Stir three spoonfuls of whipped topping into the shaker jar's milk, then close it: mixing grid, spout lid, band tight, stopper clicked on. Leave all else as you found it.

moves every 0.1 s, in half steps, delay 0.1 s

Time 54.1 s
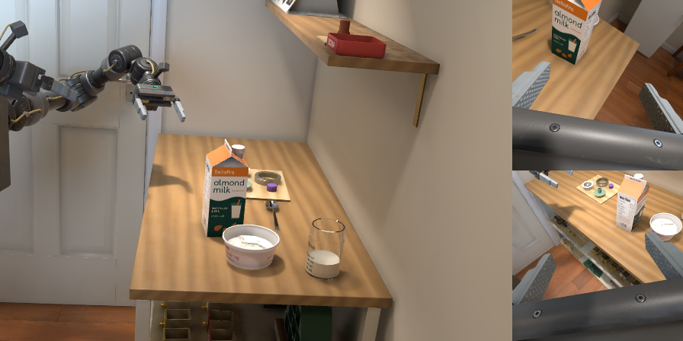C519 R404581571551547572585489448110e366580469 L446621687543541419414490450110e364626758

hold
R500496500 L500496500
R500486500e500488500 L500488500e500488500
R500474500e500474500 L500474500e500474500
R498462499e500462500 L498462499e500462500
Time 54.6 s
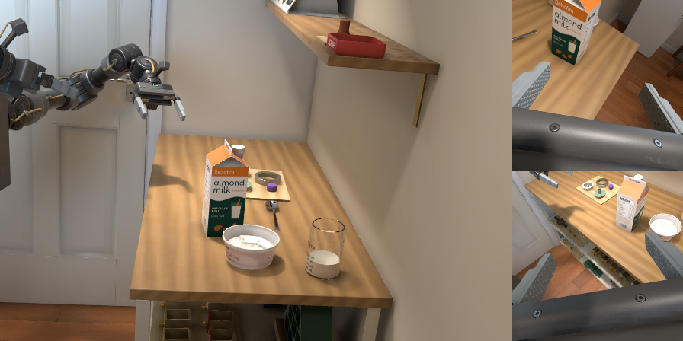C519 R405579571551547572585489448110e366579469 L446619687543541419414490450110e364625758

R498452499e499454502 L498452499e500452500
R500446500e499450502 L500444500e500448500
R500450500e499452502 L500448500e500450500
R500456500e500456500 L500456500e500456500
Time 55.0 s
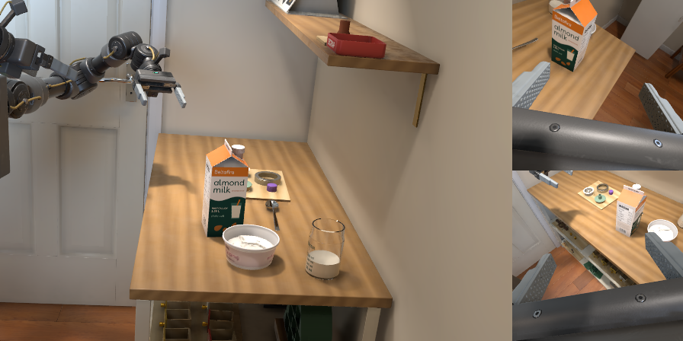C519 R404569571551547572585489448110e366570469 L446609687543541419414490450110e364616758

R500458500e500458500 L500460500e500458500
R500456500e500456500 L500456500e500456500
R500456500e500456500 L498456499e500456500
R498456499e500456500 L498456499e500456500
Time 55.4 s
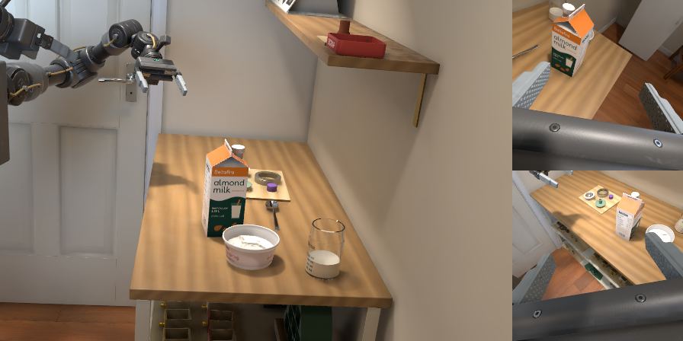C519 R405560571551547572585489448110e366561469 L446600687542541419414490450110e364606758

R498456499e500458500 L500456500e500458500
R500462500e500462500 L500460500e500462500
R500462500e500462500 L500462500e500462500
R500464500e501462498 L500464500e500462500
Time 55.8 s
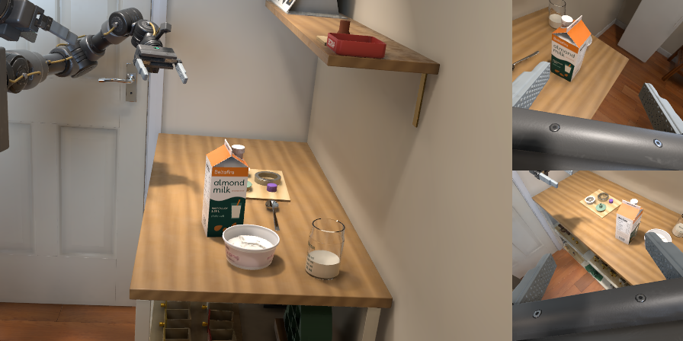C519 R404551571551547572585489448110e366552469 L446591687543541419414490450110e364598758

R500458500e500458500 L500458500e500458500
R500458500e500458500 L501458498e500458500
R500462500e500460500 L501460498e500462500
R500470500e501466496 L500470500e500470500
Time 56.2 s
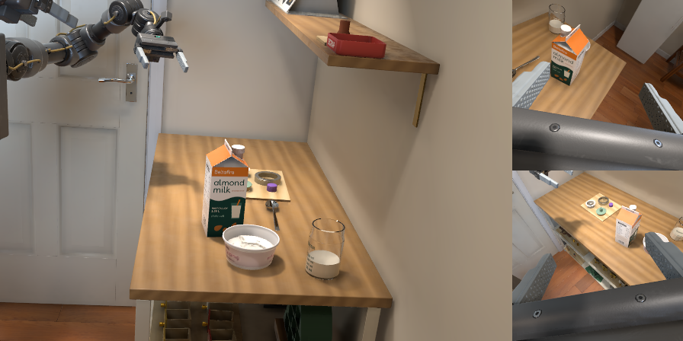C519 R404543571551547572585489448110e366544469 L446583687543541419414490450110e364589758

R500482500e501476496 L500482500e500480500
hold
hold
R501498498
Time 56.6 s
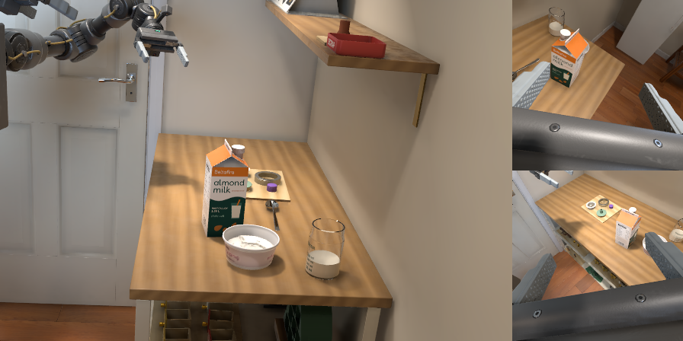C519 R404540572550547572585489448110e367539468 L446580687542541419414490450110e364585758

hold
hold
hold
B503500493
B509500480
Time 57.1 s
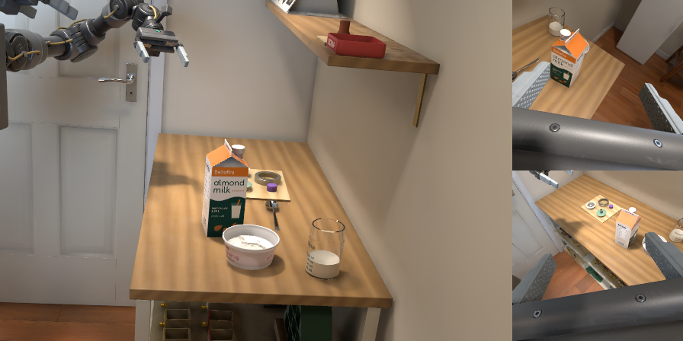C519 R404540571551547572585489448110e366539468 L446580687543541419414490450110e364585758

B516499464
R507502494 L507500494 B522499451
L507500492 B527499440
R503502492 L503500492 B530498433
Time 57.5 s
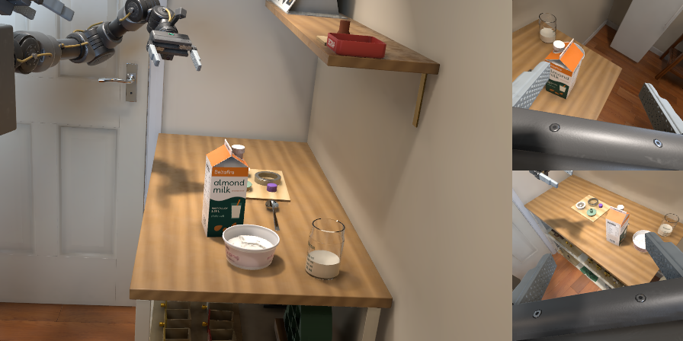C519 R406539562557547567579488440110e359539462 L459580673535541416410490458110e384585750

B533498426
L499498497 B533498427
B532498431
B529498435
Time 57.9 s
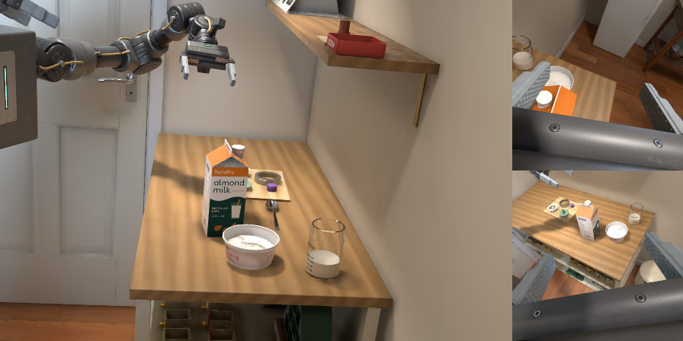C519 R408540538570547554566489425110e341539452 L483580636517541410403490477110e425584728

B525498444
B519499457
L496498505 B513499472
R497496508 L495498509 B506500487
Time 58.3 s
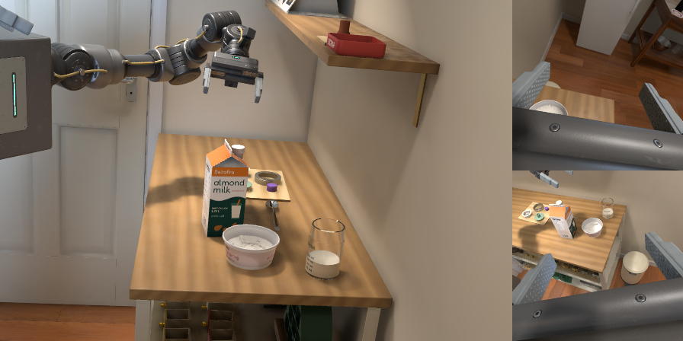C519 R406540519578547542552489415110e325539446 L496580603501541409401490494110e455584704

L497498509 B502500500
R499498508 B501500511
B503500519
B504500527
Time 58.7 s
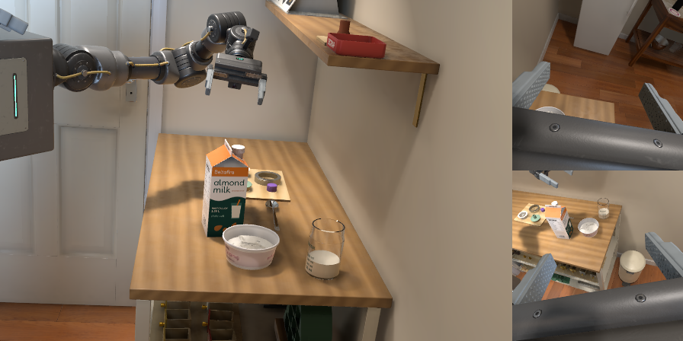C519 R407539519578547541551489415110e325539445 L497580601500541409401490495110e458585702

L503502499 B505500535
B506500544
L500500504 B507500552
R500498504 B508500558
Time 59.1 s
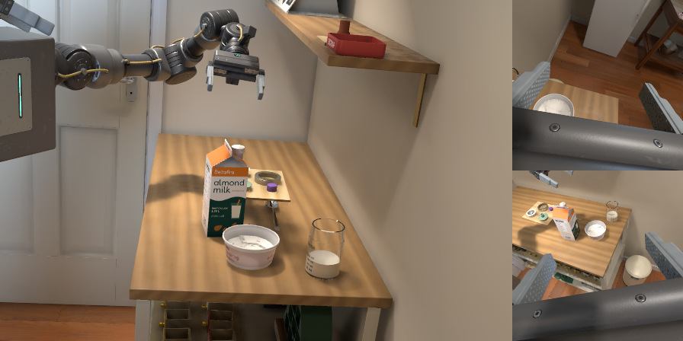C519 R415540524574547548559489420110e342539443 L497580615509541409402490485110e448585712

L499500504 B509500563
R502500501 B510500569
B511500575
B511500579
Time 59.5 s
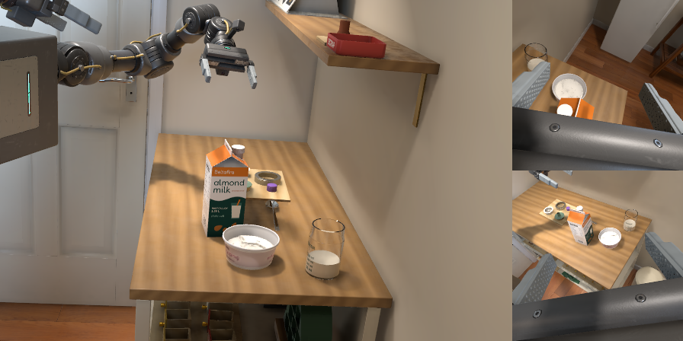C519 R430539537564547561573489432110e372539444 L493580642526541413406490468110e427585727

B512501582
L499500502 B512501584
L499500502 B512501584
B512501586
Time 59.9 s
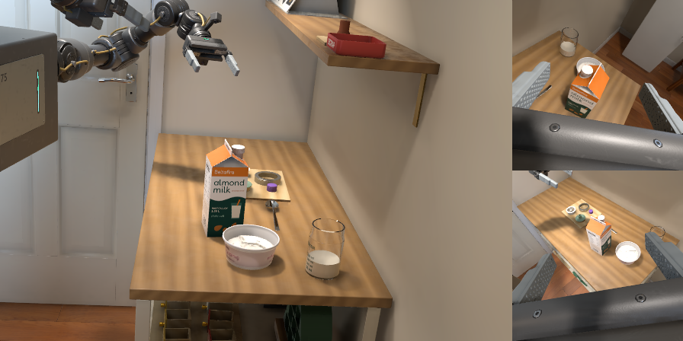C519 R444540558548547574587489451110e410539453 L481580675546541421416490446110e397585742

B513501586
B512501585
B511501581
B511501578
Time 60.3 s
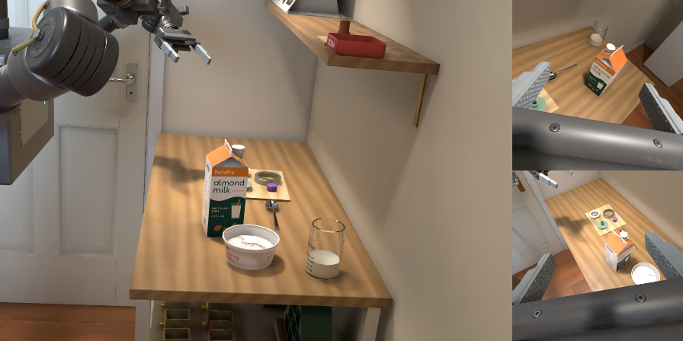C519 R454540582528547584596489475110e447539472 L461580704564541435432490427110e362585748

B511501574
B510500569
B509500564
B509500558
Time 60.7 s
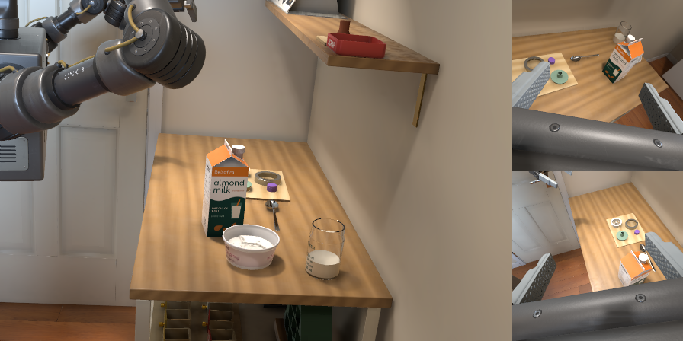C519 R457540605509547588599489496110e474539496 L437580726576541450450490414110e331585747

L501498498 B508500551
B506500543
B505500535
R500500496 L501500498 B504500526
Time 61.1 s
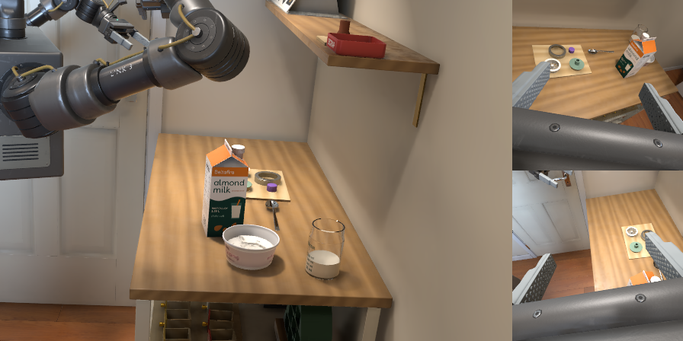C519 R456540621495547588599489512110e490539516 L418580737583541463464490407110e310585742

B503500518
L503500499 B501500510
hold
hold
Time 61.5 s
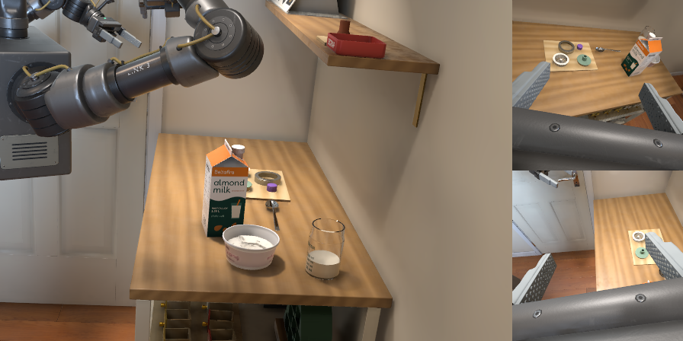C519 R455540627490547588598489517110e495539525 L410580741585541468469490405110e302585739

hold
L501500498
hold
hold
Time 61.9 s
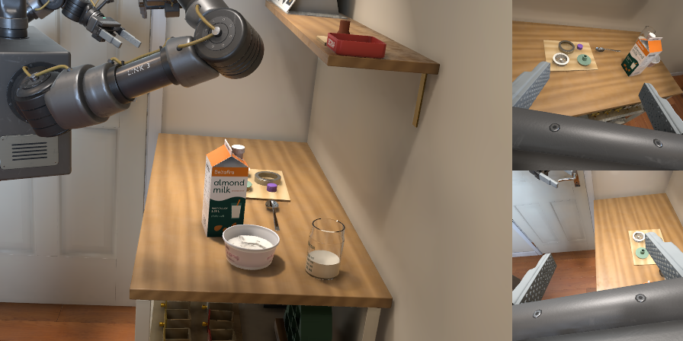C519 R455540627490547588598489517110e495539525 L410580741585541468469490405110e302585739

hold
R533526491496512500500
R566554484489526500500
R589572478487536501500e495510466
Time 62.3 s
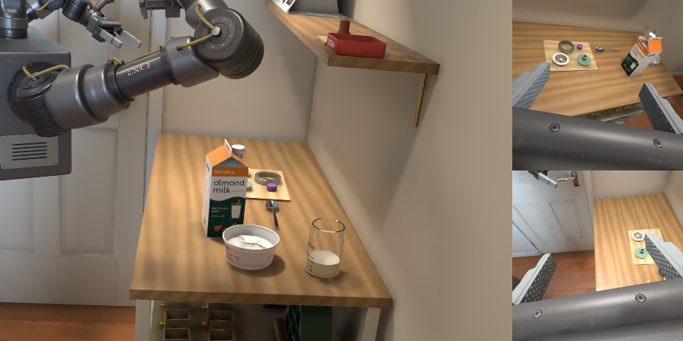C519 R457541626492548587598489515110e495539524 L410580741585541468469490405110e302585739

R594576475484538503500e492504463
R595580473484540503500e490500464
R591582472484540503500e491500471
R588582471485540505500e490496475
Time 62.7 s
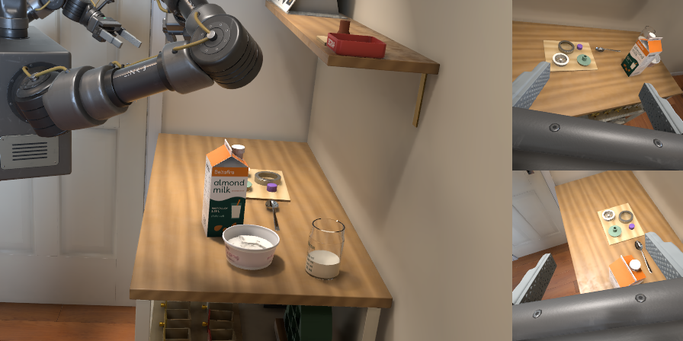C519 R476557622514557581599491490110e494541517 L410580740585541468469490405110e302585739

R588582469485540507500e491494479
R587584466486540508500e490492486
R585584465486540508500e498498495
R583584467486540508500e504500501
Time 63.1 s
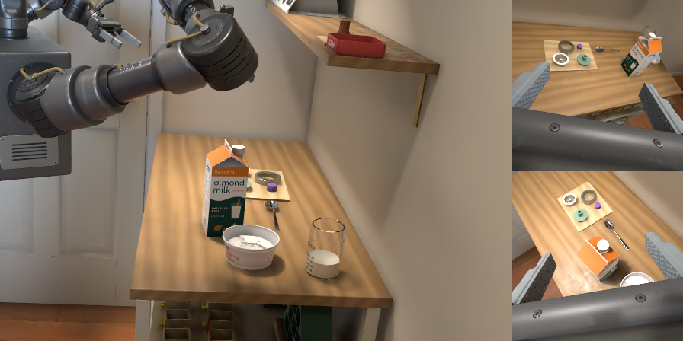C519 R494574615532566569593493464110e492541512 L410580741585541468469490405110e302585739

R581586466486540510500e507502511
R579588465488540510500e506502513
R578588463490540511500e511512517
R576588462491540512500e515520516
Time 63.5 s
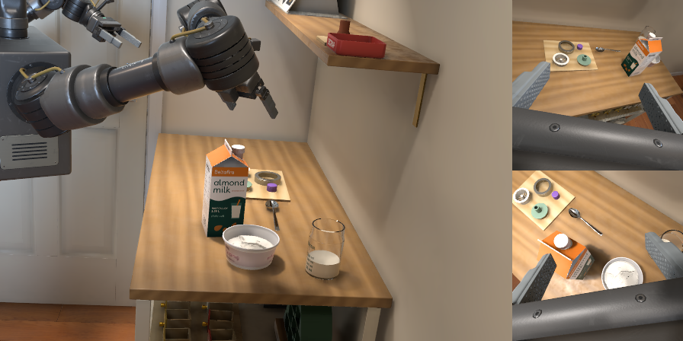C519 R511592608544574552580495440110e493541514 L410580741585541468469490405110e302585739

R573588463491538512500e515516523
R573590463491540514500e516518525
R573588463493540514500e518528526
R571590464494540515500e521538525
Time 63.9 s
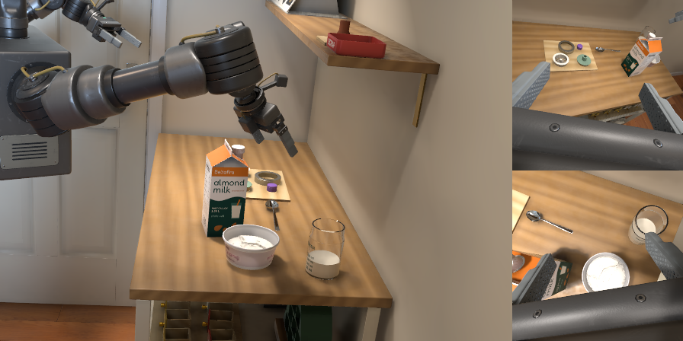C519 R527610601549581534561497420110e496545518 L410580740585541468469490405110e302585739

R569590464495538513500
R570590462497540514500
R567590463497540514500
R561584467499536515500
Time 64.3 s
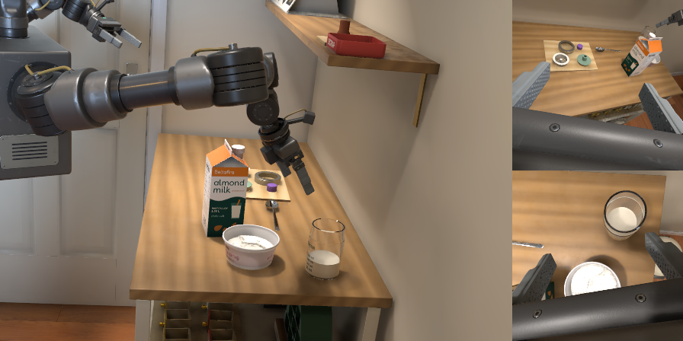C519 R541628593547587517536499407110e500554523 L410580741585541468469490405110e302585739

R550570474500530513500
R530542481500518506500
hold
R500500500
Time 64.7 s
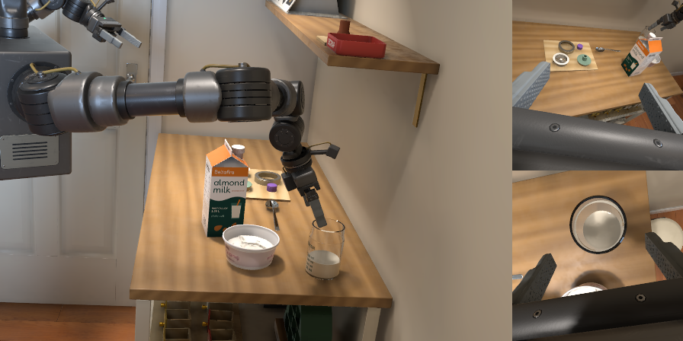C519 R552643587542591507516500401110e503562528 L410580741585541468469490405110e302585739

R497498501500500500500
hold
hold
hold
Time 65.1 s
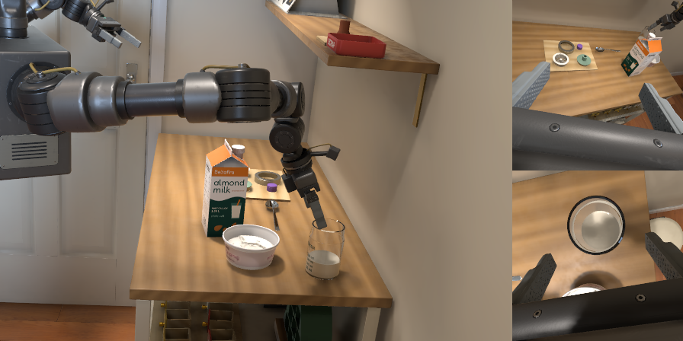C519 R552643587542591506515500401110e503562528 L410580741585541468469490405110e302585739

R515524501
R528548504
R535564504
R534562506e506530524
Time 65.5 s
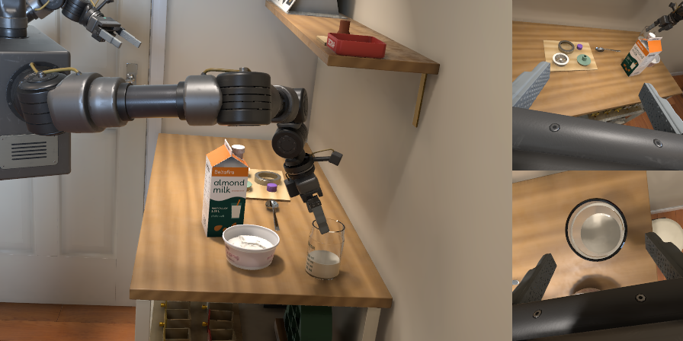C519 R554647587542591506515500401110e504565530 L410580740585541468469490405110e302585739

R528556504
R520544503
R511526500
hold
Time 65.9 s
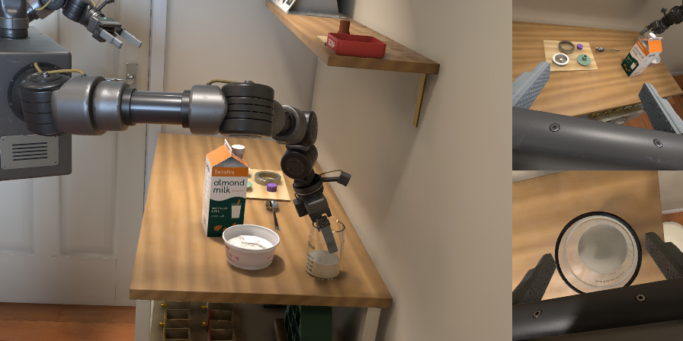C519 R560659588541591506516500401110e505571534 L410580741585541468469490405110e302585739

hold
R498500499500500500460
R500498500500500500460
R500498500500500500460
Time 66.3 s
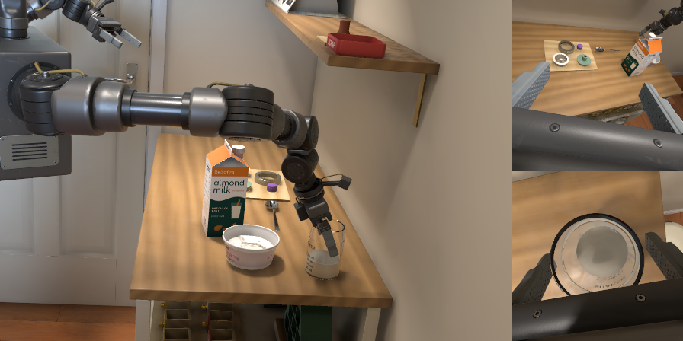C519 R561660588542591506516500401106e505572535 L410580741585541468469490405110e302585739

R500500500500500500460
R500500500500500500490
R500500500500500500490
R500500500500500500490
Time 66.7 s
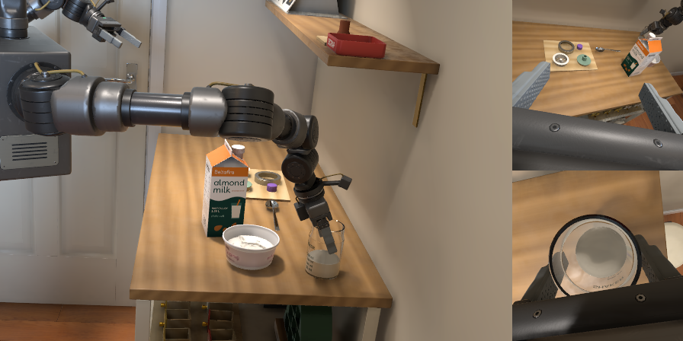C519 R561660588542591507515500401083e505572534 L410580740585541468469490405110e302585739

hold
hold
hold
hold
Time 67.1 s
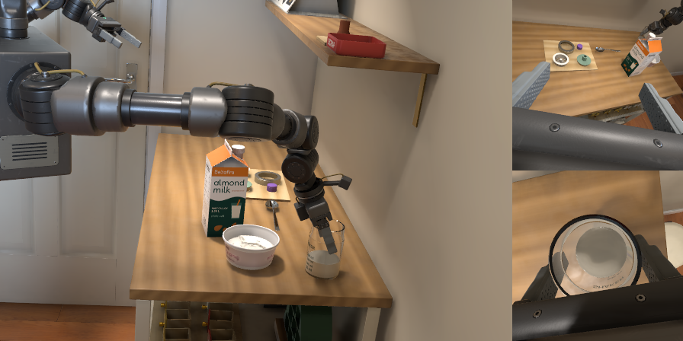C519 R561660588542591507515500401083e505572534 L410580741585541468469490405110e302585739

R497480501
R490456503500502500500
R469432508501510498500
R443422509501518498500
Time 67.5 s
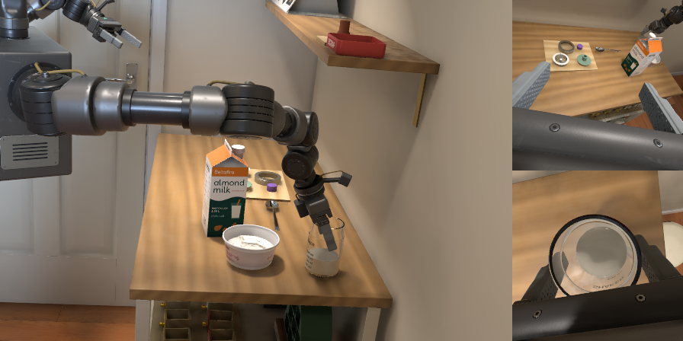C519 R560657588541591506515500401083e505570534 L411580741585541468469490405110e302585739

R430418510500520500500
R429418508500522500500e489434513
R428420505500522500500e483414523
R425426502500524500500e474398531
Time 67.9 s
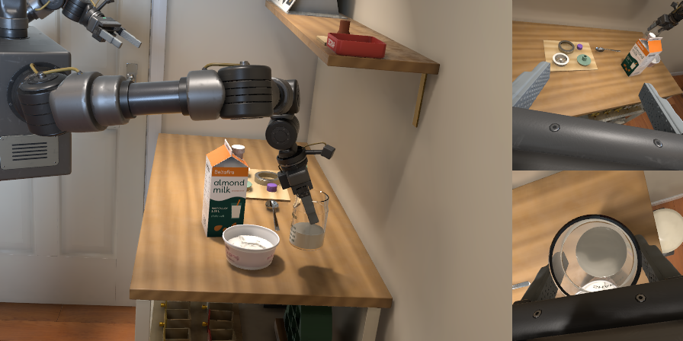C519 R548641590542591501502500400083e503560534 L410580741585541468469490405110e302585739

R417430499500526500500e470402536
R411440499500526500500e467412537
R403460498500526500500e464420544
R397480496498528499500e466432551
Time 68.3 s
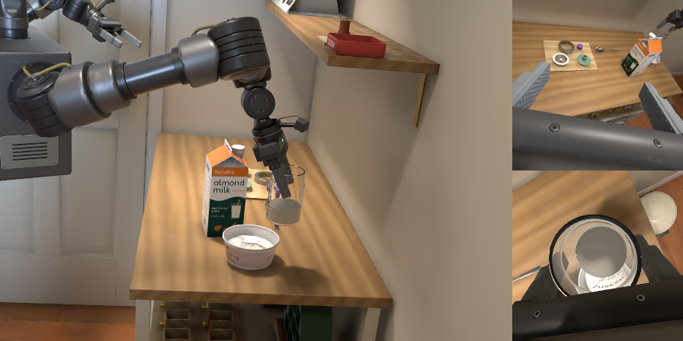C519 R532628591542590494485501401083e498541540 L410580741585541468469490405110e302585739

R397506496497526501500e478464558
R400526499499524502500e482476566
R406546499500522500500e484488577
R413558498500520500500e488504583
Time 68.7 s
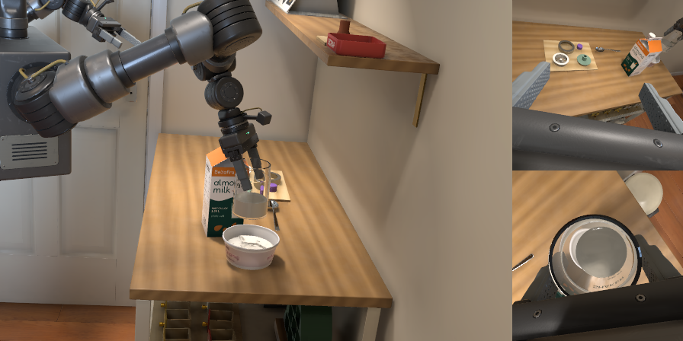C519 R511628590540590486468500405083e493532551 L410580741585541468469490405110e302585739

R419568500499518502500
R423572499499516502500
R425576500499514502500
R434574501500512500500
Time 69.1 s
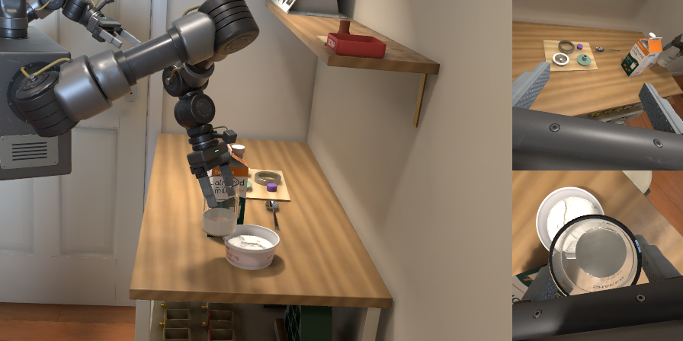C519 R494642590538590481455500411083e492536568 L410580741585541468469490405110e302585739

R456570503500510500500
R487572501497508503500
R510554502
R513530499500502500523e508522503
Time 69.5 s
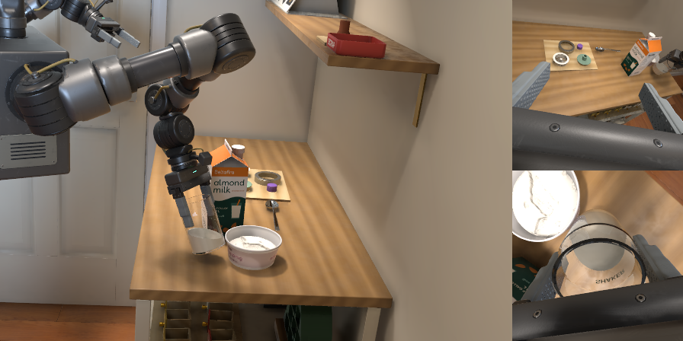C519 R485656591537590478449500414083e493550582 L409580741585541468469490405110e302585739

R505510498e501506503
R497506501e501504503
Re502502501
hold
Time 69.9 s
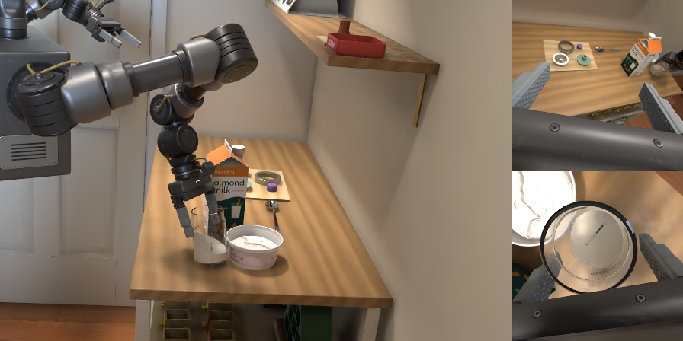C519 R486660591537590478448500415104e493553582 L410580740585541468469490405110e302585739

hold
hold
hold
hold
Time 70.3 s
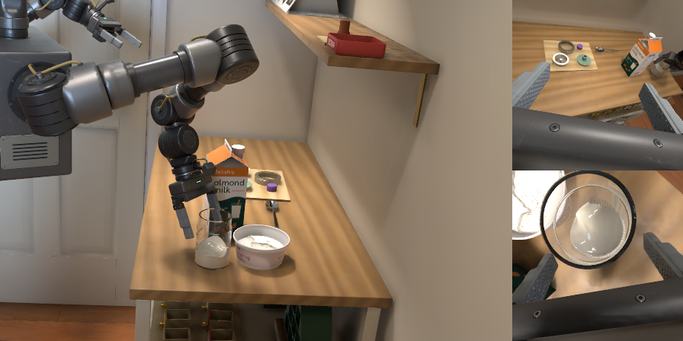C519 R487660591537590478448500415106e493553582 L410580741585541468469490405110e302585739

hold
hold
hold
hold
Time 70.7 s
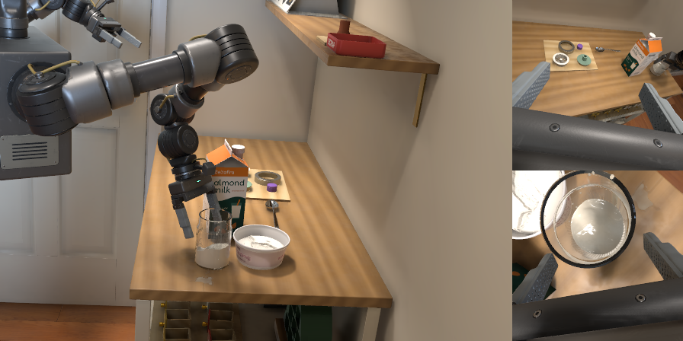C519 R487660591537590478448500415106e493553582 L410580741585541468469490405110e302585739

hold
hold
hold
hold
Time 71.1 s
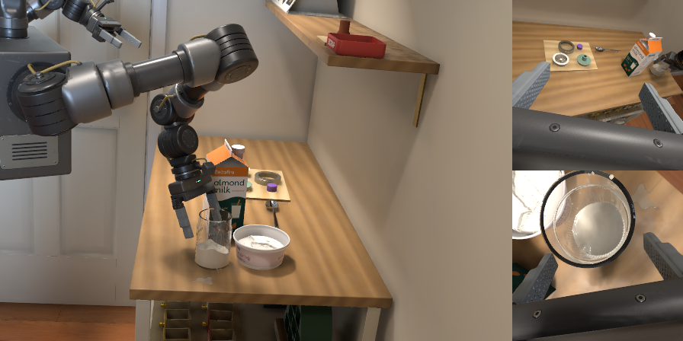C519 R487660591537590478448500415106e493553582 L410580741585541468469490405110e302585739

hold
hold
hold
hold
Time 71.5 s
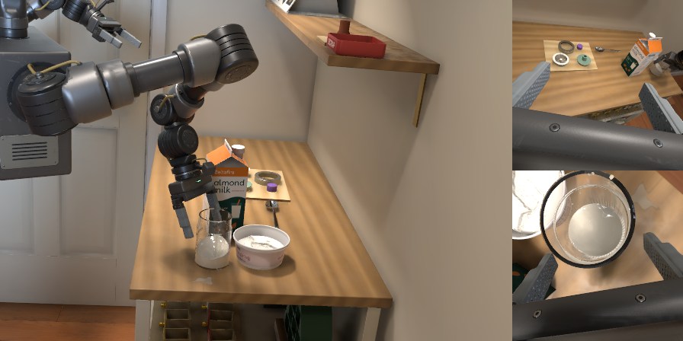C519 R487660591537590478448500415106e493553582 L410580741585541468469490405110e302585739

hold
hold
hold
hold
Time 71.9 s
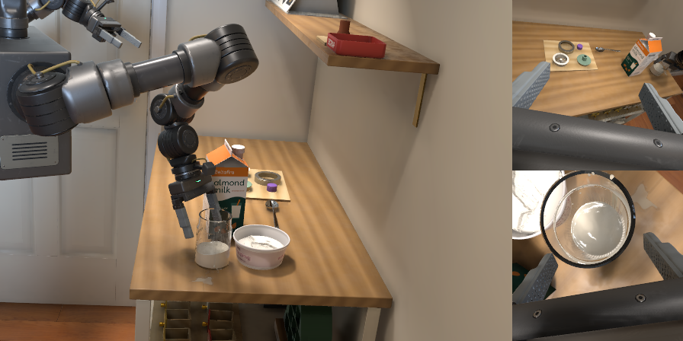C519 R487660591537590478448500415106e493553582 L410580741585541468469490405110e302585739

hold
hold
hold
hold
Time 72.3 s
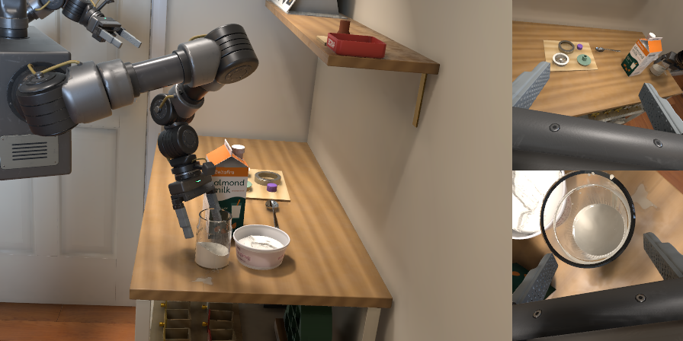C519 R487660591537590478448500415106e493553582 L410580741585541468469490405110e302585739

hold
hold
hold
hold
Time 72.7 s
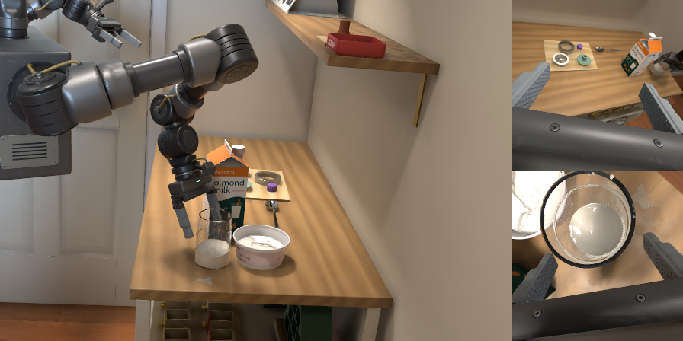C519 R487660591537590478448500415106e493553582 L410580741585541468469490405110e302585739

hold
hold
hold
hold
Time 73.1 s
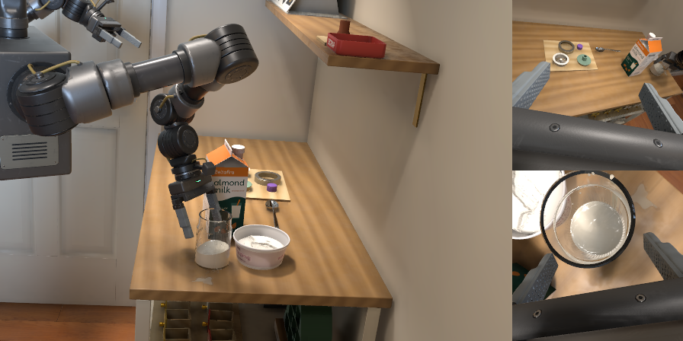C519 R487660591537590478448500415106e493553582 L410580741585541468469490405110e302585739

hold
hold
hold
hold
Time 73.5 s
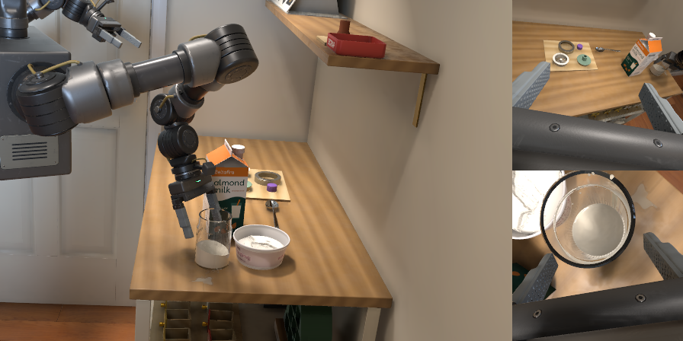C519 R487660591537590478448500415106e493553582 L410580741585541468469490405110e302585739

hold
hold
hold
hold
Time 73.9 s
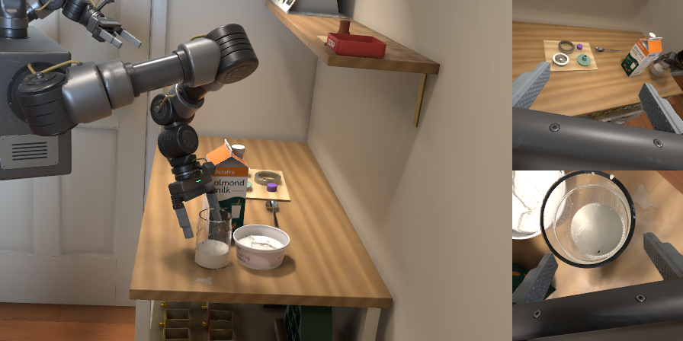C519 R487660591537590478448500415106e493553582 L410580741585541468469490405110e302585739

hold
hold
hold
hold
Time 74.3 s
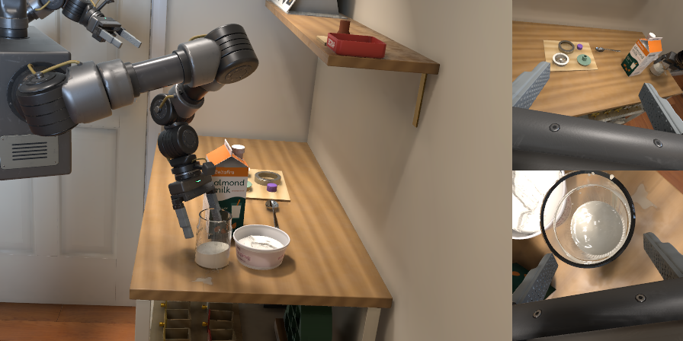C519 R487660591537590478448500415106e493553582 L410580741585541468469490405110e302585739

hold
hold
hold
hold
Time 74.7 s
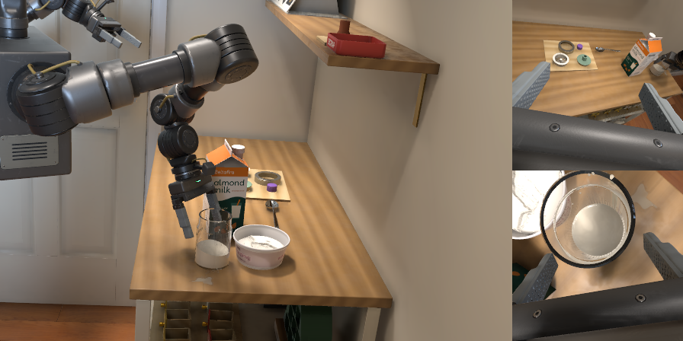C519 R487660591537590478448500415106e493553582 L410580741585541468469490405110e302585739

hold
hold
hold
hold
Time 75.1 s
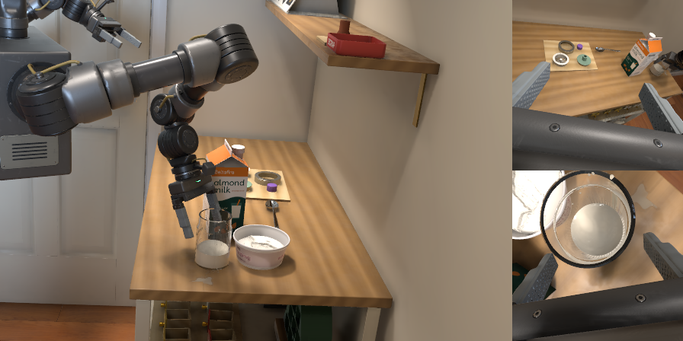C519 R487660591537590478448500415106e493553582 L410580741585541468469490405110e302585739

hold
hold
hold
hold
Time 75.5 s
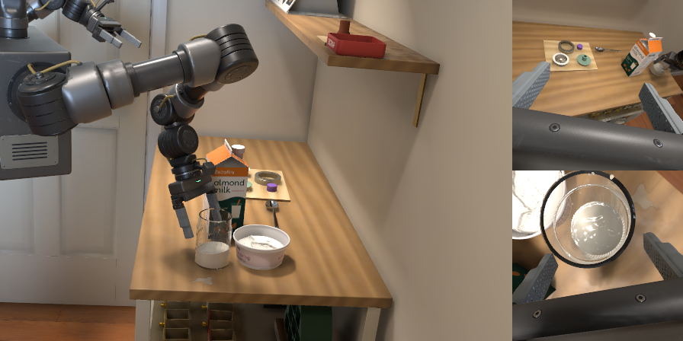C519 R487660591537590478448500415106e493553582 L410580741585541468469490405110e302585739

hold
hold
hold
hold
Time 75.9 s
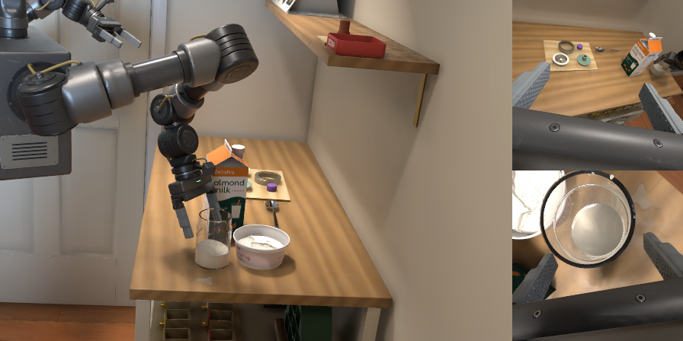C519 R487660591537590478448500415106e493553582 L410580741585541468469490405110e302585739

hold
hold
hold
hold
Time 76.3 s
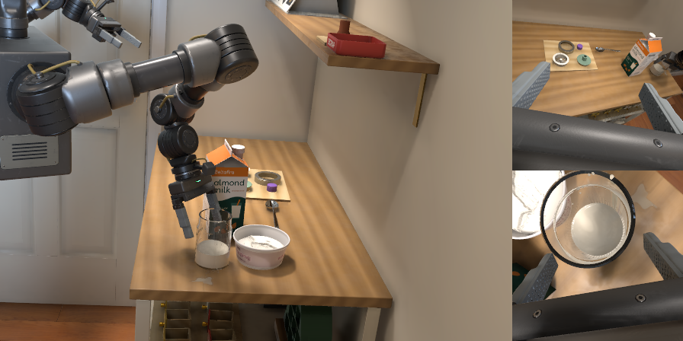C519 R487660591537590478448500415106e493553582 L410580741585541468469490405110e302585739

hold
hold
hold
hold
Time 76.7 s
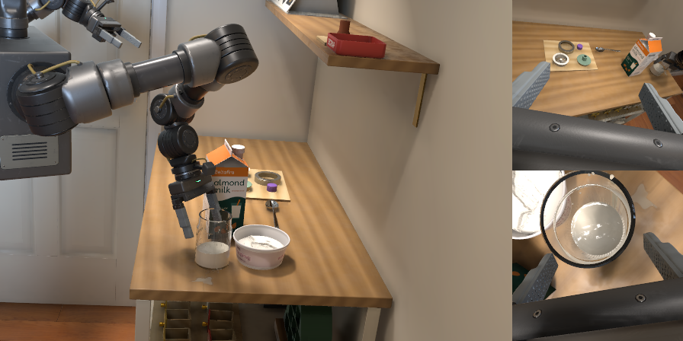C519 R487660591537590478448500415106e493553582 L410580741585541468469490405110e302585739

hold
hold
hold
hold
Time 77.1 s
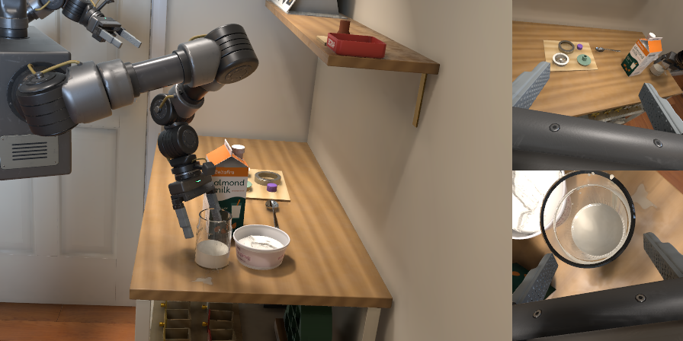C519 R487660591537590478448500415106e493553582 L410580741585541468469490405110e302585739

hold
hold
hold
hold
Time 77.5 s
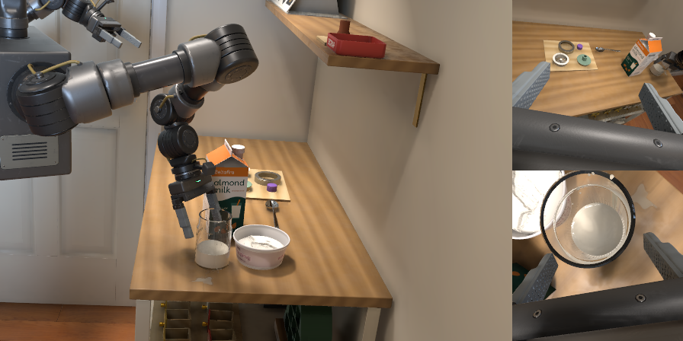C519 R487660591537590478448500415106e493553582 L410580741585541468469490405110e302585739

hold
hold
hold
hold
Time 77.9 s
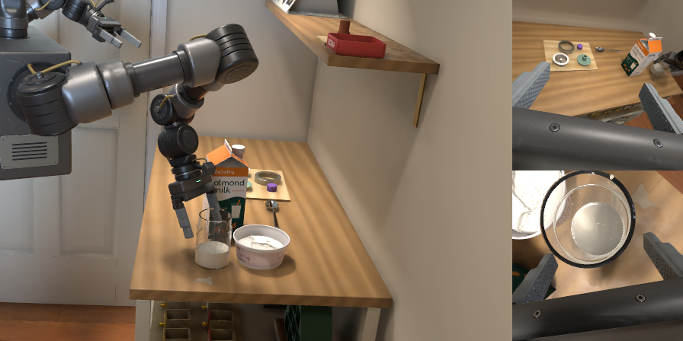C519 R487660591537590478448500415106e493553582 L410580741585541468469490405110e302585739

hold
hold
hold
hold
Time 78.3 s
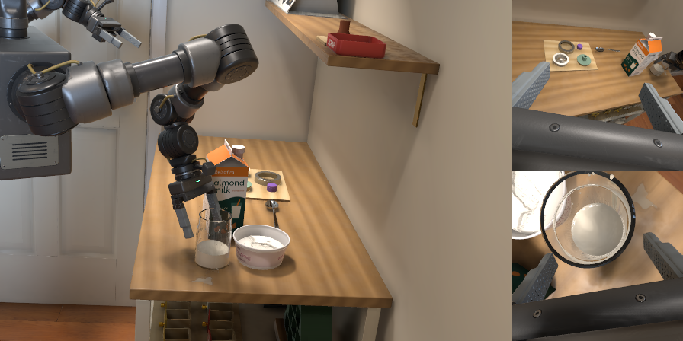C519 R487660591537590478448500415106e493553582 L410580741585541468469490405110e302585739

hold
hold
hold
hold
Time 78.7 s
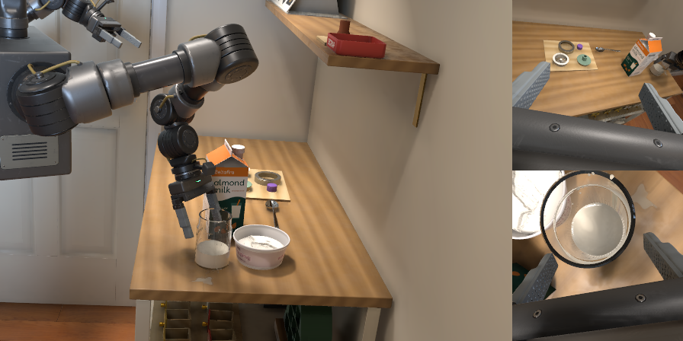C519 R487660591537590478448500415106e493553582 L410580741585541468469490405110e302585739

hold
hold
hold
hold
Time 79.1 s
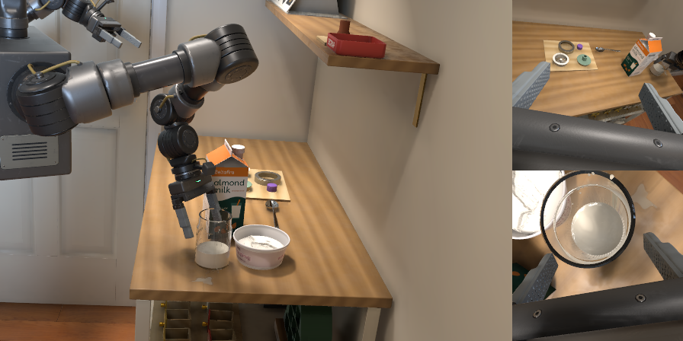C519 R487660591537590478448500415106e493553582 L410580741585541468469490405110e302585739

hold
hold
hold
hold
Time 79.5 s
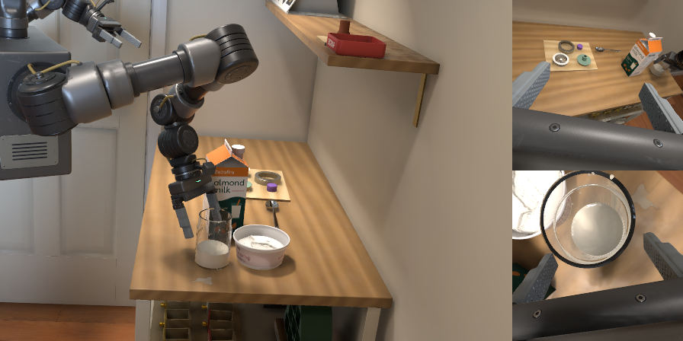C519 R487660591537590478448500415106e493553582 L410580741585541468469490405110e302585739

hold
hold
hold
hold
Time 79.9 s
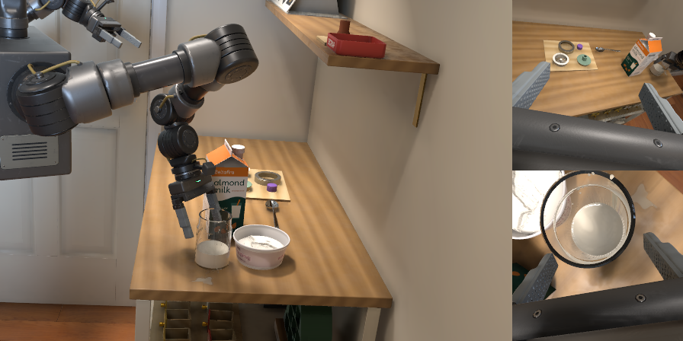C519 R487660591537590478448500415106e493553582 L410580741585541468469490405110e302585739

hold
hold
hold
hold
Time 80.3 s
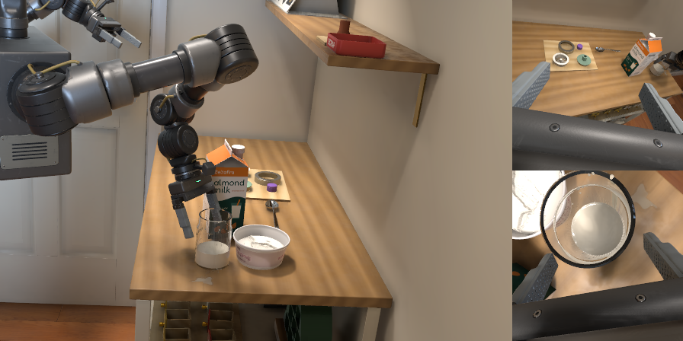C519 R487660591537590478448500415106e493553582 L410580741585541468469490405110e302585739

hold
hold
hold
hold
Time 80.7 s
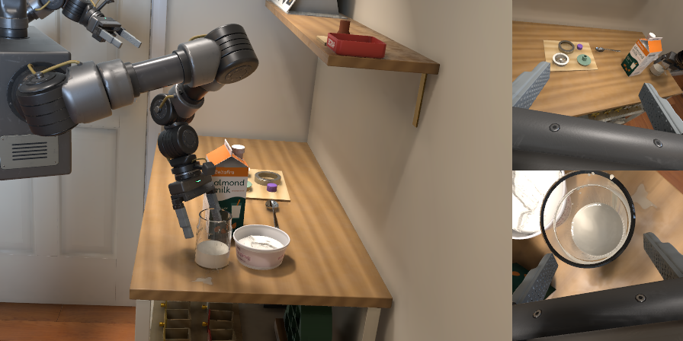C519 R487660591537590478448500415106e493553582 L410580741585541468469490405110e302585739

hold
hold
hold
hold
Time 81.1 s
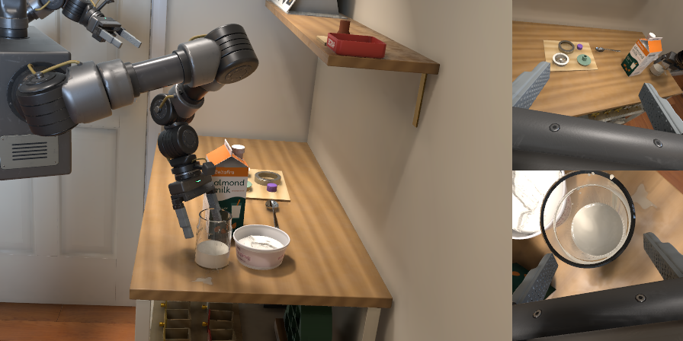C519 R487660591537590478448500415106e493553582 L410580741585541468469490405110e302585739

hold
hold
hold
hold
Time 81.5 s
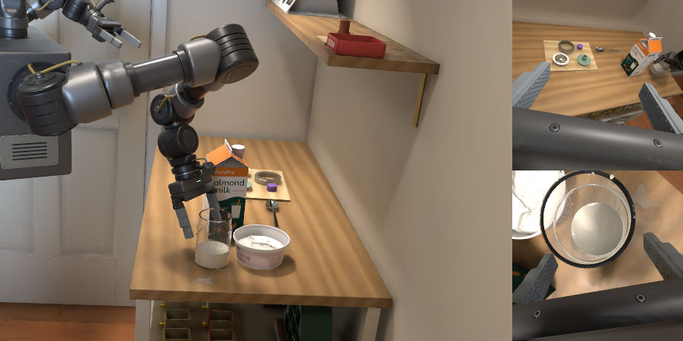C519 R487660591537590478448500415106e493553582 L410580741585541468469490405110e302585739

hold
hold
hold
hold
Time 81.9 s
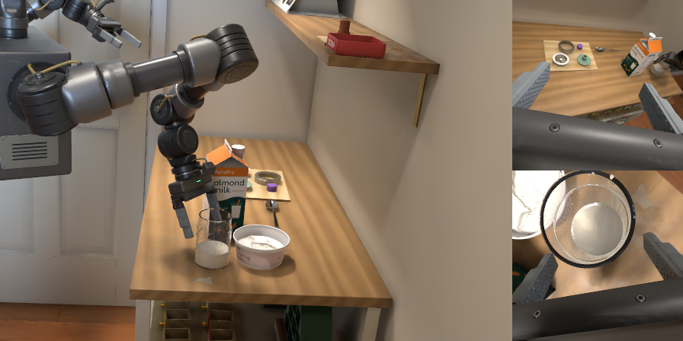C519 R487660591537590478448500415106e493553582 L410580741585541468469490405110e302585739

hold
hold
R497470501
R495440502
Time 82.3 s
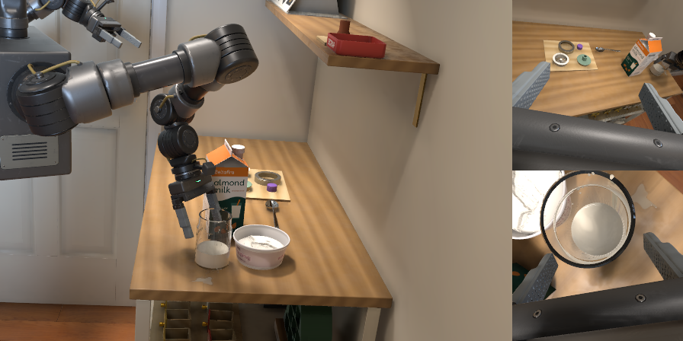C519 R487660591537590478448500415106e493553582 L410580741585541468469490405110e302585739

R494418504500498500500
R499414504500496500492e475418469
R528418506499482497500
R563426508498464495480
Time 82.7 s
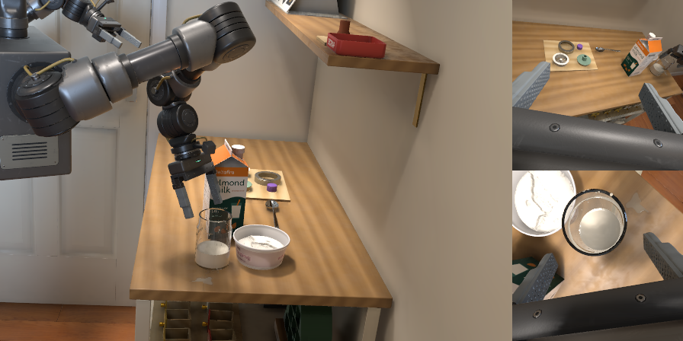C519 R486646592537590479449500414106e490539578 L410580741585541468469490405110e302585739

R593440513495448490500
R609452517496440488488
R610468526499434487500e522502412
R605484534501432485489e527520410
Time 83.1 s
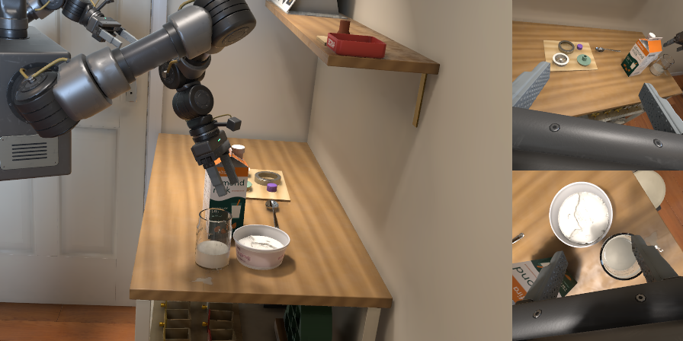C519 R502633594547588490480500402076e491531563 L410580741585541468469490405110e302585739

R597502544502430484500e538554408
R590518550504430484489e545584402
R580534560506432485500
R570544564507432486488
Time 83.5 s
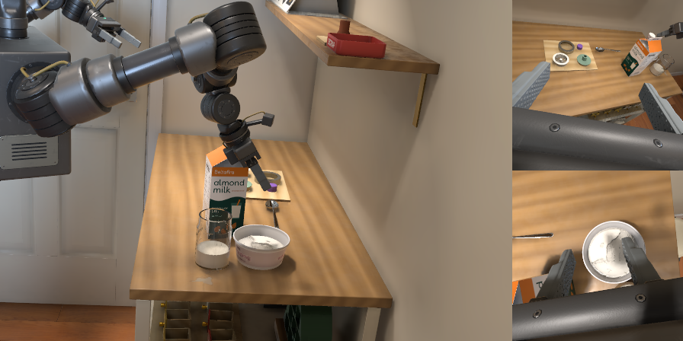C519 R522632603554583516528500404053e498540544 L410580741585541468469490405110e302585739

R558552573509430486500
R547556581511430487489
R533562589512430490500e515584482
R523564594514430490500e514580509
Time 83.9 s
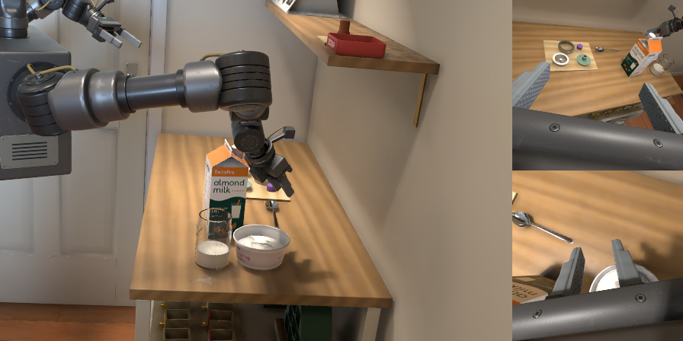C519 R535642617547577544569500427030e503559531 L410580740585541468469490405110e302585739

R510564600516430491500e513576535
R495564605517430494500
R481556608516432497500
R471548607515436499497
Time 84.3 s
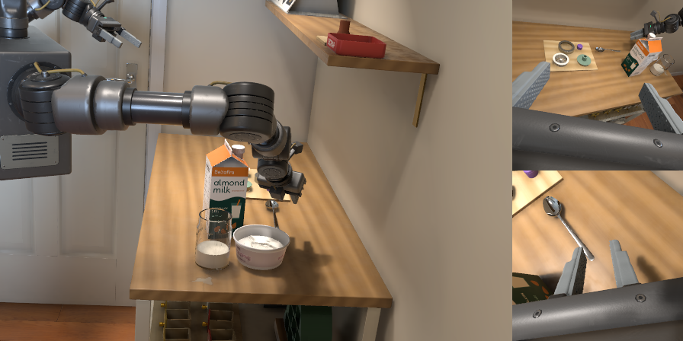C519 R538654637523569568595500468030e506573538 L410580741585541468469490405110e302585739

R468536593513446499500
R468528574511458500500
R480514542506476500500
R492504516
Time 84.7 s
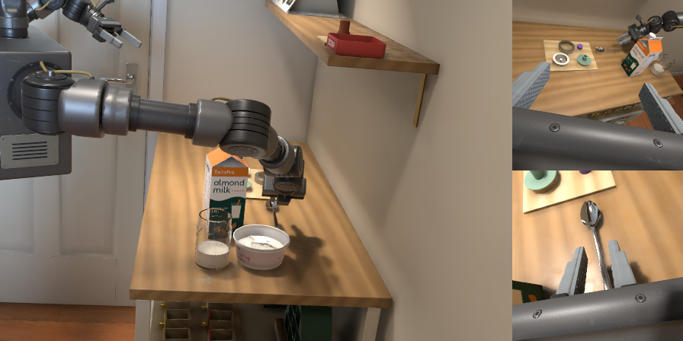C519 R532662656495563577600500506027e505585555 L410580741585541468469490405110e302585739

hold
hold
hold
hold
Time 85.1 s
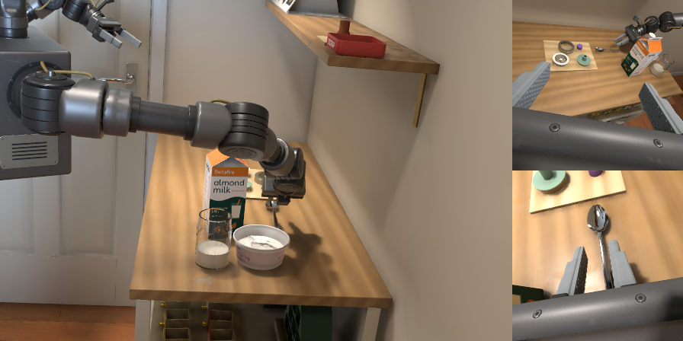C519 R532662658492562578599500510027e504587557 L410580740585541468469490405110e302585739

hold
hold
R500520500
R500542500
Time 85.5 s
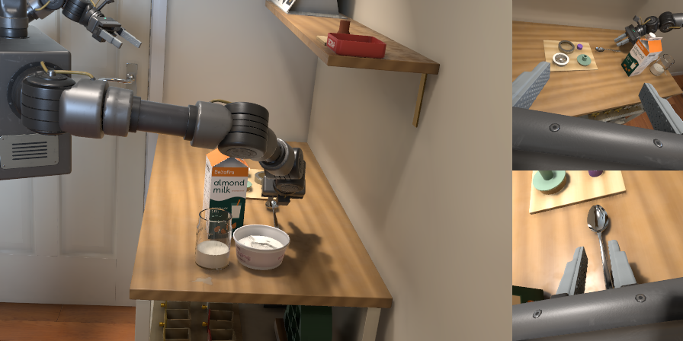C519 R531662658492562578599500510027e504587557 L410580741585541468469490405110e302585739

R500560500502500501500
R500560500
R498548499
R500532500
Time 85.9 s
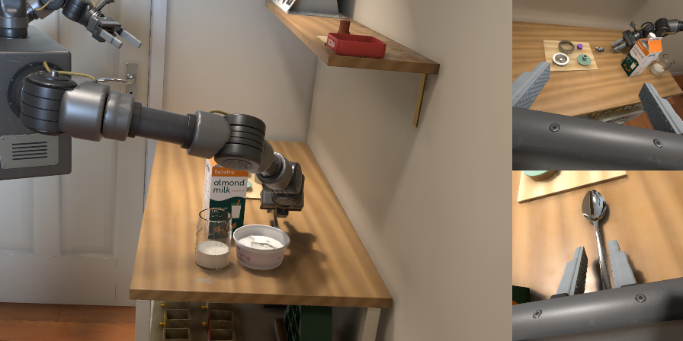C519 R532673658492561578599500510027e503595559 L410580741585541468469490405110e302585739

R500522500
R500518500
hold
R500512500
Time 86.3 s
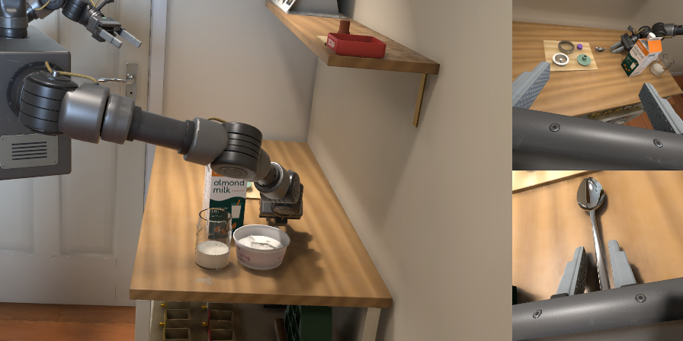C519 R532677658492561579599500510027e502599561 L410580740585541468469490405110e302585739

hold
hold
R500506500498500499491
R500502500497500501473
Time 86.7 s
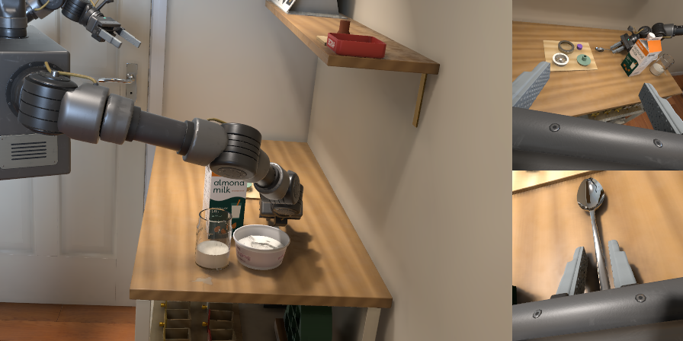C519 R532677658492561579599500510027e502600561 L410580740585541468469490405110e302585739

hold
hold
hold
R498498499
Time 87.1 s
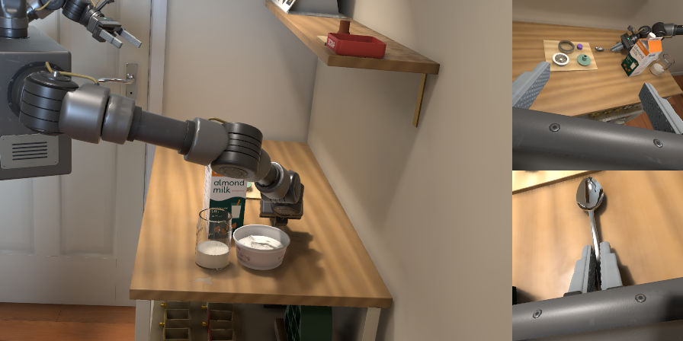C519 R532677658492561579599500510009e502599561 L410580741585541468469490405110e302585739

R499478497
R501454492498498499500
R505440468494496498500
R508440439490492498500
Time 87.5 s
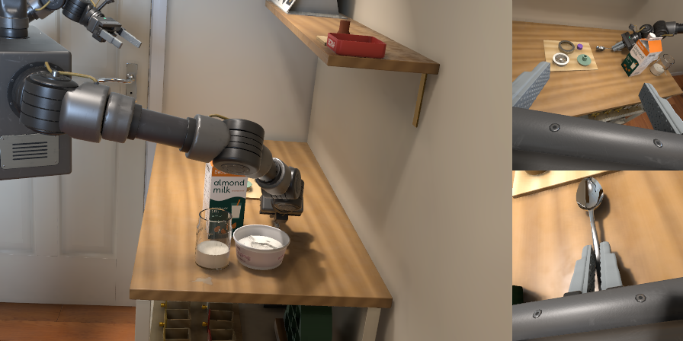C519 R532673657492562578599500510009e503595559 L410580741585541468469490405110e302585739

R511446412485490499500
R513454400482486497500e510438438
R515458397480486497500e506442438
R514458394478486496500e500444442
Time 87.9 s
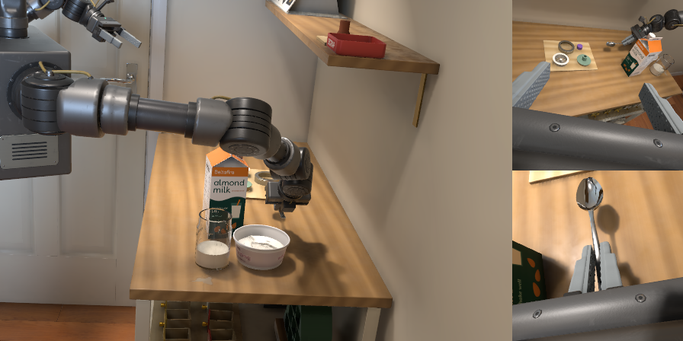C519 R534662642488569571599499517009e506581548 L410580741585541468469490405110e302585739

R511458395478484496500e497446450
R511462395478484496500e495454456
R510464397477484494500e493460461
R510466397477484494500e492460463
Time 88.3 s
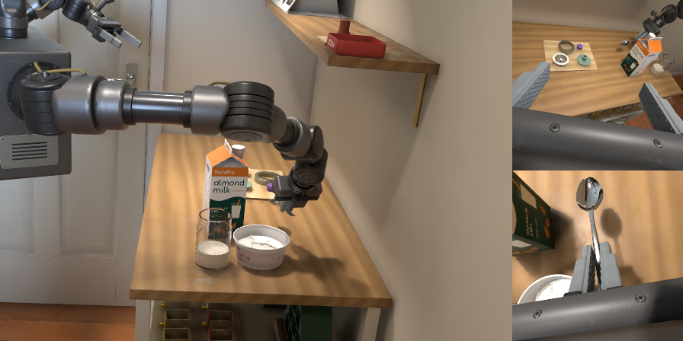C519 R536654621484579559596500527009e505571537 L410580741585541468469490405110e302585739

R508468398477482494500e491462471
R506470402476482491500e491462478
R506474404474482490500e492466482
R504478403474482488500e492470482
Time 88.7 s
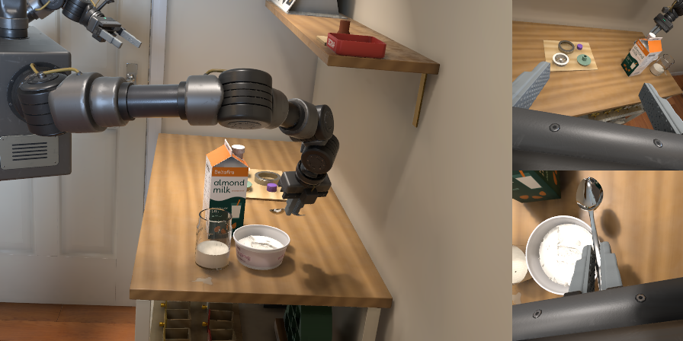C519 R538648600483588543593499538009e504563529 L410580741585541468469490405110e302585739

R501482406474480488500e492474482
R499486410473480486500
R498490420475482487500
R496494435479484488500e494488483
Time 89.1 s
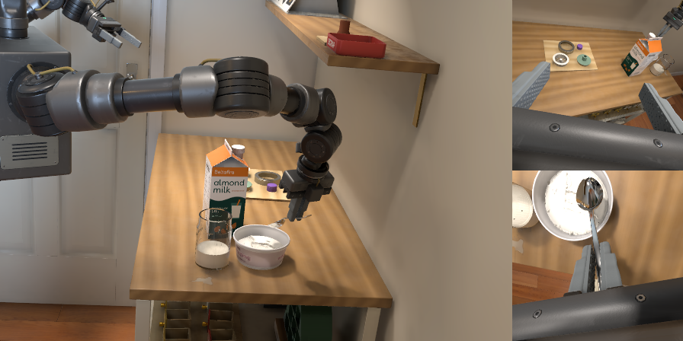C519 R538644581486596525587499550009e502557525 L410580741585541468469490405110e302585739

R497498463e498502489
R499500487494496498500
hold
hold
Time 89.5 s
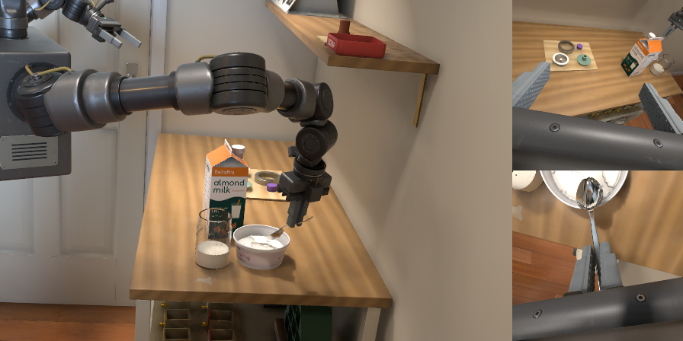C519 R538643573490598515583500556009e501556522 L410580740585541468469490405110e302585740

hold
R493510508491500495500
R487524519485500490500
R484538526485500490500
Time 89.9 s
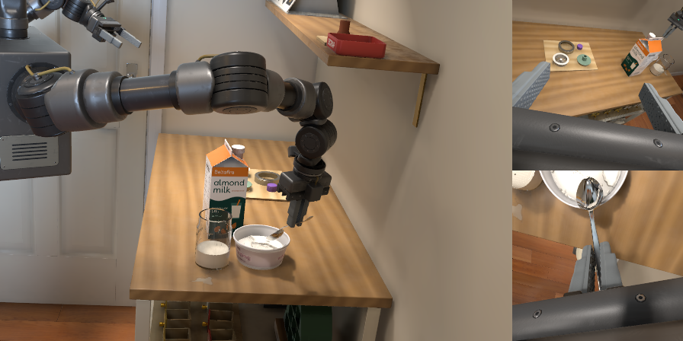C519 R537644573491599512583500556009e501555523 L410580740585541468469490405110e302585740

R487548525490502492500
R486552520497502497500
R487548517506500502500
R486536520511500506500
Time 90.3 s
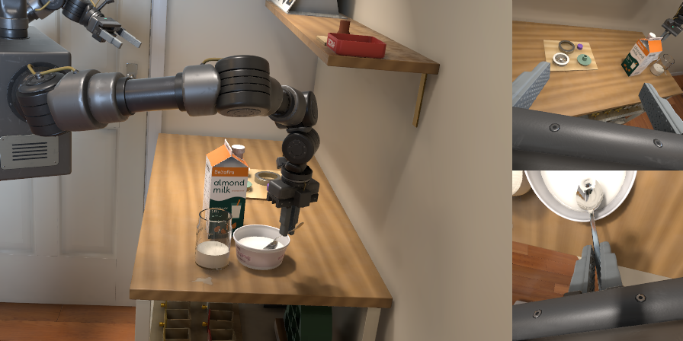C519 R534653578497600504583500555009e503559529 L410580741585541468469490405110e302585740

R483522523514500509500
R482514525515500510500
R482512525515500510500
R485510522517500511500
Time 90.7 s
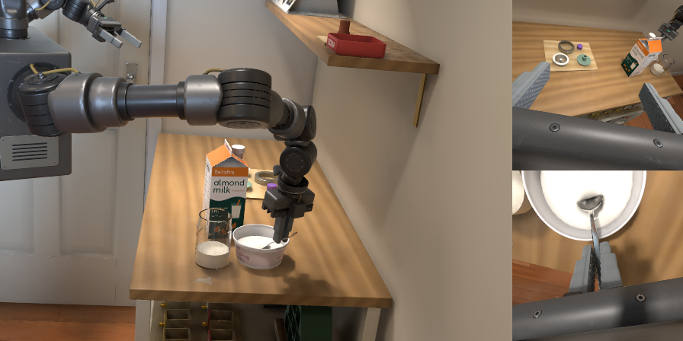C519 R531659583492599512583500556009e503564528 L410580741585541468469490405110e302585740

R487510519519500513500
R495504507522500515500
R501498498525500518500
R505494491529500519500
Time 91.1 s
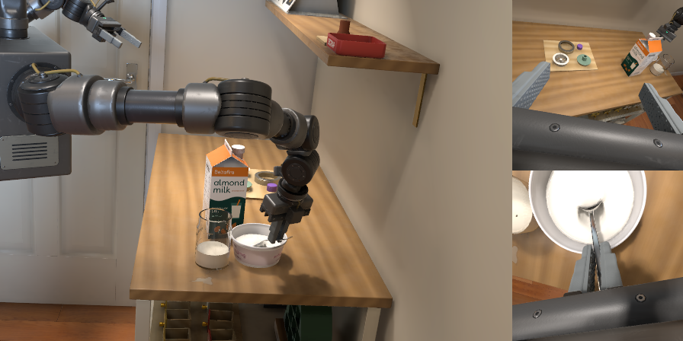C519 R529661586483595525583500556009e503568525 L410580741585541468469490405110e302585740

R507496488533500521500
R509498486535500521500
R509498482536500524500
R506490479534500523500
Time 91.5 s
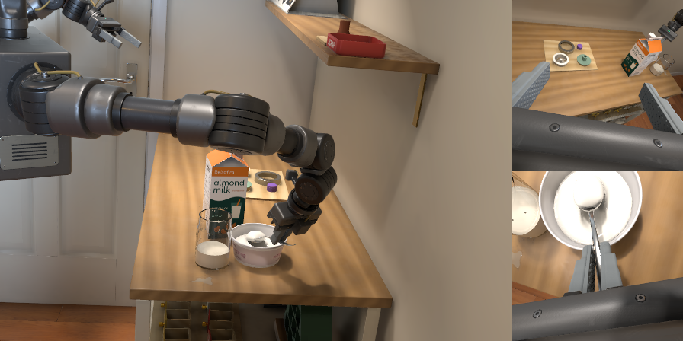C519 R530660584470584545583500556009e502574518 L410580741585541468469490405110e302585740

R502480477529500519500
R499466478524500515500
R497454480519500513500
R494442487514500509500
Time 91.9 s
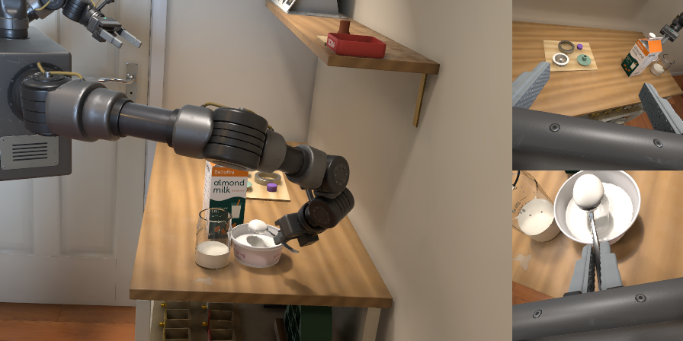C519 R531656579459568561583500556009e501579514 L410580741585541468469490405110e302585740

R492434493508500507500
R492434497505500504500
R494444498505500504500
R496466499
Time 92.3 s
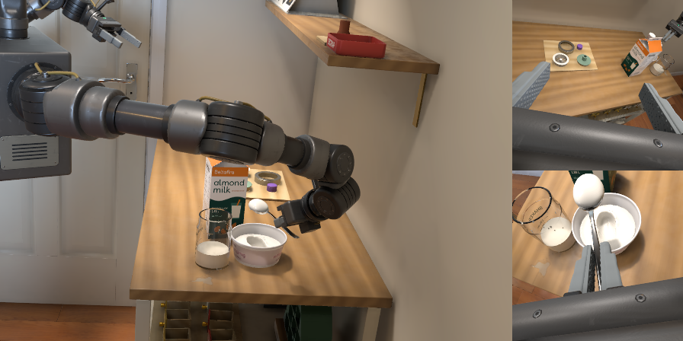C519 R530644578456561566583500556009e500574509 L410580741585541468469490405110e302585740

hold
hold
hold
hold
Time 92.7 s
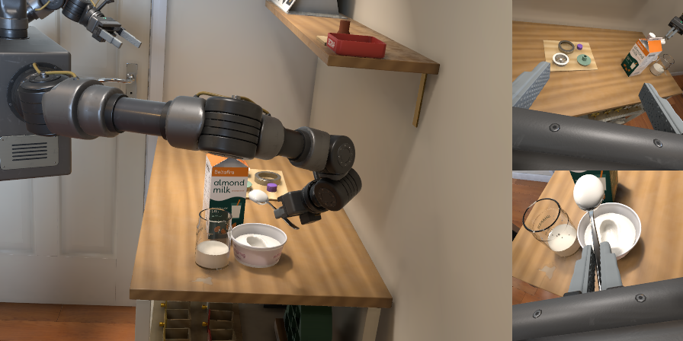C519 R529639577455560566583500556009e499572508 L410580741585541468469490405110e302585740

hold
hold
hold
R500498500
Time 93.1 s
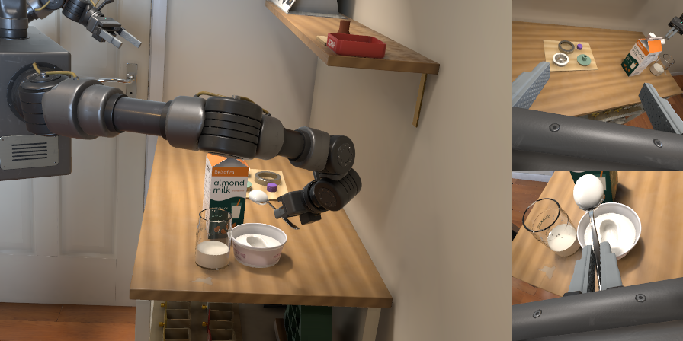C519 R529639577455560566583500556009e499572508 L410580741585541468469490405110e302585740

hold
hold
hold
hold
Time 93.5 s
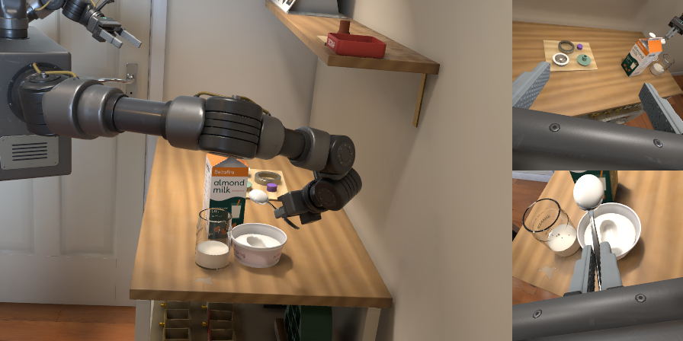C519 R529639577455560566583500556009e499572508 L410580741585541468469490405110e302585740

R500500500
hold
hold
hold
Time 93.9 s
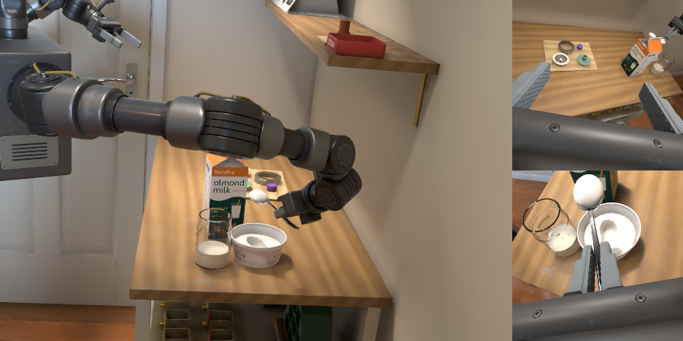C519 R529639577455560566583500556009e499572508 L410580741585541468469490405110e302585740

hold
hold
R481498493497492497500
R461498485494484493500
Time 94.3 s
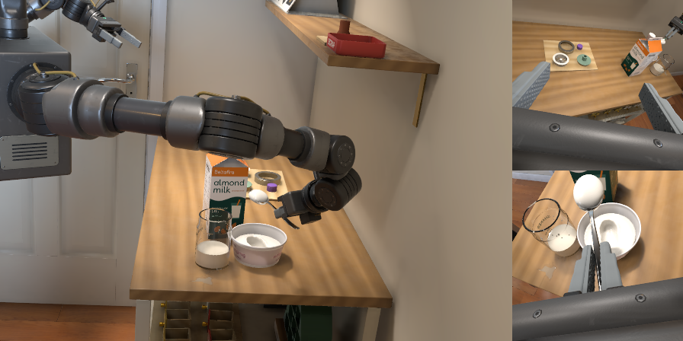C519 R529639577455560566583500556009e499572508 L410580741585541468469490405110e302585740

R443496481492478493500
R437494481492474493500
R435494480488474491500
R440492482485476488500
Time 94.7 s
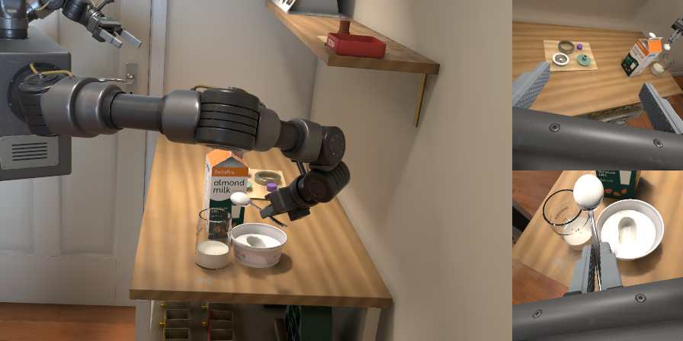C519 R519639574450565557574499567009e497567506 L410580741585541468469490405110e302585740

R457486490478484479500
R475482499469492467500
R485480505465496462500
R486482510462498458500
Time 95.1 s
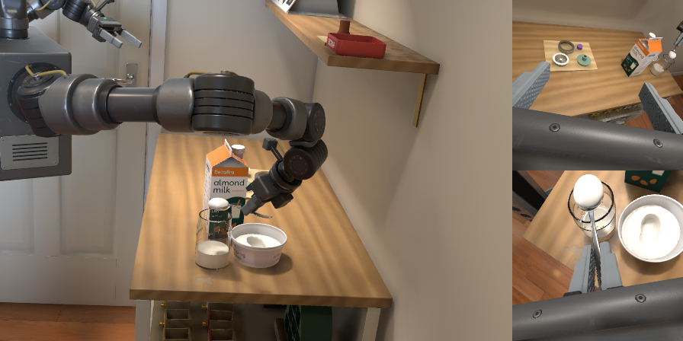C519 R510637572455580540566500575009e495560503 L410580740585541468469490405110e302585740

R484488513463500456500
R483494517465500457500
R477502521462500458500e511446574
R474510524462500458500
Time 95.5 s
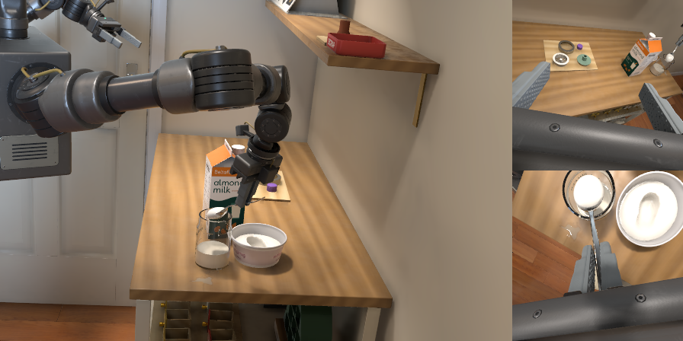C519 R507634575482597516566500575009e495550508 L410580741585541468469490405110e302585740

R471518526462500458500
R469528527464500459500
R468542529466500460500e505482681
R468550529467500462500e487486702
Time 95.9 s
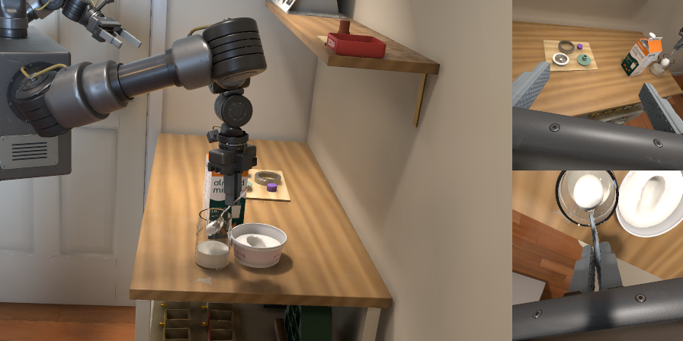C519 R501638580512599489566500575009e498542533 L410580741585541468469490405110e302585739

R471546526473500469500e477504683
R472536524479500477500e470514651
R470526523490500488500e465506611
R472518517494500493500
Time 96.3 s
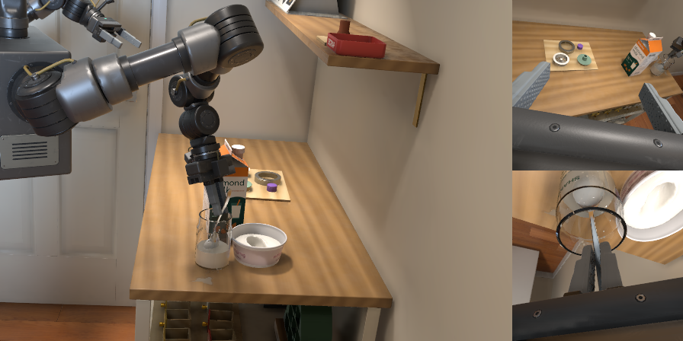C519 R495647585534589471566500576009e494542570 L410580741585541468469490405110e302585739

R487506489493500491500
R507500464488500485500
R529498485490500488500
R537500522495500496500
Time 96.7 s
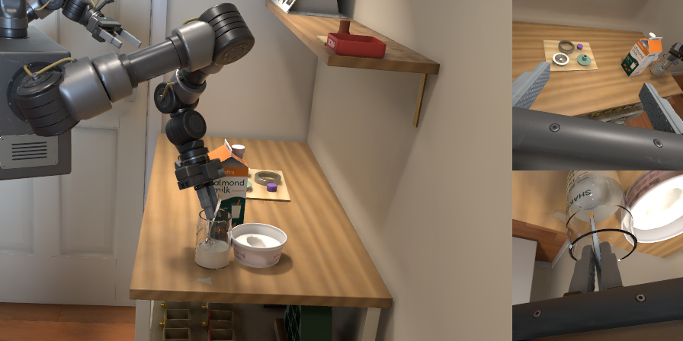C519 R492649584541585465565500576009e490543582 L410580741585541468469490405110e302585739

R505502534505500508500
R466504517512500513500
R467502479505500504500
R496500458493500491500
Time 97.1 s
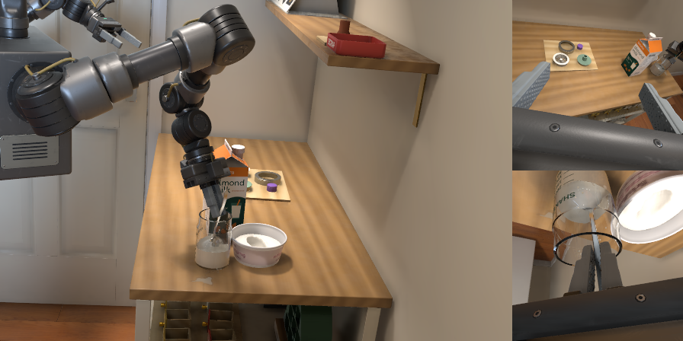C519 R494649588539586466566500576009e490543581 L410580741585541468469490405110e302585739

R527500484491500490500e494504517
R535500526
R504502536505500508500
R467502515512500513500
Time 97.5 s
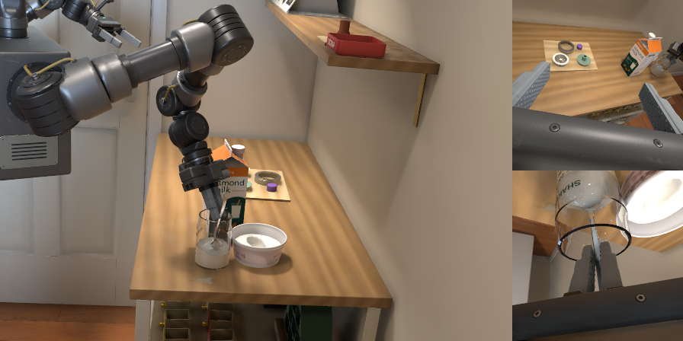C519 R496649586542583463566500575009e489544583 L410580740585541468469490405110e302585739

R470502478505500504500
R497498456493500491500
R527498484491500490500
R535500526
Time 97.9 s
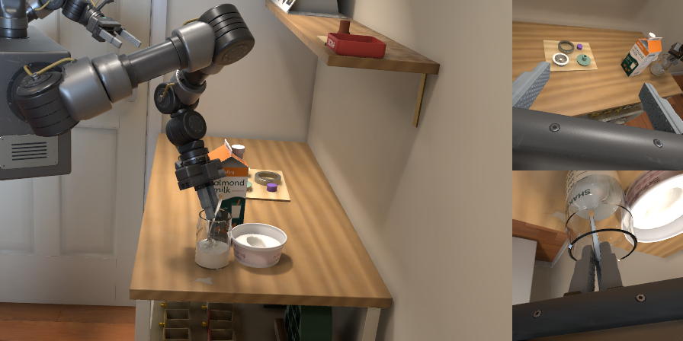C519 R493649584540585465565500576009e490543582 L410580740585541468469490405110e302585739

R504502536505500508500
R466502517512500513500
R468502477505500504500
R497498456493500491500e493502514
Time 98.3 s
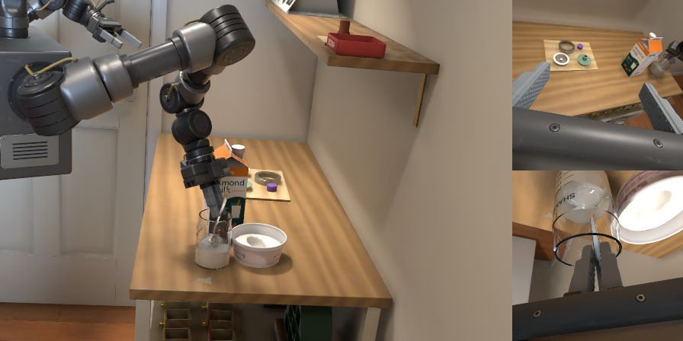C519 R494649588538586466566501575009e490543581 L410580741585541468469490405110e302585739

R527498484491500490500
R537498527
R504502536506500507500
R467502515512500513500
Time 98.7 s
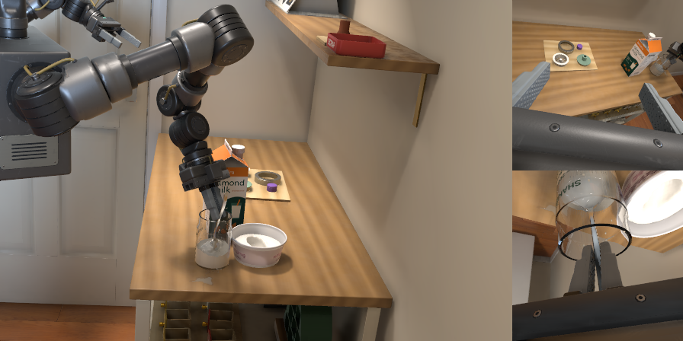C519 R496649586542583463566500575009e490544583 L410580741585541468469490405110e302585739

R467500479505500504500
R497498456493500491500
R527498484489500490500
R537500527495500496500
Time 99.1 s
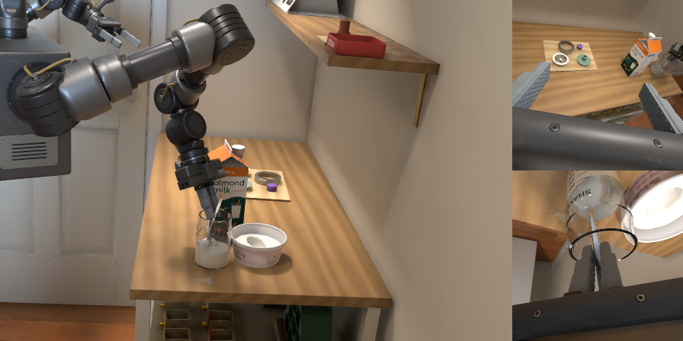C519 R492649584540585465566500575009e490543581 L410580740585541468469490405110e302585739

R503502537506500507500
R466502517512500513500
R468500477505500504500e502492490
R497498456493500491500e497500509
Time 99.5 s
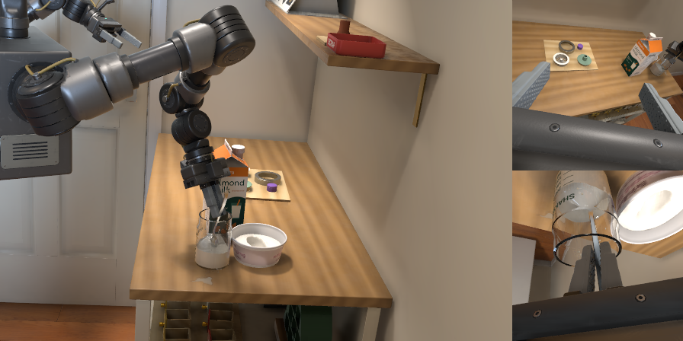C519 R494649588538586466566500575009e490543581 L410580741585541468469490405110e302585739

R527498484491500490500e491504518
R540500525e492504516
R532500533498500499500e497502508
Re501504503
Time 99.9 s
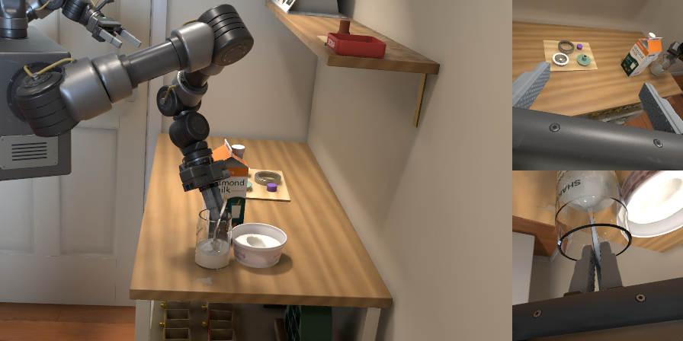C519 R497649586542583463566500575009e489543583 L410580741585541468469490405110e302585739

R502500501
hold
hold
hold
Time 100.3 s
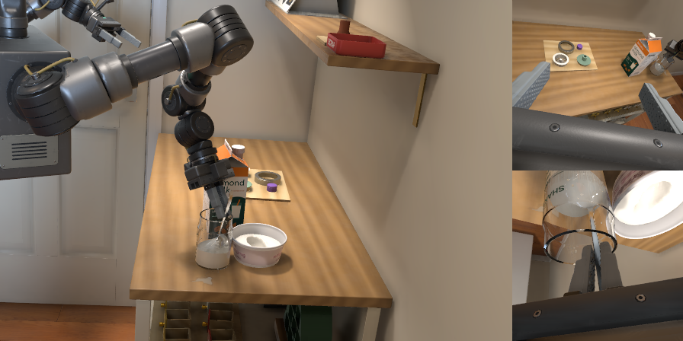C519 R498649587542583463566500575009e490544583 L410580740585541468469490405110e302585739

hold
hold
R496500500502500501500
R473502503508500507500
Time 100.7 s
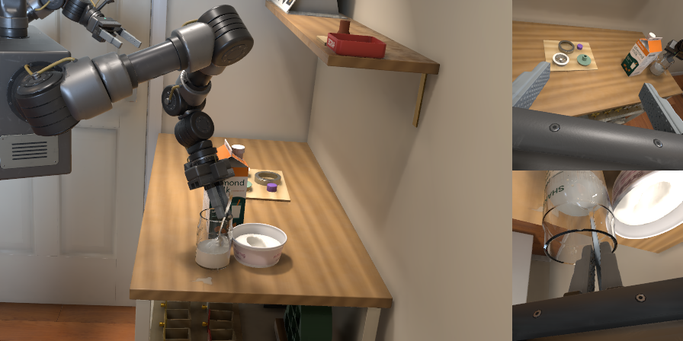C519 R498649588542583463566501575009e489544583 L410580741585541468469490405110e302585739

R454502502512500513500
R468500477502500505500
R498498459492500493500
R527498484491500490500
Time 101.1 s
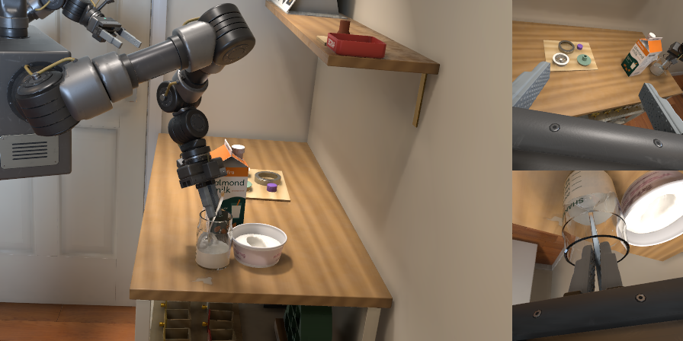C519 R492649587538586467566500575009e490543581 L410580741585541468469490405110e302585739

R535500526
R502502535506500507500
R466502517512500513500
R470500478505500504500
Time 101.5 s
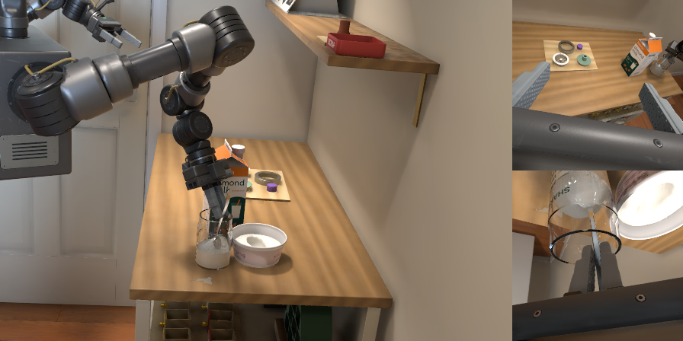C519 R496649588540584464566501575009e490544582 L410580741585541468469490405110e302585739

R497498456491500490500
R528498483489500490500
R537498527495500496500e493500512
R506500536506500507500e498492495
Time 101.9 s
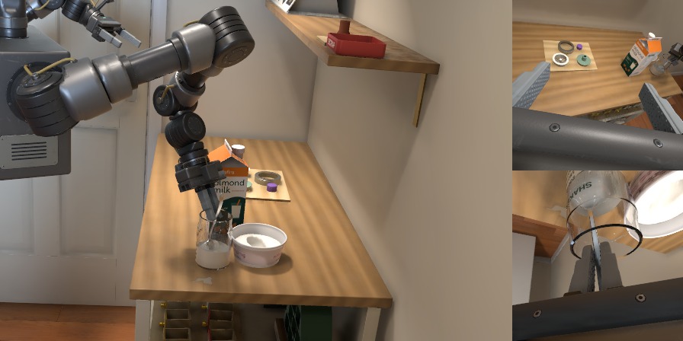C519 R494649583542583463566500576009e490544582 L410580740585541468469490405110e302585739

R466502517512500513500e503488482
R468500477505500504500
R497498456493500491500
R527498484490500488500
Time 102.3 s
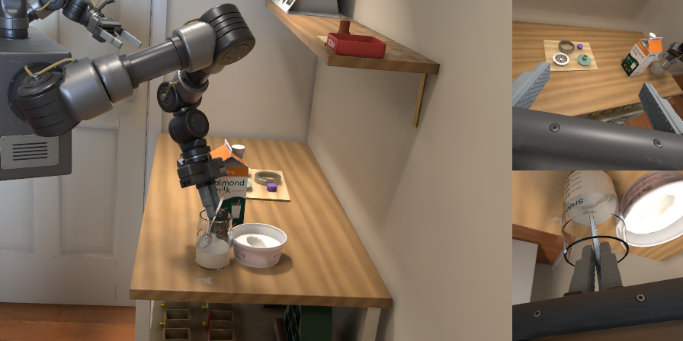C519 R492649587538586467566500575009e490543581 L410580741585541468469490405110e302585740

R536500528495500496500
R503502537505500508500
R467502515514500514500
R468500477505500504500
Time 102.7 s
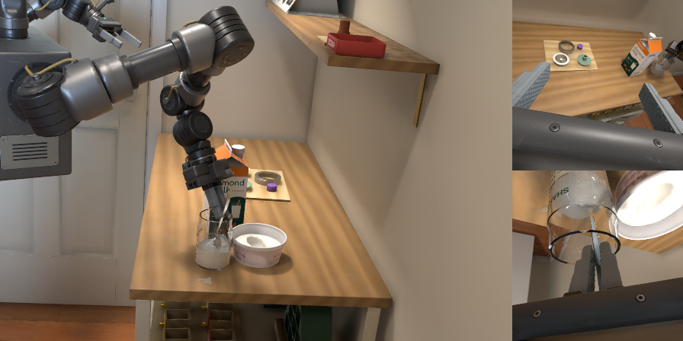C519 R496649588540584464566501575009e490544582 L410580741585541468469490405110e302585739

R498496454493500491500
R527498484490500488500
R536500528495500496500e494502515
R504502536505500508500e500494496
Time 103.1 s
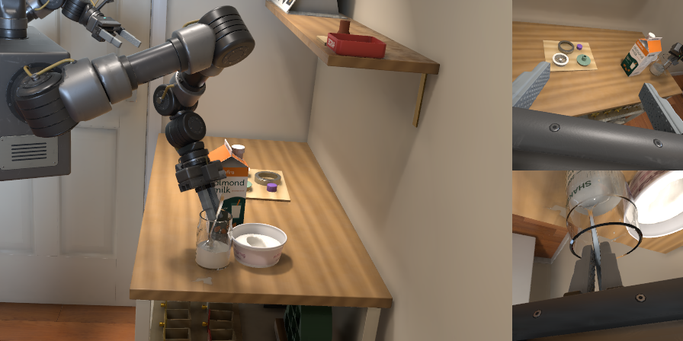C519 R494649583542583464566500576009e490544582 L410580740585541468469490405110e302585740

R467502515512500513500e505488481
R468500477505500504500
R497496456493500491500
R527498484490500488500
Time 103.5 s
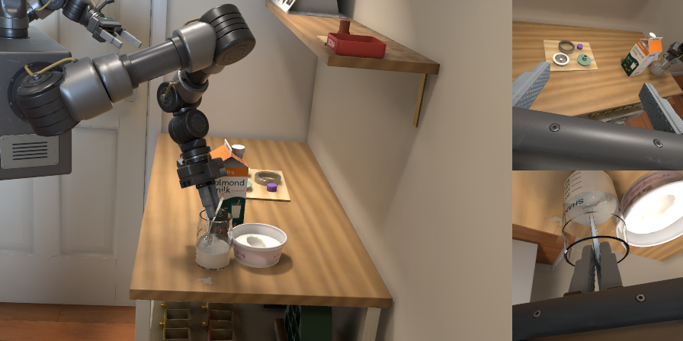C519 R492649587538586467566500575009e490543581 L410580741585541468469490405110e302585739

R536500528496500494500
R503502537506500507500
R467502515512500513500
R470500476505500504500
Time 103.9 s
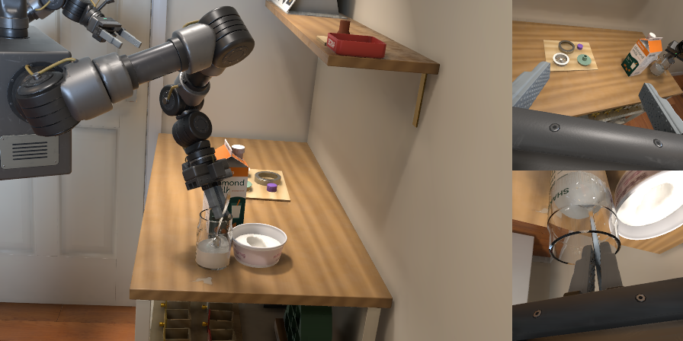C519 R496649588541584464566500575009e490544582 L410580741585541468469490405110e302585739

R497496456493500491500
R527498484489500490500
R536500528495500496500e492502516
R506502536505500508500
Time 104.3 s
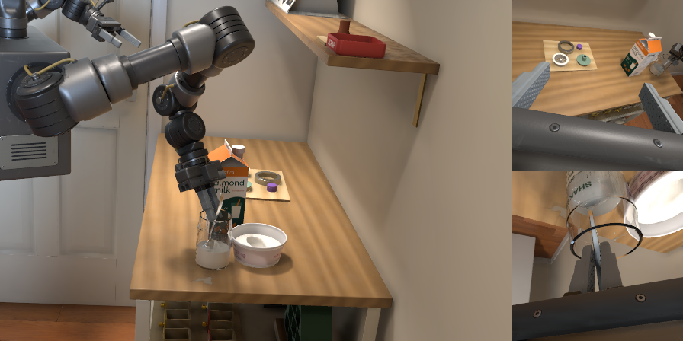C519 R494649583542583464566500575009e490544582 L410580740585541468469490405110e302585739

R467502515512500513500
R468500477505500504500
R497496456493500491500
R527498484489500490500
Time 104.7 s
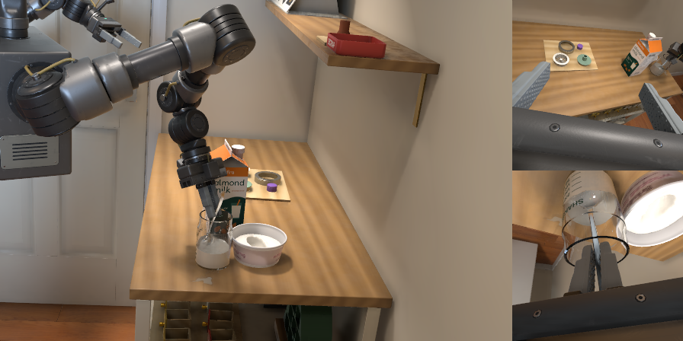C519 R492649587538586467566500575009e490543581 L410580741585541468469490405110e302585740

R535500528495500496500
R503502537506500507500
R467502515512500513500
R469500476505500504500
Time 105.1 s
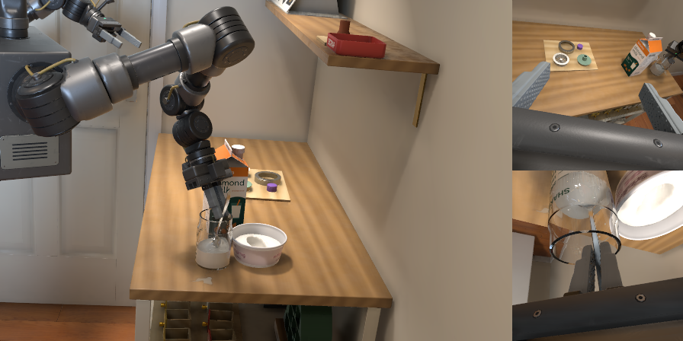C519 R496649588540584464566501575009e490544582 L410580741585541468469490405110e302585739

R500496455493500491500
R529498485489500490500e493504519
R537496527495500496500e493498514
R513482528504500506500
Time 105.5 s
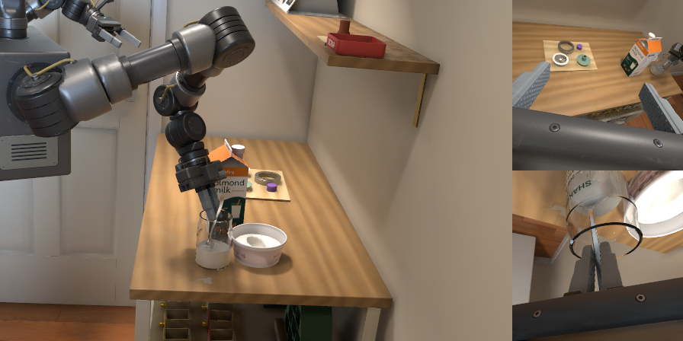C519 R494649583542583463566500575009e490544582 L410580740585541468469490405110e302585739

R483466505514500514500
R482454485520500520500
R498450482521500523500
R509460486520500522500
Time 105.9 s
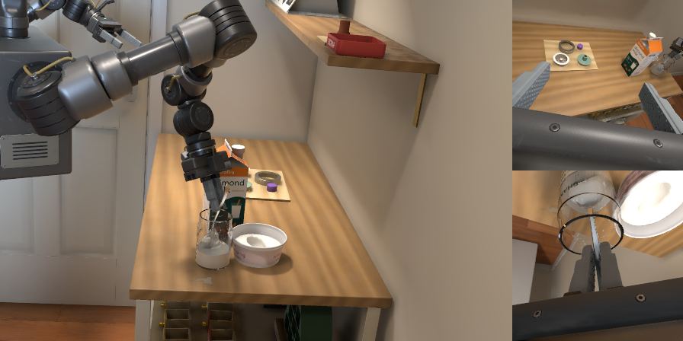C519 R494643586535589470566500575009e491537572 L410580741585541468469490405110e302585739

R512472492515500518500
R510486497507500509500
R502494501
hold
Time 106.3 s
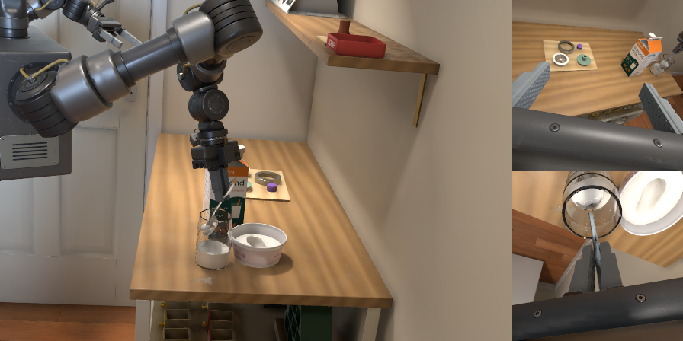C519 R496637584523595479566500575009e493533553 L410580740585541468469490405110e302585739

hold
hold
hold
hold
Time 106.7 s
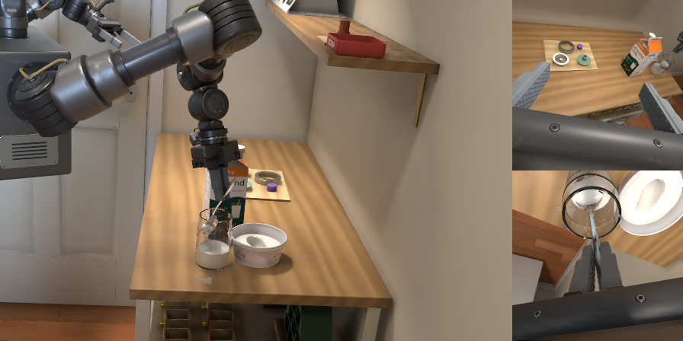C519 R496637584524595479566500575009e493533553 L410580741585541468469490405110e302585739

hold
hold
hold
hold
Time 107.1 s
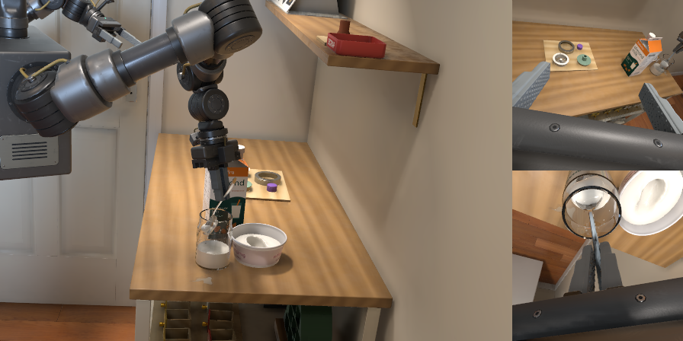C519 R496637584524595479566500575009e493533553 L410580741585541468469490405110e302585739

hold
hold
hold
hold
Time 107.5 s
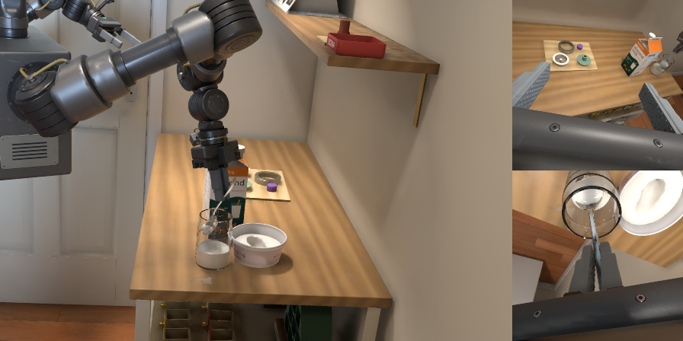C519 R496637584524595479566500575009e493533553 L410580741585541468469490405110e302585739

hold
hold
hold
hold
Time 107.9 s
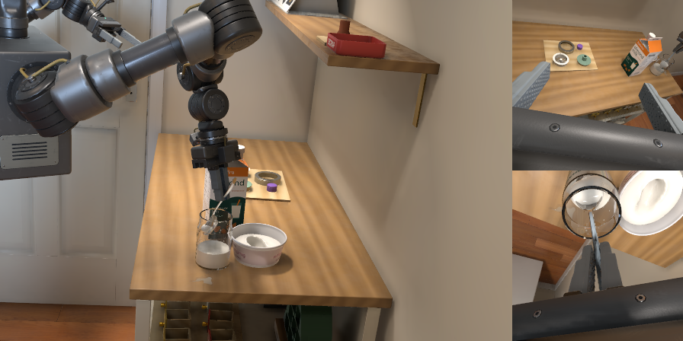C519 R496637584524595479566500575009e493533553 L410580741585541468469490405110e302585739

hold
R497520503491500490500
R491542507482500479500
R487554512479500477500
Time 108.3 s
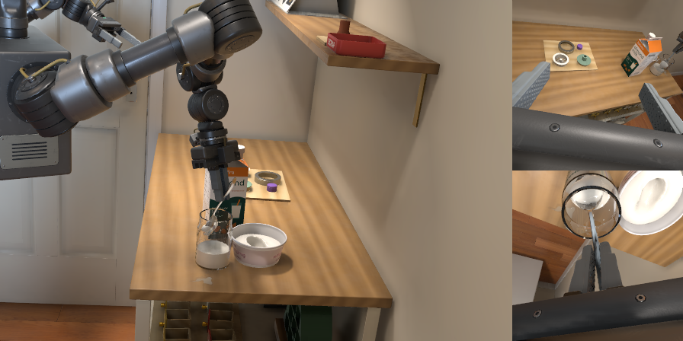C519 R496638584526594478566500575009e493533557 L410580740585541468469490405110e302585739

R486552516485500484500
R482538515e492532563
R482524508e495516532
R494508481498500495500e493508519
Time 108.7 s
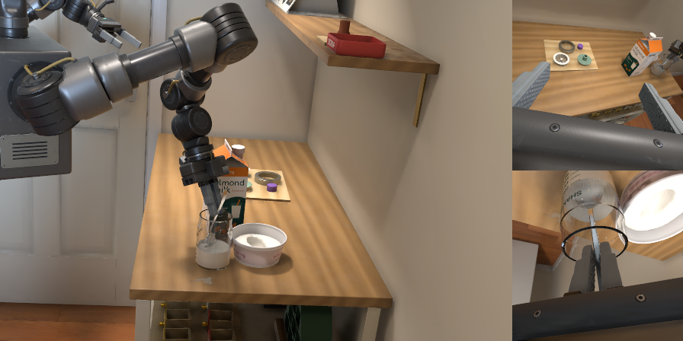C519 R493648587537587468566501575009e491542578 L410580741585541468469489405110e302585739

R508500460490500488500
R528498487489500490500
R535500526495500496500
R504502536506500507500
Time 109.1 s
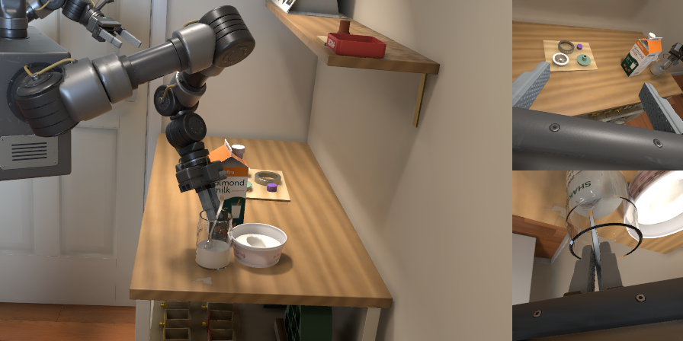C519 R493649583541584464566500575009e490544582 L410580740585541468469490405110e302585740

R467502515512498513500
R470500478505498504500
R499498457493500491500
R527498484489502490500
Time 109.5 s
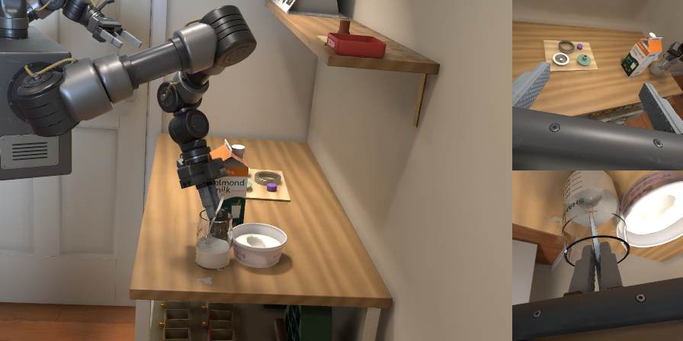C519 R492649586538587467565500576009e491543580 L410580741585541468469490405110e302585740

R535500526495502496500
R504502536506500507500
R467502515514498514500
R468500477505498504500e501492492
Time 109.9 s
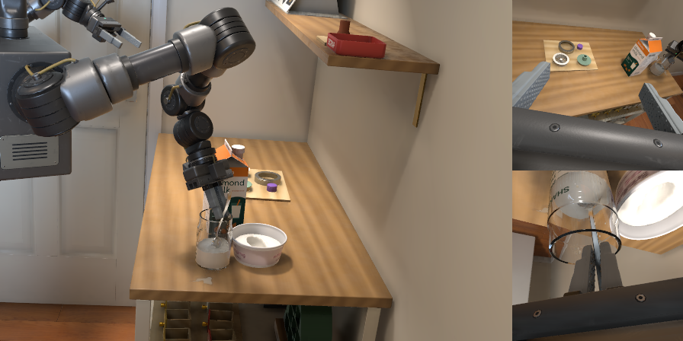C519 R496649588540584464566501575009e491545581 L410580741585541468469490405110e302585739

R497498456493500491500e493500514
R527498484489500490500
R537500527495502496500
R504502536506502507500
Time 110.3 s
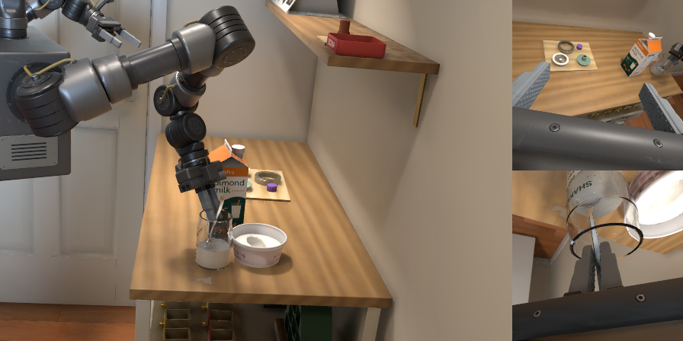C519 R494649583541584464565500576009e490544581 L410580740585541468469490405110e302585739

R467502515512500513500
R468500477505498504500
R497498456493500491500
R527498484489500490500
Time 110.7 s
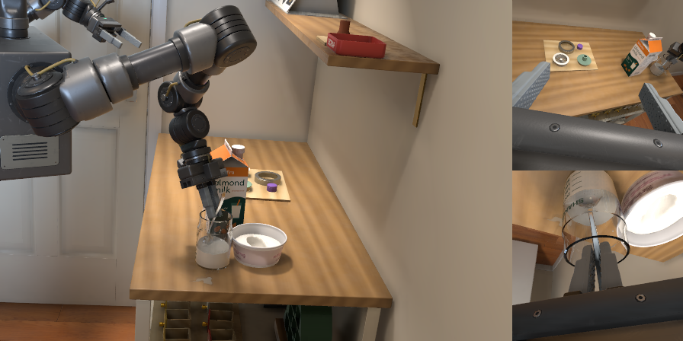C519 R492649586538587467566500575009e491543580 L410580741585541468469490405110e302585740

R536500528495500496500
R506502536506500507500
R467502515512500513500
R468500477505500504500e501492492
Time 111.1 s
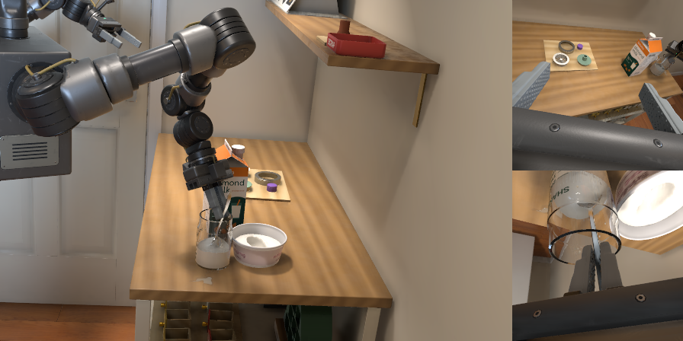C519 R496649588540584464566501575009e491545581 L410580741585541468469490405110e302585739

R497498456493500491500e493498514
R527498484489500490500e493504519
R535500528495500496500
R503500537506500507500
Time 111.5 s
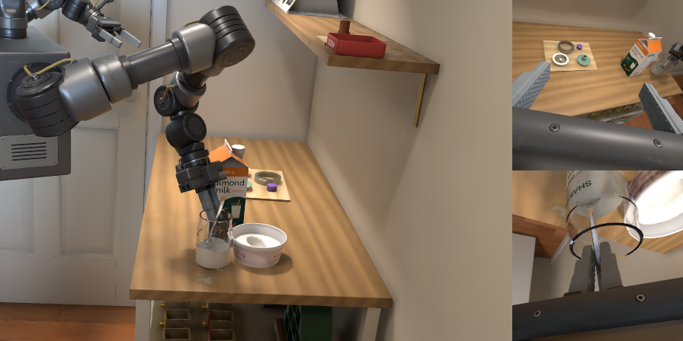C519 R494649583541583464566500575009e490544582 L410580740585541468469490405110e302585739

R467502515514500514500
R470500476505500504500
R497498456493500491500
R526498486489500490500
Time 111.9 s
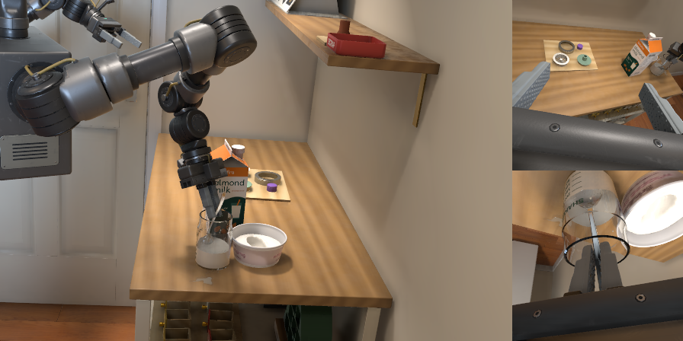C519 R492649586538587467566500575009e491543579 L410580741585541468469490405110e302585740

R536500528495500496500
R506500536506500507500
R467502515512500513500
R468500477505500504500
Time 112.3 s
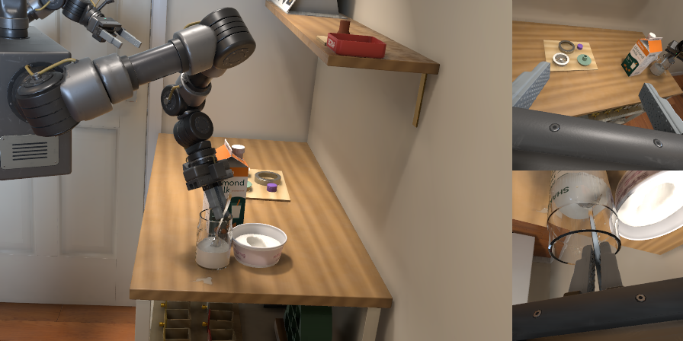C519 R496649588540585464566501575009e491545581 L410580741585541468469490405110e302585739

R497498456493500491500
R527498484489500490500e492504521
R535500526495500496500
R503500537506500507500
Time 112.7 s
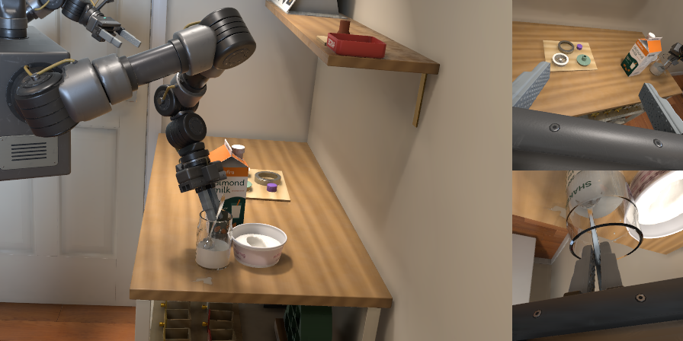C519 R494649583541584464566500575009e491545581 L410580740585541468469490405110e302585739

R467502515512500513500
R470500478505500504500
R498498454493500491500
R527498484489500490500
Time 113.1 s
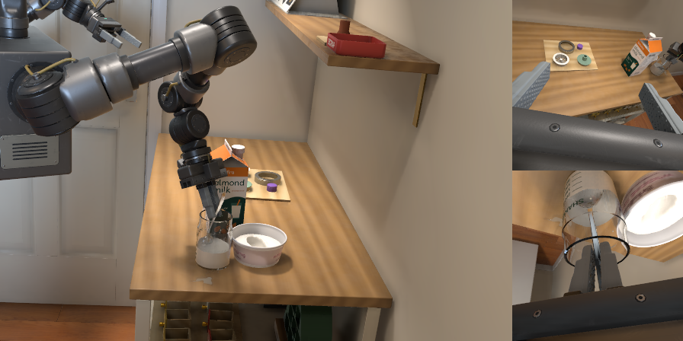C519 R492649586537587467566500575009e491544579 L410580741585541468469490405110e302585739

R536500528495500496500
R504500536506500507500
R467502515512500513500
R468500477505500504500e498492493
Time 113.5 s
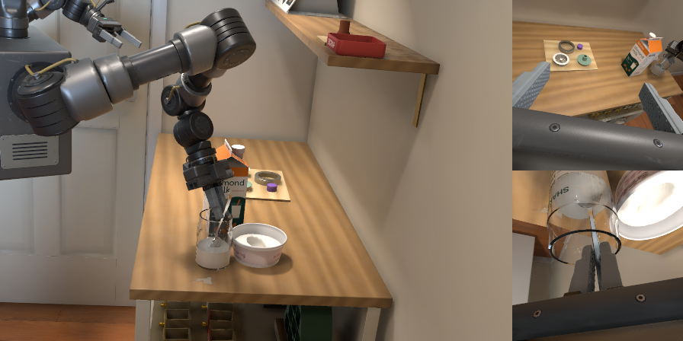C519 R496649588540585464566501575009e491545581 L410580741585541468469490405110e302585739

R497498456493500491500e486492520
R527496484489500490500e484492526
R537496527495500496500
R515484529504500506500
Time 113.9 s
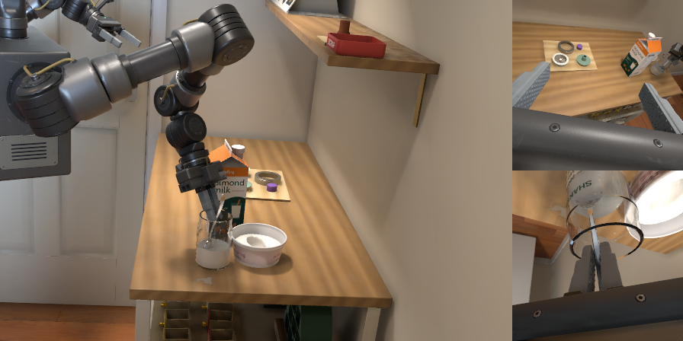C519 R494649583541584464566500575009e490543582 L410580740585541468469490405110e302585739

R486468503514500514500
R482452485520500520500
R498448482521500523500
R509458486520500522500
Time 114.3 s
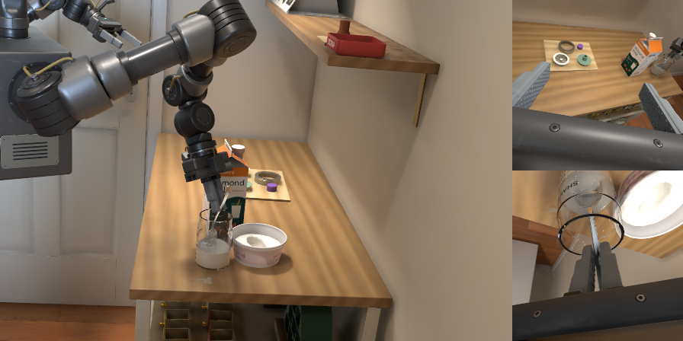C519 R495644586534589470566500575009e491536572 L410580741585541468469490405110e302585740

R512472492515500518500
R508486496
hold
hold
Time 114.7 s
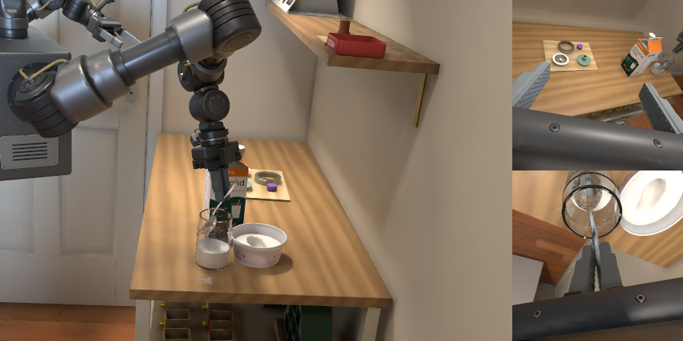C519 R497637584523595480566500575008e493532553 L410580740585541468469490405110e302585739

hold
hold
hold
hold
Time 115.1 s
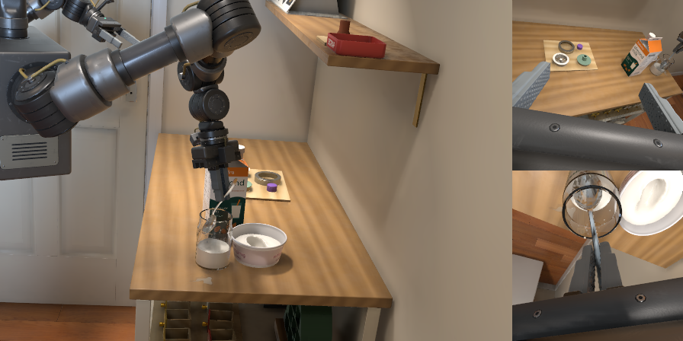C519 R496637584523595479566500575008e493532553 L410580741585541468469490405110e302585739

hold
hold
hold
hold
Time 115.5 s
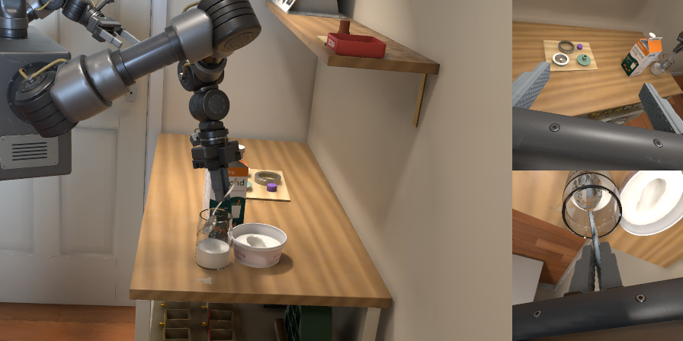C519 R496637584523595479566500575008e493532553 L410580741585541468469490405110e302585739

hold
hold
hold
hold
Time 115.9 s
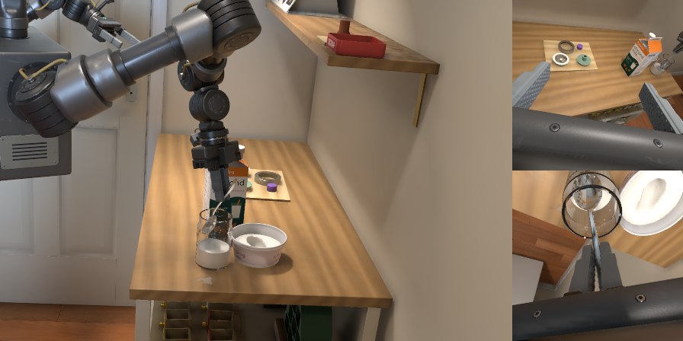C519 R496637584523595479566500575008e493532553 L410580741585541468469490405110e302585739

hold
hold
hold
hold
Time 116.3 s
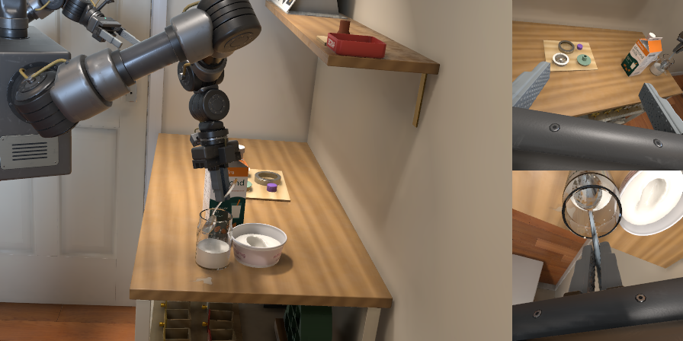C519 R496637584523595479566500575008e493532553 L410580741585541468469490405110e302585739

hold
R509496493509500510500e511512447
R519492484518500520500e521528392
R530490471527500531500e517538351
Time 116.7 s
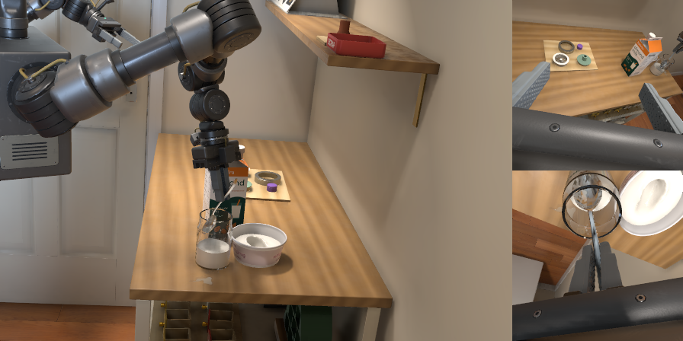C519 R497637584521596481565500576008e493532550 L410580741585541468469490405110e302585739

R536488466533500538500e508554341
R538488467536500541500e500566351
R535488470536502541500
R531492475538500542500
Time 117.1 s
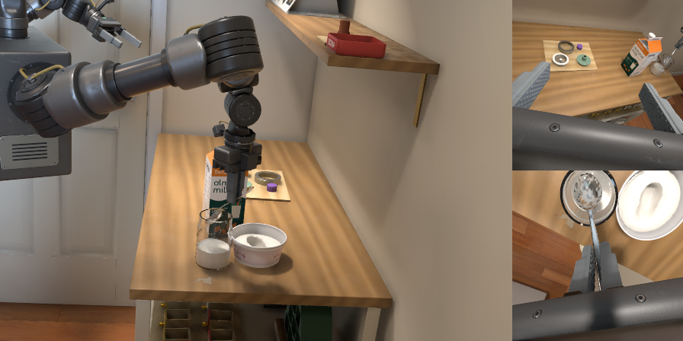C519 R504634578496600503565500576008e496543520 L410580740585541468469490405110e302585739

R528496481539500540500
R536508490535506538500
R548516503532514535500
R561524514526520527500
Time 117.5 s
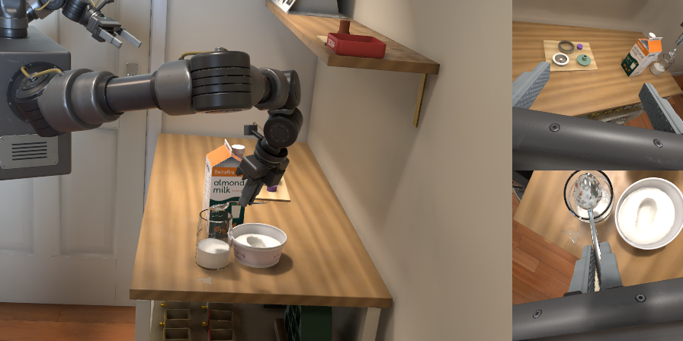C519 R510634573469591528567500574008e494553505 L410580740585541468469490405110e302585739

R568526519519522518500
R567528510505522504500
R563528498492520493500
R555524489480516484500
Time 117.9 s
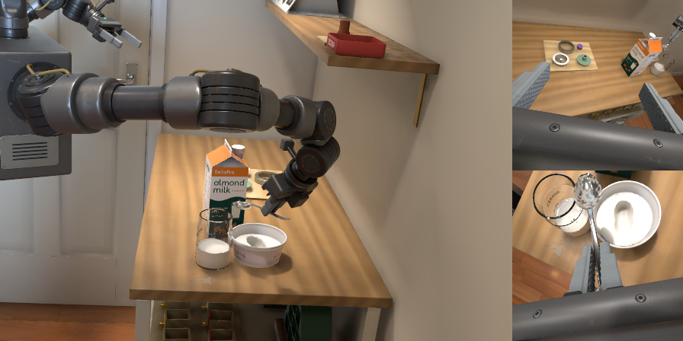C519 R524639576462581545577500564008e498561509 L410580741585541468469490405110e302585739

R545520487472514479500
R523514489465508474500
R503506492461504473500
R493500495466502477500e501480520
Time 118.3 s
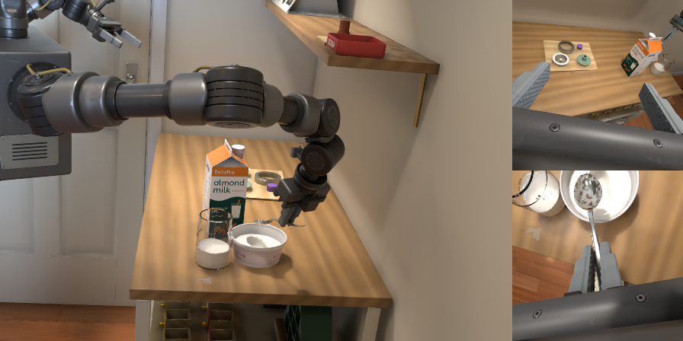C519 R533644573478592532583500556008e499559514 L410580740585541468469490405110e302585739

R490500498475500482500
R489510507478500485500
R488520515480500486500
R486534520483500489500
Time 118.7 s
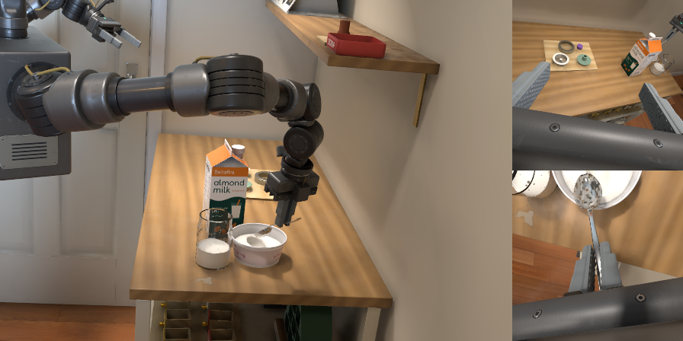C519 R531644573492599513583500556008e500556519 L410580741585541468469490405110e302585739

R486544520489500494500
R487550519498500499500
R488550515506500502500
R487540517511500506500
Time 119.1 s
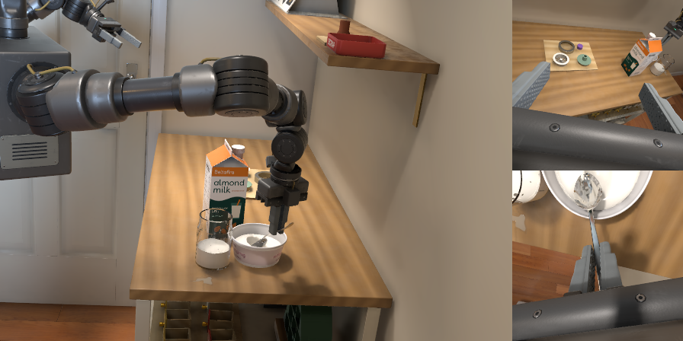C519 R528653578497600504583500556008e502558526 L410580741585541468469490405110e302585739

R486526520515500510500
R485516524517500511500
R485512524517500511500
R487510519519500513500
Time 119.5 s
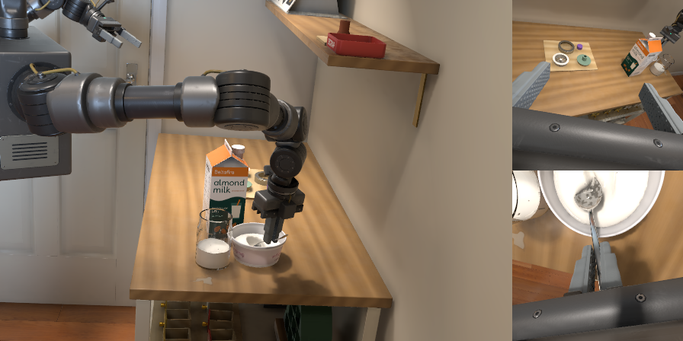C519 R525659582491599513583500556008e503564524 L410580741585541468469490405110e302585740

R489506513520500514500
R496500505522500515500
R501496496526500516500
R506496489529500519500
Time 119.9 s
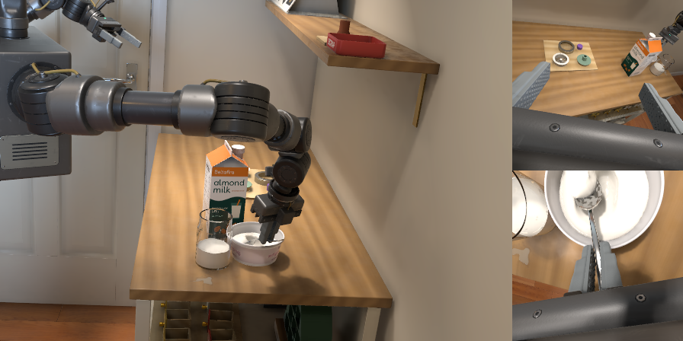C519 R523661585482595527583500556008e502568519 L410580741585541468469490405110e302585739

R509496486533500521500
R511498487534500523500
R511498487534500523500
R515490488531500520500
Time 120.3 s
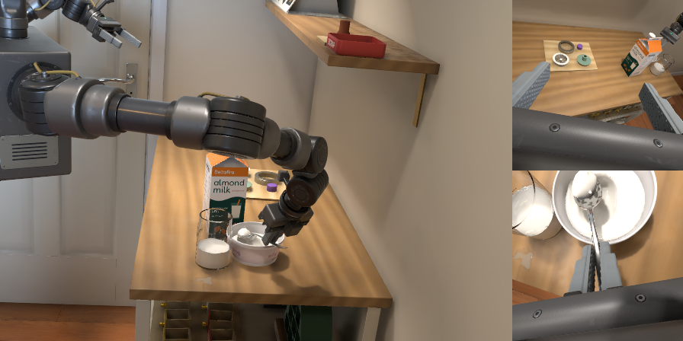C519 R525660582469583546583500556008e501574512 L410580741585541468469490405110e302585739

R517478489528500517500
R516464491522500515500
R511454493519500513500
R503442497514500509500
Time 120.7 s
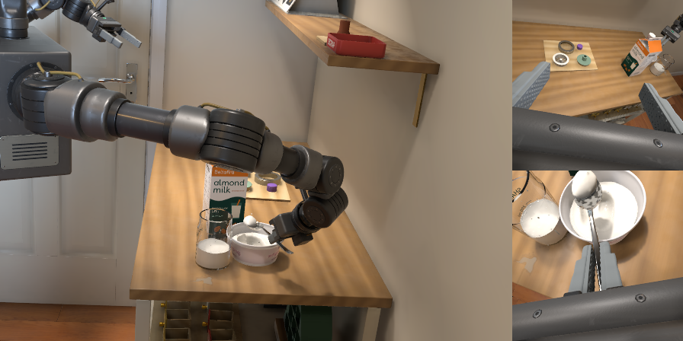C519 R528656580459568561583499556008e500578511 L410580741585541468469490405110e302585739

R497436497508500507500
R494436498505500504500
R494444498503500503500
R496468499
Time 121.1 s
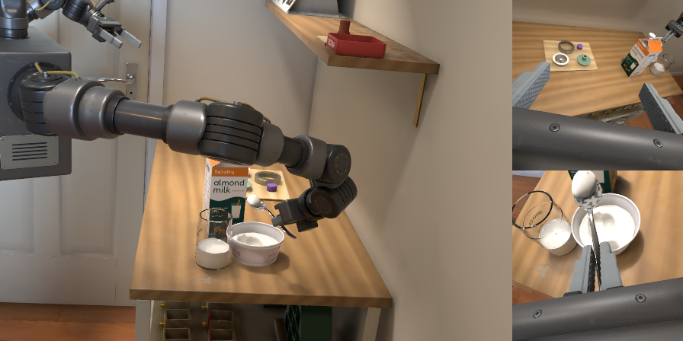C519 R528644579456561566583500556008e499574508 L410580741585541468469490405110e302585739

R500488500502500501500
R500500500
hold
hold
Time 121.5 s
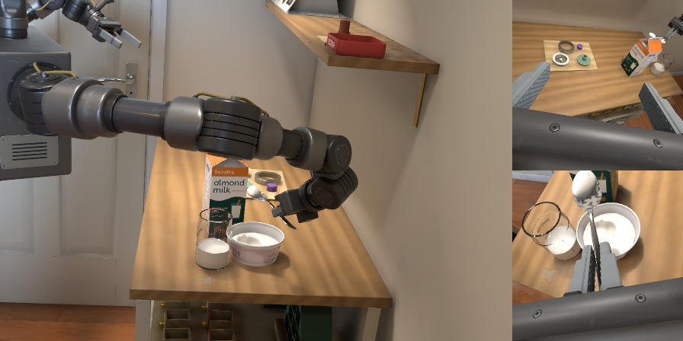C519 R528639579456560567583500556008e499572507 L410580741585541468469490405110e302585739

hold
hold
hold
hold
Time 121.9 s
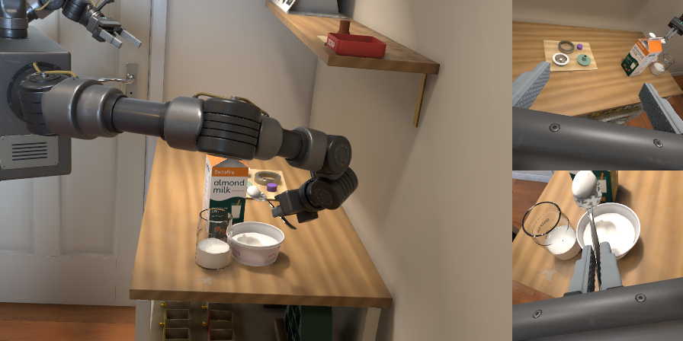C519 R528639579456560567583500556008e499572507 L410580741585541468469490405110e302585739

hold
R496498499498498499500
R482498491495492496500
R466496483492484493500
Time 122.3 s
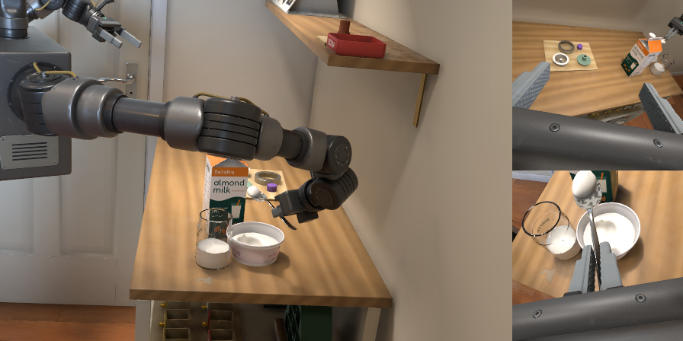C519 R528639579455560566583500556008e499572507 L410580741585541468469490405110e302585739

R450496475488478491500e493462491
R441494474487474489500e490456492
R439494475485474488500e489456490
R443494477482476485500
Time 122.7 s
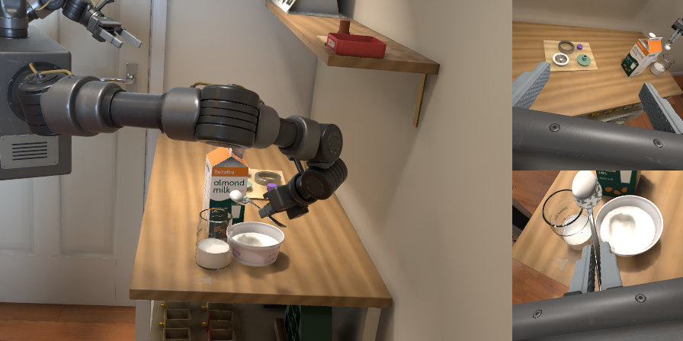C519 R519639575451568555574499567008e497566505 L410580741585541468469490405110e302585739

R461488485475484476500
R478482496468492467500e490460498
R487480506463496461500e495466507
R488482510462498458500e500460523
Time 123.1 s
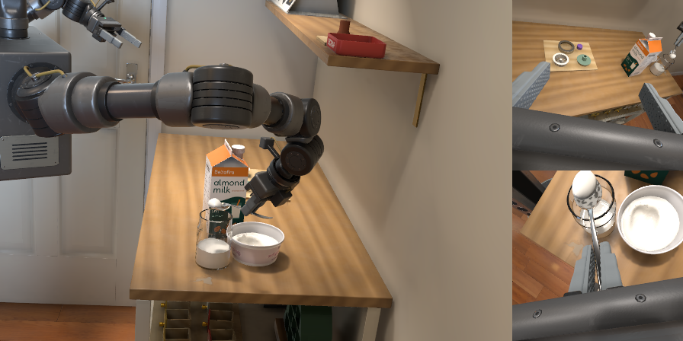C519 R510637572458583537566500575008e494557503 L410580740585541468469490405110e302585740

R486488516463500456500
R480494518463500456500
R476502519462500458500
R475508523462500458500
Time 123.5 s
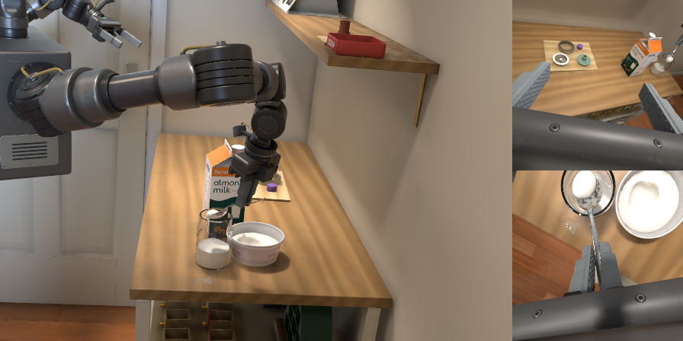C519 R507634574486598512566500575008e495549511 L410580741585541468469490405110e302585739

R471520526464500459500e510452640
R469530527464500459500e504460668
R468540529466500460500e496482690
R468548529467500462500e485508701
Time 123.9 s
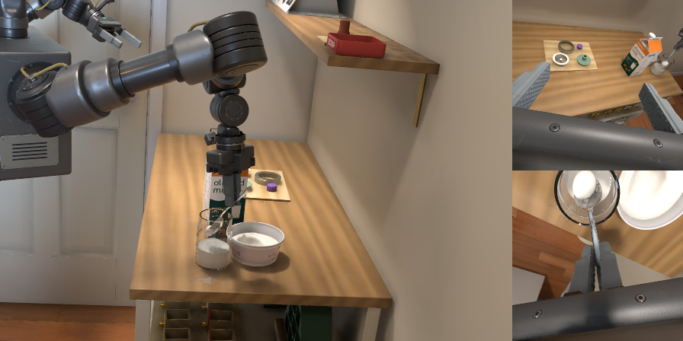C519 R501638579516598485566500575008e497539538 L410580740585541468469490405110e302585739

R471546526473500469500e471518688
R472538524479500477500e460518660
R470526523488500487500e463512610
R472518519494500493500e474516569
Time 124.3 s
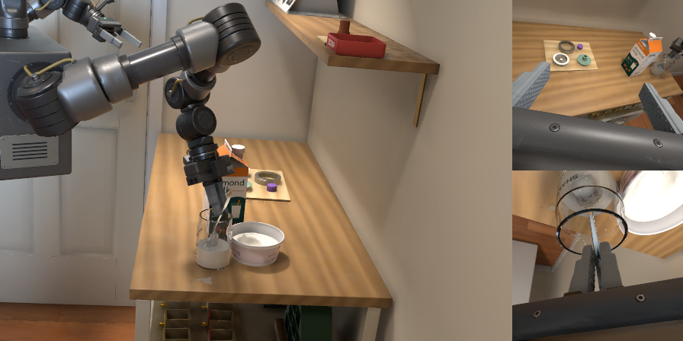C519 R495647585537587467566500575008e492542575 L410580741585541468469490405110e302585739

R487508489493500491500e481510544
R508500462488500485500e476500542
R530498483490500488500e477494532
R536498524495500496500
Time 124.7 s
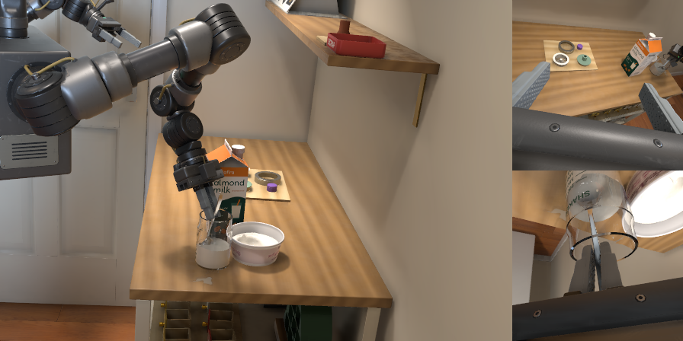C519 R493649584544581462566500575009e487543587 L410580741585541468469490405110e302585739

R504502536505500508500
R468502518512500513500
R470500478505500504500
R497498456493500491500
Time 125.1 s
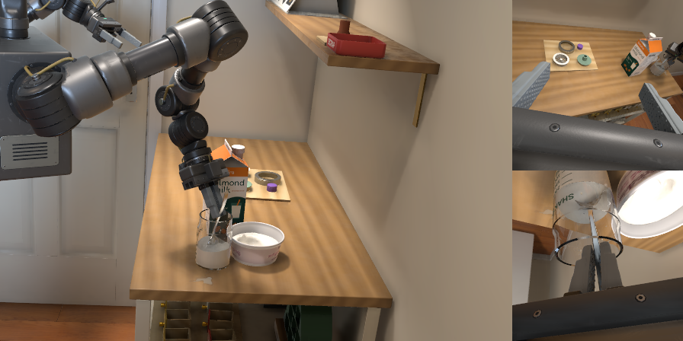C519 R494649588542583463566500575009e486542588 L410580741585541468469490405110e302585740

R525498484491500490500
R537500527
R504502536506500507500
R465502515512500513500
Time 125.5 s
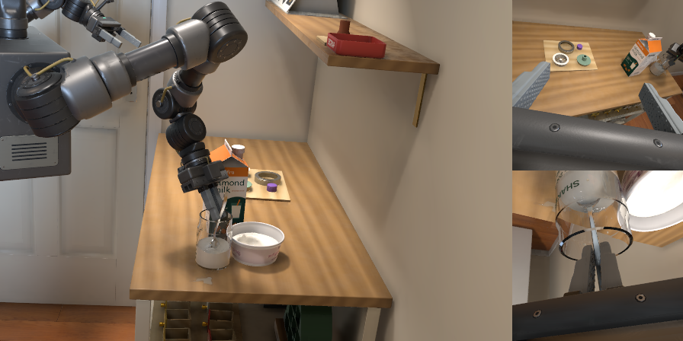C519 R496649586545580460566500575009e486543589 L410580741585541468469490405110e302585740

R468500477505500504500
R499498457493500491500e492504516
R527498484489500490500e492508521
R536498528495500496500e496504511
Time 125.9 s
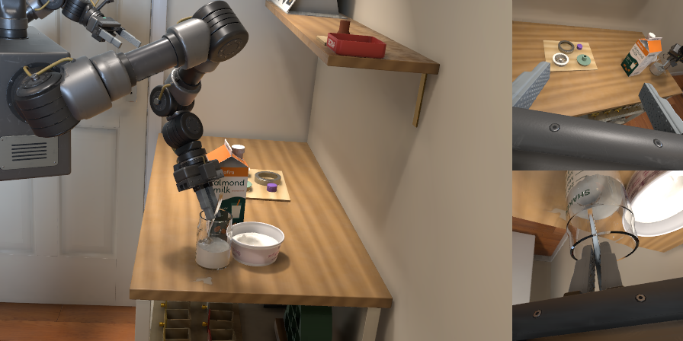C519 R493649583544581462566500575008e486542588 L410580740585541468469490405110e302585740

R504502536505500508500e503494491
R467504515512500513500
R468500477505500504500
R497498456493500491500
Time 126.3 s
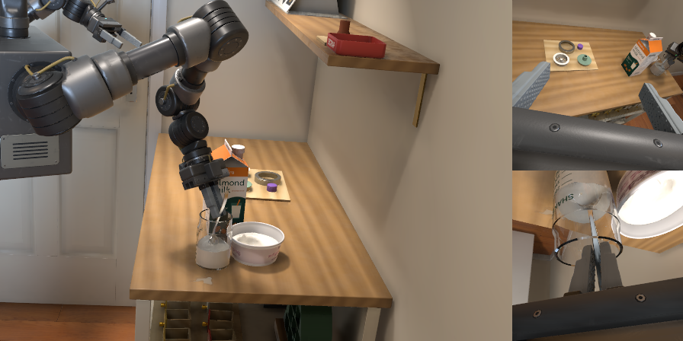C519 R494649588542583463566500575008e486542588 L410580741585541468469490405110e302585739

R527498484489500490500
R537500527495500496500
R504500536506500507500
R464502517514500514500
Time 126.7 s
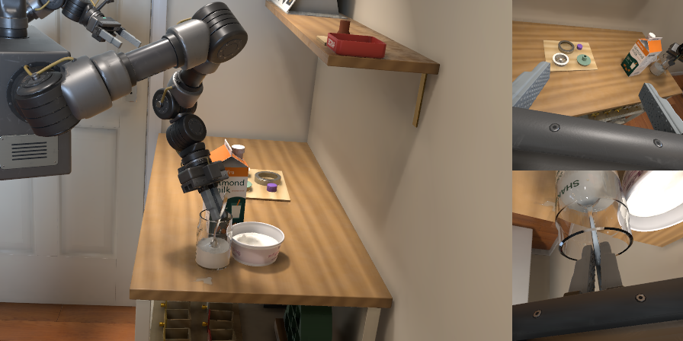C519 R497649585545580460566501575008e486543589 L410580741585541468469490405110e302585739

R468500477505500504500
R497498456493500491500
R529498485489500490500
R536500528495500496500e493502514
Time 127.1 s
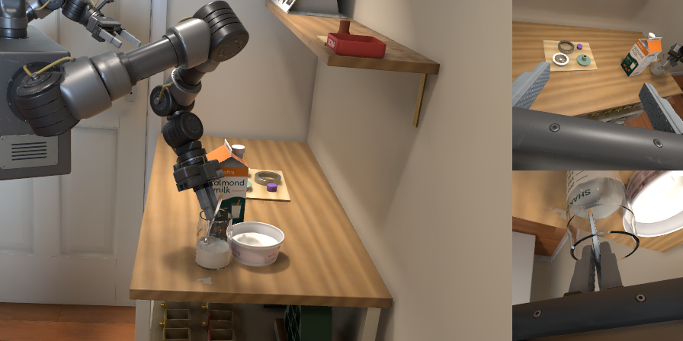C519 R492649583544581462566500575008e487543588 L410580740585541468469490405110e302585739

R504500536506500507500
R467502515512500513500
R468500477505500504500
R497498456493500491500
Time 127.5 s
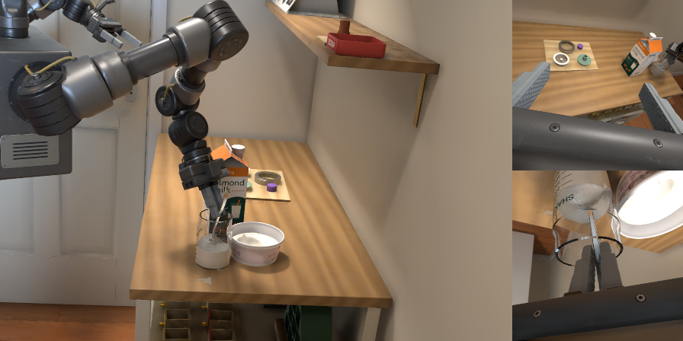C519 R494649588542583463566500575008e486542587 L410580741585541468469490405110e302585739

R527498484489500490500
R542498526494500493500
R531500533
R512500515
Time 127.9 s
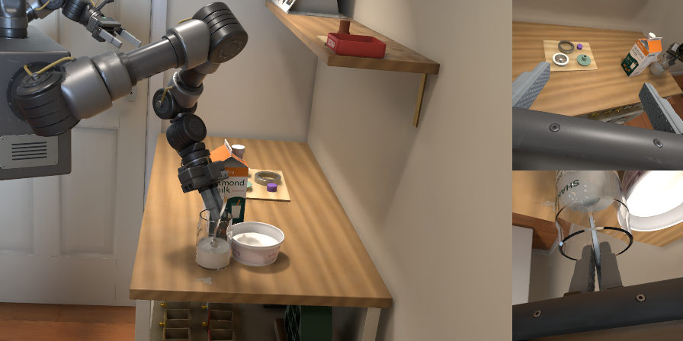C519 R497649585545579460566500575008e486543589 L410580741585541468469490405110e302585739

hold
hold
hold
hold
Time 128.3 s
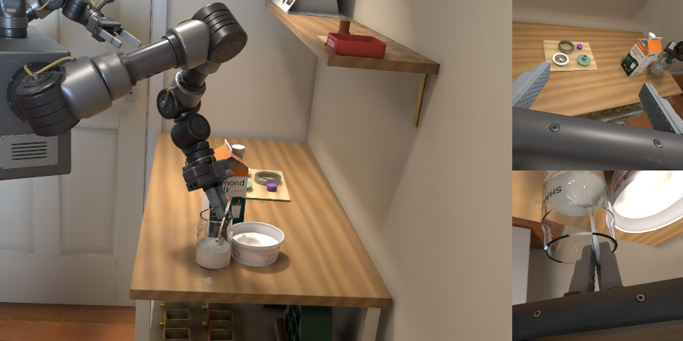C519 R498649587546579460566500575008e486544589 L410580740585541468469490405110e302585739

hold
hold
R474502501507500509500
R453502500513500516500
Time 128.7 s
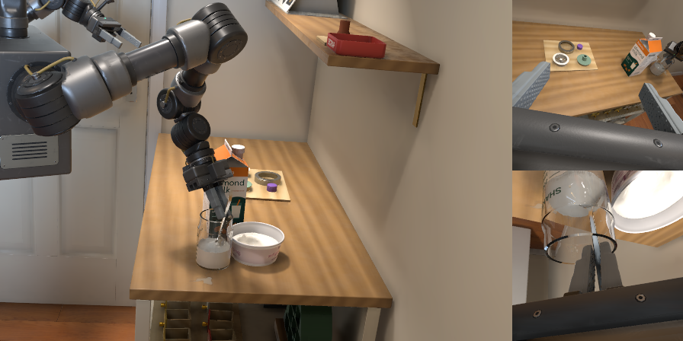C519 R498649587546579460566500575008e486544589 L410580741585541468469490405110e302585739

R465500479504500506500
R498498459491500490500
R527498484490500488500e490508522
R535500526495500496500
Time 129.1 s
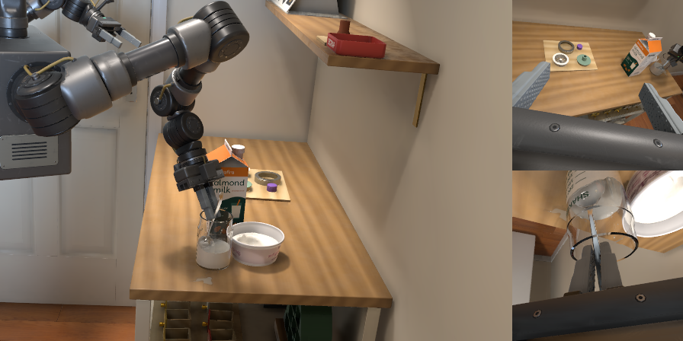C519 R493649584544581462566500575008e487543588 L410580740585541468469490405110e302585739

R504500536505500508500
R466502517512500513500
R470500478505500504500
R497498456493500491500
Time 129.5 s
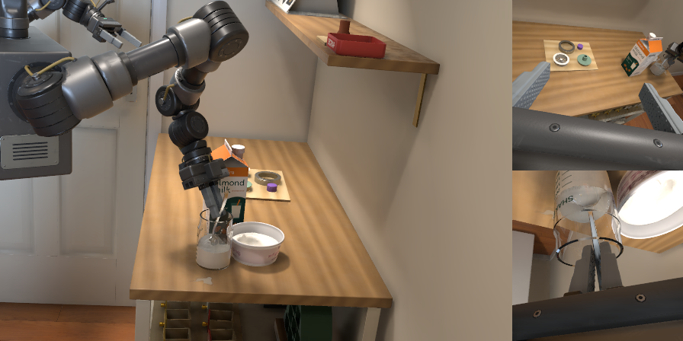C519 R494649588542583463566500575008e486542587 L410580741585541468469490405110e302585739

R527498484490500488500
R537498527495500496500
R504500536505500508500
R467502515512500513500
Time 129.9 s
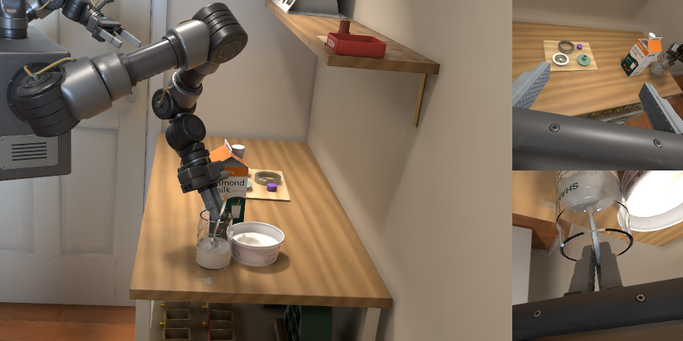C519 R496649586545579460566500575008e486544589 L410580741585541468469490405110e302585739

R468500477506500502500e500492496
R497498456493500491500e492504516
R527498484489500490500
R536500528495500496500
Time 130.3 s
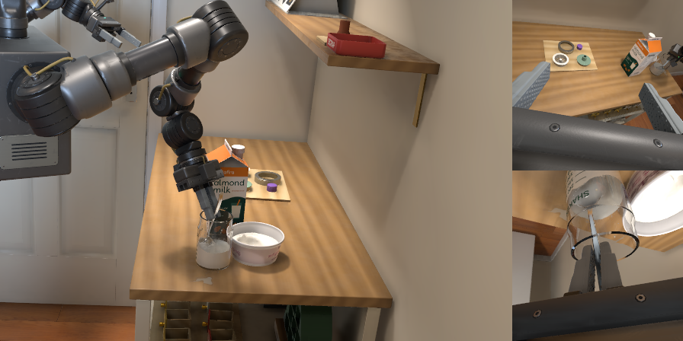C519 R493649583544581462566500575008e486542588 L410579740585541468469490405110e302585739

R506502536506500507500
R467502515512500513500
R466500477505500504500
R497496456493500491500
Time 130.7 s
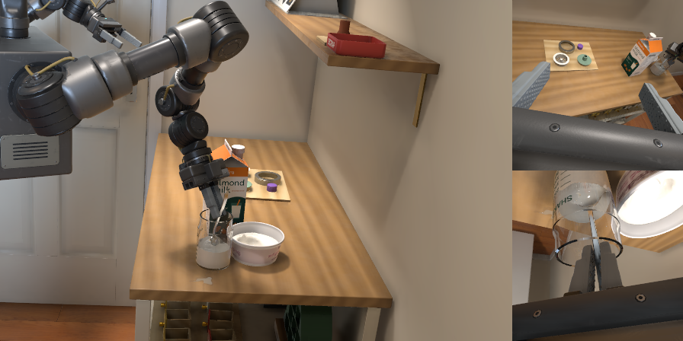C519 R494650588542583463566500575008e486542587 L410580741585541468469490405110e302585739

R527498484489500490500
R536500528495500496500
R504502536505500508500
R467502515512500513500
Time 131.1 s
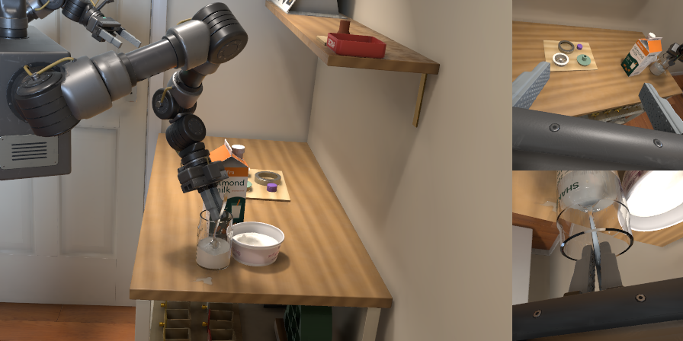C519 R496649585545579460566500575008e486544589 L410580741585541468469490405110e302585739

R468500477505500504500
R497496456493500491500
R527498484489500490500e490506520
R536500528495500496500
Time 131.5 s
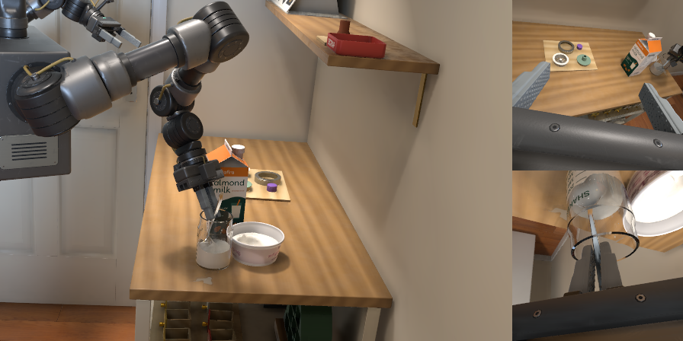C519 R493649583544581462566500575008e487543587 L410580740585541468469490405110e302585739

R505500538506500507500
R466502517514500514500
R469500476505498504500
R498496454493500491500
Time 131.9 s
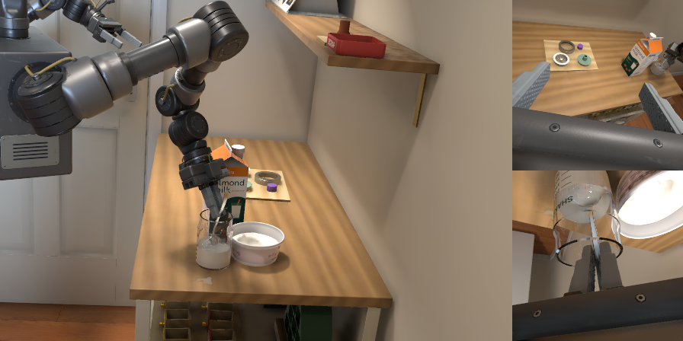C519 R494649588542583463566500575008e486542587 L410580741585541468469490405110e302585740

R527498484490500488500
R536500528495500496500
R504502536505500508500
R467502515512500513500
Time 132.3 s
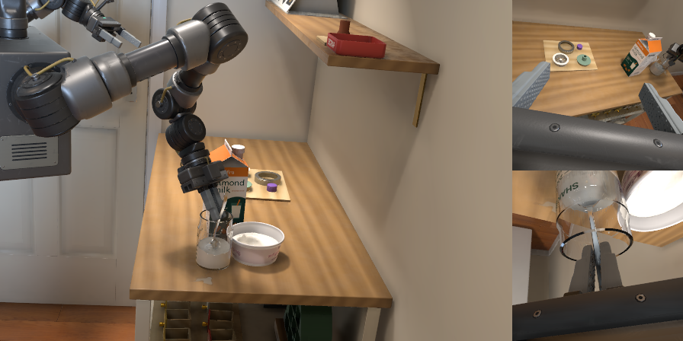C519 R496649586545580460566500575008e486544589 L410580741585541468469490405110e302585739

R468500477505500504500
R497496456493500491500
R527498484489500490500e490506522
R536500528495500496500e492502516
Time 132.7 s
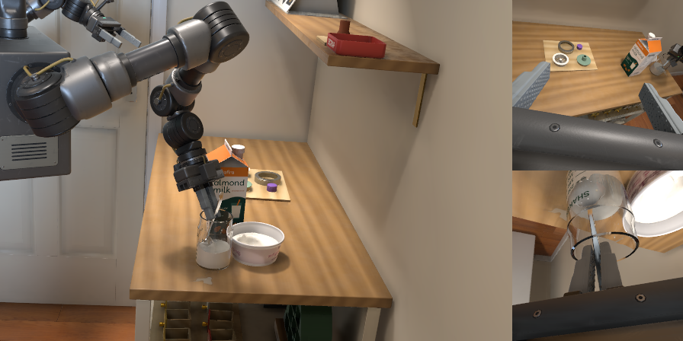C519 R493649583544582462566500575008e487543587 L410580740585541468469490405110e302585740

R504500536506500507500
R467502515512500513500
R469500476505500504500
R497498456493500491500
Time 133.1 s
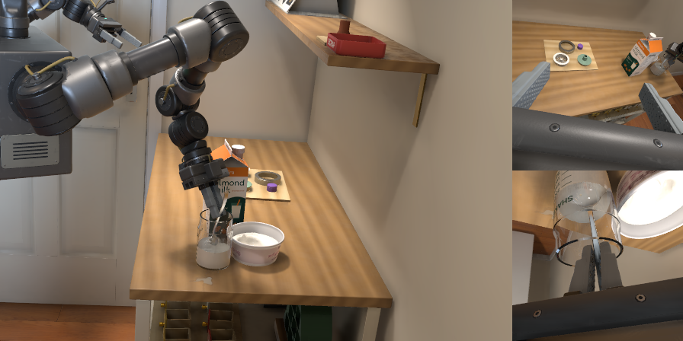C519 R494649588542583463566500575008e487542587 L410580741585541468469490405110e302585739

R526498486489500490500
R539496527495500496500
R514482526504500506500
R484466503514500514500
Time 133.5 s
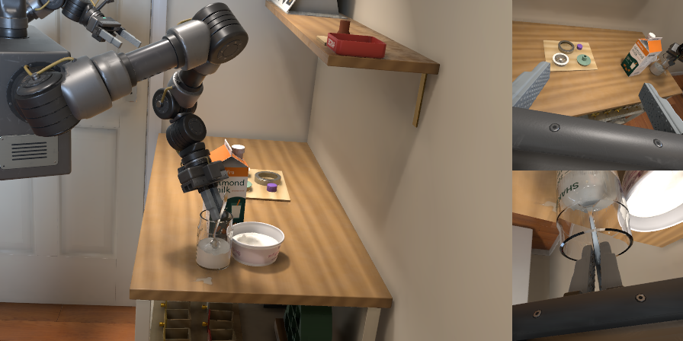C519 R497649586545580460566501575008e486543589 L410580741585541468469490405110e302585739

R482454485520500520500
R498450482521500523500
R511458487518500521500
R514472492513500518500e507470413
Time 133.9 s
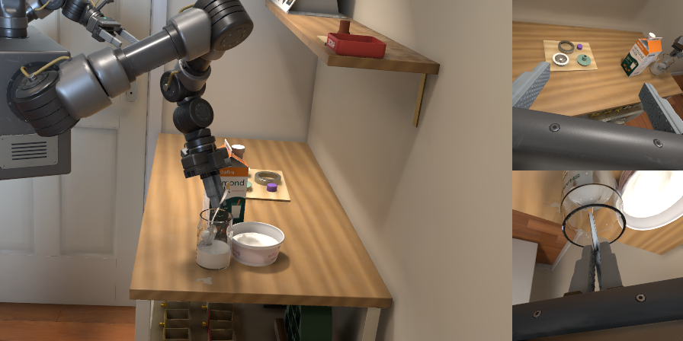C519 R495641585535589470566500575008e489533571 L410580740585541468469490405110e302585739

R507486498509500510500
R500494500
hold
hold
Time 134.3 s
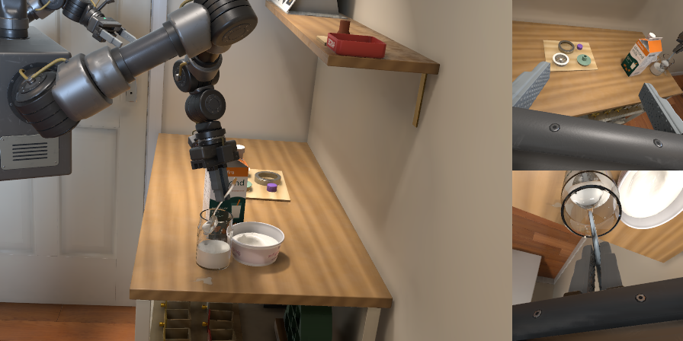C519 R496637584528593476565500576008e490529559 L410580741585541468469490405110e302585740

hold
hold
hold
hold
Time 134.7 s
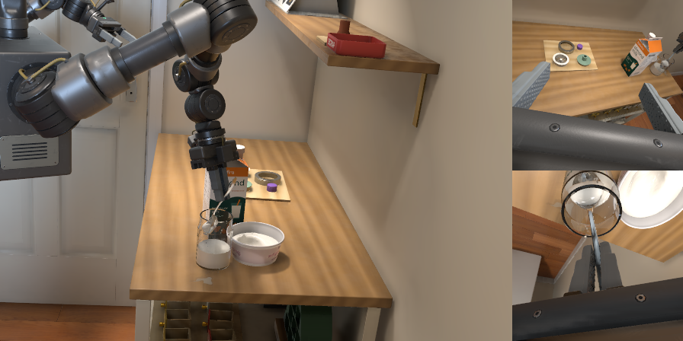C519 R496637584528593476565500576008e490529559 L410580741585541468469490405110e302585740

hold
hold
hold
hold
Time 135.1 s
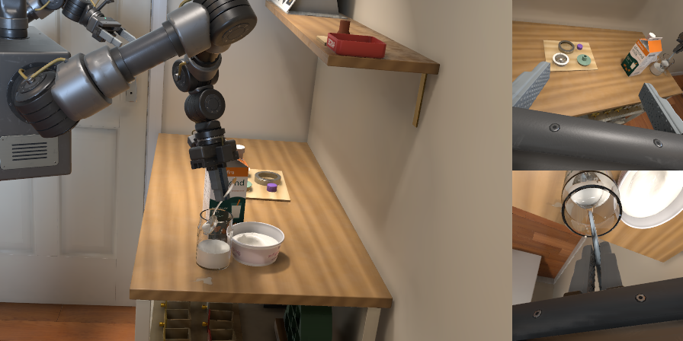C519 R496637584528593476565500576008e490529559 L410580741585541468469490405110e302585740

hold
hold
hold
hold
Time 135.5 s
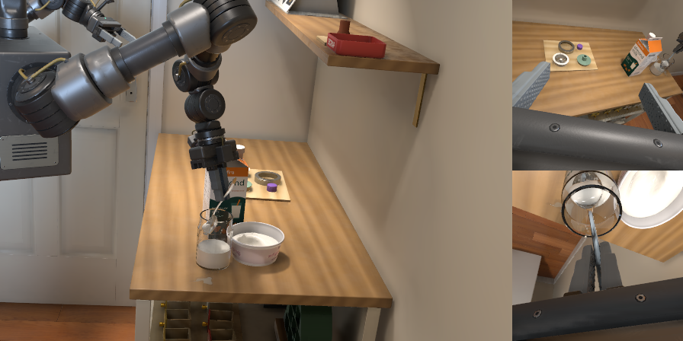C519 R496637584528593476565500576008e490529559 L410580741585541468469490405110e302585740

hold
hold
hold
hold
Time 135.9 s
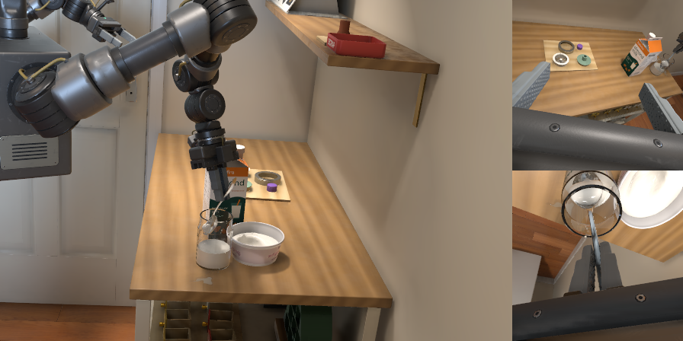C519 R496637584528593476565500576008e490529559 L410580741585541468469490405110e302585740

hold
hold
R497520503488500487500
R493542506476502474500
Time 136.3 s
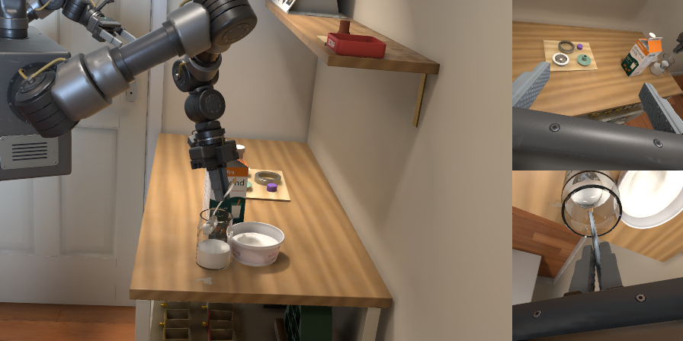C519 R496637584528593476565500576008e490529559 L410580741585541468469490405110e302585740

R489554513474500473500
R487550519484500481500
R484538515494500493500
R483524506502500501500
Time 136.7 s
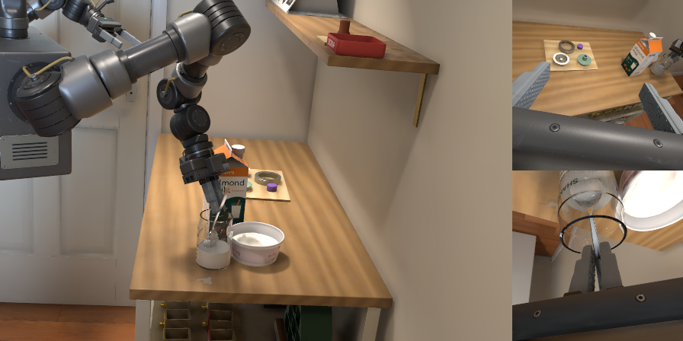C519 R494646586542583463566501575008e487540584 L410580741585541468469489405110e302585740

R494510481499500497500
R509502463492500488500
R528498487491500490500
R533500525
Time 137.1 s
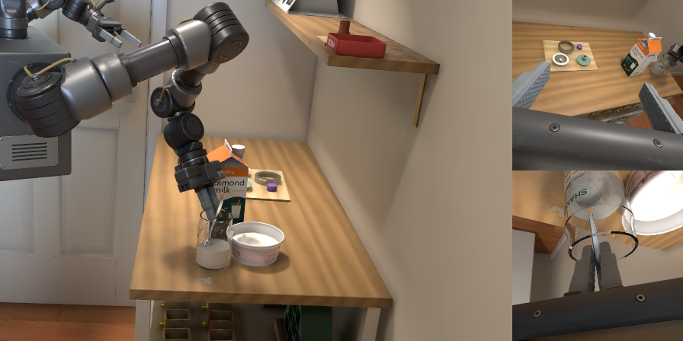C519 R493649583544580461566500575008e487543588 L410580740585541468469490405110e302585740

R503502531504500506500e498492499
R467502513510500512500e500486489
R469502480505500504500e500492496
R496498460495500492500e497506508
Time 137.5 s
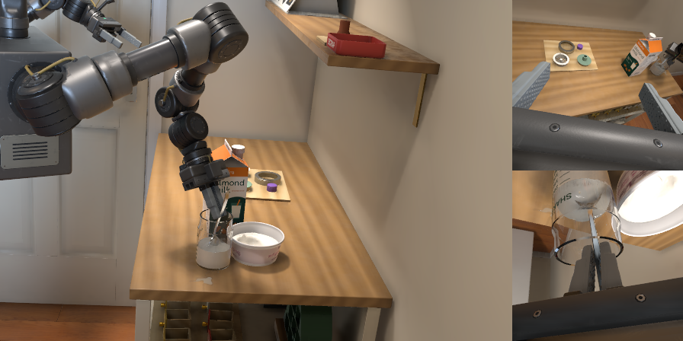C519 R494650587543582462566501575008e486543588 L410580741585541468469490405110e302585739

R527498484491500490500e498510512
R536500524
R505502534504500506500
R466502517510500512500
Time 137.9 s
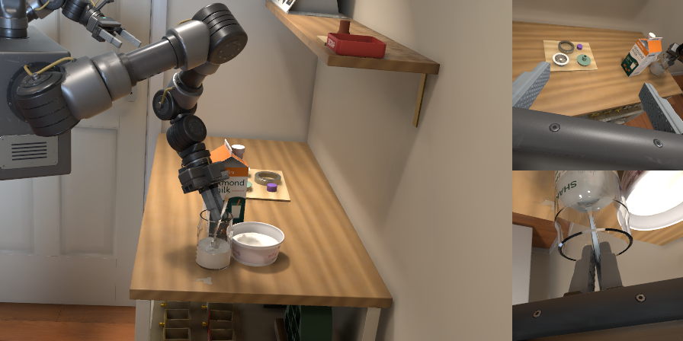C519 R497649585546579459566501575008e486544590 L410580741585541468469490405110e302585739

R469500480505498504500
R498498459495500492500
R527500484493500491500
R535500526
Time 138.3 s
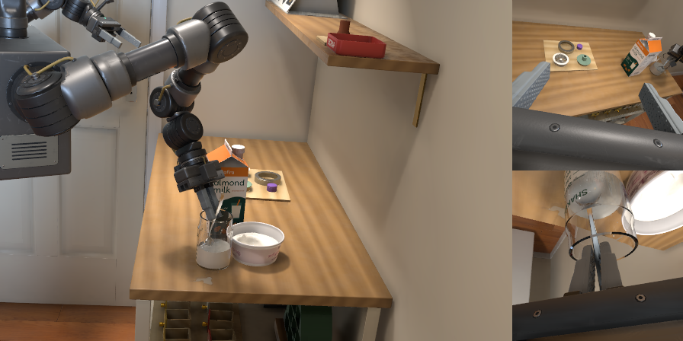C519 R493649583545580461566500575008e486543589 L410580740585541468469490405110e302585739

R504500536504500506500
R467502515510500512500
R469500480505500504500
R499498457495500492500e495504509
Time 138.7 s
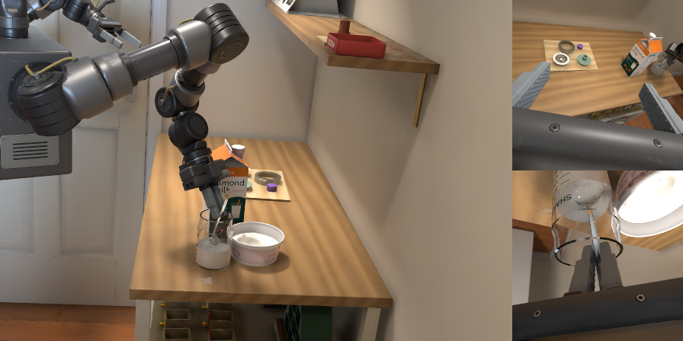C519 R494650588543582462566501575008e487543588 L410580741585541468469490405110e302585739

R527500484491500490500
R535500526495500496500
R504500536504500506500
R467502515510500512500
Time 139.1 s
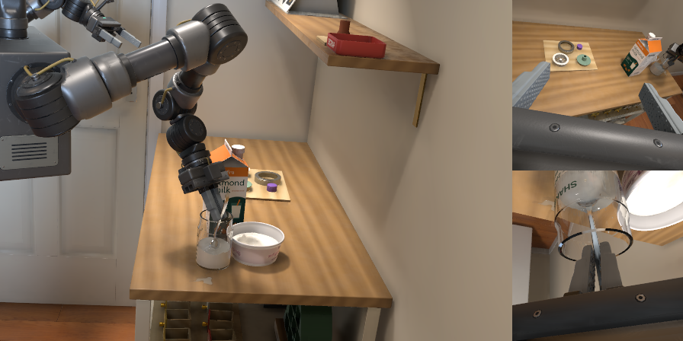C519 R497649585546579459566501575008e486544589 L410580740585541468469490405110e302585739

R470500478505500504500
R496498458495500492500
R527498484491500490500
R535500526497500497500
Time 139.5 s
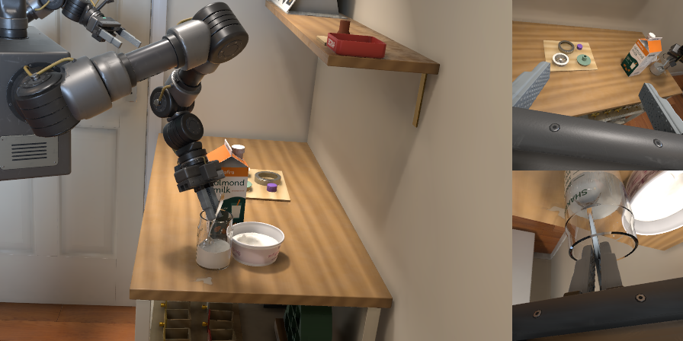C519 R493649583545580461566500575008e487544588 L410580740585541468469490405110e302585740

R504502536504500506500
R467502515510500512500
R470500478503500503500e499492497
R499498457495500492500
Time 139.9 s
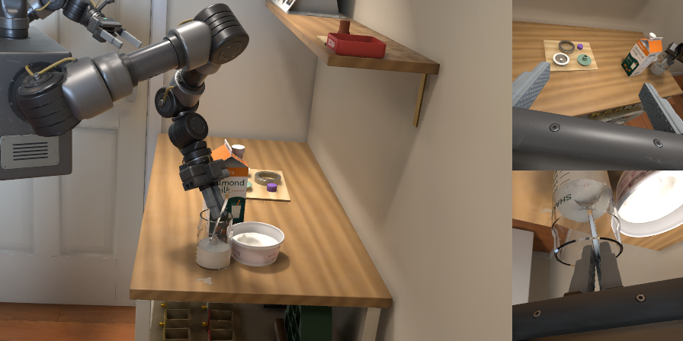C519 R494650588543582462566501575008e487543588 L410580741585541468469490405110e302585740

R526498486491500490500
R535500526497500497500
R504500536504500506500
R467502515510500512500
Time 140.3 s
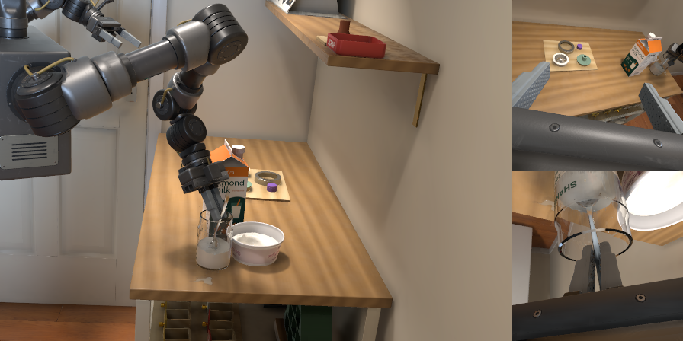C519 R497649585546579459566501575008e486544589 L410580741585541468469490405110e302585739

R470500478503500503500
R496498458495500492500
R527498484491500490500
R535500526497500497500
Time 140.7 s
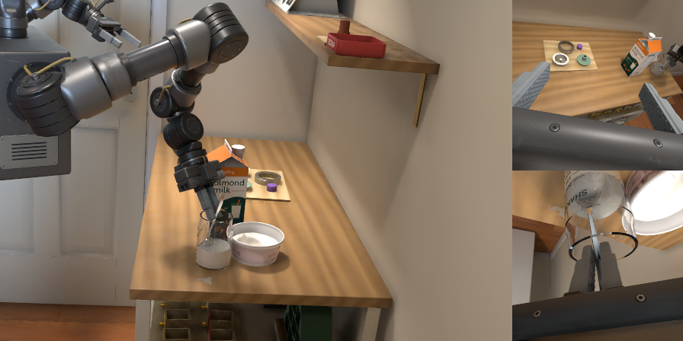C519 R493649583545580460566500575008e487544588 L410580740585541468469490405110e302585739

R504502536506500507500
R467502515510500512500e500486489
R470500478503500503500
R497498456493500491500
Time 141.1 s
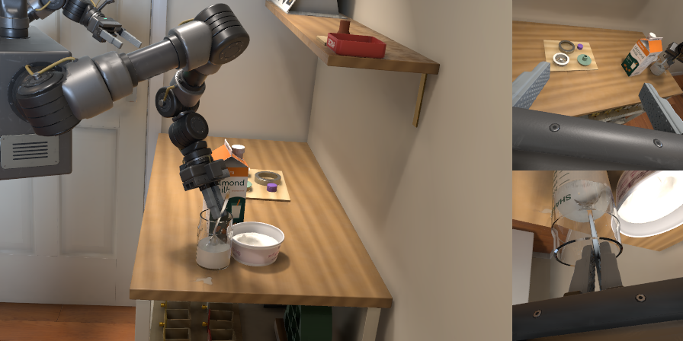C519 R494650588543582462566501575008e487543588 L410580741585541468469490405110e302585739

R526498486
R535500526
R505500534504500506500
R467502515511500510500
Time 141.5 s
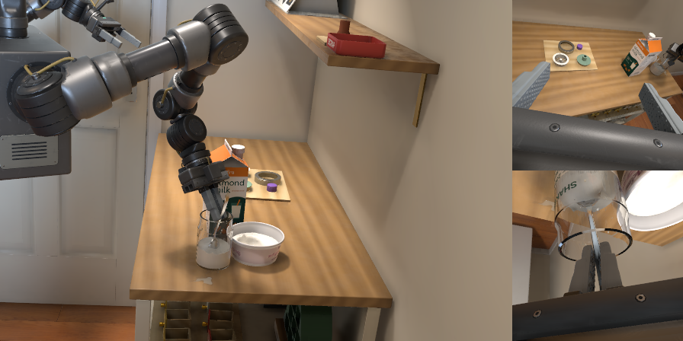C519 R497649585546579459566501575008e487544589 L410580741585541468469490405110e302585739

R469500480503500503500
R496498458494500493500
R526498486493500491500
R537500527497500497500
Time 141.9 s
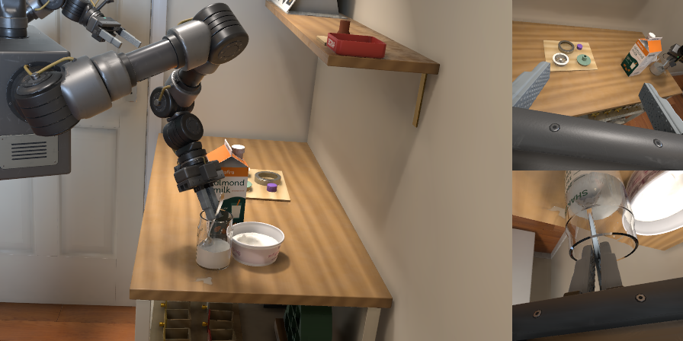C519 R493649583544580460566501575008e487544588 L410580740585541468469490405110e302585739

R505502534504500506500
R467502515508500512500e499486491
R467500479503500503500e497492497
R498498459495500492500e497506508
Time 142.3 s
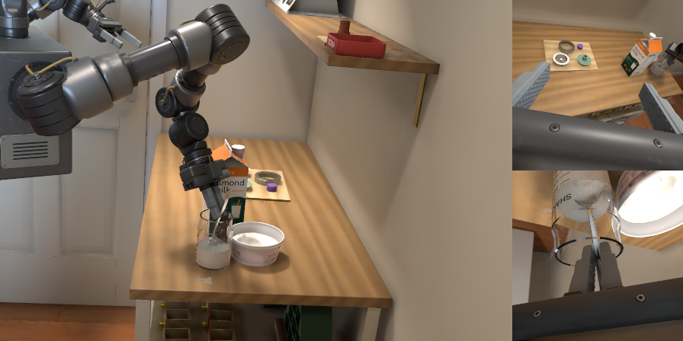C519 R494650588543582462566501575008e487543588 L410580741585541468469490405110e302585739

R527498484493500491500e496508511
R538496525
R514484525502500505500
R483466505510500512500
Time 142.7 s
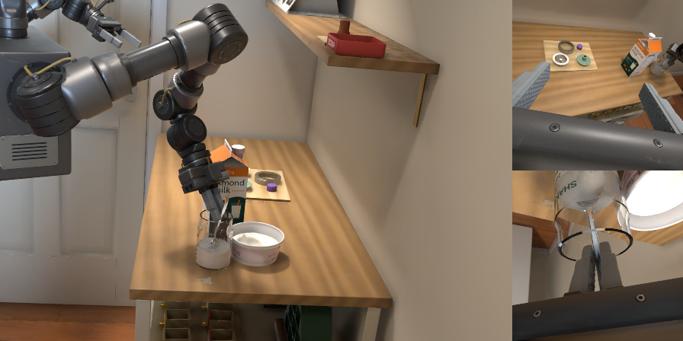C519 R497649585546579459566501575008e486544589 L410580740585541468469490405110e302585739

R481452487519500518500
R500450483521500523500
R512458485518500521500
R514472490515500516500
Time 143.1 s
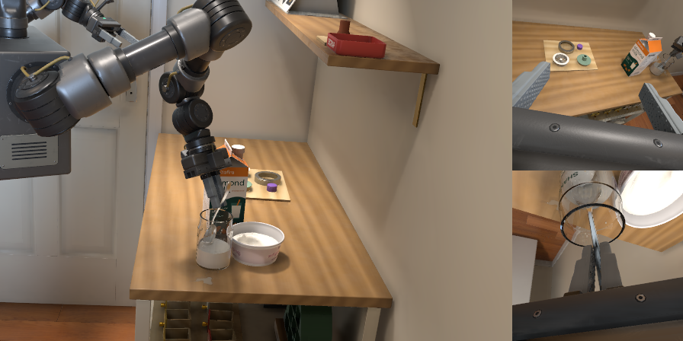C519 R495641585536587468566500575008e489534573 L410580741585541468469490405110e302585739

R508486496507500509500
hold
R497498501500500500500
hold
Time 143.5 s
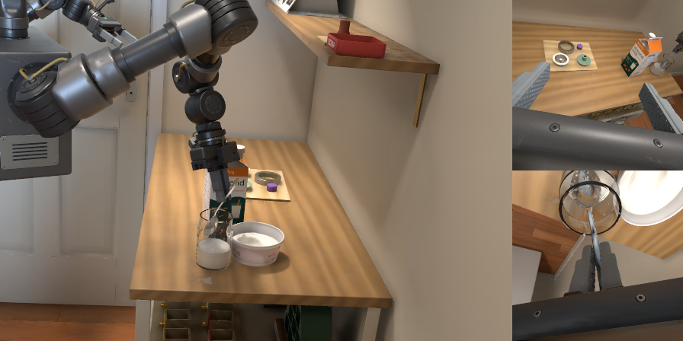C519 R497637583529592474566501575008e491530561 L410580741585541468469490405110e302585739

hold
hold
hold
hold
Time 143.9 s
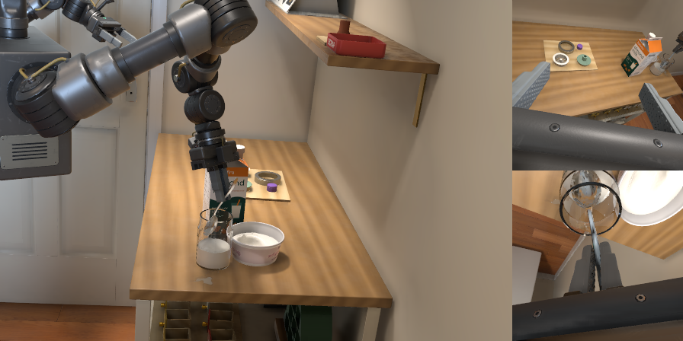C519 R497637583529592474566500575008e490530561 L410580740585541468469490405110e302585739

hold
hold
hold
hold
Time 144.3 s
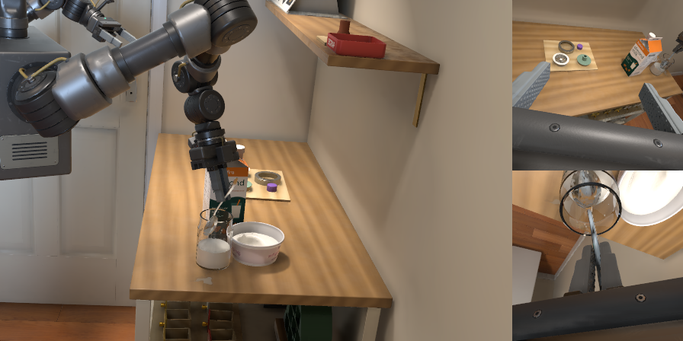C519 R497637583529592474566500575008e490530561 L410580741585541468469490405110e302585739

R509496493507500509500
R518492485515500516500e521510403
R530488477524500526500e527528352
R535488470531500533500e524548332
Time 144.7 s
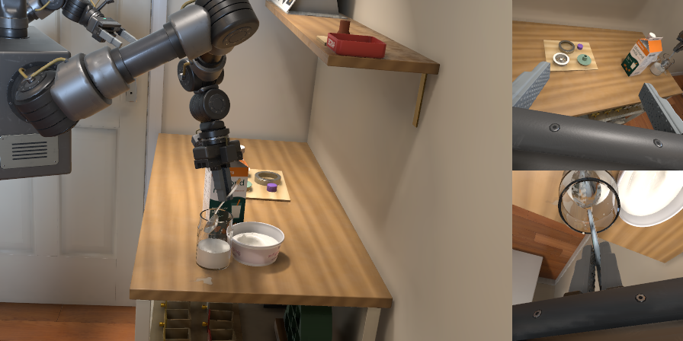C519 R499636583524595478566501575008e492531552 L410580741585541468469490405110e302585739

R538488467535500538500e513560332
R535490470535500538500e500560355
R529492474535500538500e496566385
R525496479535500538500e495566411
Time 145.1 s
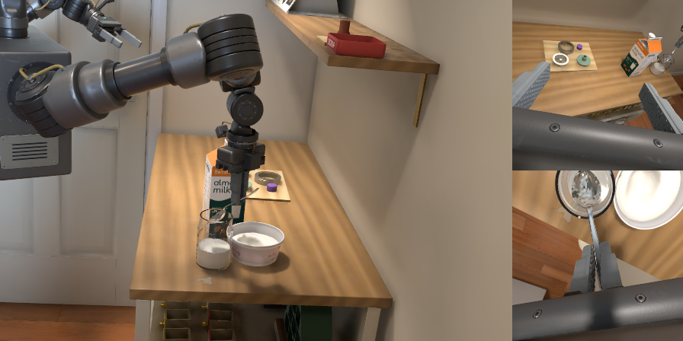C519 R506634576499600501566500575008e495541520 L410580740585541468469490405110e302585739

R528502487535504538500
R536510496534508536500
R545518510529514530500
R556524521523520524500
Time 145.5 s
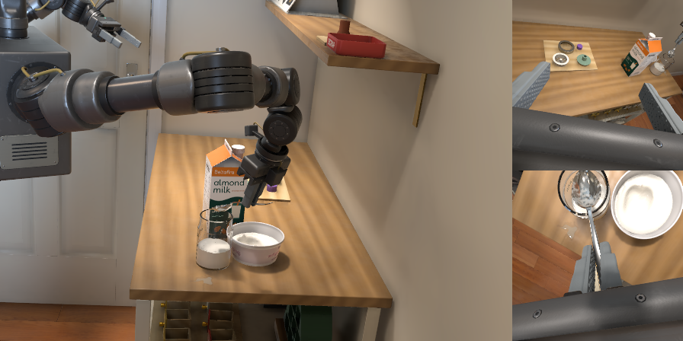C519 R512634573473593525568500574008e495553506 L410580740585541468469490405110e302585739

R563526526512522513500
R563526519503520503500
R562524510494516493500
R561520503483514487500
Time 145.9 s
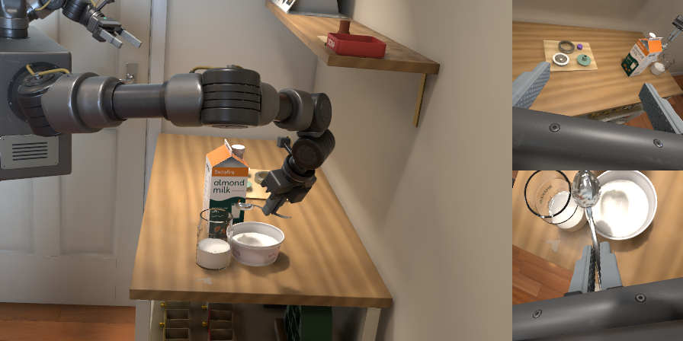C519 R524639577467586539577500563008e498560511 L410580741585541468469490405110e302585739

R556516504477512483500
R549514505472510479500
R535510509467506475500
R522502510465502474500
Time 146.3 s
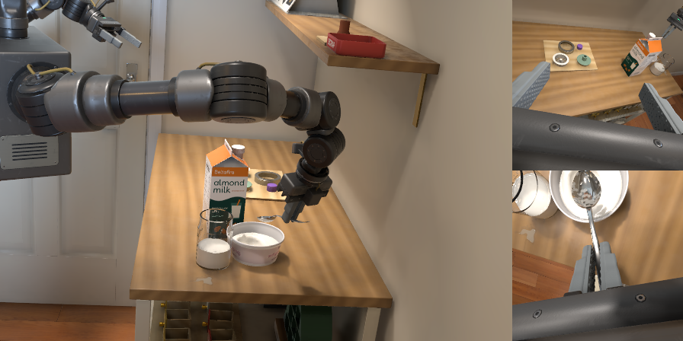C519 R536643578480594529583500556008e501559521 L410580740585541468469490405110e302585739

R509498510469500480500
R503500510476500485500
R495510513480500486500
R490520515481500487500
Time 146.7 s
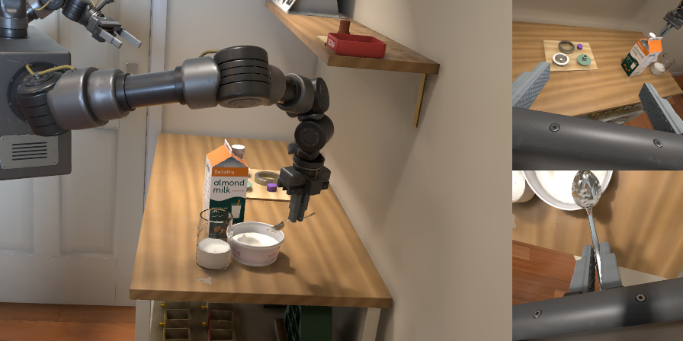C519 R539643580493599510583500556008e502554532 L410580741585541468469490405110e302585739

R485536518485500490500
R484548520489500494500e510532531
R486552520498498499500
R489550517506500502500
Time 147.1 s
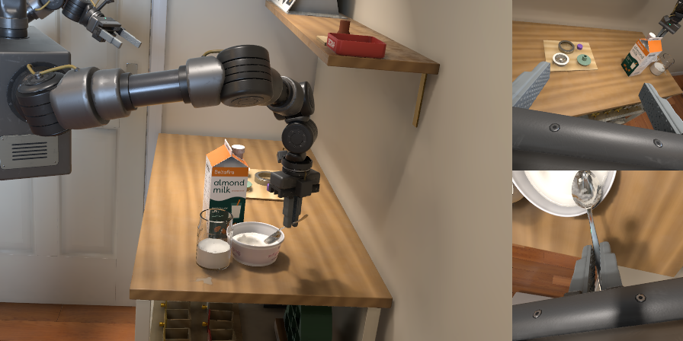C519 R536650584502600497583500555008e503556539 L410580741585541468469490405110e302585739

R487538517512500507500
R484526520515500510500
R485516524517500511500
R483512523517500513500
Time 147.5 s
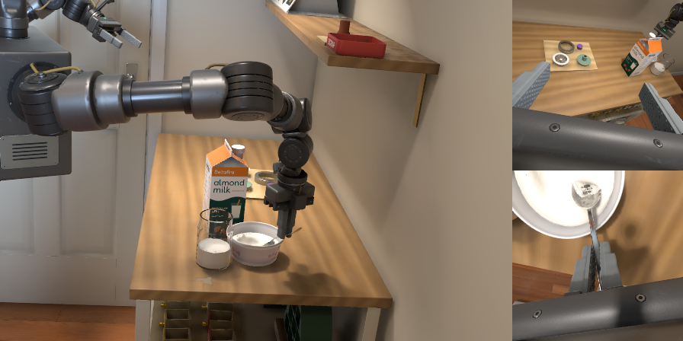C519 R534658588498600503583500556008e504563539 L410580740585541468469490405110e302585739

R487508519519500513500
R491504512522500515500
R499500502526500516500
R505496493528500517500
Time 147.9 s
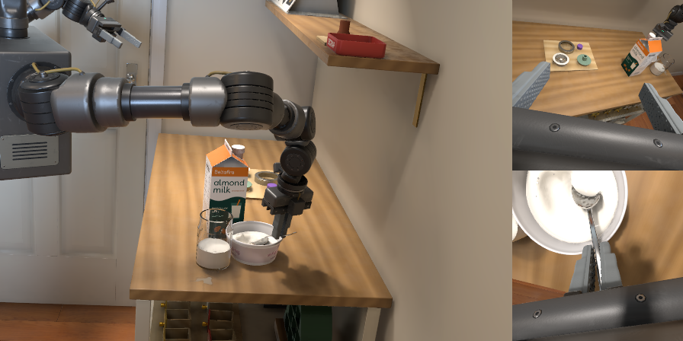C519 R531660592489598516583500556008e505567535 L410580741585541468469490405110e302585739

R506496489531500520500
R507498486534500523500
R506498483536500524500
R501496479534500523500
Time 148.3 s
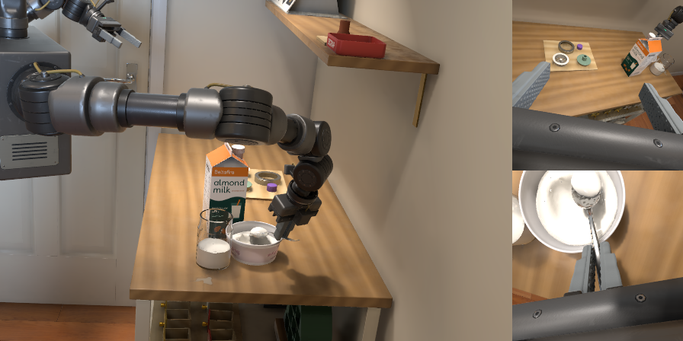C519 R532660590476590536583500556008e504572526 L410580741585541468469490405110e302585739

R491488471529500519500
R483478466522500515500
R478466468519500513500
R480458473515500512500
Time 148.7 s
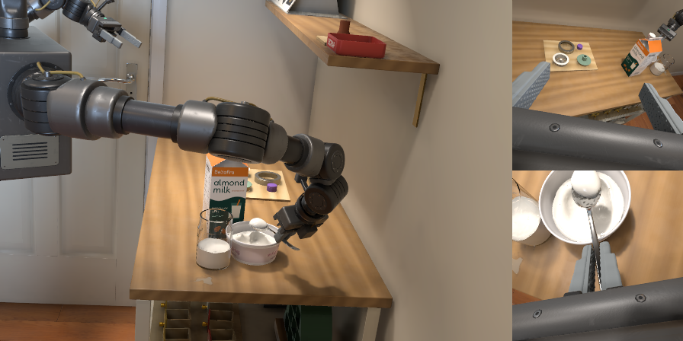C519 R531658585464577553583500556008e502577517 L410580741585541468469490405110e302585739

R485444482512500509500
R491434490509500505500
R492434497507500505500
R494446498505500504500
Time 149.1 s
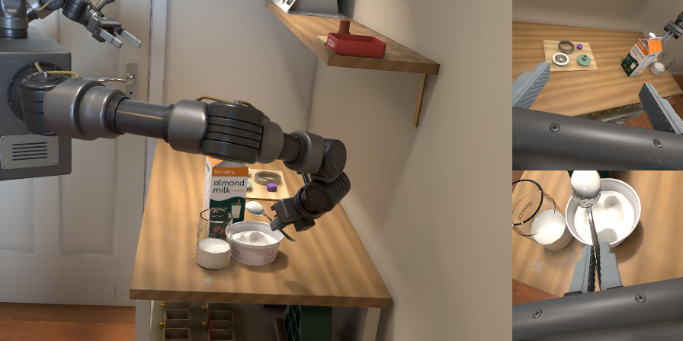C519 R528647581460569560583500556008e500574509 L410580741585541468469490405110e302585739

R496466499
hold
R500498500
hold
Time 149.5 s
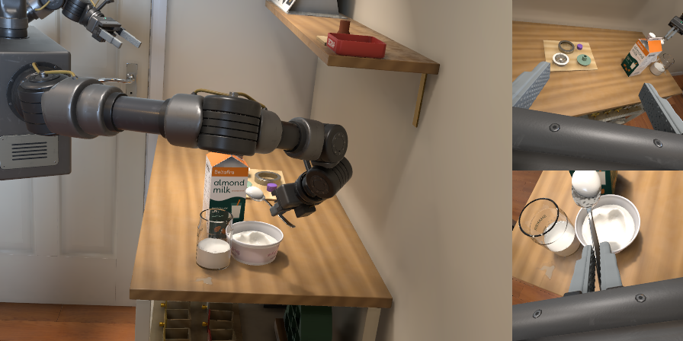C519 R527639580459567561583500556008e499571507 L410580741585541468469490405110e302585739

hold
hold
hold
hold
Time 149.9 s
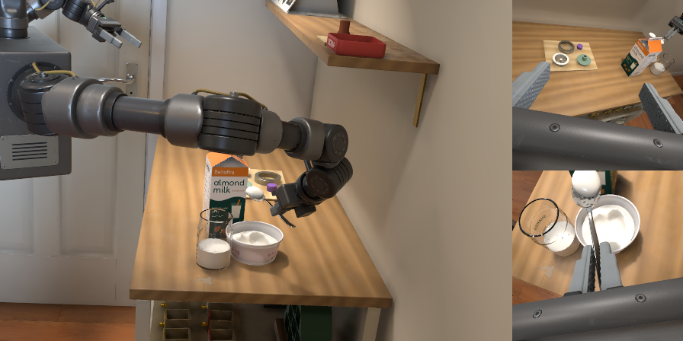C519 R527639580459567561583500556008e499571508 L410580741585541468469490405110e302585739

hold
hold
hold
hold
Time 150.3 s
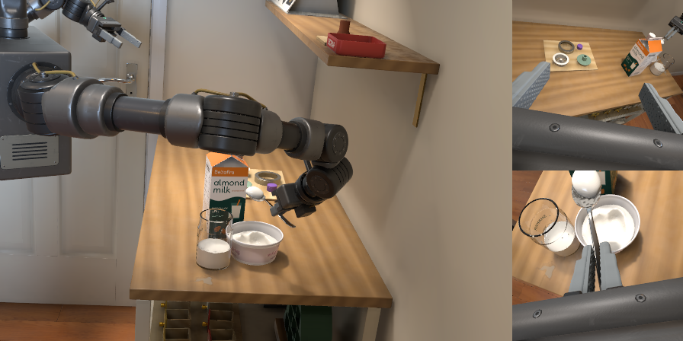C519 R527640580459567561583500556008e499571508 L410580741585541468469490405110e302585739

hold
hold
hold
hold
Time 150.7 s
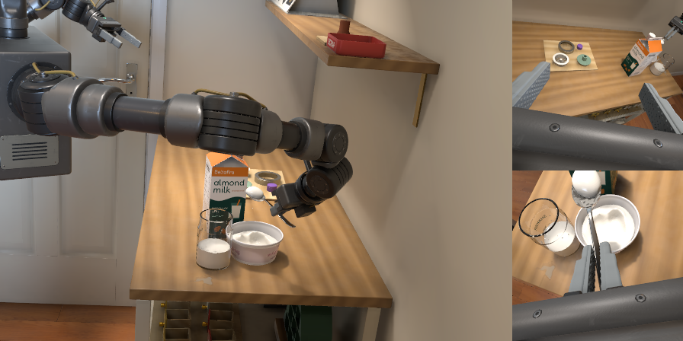C519 R527640580459567561583500556008e499571508 L410580741585541468469490405110e302585739

hold
hold
hold
hold
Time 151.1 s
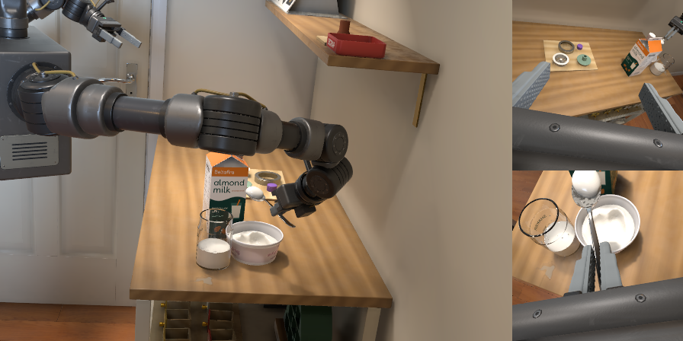C519 R527640580459567561583500556008e499571508 L410580741585541468469490405110e302585739

hold
hold
hold
R483498489497492497500
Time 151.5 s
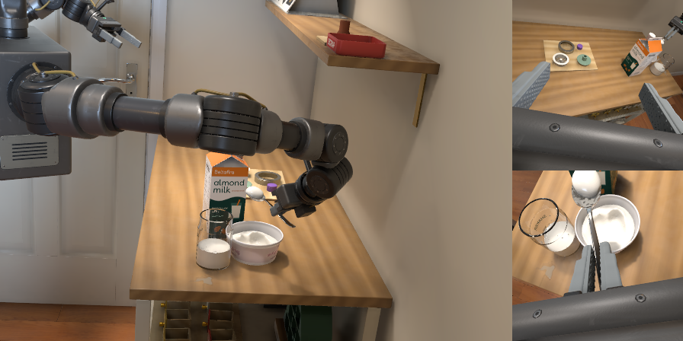C519 R527640580459567561583500556008e499571508 L410580741585541468469490405110e302585739

R465498479492482493500
R454496470488476491500
R447494470487474489500e491462490
R445494471485474488500
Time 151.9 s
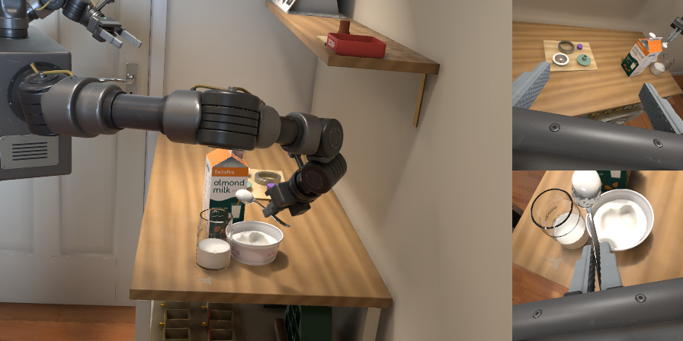C519 R521639577456572554577499564008e498567506 L410580741585541468469490405110e302585739

R448492472482476485500
R464486482477484476500
R481482495469492467500
R487480506463498461500
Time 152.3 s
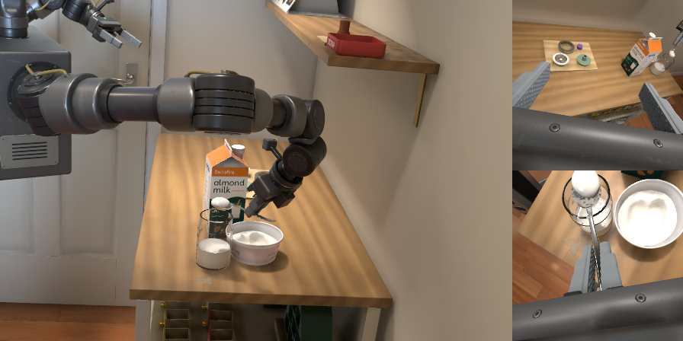C519 R512638572458583537566500575008e495560503 L410580741585541468469490405110e302585739

R487482512462500458500
R484488515463500456500
R481494516464500459500e508446571
R478502520464500459500
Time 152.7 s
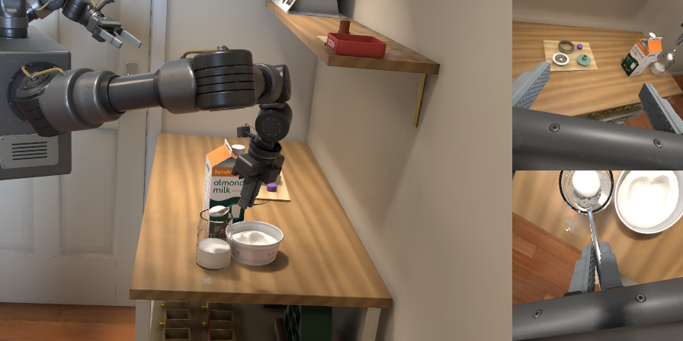C519 R509634573485598513566500575008e495551509 L410580741585541468469490405110e302585739

R474508524462500458500
R471520528462500458500e509462653
R470530529464500459500e496464682
R469542527465500462500e483482703
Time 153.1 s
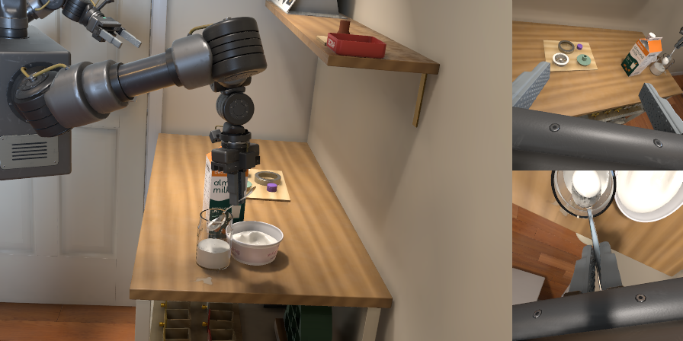C519 R504636578515598487566500575008e498541534 L410580740585541468469490405110e302585739

R467546526468500465500e466502712
R469544525473500469500e460524690
R472536524479500475500e454528654
R470528523488500487500e455518611
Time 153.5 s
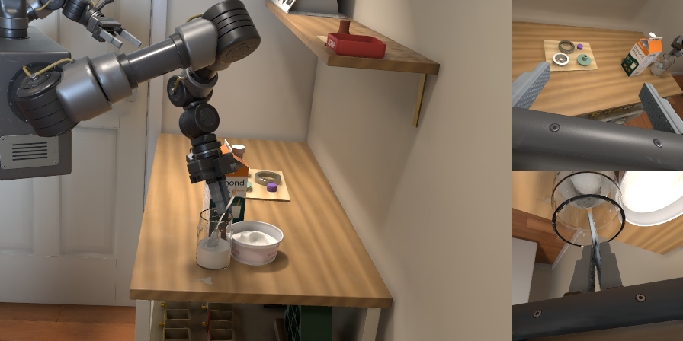C519 R498645584539586466566500575008e492540574 L410580741585541468469490405110e302585740

R472518517496500494500e466510568
R487508489494500493500
R507500464490500488500
R529498485491500490500
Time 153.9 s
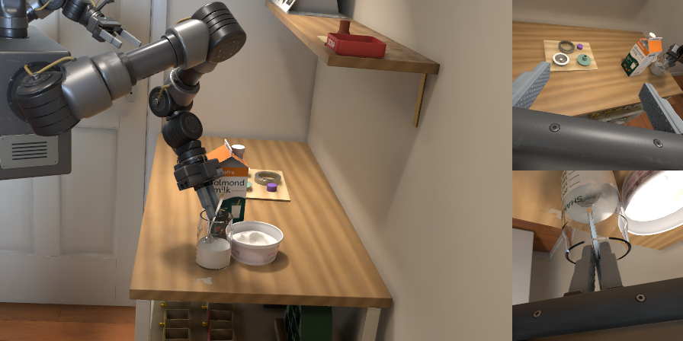C519 R493649586545580460566500575008e485544591 L410580741585541468469490405110e302585739

R536498524497500497500
R505500534506500507500
R467502515510500512500
R469500480503500503500
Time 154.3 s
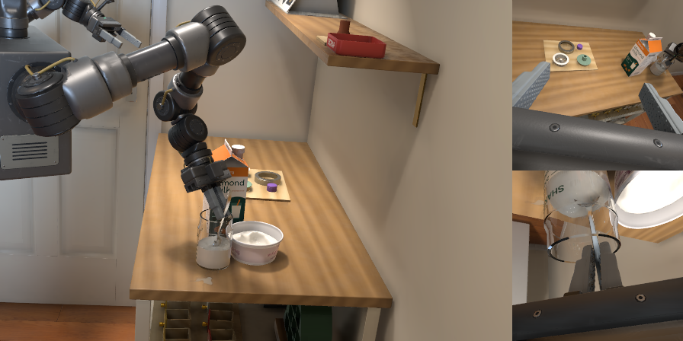C519 R498649587548577457566500575008e485545592 L410580740585541468469490405110e302585739

R498498459493500491500
R527498484491500490500
R535500526497500497500
R504502536506500507500e497490497
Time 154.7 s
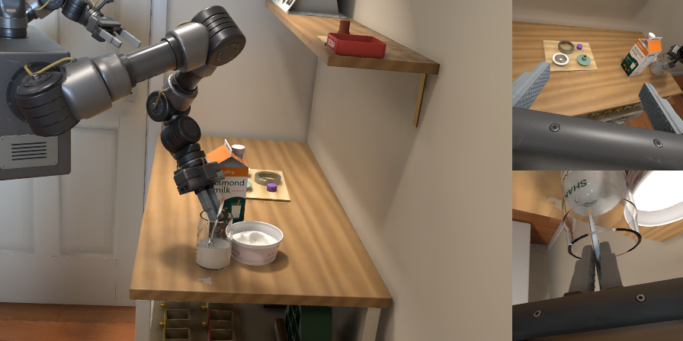C519 R495649583549576457566500575008e485546592 L410580740585541468469490405110e302585739

R467502515510500512500
R467498479503500503500
R496496458493500491500
R527498484
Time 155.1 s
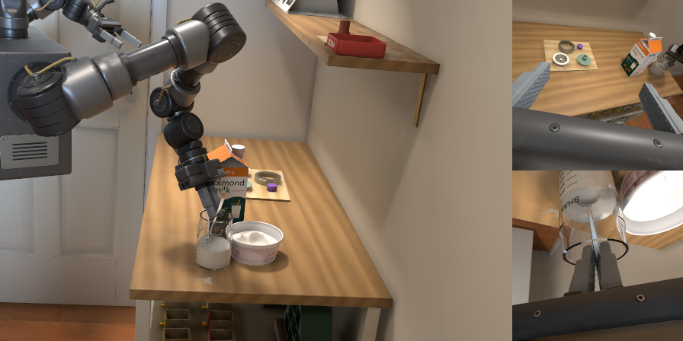C519 R493649586545580460566500575008e485544591 L410580741585541468469490405110e302585740

R536500524
R505502534504500506500
R467502515511500510500
R469498480503500503500
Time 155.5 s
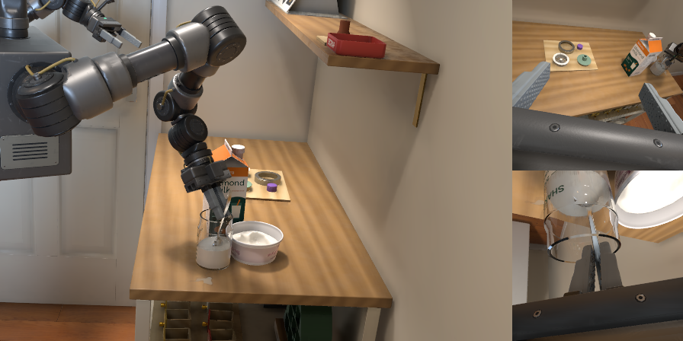C519 R497649587547577458566501575008e485545592 L410580741585541468469490405110e302585739

R496498458494500493500
R527500484491500490500
R538500525497500497500e495504509
R504502536504500506500e499490497
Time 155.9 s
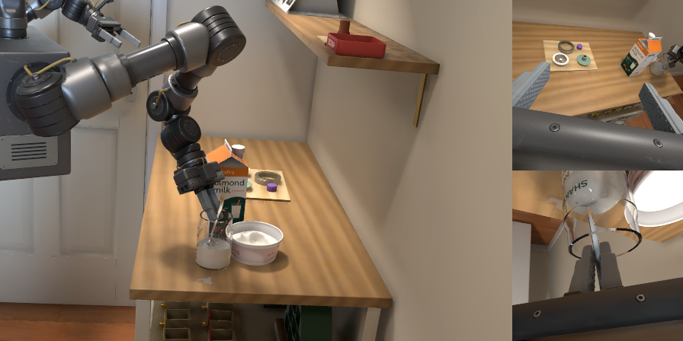C519 R495649583549576457566500575008e485546592 L410580740585541468469490405110e302585739

R467500515511500510500e500484489
R467498479503500503500
R496498458494500493500
R527500484493500491500
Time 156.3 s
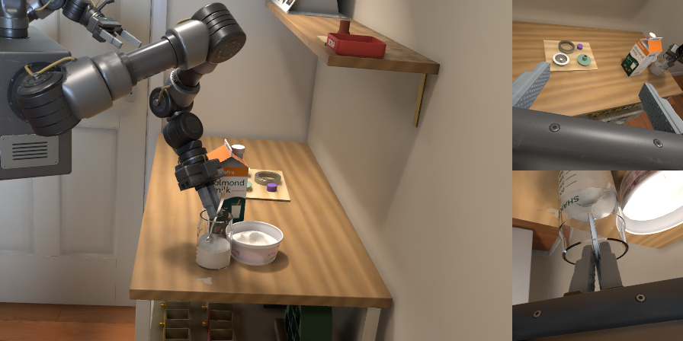C519 R493649586546579460566500575008e485544591 L410580741585541468469490405110e302585740

R536500524497500497500
R504500536504500506500
R466502517508500512500
R469498480504500501500
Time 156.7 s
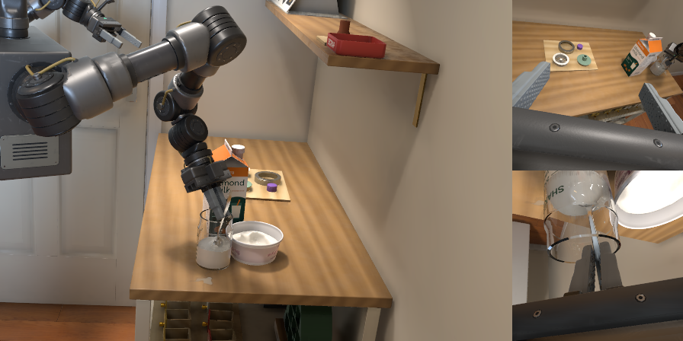C519 R497649587547578458566501575008e485545592 L411580741585541468469490405110e302585739

R497496456495500492500
R528498483493500491500
R538500525
R504502536504500506500
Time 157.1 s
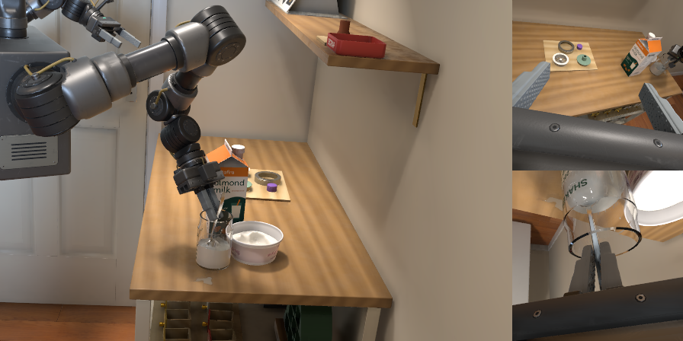C519 R494649583548577458566500575008e485545591 L410580740585541468469490405110e302585739

R466502517508500512500e499486491
R467500479503500503500e499492497
R497496456495500492500e497504508
R527498484493500491500e499508508
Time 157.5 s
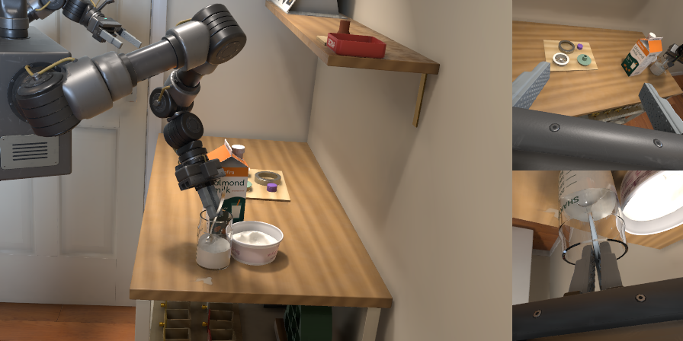C519 R493649586546579460566500575008e485544591 L410580741585541468469490405110e302585740

R537500527e498504506
R504502536504500506500e499494497
R465502515510500512500
R467498479503498503500
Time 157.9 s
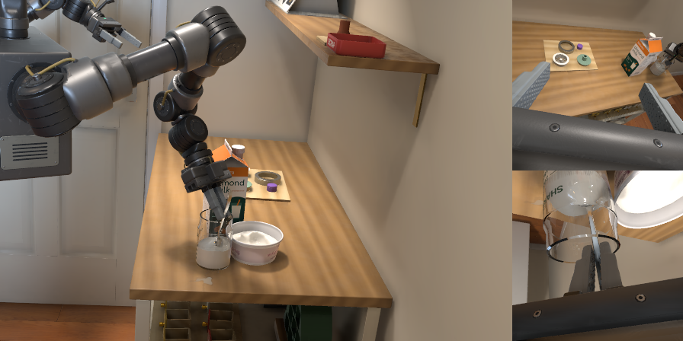C519 R497649587547577458566501575008e485545592 L411580741585541468469490405110e302585739

R496498458495500492500e487496517
R527500484491500490500e480494527
R537500527497500497500e486490516
R504500536504500508500
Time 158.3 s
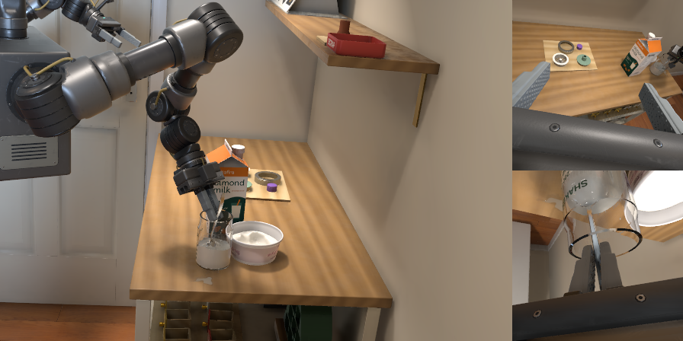C519 R495649583549576458566500575008e483544594 L410580740585541468469490405110e302585739

R467500515510500512500
R470500478503500503500
R496498454495500492500
R508498462491500490500
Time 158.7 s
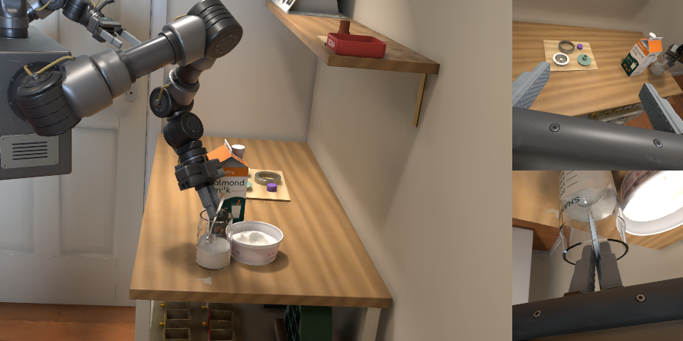C519 R493649586545579460566500575008e483542593 L410580741585541468469490405110e302585739

hold
hold
hold
hold
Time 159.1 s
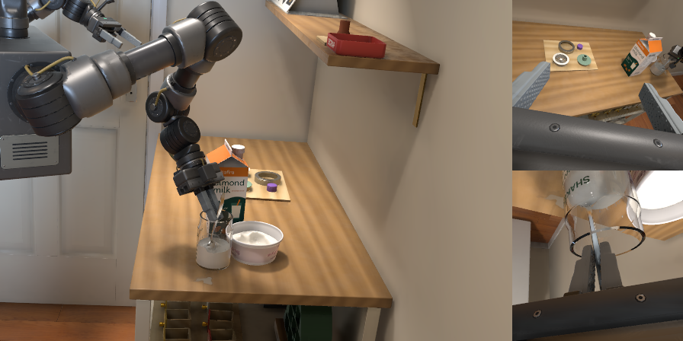C519 R494649582549576457566501575008e483543594 L410580741585541468469490405110e302585739

hold
hold
R500500500
hold
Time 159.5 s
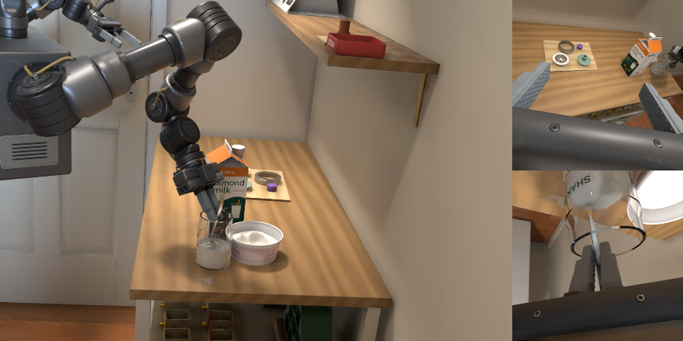C519 R494649582549576457566501575008e483543594 L410580741585541468469490405110e302585739

hold
R520500520
R532500542502500501500
R505502538508500507500
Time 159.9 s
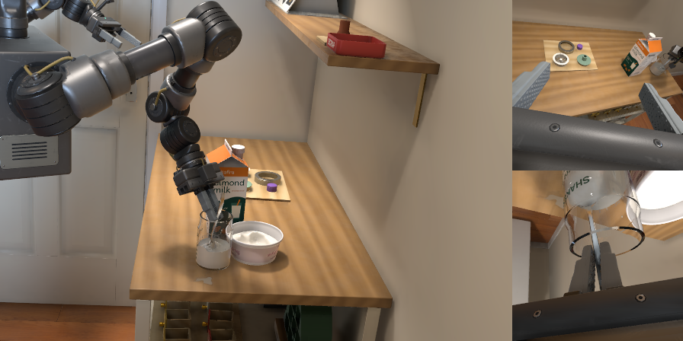C519 R495649583549576457566501575008e483544594 L410580740585541468469490405110e302585739

R467502515511500510500
R469500480503500503500
R496496458493500491500e493502512
R527498484
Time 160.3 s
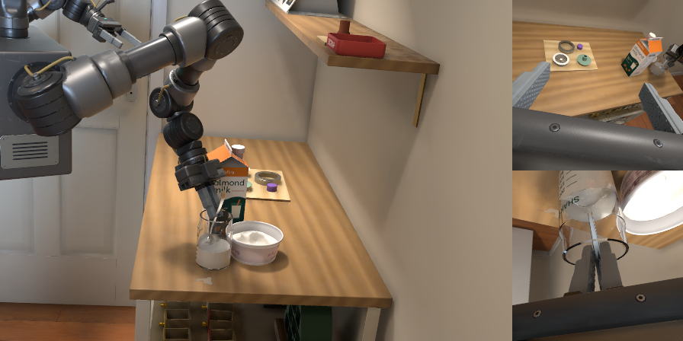C519 R493649586546579460566500575008e483542593 L410580741585541468469490405110e302585739

R536500524
R505502534504500506500
R467502515508500512500
R469498480503500503500
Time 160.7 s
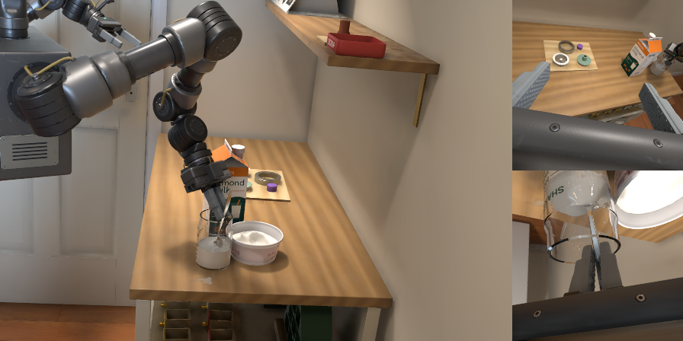C519 R497649587548577458566500575008e483543594 L410580741585541468469490405110e302585739

R496496458495500492500
R527498484493500491500
R536500524
R504502536504500506500
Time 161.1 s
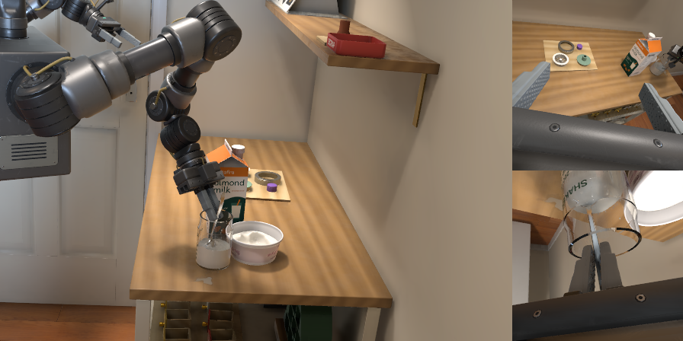C519 R495649583549576458566500575008e483543594 L410580740585541468469490405110e302585739

R467502515510500512500
R469498480503498503500
R497498456495500492500e494504511
R527500484493500491500
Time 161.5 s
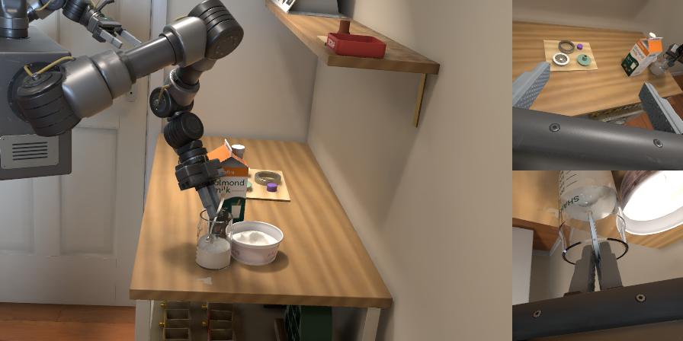C519 R493649586546579460566500575008e483542592 L410580741585541468469490405110e302585740

R535500526
R504500536504500506500
R467502515508500512500
R470498478503500503500
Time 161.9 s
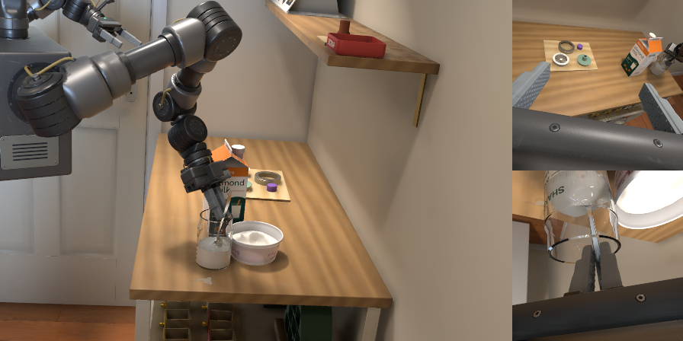C519 R497649587547577458566501575008e482543594 L410580741585541468469490405110e302585740

R496496458495500492500
R527498484493500491500
R536500524
R504502536504500506500
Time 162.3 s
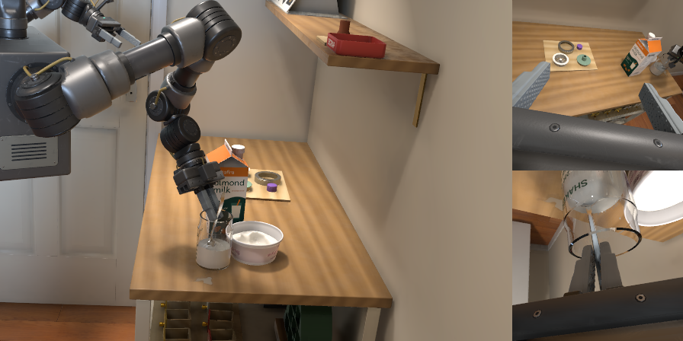C519 R495649583549576458566500575008e483543594 L410580740585541468469490405110e302585740

R466502517510500512500
R469500480503500503500
R499498457495500492500
R527498484493500491500e495508513
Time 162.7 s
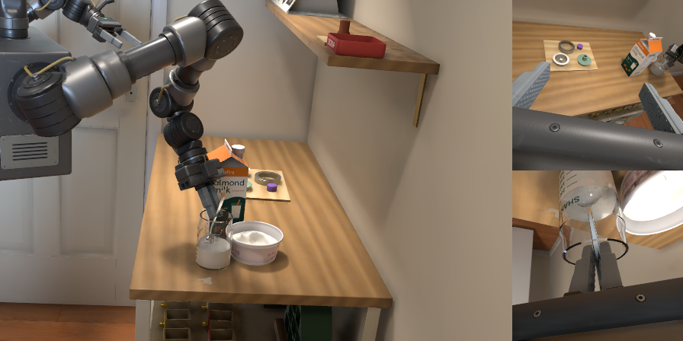C519 R493649586546579460566500575008e483542593 L410580741585541468469490405110e302585740

R536500524e495500509
R504502536504500506500
R467502515508500512500
R469498480505498504500
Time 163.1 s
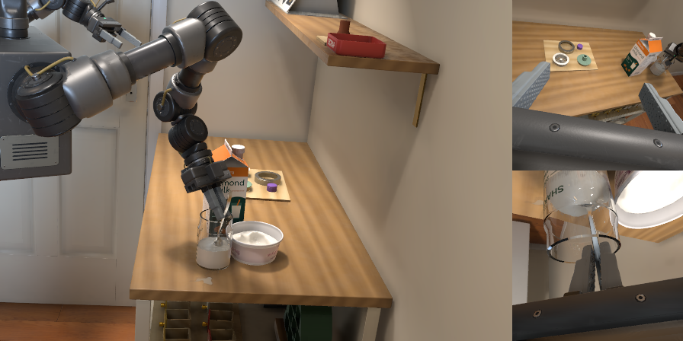C519 R497649587547577458566501575008e483543594 L410580741585541468469490405110e302585739

R497496456495500492500
R527498484493500491500
R535500526
R504502536504500506500
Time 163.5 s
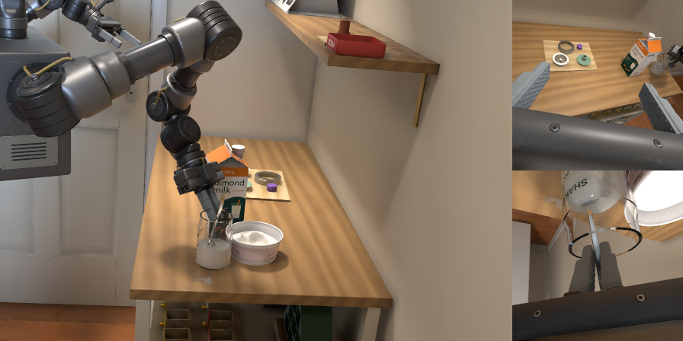C519 R495649583549576458566500575008e483543594 L410580740585541468469490405110e302585739

R466502517510500512500
R469498480503500503500
R497498456493500491500
R527500484e494508515
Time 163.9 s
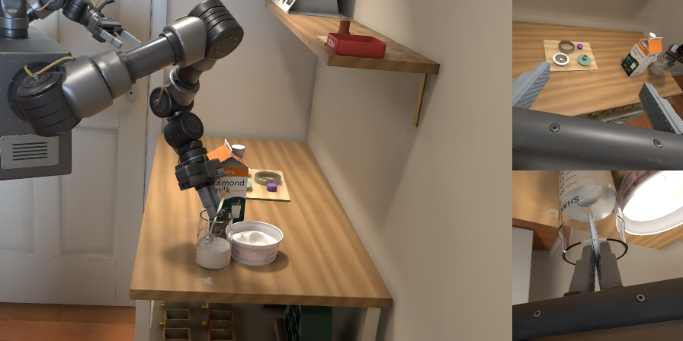C519 R493649586546579460566500575008e483542592 L410580741585541468469490405110e302585740

R535500526
R504500536506500507500
R467502515511500510500
R470498478503500503500
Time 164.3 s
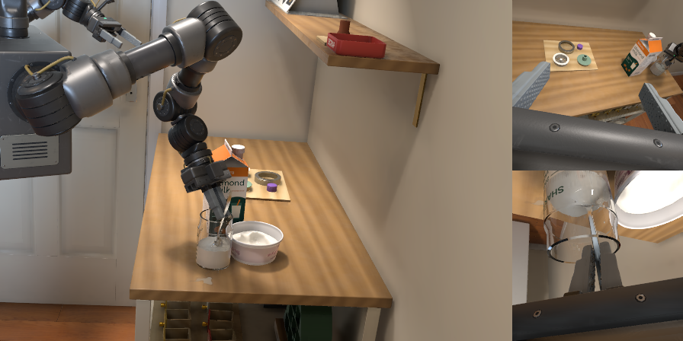C519 R497649587547577458566501575008e483543594 L410580741585541468469490405110e302585739

R497498456492500493500
R527498484491500490500
R535500526497500497500
R504502536506500507500
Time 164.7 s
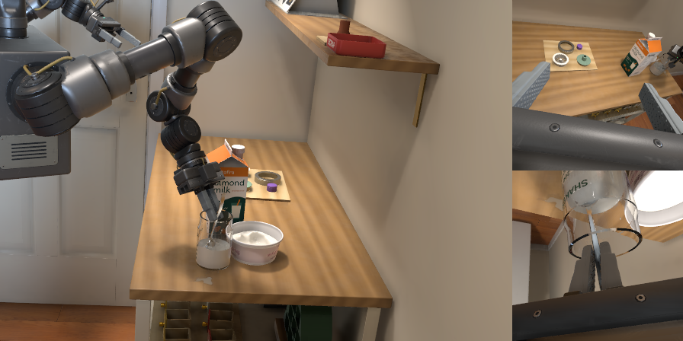C519 R495649583549576457566500575008e483544594 L410580740585541468469490405110e302585739

R467502515510500512500
R469498480503500503500
R496496458493500491500
R527498484491500490500
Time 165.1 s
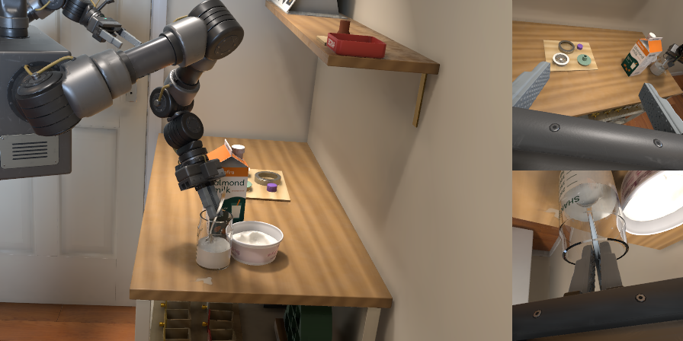C519 R493649586545580460566500575008e484542592 L410580741585541468469490405110e302585739

R536500524497500497500e495502507
R504502536506500507500
R467502515511500510500
R469498480503500503500
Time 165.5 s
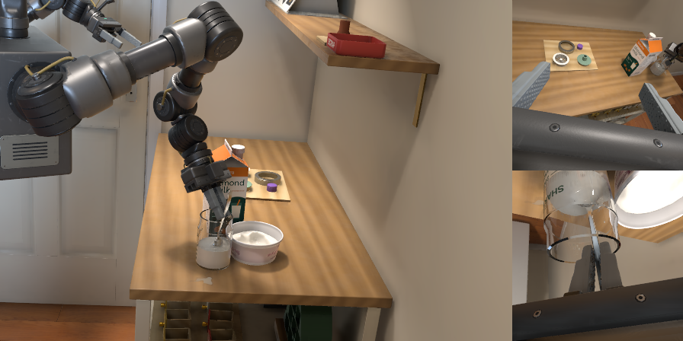C519 R497649587547577458566501575008e483543594 L410580741585541468469490405110e302585739

R496498458492500493500
R527500484491500490500
R536500524497500497500
R504500536506500507500
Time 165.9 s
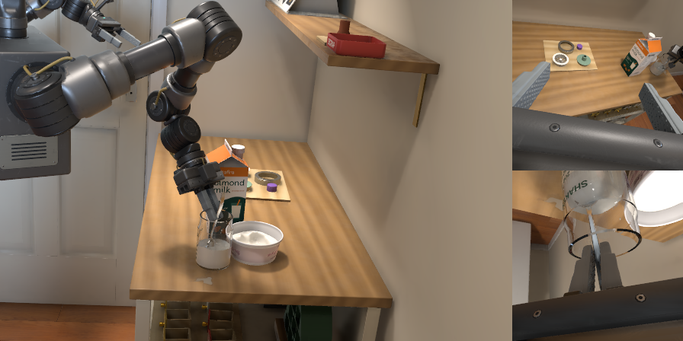C519 R495649583549576457566500575008e483544594 L410580740585541468469490405110e302585739

R467500515511500510500
R470500478504500501500
R496498458493500491500
R526498486e493508512
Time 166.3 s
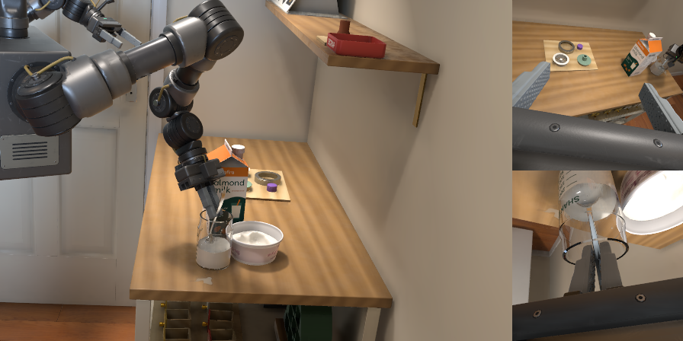C519 R493649586546579460566500575008e484543592 L410580741585541468469490405110e302585739

R535500526
R505500534506500507500
R467502515510500512500
R469498480503500503500
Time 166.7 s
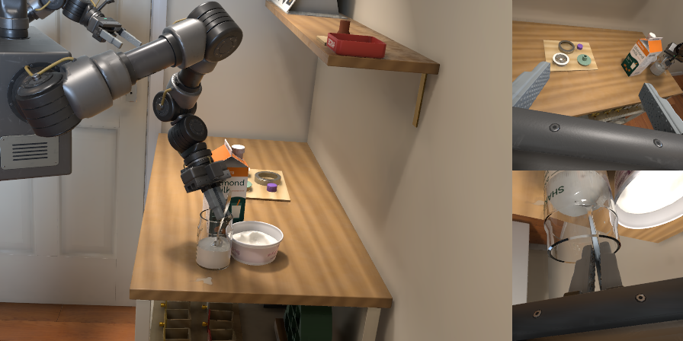C519 R497649587547577458566500575008e483543594 L410580741585541468469490405110e302585739

R495498456493500491500
R508498462491500490500
hold
hold
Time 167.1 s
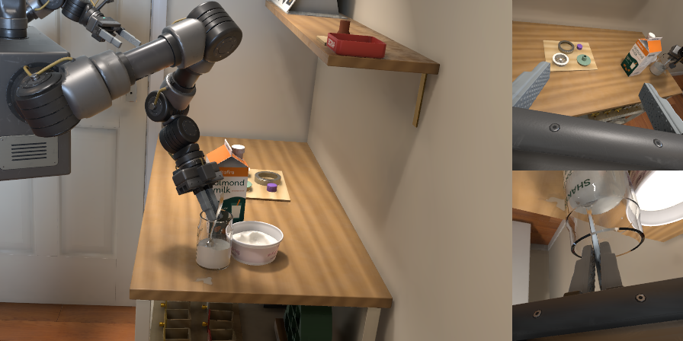C519 R494649582549576457566500575008e483544594 L410580740585541468469490405110e302585739

hold
hold
hold
hold
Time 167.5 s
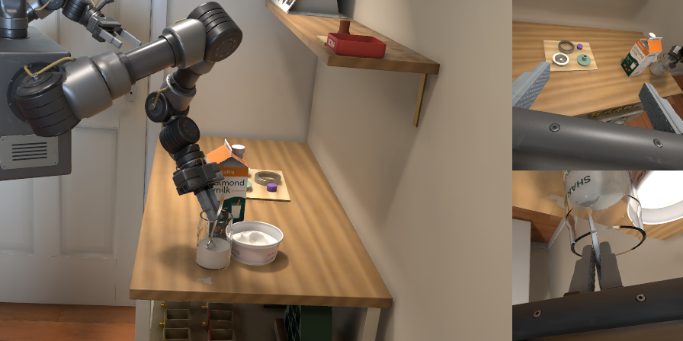C519 R494649581549576457566500575008e483544594 L410580741585541468469490405110e302585740

hold
hold
hold
R520500520
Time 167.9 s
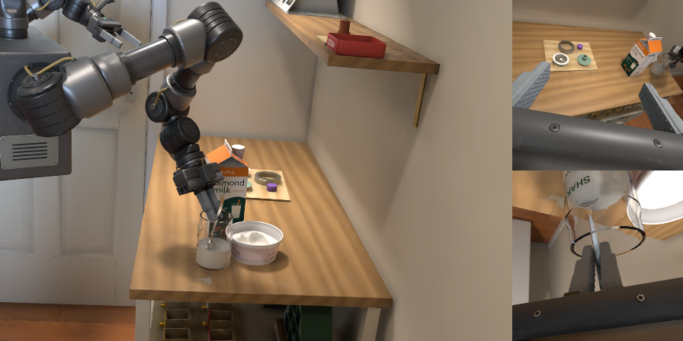C519 R494649582549576457566500575008e483544594 L410580741585541468469490405110e302585740

R532500542502500501500
R503502537506500507500
R467502515511500510500
R470500478503500503500e499492497
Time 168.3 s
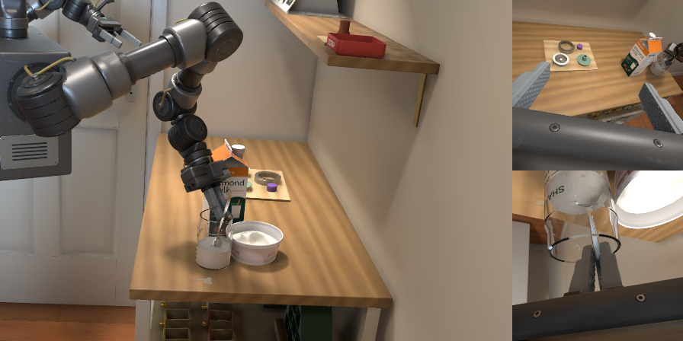C519 R497649587547577458566500575008e483544593 L410580741585541468469490405110e302585739

R498496459494500493500e495504509
R527498484491500490500
R536500524497500497500
R505502534506500507500
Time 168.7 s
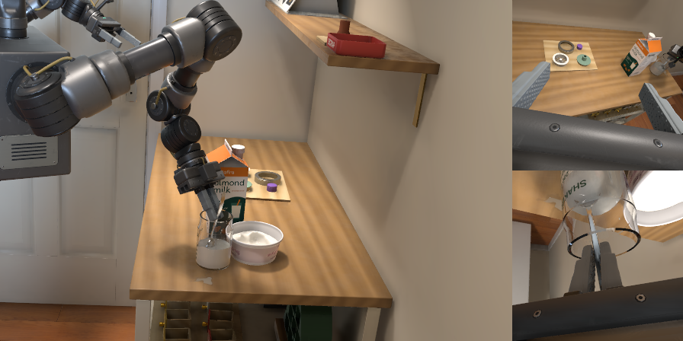C519 R495649583549576457566500575008e483543594 L410580740585541468469490405110e302585739

R467502515510500512500
R467498479503500503500
R496496458493500491500
R527498484491500490500
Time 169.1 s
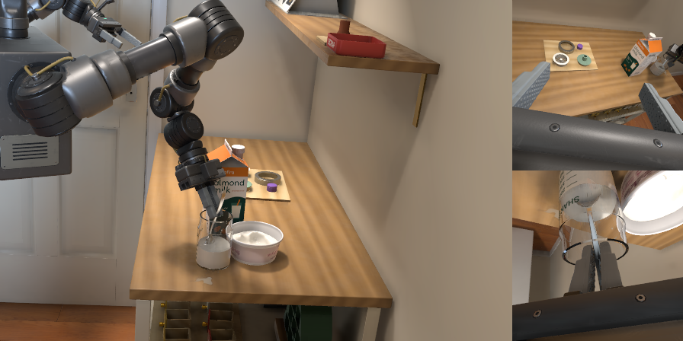C519 R493649586545580460566500575008e483542592 L410580741585541468469490405110e302585740

R536500524497500497500
R505502534506500507500
R467502515511500510500
R469500480503500503500
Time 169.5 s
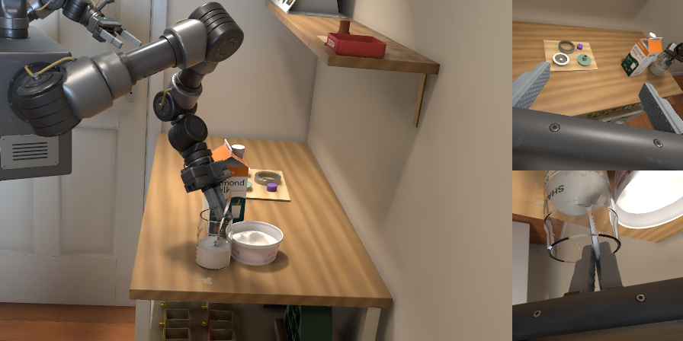C519 R497649587547577458566500575008e484543593 L410580741585541468469490405110e302585739

R496498458492500493500e493506512
R527498484491500490500
R535500526497500497500
R504500536506500507500
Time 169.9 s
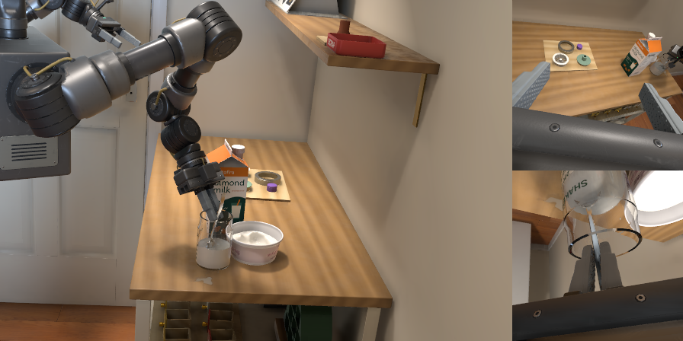C519 R495649583549576457566500575008e483544594 L410580740585541468469490405110e302585740

R467502515510500512500
R469498480503500503500
R498498459493500491500
R527498484
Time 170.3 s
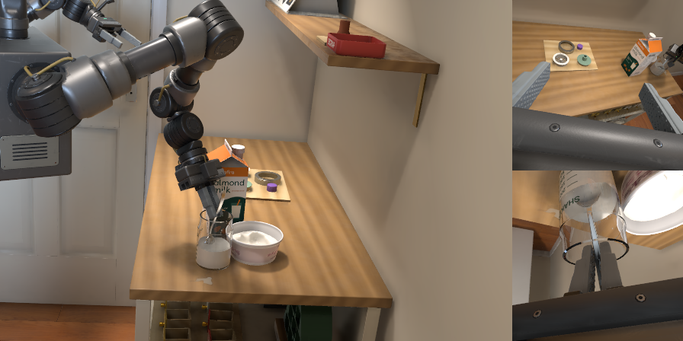C519 R493649586545580460566500575008e483542592 L410580741585541468469490405110e302585740

R536500524
R505502534504500506500
R467502515511500510500
R469498480505500504500
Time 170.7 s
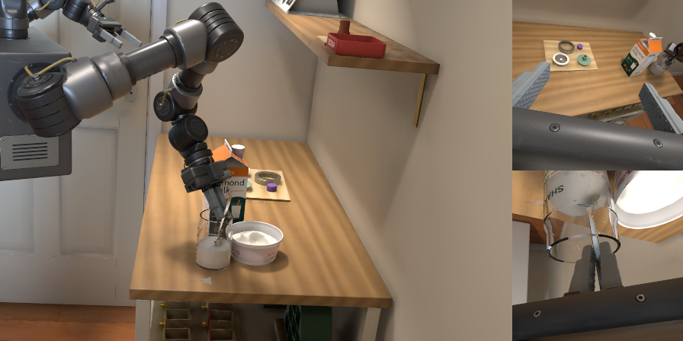C519 R497649587547577458566501575008e483544593 L410580741585541468469490405110e302585740

R496496458494500493500e494504511
R527500484491500490500
R535500526
R504502536504500506500
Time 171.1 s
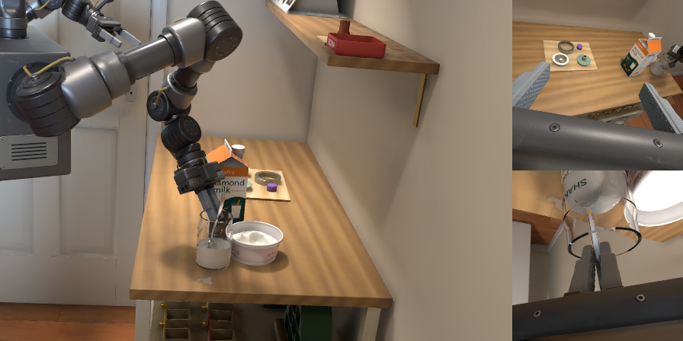C519 R495649583549576458566500575008e483543594 L410580740585541468469490405110e302585739

R467502515510500512500
R467498479505500504500
R497496456495500492500
R527498484491500490500
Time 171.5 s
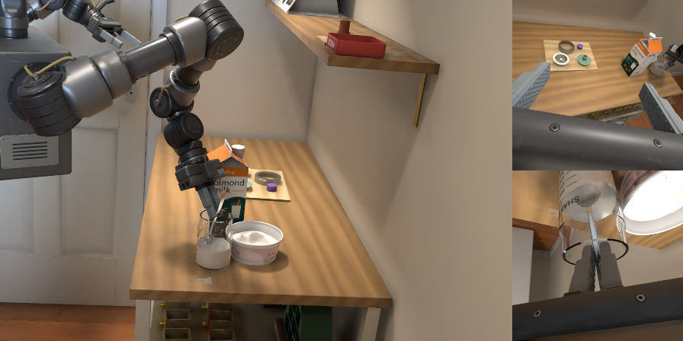C519 R493649586545580460566500575008e484542592 L410580741585541468469490405110e302585740

R535500526495500496500
R504502536504500506500
R467502515510500512500
R470500478503500503500
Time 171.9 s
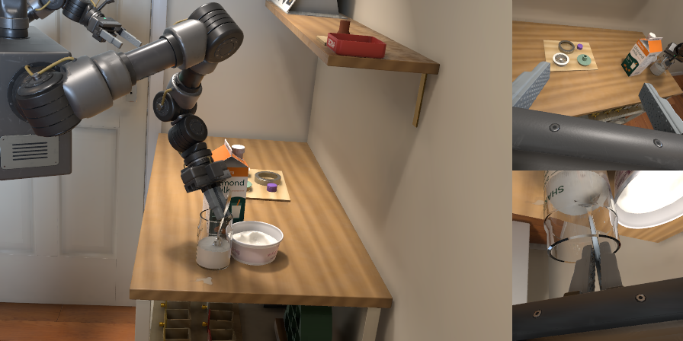C519 R497649587547577458566501575008e483544593 L410580741585541468469490405110e302585739

R496498458495500492500
R527498484493500491500e493506514
R535500526e495500509
R504500536504500506500
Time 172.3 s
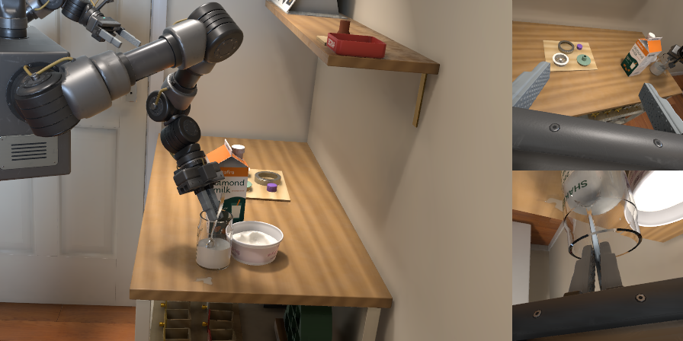C519 R495649583549576458566500575008e483544593 L410580740585541468469490405110e302585739

R466502517510500512500
R469498480505498504500
R499498457493500491500
R528498483491500490500
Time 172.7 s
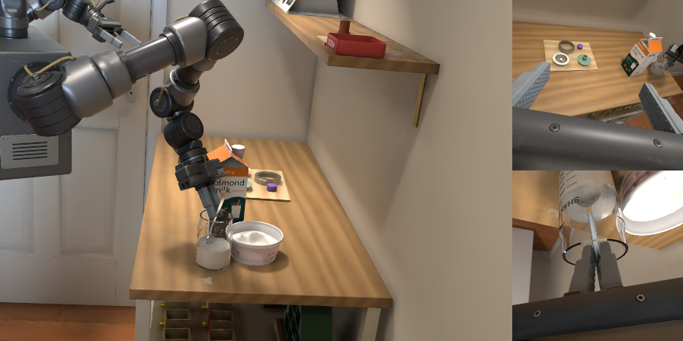C519 R493649586545580460566500575008e484542592 L410580741585541468469490405110e302585739

R535500526
R504500536506500507500
R467502515510500512500
R470498478503500503500
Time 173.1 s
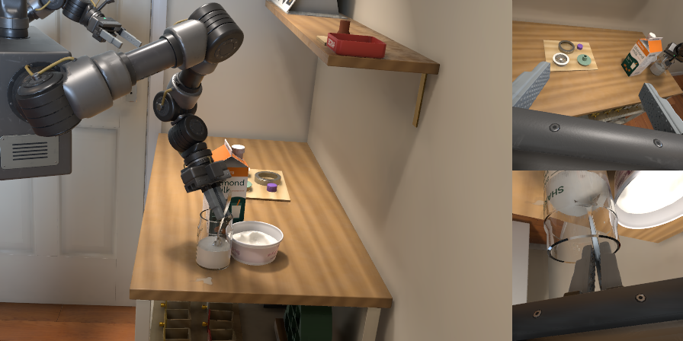C519 R497649588547577458566501575008e484544593 L410580741585541468469490405110e302585739

R496498458493500491500
R527500484e493508514
R535500526
R504500536504500506500
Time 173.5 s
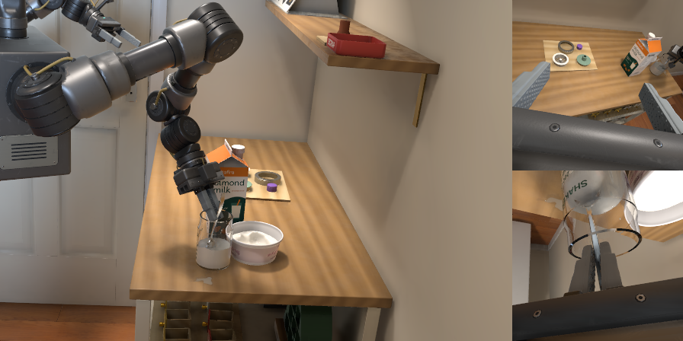C519 R495649583549576457566500575008e483544593 L410580740585541468469490405110e302585739

R465502515510500512500
R470500478503500503500
R499496457495500492500
R526498486493500491500
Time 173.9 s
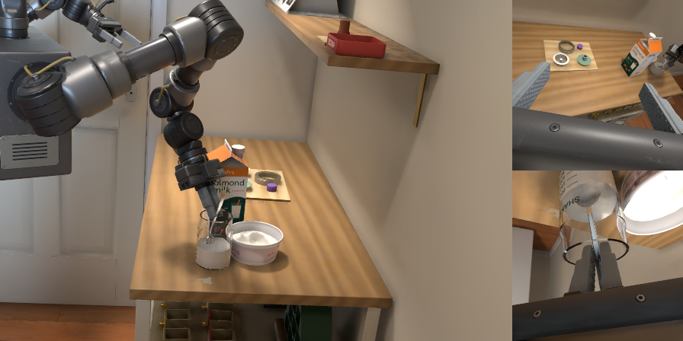C519 R493649586545579460566500575008e483542592 L410580741585541468469490405110e302585740

R536496524
R514484526502500505500
R484466503511500510500
R484454486517500517500
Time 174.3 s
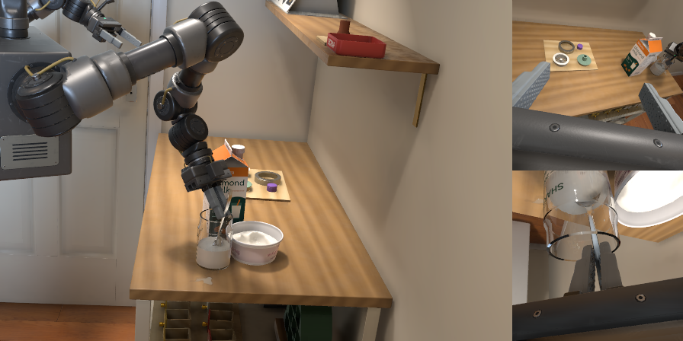C519 R498648587547577457566501575008e483542592 L410580741585541468469490405110e302585739

R500450483520500522500
R511458487520500522500
R514472492515500518500
R508486496507500509500
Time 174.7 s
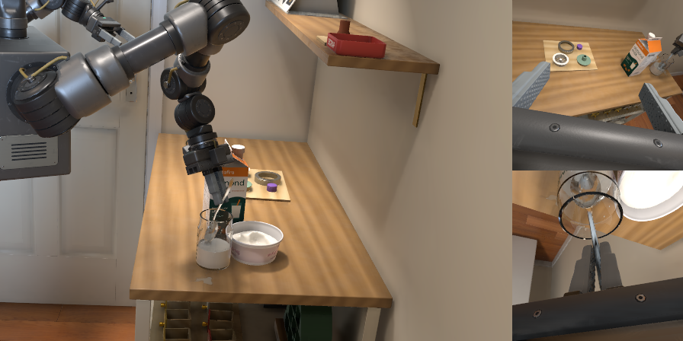C519 R496639584536588468566500575008e487530572 L410580740585541468469490405110e302585739

R503494499503500503500e508502477
hold
hold
hold
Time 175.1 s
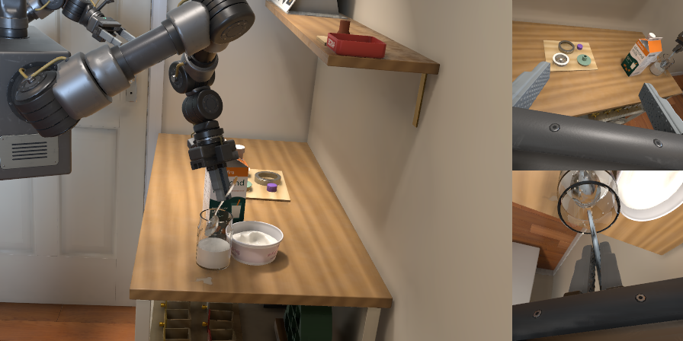C519 R497637584532590472566500575008e489529565 L410580741585541468469490405110e302585739

hold
hold
hold
hold
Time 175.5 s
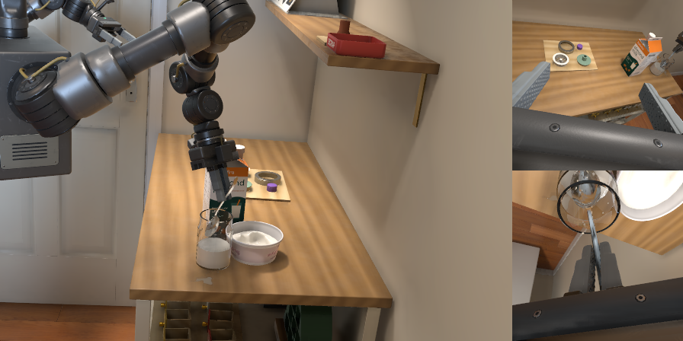C519 R497637584532590471566500575008e489529565 L410580741585541468469490405110e302585739

hold
R500500500
hold
hold
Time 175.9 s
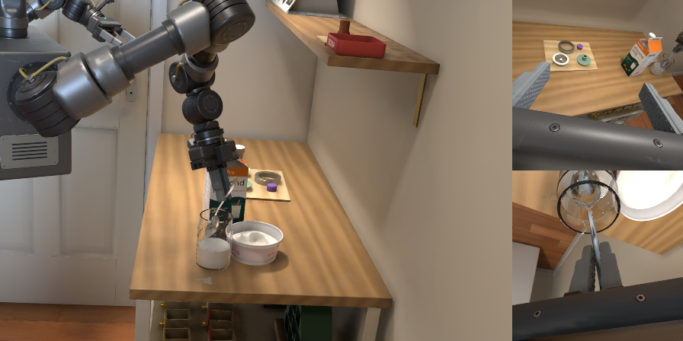C519 R497637584532590471566500575008e489529565 L410580741585541468469490405110e302585739

R497516503493500491500
R491536507484500481500
R486550514480498478500
R485552518485498482500
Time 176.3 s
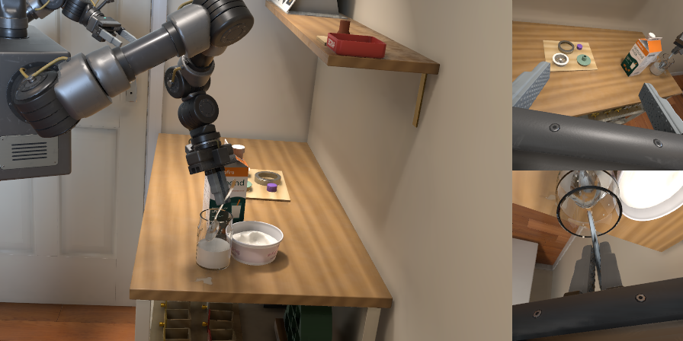C519 R497640584538586467566500575008e488533574 L410580740585541468469490405110e302585739

R484542515493500491500
R481528512500500500500
R492512488499500497500
R506502462493500491500
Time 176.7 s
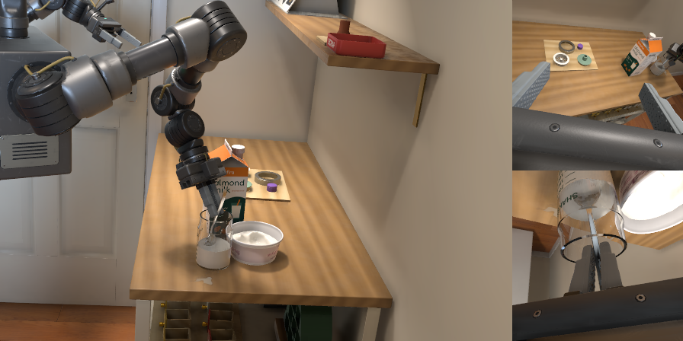C519 R493649588544581461566500576008e486543590 L410580741585541468469490405110e302585739

R525498479491500490500
R535498520
R511500534503500503500e496492500
R472502519511500510500e497484490
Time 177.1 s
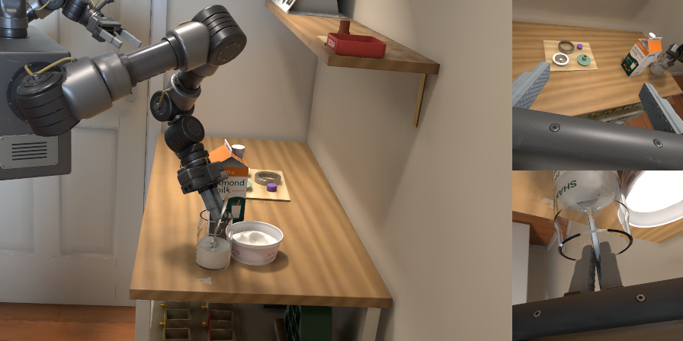C519 R497649585548577458566500576008e486545591 L410580741585541468469490405110e302585739

R467500486507500505500
R492496459494500493500
R521498478491500490500
R538500518
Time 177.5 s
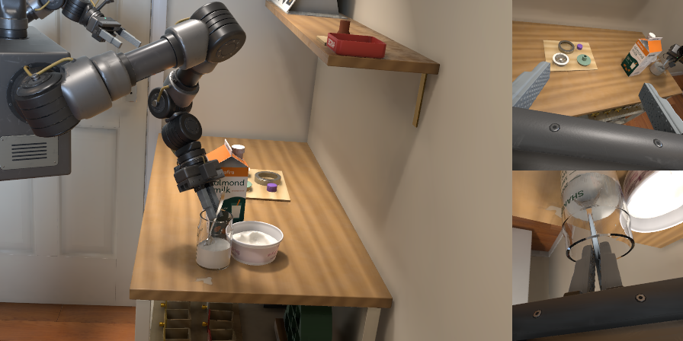C519 R493649584547579460565499576008e485544591 L410580740585541468469490405110e302585740

R512502536502500505500
R471502521510500512500
R464500487506500507500
R491496456496500494500
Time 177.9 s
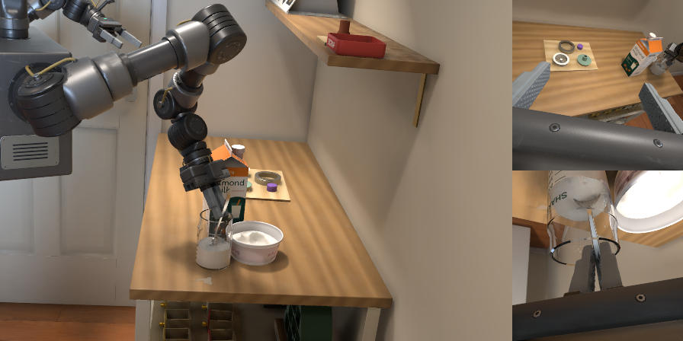C519 R495650588545580460565500576008e485544590 L410580741585541468469490405110e302585740

R524498477491500490500
R539500521
R512500536503500503500
R470500523511500510500e499484491
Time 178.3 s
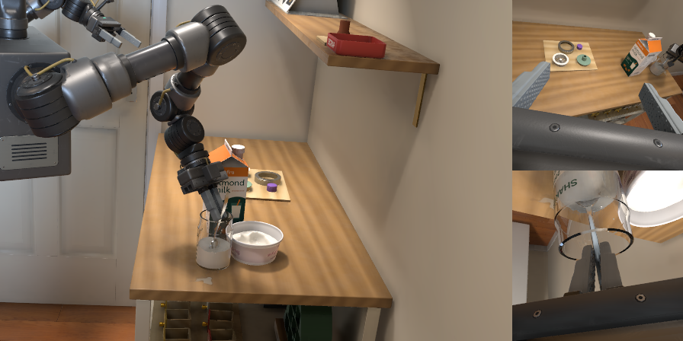C519 R497649585548577458566500576008e485545591 L410580740585541468469490405110e302585740

R465500485507500505500e497488497
R491498456494500493500
R522498476490500492500
R537500520
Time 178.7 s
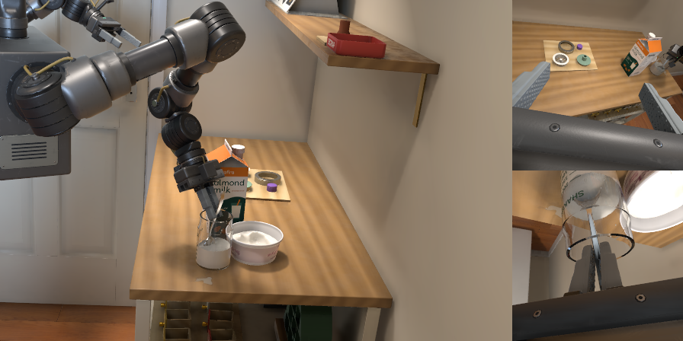C519 R493649584547579460565499576008e485544591 L410580740585541468469490405110e302585739

R512502536505500504500
R471502521511500510500
R464498487505500504500
R493496457494500493500
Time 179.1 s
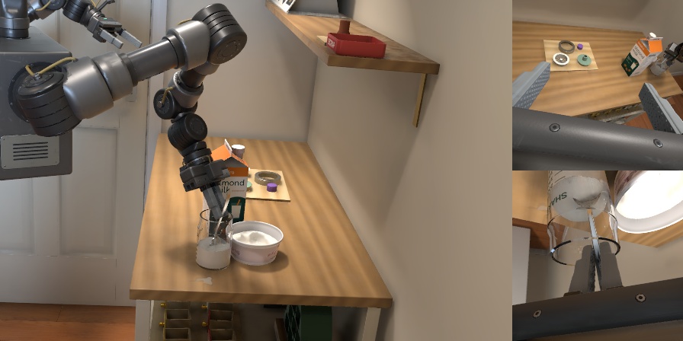C519 R495649588546580461565500576008e485544590 L410580741585541468469490405110e302585740

R522500476491500490500
R537500520
R512500536502500505500
R471502521510500512500
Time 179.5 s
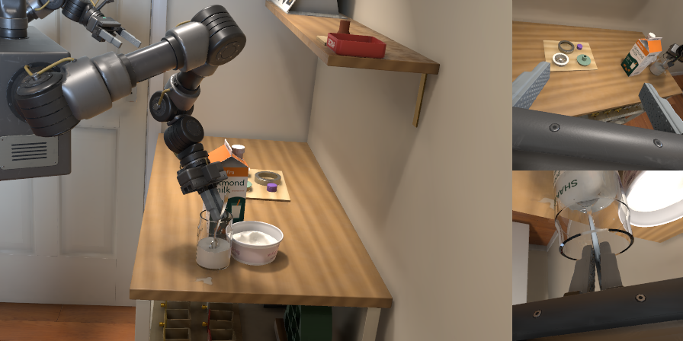C519 R497649585548577458566500575008e485545592 L410580740585541468469490405110e302585739

R467500486507500505500
R490498458496500492500
R522498476491500490500e495506513
R537500520e494502511
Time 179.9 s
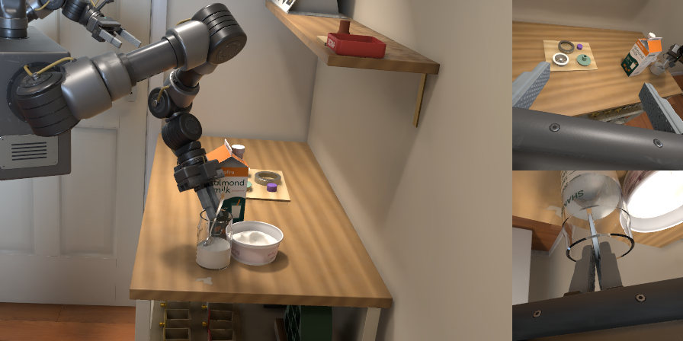C519 R493649584547579460566499576008e486544590 L410580740585541468469490405110e302585739

R512500536502500505500
R471502521510500512500
R464498487507500505500
R491496456495500492500
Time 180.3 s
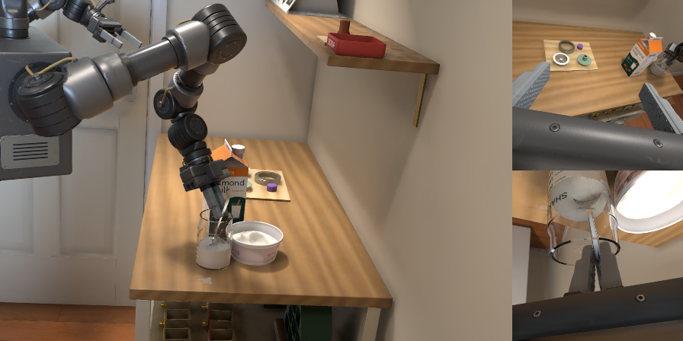C519 R495649588545580460565500576008e485544590 L410580741585541468469490405110e302585740

R522498476491500490500
R539500521
R514502537502500505500
R471502521510500512500
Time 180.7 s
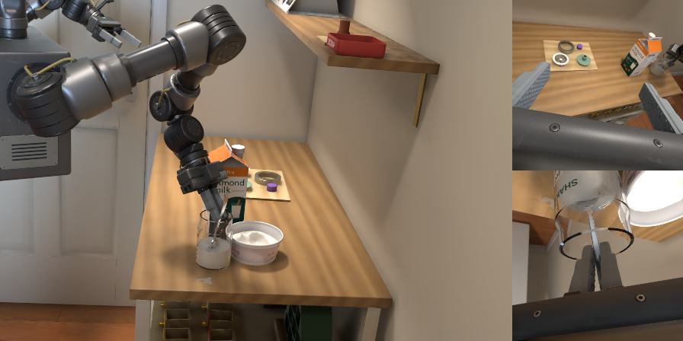C519 R497649585548577458566500575008e485545591 L410580740585541468469490405110e302585739

R465500485507500505500
R490496458496500492500
R522498476491500490500e494508515
R539498521e494502511
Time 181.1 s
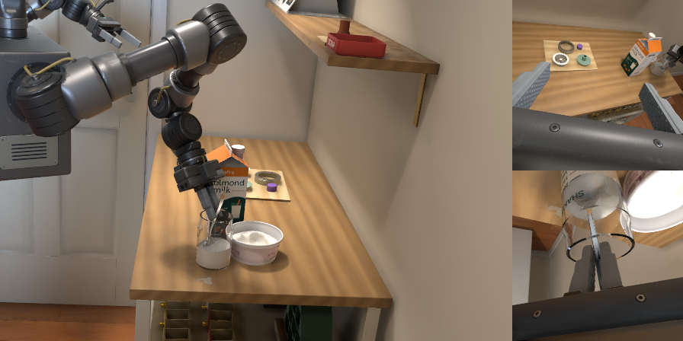C519 R493649584547579460566499576008e486544590 L410580740585541468469490405110e302585740

R521486529501500503500
R488470508509500510500
R479454488517500517500
R496448482521500523500
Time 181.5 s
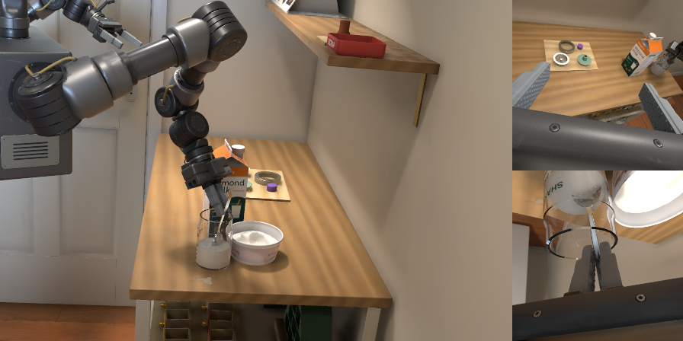C519 R497646587546579460566500576008e485541588 L410580741585541468469489405110e302585739

R513460481521500525500
R521476482519500524500
R526484482522500527500e532498356
R530480477529500532500e530514326
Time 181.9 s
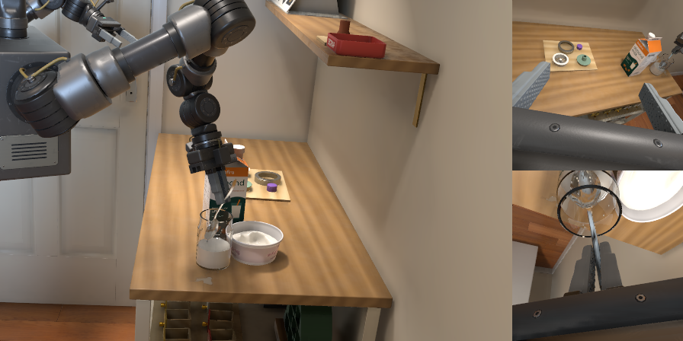C519 R498638583532590472565500576008e490531564 L410580740585541468469490405110e302585739

R533480469534500536500e522532314
R533484468533500538500e514552330
R533488469533500538500e504560352
R529492474533500538500e497562382
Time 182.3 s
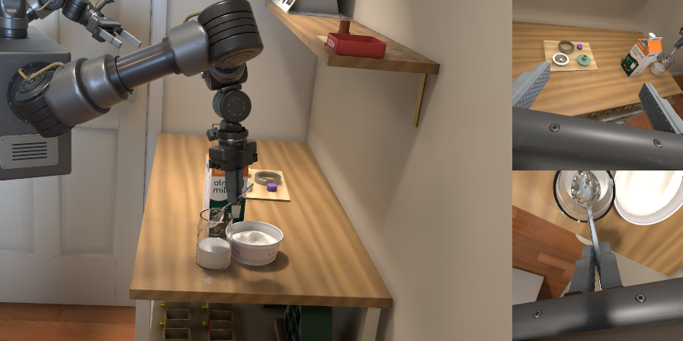C519 R504634578509599493565500576008e495537529 L410580740585541468469490405110e302585739

R524496481533500538500e495564404
R520500482533500538500
R516510485533500538500
R512522490535500538500
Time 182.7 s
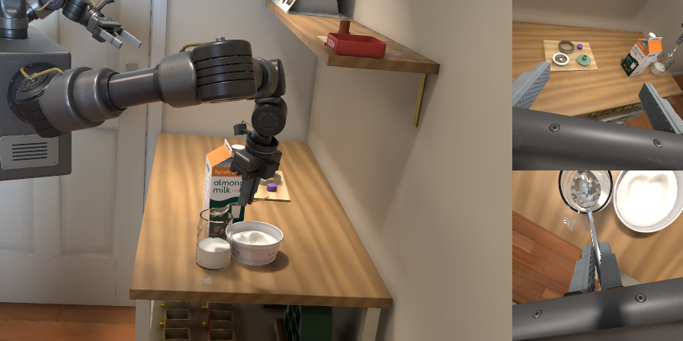C519 R509633573481597516566500576008e494550508 L410580741585541468469490405110e302585739

R506532496533500538500
R503534499530500535500
R500530500524500528500
R497522501518502521500
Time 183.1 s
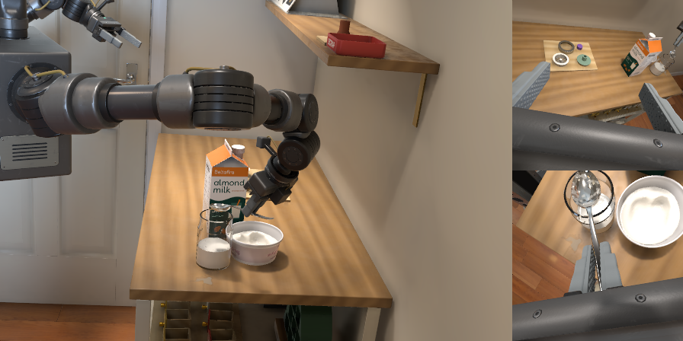C519 R511639572457582537565500576008e495560504 L410580740585541468469490405110e302585740

R497512501510502512500
hold
hold
hold
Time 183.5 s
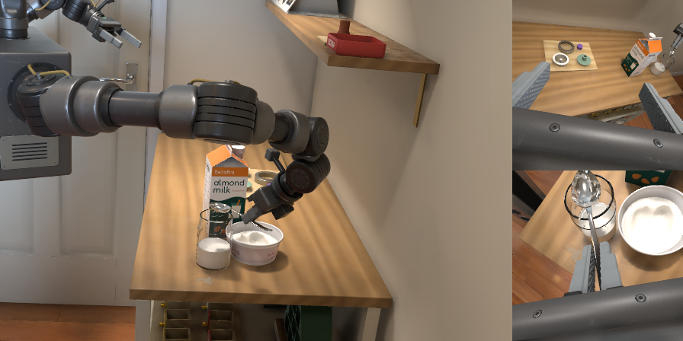C519 R511642572450574545566500575008e496565504 L410580740585541468469490405110e302585740

hold
hold
hold
hold
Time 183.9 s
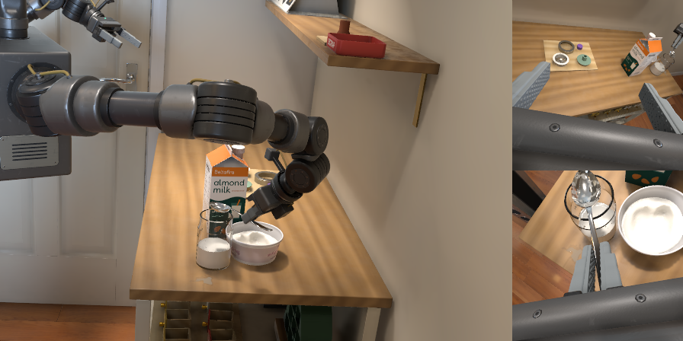C519 R511642572450574544566500575008e496565504 L410580741585541468469490405110e302585740

hold
hold
R500500500
hold
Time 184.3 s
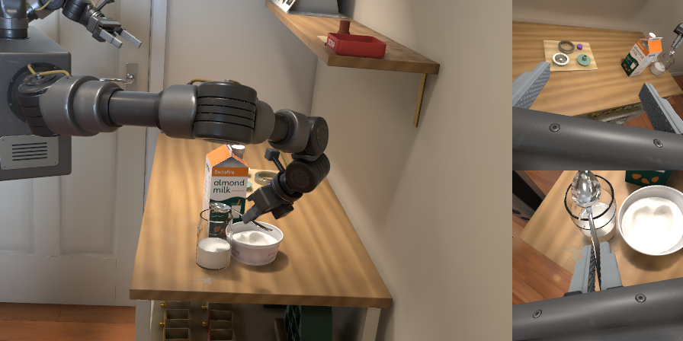C519 R511642572450574544566500575008e496565504 L410580741585541468469490405110e302585740

hold
R519496518500508500500
R540494536500518500500
R551496551502526501500
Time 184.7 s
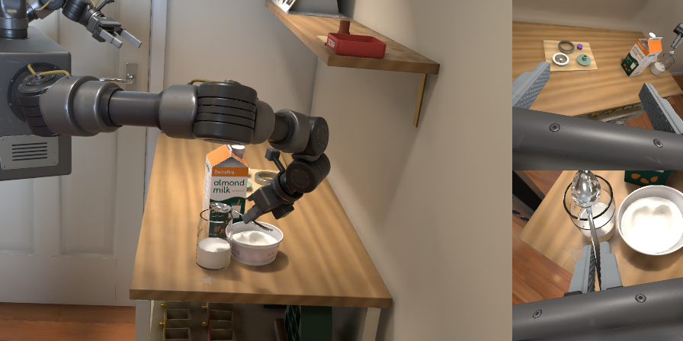C519 R512642573450574545567500574008e497565505 L410580740585541468469490405110e302585740

R552500556502528501500
R549504563502526501500
R543510567502526501500
R537516573500526500500
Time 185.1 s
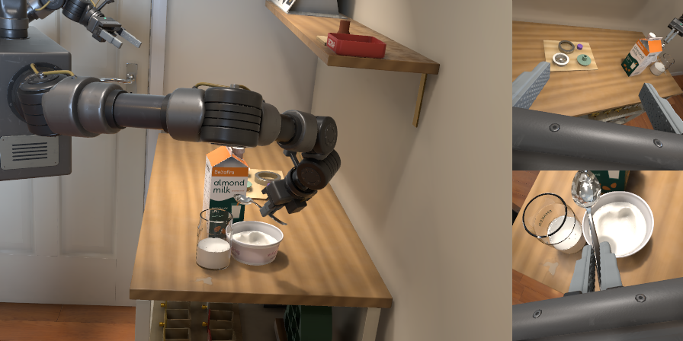C519 R523642584459573554580500561008e499568510 L410580741585541468469490405110e302585740

R533520578501524498500
R529524583503522499500
R524528584502522501500
R520532584502522501500
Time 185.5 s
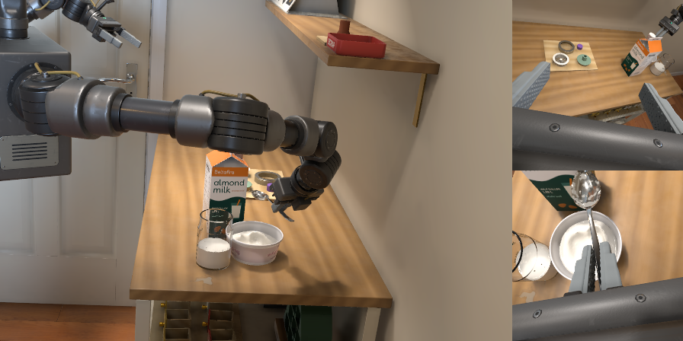C519 R530646600468573560589500546008e502574518 L410580741585541468469490405110e302585740

R517534587501520498500
R512536588501518498500
R509536591502518501500
R505538591502518501500
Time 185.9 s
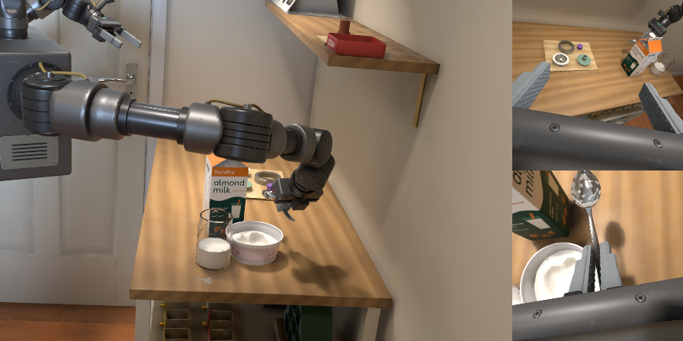C519 R533652618477573564594500534008e505581529 L410580740585541468469490405110e302585740

R502538592501518498500
R499540594501516498500
R497540595503516499500
R492542595500516500500
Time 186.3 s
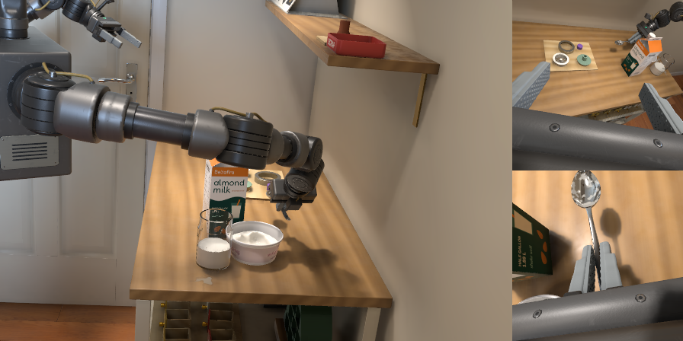C519 R534660636485572567598500522008e505589543 L410580741585541468469490405110e302585740

R491544593500514500500
R493550576501512498500
R492558555501508498500
R496548528
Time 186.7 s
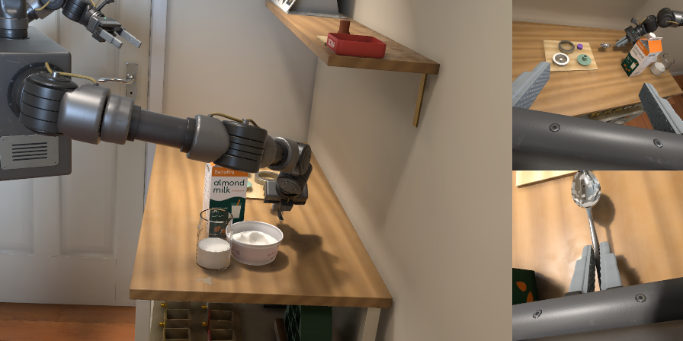C519 R532670655491572569599501513008e503596559 L410580741585541468469490405110e302585740

R499532508
R501516498
R498506499500500500518
hold
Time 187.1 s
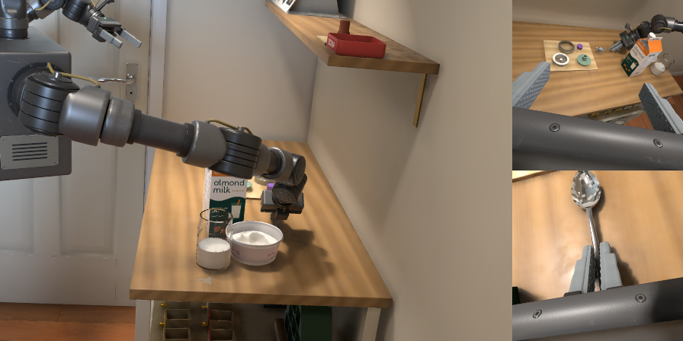C519 R532677658492572569599500511008e501602564 L410580741585541468469490405110e302585740

R500500500
hold
hold
hold
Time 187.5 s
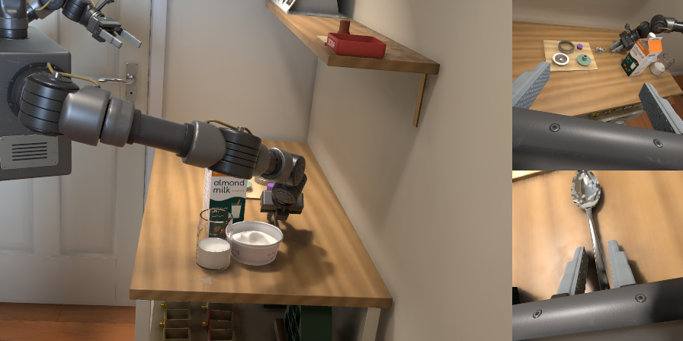C519 R532677658492572569599500511026e501602564 L410580741585541468469490405110e302585740

hold
hold
hold
hold
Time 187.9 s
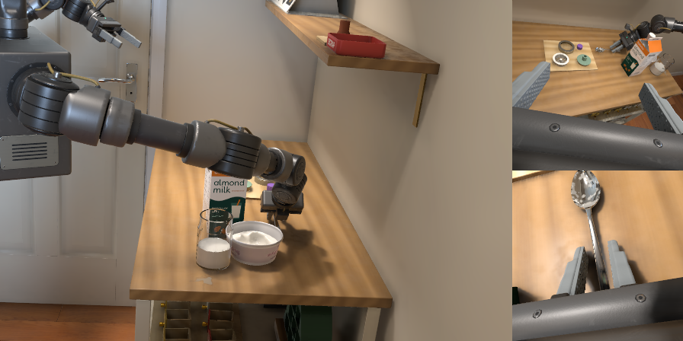C519 R532677658492572569599500511026e501602564 L410580741585541468469490405110e302585740

hold
hold
hold
hold
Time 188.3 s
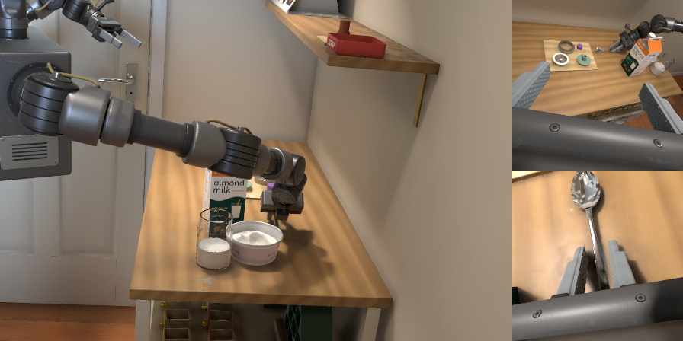C519 R532677658492572569599500511026e501602564 L410580741585541468469490405110e302585740

hold
hold
hold
hold
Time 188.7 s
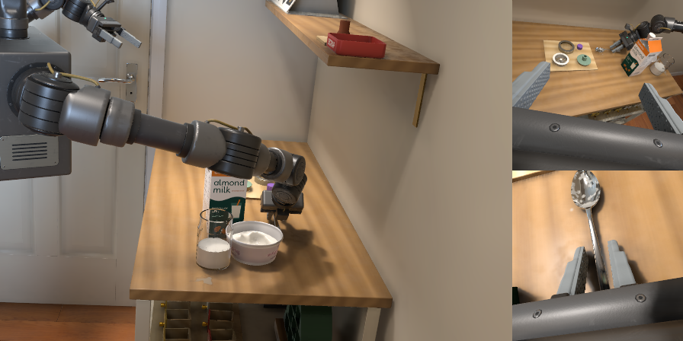C519 R532677658492572569599500511026e501602564 L410580741585541468469490405110e302585740

R500474489 L504540508502490505492
R501448475 L505582517504478512482
R503430452503502499500 L506612524505470517500
R498434431502504501505 L505614527505466517487
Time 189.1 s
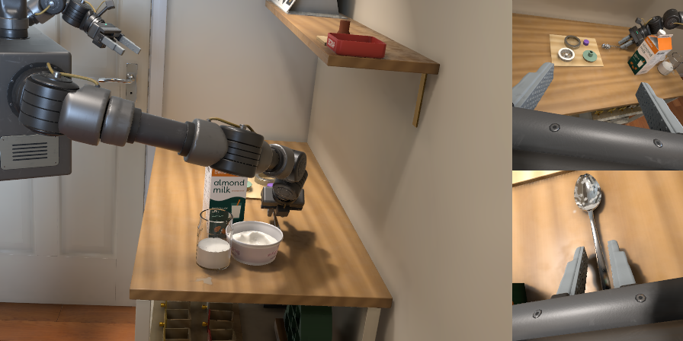C519 R532672656493572569599500511026e502598560 L411588742586545474476490403095e302590739

R497438411504506501500 L506618530504464518500
R493446399506506502508 L506618534503462520488
R491450392506506500500 L506618541502460522500e497502497
R491452397504506500511 L505610544502460522485
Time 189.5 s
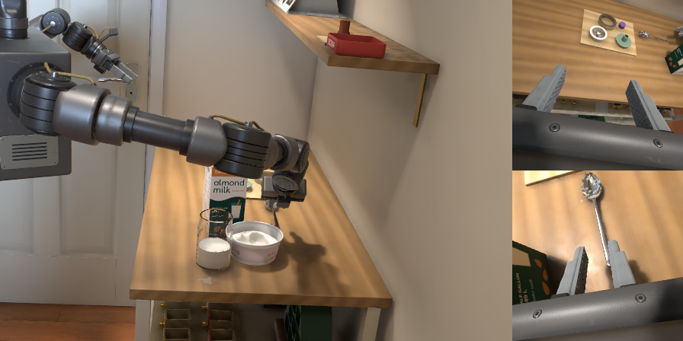C519 R532660640495570571600500507026e505592538 L412612749583556496502491400069e302600737

R494456408504506501500 L503596544501462522500
R493462421504504501500 L499584544497464520500e519458518
R495466428504504501500 L493574547495462519483e530488517
R494464419504504501500e472476419 L485576556494456521500e550536514
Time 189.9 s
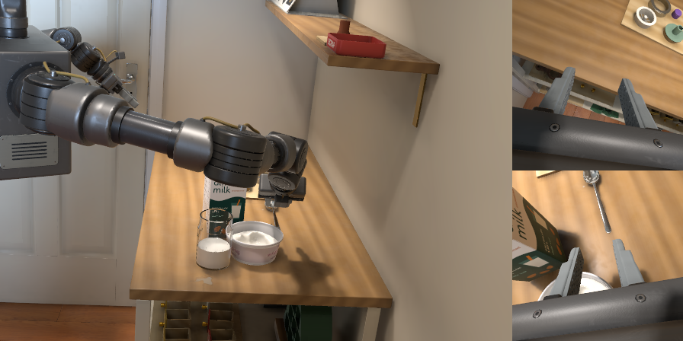C519 R530650620499568573600499502037e501587516 L413632757571568517529493405054e303594739

R494458408504506501500 L478582564493450525484
R492452401504506500503 L462578569488446527500
R493452399504506500500 L444568571485442529500e556512516
R493454404504506500500 L422552567481442527500e530474517
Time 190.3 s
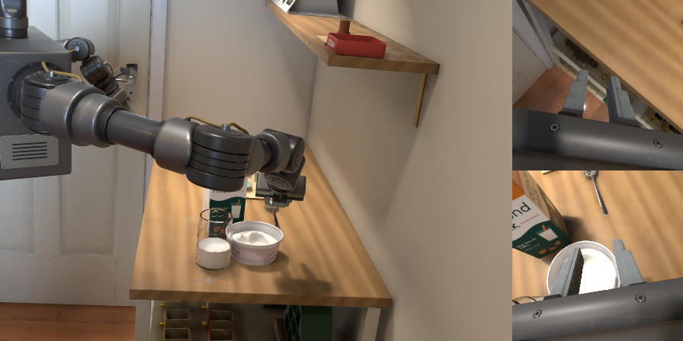C519 R529642602502566575600500498039e494583498 L408649770550580533560495420024e314602741

R493460416504504501500 L402540564480444525500e510454514
R496474447 L398526552482454519500e491454507
R497488480502502501500 L409518539486464514500e484460503
L445510522491478507500e491474501
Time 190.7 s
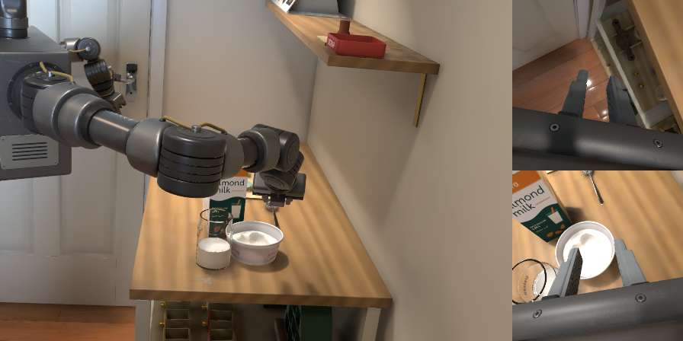C519 R527634586504564577600500495040e485580483 L391657783523591536586498449024e317595744

R501500503500500500500 L478504509496490505500
L497500501499498502500
R501502498 L501500498
hold
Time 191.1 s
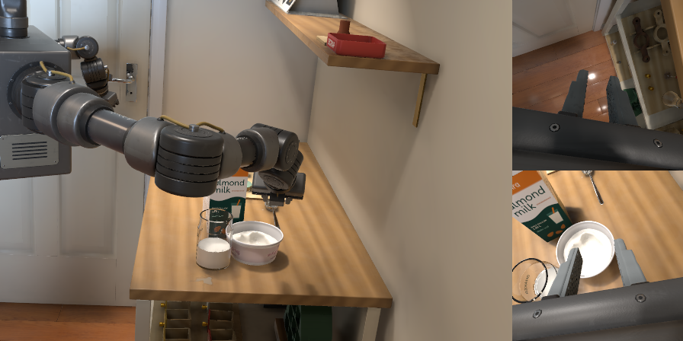C519 R527634586505564577600500494040e485580483 L383659785516593534591500458024e315592744

B500500498
B501500490
B502500477
R501502496 L504500500 B503500463
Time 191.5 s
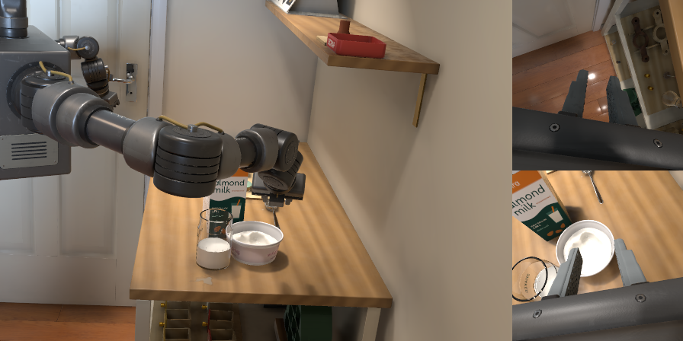C519 R527634584505564577600500494040e484580482 L385659785516593534590500457024e317592745

L505498498 B504500451
L503498497 B504500441
R501500498 B505500433
R499498497 L503500499 B506500427
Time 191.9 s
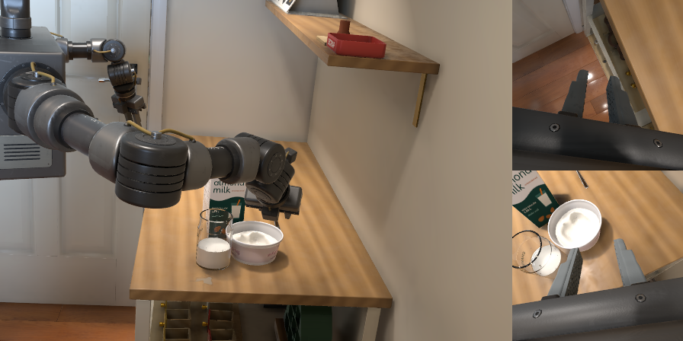C519 R526634562516564575598500480040e469580467 L413659781521593531583500445024e340592750

B506500424
R501500498 B506500422
B506500425
B506500430
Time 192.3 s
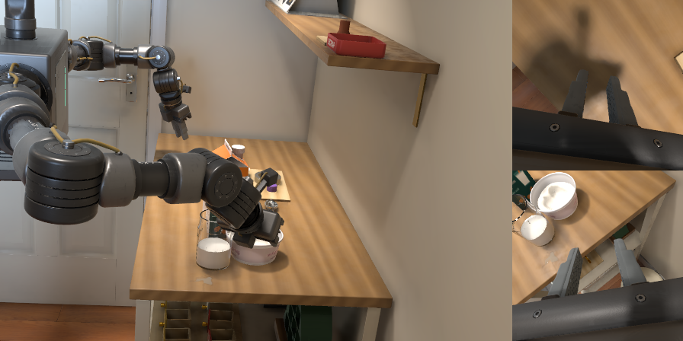C519 R518634528532564570591500459040e441580448 L457659766527593526569500428024e378593752

B505500437
L497500501 B504500446
B503500456
R499500502 B502500469
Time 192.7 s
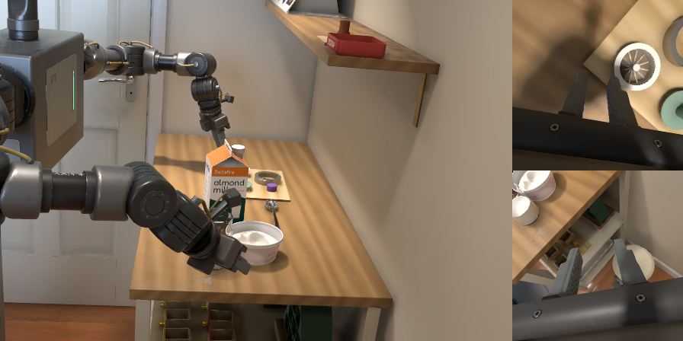C519 R506634500545564563582500442040e415580436 L490659746531593520554500416024e411593747

R501500503 L497500503 B502500483
R500498504
R502498505 L498500506
hold
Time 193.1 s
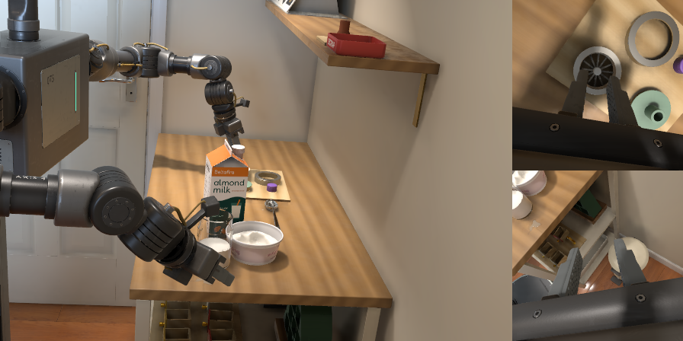C519 R500634492548564560578500437040e406580434 L500659738533593518549500413024e421592744

hold
L499500497
hold
hold
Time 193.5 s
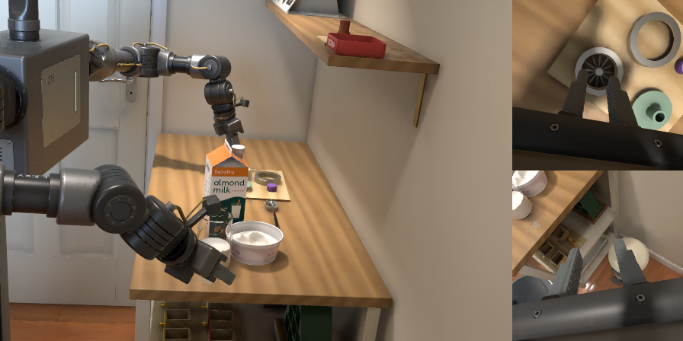C519 R501634492548564560578500437040e407580434 L500659739533593518549500413024e420592745

hold
L504522500
L509544499
L511560498
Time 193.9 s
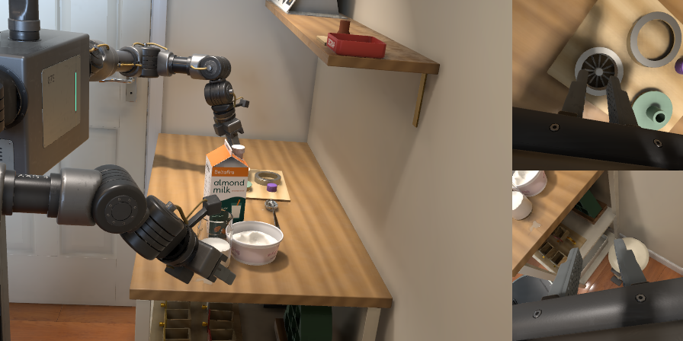C519 R501634492548564560578500438040e407580434 L500660739533593518549500413024e420593745

L511562500
L508552501
L504538501
L502520501
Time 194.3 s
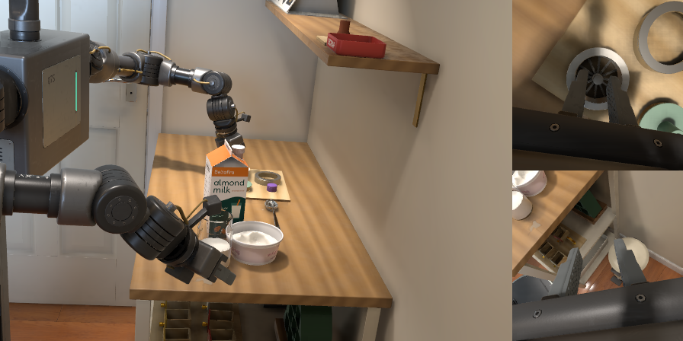C519 R501634493548564560578500438040e407580434 L502672739532593518549500413024e422598743

L500508500
hold
L500500500500502500495
hold
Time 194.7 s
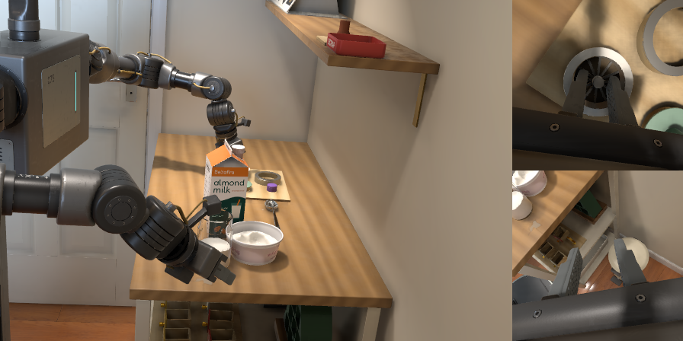C519 R501634492548564560578500438040e407580434 L502675739533593518549500413024e422600743

L500500500500500500500
hold
L500498500500500500495
hold
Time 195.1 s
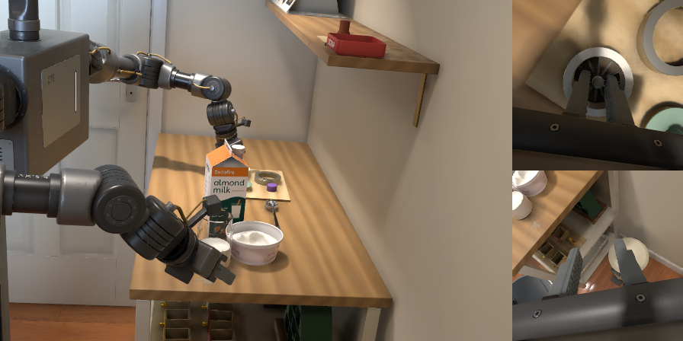C519 R501634492548564560578500438040e407580434 L502675739533593518548500413019e422600743

L500498500500500500496
L498500499
L500500500500500500497
hold
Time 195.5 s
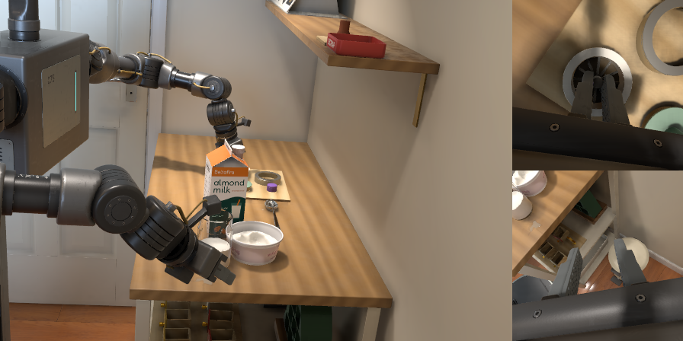C519 R501634492548564560578500438040e407580434 L502675739533593518548500412012e422599743

L500500500500500500497
L498500499500500500497
L498500499500500500497
L500500500500500500497
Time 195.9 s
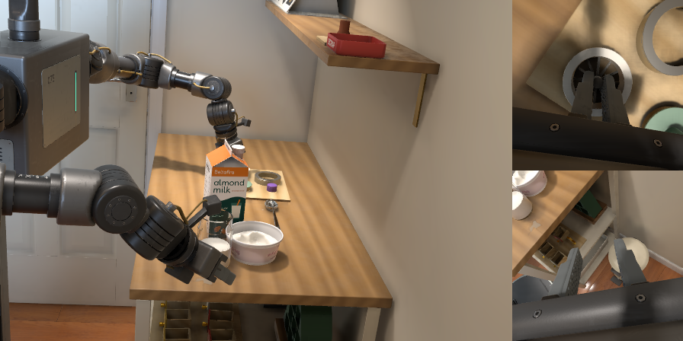C519 R501634492548564560578500438040e407580434 L502675739533593518548500412012e422599743

L500500500500500500497
L500500500500500500497
L500500500500500500497
L500486500500500500497
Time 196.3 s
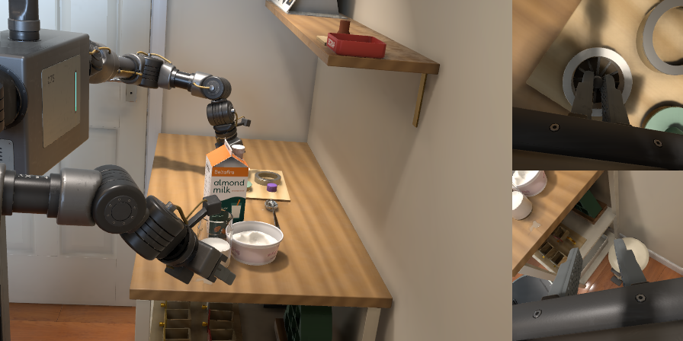C519 R501634492548564560578500438040e407580434 L502675739533593518548500412012e422599743

L501458498500500500497
L506432485500500500497
L512420462500502500497e525476496
L515422448500504500497e535476492
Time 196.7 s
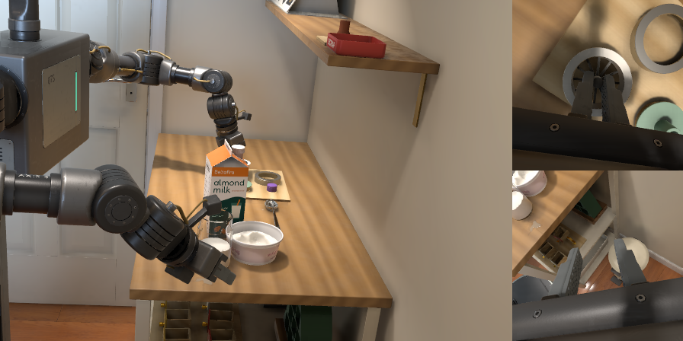C519 R501634493548564560578500438040e407580434 L502667738533593518548500412012e423597743

L516434446500504500497e538470490
L515446448500504500497e538458490
L515450452500504500497e534440494
L514450452500504500497e535432492
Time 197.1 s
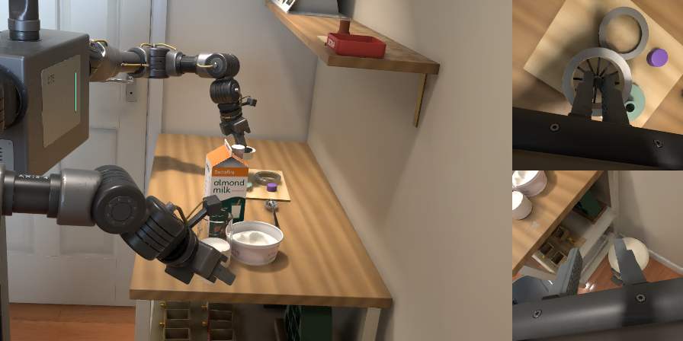C519 R501634492548564560578500438040e407580434 L506654727534593517546500411012e429591742

L512448449500504500497e534436489
Re498494499 L512446445499504502497e536434483
L514438435499504502497e541426477
L515428425500506500497e547414466
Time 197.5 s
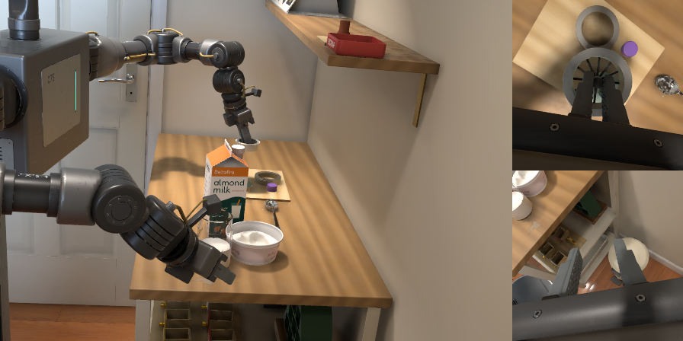C519 R501634492548564560578500438040e407579434 L508643717534593516543500410012e436577739

L516420412500508500505e547408460
L513422409500508500500e545410453
L508426405500510500500e540410449
L506432404500512500500e534406442
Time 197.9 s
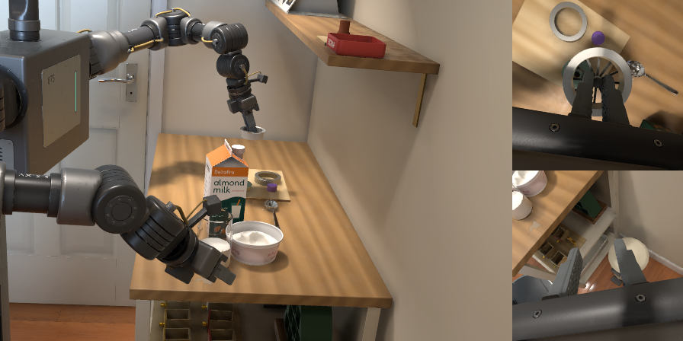C519 R501634492548564560578500438040e407579434 L511628700535593515539500408012e446560731

L503436401499512502500e529400434
L499440399499512502500e523400427
L497442392500514500500e517400421
L495448392500516500500e517418421
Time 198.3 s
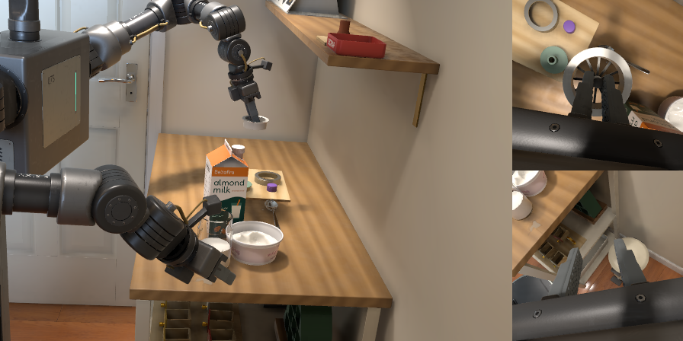C519 R501634493548564560578500438040e407579434 L512615680536593512532500405012e452540718

L491456392500516500500e520442429
L488462389497518501500e523458432
L485470386497520501500e525464428
L480480386500522500500e523470425
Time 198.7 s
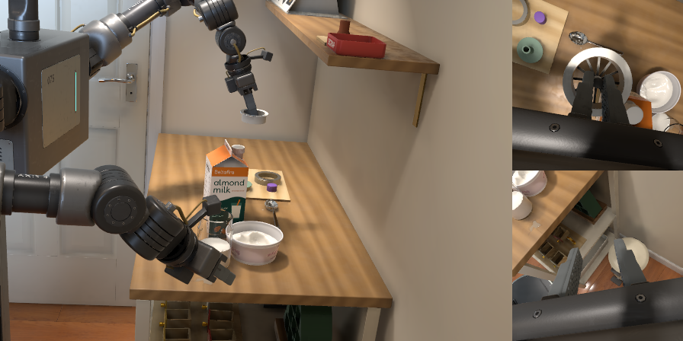C519 R501634492548564560578500438040e407579434 L510605657537593508520500402012e456526703

L477490383500524500500e524476424
L475500382500524500500e526484424
L473514383498526499500e528492423
L471526389498530499500e528500425
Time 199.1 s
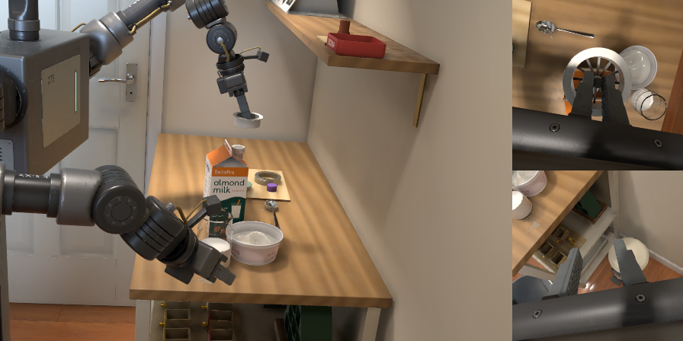C519 R501634492548564560578500438040e407579434 L506603633538593502504501400012e461520686

L467542394499532502500
L467552398499532502500
L468568407500532500500
L470578414498534499500
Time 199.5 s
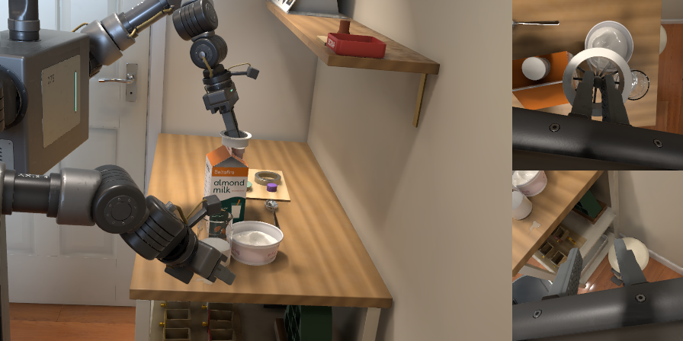C519 R501634492548564560578500438040e407579434 L499610611537593494483500401012e468522671

L472590426498534499500
L475594435498532499500
L476592444500530500500
L479584454500528500500
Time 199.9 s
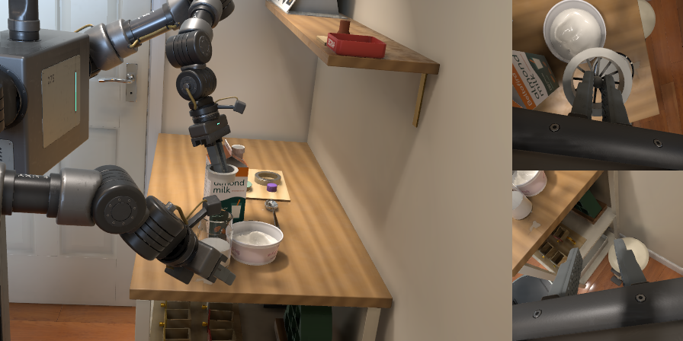C519 R501634492548564560578500437040e407579434 L494628595535593485460500408012e477534658

L485554471497518501500
L495520490
L498502499500502500500
L499498502
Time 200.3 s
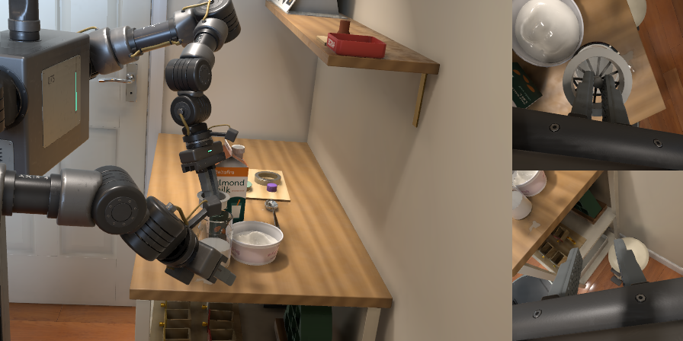C519 R501634492548564560578500438040e407579434 L491640588532593480449499414012e481544652

hold
hold
hold
hold
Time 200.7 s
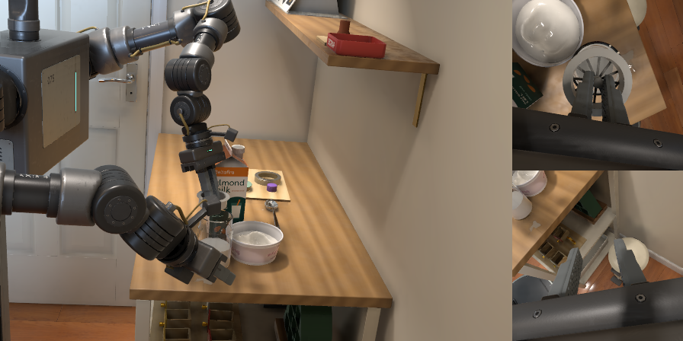C519 R501634492548564560578500438040e407579434 L491640588532593481448500414012e481544652

hold
L508516495
L519532488
L517542489
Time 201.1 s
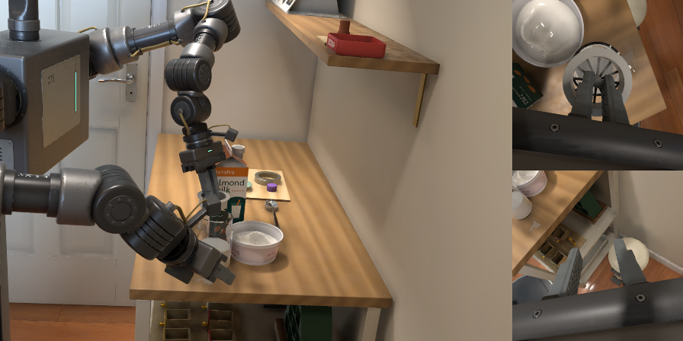C519 R501634492548564560578500438040e407579434 L491641588532593481448500414012e481544652

L508540496
L500534500
L499526502
L497516501
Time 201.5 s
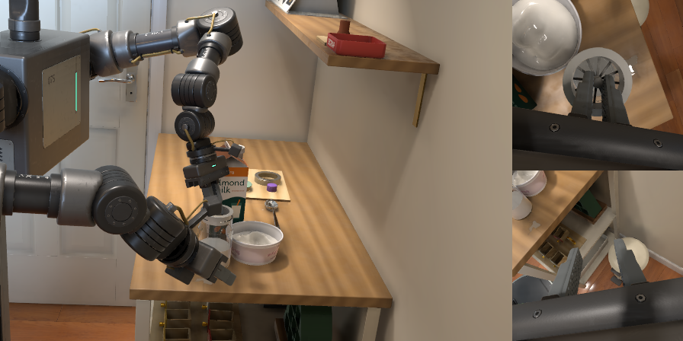C519 R501634492548564560578500438040e407579434 L494649586532593481448500414012e484551650

L500506500500500500510
hold
hold
hold
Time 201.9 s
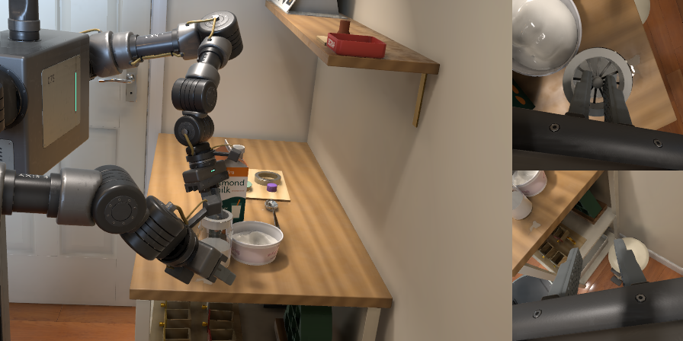C519 R501634492548564560578500438040e407579434 L494651586532593481448500414022e484553650

hold
hold
hold
hold
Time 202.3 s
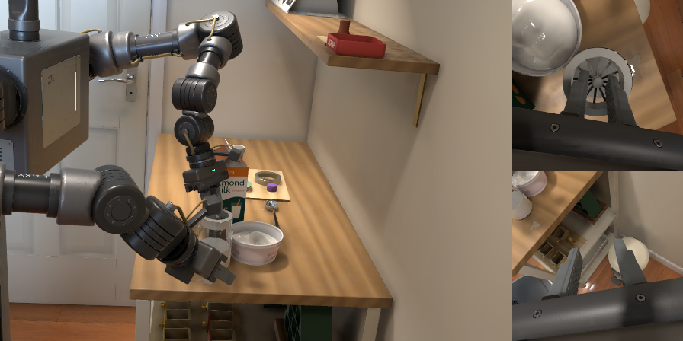C519 R501634492548564560578500438040e407579434 L494651586532593481448500414022e484553650

hold
hold
hold
L494472504
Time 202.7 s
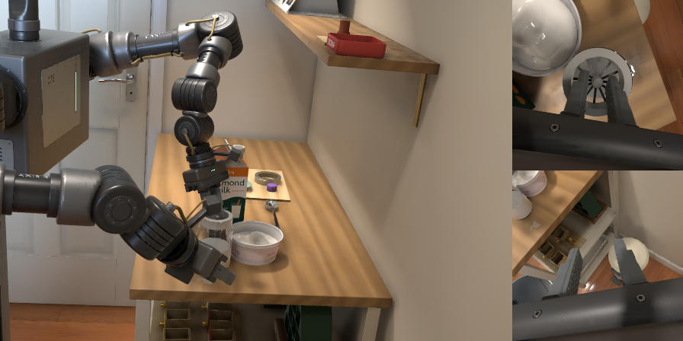C519 R501634492548564560578500438040e407579434 L494651586532593481448500414022e484553650

L495444509500498500500
L515424523498492499500
L537422539498486499504e477440549
L557422553500482500500
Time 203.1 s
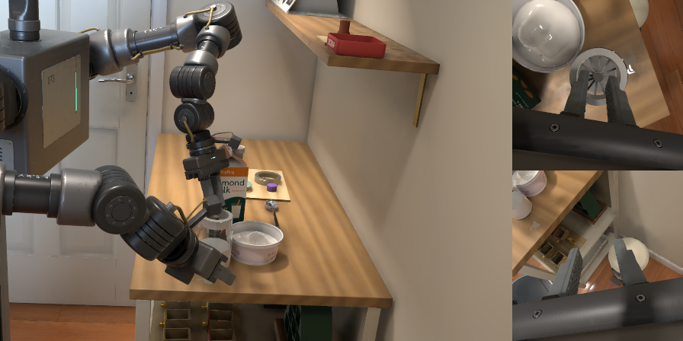C519 R501634492548564560578500438040e407579434 L494642588532593481450500413022e482546653

L567426561500480500506
L570430569501478498500
L565436577501476498503
L560444586501476498500
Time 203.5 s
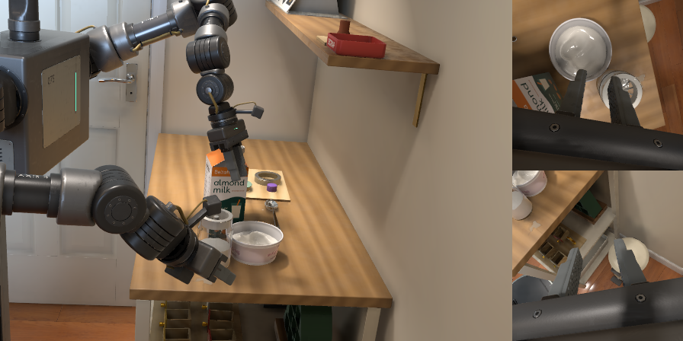C519 R501634492548564560578500438040e407579434 L507626600535592485463500407028e477537666

L553456594499474497500
L545468604499472497500e474486569
L537480612501472498505
L527492617501474498500
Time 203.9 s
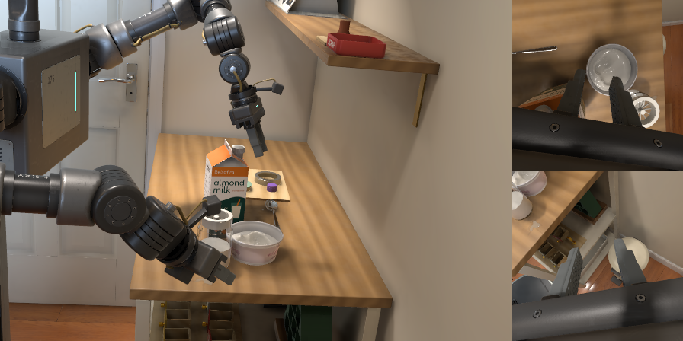C519 R501634492548564560578500438040e407579434 L518617619538592492480499402031e472533679

L514506616501474498500
L506518617501474498500
L500528615501476498505e471518572
L492538614501476498500
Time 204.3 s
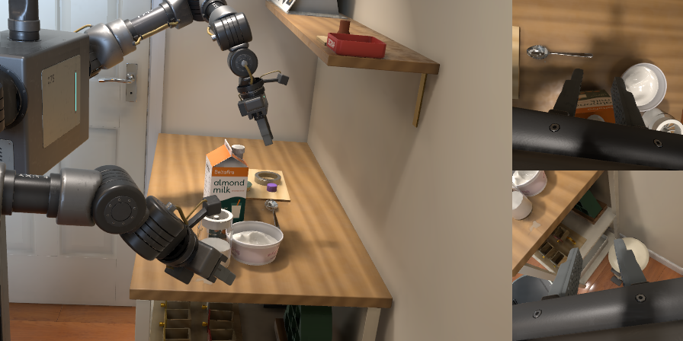C519 R501634492548564560578500438040e407579434 L521617643540591499499500400036e467535695

L486542608501478498500
L481550604500480500500
L477554602500480500500
L474558599501480498500
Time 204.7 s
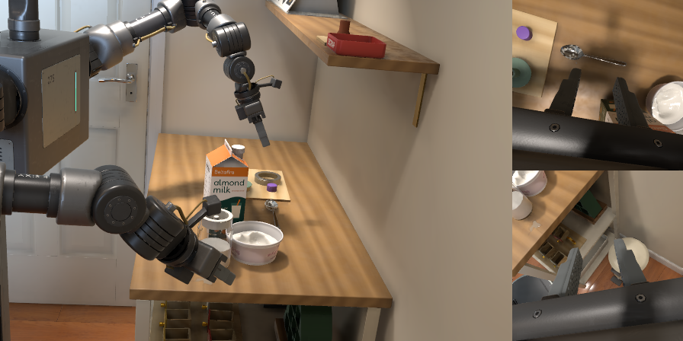C519 R501634492548564560578500438040e407579434 L519626666541591505514499401041e461542710

L468562597501482498500
L466564592501484498500e457562565
L465568589500484500500e457566559
L464572587500484500500e451570558
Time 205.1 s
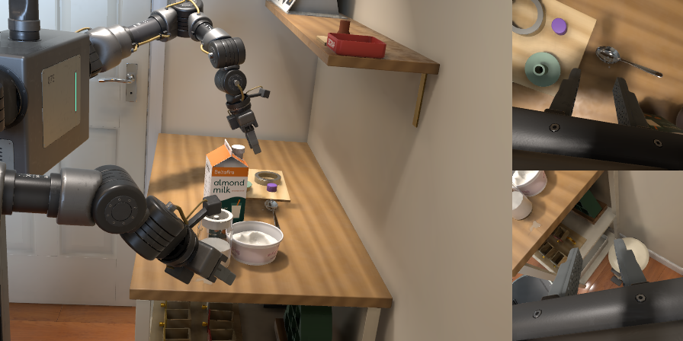C519 R501634492548564560578500438040e407579434 L513639685541591511527499404041e453553724

L464572587501484498500e446570555
L464568579501486498500e447562546
L468560569501488498500e452558538
L478536541502492501500e471536521
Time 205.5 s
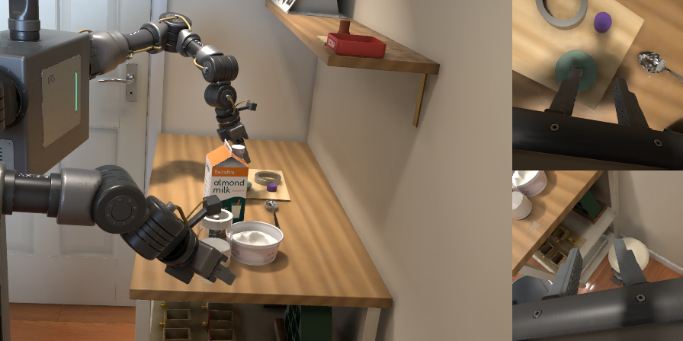C519 R501634493548564560578500438040e407579434 L506653703540591515537499407041e442567735

L492512516
hold
hold
hold
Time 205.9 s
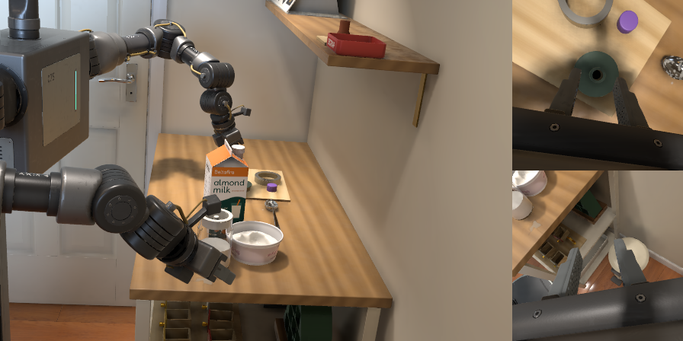C519 R501634492548564560578500438040e407579434 L503658709539591517541500409041e438572738

hold
L502518501
L506536500
L508548501
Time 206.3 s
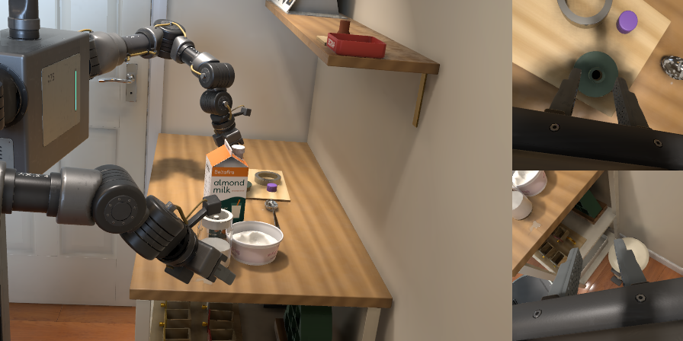C519 R501634493548564560578500438040e407579434 L503659708539591517541500409041e438572738

L506550500498500499500
L503544503
L503532503
L502516501
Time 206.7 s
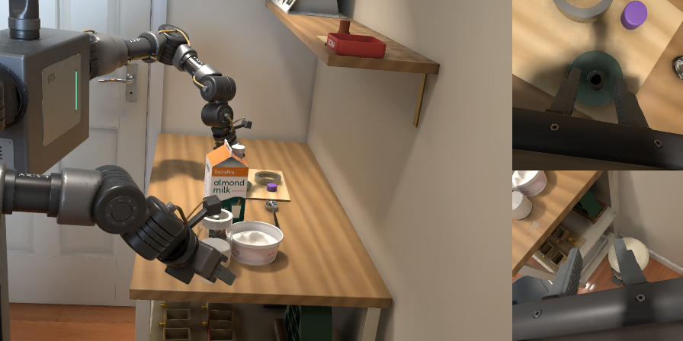C519 R501634492548564560578500438040e407579434 L505669709539591517541500409041e440576737

hold
hold
L500500500500500500460
hold
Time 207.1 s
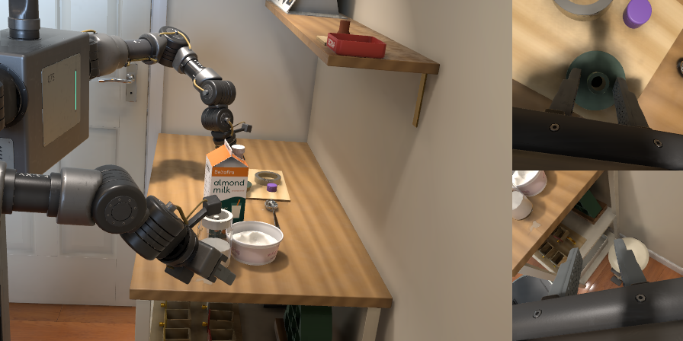C519 R501634492548564560578500438040e407579434 L505671709539591517541499409041e441577737

hold
hold
hold
hold
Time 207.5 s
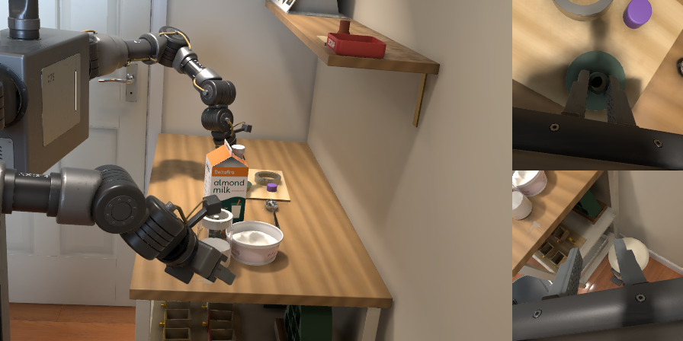C519 R501634492548564560578500438040e407579434 L505671709539591517541499409021e441577737

hold
hold
hold
hold
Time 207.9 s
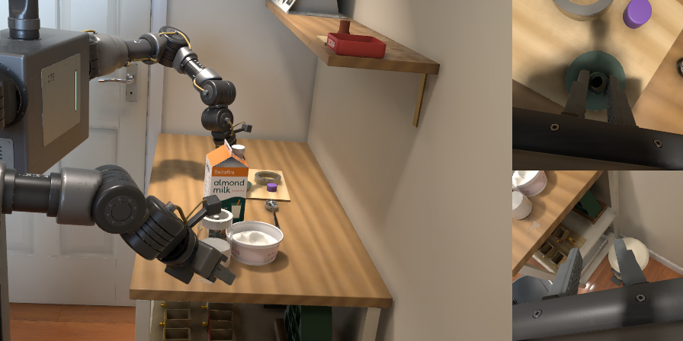C519 R501634492548564560578500438040e407579434 L505671709539591517541499409021e441577737

hold
hold
hold
L500472500
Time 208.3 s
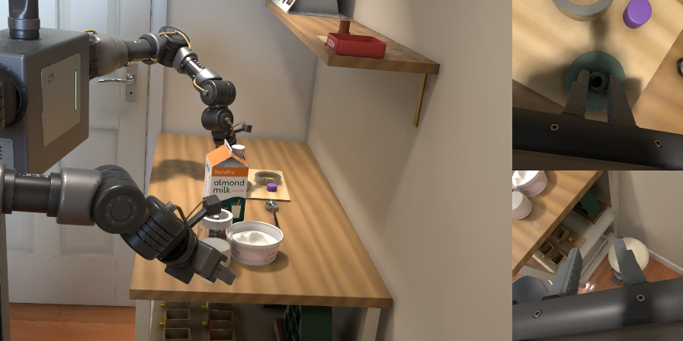C519 R501634492548564560578500438040e407579434 L505671709539591517541499409021e441577737

L501444496500502500500
L512420479500506500500e501462496
L523412460500510500500e521454484
L532408442502514501500
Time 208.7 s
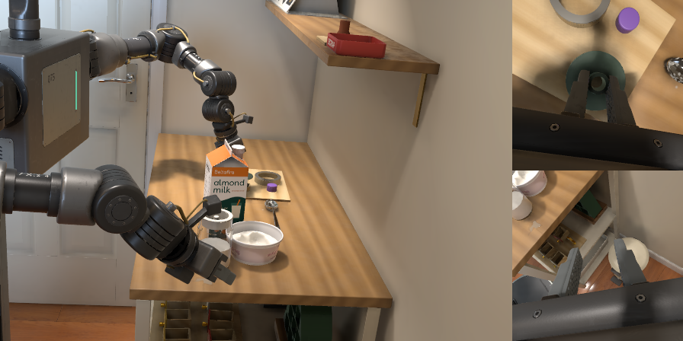C519 R501634493548564560578500438040e407579434 L506662707539591516539499408021e440573737

L535410434502518501500
L535412430500518500500
L533412429500518500500
L528412425500520500500
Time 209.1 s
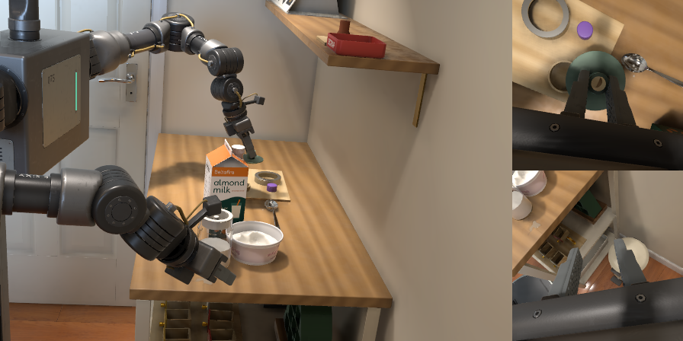C519 R501634492548564560578500438040e407579434 L512643695541590512528499404021e447564731

L524414419500520500500e533432452
L519420415500520500500e528422448
L514420411500520500500e526428446
L507426407500520500500e523430444
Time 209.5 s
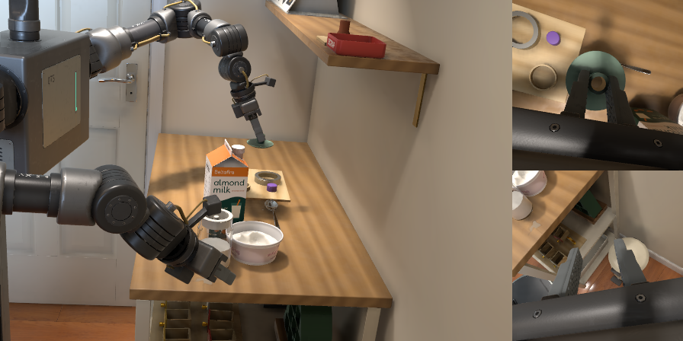C519 R501634493548564560578500438040e407579434 L517626679542590506515500401021e454551722

L501430404499522502500e518430439
L496438402499522502500e516438440
L491444397500522500500e518450440
L485454390500522500500e521458437
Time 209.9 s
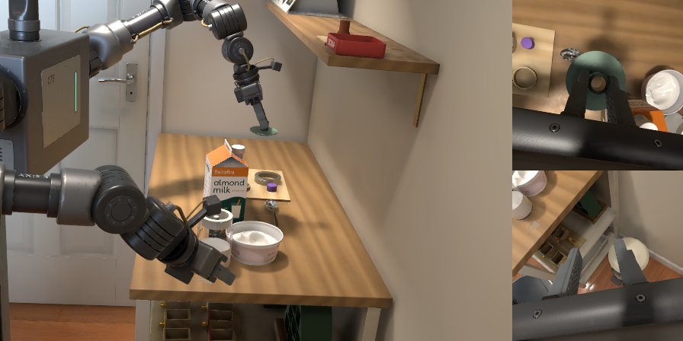C519 R501634492548564560578500438040e407579434 L518611659542591500500500400021e458537710

L480464388500524500500e522464436
L473478388500524500500e522470436
L469492388498524499500e522478434
L464508391498524499500e527488433
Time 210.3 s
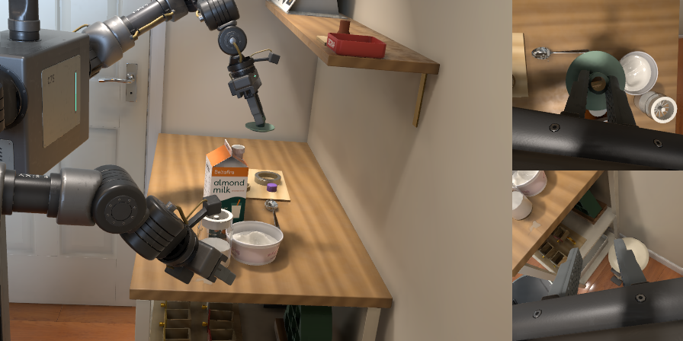C519 R501634492548564560578500438040e407579434 L514603636542591493483500401021e463529696

L460522396500522500500e530496430
L457540399499522502500e533506427
L456554405499520502500
L457566416500520500500
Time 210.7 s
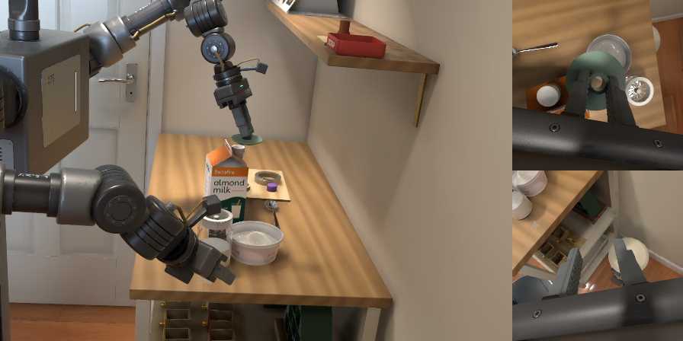C519 R501634492548564560578500438040e407579434 L506608614540591486468500405021e469528681

L458576425498518499500
L457584431498516499500e543558431
L460588436498516499500e540564432
L462586441500514500500
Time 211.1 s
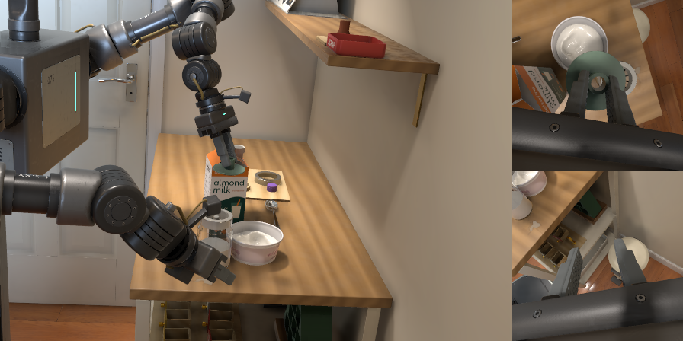C519 R501634492548564560578500438040e407579434 L497623598538591481456500410021e477535666

L468578450500512500500
L479546471
L491518490
hold
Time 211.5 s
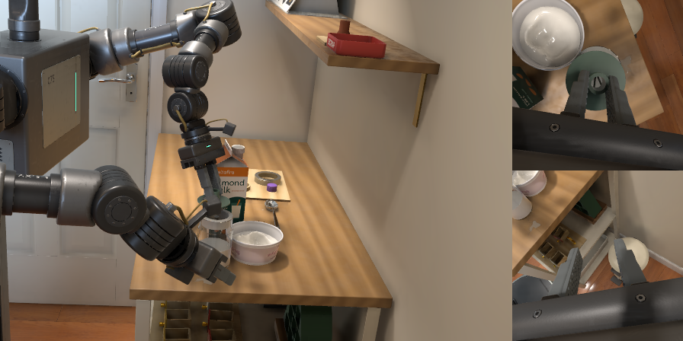C519 R501634492548564560578500437040e407579434 L491638588536591478449500414021e482546654

hold
hold
hold
hold
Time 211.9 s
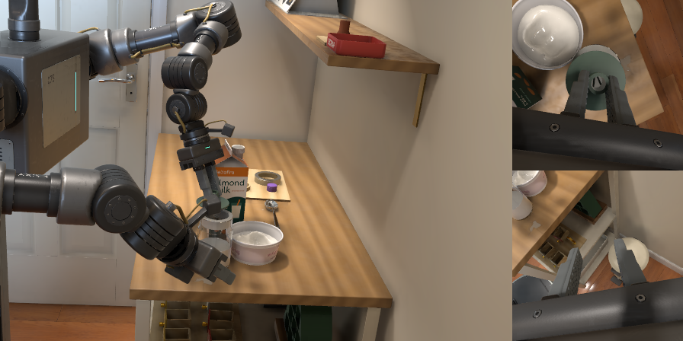C519 R501634493548564560578500438040e407579434 L491638588537590478449500414021e482547654

L508508496
L515520493
L518528492
L510528495
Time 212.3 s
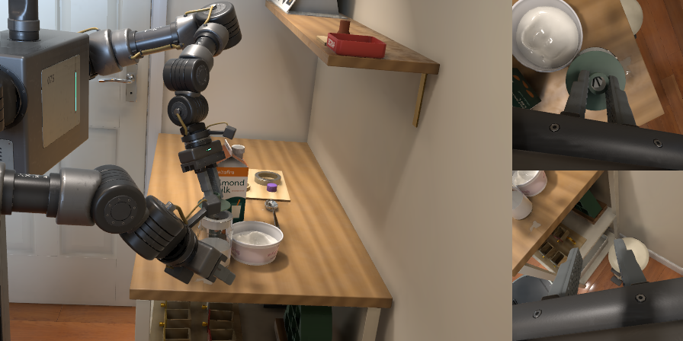C519 R501634492548564560578500438040e407579434 L492640587537590478449500414021e483548654

L505520498
L500512500500502500500
hold
L500502500500500500519
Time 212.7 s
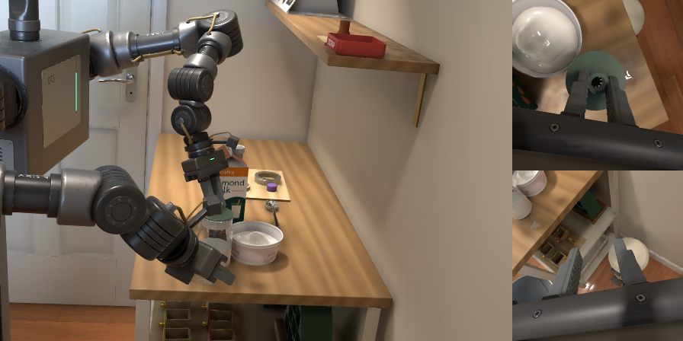C519 R501634492548564560578500438040e407579434 L494644586536591478449500414021e484552653

hold
L500500500
hold
hold
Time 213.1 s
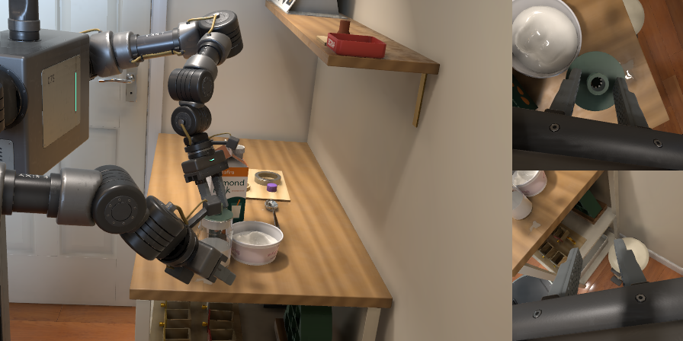C519 R501634492548564560578500438040e407579434 L494645586536591478449500414040e484553653

hold
R491510537503500497511 L494472504
R483524575509502493526 L492444510499496502504
R474532604512502490500 L497420525499484502500e474428518
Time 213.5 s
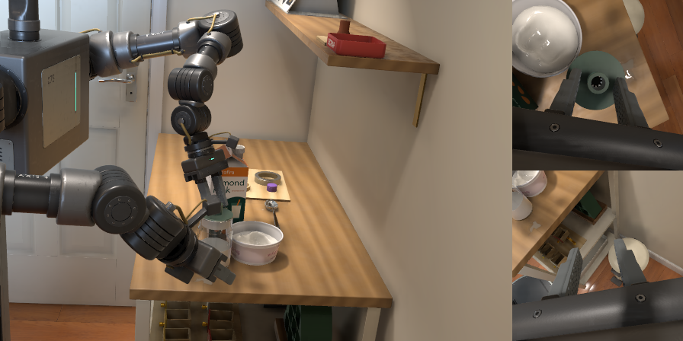C519 R500635495549563560578500437042e407580434 L494643587536591478449500414040e484551653

R471536617513502488525 L508408541501470503511
R469536625515502488500 L518402556502456505500
R469538625515502488516 L522406566504446508508
R470538627515502488500 L525412577503436510500e450414526
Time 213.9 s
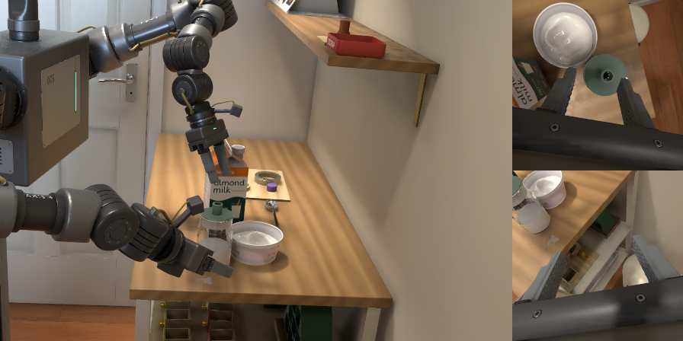C519 R495642517554554565577499436082e410587435 L495625594538591485466499406051e478536658

R471538626515502488513 L521420587501430509510e442412525
R469538625515502488500 L517434598500424511500e439420526
R469540623515500488500 L514452607498418512508e453446534
R471538624515500488500 L514472618498414512500e472474547
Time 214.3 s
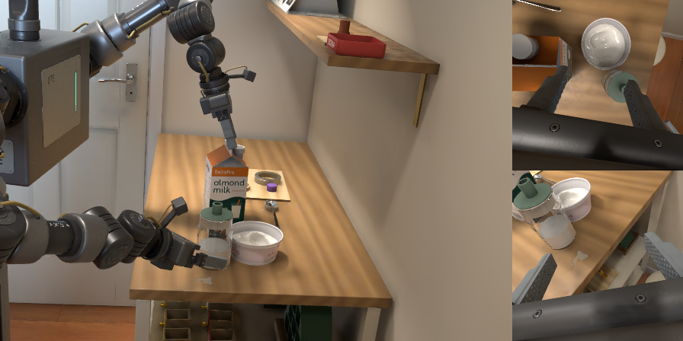C519 R489650543559542569576500435109e420601442 L499609611534594503513499401069e467520664

R472538622513502488500 L511494621496412511507e479488550
R473534607512502490500 L509516621495416509500e486502555
R477526585510502491500 L507526618493420506507e496518563
R486514548507502494500 L505538613493424506500e506536570
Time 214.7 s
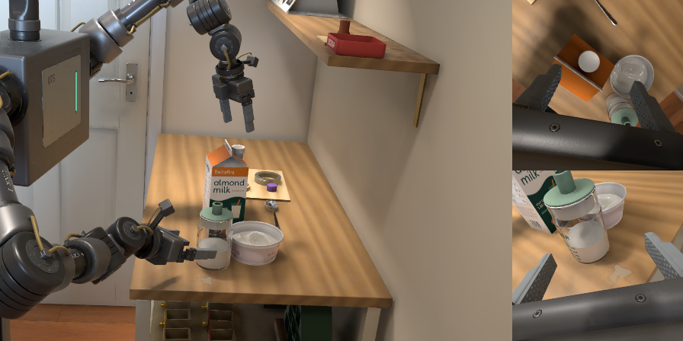C519 R483658567562531572576500435109e428623455 L501606635520597517568499426084e462516675

L507546607493426506505e510544572
R501500503 L511552602492430504500e508548571
L514556601493434502505e503552572
L514558599493438502500e500554570
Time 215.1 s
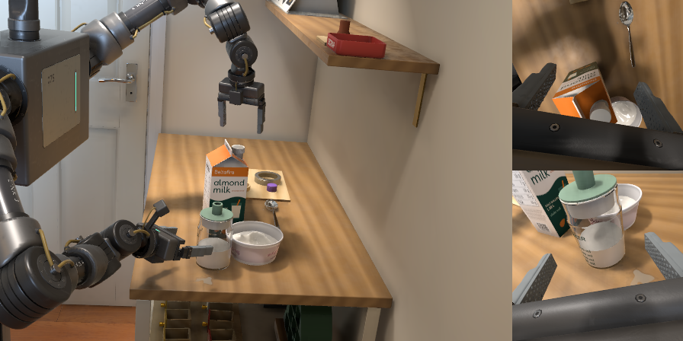C519 R482659573563528572575500434109e428629461 L503615657506598518596499471096e463524690

L517560598491440501500e497556565
L520560595492442499500
L523562594494442498500
L526562591494444498500
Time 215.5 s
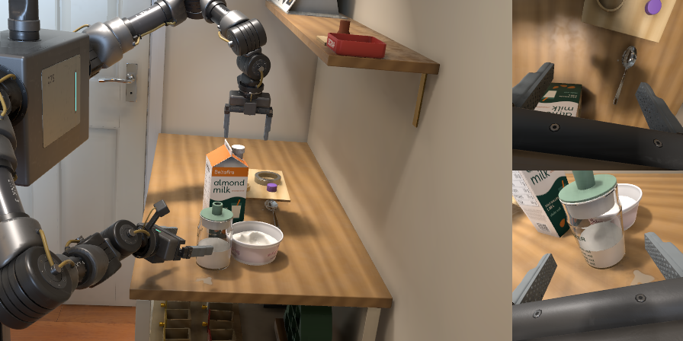C519 R482659574563528572575500434109e428630461 L506628678498599513599500514101e462536703

L526564591493444495503
L531562590493446495500
L532562591495448496500e501566532
L535564590496448494500
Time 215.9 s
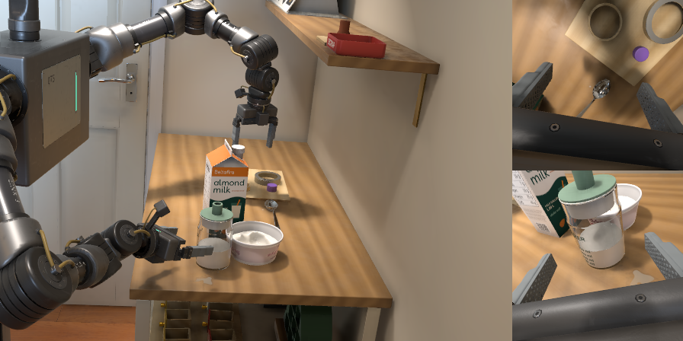C519 R482659573563528572575500434109e428630461 L512641696496600507585500552104e462548713

L538564589496448494500e506572519
L539562589496450494500
L542562588496450494500
L542558584498454493500e526570482
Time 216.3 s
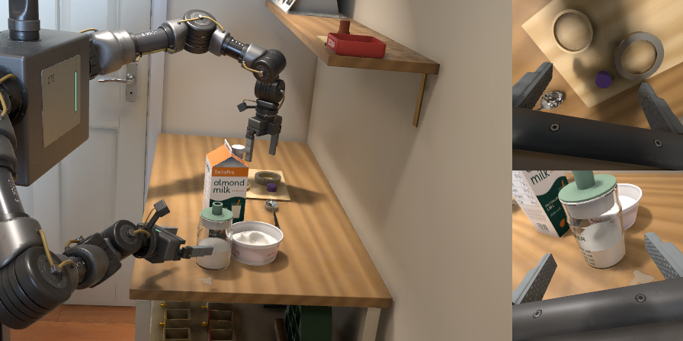C519 R482659573563528572575500434109e428630461 L519654715497600502561500580104e464563716

L535552573498458493500e527570474
L523530543500476496500e521544478
hold
L503500499501500498500
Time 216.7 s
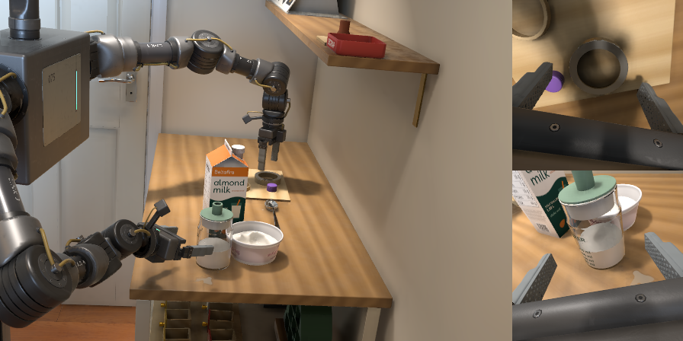C519 R482659574563528572575500434109e428629461 L526664730500600500536500593104e469575711

R499498497
hold
hold
hold
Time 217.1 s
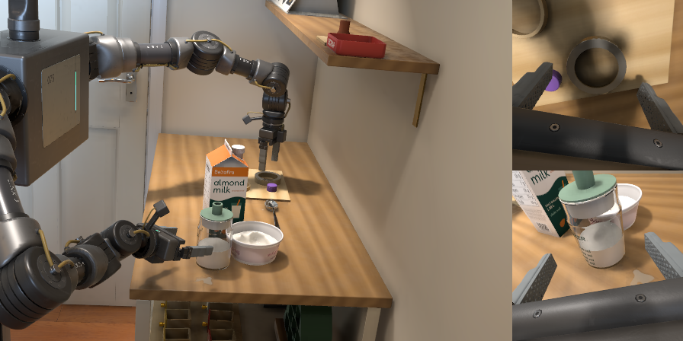C519 R481659573563528572575500434109e428629461 L526664730500600500536499593104e469575711

L503500497
hold
hold
hold
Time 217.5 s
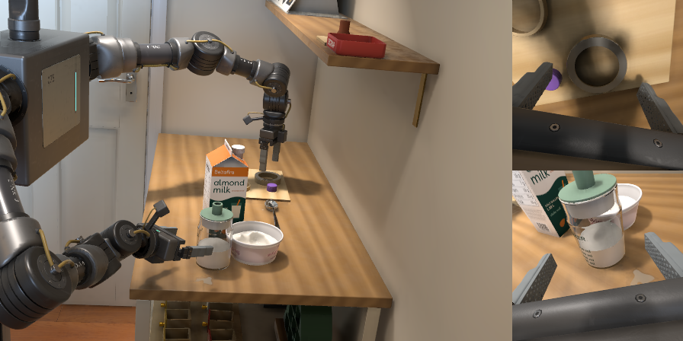C519 R482659573563528572575500434109e428629461 L526664730501600500536499593104e469576711

hold
hold
hold
hold
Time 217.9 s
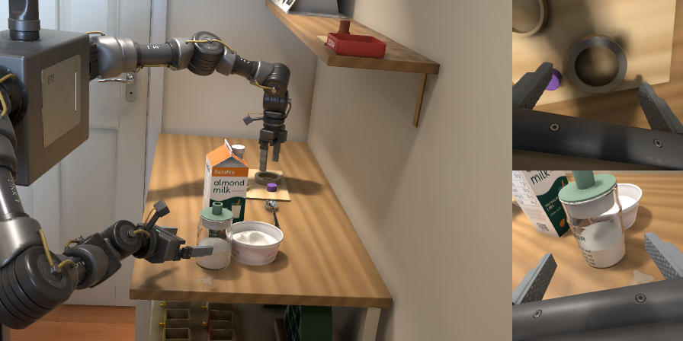C519 R482659573563528572575500434109e428629461 L526664730500600500536499593104e469576711

R513504516 L498526499499500502500
R529510532 L498550499
R541516545 L500560500
R543518550 L502550501
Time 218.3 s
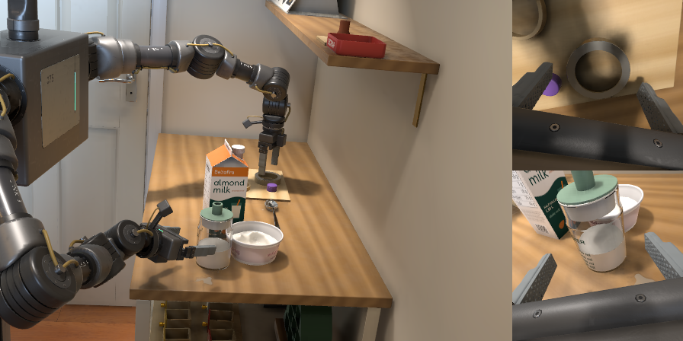C519 R484660576563527572575500434109e431631463 L526669729500600500536500593104e470579709

R538514546 L500528500
R533510538
R529510532
R524510528
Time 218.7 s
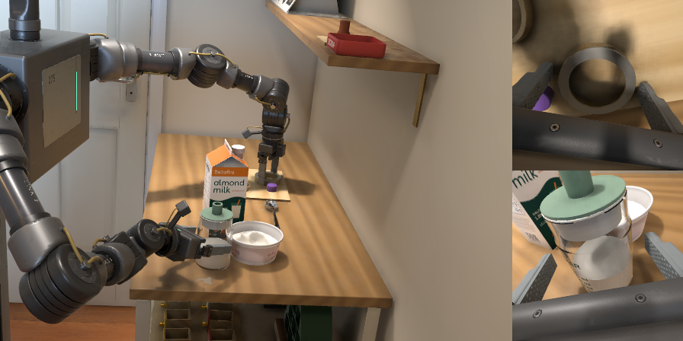C519 R492663586563527573575500434109e438634473 L526675730500600500536500593104e471584708

R515506518e517498517
hold
hold
R499500497500498500460 L498498499500500500460
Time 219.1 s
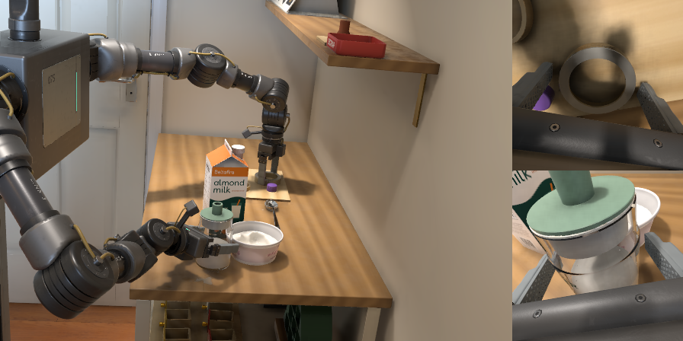C519 R496665590563528572575500434109e441634477 L526675730500600500536500593104e471584708

R499500497500498500460 L500500500500500500460
R500500500500500500460 L500500500500500500460
R500500500500500500460 L500500500500500500460
R500498500500500500460 L500500500500500500460
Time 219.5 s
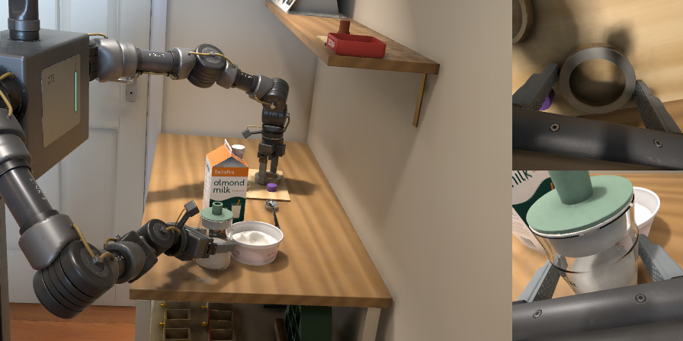C519 R496665589563528573576500435082e441634477 L526675730500600500536500593086e471584708

R500498500500500500490 L500500500500500500490
R500498500501500498490 L498500499500500500490
R500498500501500498490 L498500499500500500490
hold
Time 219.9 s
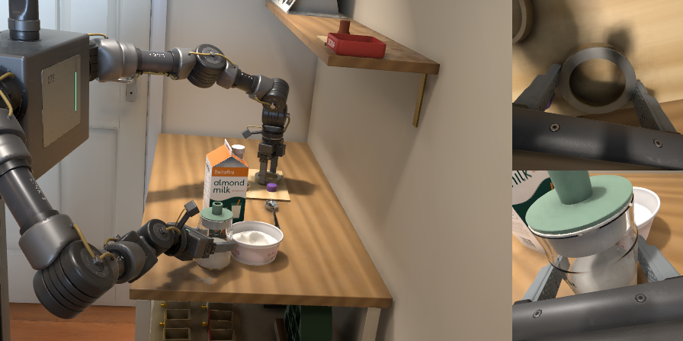C519 R496665589563527573576500435082e441634477 L526675730500600500536500593085e471584708

L500500500
hold
hold
hold
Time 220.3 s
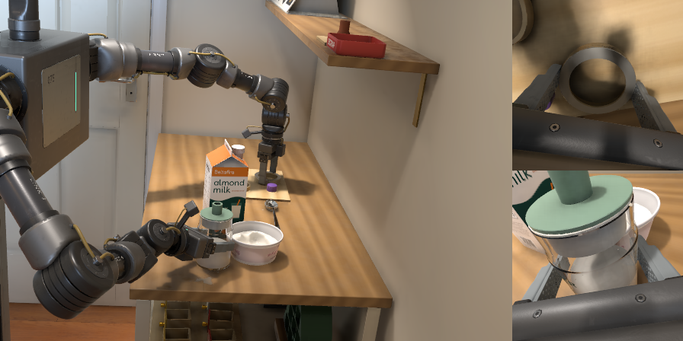C519 R496665589563527573576500435082e441634477 L526675730500600500536500593085e471584708

hold
hold
hold
hold
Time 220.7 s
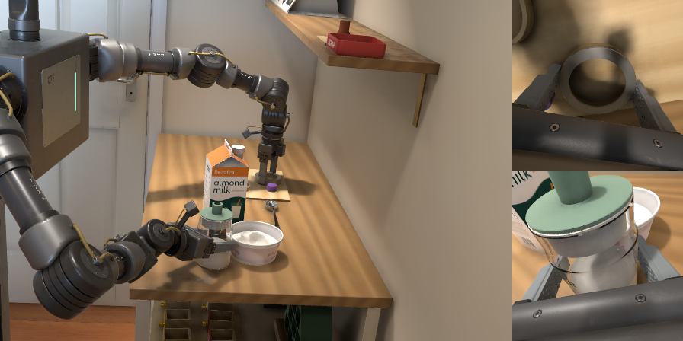C519 R496665589563527573576500435082e441634477 L526675730500600500536500593085e471584708

hold
hold
L498472499
L493444495
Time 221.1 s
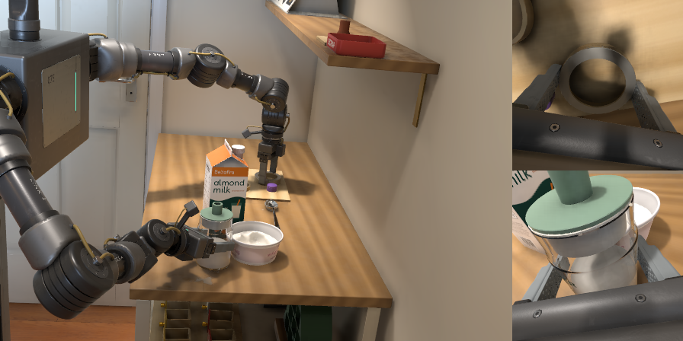C519 R496665589563527573576500435082e441634477 L526675730500600500536500593085e471584708

L477426476
L455426454
L442426438500502500500
R498498499 L438428430
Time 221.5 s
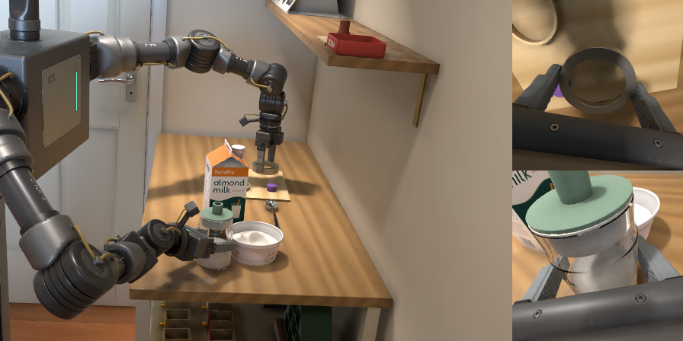C519 R496665589563527573576500435082e441634477 L522663725500600500536500593085e464573717

L437430428499502502500e449452541
L436432425499502502500e461444524
L437432423499502502500e467442515
L442432421499502502500e478440502
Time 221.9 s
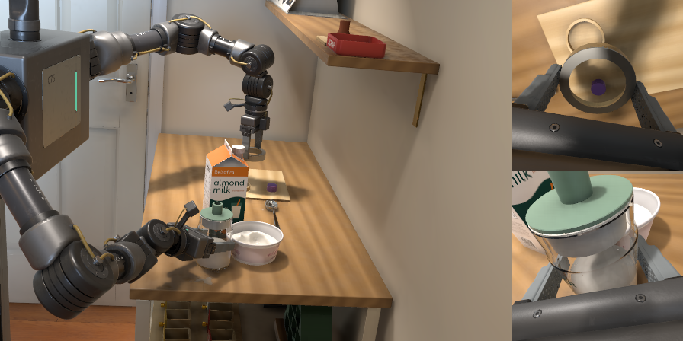C519 R496665590563527573576500435082e441634477 L510648711501600501537499593085e453563726

L444430420499502504500e483436494
L449430419499502504500e490440488
L452428416499502502500e492434480
L457430416499502502500e497434473
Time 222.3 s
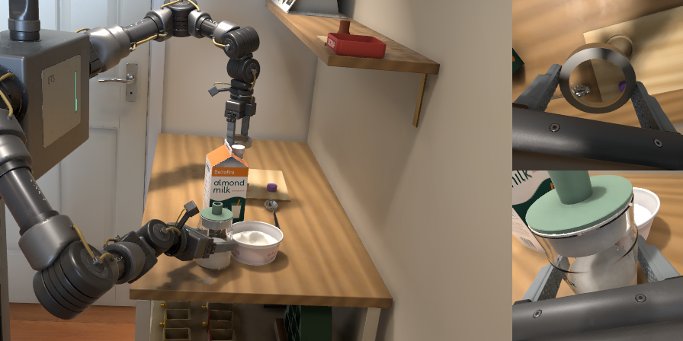C519 R496665589563527573576500435082e441634477 L498634695500600501539499592085e449551726

L459428410499504502500e502436467
R498498499500500500500 L463432410e503430456
L468434407499502502500e506430449
L472436404e510436444
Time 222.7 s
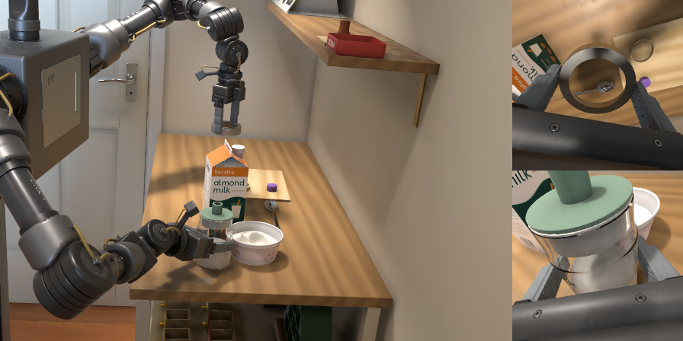C519 R496665589563527573576500435082e441634477 L490620677501600501541499591085e449537720

L475440399499502502500e516446440
L479444394499504502500e521448431
L485452390e526454424
L490460388497504501500e526458418
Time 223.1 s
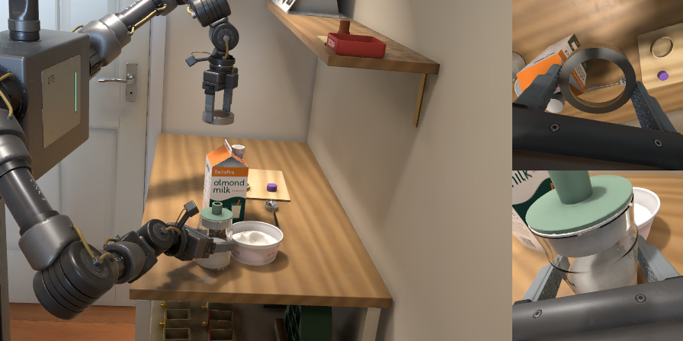C519 R496665589563527573576500435082e441634477 L485608657500600501542499591085e452525707

L496474385
L501486383499504502500
L505504382
L511520385498504499500e542502398
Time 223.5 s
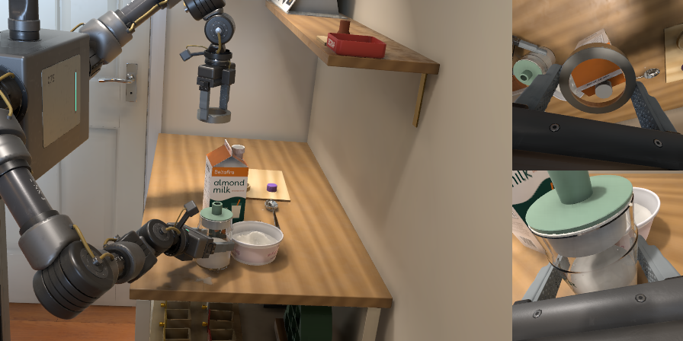C519 R496665589563527573576500435082e441634477 L484602634500600501544500590085e458518689

L514538392e544518403
L516552399498504499500e551536408
L519568409
L521578416
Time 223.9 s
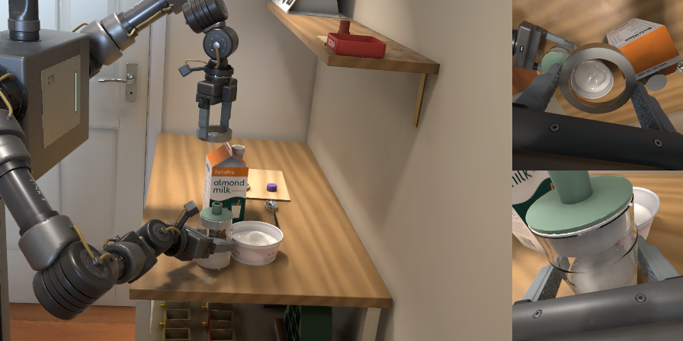C519 R496665589563527573576500435082e441634477 L487608611499600500546500589085e468522669

L518586422498502499500
L517588425
L519586432501502498500
L517578442501502498500e519554430
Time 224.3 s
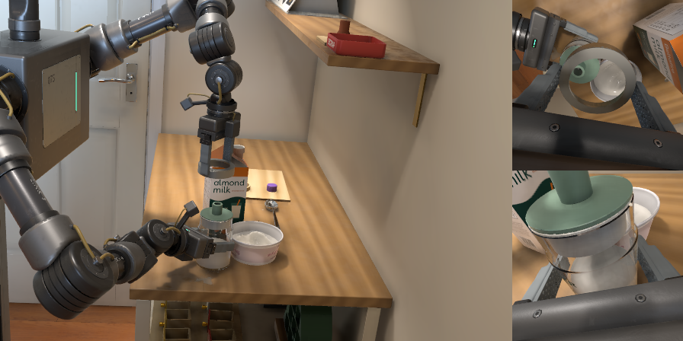C519 R496665589563527573576500435082e441634477 L491625595499600500547501588085e476534651

L511548466e509530459
L504518489
hold
hold
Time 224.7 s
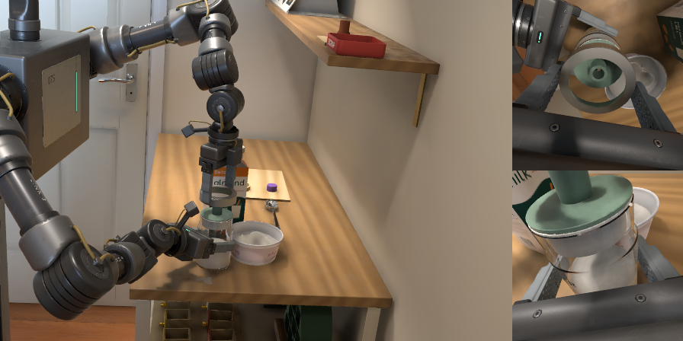C519 R496665589563527573576500435082e441634477 L493636586499600501548500588085e479541642

hold
hold
hold
hold
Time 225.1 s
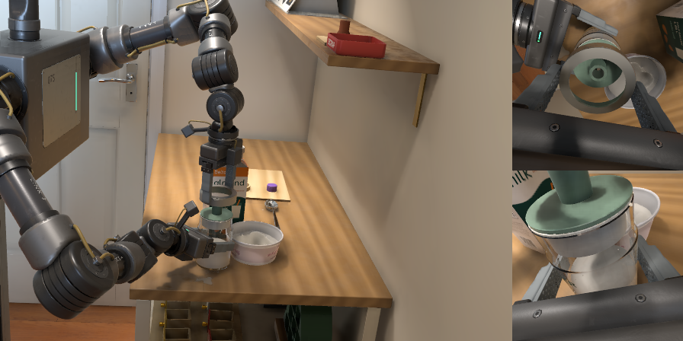C519 R496665589563527573576500435082e441634477 L493636587500600500548500588085e479541642

hold
hold
hold
hold
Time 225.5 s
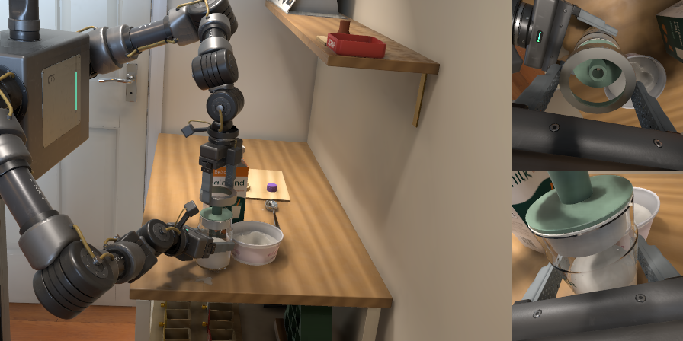C519 R496665589563527573576500435082e441634477 L493636587500600500548500588085e479541642

hold
hold
hold
L500520500
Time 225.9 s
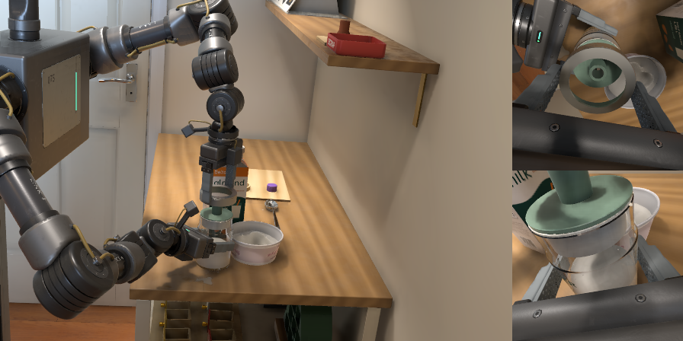C519 R496665589563527573576500435082e441634477 L493636587500600500548500588085e479541642

L499538502
L499548502
L499544502
L498536499
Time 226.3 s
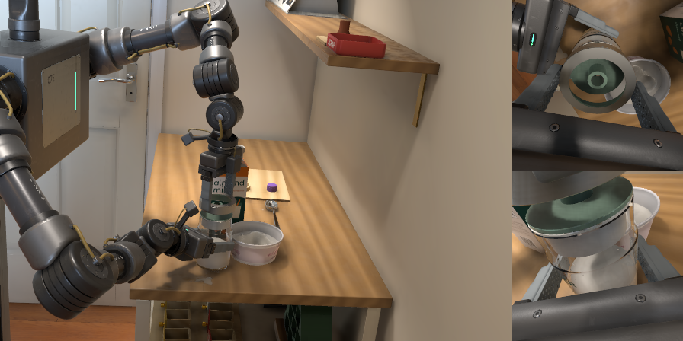C519 R496665589563527573576500435082e441634477 L493642587499600500548500588085e481545641

L498528499500504500500
L500514500500526500500
L499514502501554498500e495492490
L500504500501584498500e490480486
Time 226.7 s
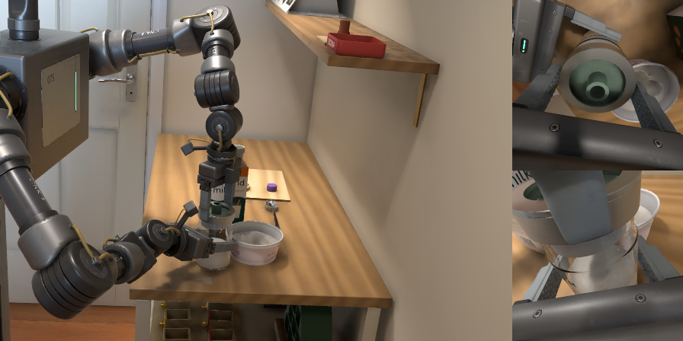C519 R496665589563527573576500435082e441634477 L493648587499600500554500584085e482549641

R500498500 L500504500500602500500
L500504500500612500500e488478485
L499504502500614500500
L499504502500614500500
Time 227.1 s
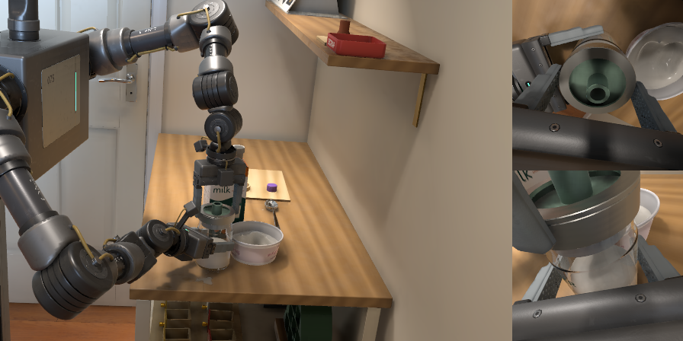C519 R496665589563527573576500435082e441634477 L493648587500600500594500533085e480545638

L500504500500614500500e486478480
L500504500502616501500e493490485
L497504501503616499500
L497504501500614500500e503504499
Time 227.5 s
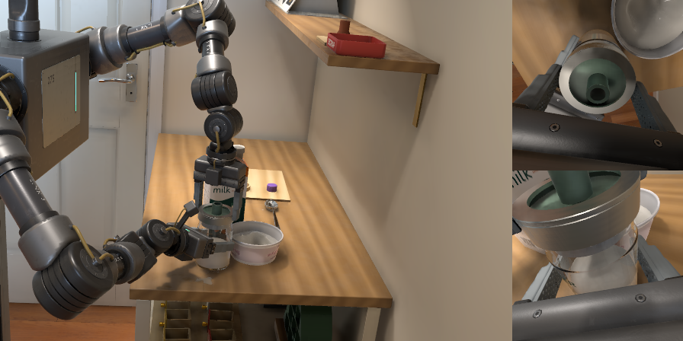C519 R495665589563527573576500435082e441634477 L493648587500600500590500456085e478541636

L499504502500616500500
L499504502502616501500e503506503
L497504501502616501500
L497504501502614501500e503506499
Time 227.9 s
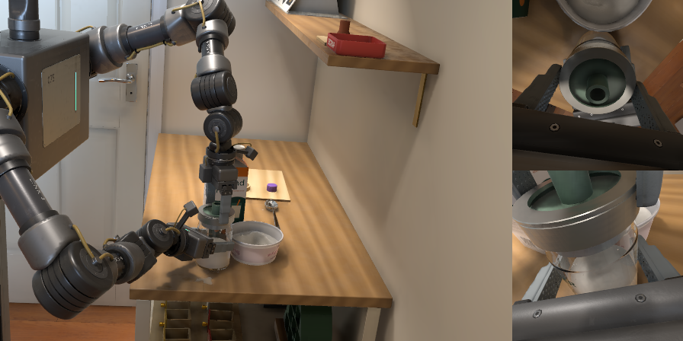C519 R495665589563527573576500435082e441634477 L493648587501600499531499405085e478541636

L497504503502616501500
L499504504503614499500e502506501
L499504504503614499500
L499504504503614499500e503506499
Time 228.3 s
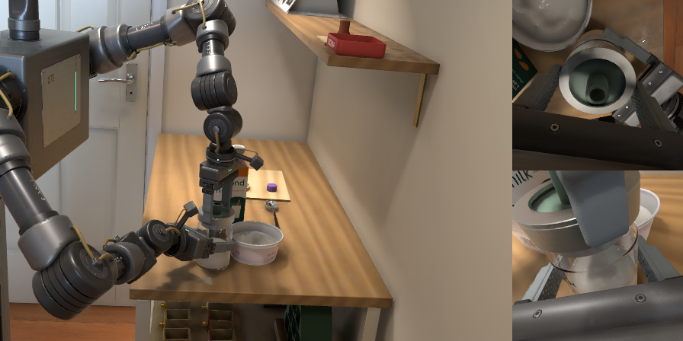C519 R495665589563527573576500435082e441634477 L493648587501600499453499412085e478541636

L499504504503616499500
L499504504503616499500e503506499
L499504504503616499500
L499504504503614499500e503506499
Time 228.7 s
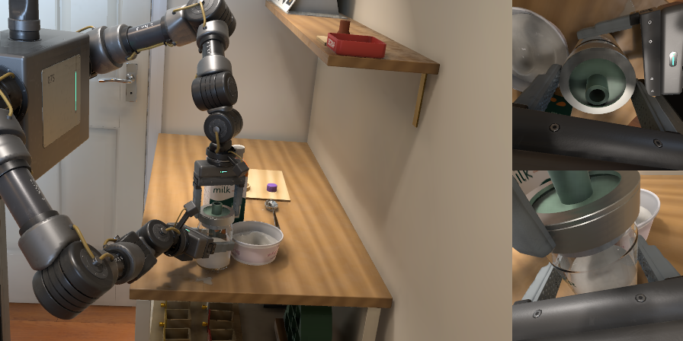C519 R496665589563527573576500435082e441634477 L493648587500600499404500472085e478541636

L499504504503614499500
L499504502501614498500e503506499
L499504502501616498500
L499504502501614498500e502506501
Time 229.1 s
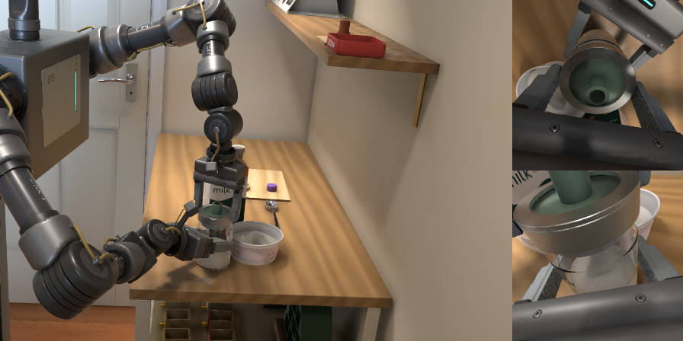C519 R496665589563527573576500435082e441634477 L493648587500600499413500549085e478541636

L501504503500612500500
L501504503500598500500
L499504502500576500500
L499504502501544498500
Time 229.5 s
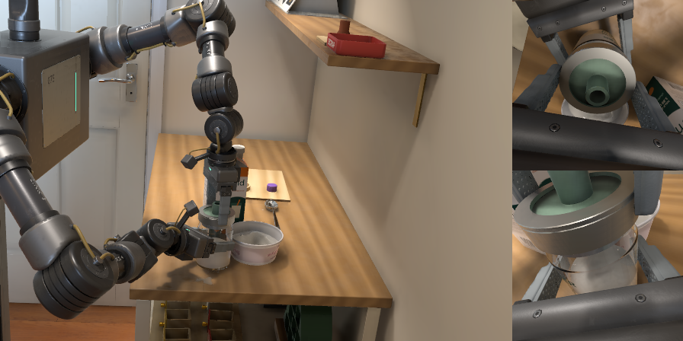C519 R496665590563528573576500435082e441634477 L493649587499600499470500595085e478541635

hold
L499504502500504500500
hold
hold
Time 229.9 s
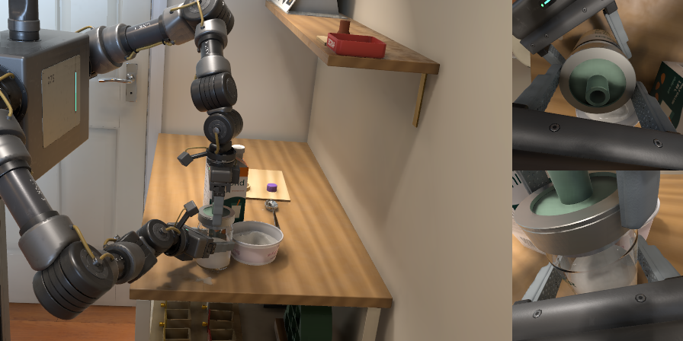C519 R496665589563527573576500435082e441634477 L493649587500600500489500599085e477539634

hold
hold
L499502502500500500512
L499502502500496500500
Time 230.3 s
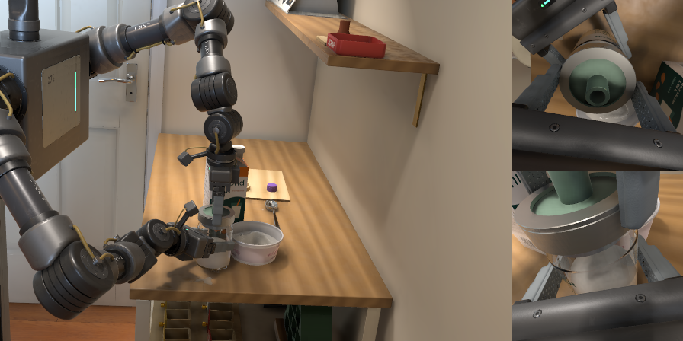C519 R496665589563527573576500435082e441634477 L493649587500600500489500599085e477539634

L499500502500474500500
L499500502500448500500
L499500502500418500500
L499502502500400500500
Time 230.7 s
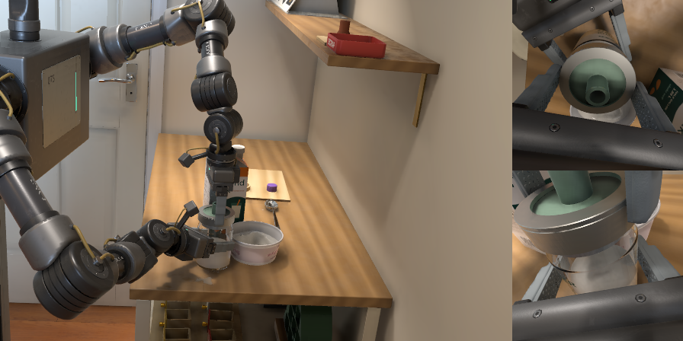C519 R496665589563527573576500435082e441634477 L493649587500600500472500596085e477540635

L500500500500392500500
L500498500500390500500
L500498500500390500500
L498500499500388500500
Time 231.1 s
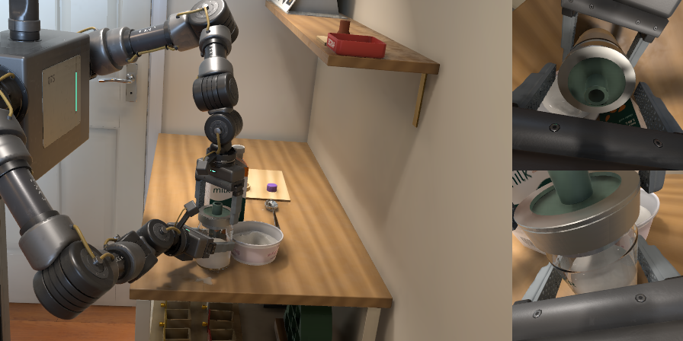C519 R496665589563527573576500435082e441634477 L493649587500600500415500553097e480545638

L498500499500390500500
L500500500500390500500e507518509
L498500499500390500500
L498498499501390498500
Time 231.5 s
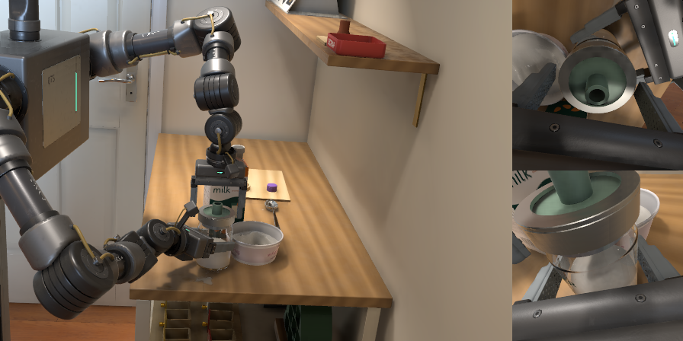C519 R496665589563527573576500435082e441634477 L493649587500600499403500477097e482550641

L498500499501390498500
L499500502500390500500
L499500502500390500500
L500500500500390500500e505518504
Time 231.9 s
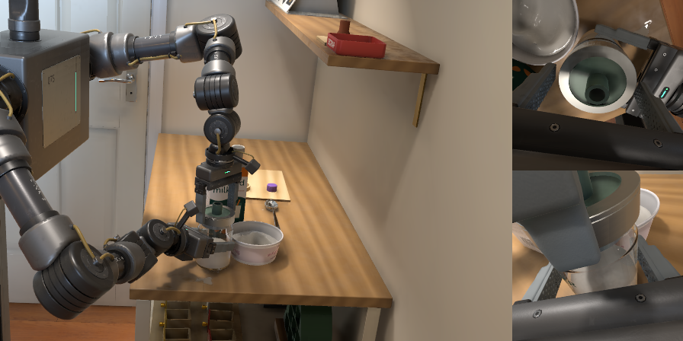C519 R496665589563527573576500435082e441634477 L493649587500600500446500416097e484555643

L498500499500390500500e500500496
L498500499500390500500
L498498499500392500500e499496497
L500500500500390500500e499496497
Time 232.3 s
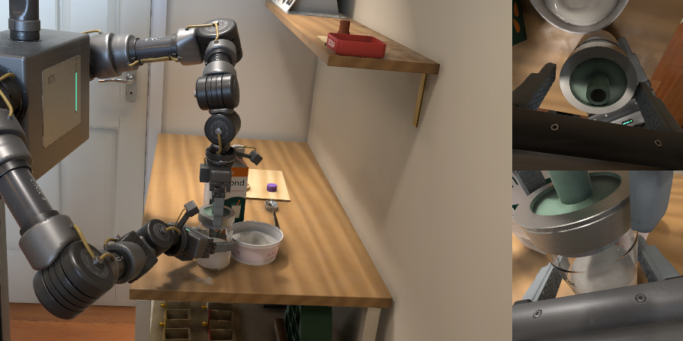C519 R496665589563527573576500435082e441634477 L493649587501600500521500402097e484557643

L500498500500390500500
L497500501500392500500e500500500
L499500502500408500500e498494499
L500498500500428500460
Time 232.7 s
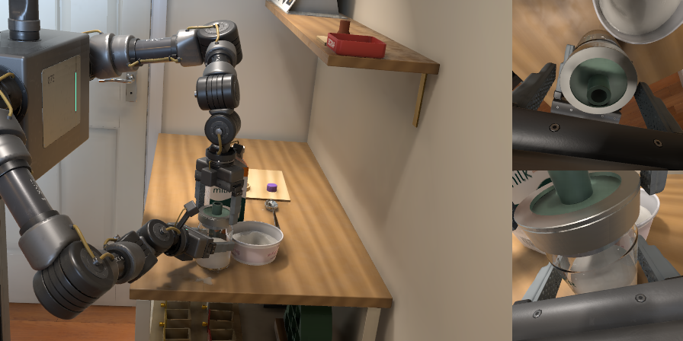C519 R496665589563527573576500435082e441634477 L493649587500600500583500445097e484557643

L498500499500458500460
L500500500500484500460
L500500500500498500460
L497500501500500500490
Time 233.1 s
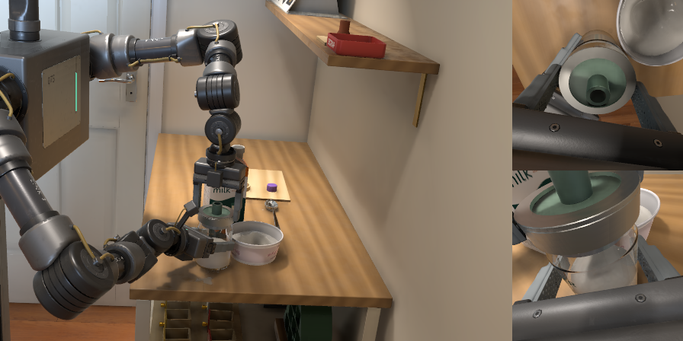C519 R496665589563527573576500435082e441634477 L493649587500600500597500476085e484557643

L497500501500500500490
L498500499500504500490
L500502500500526500500
L498502499500554500500
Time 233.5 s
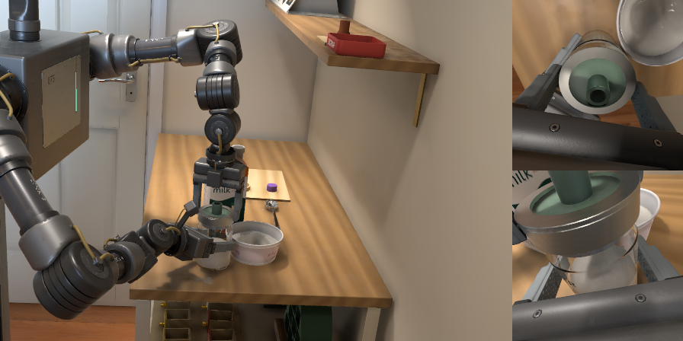C519 R496665589563527573576500435082e441634477 L493649587500600500597500476085e484557643

L497502501500580500500e495482492
L497504501500600500500
L499504502500608500500
L499504502502610501500
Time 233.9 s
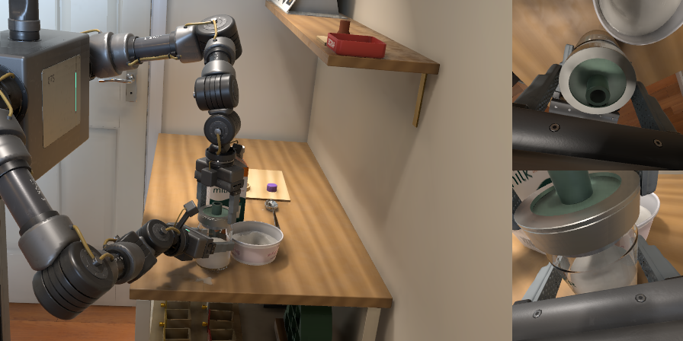C519 R496665589563527573576500435082e441634477 L493649587501600500573499431085e484554642

L499504502502608501500e492476488
L499504502502610501500
L497504501502610501500
L497504501502606501500
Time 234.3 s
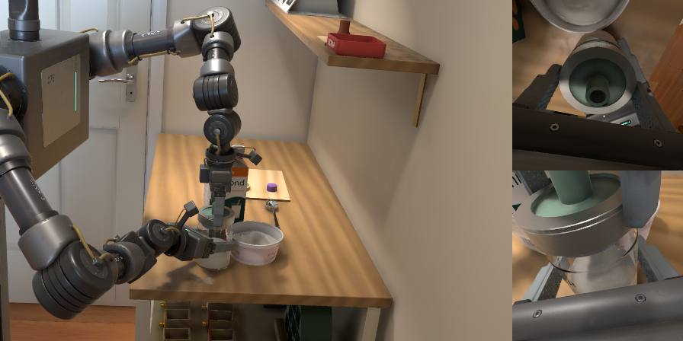C519 R496665589563527573576500435082e441634477 L493649587501600499504499400085e482550640

L499502504502594501500
L499502504502574501500e492482488
L499502504502542501500
hold
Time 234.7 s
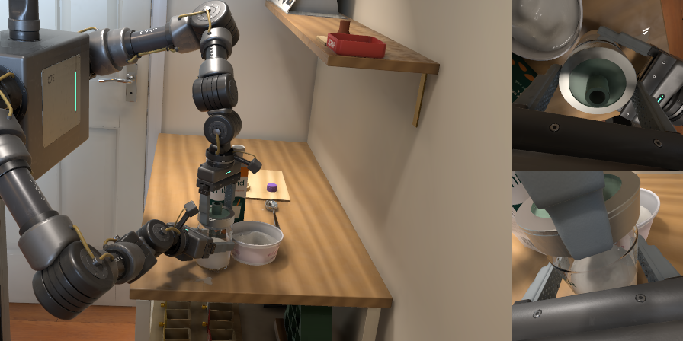C519 R496665589563527573576500435082e441634477 L493649587500600499443499418085e481546639

hold
hold
hold
hold
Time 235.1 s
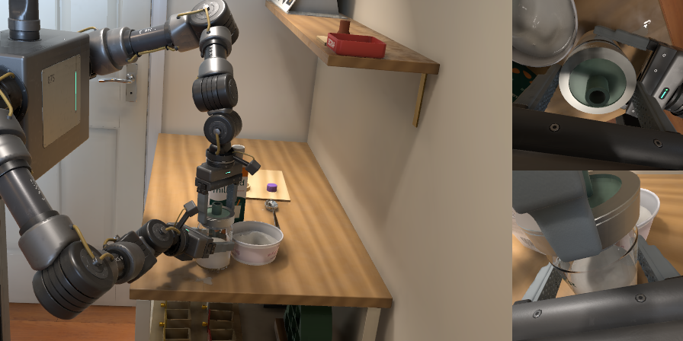C519 R496665589563527573576500435082e441634477 L493649587500600499437499422085e480545638

hold
hold
L499502502502508501500
L499502502502546501500
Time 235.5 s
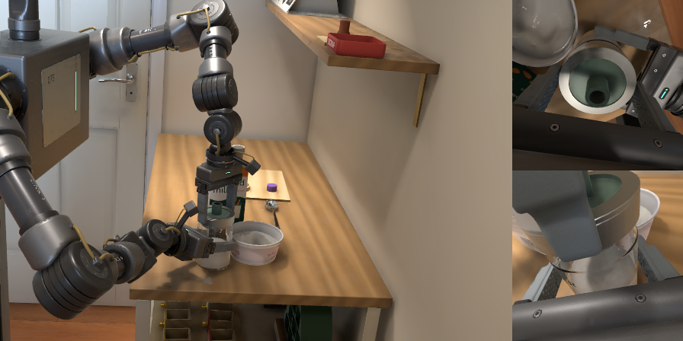C519 R496665589563527573576500435082e441634477 L493649587500600499437499422085e480545638

L499502502503586499500
L499504502501608498500
L499504504501606498500e495492492
L499502504502570501500
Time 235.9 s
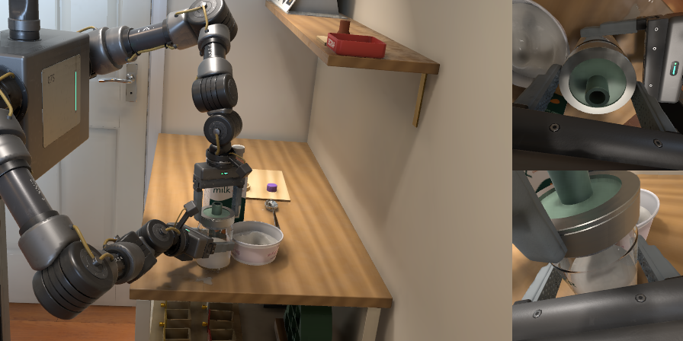C519 R496665589563527572575500434082e441634477 L493649587500600499408500461085e479543637

L498502499500536500500
hold
hold
hold
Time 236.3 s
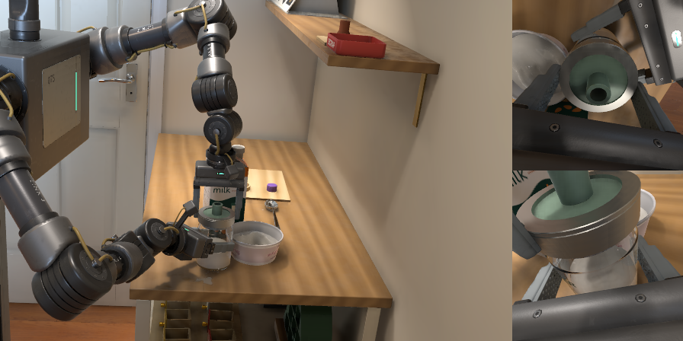C519 R496665589565527571573500432082e440635477 L493649587500600500401500488085e479542636

hold
hold
hold
L498502499500506500500
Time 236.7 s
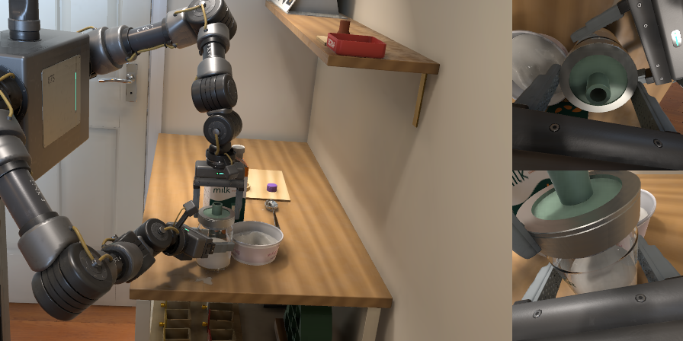C519 R496665589565527571574500432082e440635477 L493649587500600500401500488084e479542636

hold
hold
L498502499500528500500
L498502499500558500500
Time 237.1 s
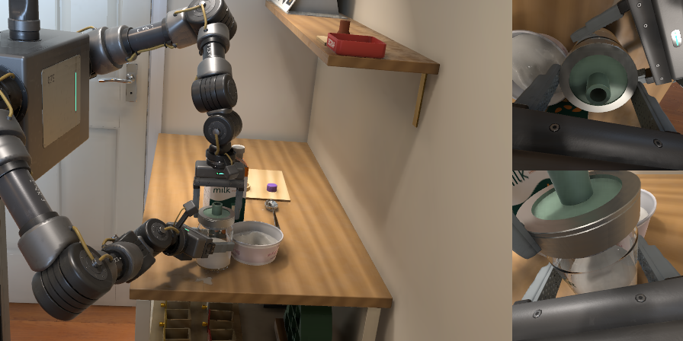C519 R496665589565527571574500433082e440635477 L493649587500600500401500488084e479542636

L499502497500558500500
hold
L496502499499520502500
hold
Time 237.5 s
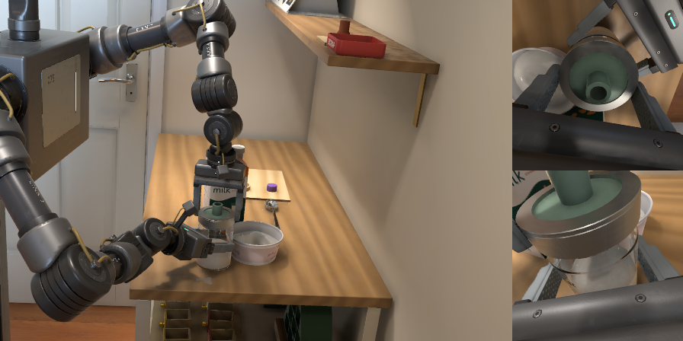C519 R496665589567527569572500430082e440636478 L493650587501600500401501512084e478541635

hold
hold
hold
hold
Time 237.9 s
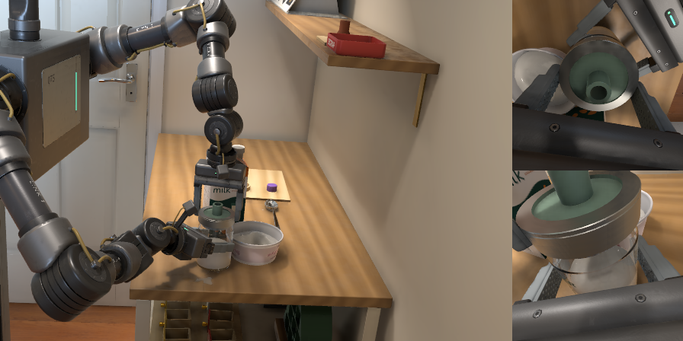C519 R496665589567528569572500430082e440636478 L493650587500600499401501513084e478541636

hold
hold
hold
hold
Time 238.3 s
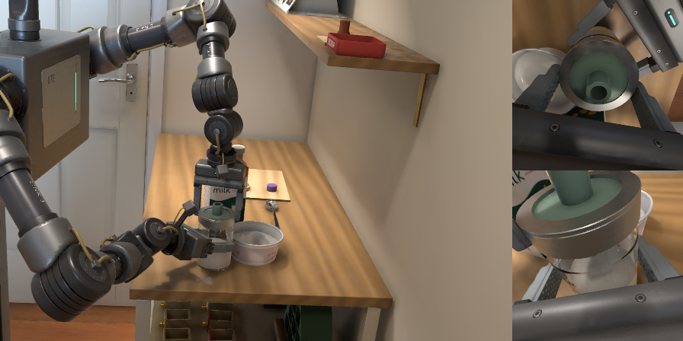C519 R496665589567528569572500430082e440636478 L493650587500600500401501513084e478541636

hold
hold
hold
L495502496500514500515
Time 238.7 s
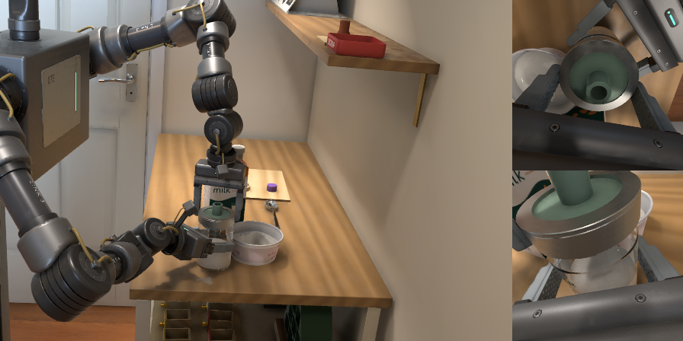C519 R496665589567528569572500430082e440636478 L493650587500600500401501513084e478541636

hold
hold
hold
L500496500
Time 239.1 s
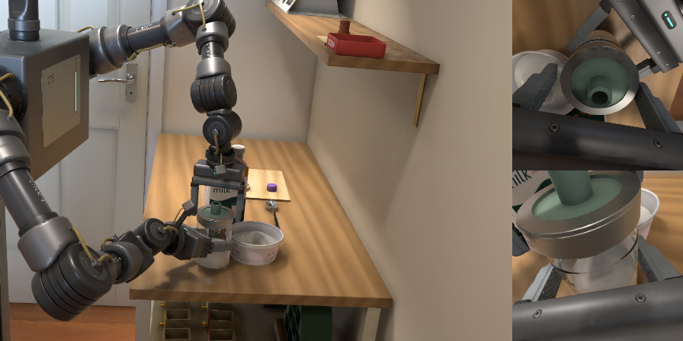C519 R495665590563527572575500434082e441635477 L493650587501600500401501516099e478541635

L499472502
L501444503500500500497
L510432512497486501500
L523432525496472500491
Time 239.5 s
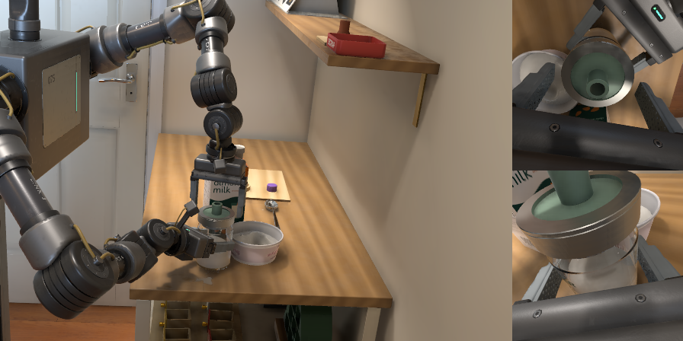C519 R496665589563527573576500435082e441634477 L493645587501600500402501519099e476538636

L542438548491452501500
L557444564487436500493
L565450577488426498500
L566454582489422496493
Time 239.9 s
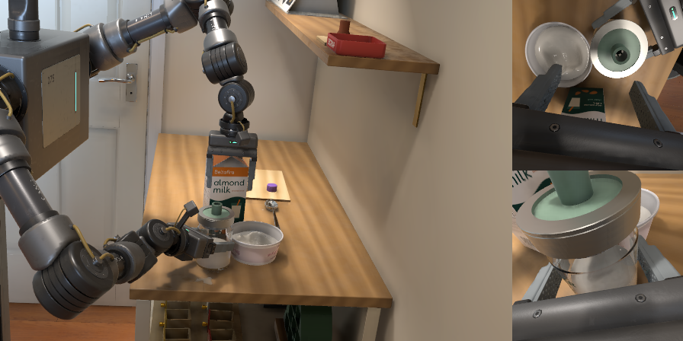C519 R496665589563528573576500435082e441634477 L501632595501600494401500488083e475532650

L565460584488422493500
L563470589488422493493
L560482597490424492500e487504582
L555492604491426490494e485506575
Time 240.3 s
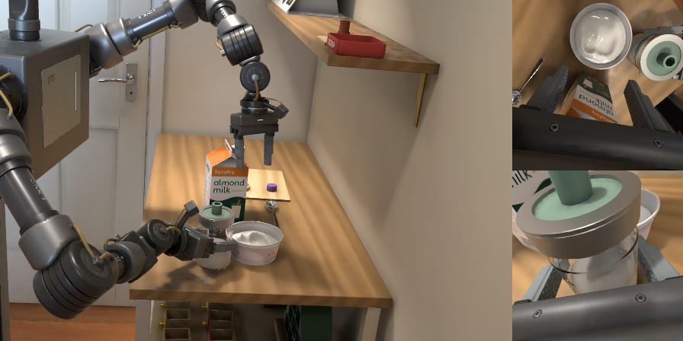C519 R496665589563527573576500435082e441634477 L514624613510599488422500437069e474531670

L547504605493432489500e489522577
L541512609495436490494e494538579
L536524611497440490500
L530532609499446491495
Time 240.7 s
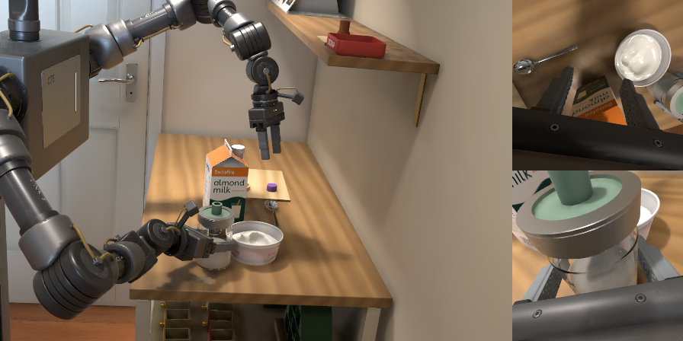C519 R496665589563527573576500435082e441634477 L524624634522597491462500408057e472536686

L522540608499452491500
L516544606499458491500e486550565
L510548606501462492500e485554565
L507552607502464494500e485566565
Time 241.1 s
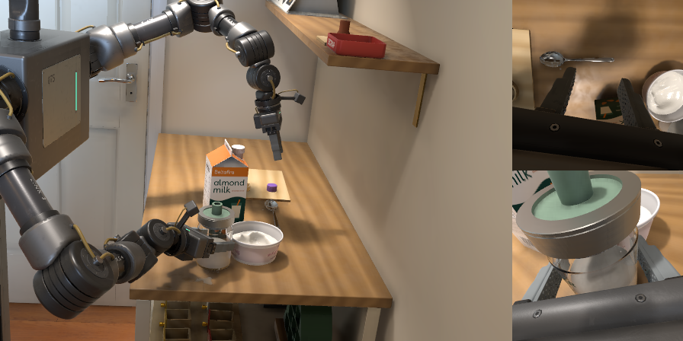C519 R496665589563527573576500435082e441634477 L530631657530595498496500400052e469544699

L506554605502468494500
L501556601502472494497
L497558599502476494497
L495560600501478496497
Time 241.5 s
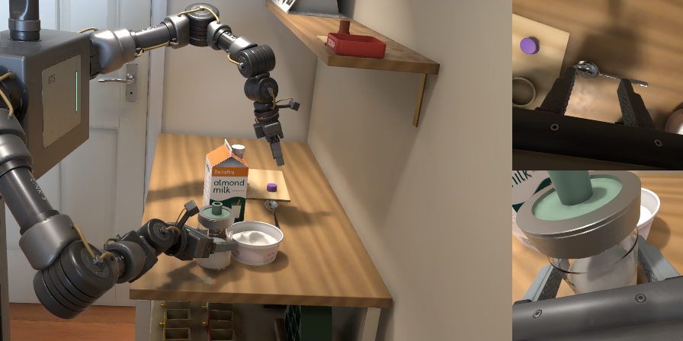C519 R496665589563528573576500435082e441634476 L531643678533594507519500402052e466556711

L494560598500480496500e469556550
L494562598501480496500
L494558592501484496500
L493552583501486496500
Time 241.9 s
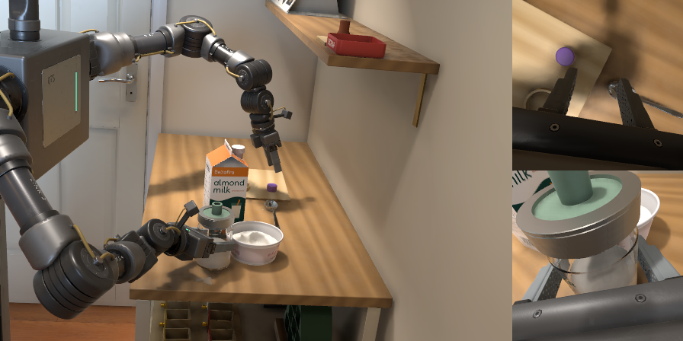C519 R496665589563528573576500435082e441634477 L530655699534593512534500406049e460566721

L493532553501490498500
L496512522
hold
hold
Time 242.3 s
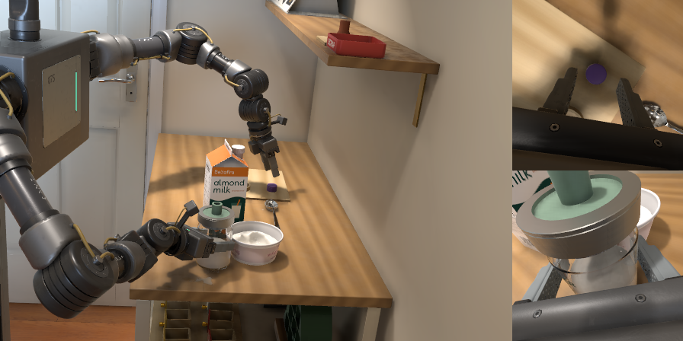C519 R496665590563528573576500435082e441634477 L529663710534593515541500409049e456571725

hold
L500500500
hold
hold
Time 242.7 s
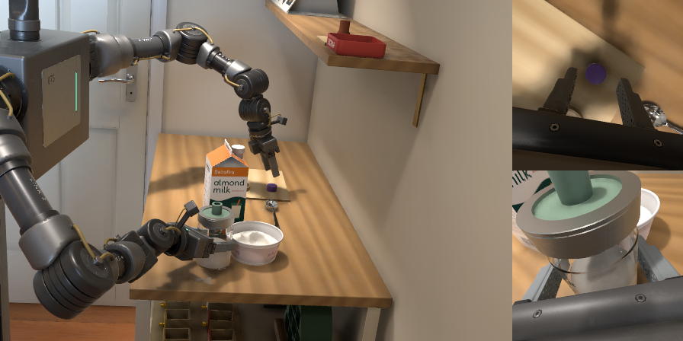C519 R496665589563528573576500435082e441634477 L529663710534593515541500409049e456571725

hold
hold
hold
L502518501
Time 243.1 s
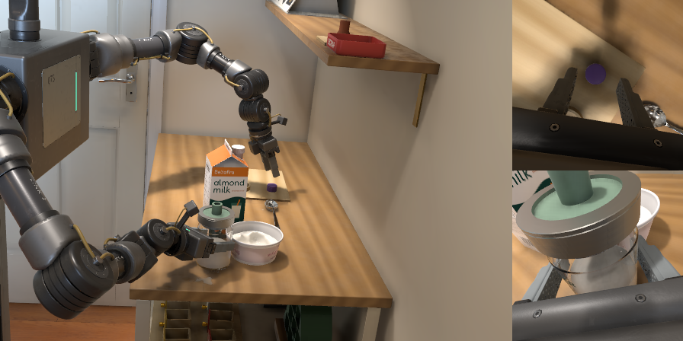C519 R496665589563527573576500435082e441634477 L529663710534593515541500409049e457571725

L504536501501500498500
L504548501
L504548501
L503540503
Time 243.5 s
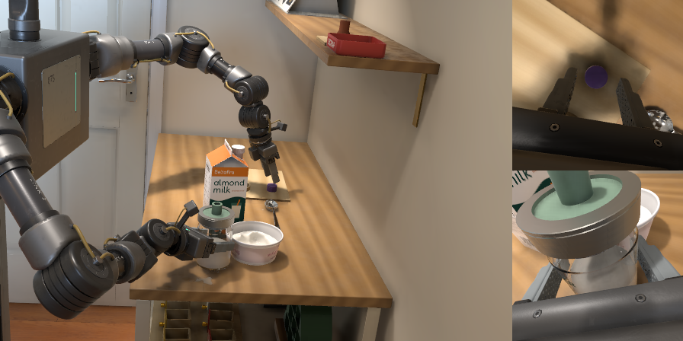C519 R496665589563528573576500435082e441634477 L530669710534593516541500409049e458575724

L502530501
L502516501
L500506500
hold
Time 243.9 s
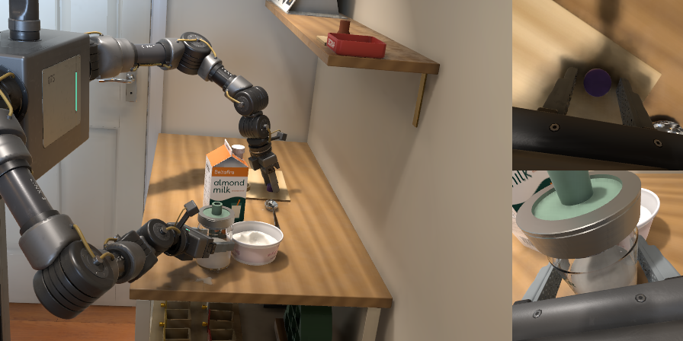C519 R496665589563528573576500435082e441634477 L530676711534593515541500409049e459578723

L498498499500500500460
L500498500500500500460
L500498500500500500460
hold
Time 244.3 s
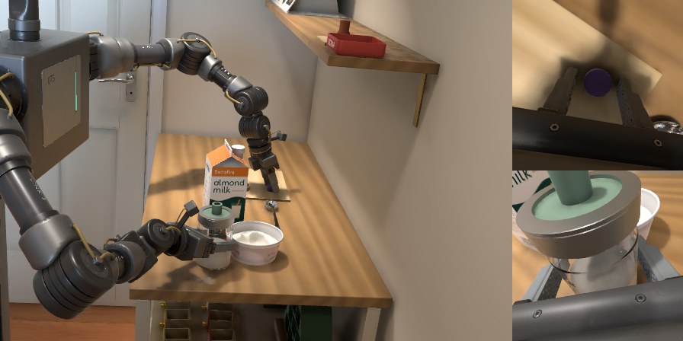C519 R496665589563528573576500435082e441634477 L530676711534593515541500409049e459578723

hold
hold
hold
L498500499500500500460
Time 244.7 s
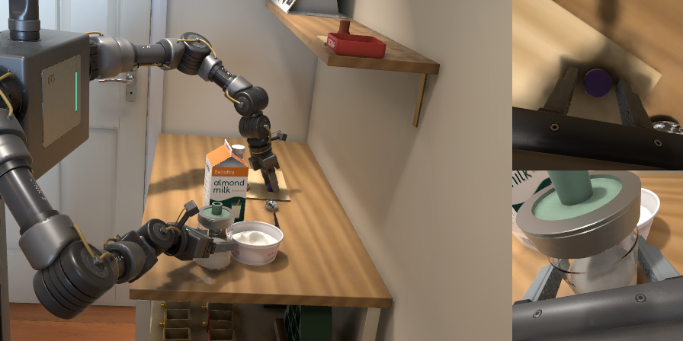C519 R496665589563528573576500435082e441634477 L530676711534593515541500409041e459578723

hold
hold
hold
hold
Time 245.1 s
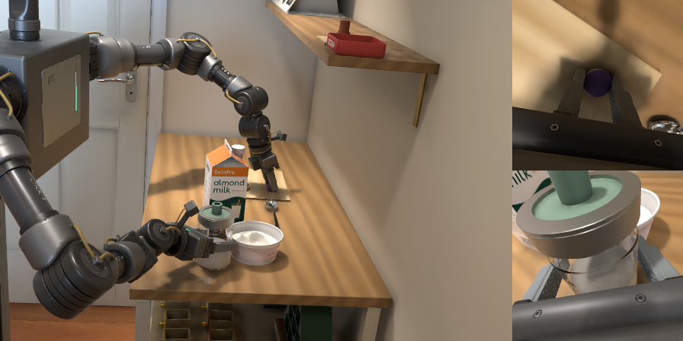C519 R496665589563528573576500435082e441634477 L530676711534593515541500409031e459578723

L500474500
L500446494e494468504
L504426472500504500500e498458499
L506422445500508500500e506454489
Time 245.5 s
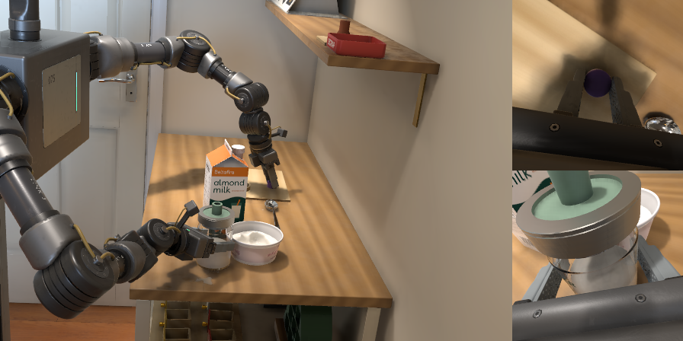C519 R496665589563528573576500435082e441634477 L530671710535593515540500409030e458576723

L509424424500512500500e517456478
L511426412500514500500e524456469
L511430408500514500500
L509434405500514500500
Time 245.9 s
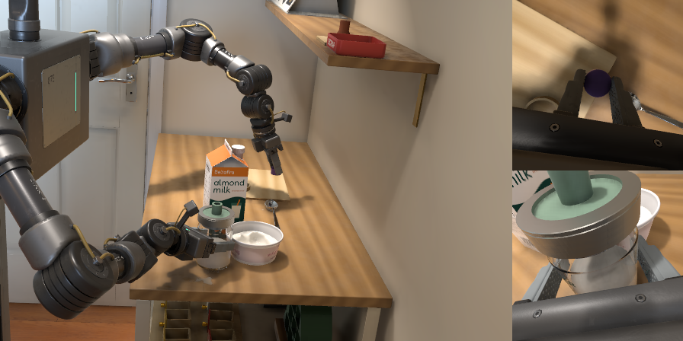C519 R496665589563527573576500435082e441634477 L532655697536592513533500406030e461567720

L506438404499514502500
L503438399499516502500
L500444397500516500500
L496448396500518500500e526460446
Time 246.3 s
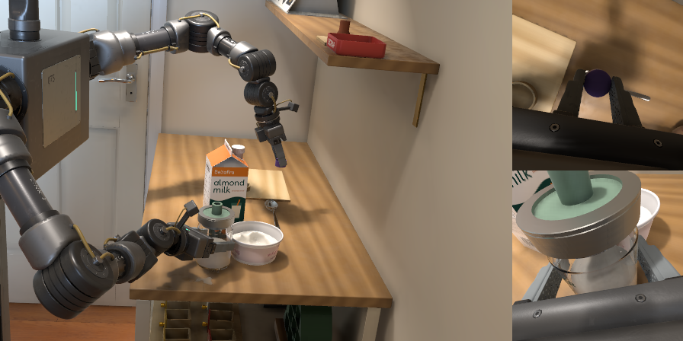C519 R496665589563527573576500435082e441634477 L533642677537593509523500403030e467559711

L492452395500518500500e526460441
L489456391500520500500e525464439
L485464390500520500500e522470440
L481470391500520500500
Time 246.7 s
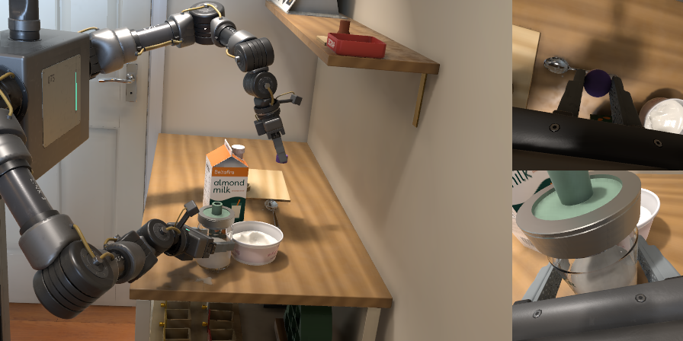C519 R496665589563527573576500435082e441634477 L532632655538592504511500401030e472551699

L475474390500522500500
L468478390500524500500
L461486392500524500500
L454494393499524502500
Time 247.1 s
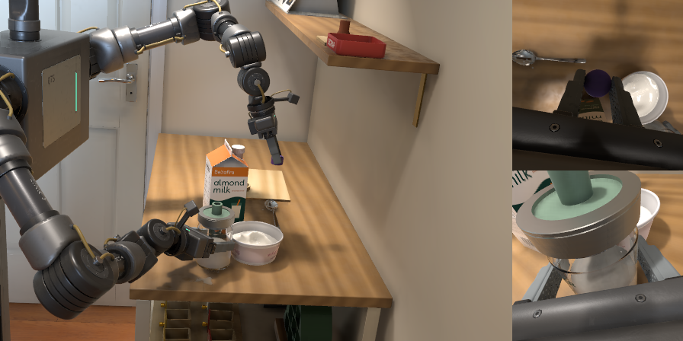C519 R496665589563527573576500435082e441634477 L527627632538592499495501400030e476547686

L447502395499526502500e513486437
L439506399498528499500
L432512407498528499500
L424518412499528502500
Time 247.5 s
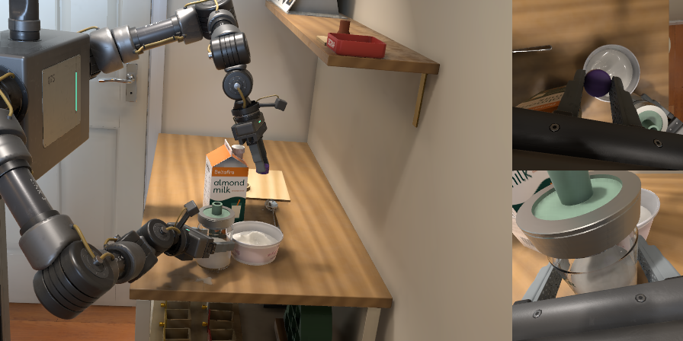C519 R496665589563527573576500435082e441634477 L517627611537593492477500403030e479544673

L418524423499528502500
L412528431500528500500
L414528445500528500500
L425524455500524500500
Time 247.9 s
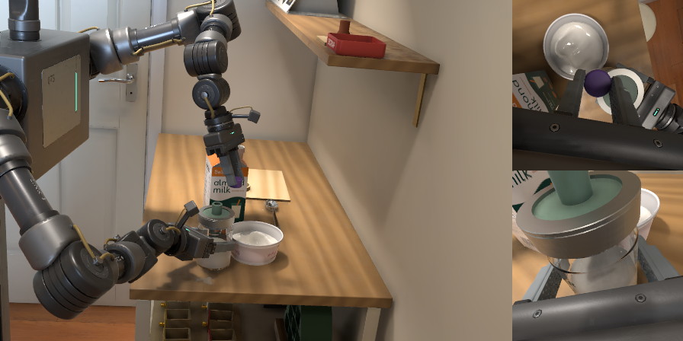C519 R496665589563527573576500435082e441634477 L501631595534593484458500409030e482546662

L454514474
hold
L498500499499502502500
hold
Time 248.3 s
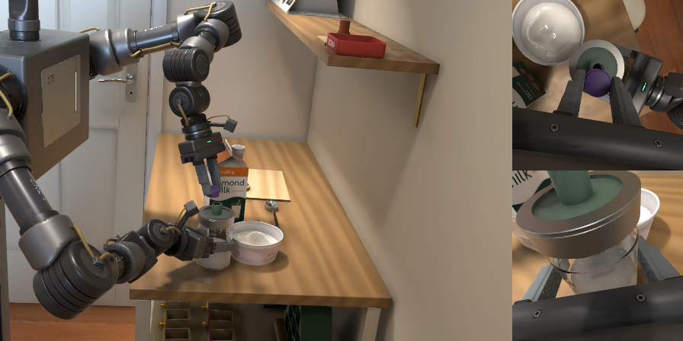C519 R496665589563527573576500435082e441634477 L490635588533593481449500414030e482547655

hold
hold
L511510493
L519520488e503512486
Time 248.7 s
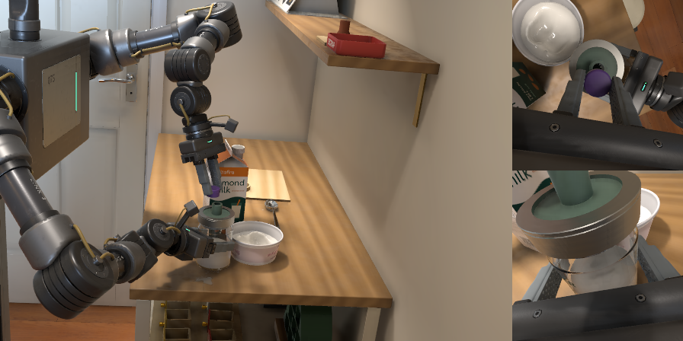C519 R496665589563528573576500435082e441634477 L490634588532593480448500415030e482547656

L518528487
L509526493
L503524499
L500526500500500500500
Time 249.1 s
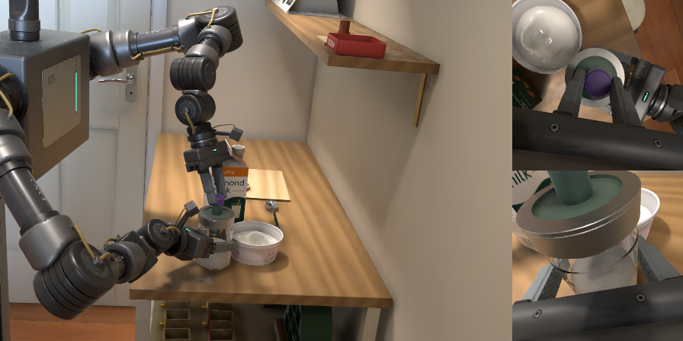C519 R496665589563528573576501435082e441634477 L494639586532593480448500414031e483550654

L503532499
L503528497
L505536498
L506542496
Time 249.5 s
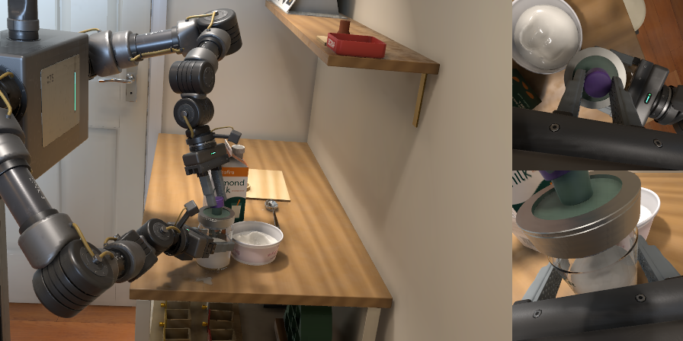C519 R496665590563528573576500435082e441634477 L493641587533592480448500414031e484552654

L503540497
hold
hold
hold
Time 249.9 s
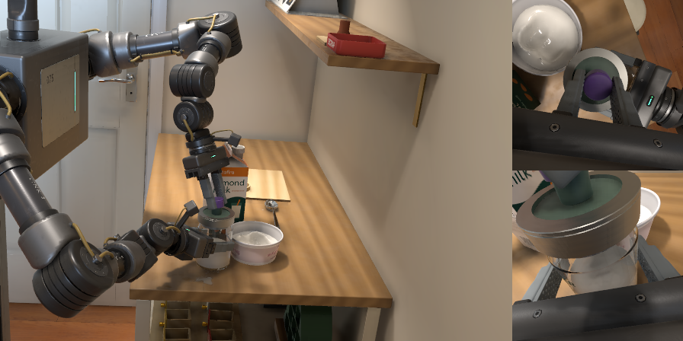C519 R496665590563528573576500435082e441634477 L494643586534592480448500414031e484554653

hold
L500504500
L498496499
L498490499
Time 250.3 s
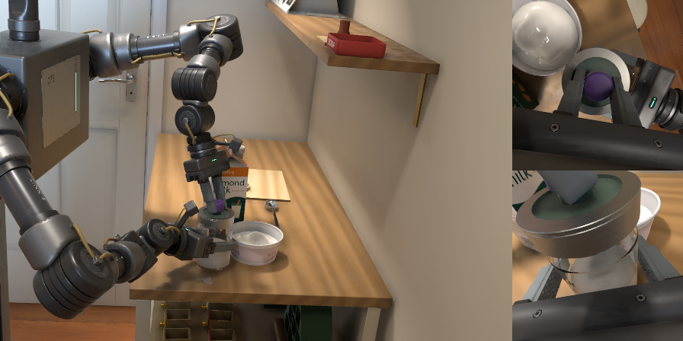C519 R495665590563528573576500435082e441634477 L494645586532593481448500414030e485555653

L498484499
L497484501
hold
hold
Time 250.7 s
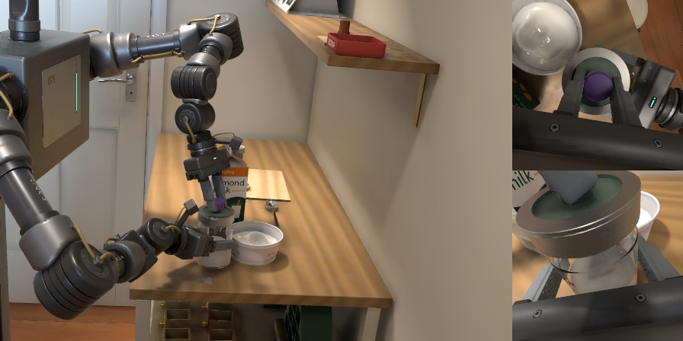C519 R496664590563527573576499435082e441634476 L494643586532593481448501414030e484554653

hold
hold
hold
hold
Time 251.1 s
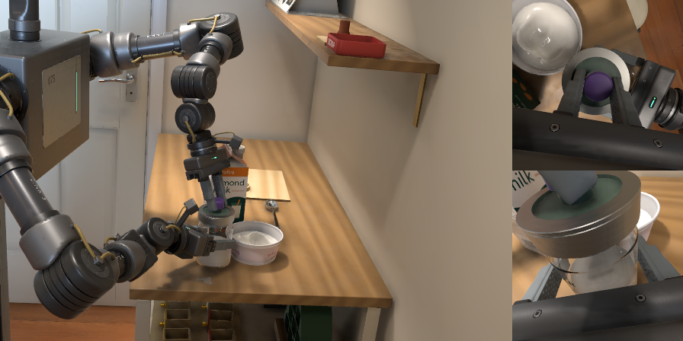C519 R496663590563527573576499435082e441634477 L494643586532593481448500414030e484554653

hold
hold
hold
hold
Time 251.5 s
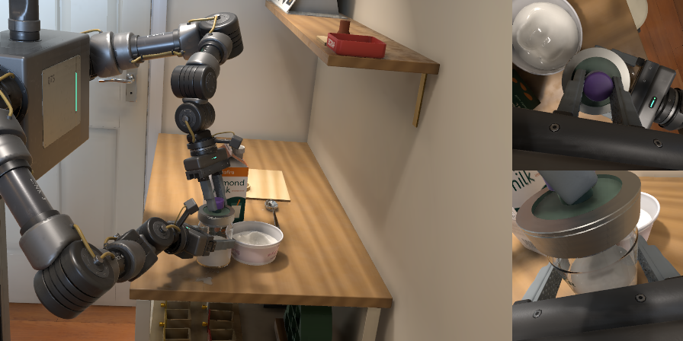C519 R496663590563527573576499435082e441634477 L494643586532593481448500414030e484554653

hold
hold
L498500499
R498508499499500502526 L498506499498500499514
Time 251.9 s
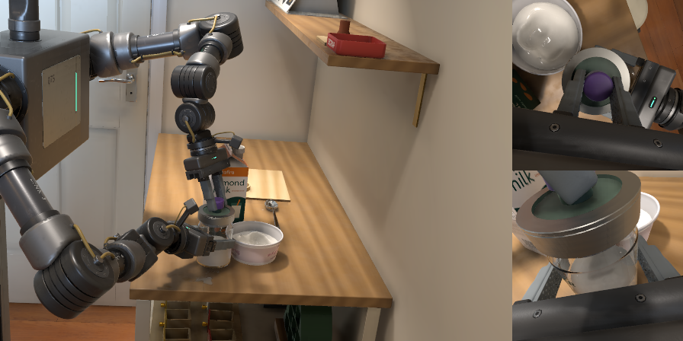C519 R496663590563527573576499435082e441634476 L494643586532593481448500414030e484554653

L497506501
hold
hold
hold
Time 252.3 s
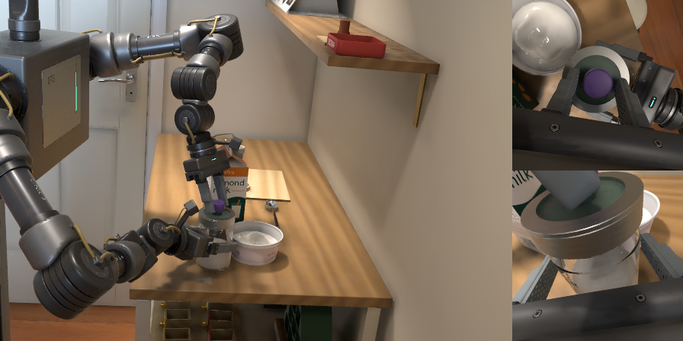C519 R496664589563527573576499435107e441634477 L494644586532593480448500414044e485555653

hold
R498500495 L500496500500500500508
R484494481 L497474501
R467486462 L492448504500500500503
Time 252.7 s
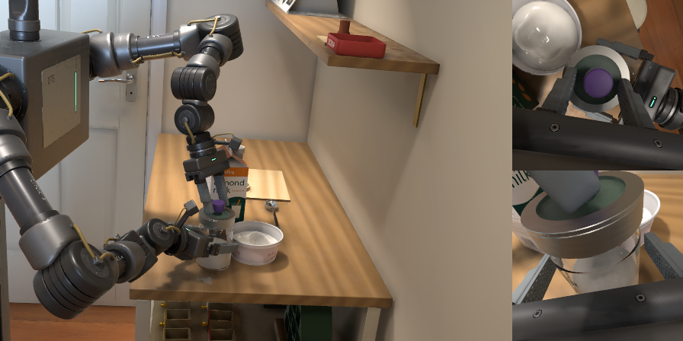C519 R495664589563528573576500435108e441634476 L494644586532593480448500414052e485555653

R452480446 L487428506
R446476439 L485418507
R443470436 L484408509e470426517
R446464439 L481406512
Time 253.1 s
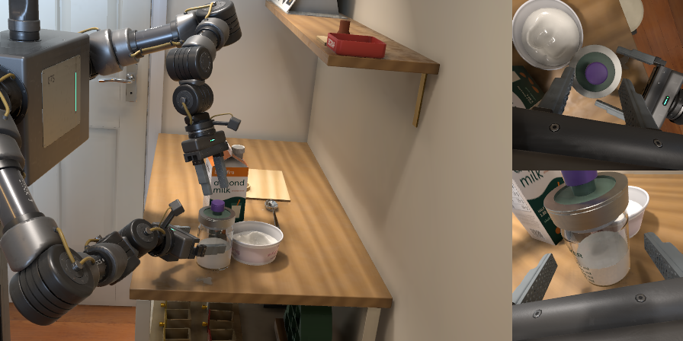C519 R487661579563528573576500435108e434631466 L492631587533592480448500414055e481545656

R455466449 L482418513
R465472462 L486440510
R482484479 L494468504
L499490502
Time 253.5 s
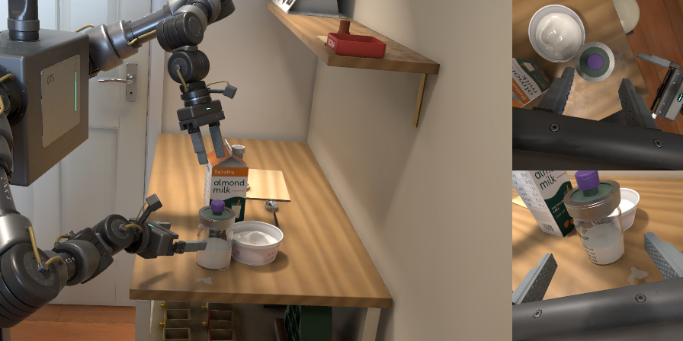C519 R477654569563528573576500435108e424626455 L488614590533592480448500414055e476532660

hold
hold
hold
hold
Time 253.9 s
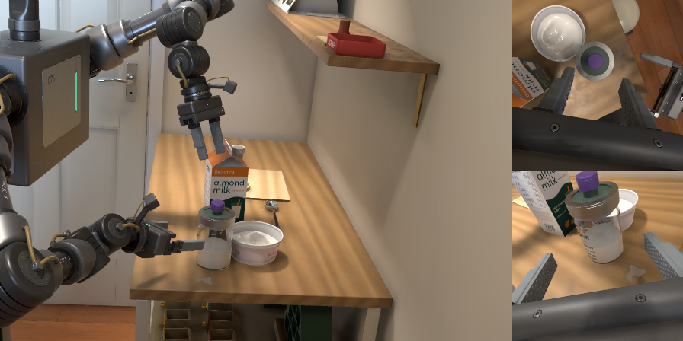C519 R477654568563528573576500435108e423625454 L488613590532593480448500414055e475531661

hold
R500502500
hold
hold
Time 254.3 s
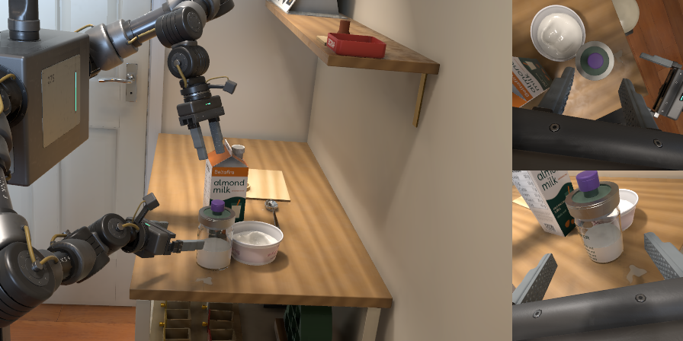C519 R477654568563528573576500435108e423625454 L488613590532593480448500414055e475531660

hold
hold
hold
hold
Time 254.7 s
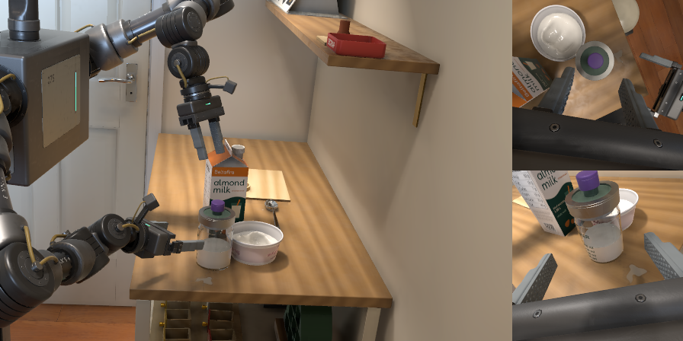C519 R477654568563528573576500435108e423625454 L488613590532593480448500414055e475531660

hold
hold
hold
hold
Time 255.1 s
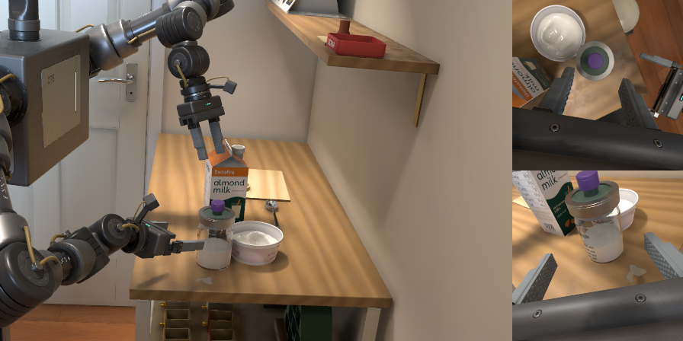C519 R477654568563528573576500435108e423625454 L488613590532593480448500414055e475531660

hold
hold
hold
hold
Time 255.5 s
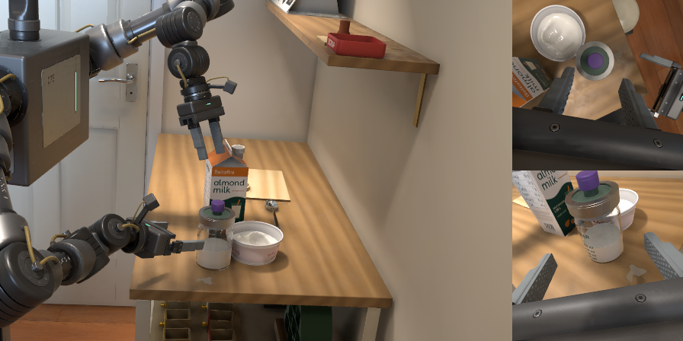C519 R477654568563528573576500435108e423625454 L488613590532593480448500414055e475531660

hold
hold
hold
hold
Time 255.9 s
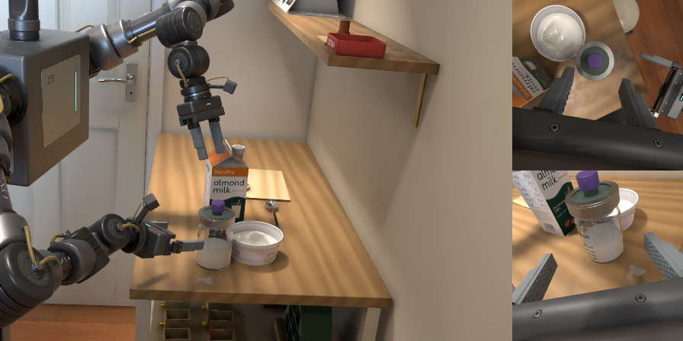C519 R477654568563528573576500435108e423625454 L488613590532593480448500414055e475531660

hold
hold
hold
hold
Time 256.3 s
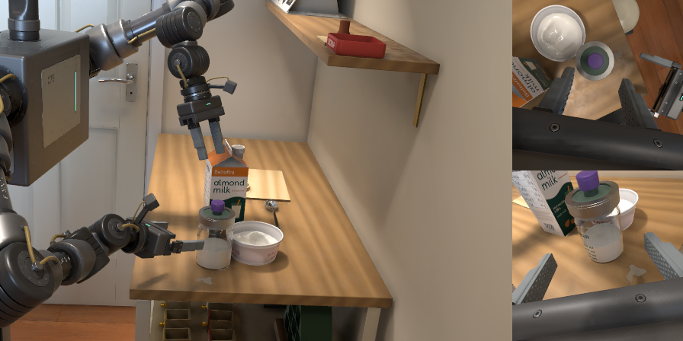C519 R477654568563528573576500435108e423625454 L488613590532593480448500414055e475531660

done
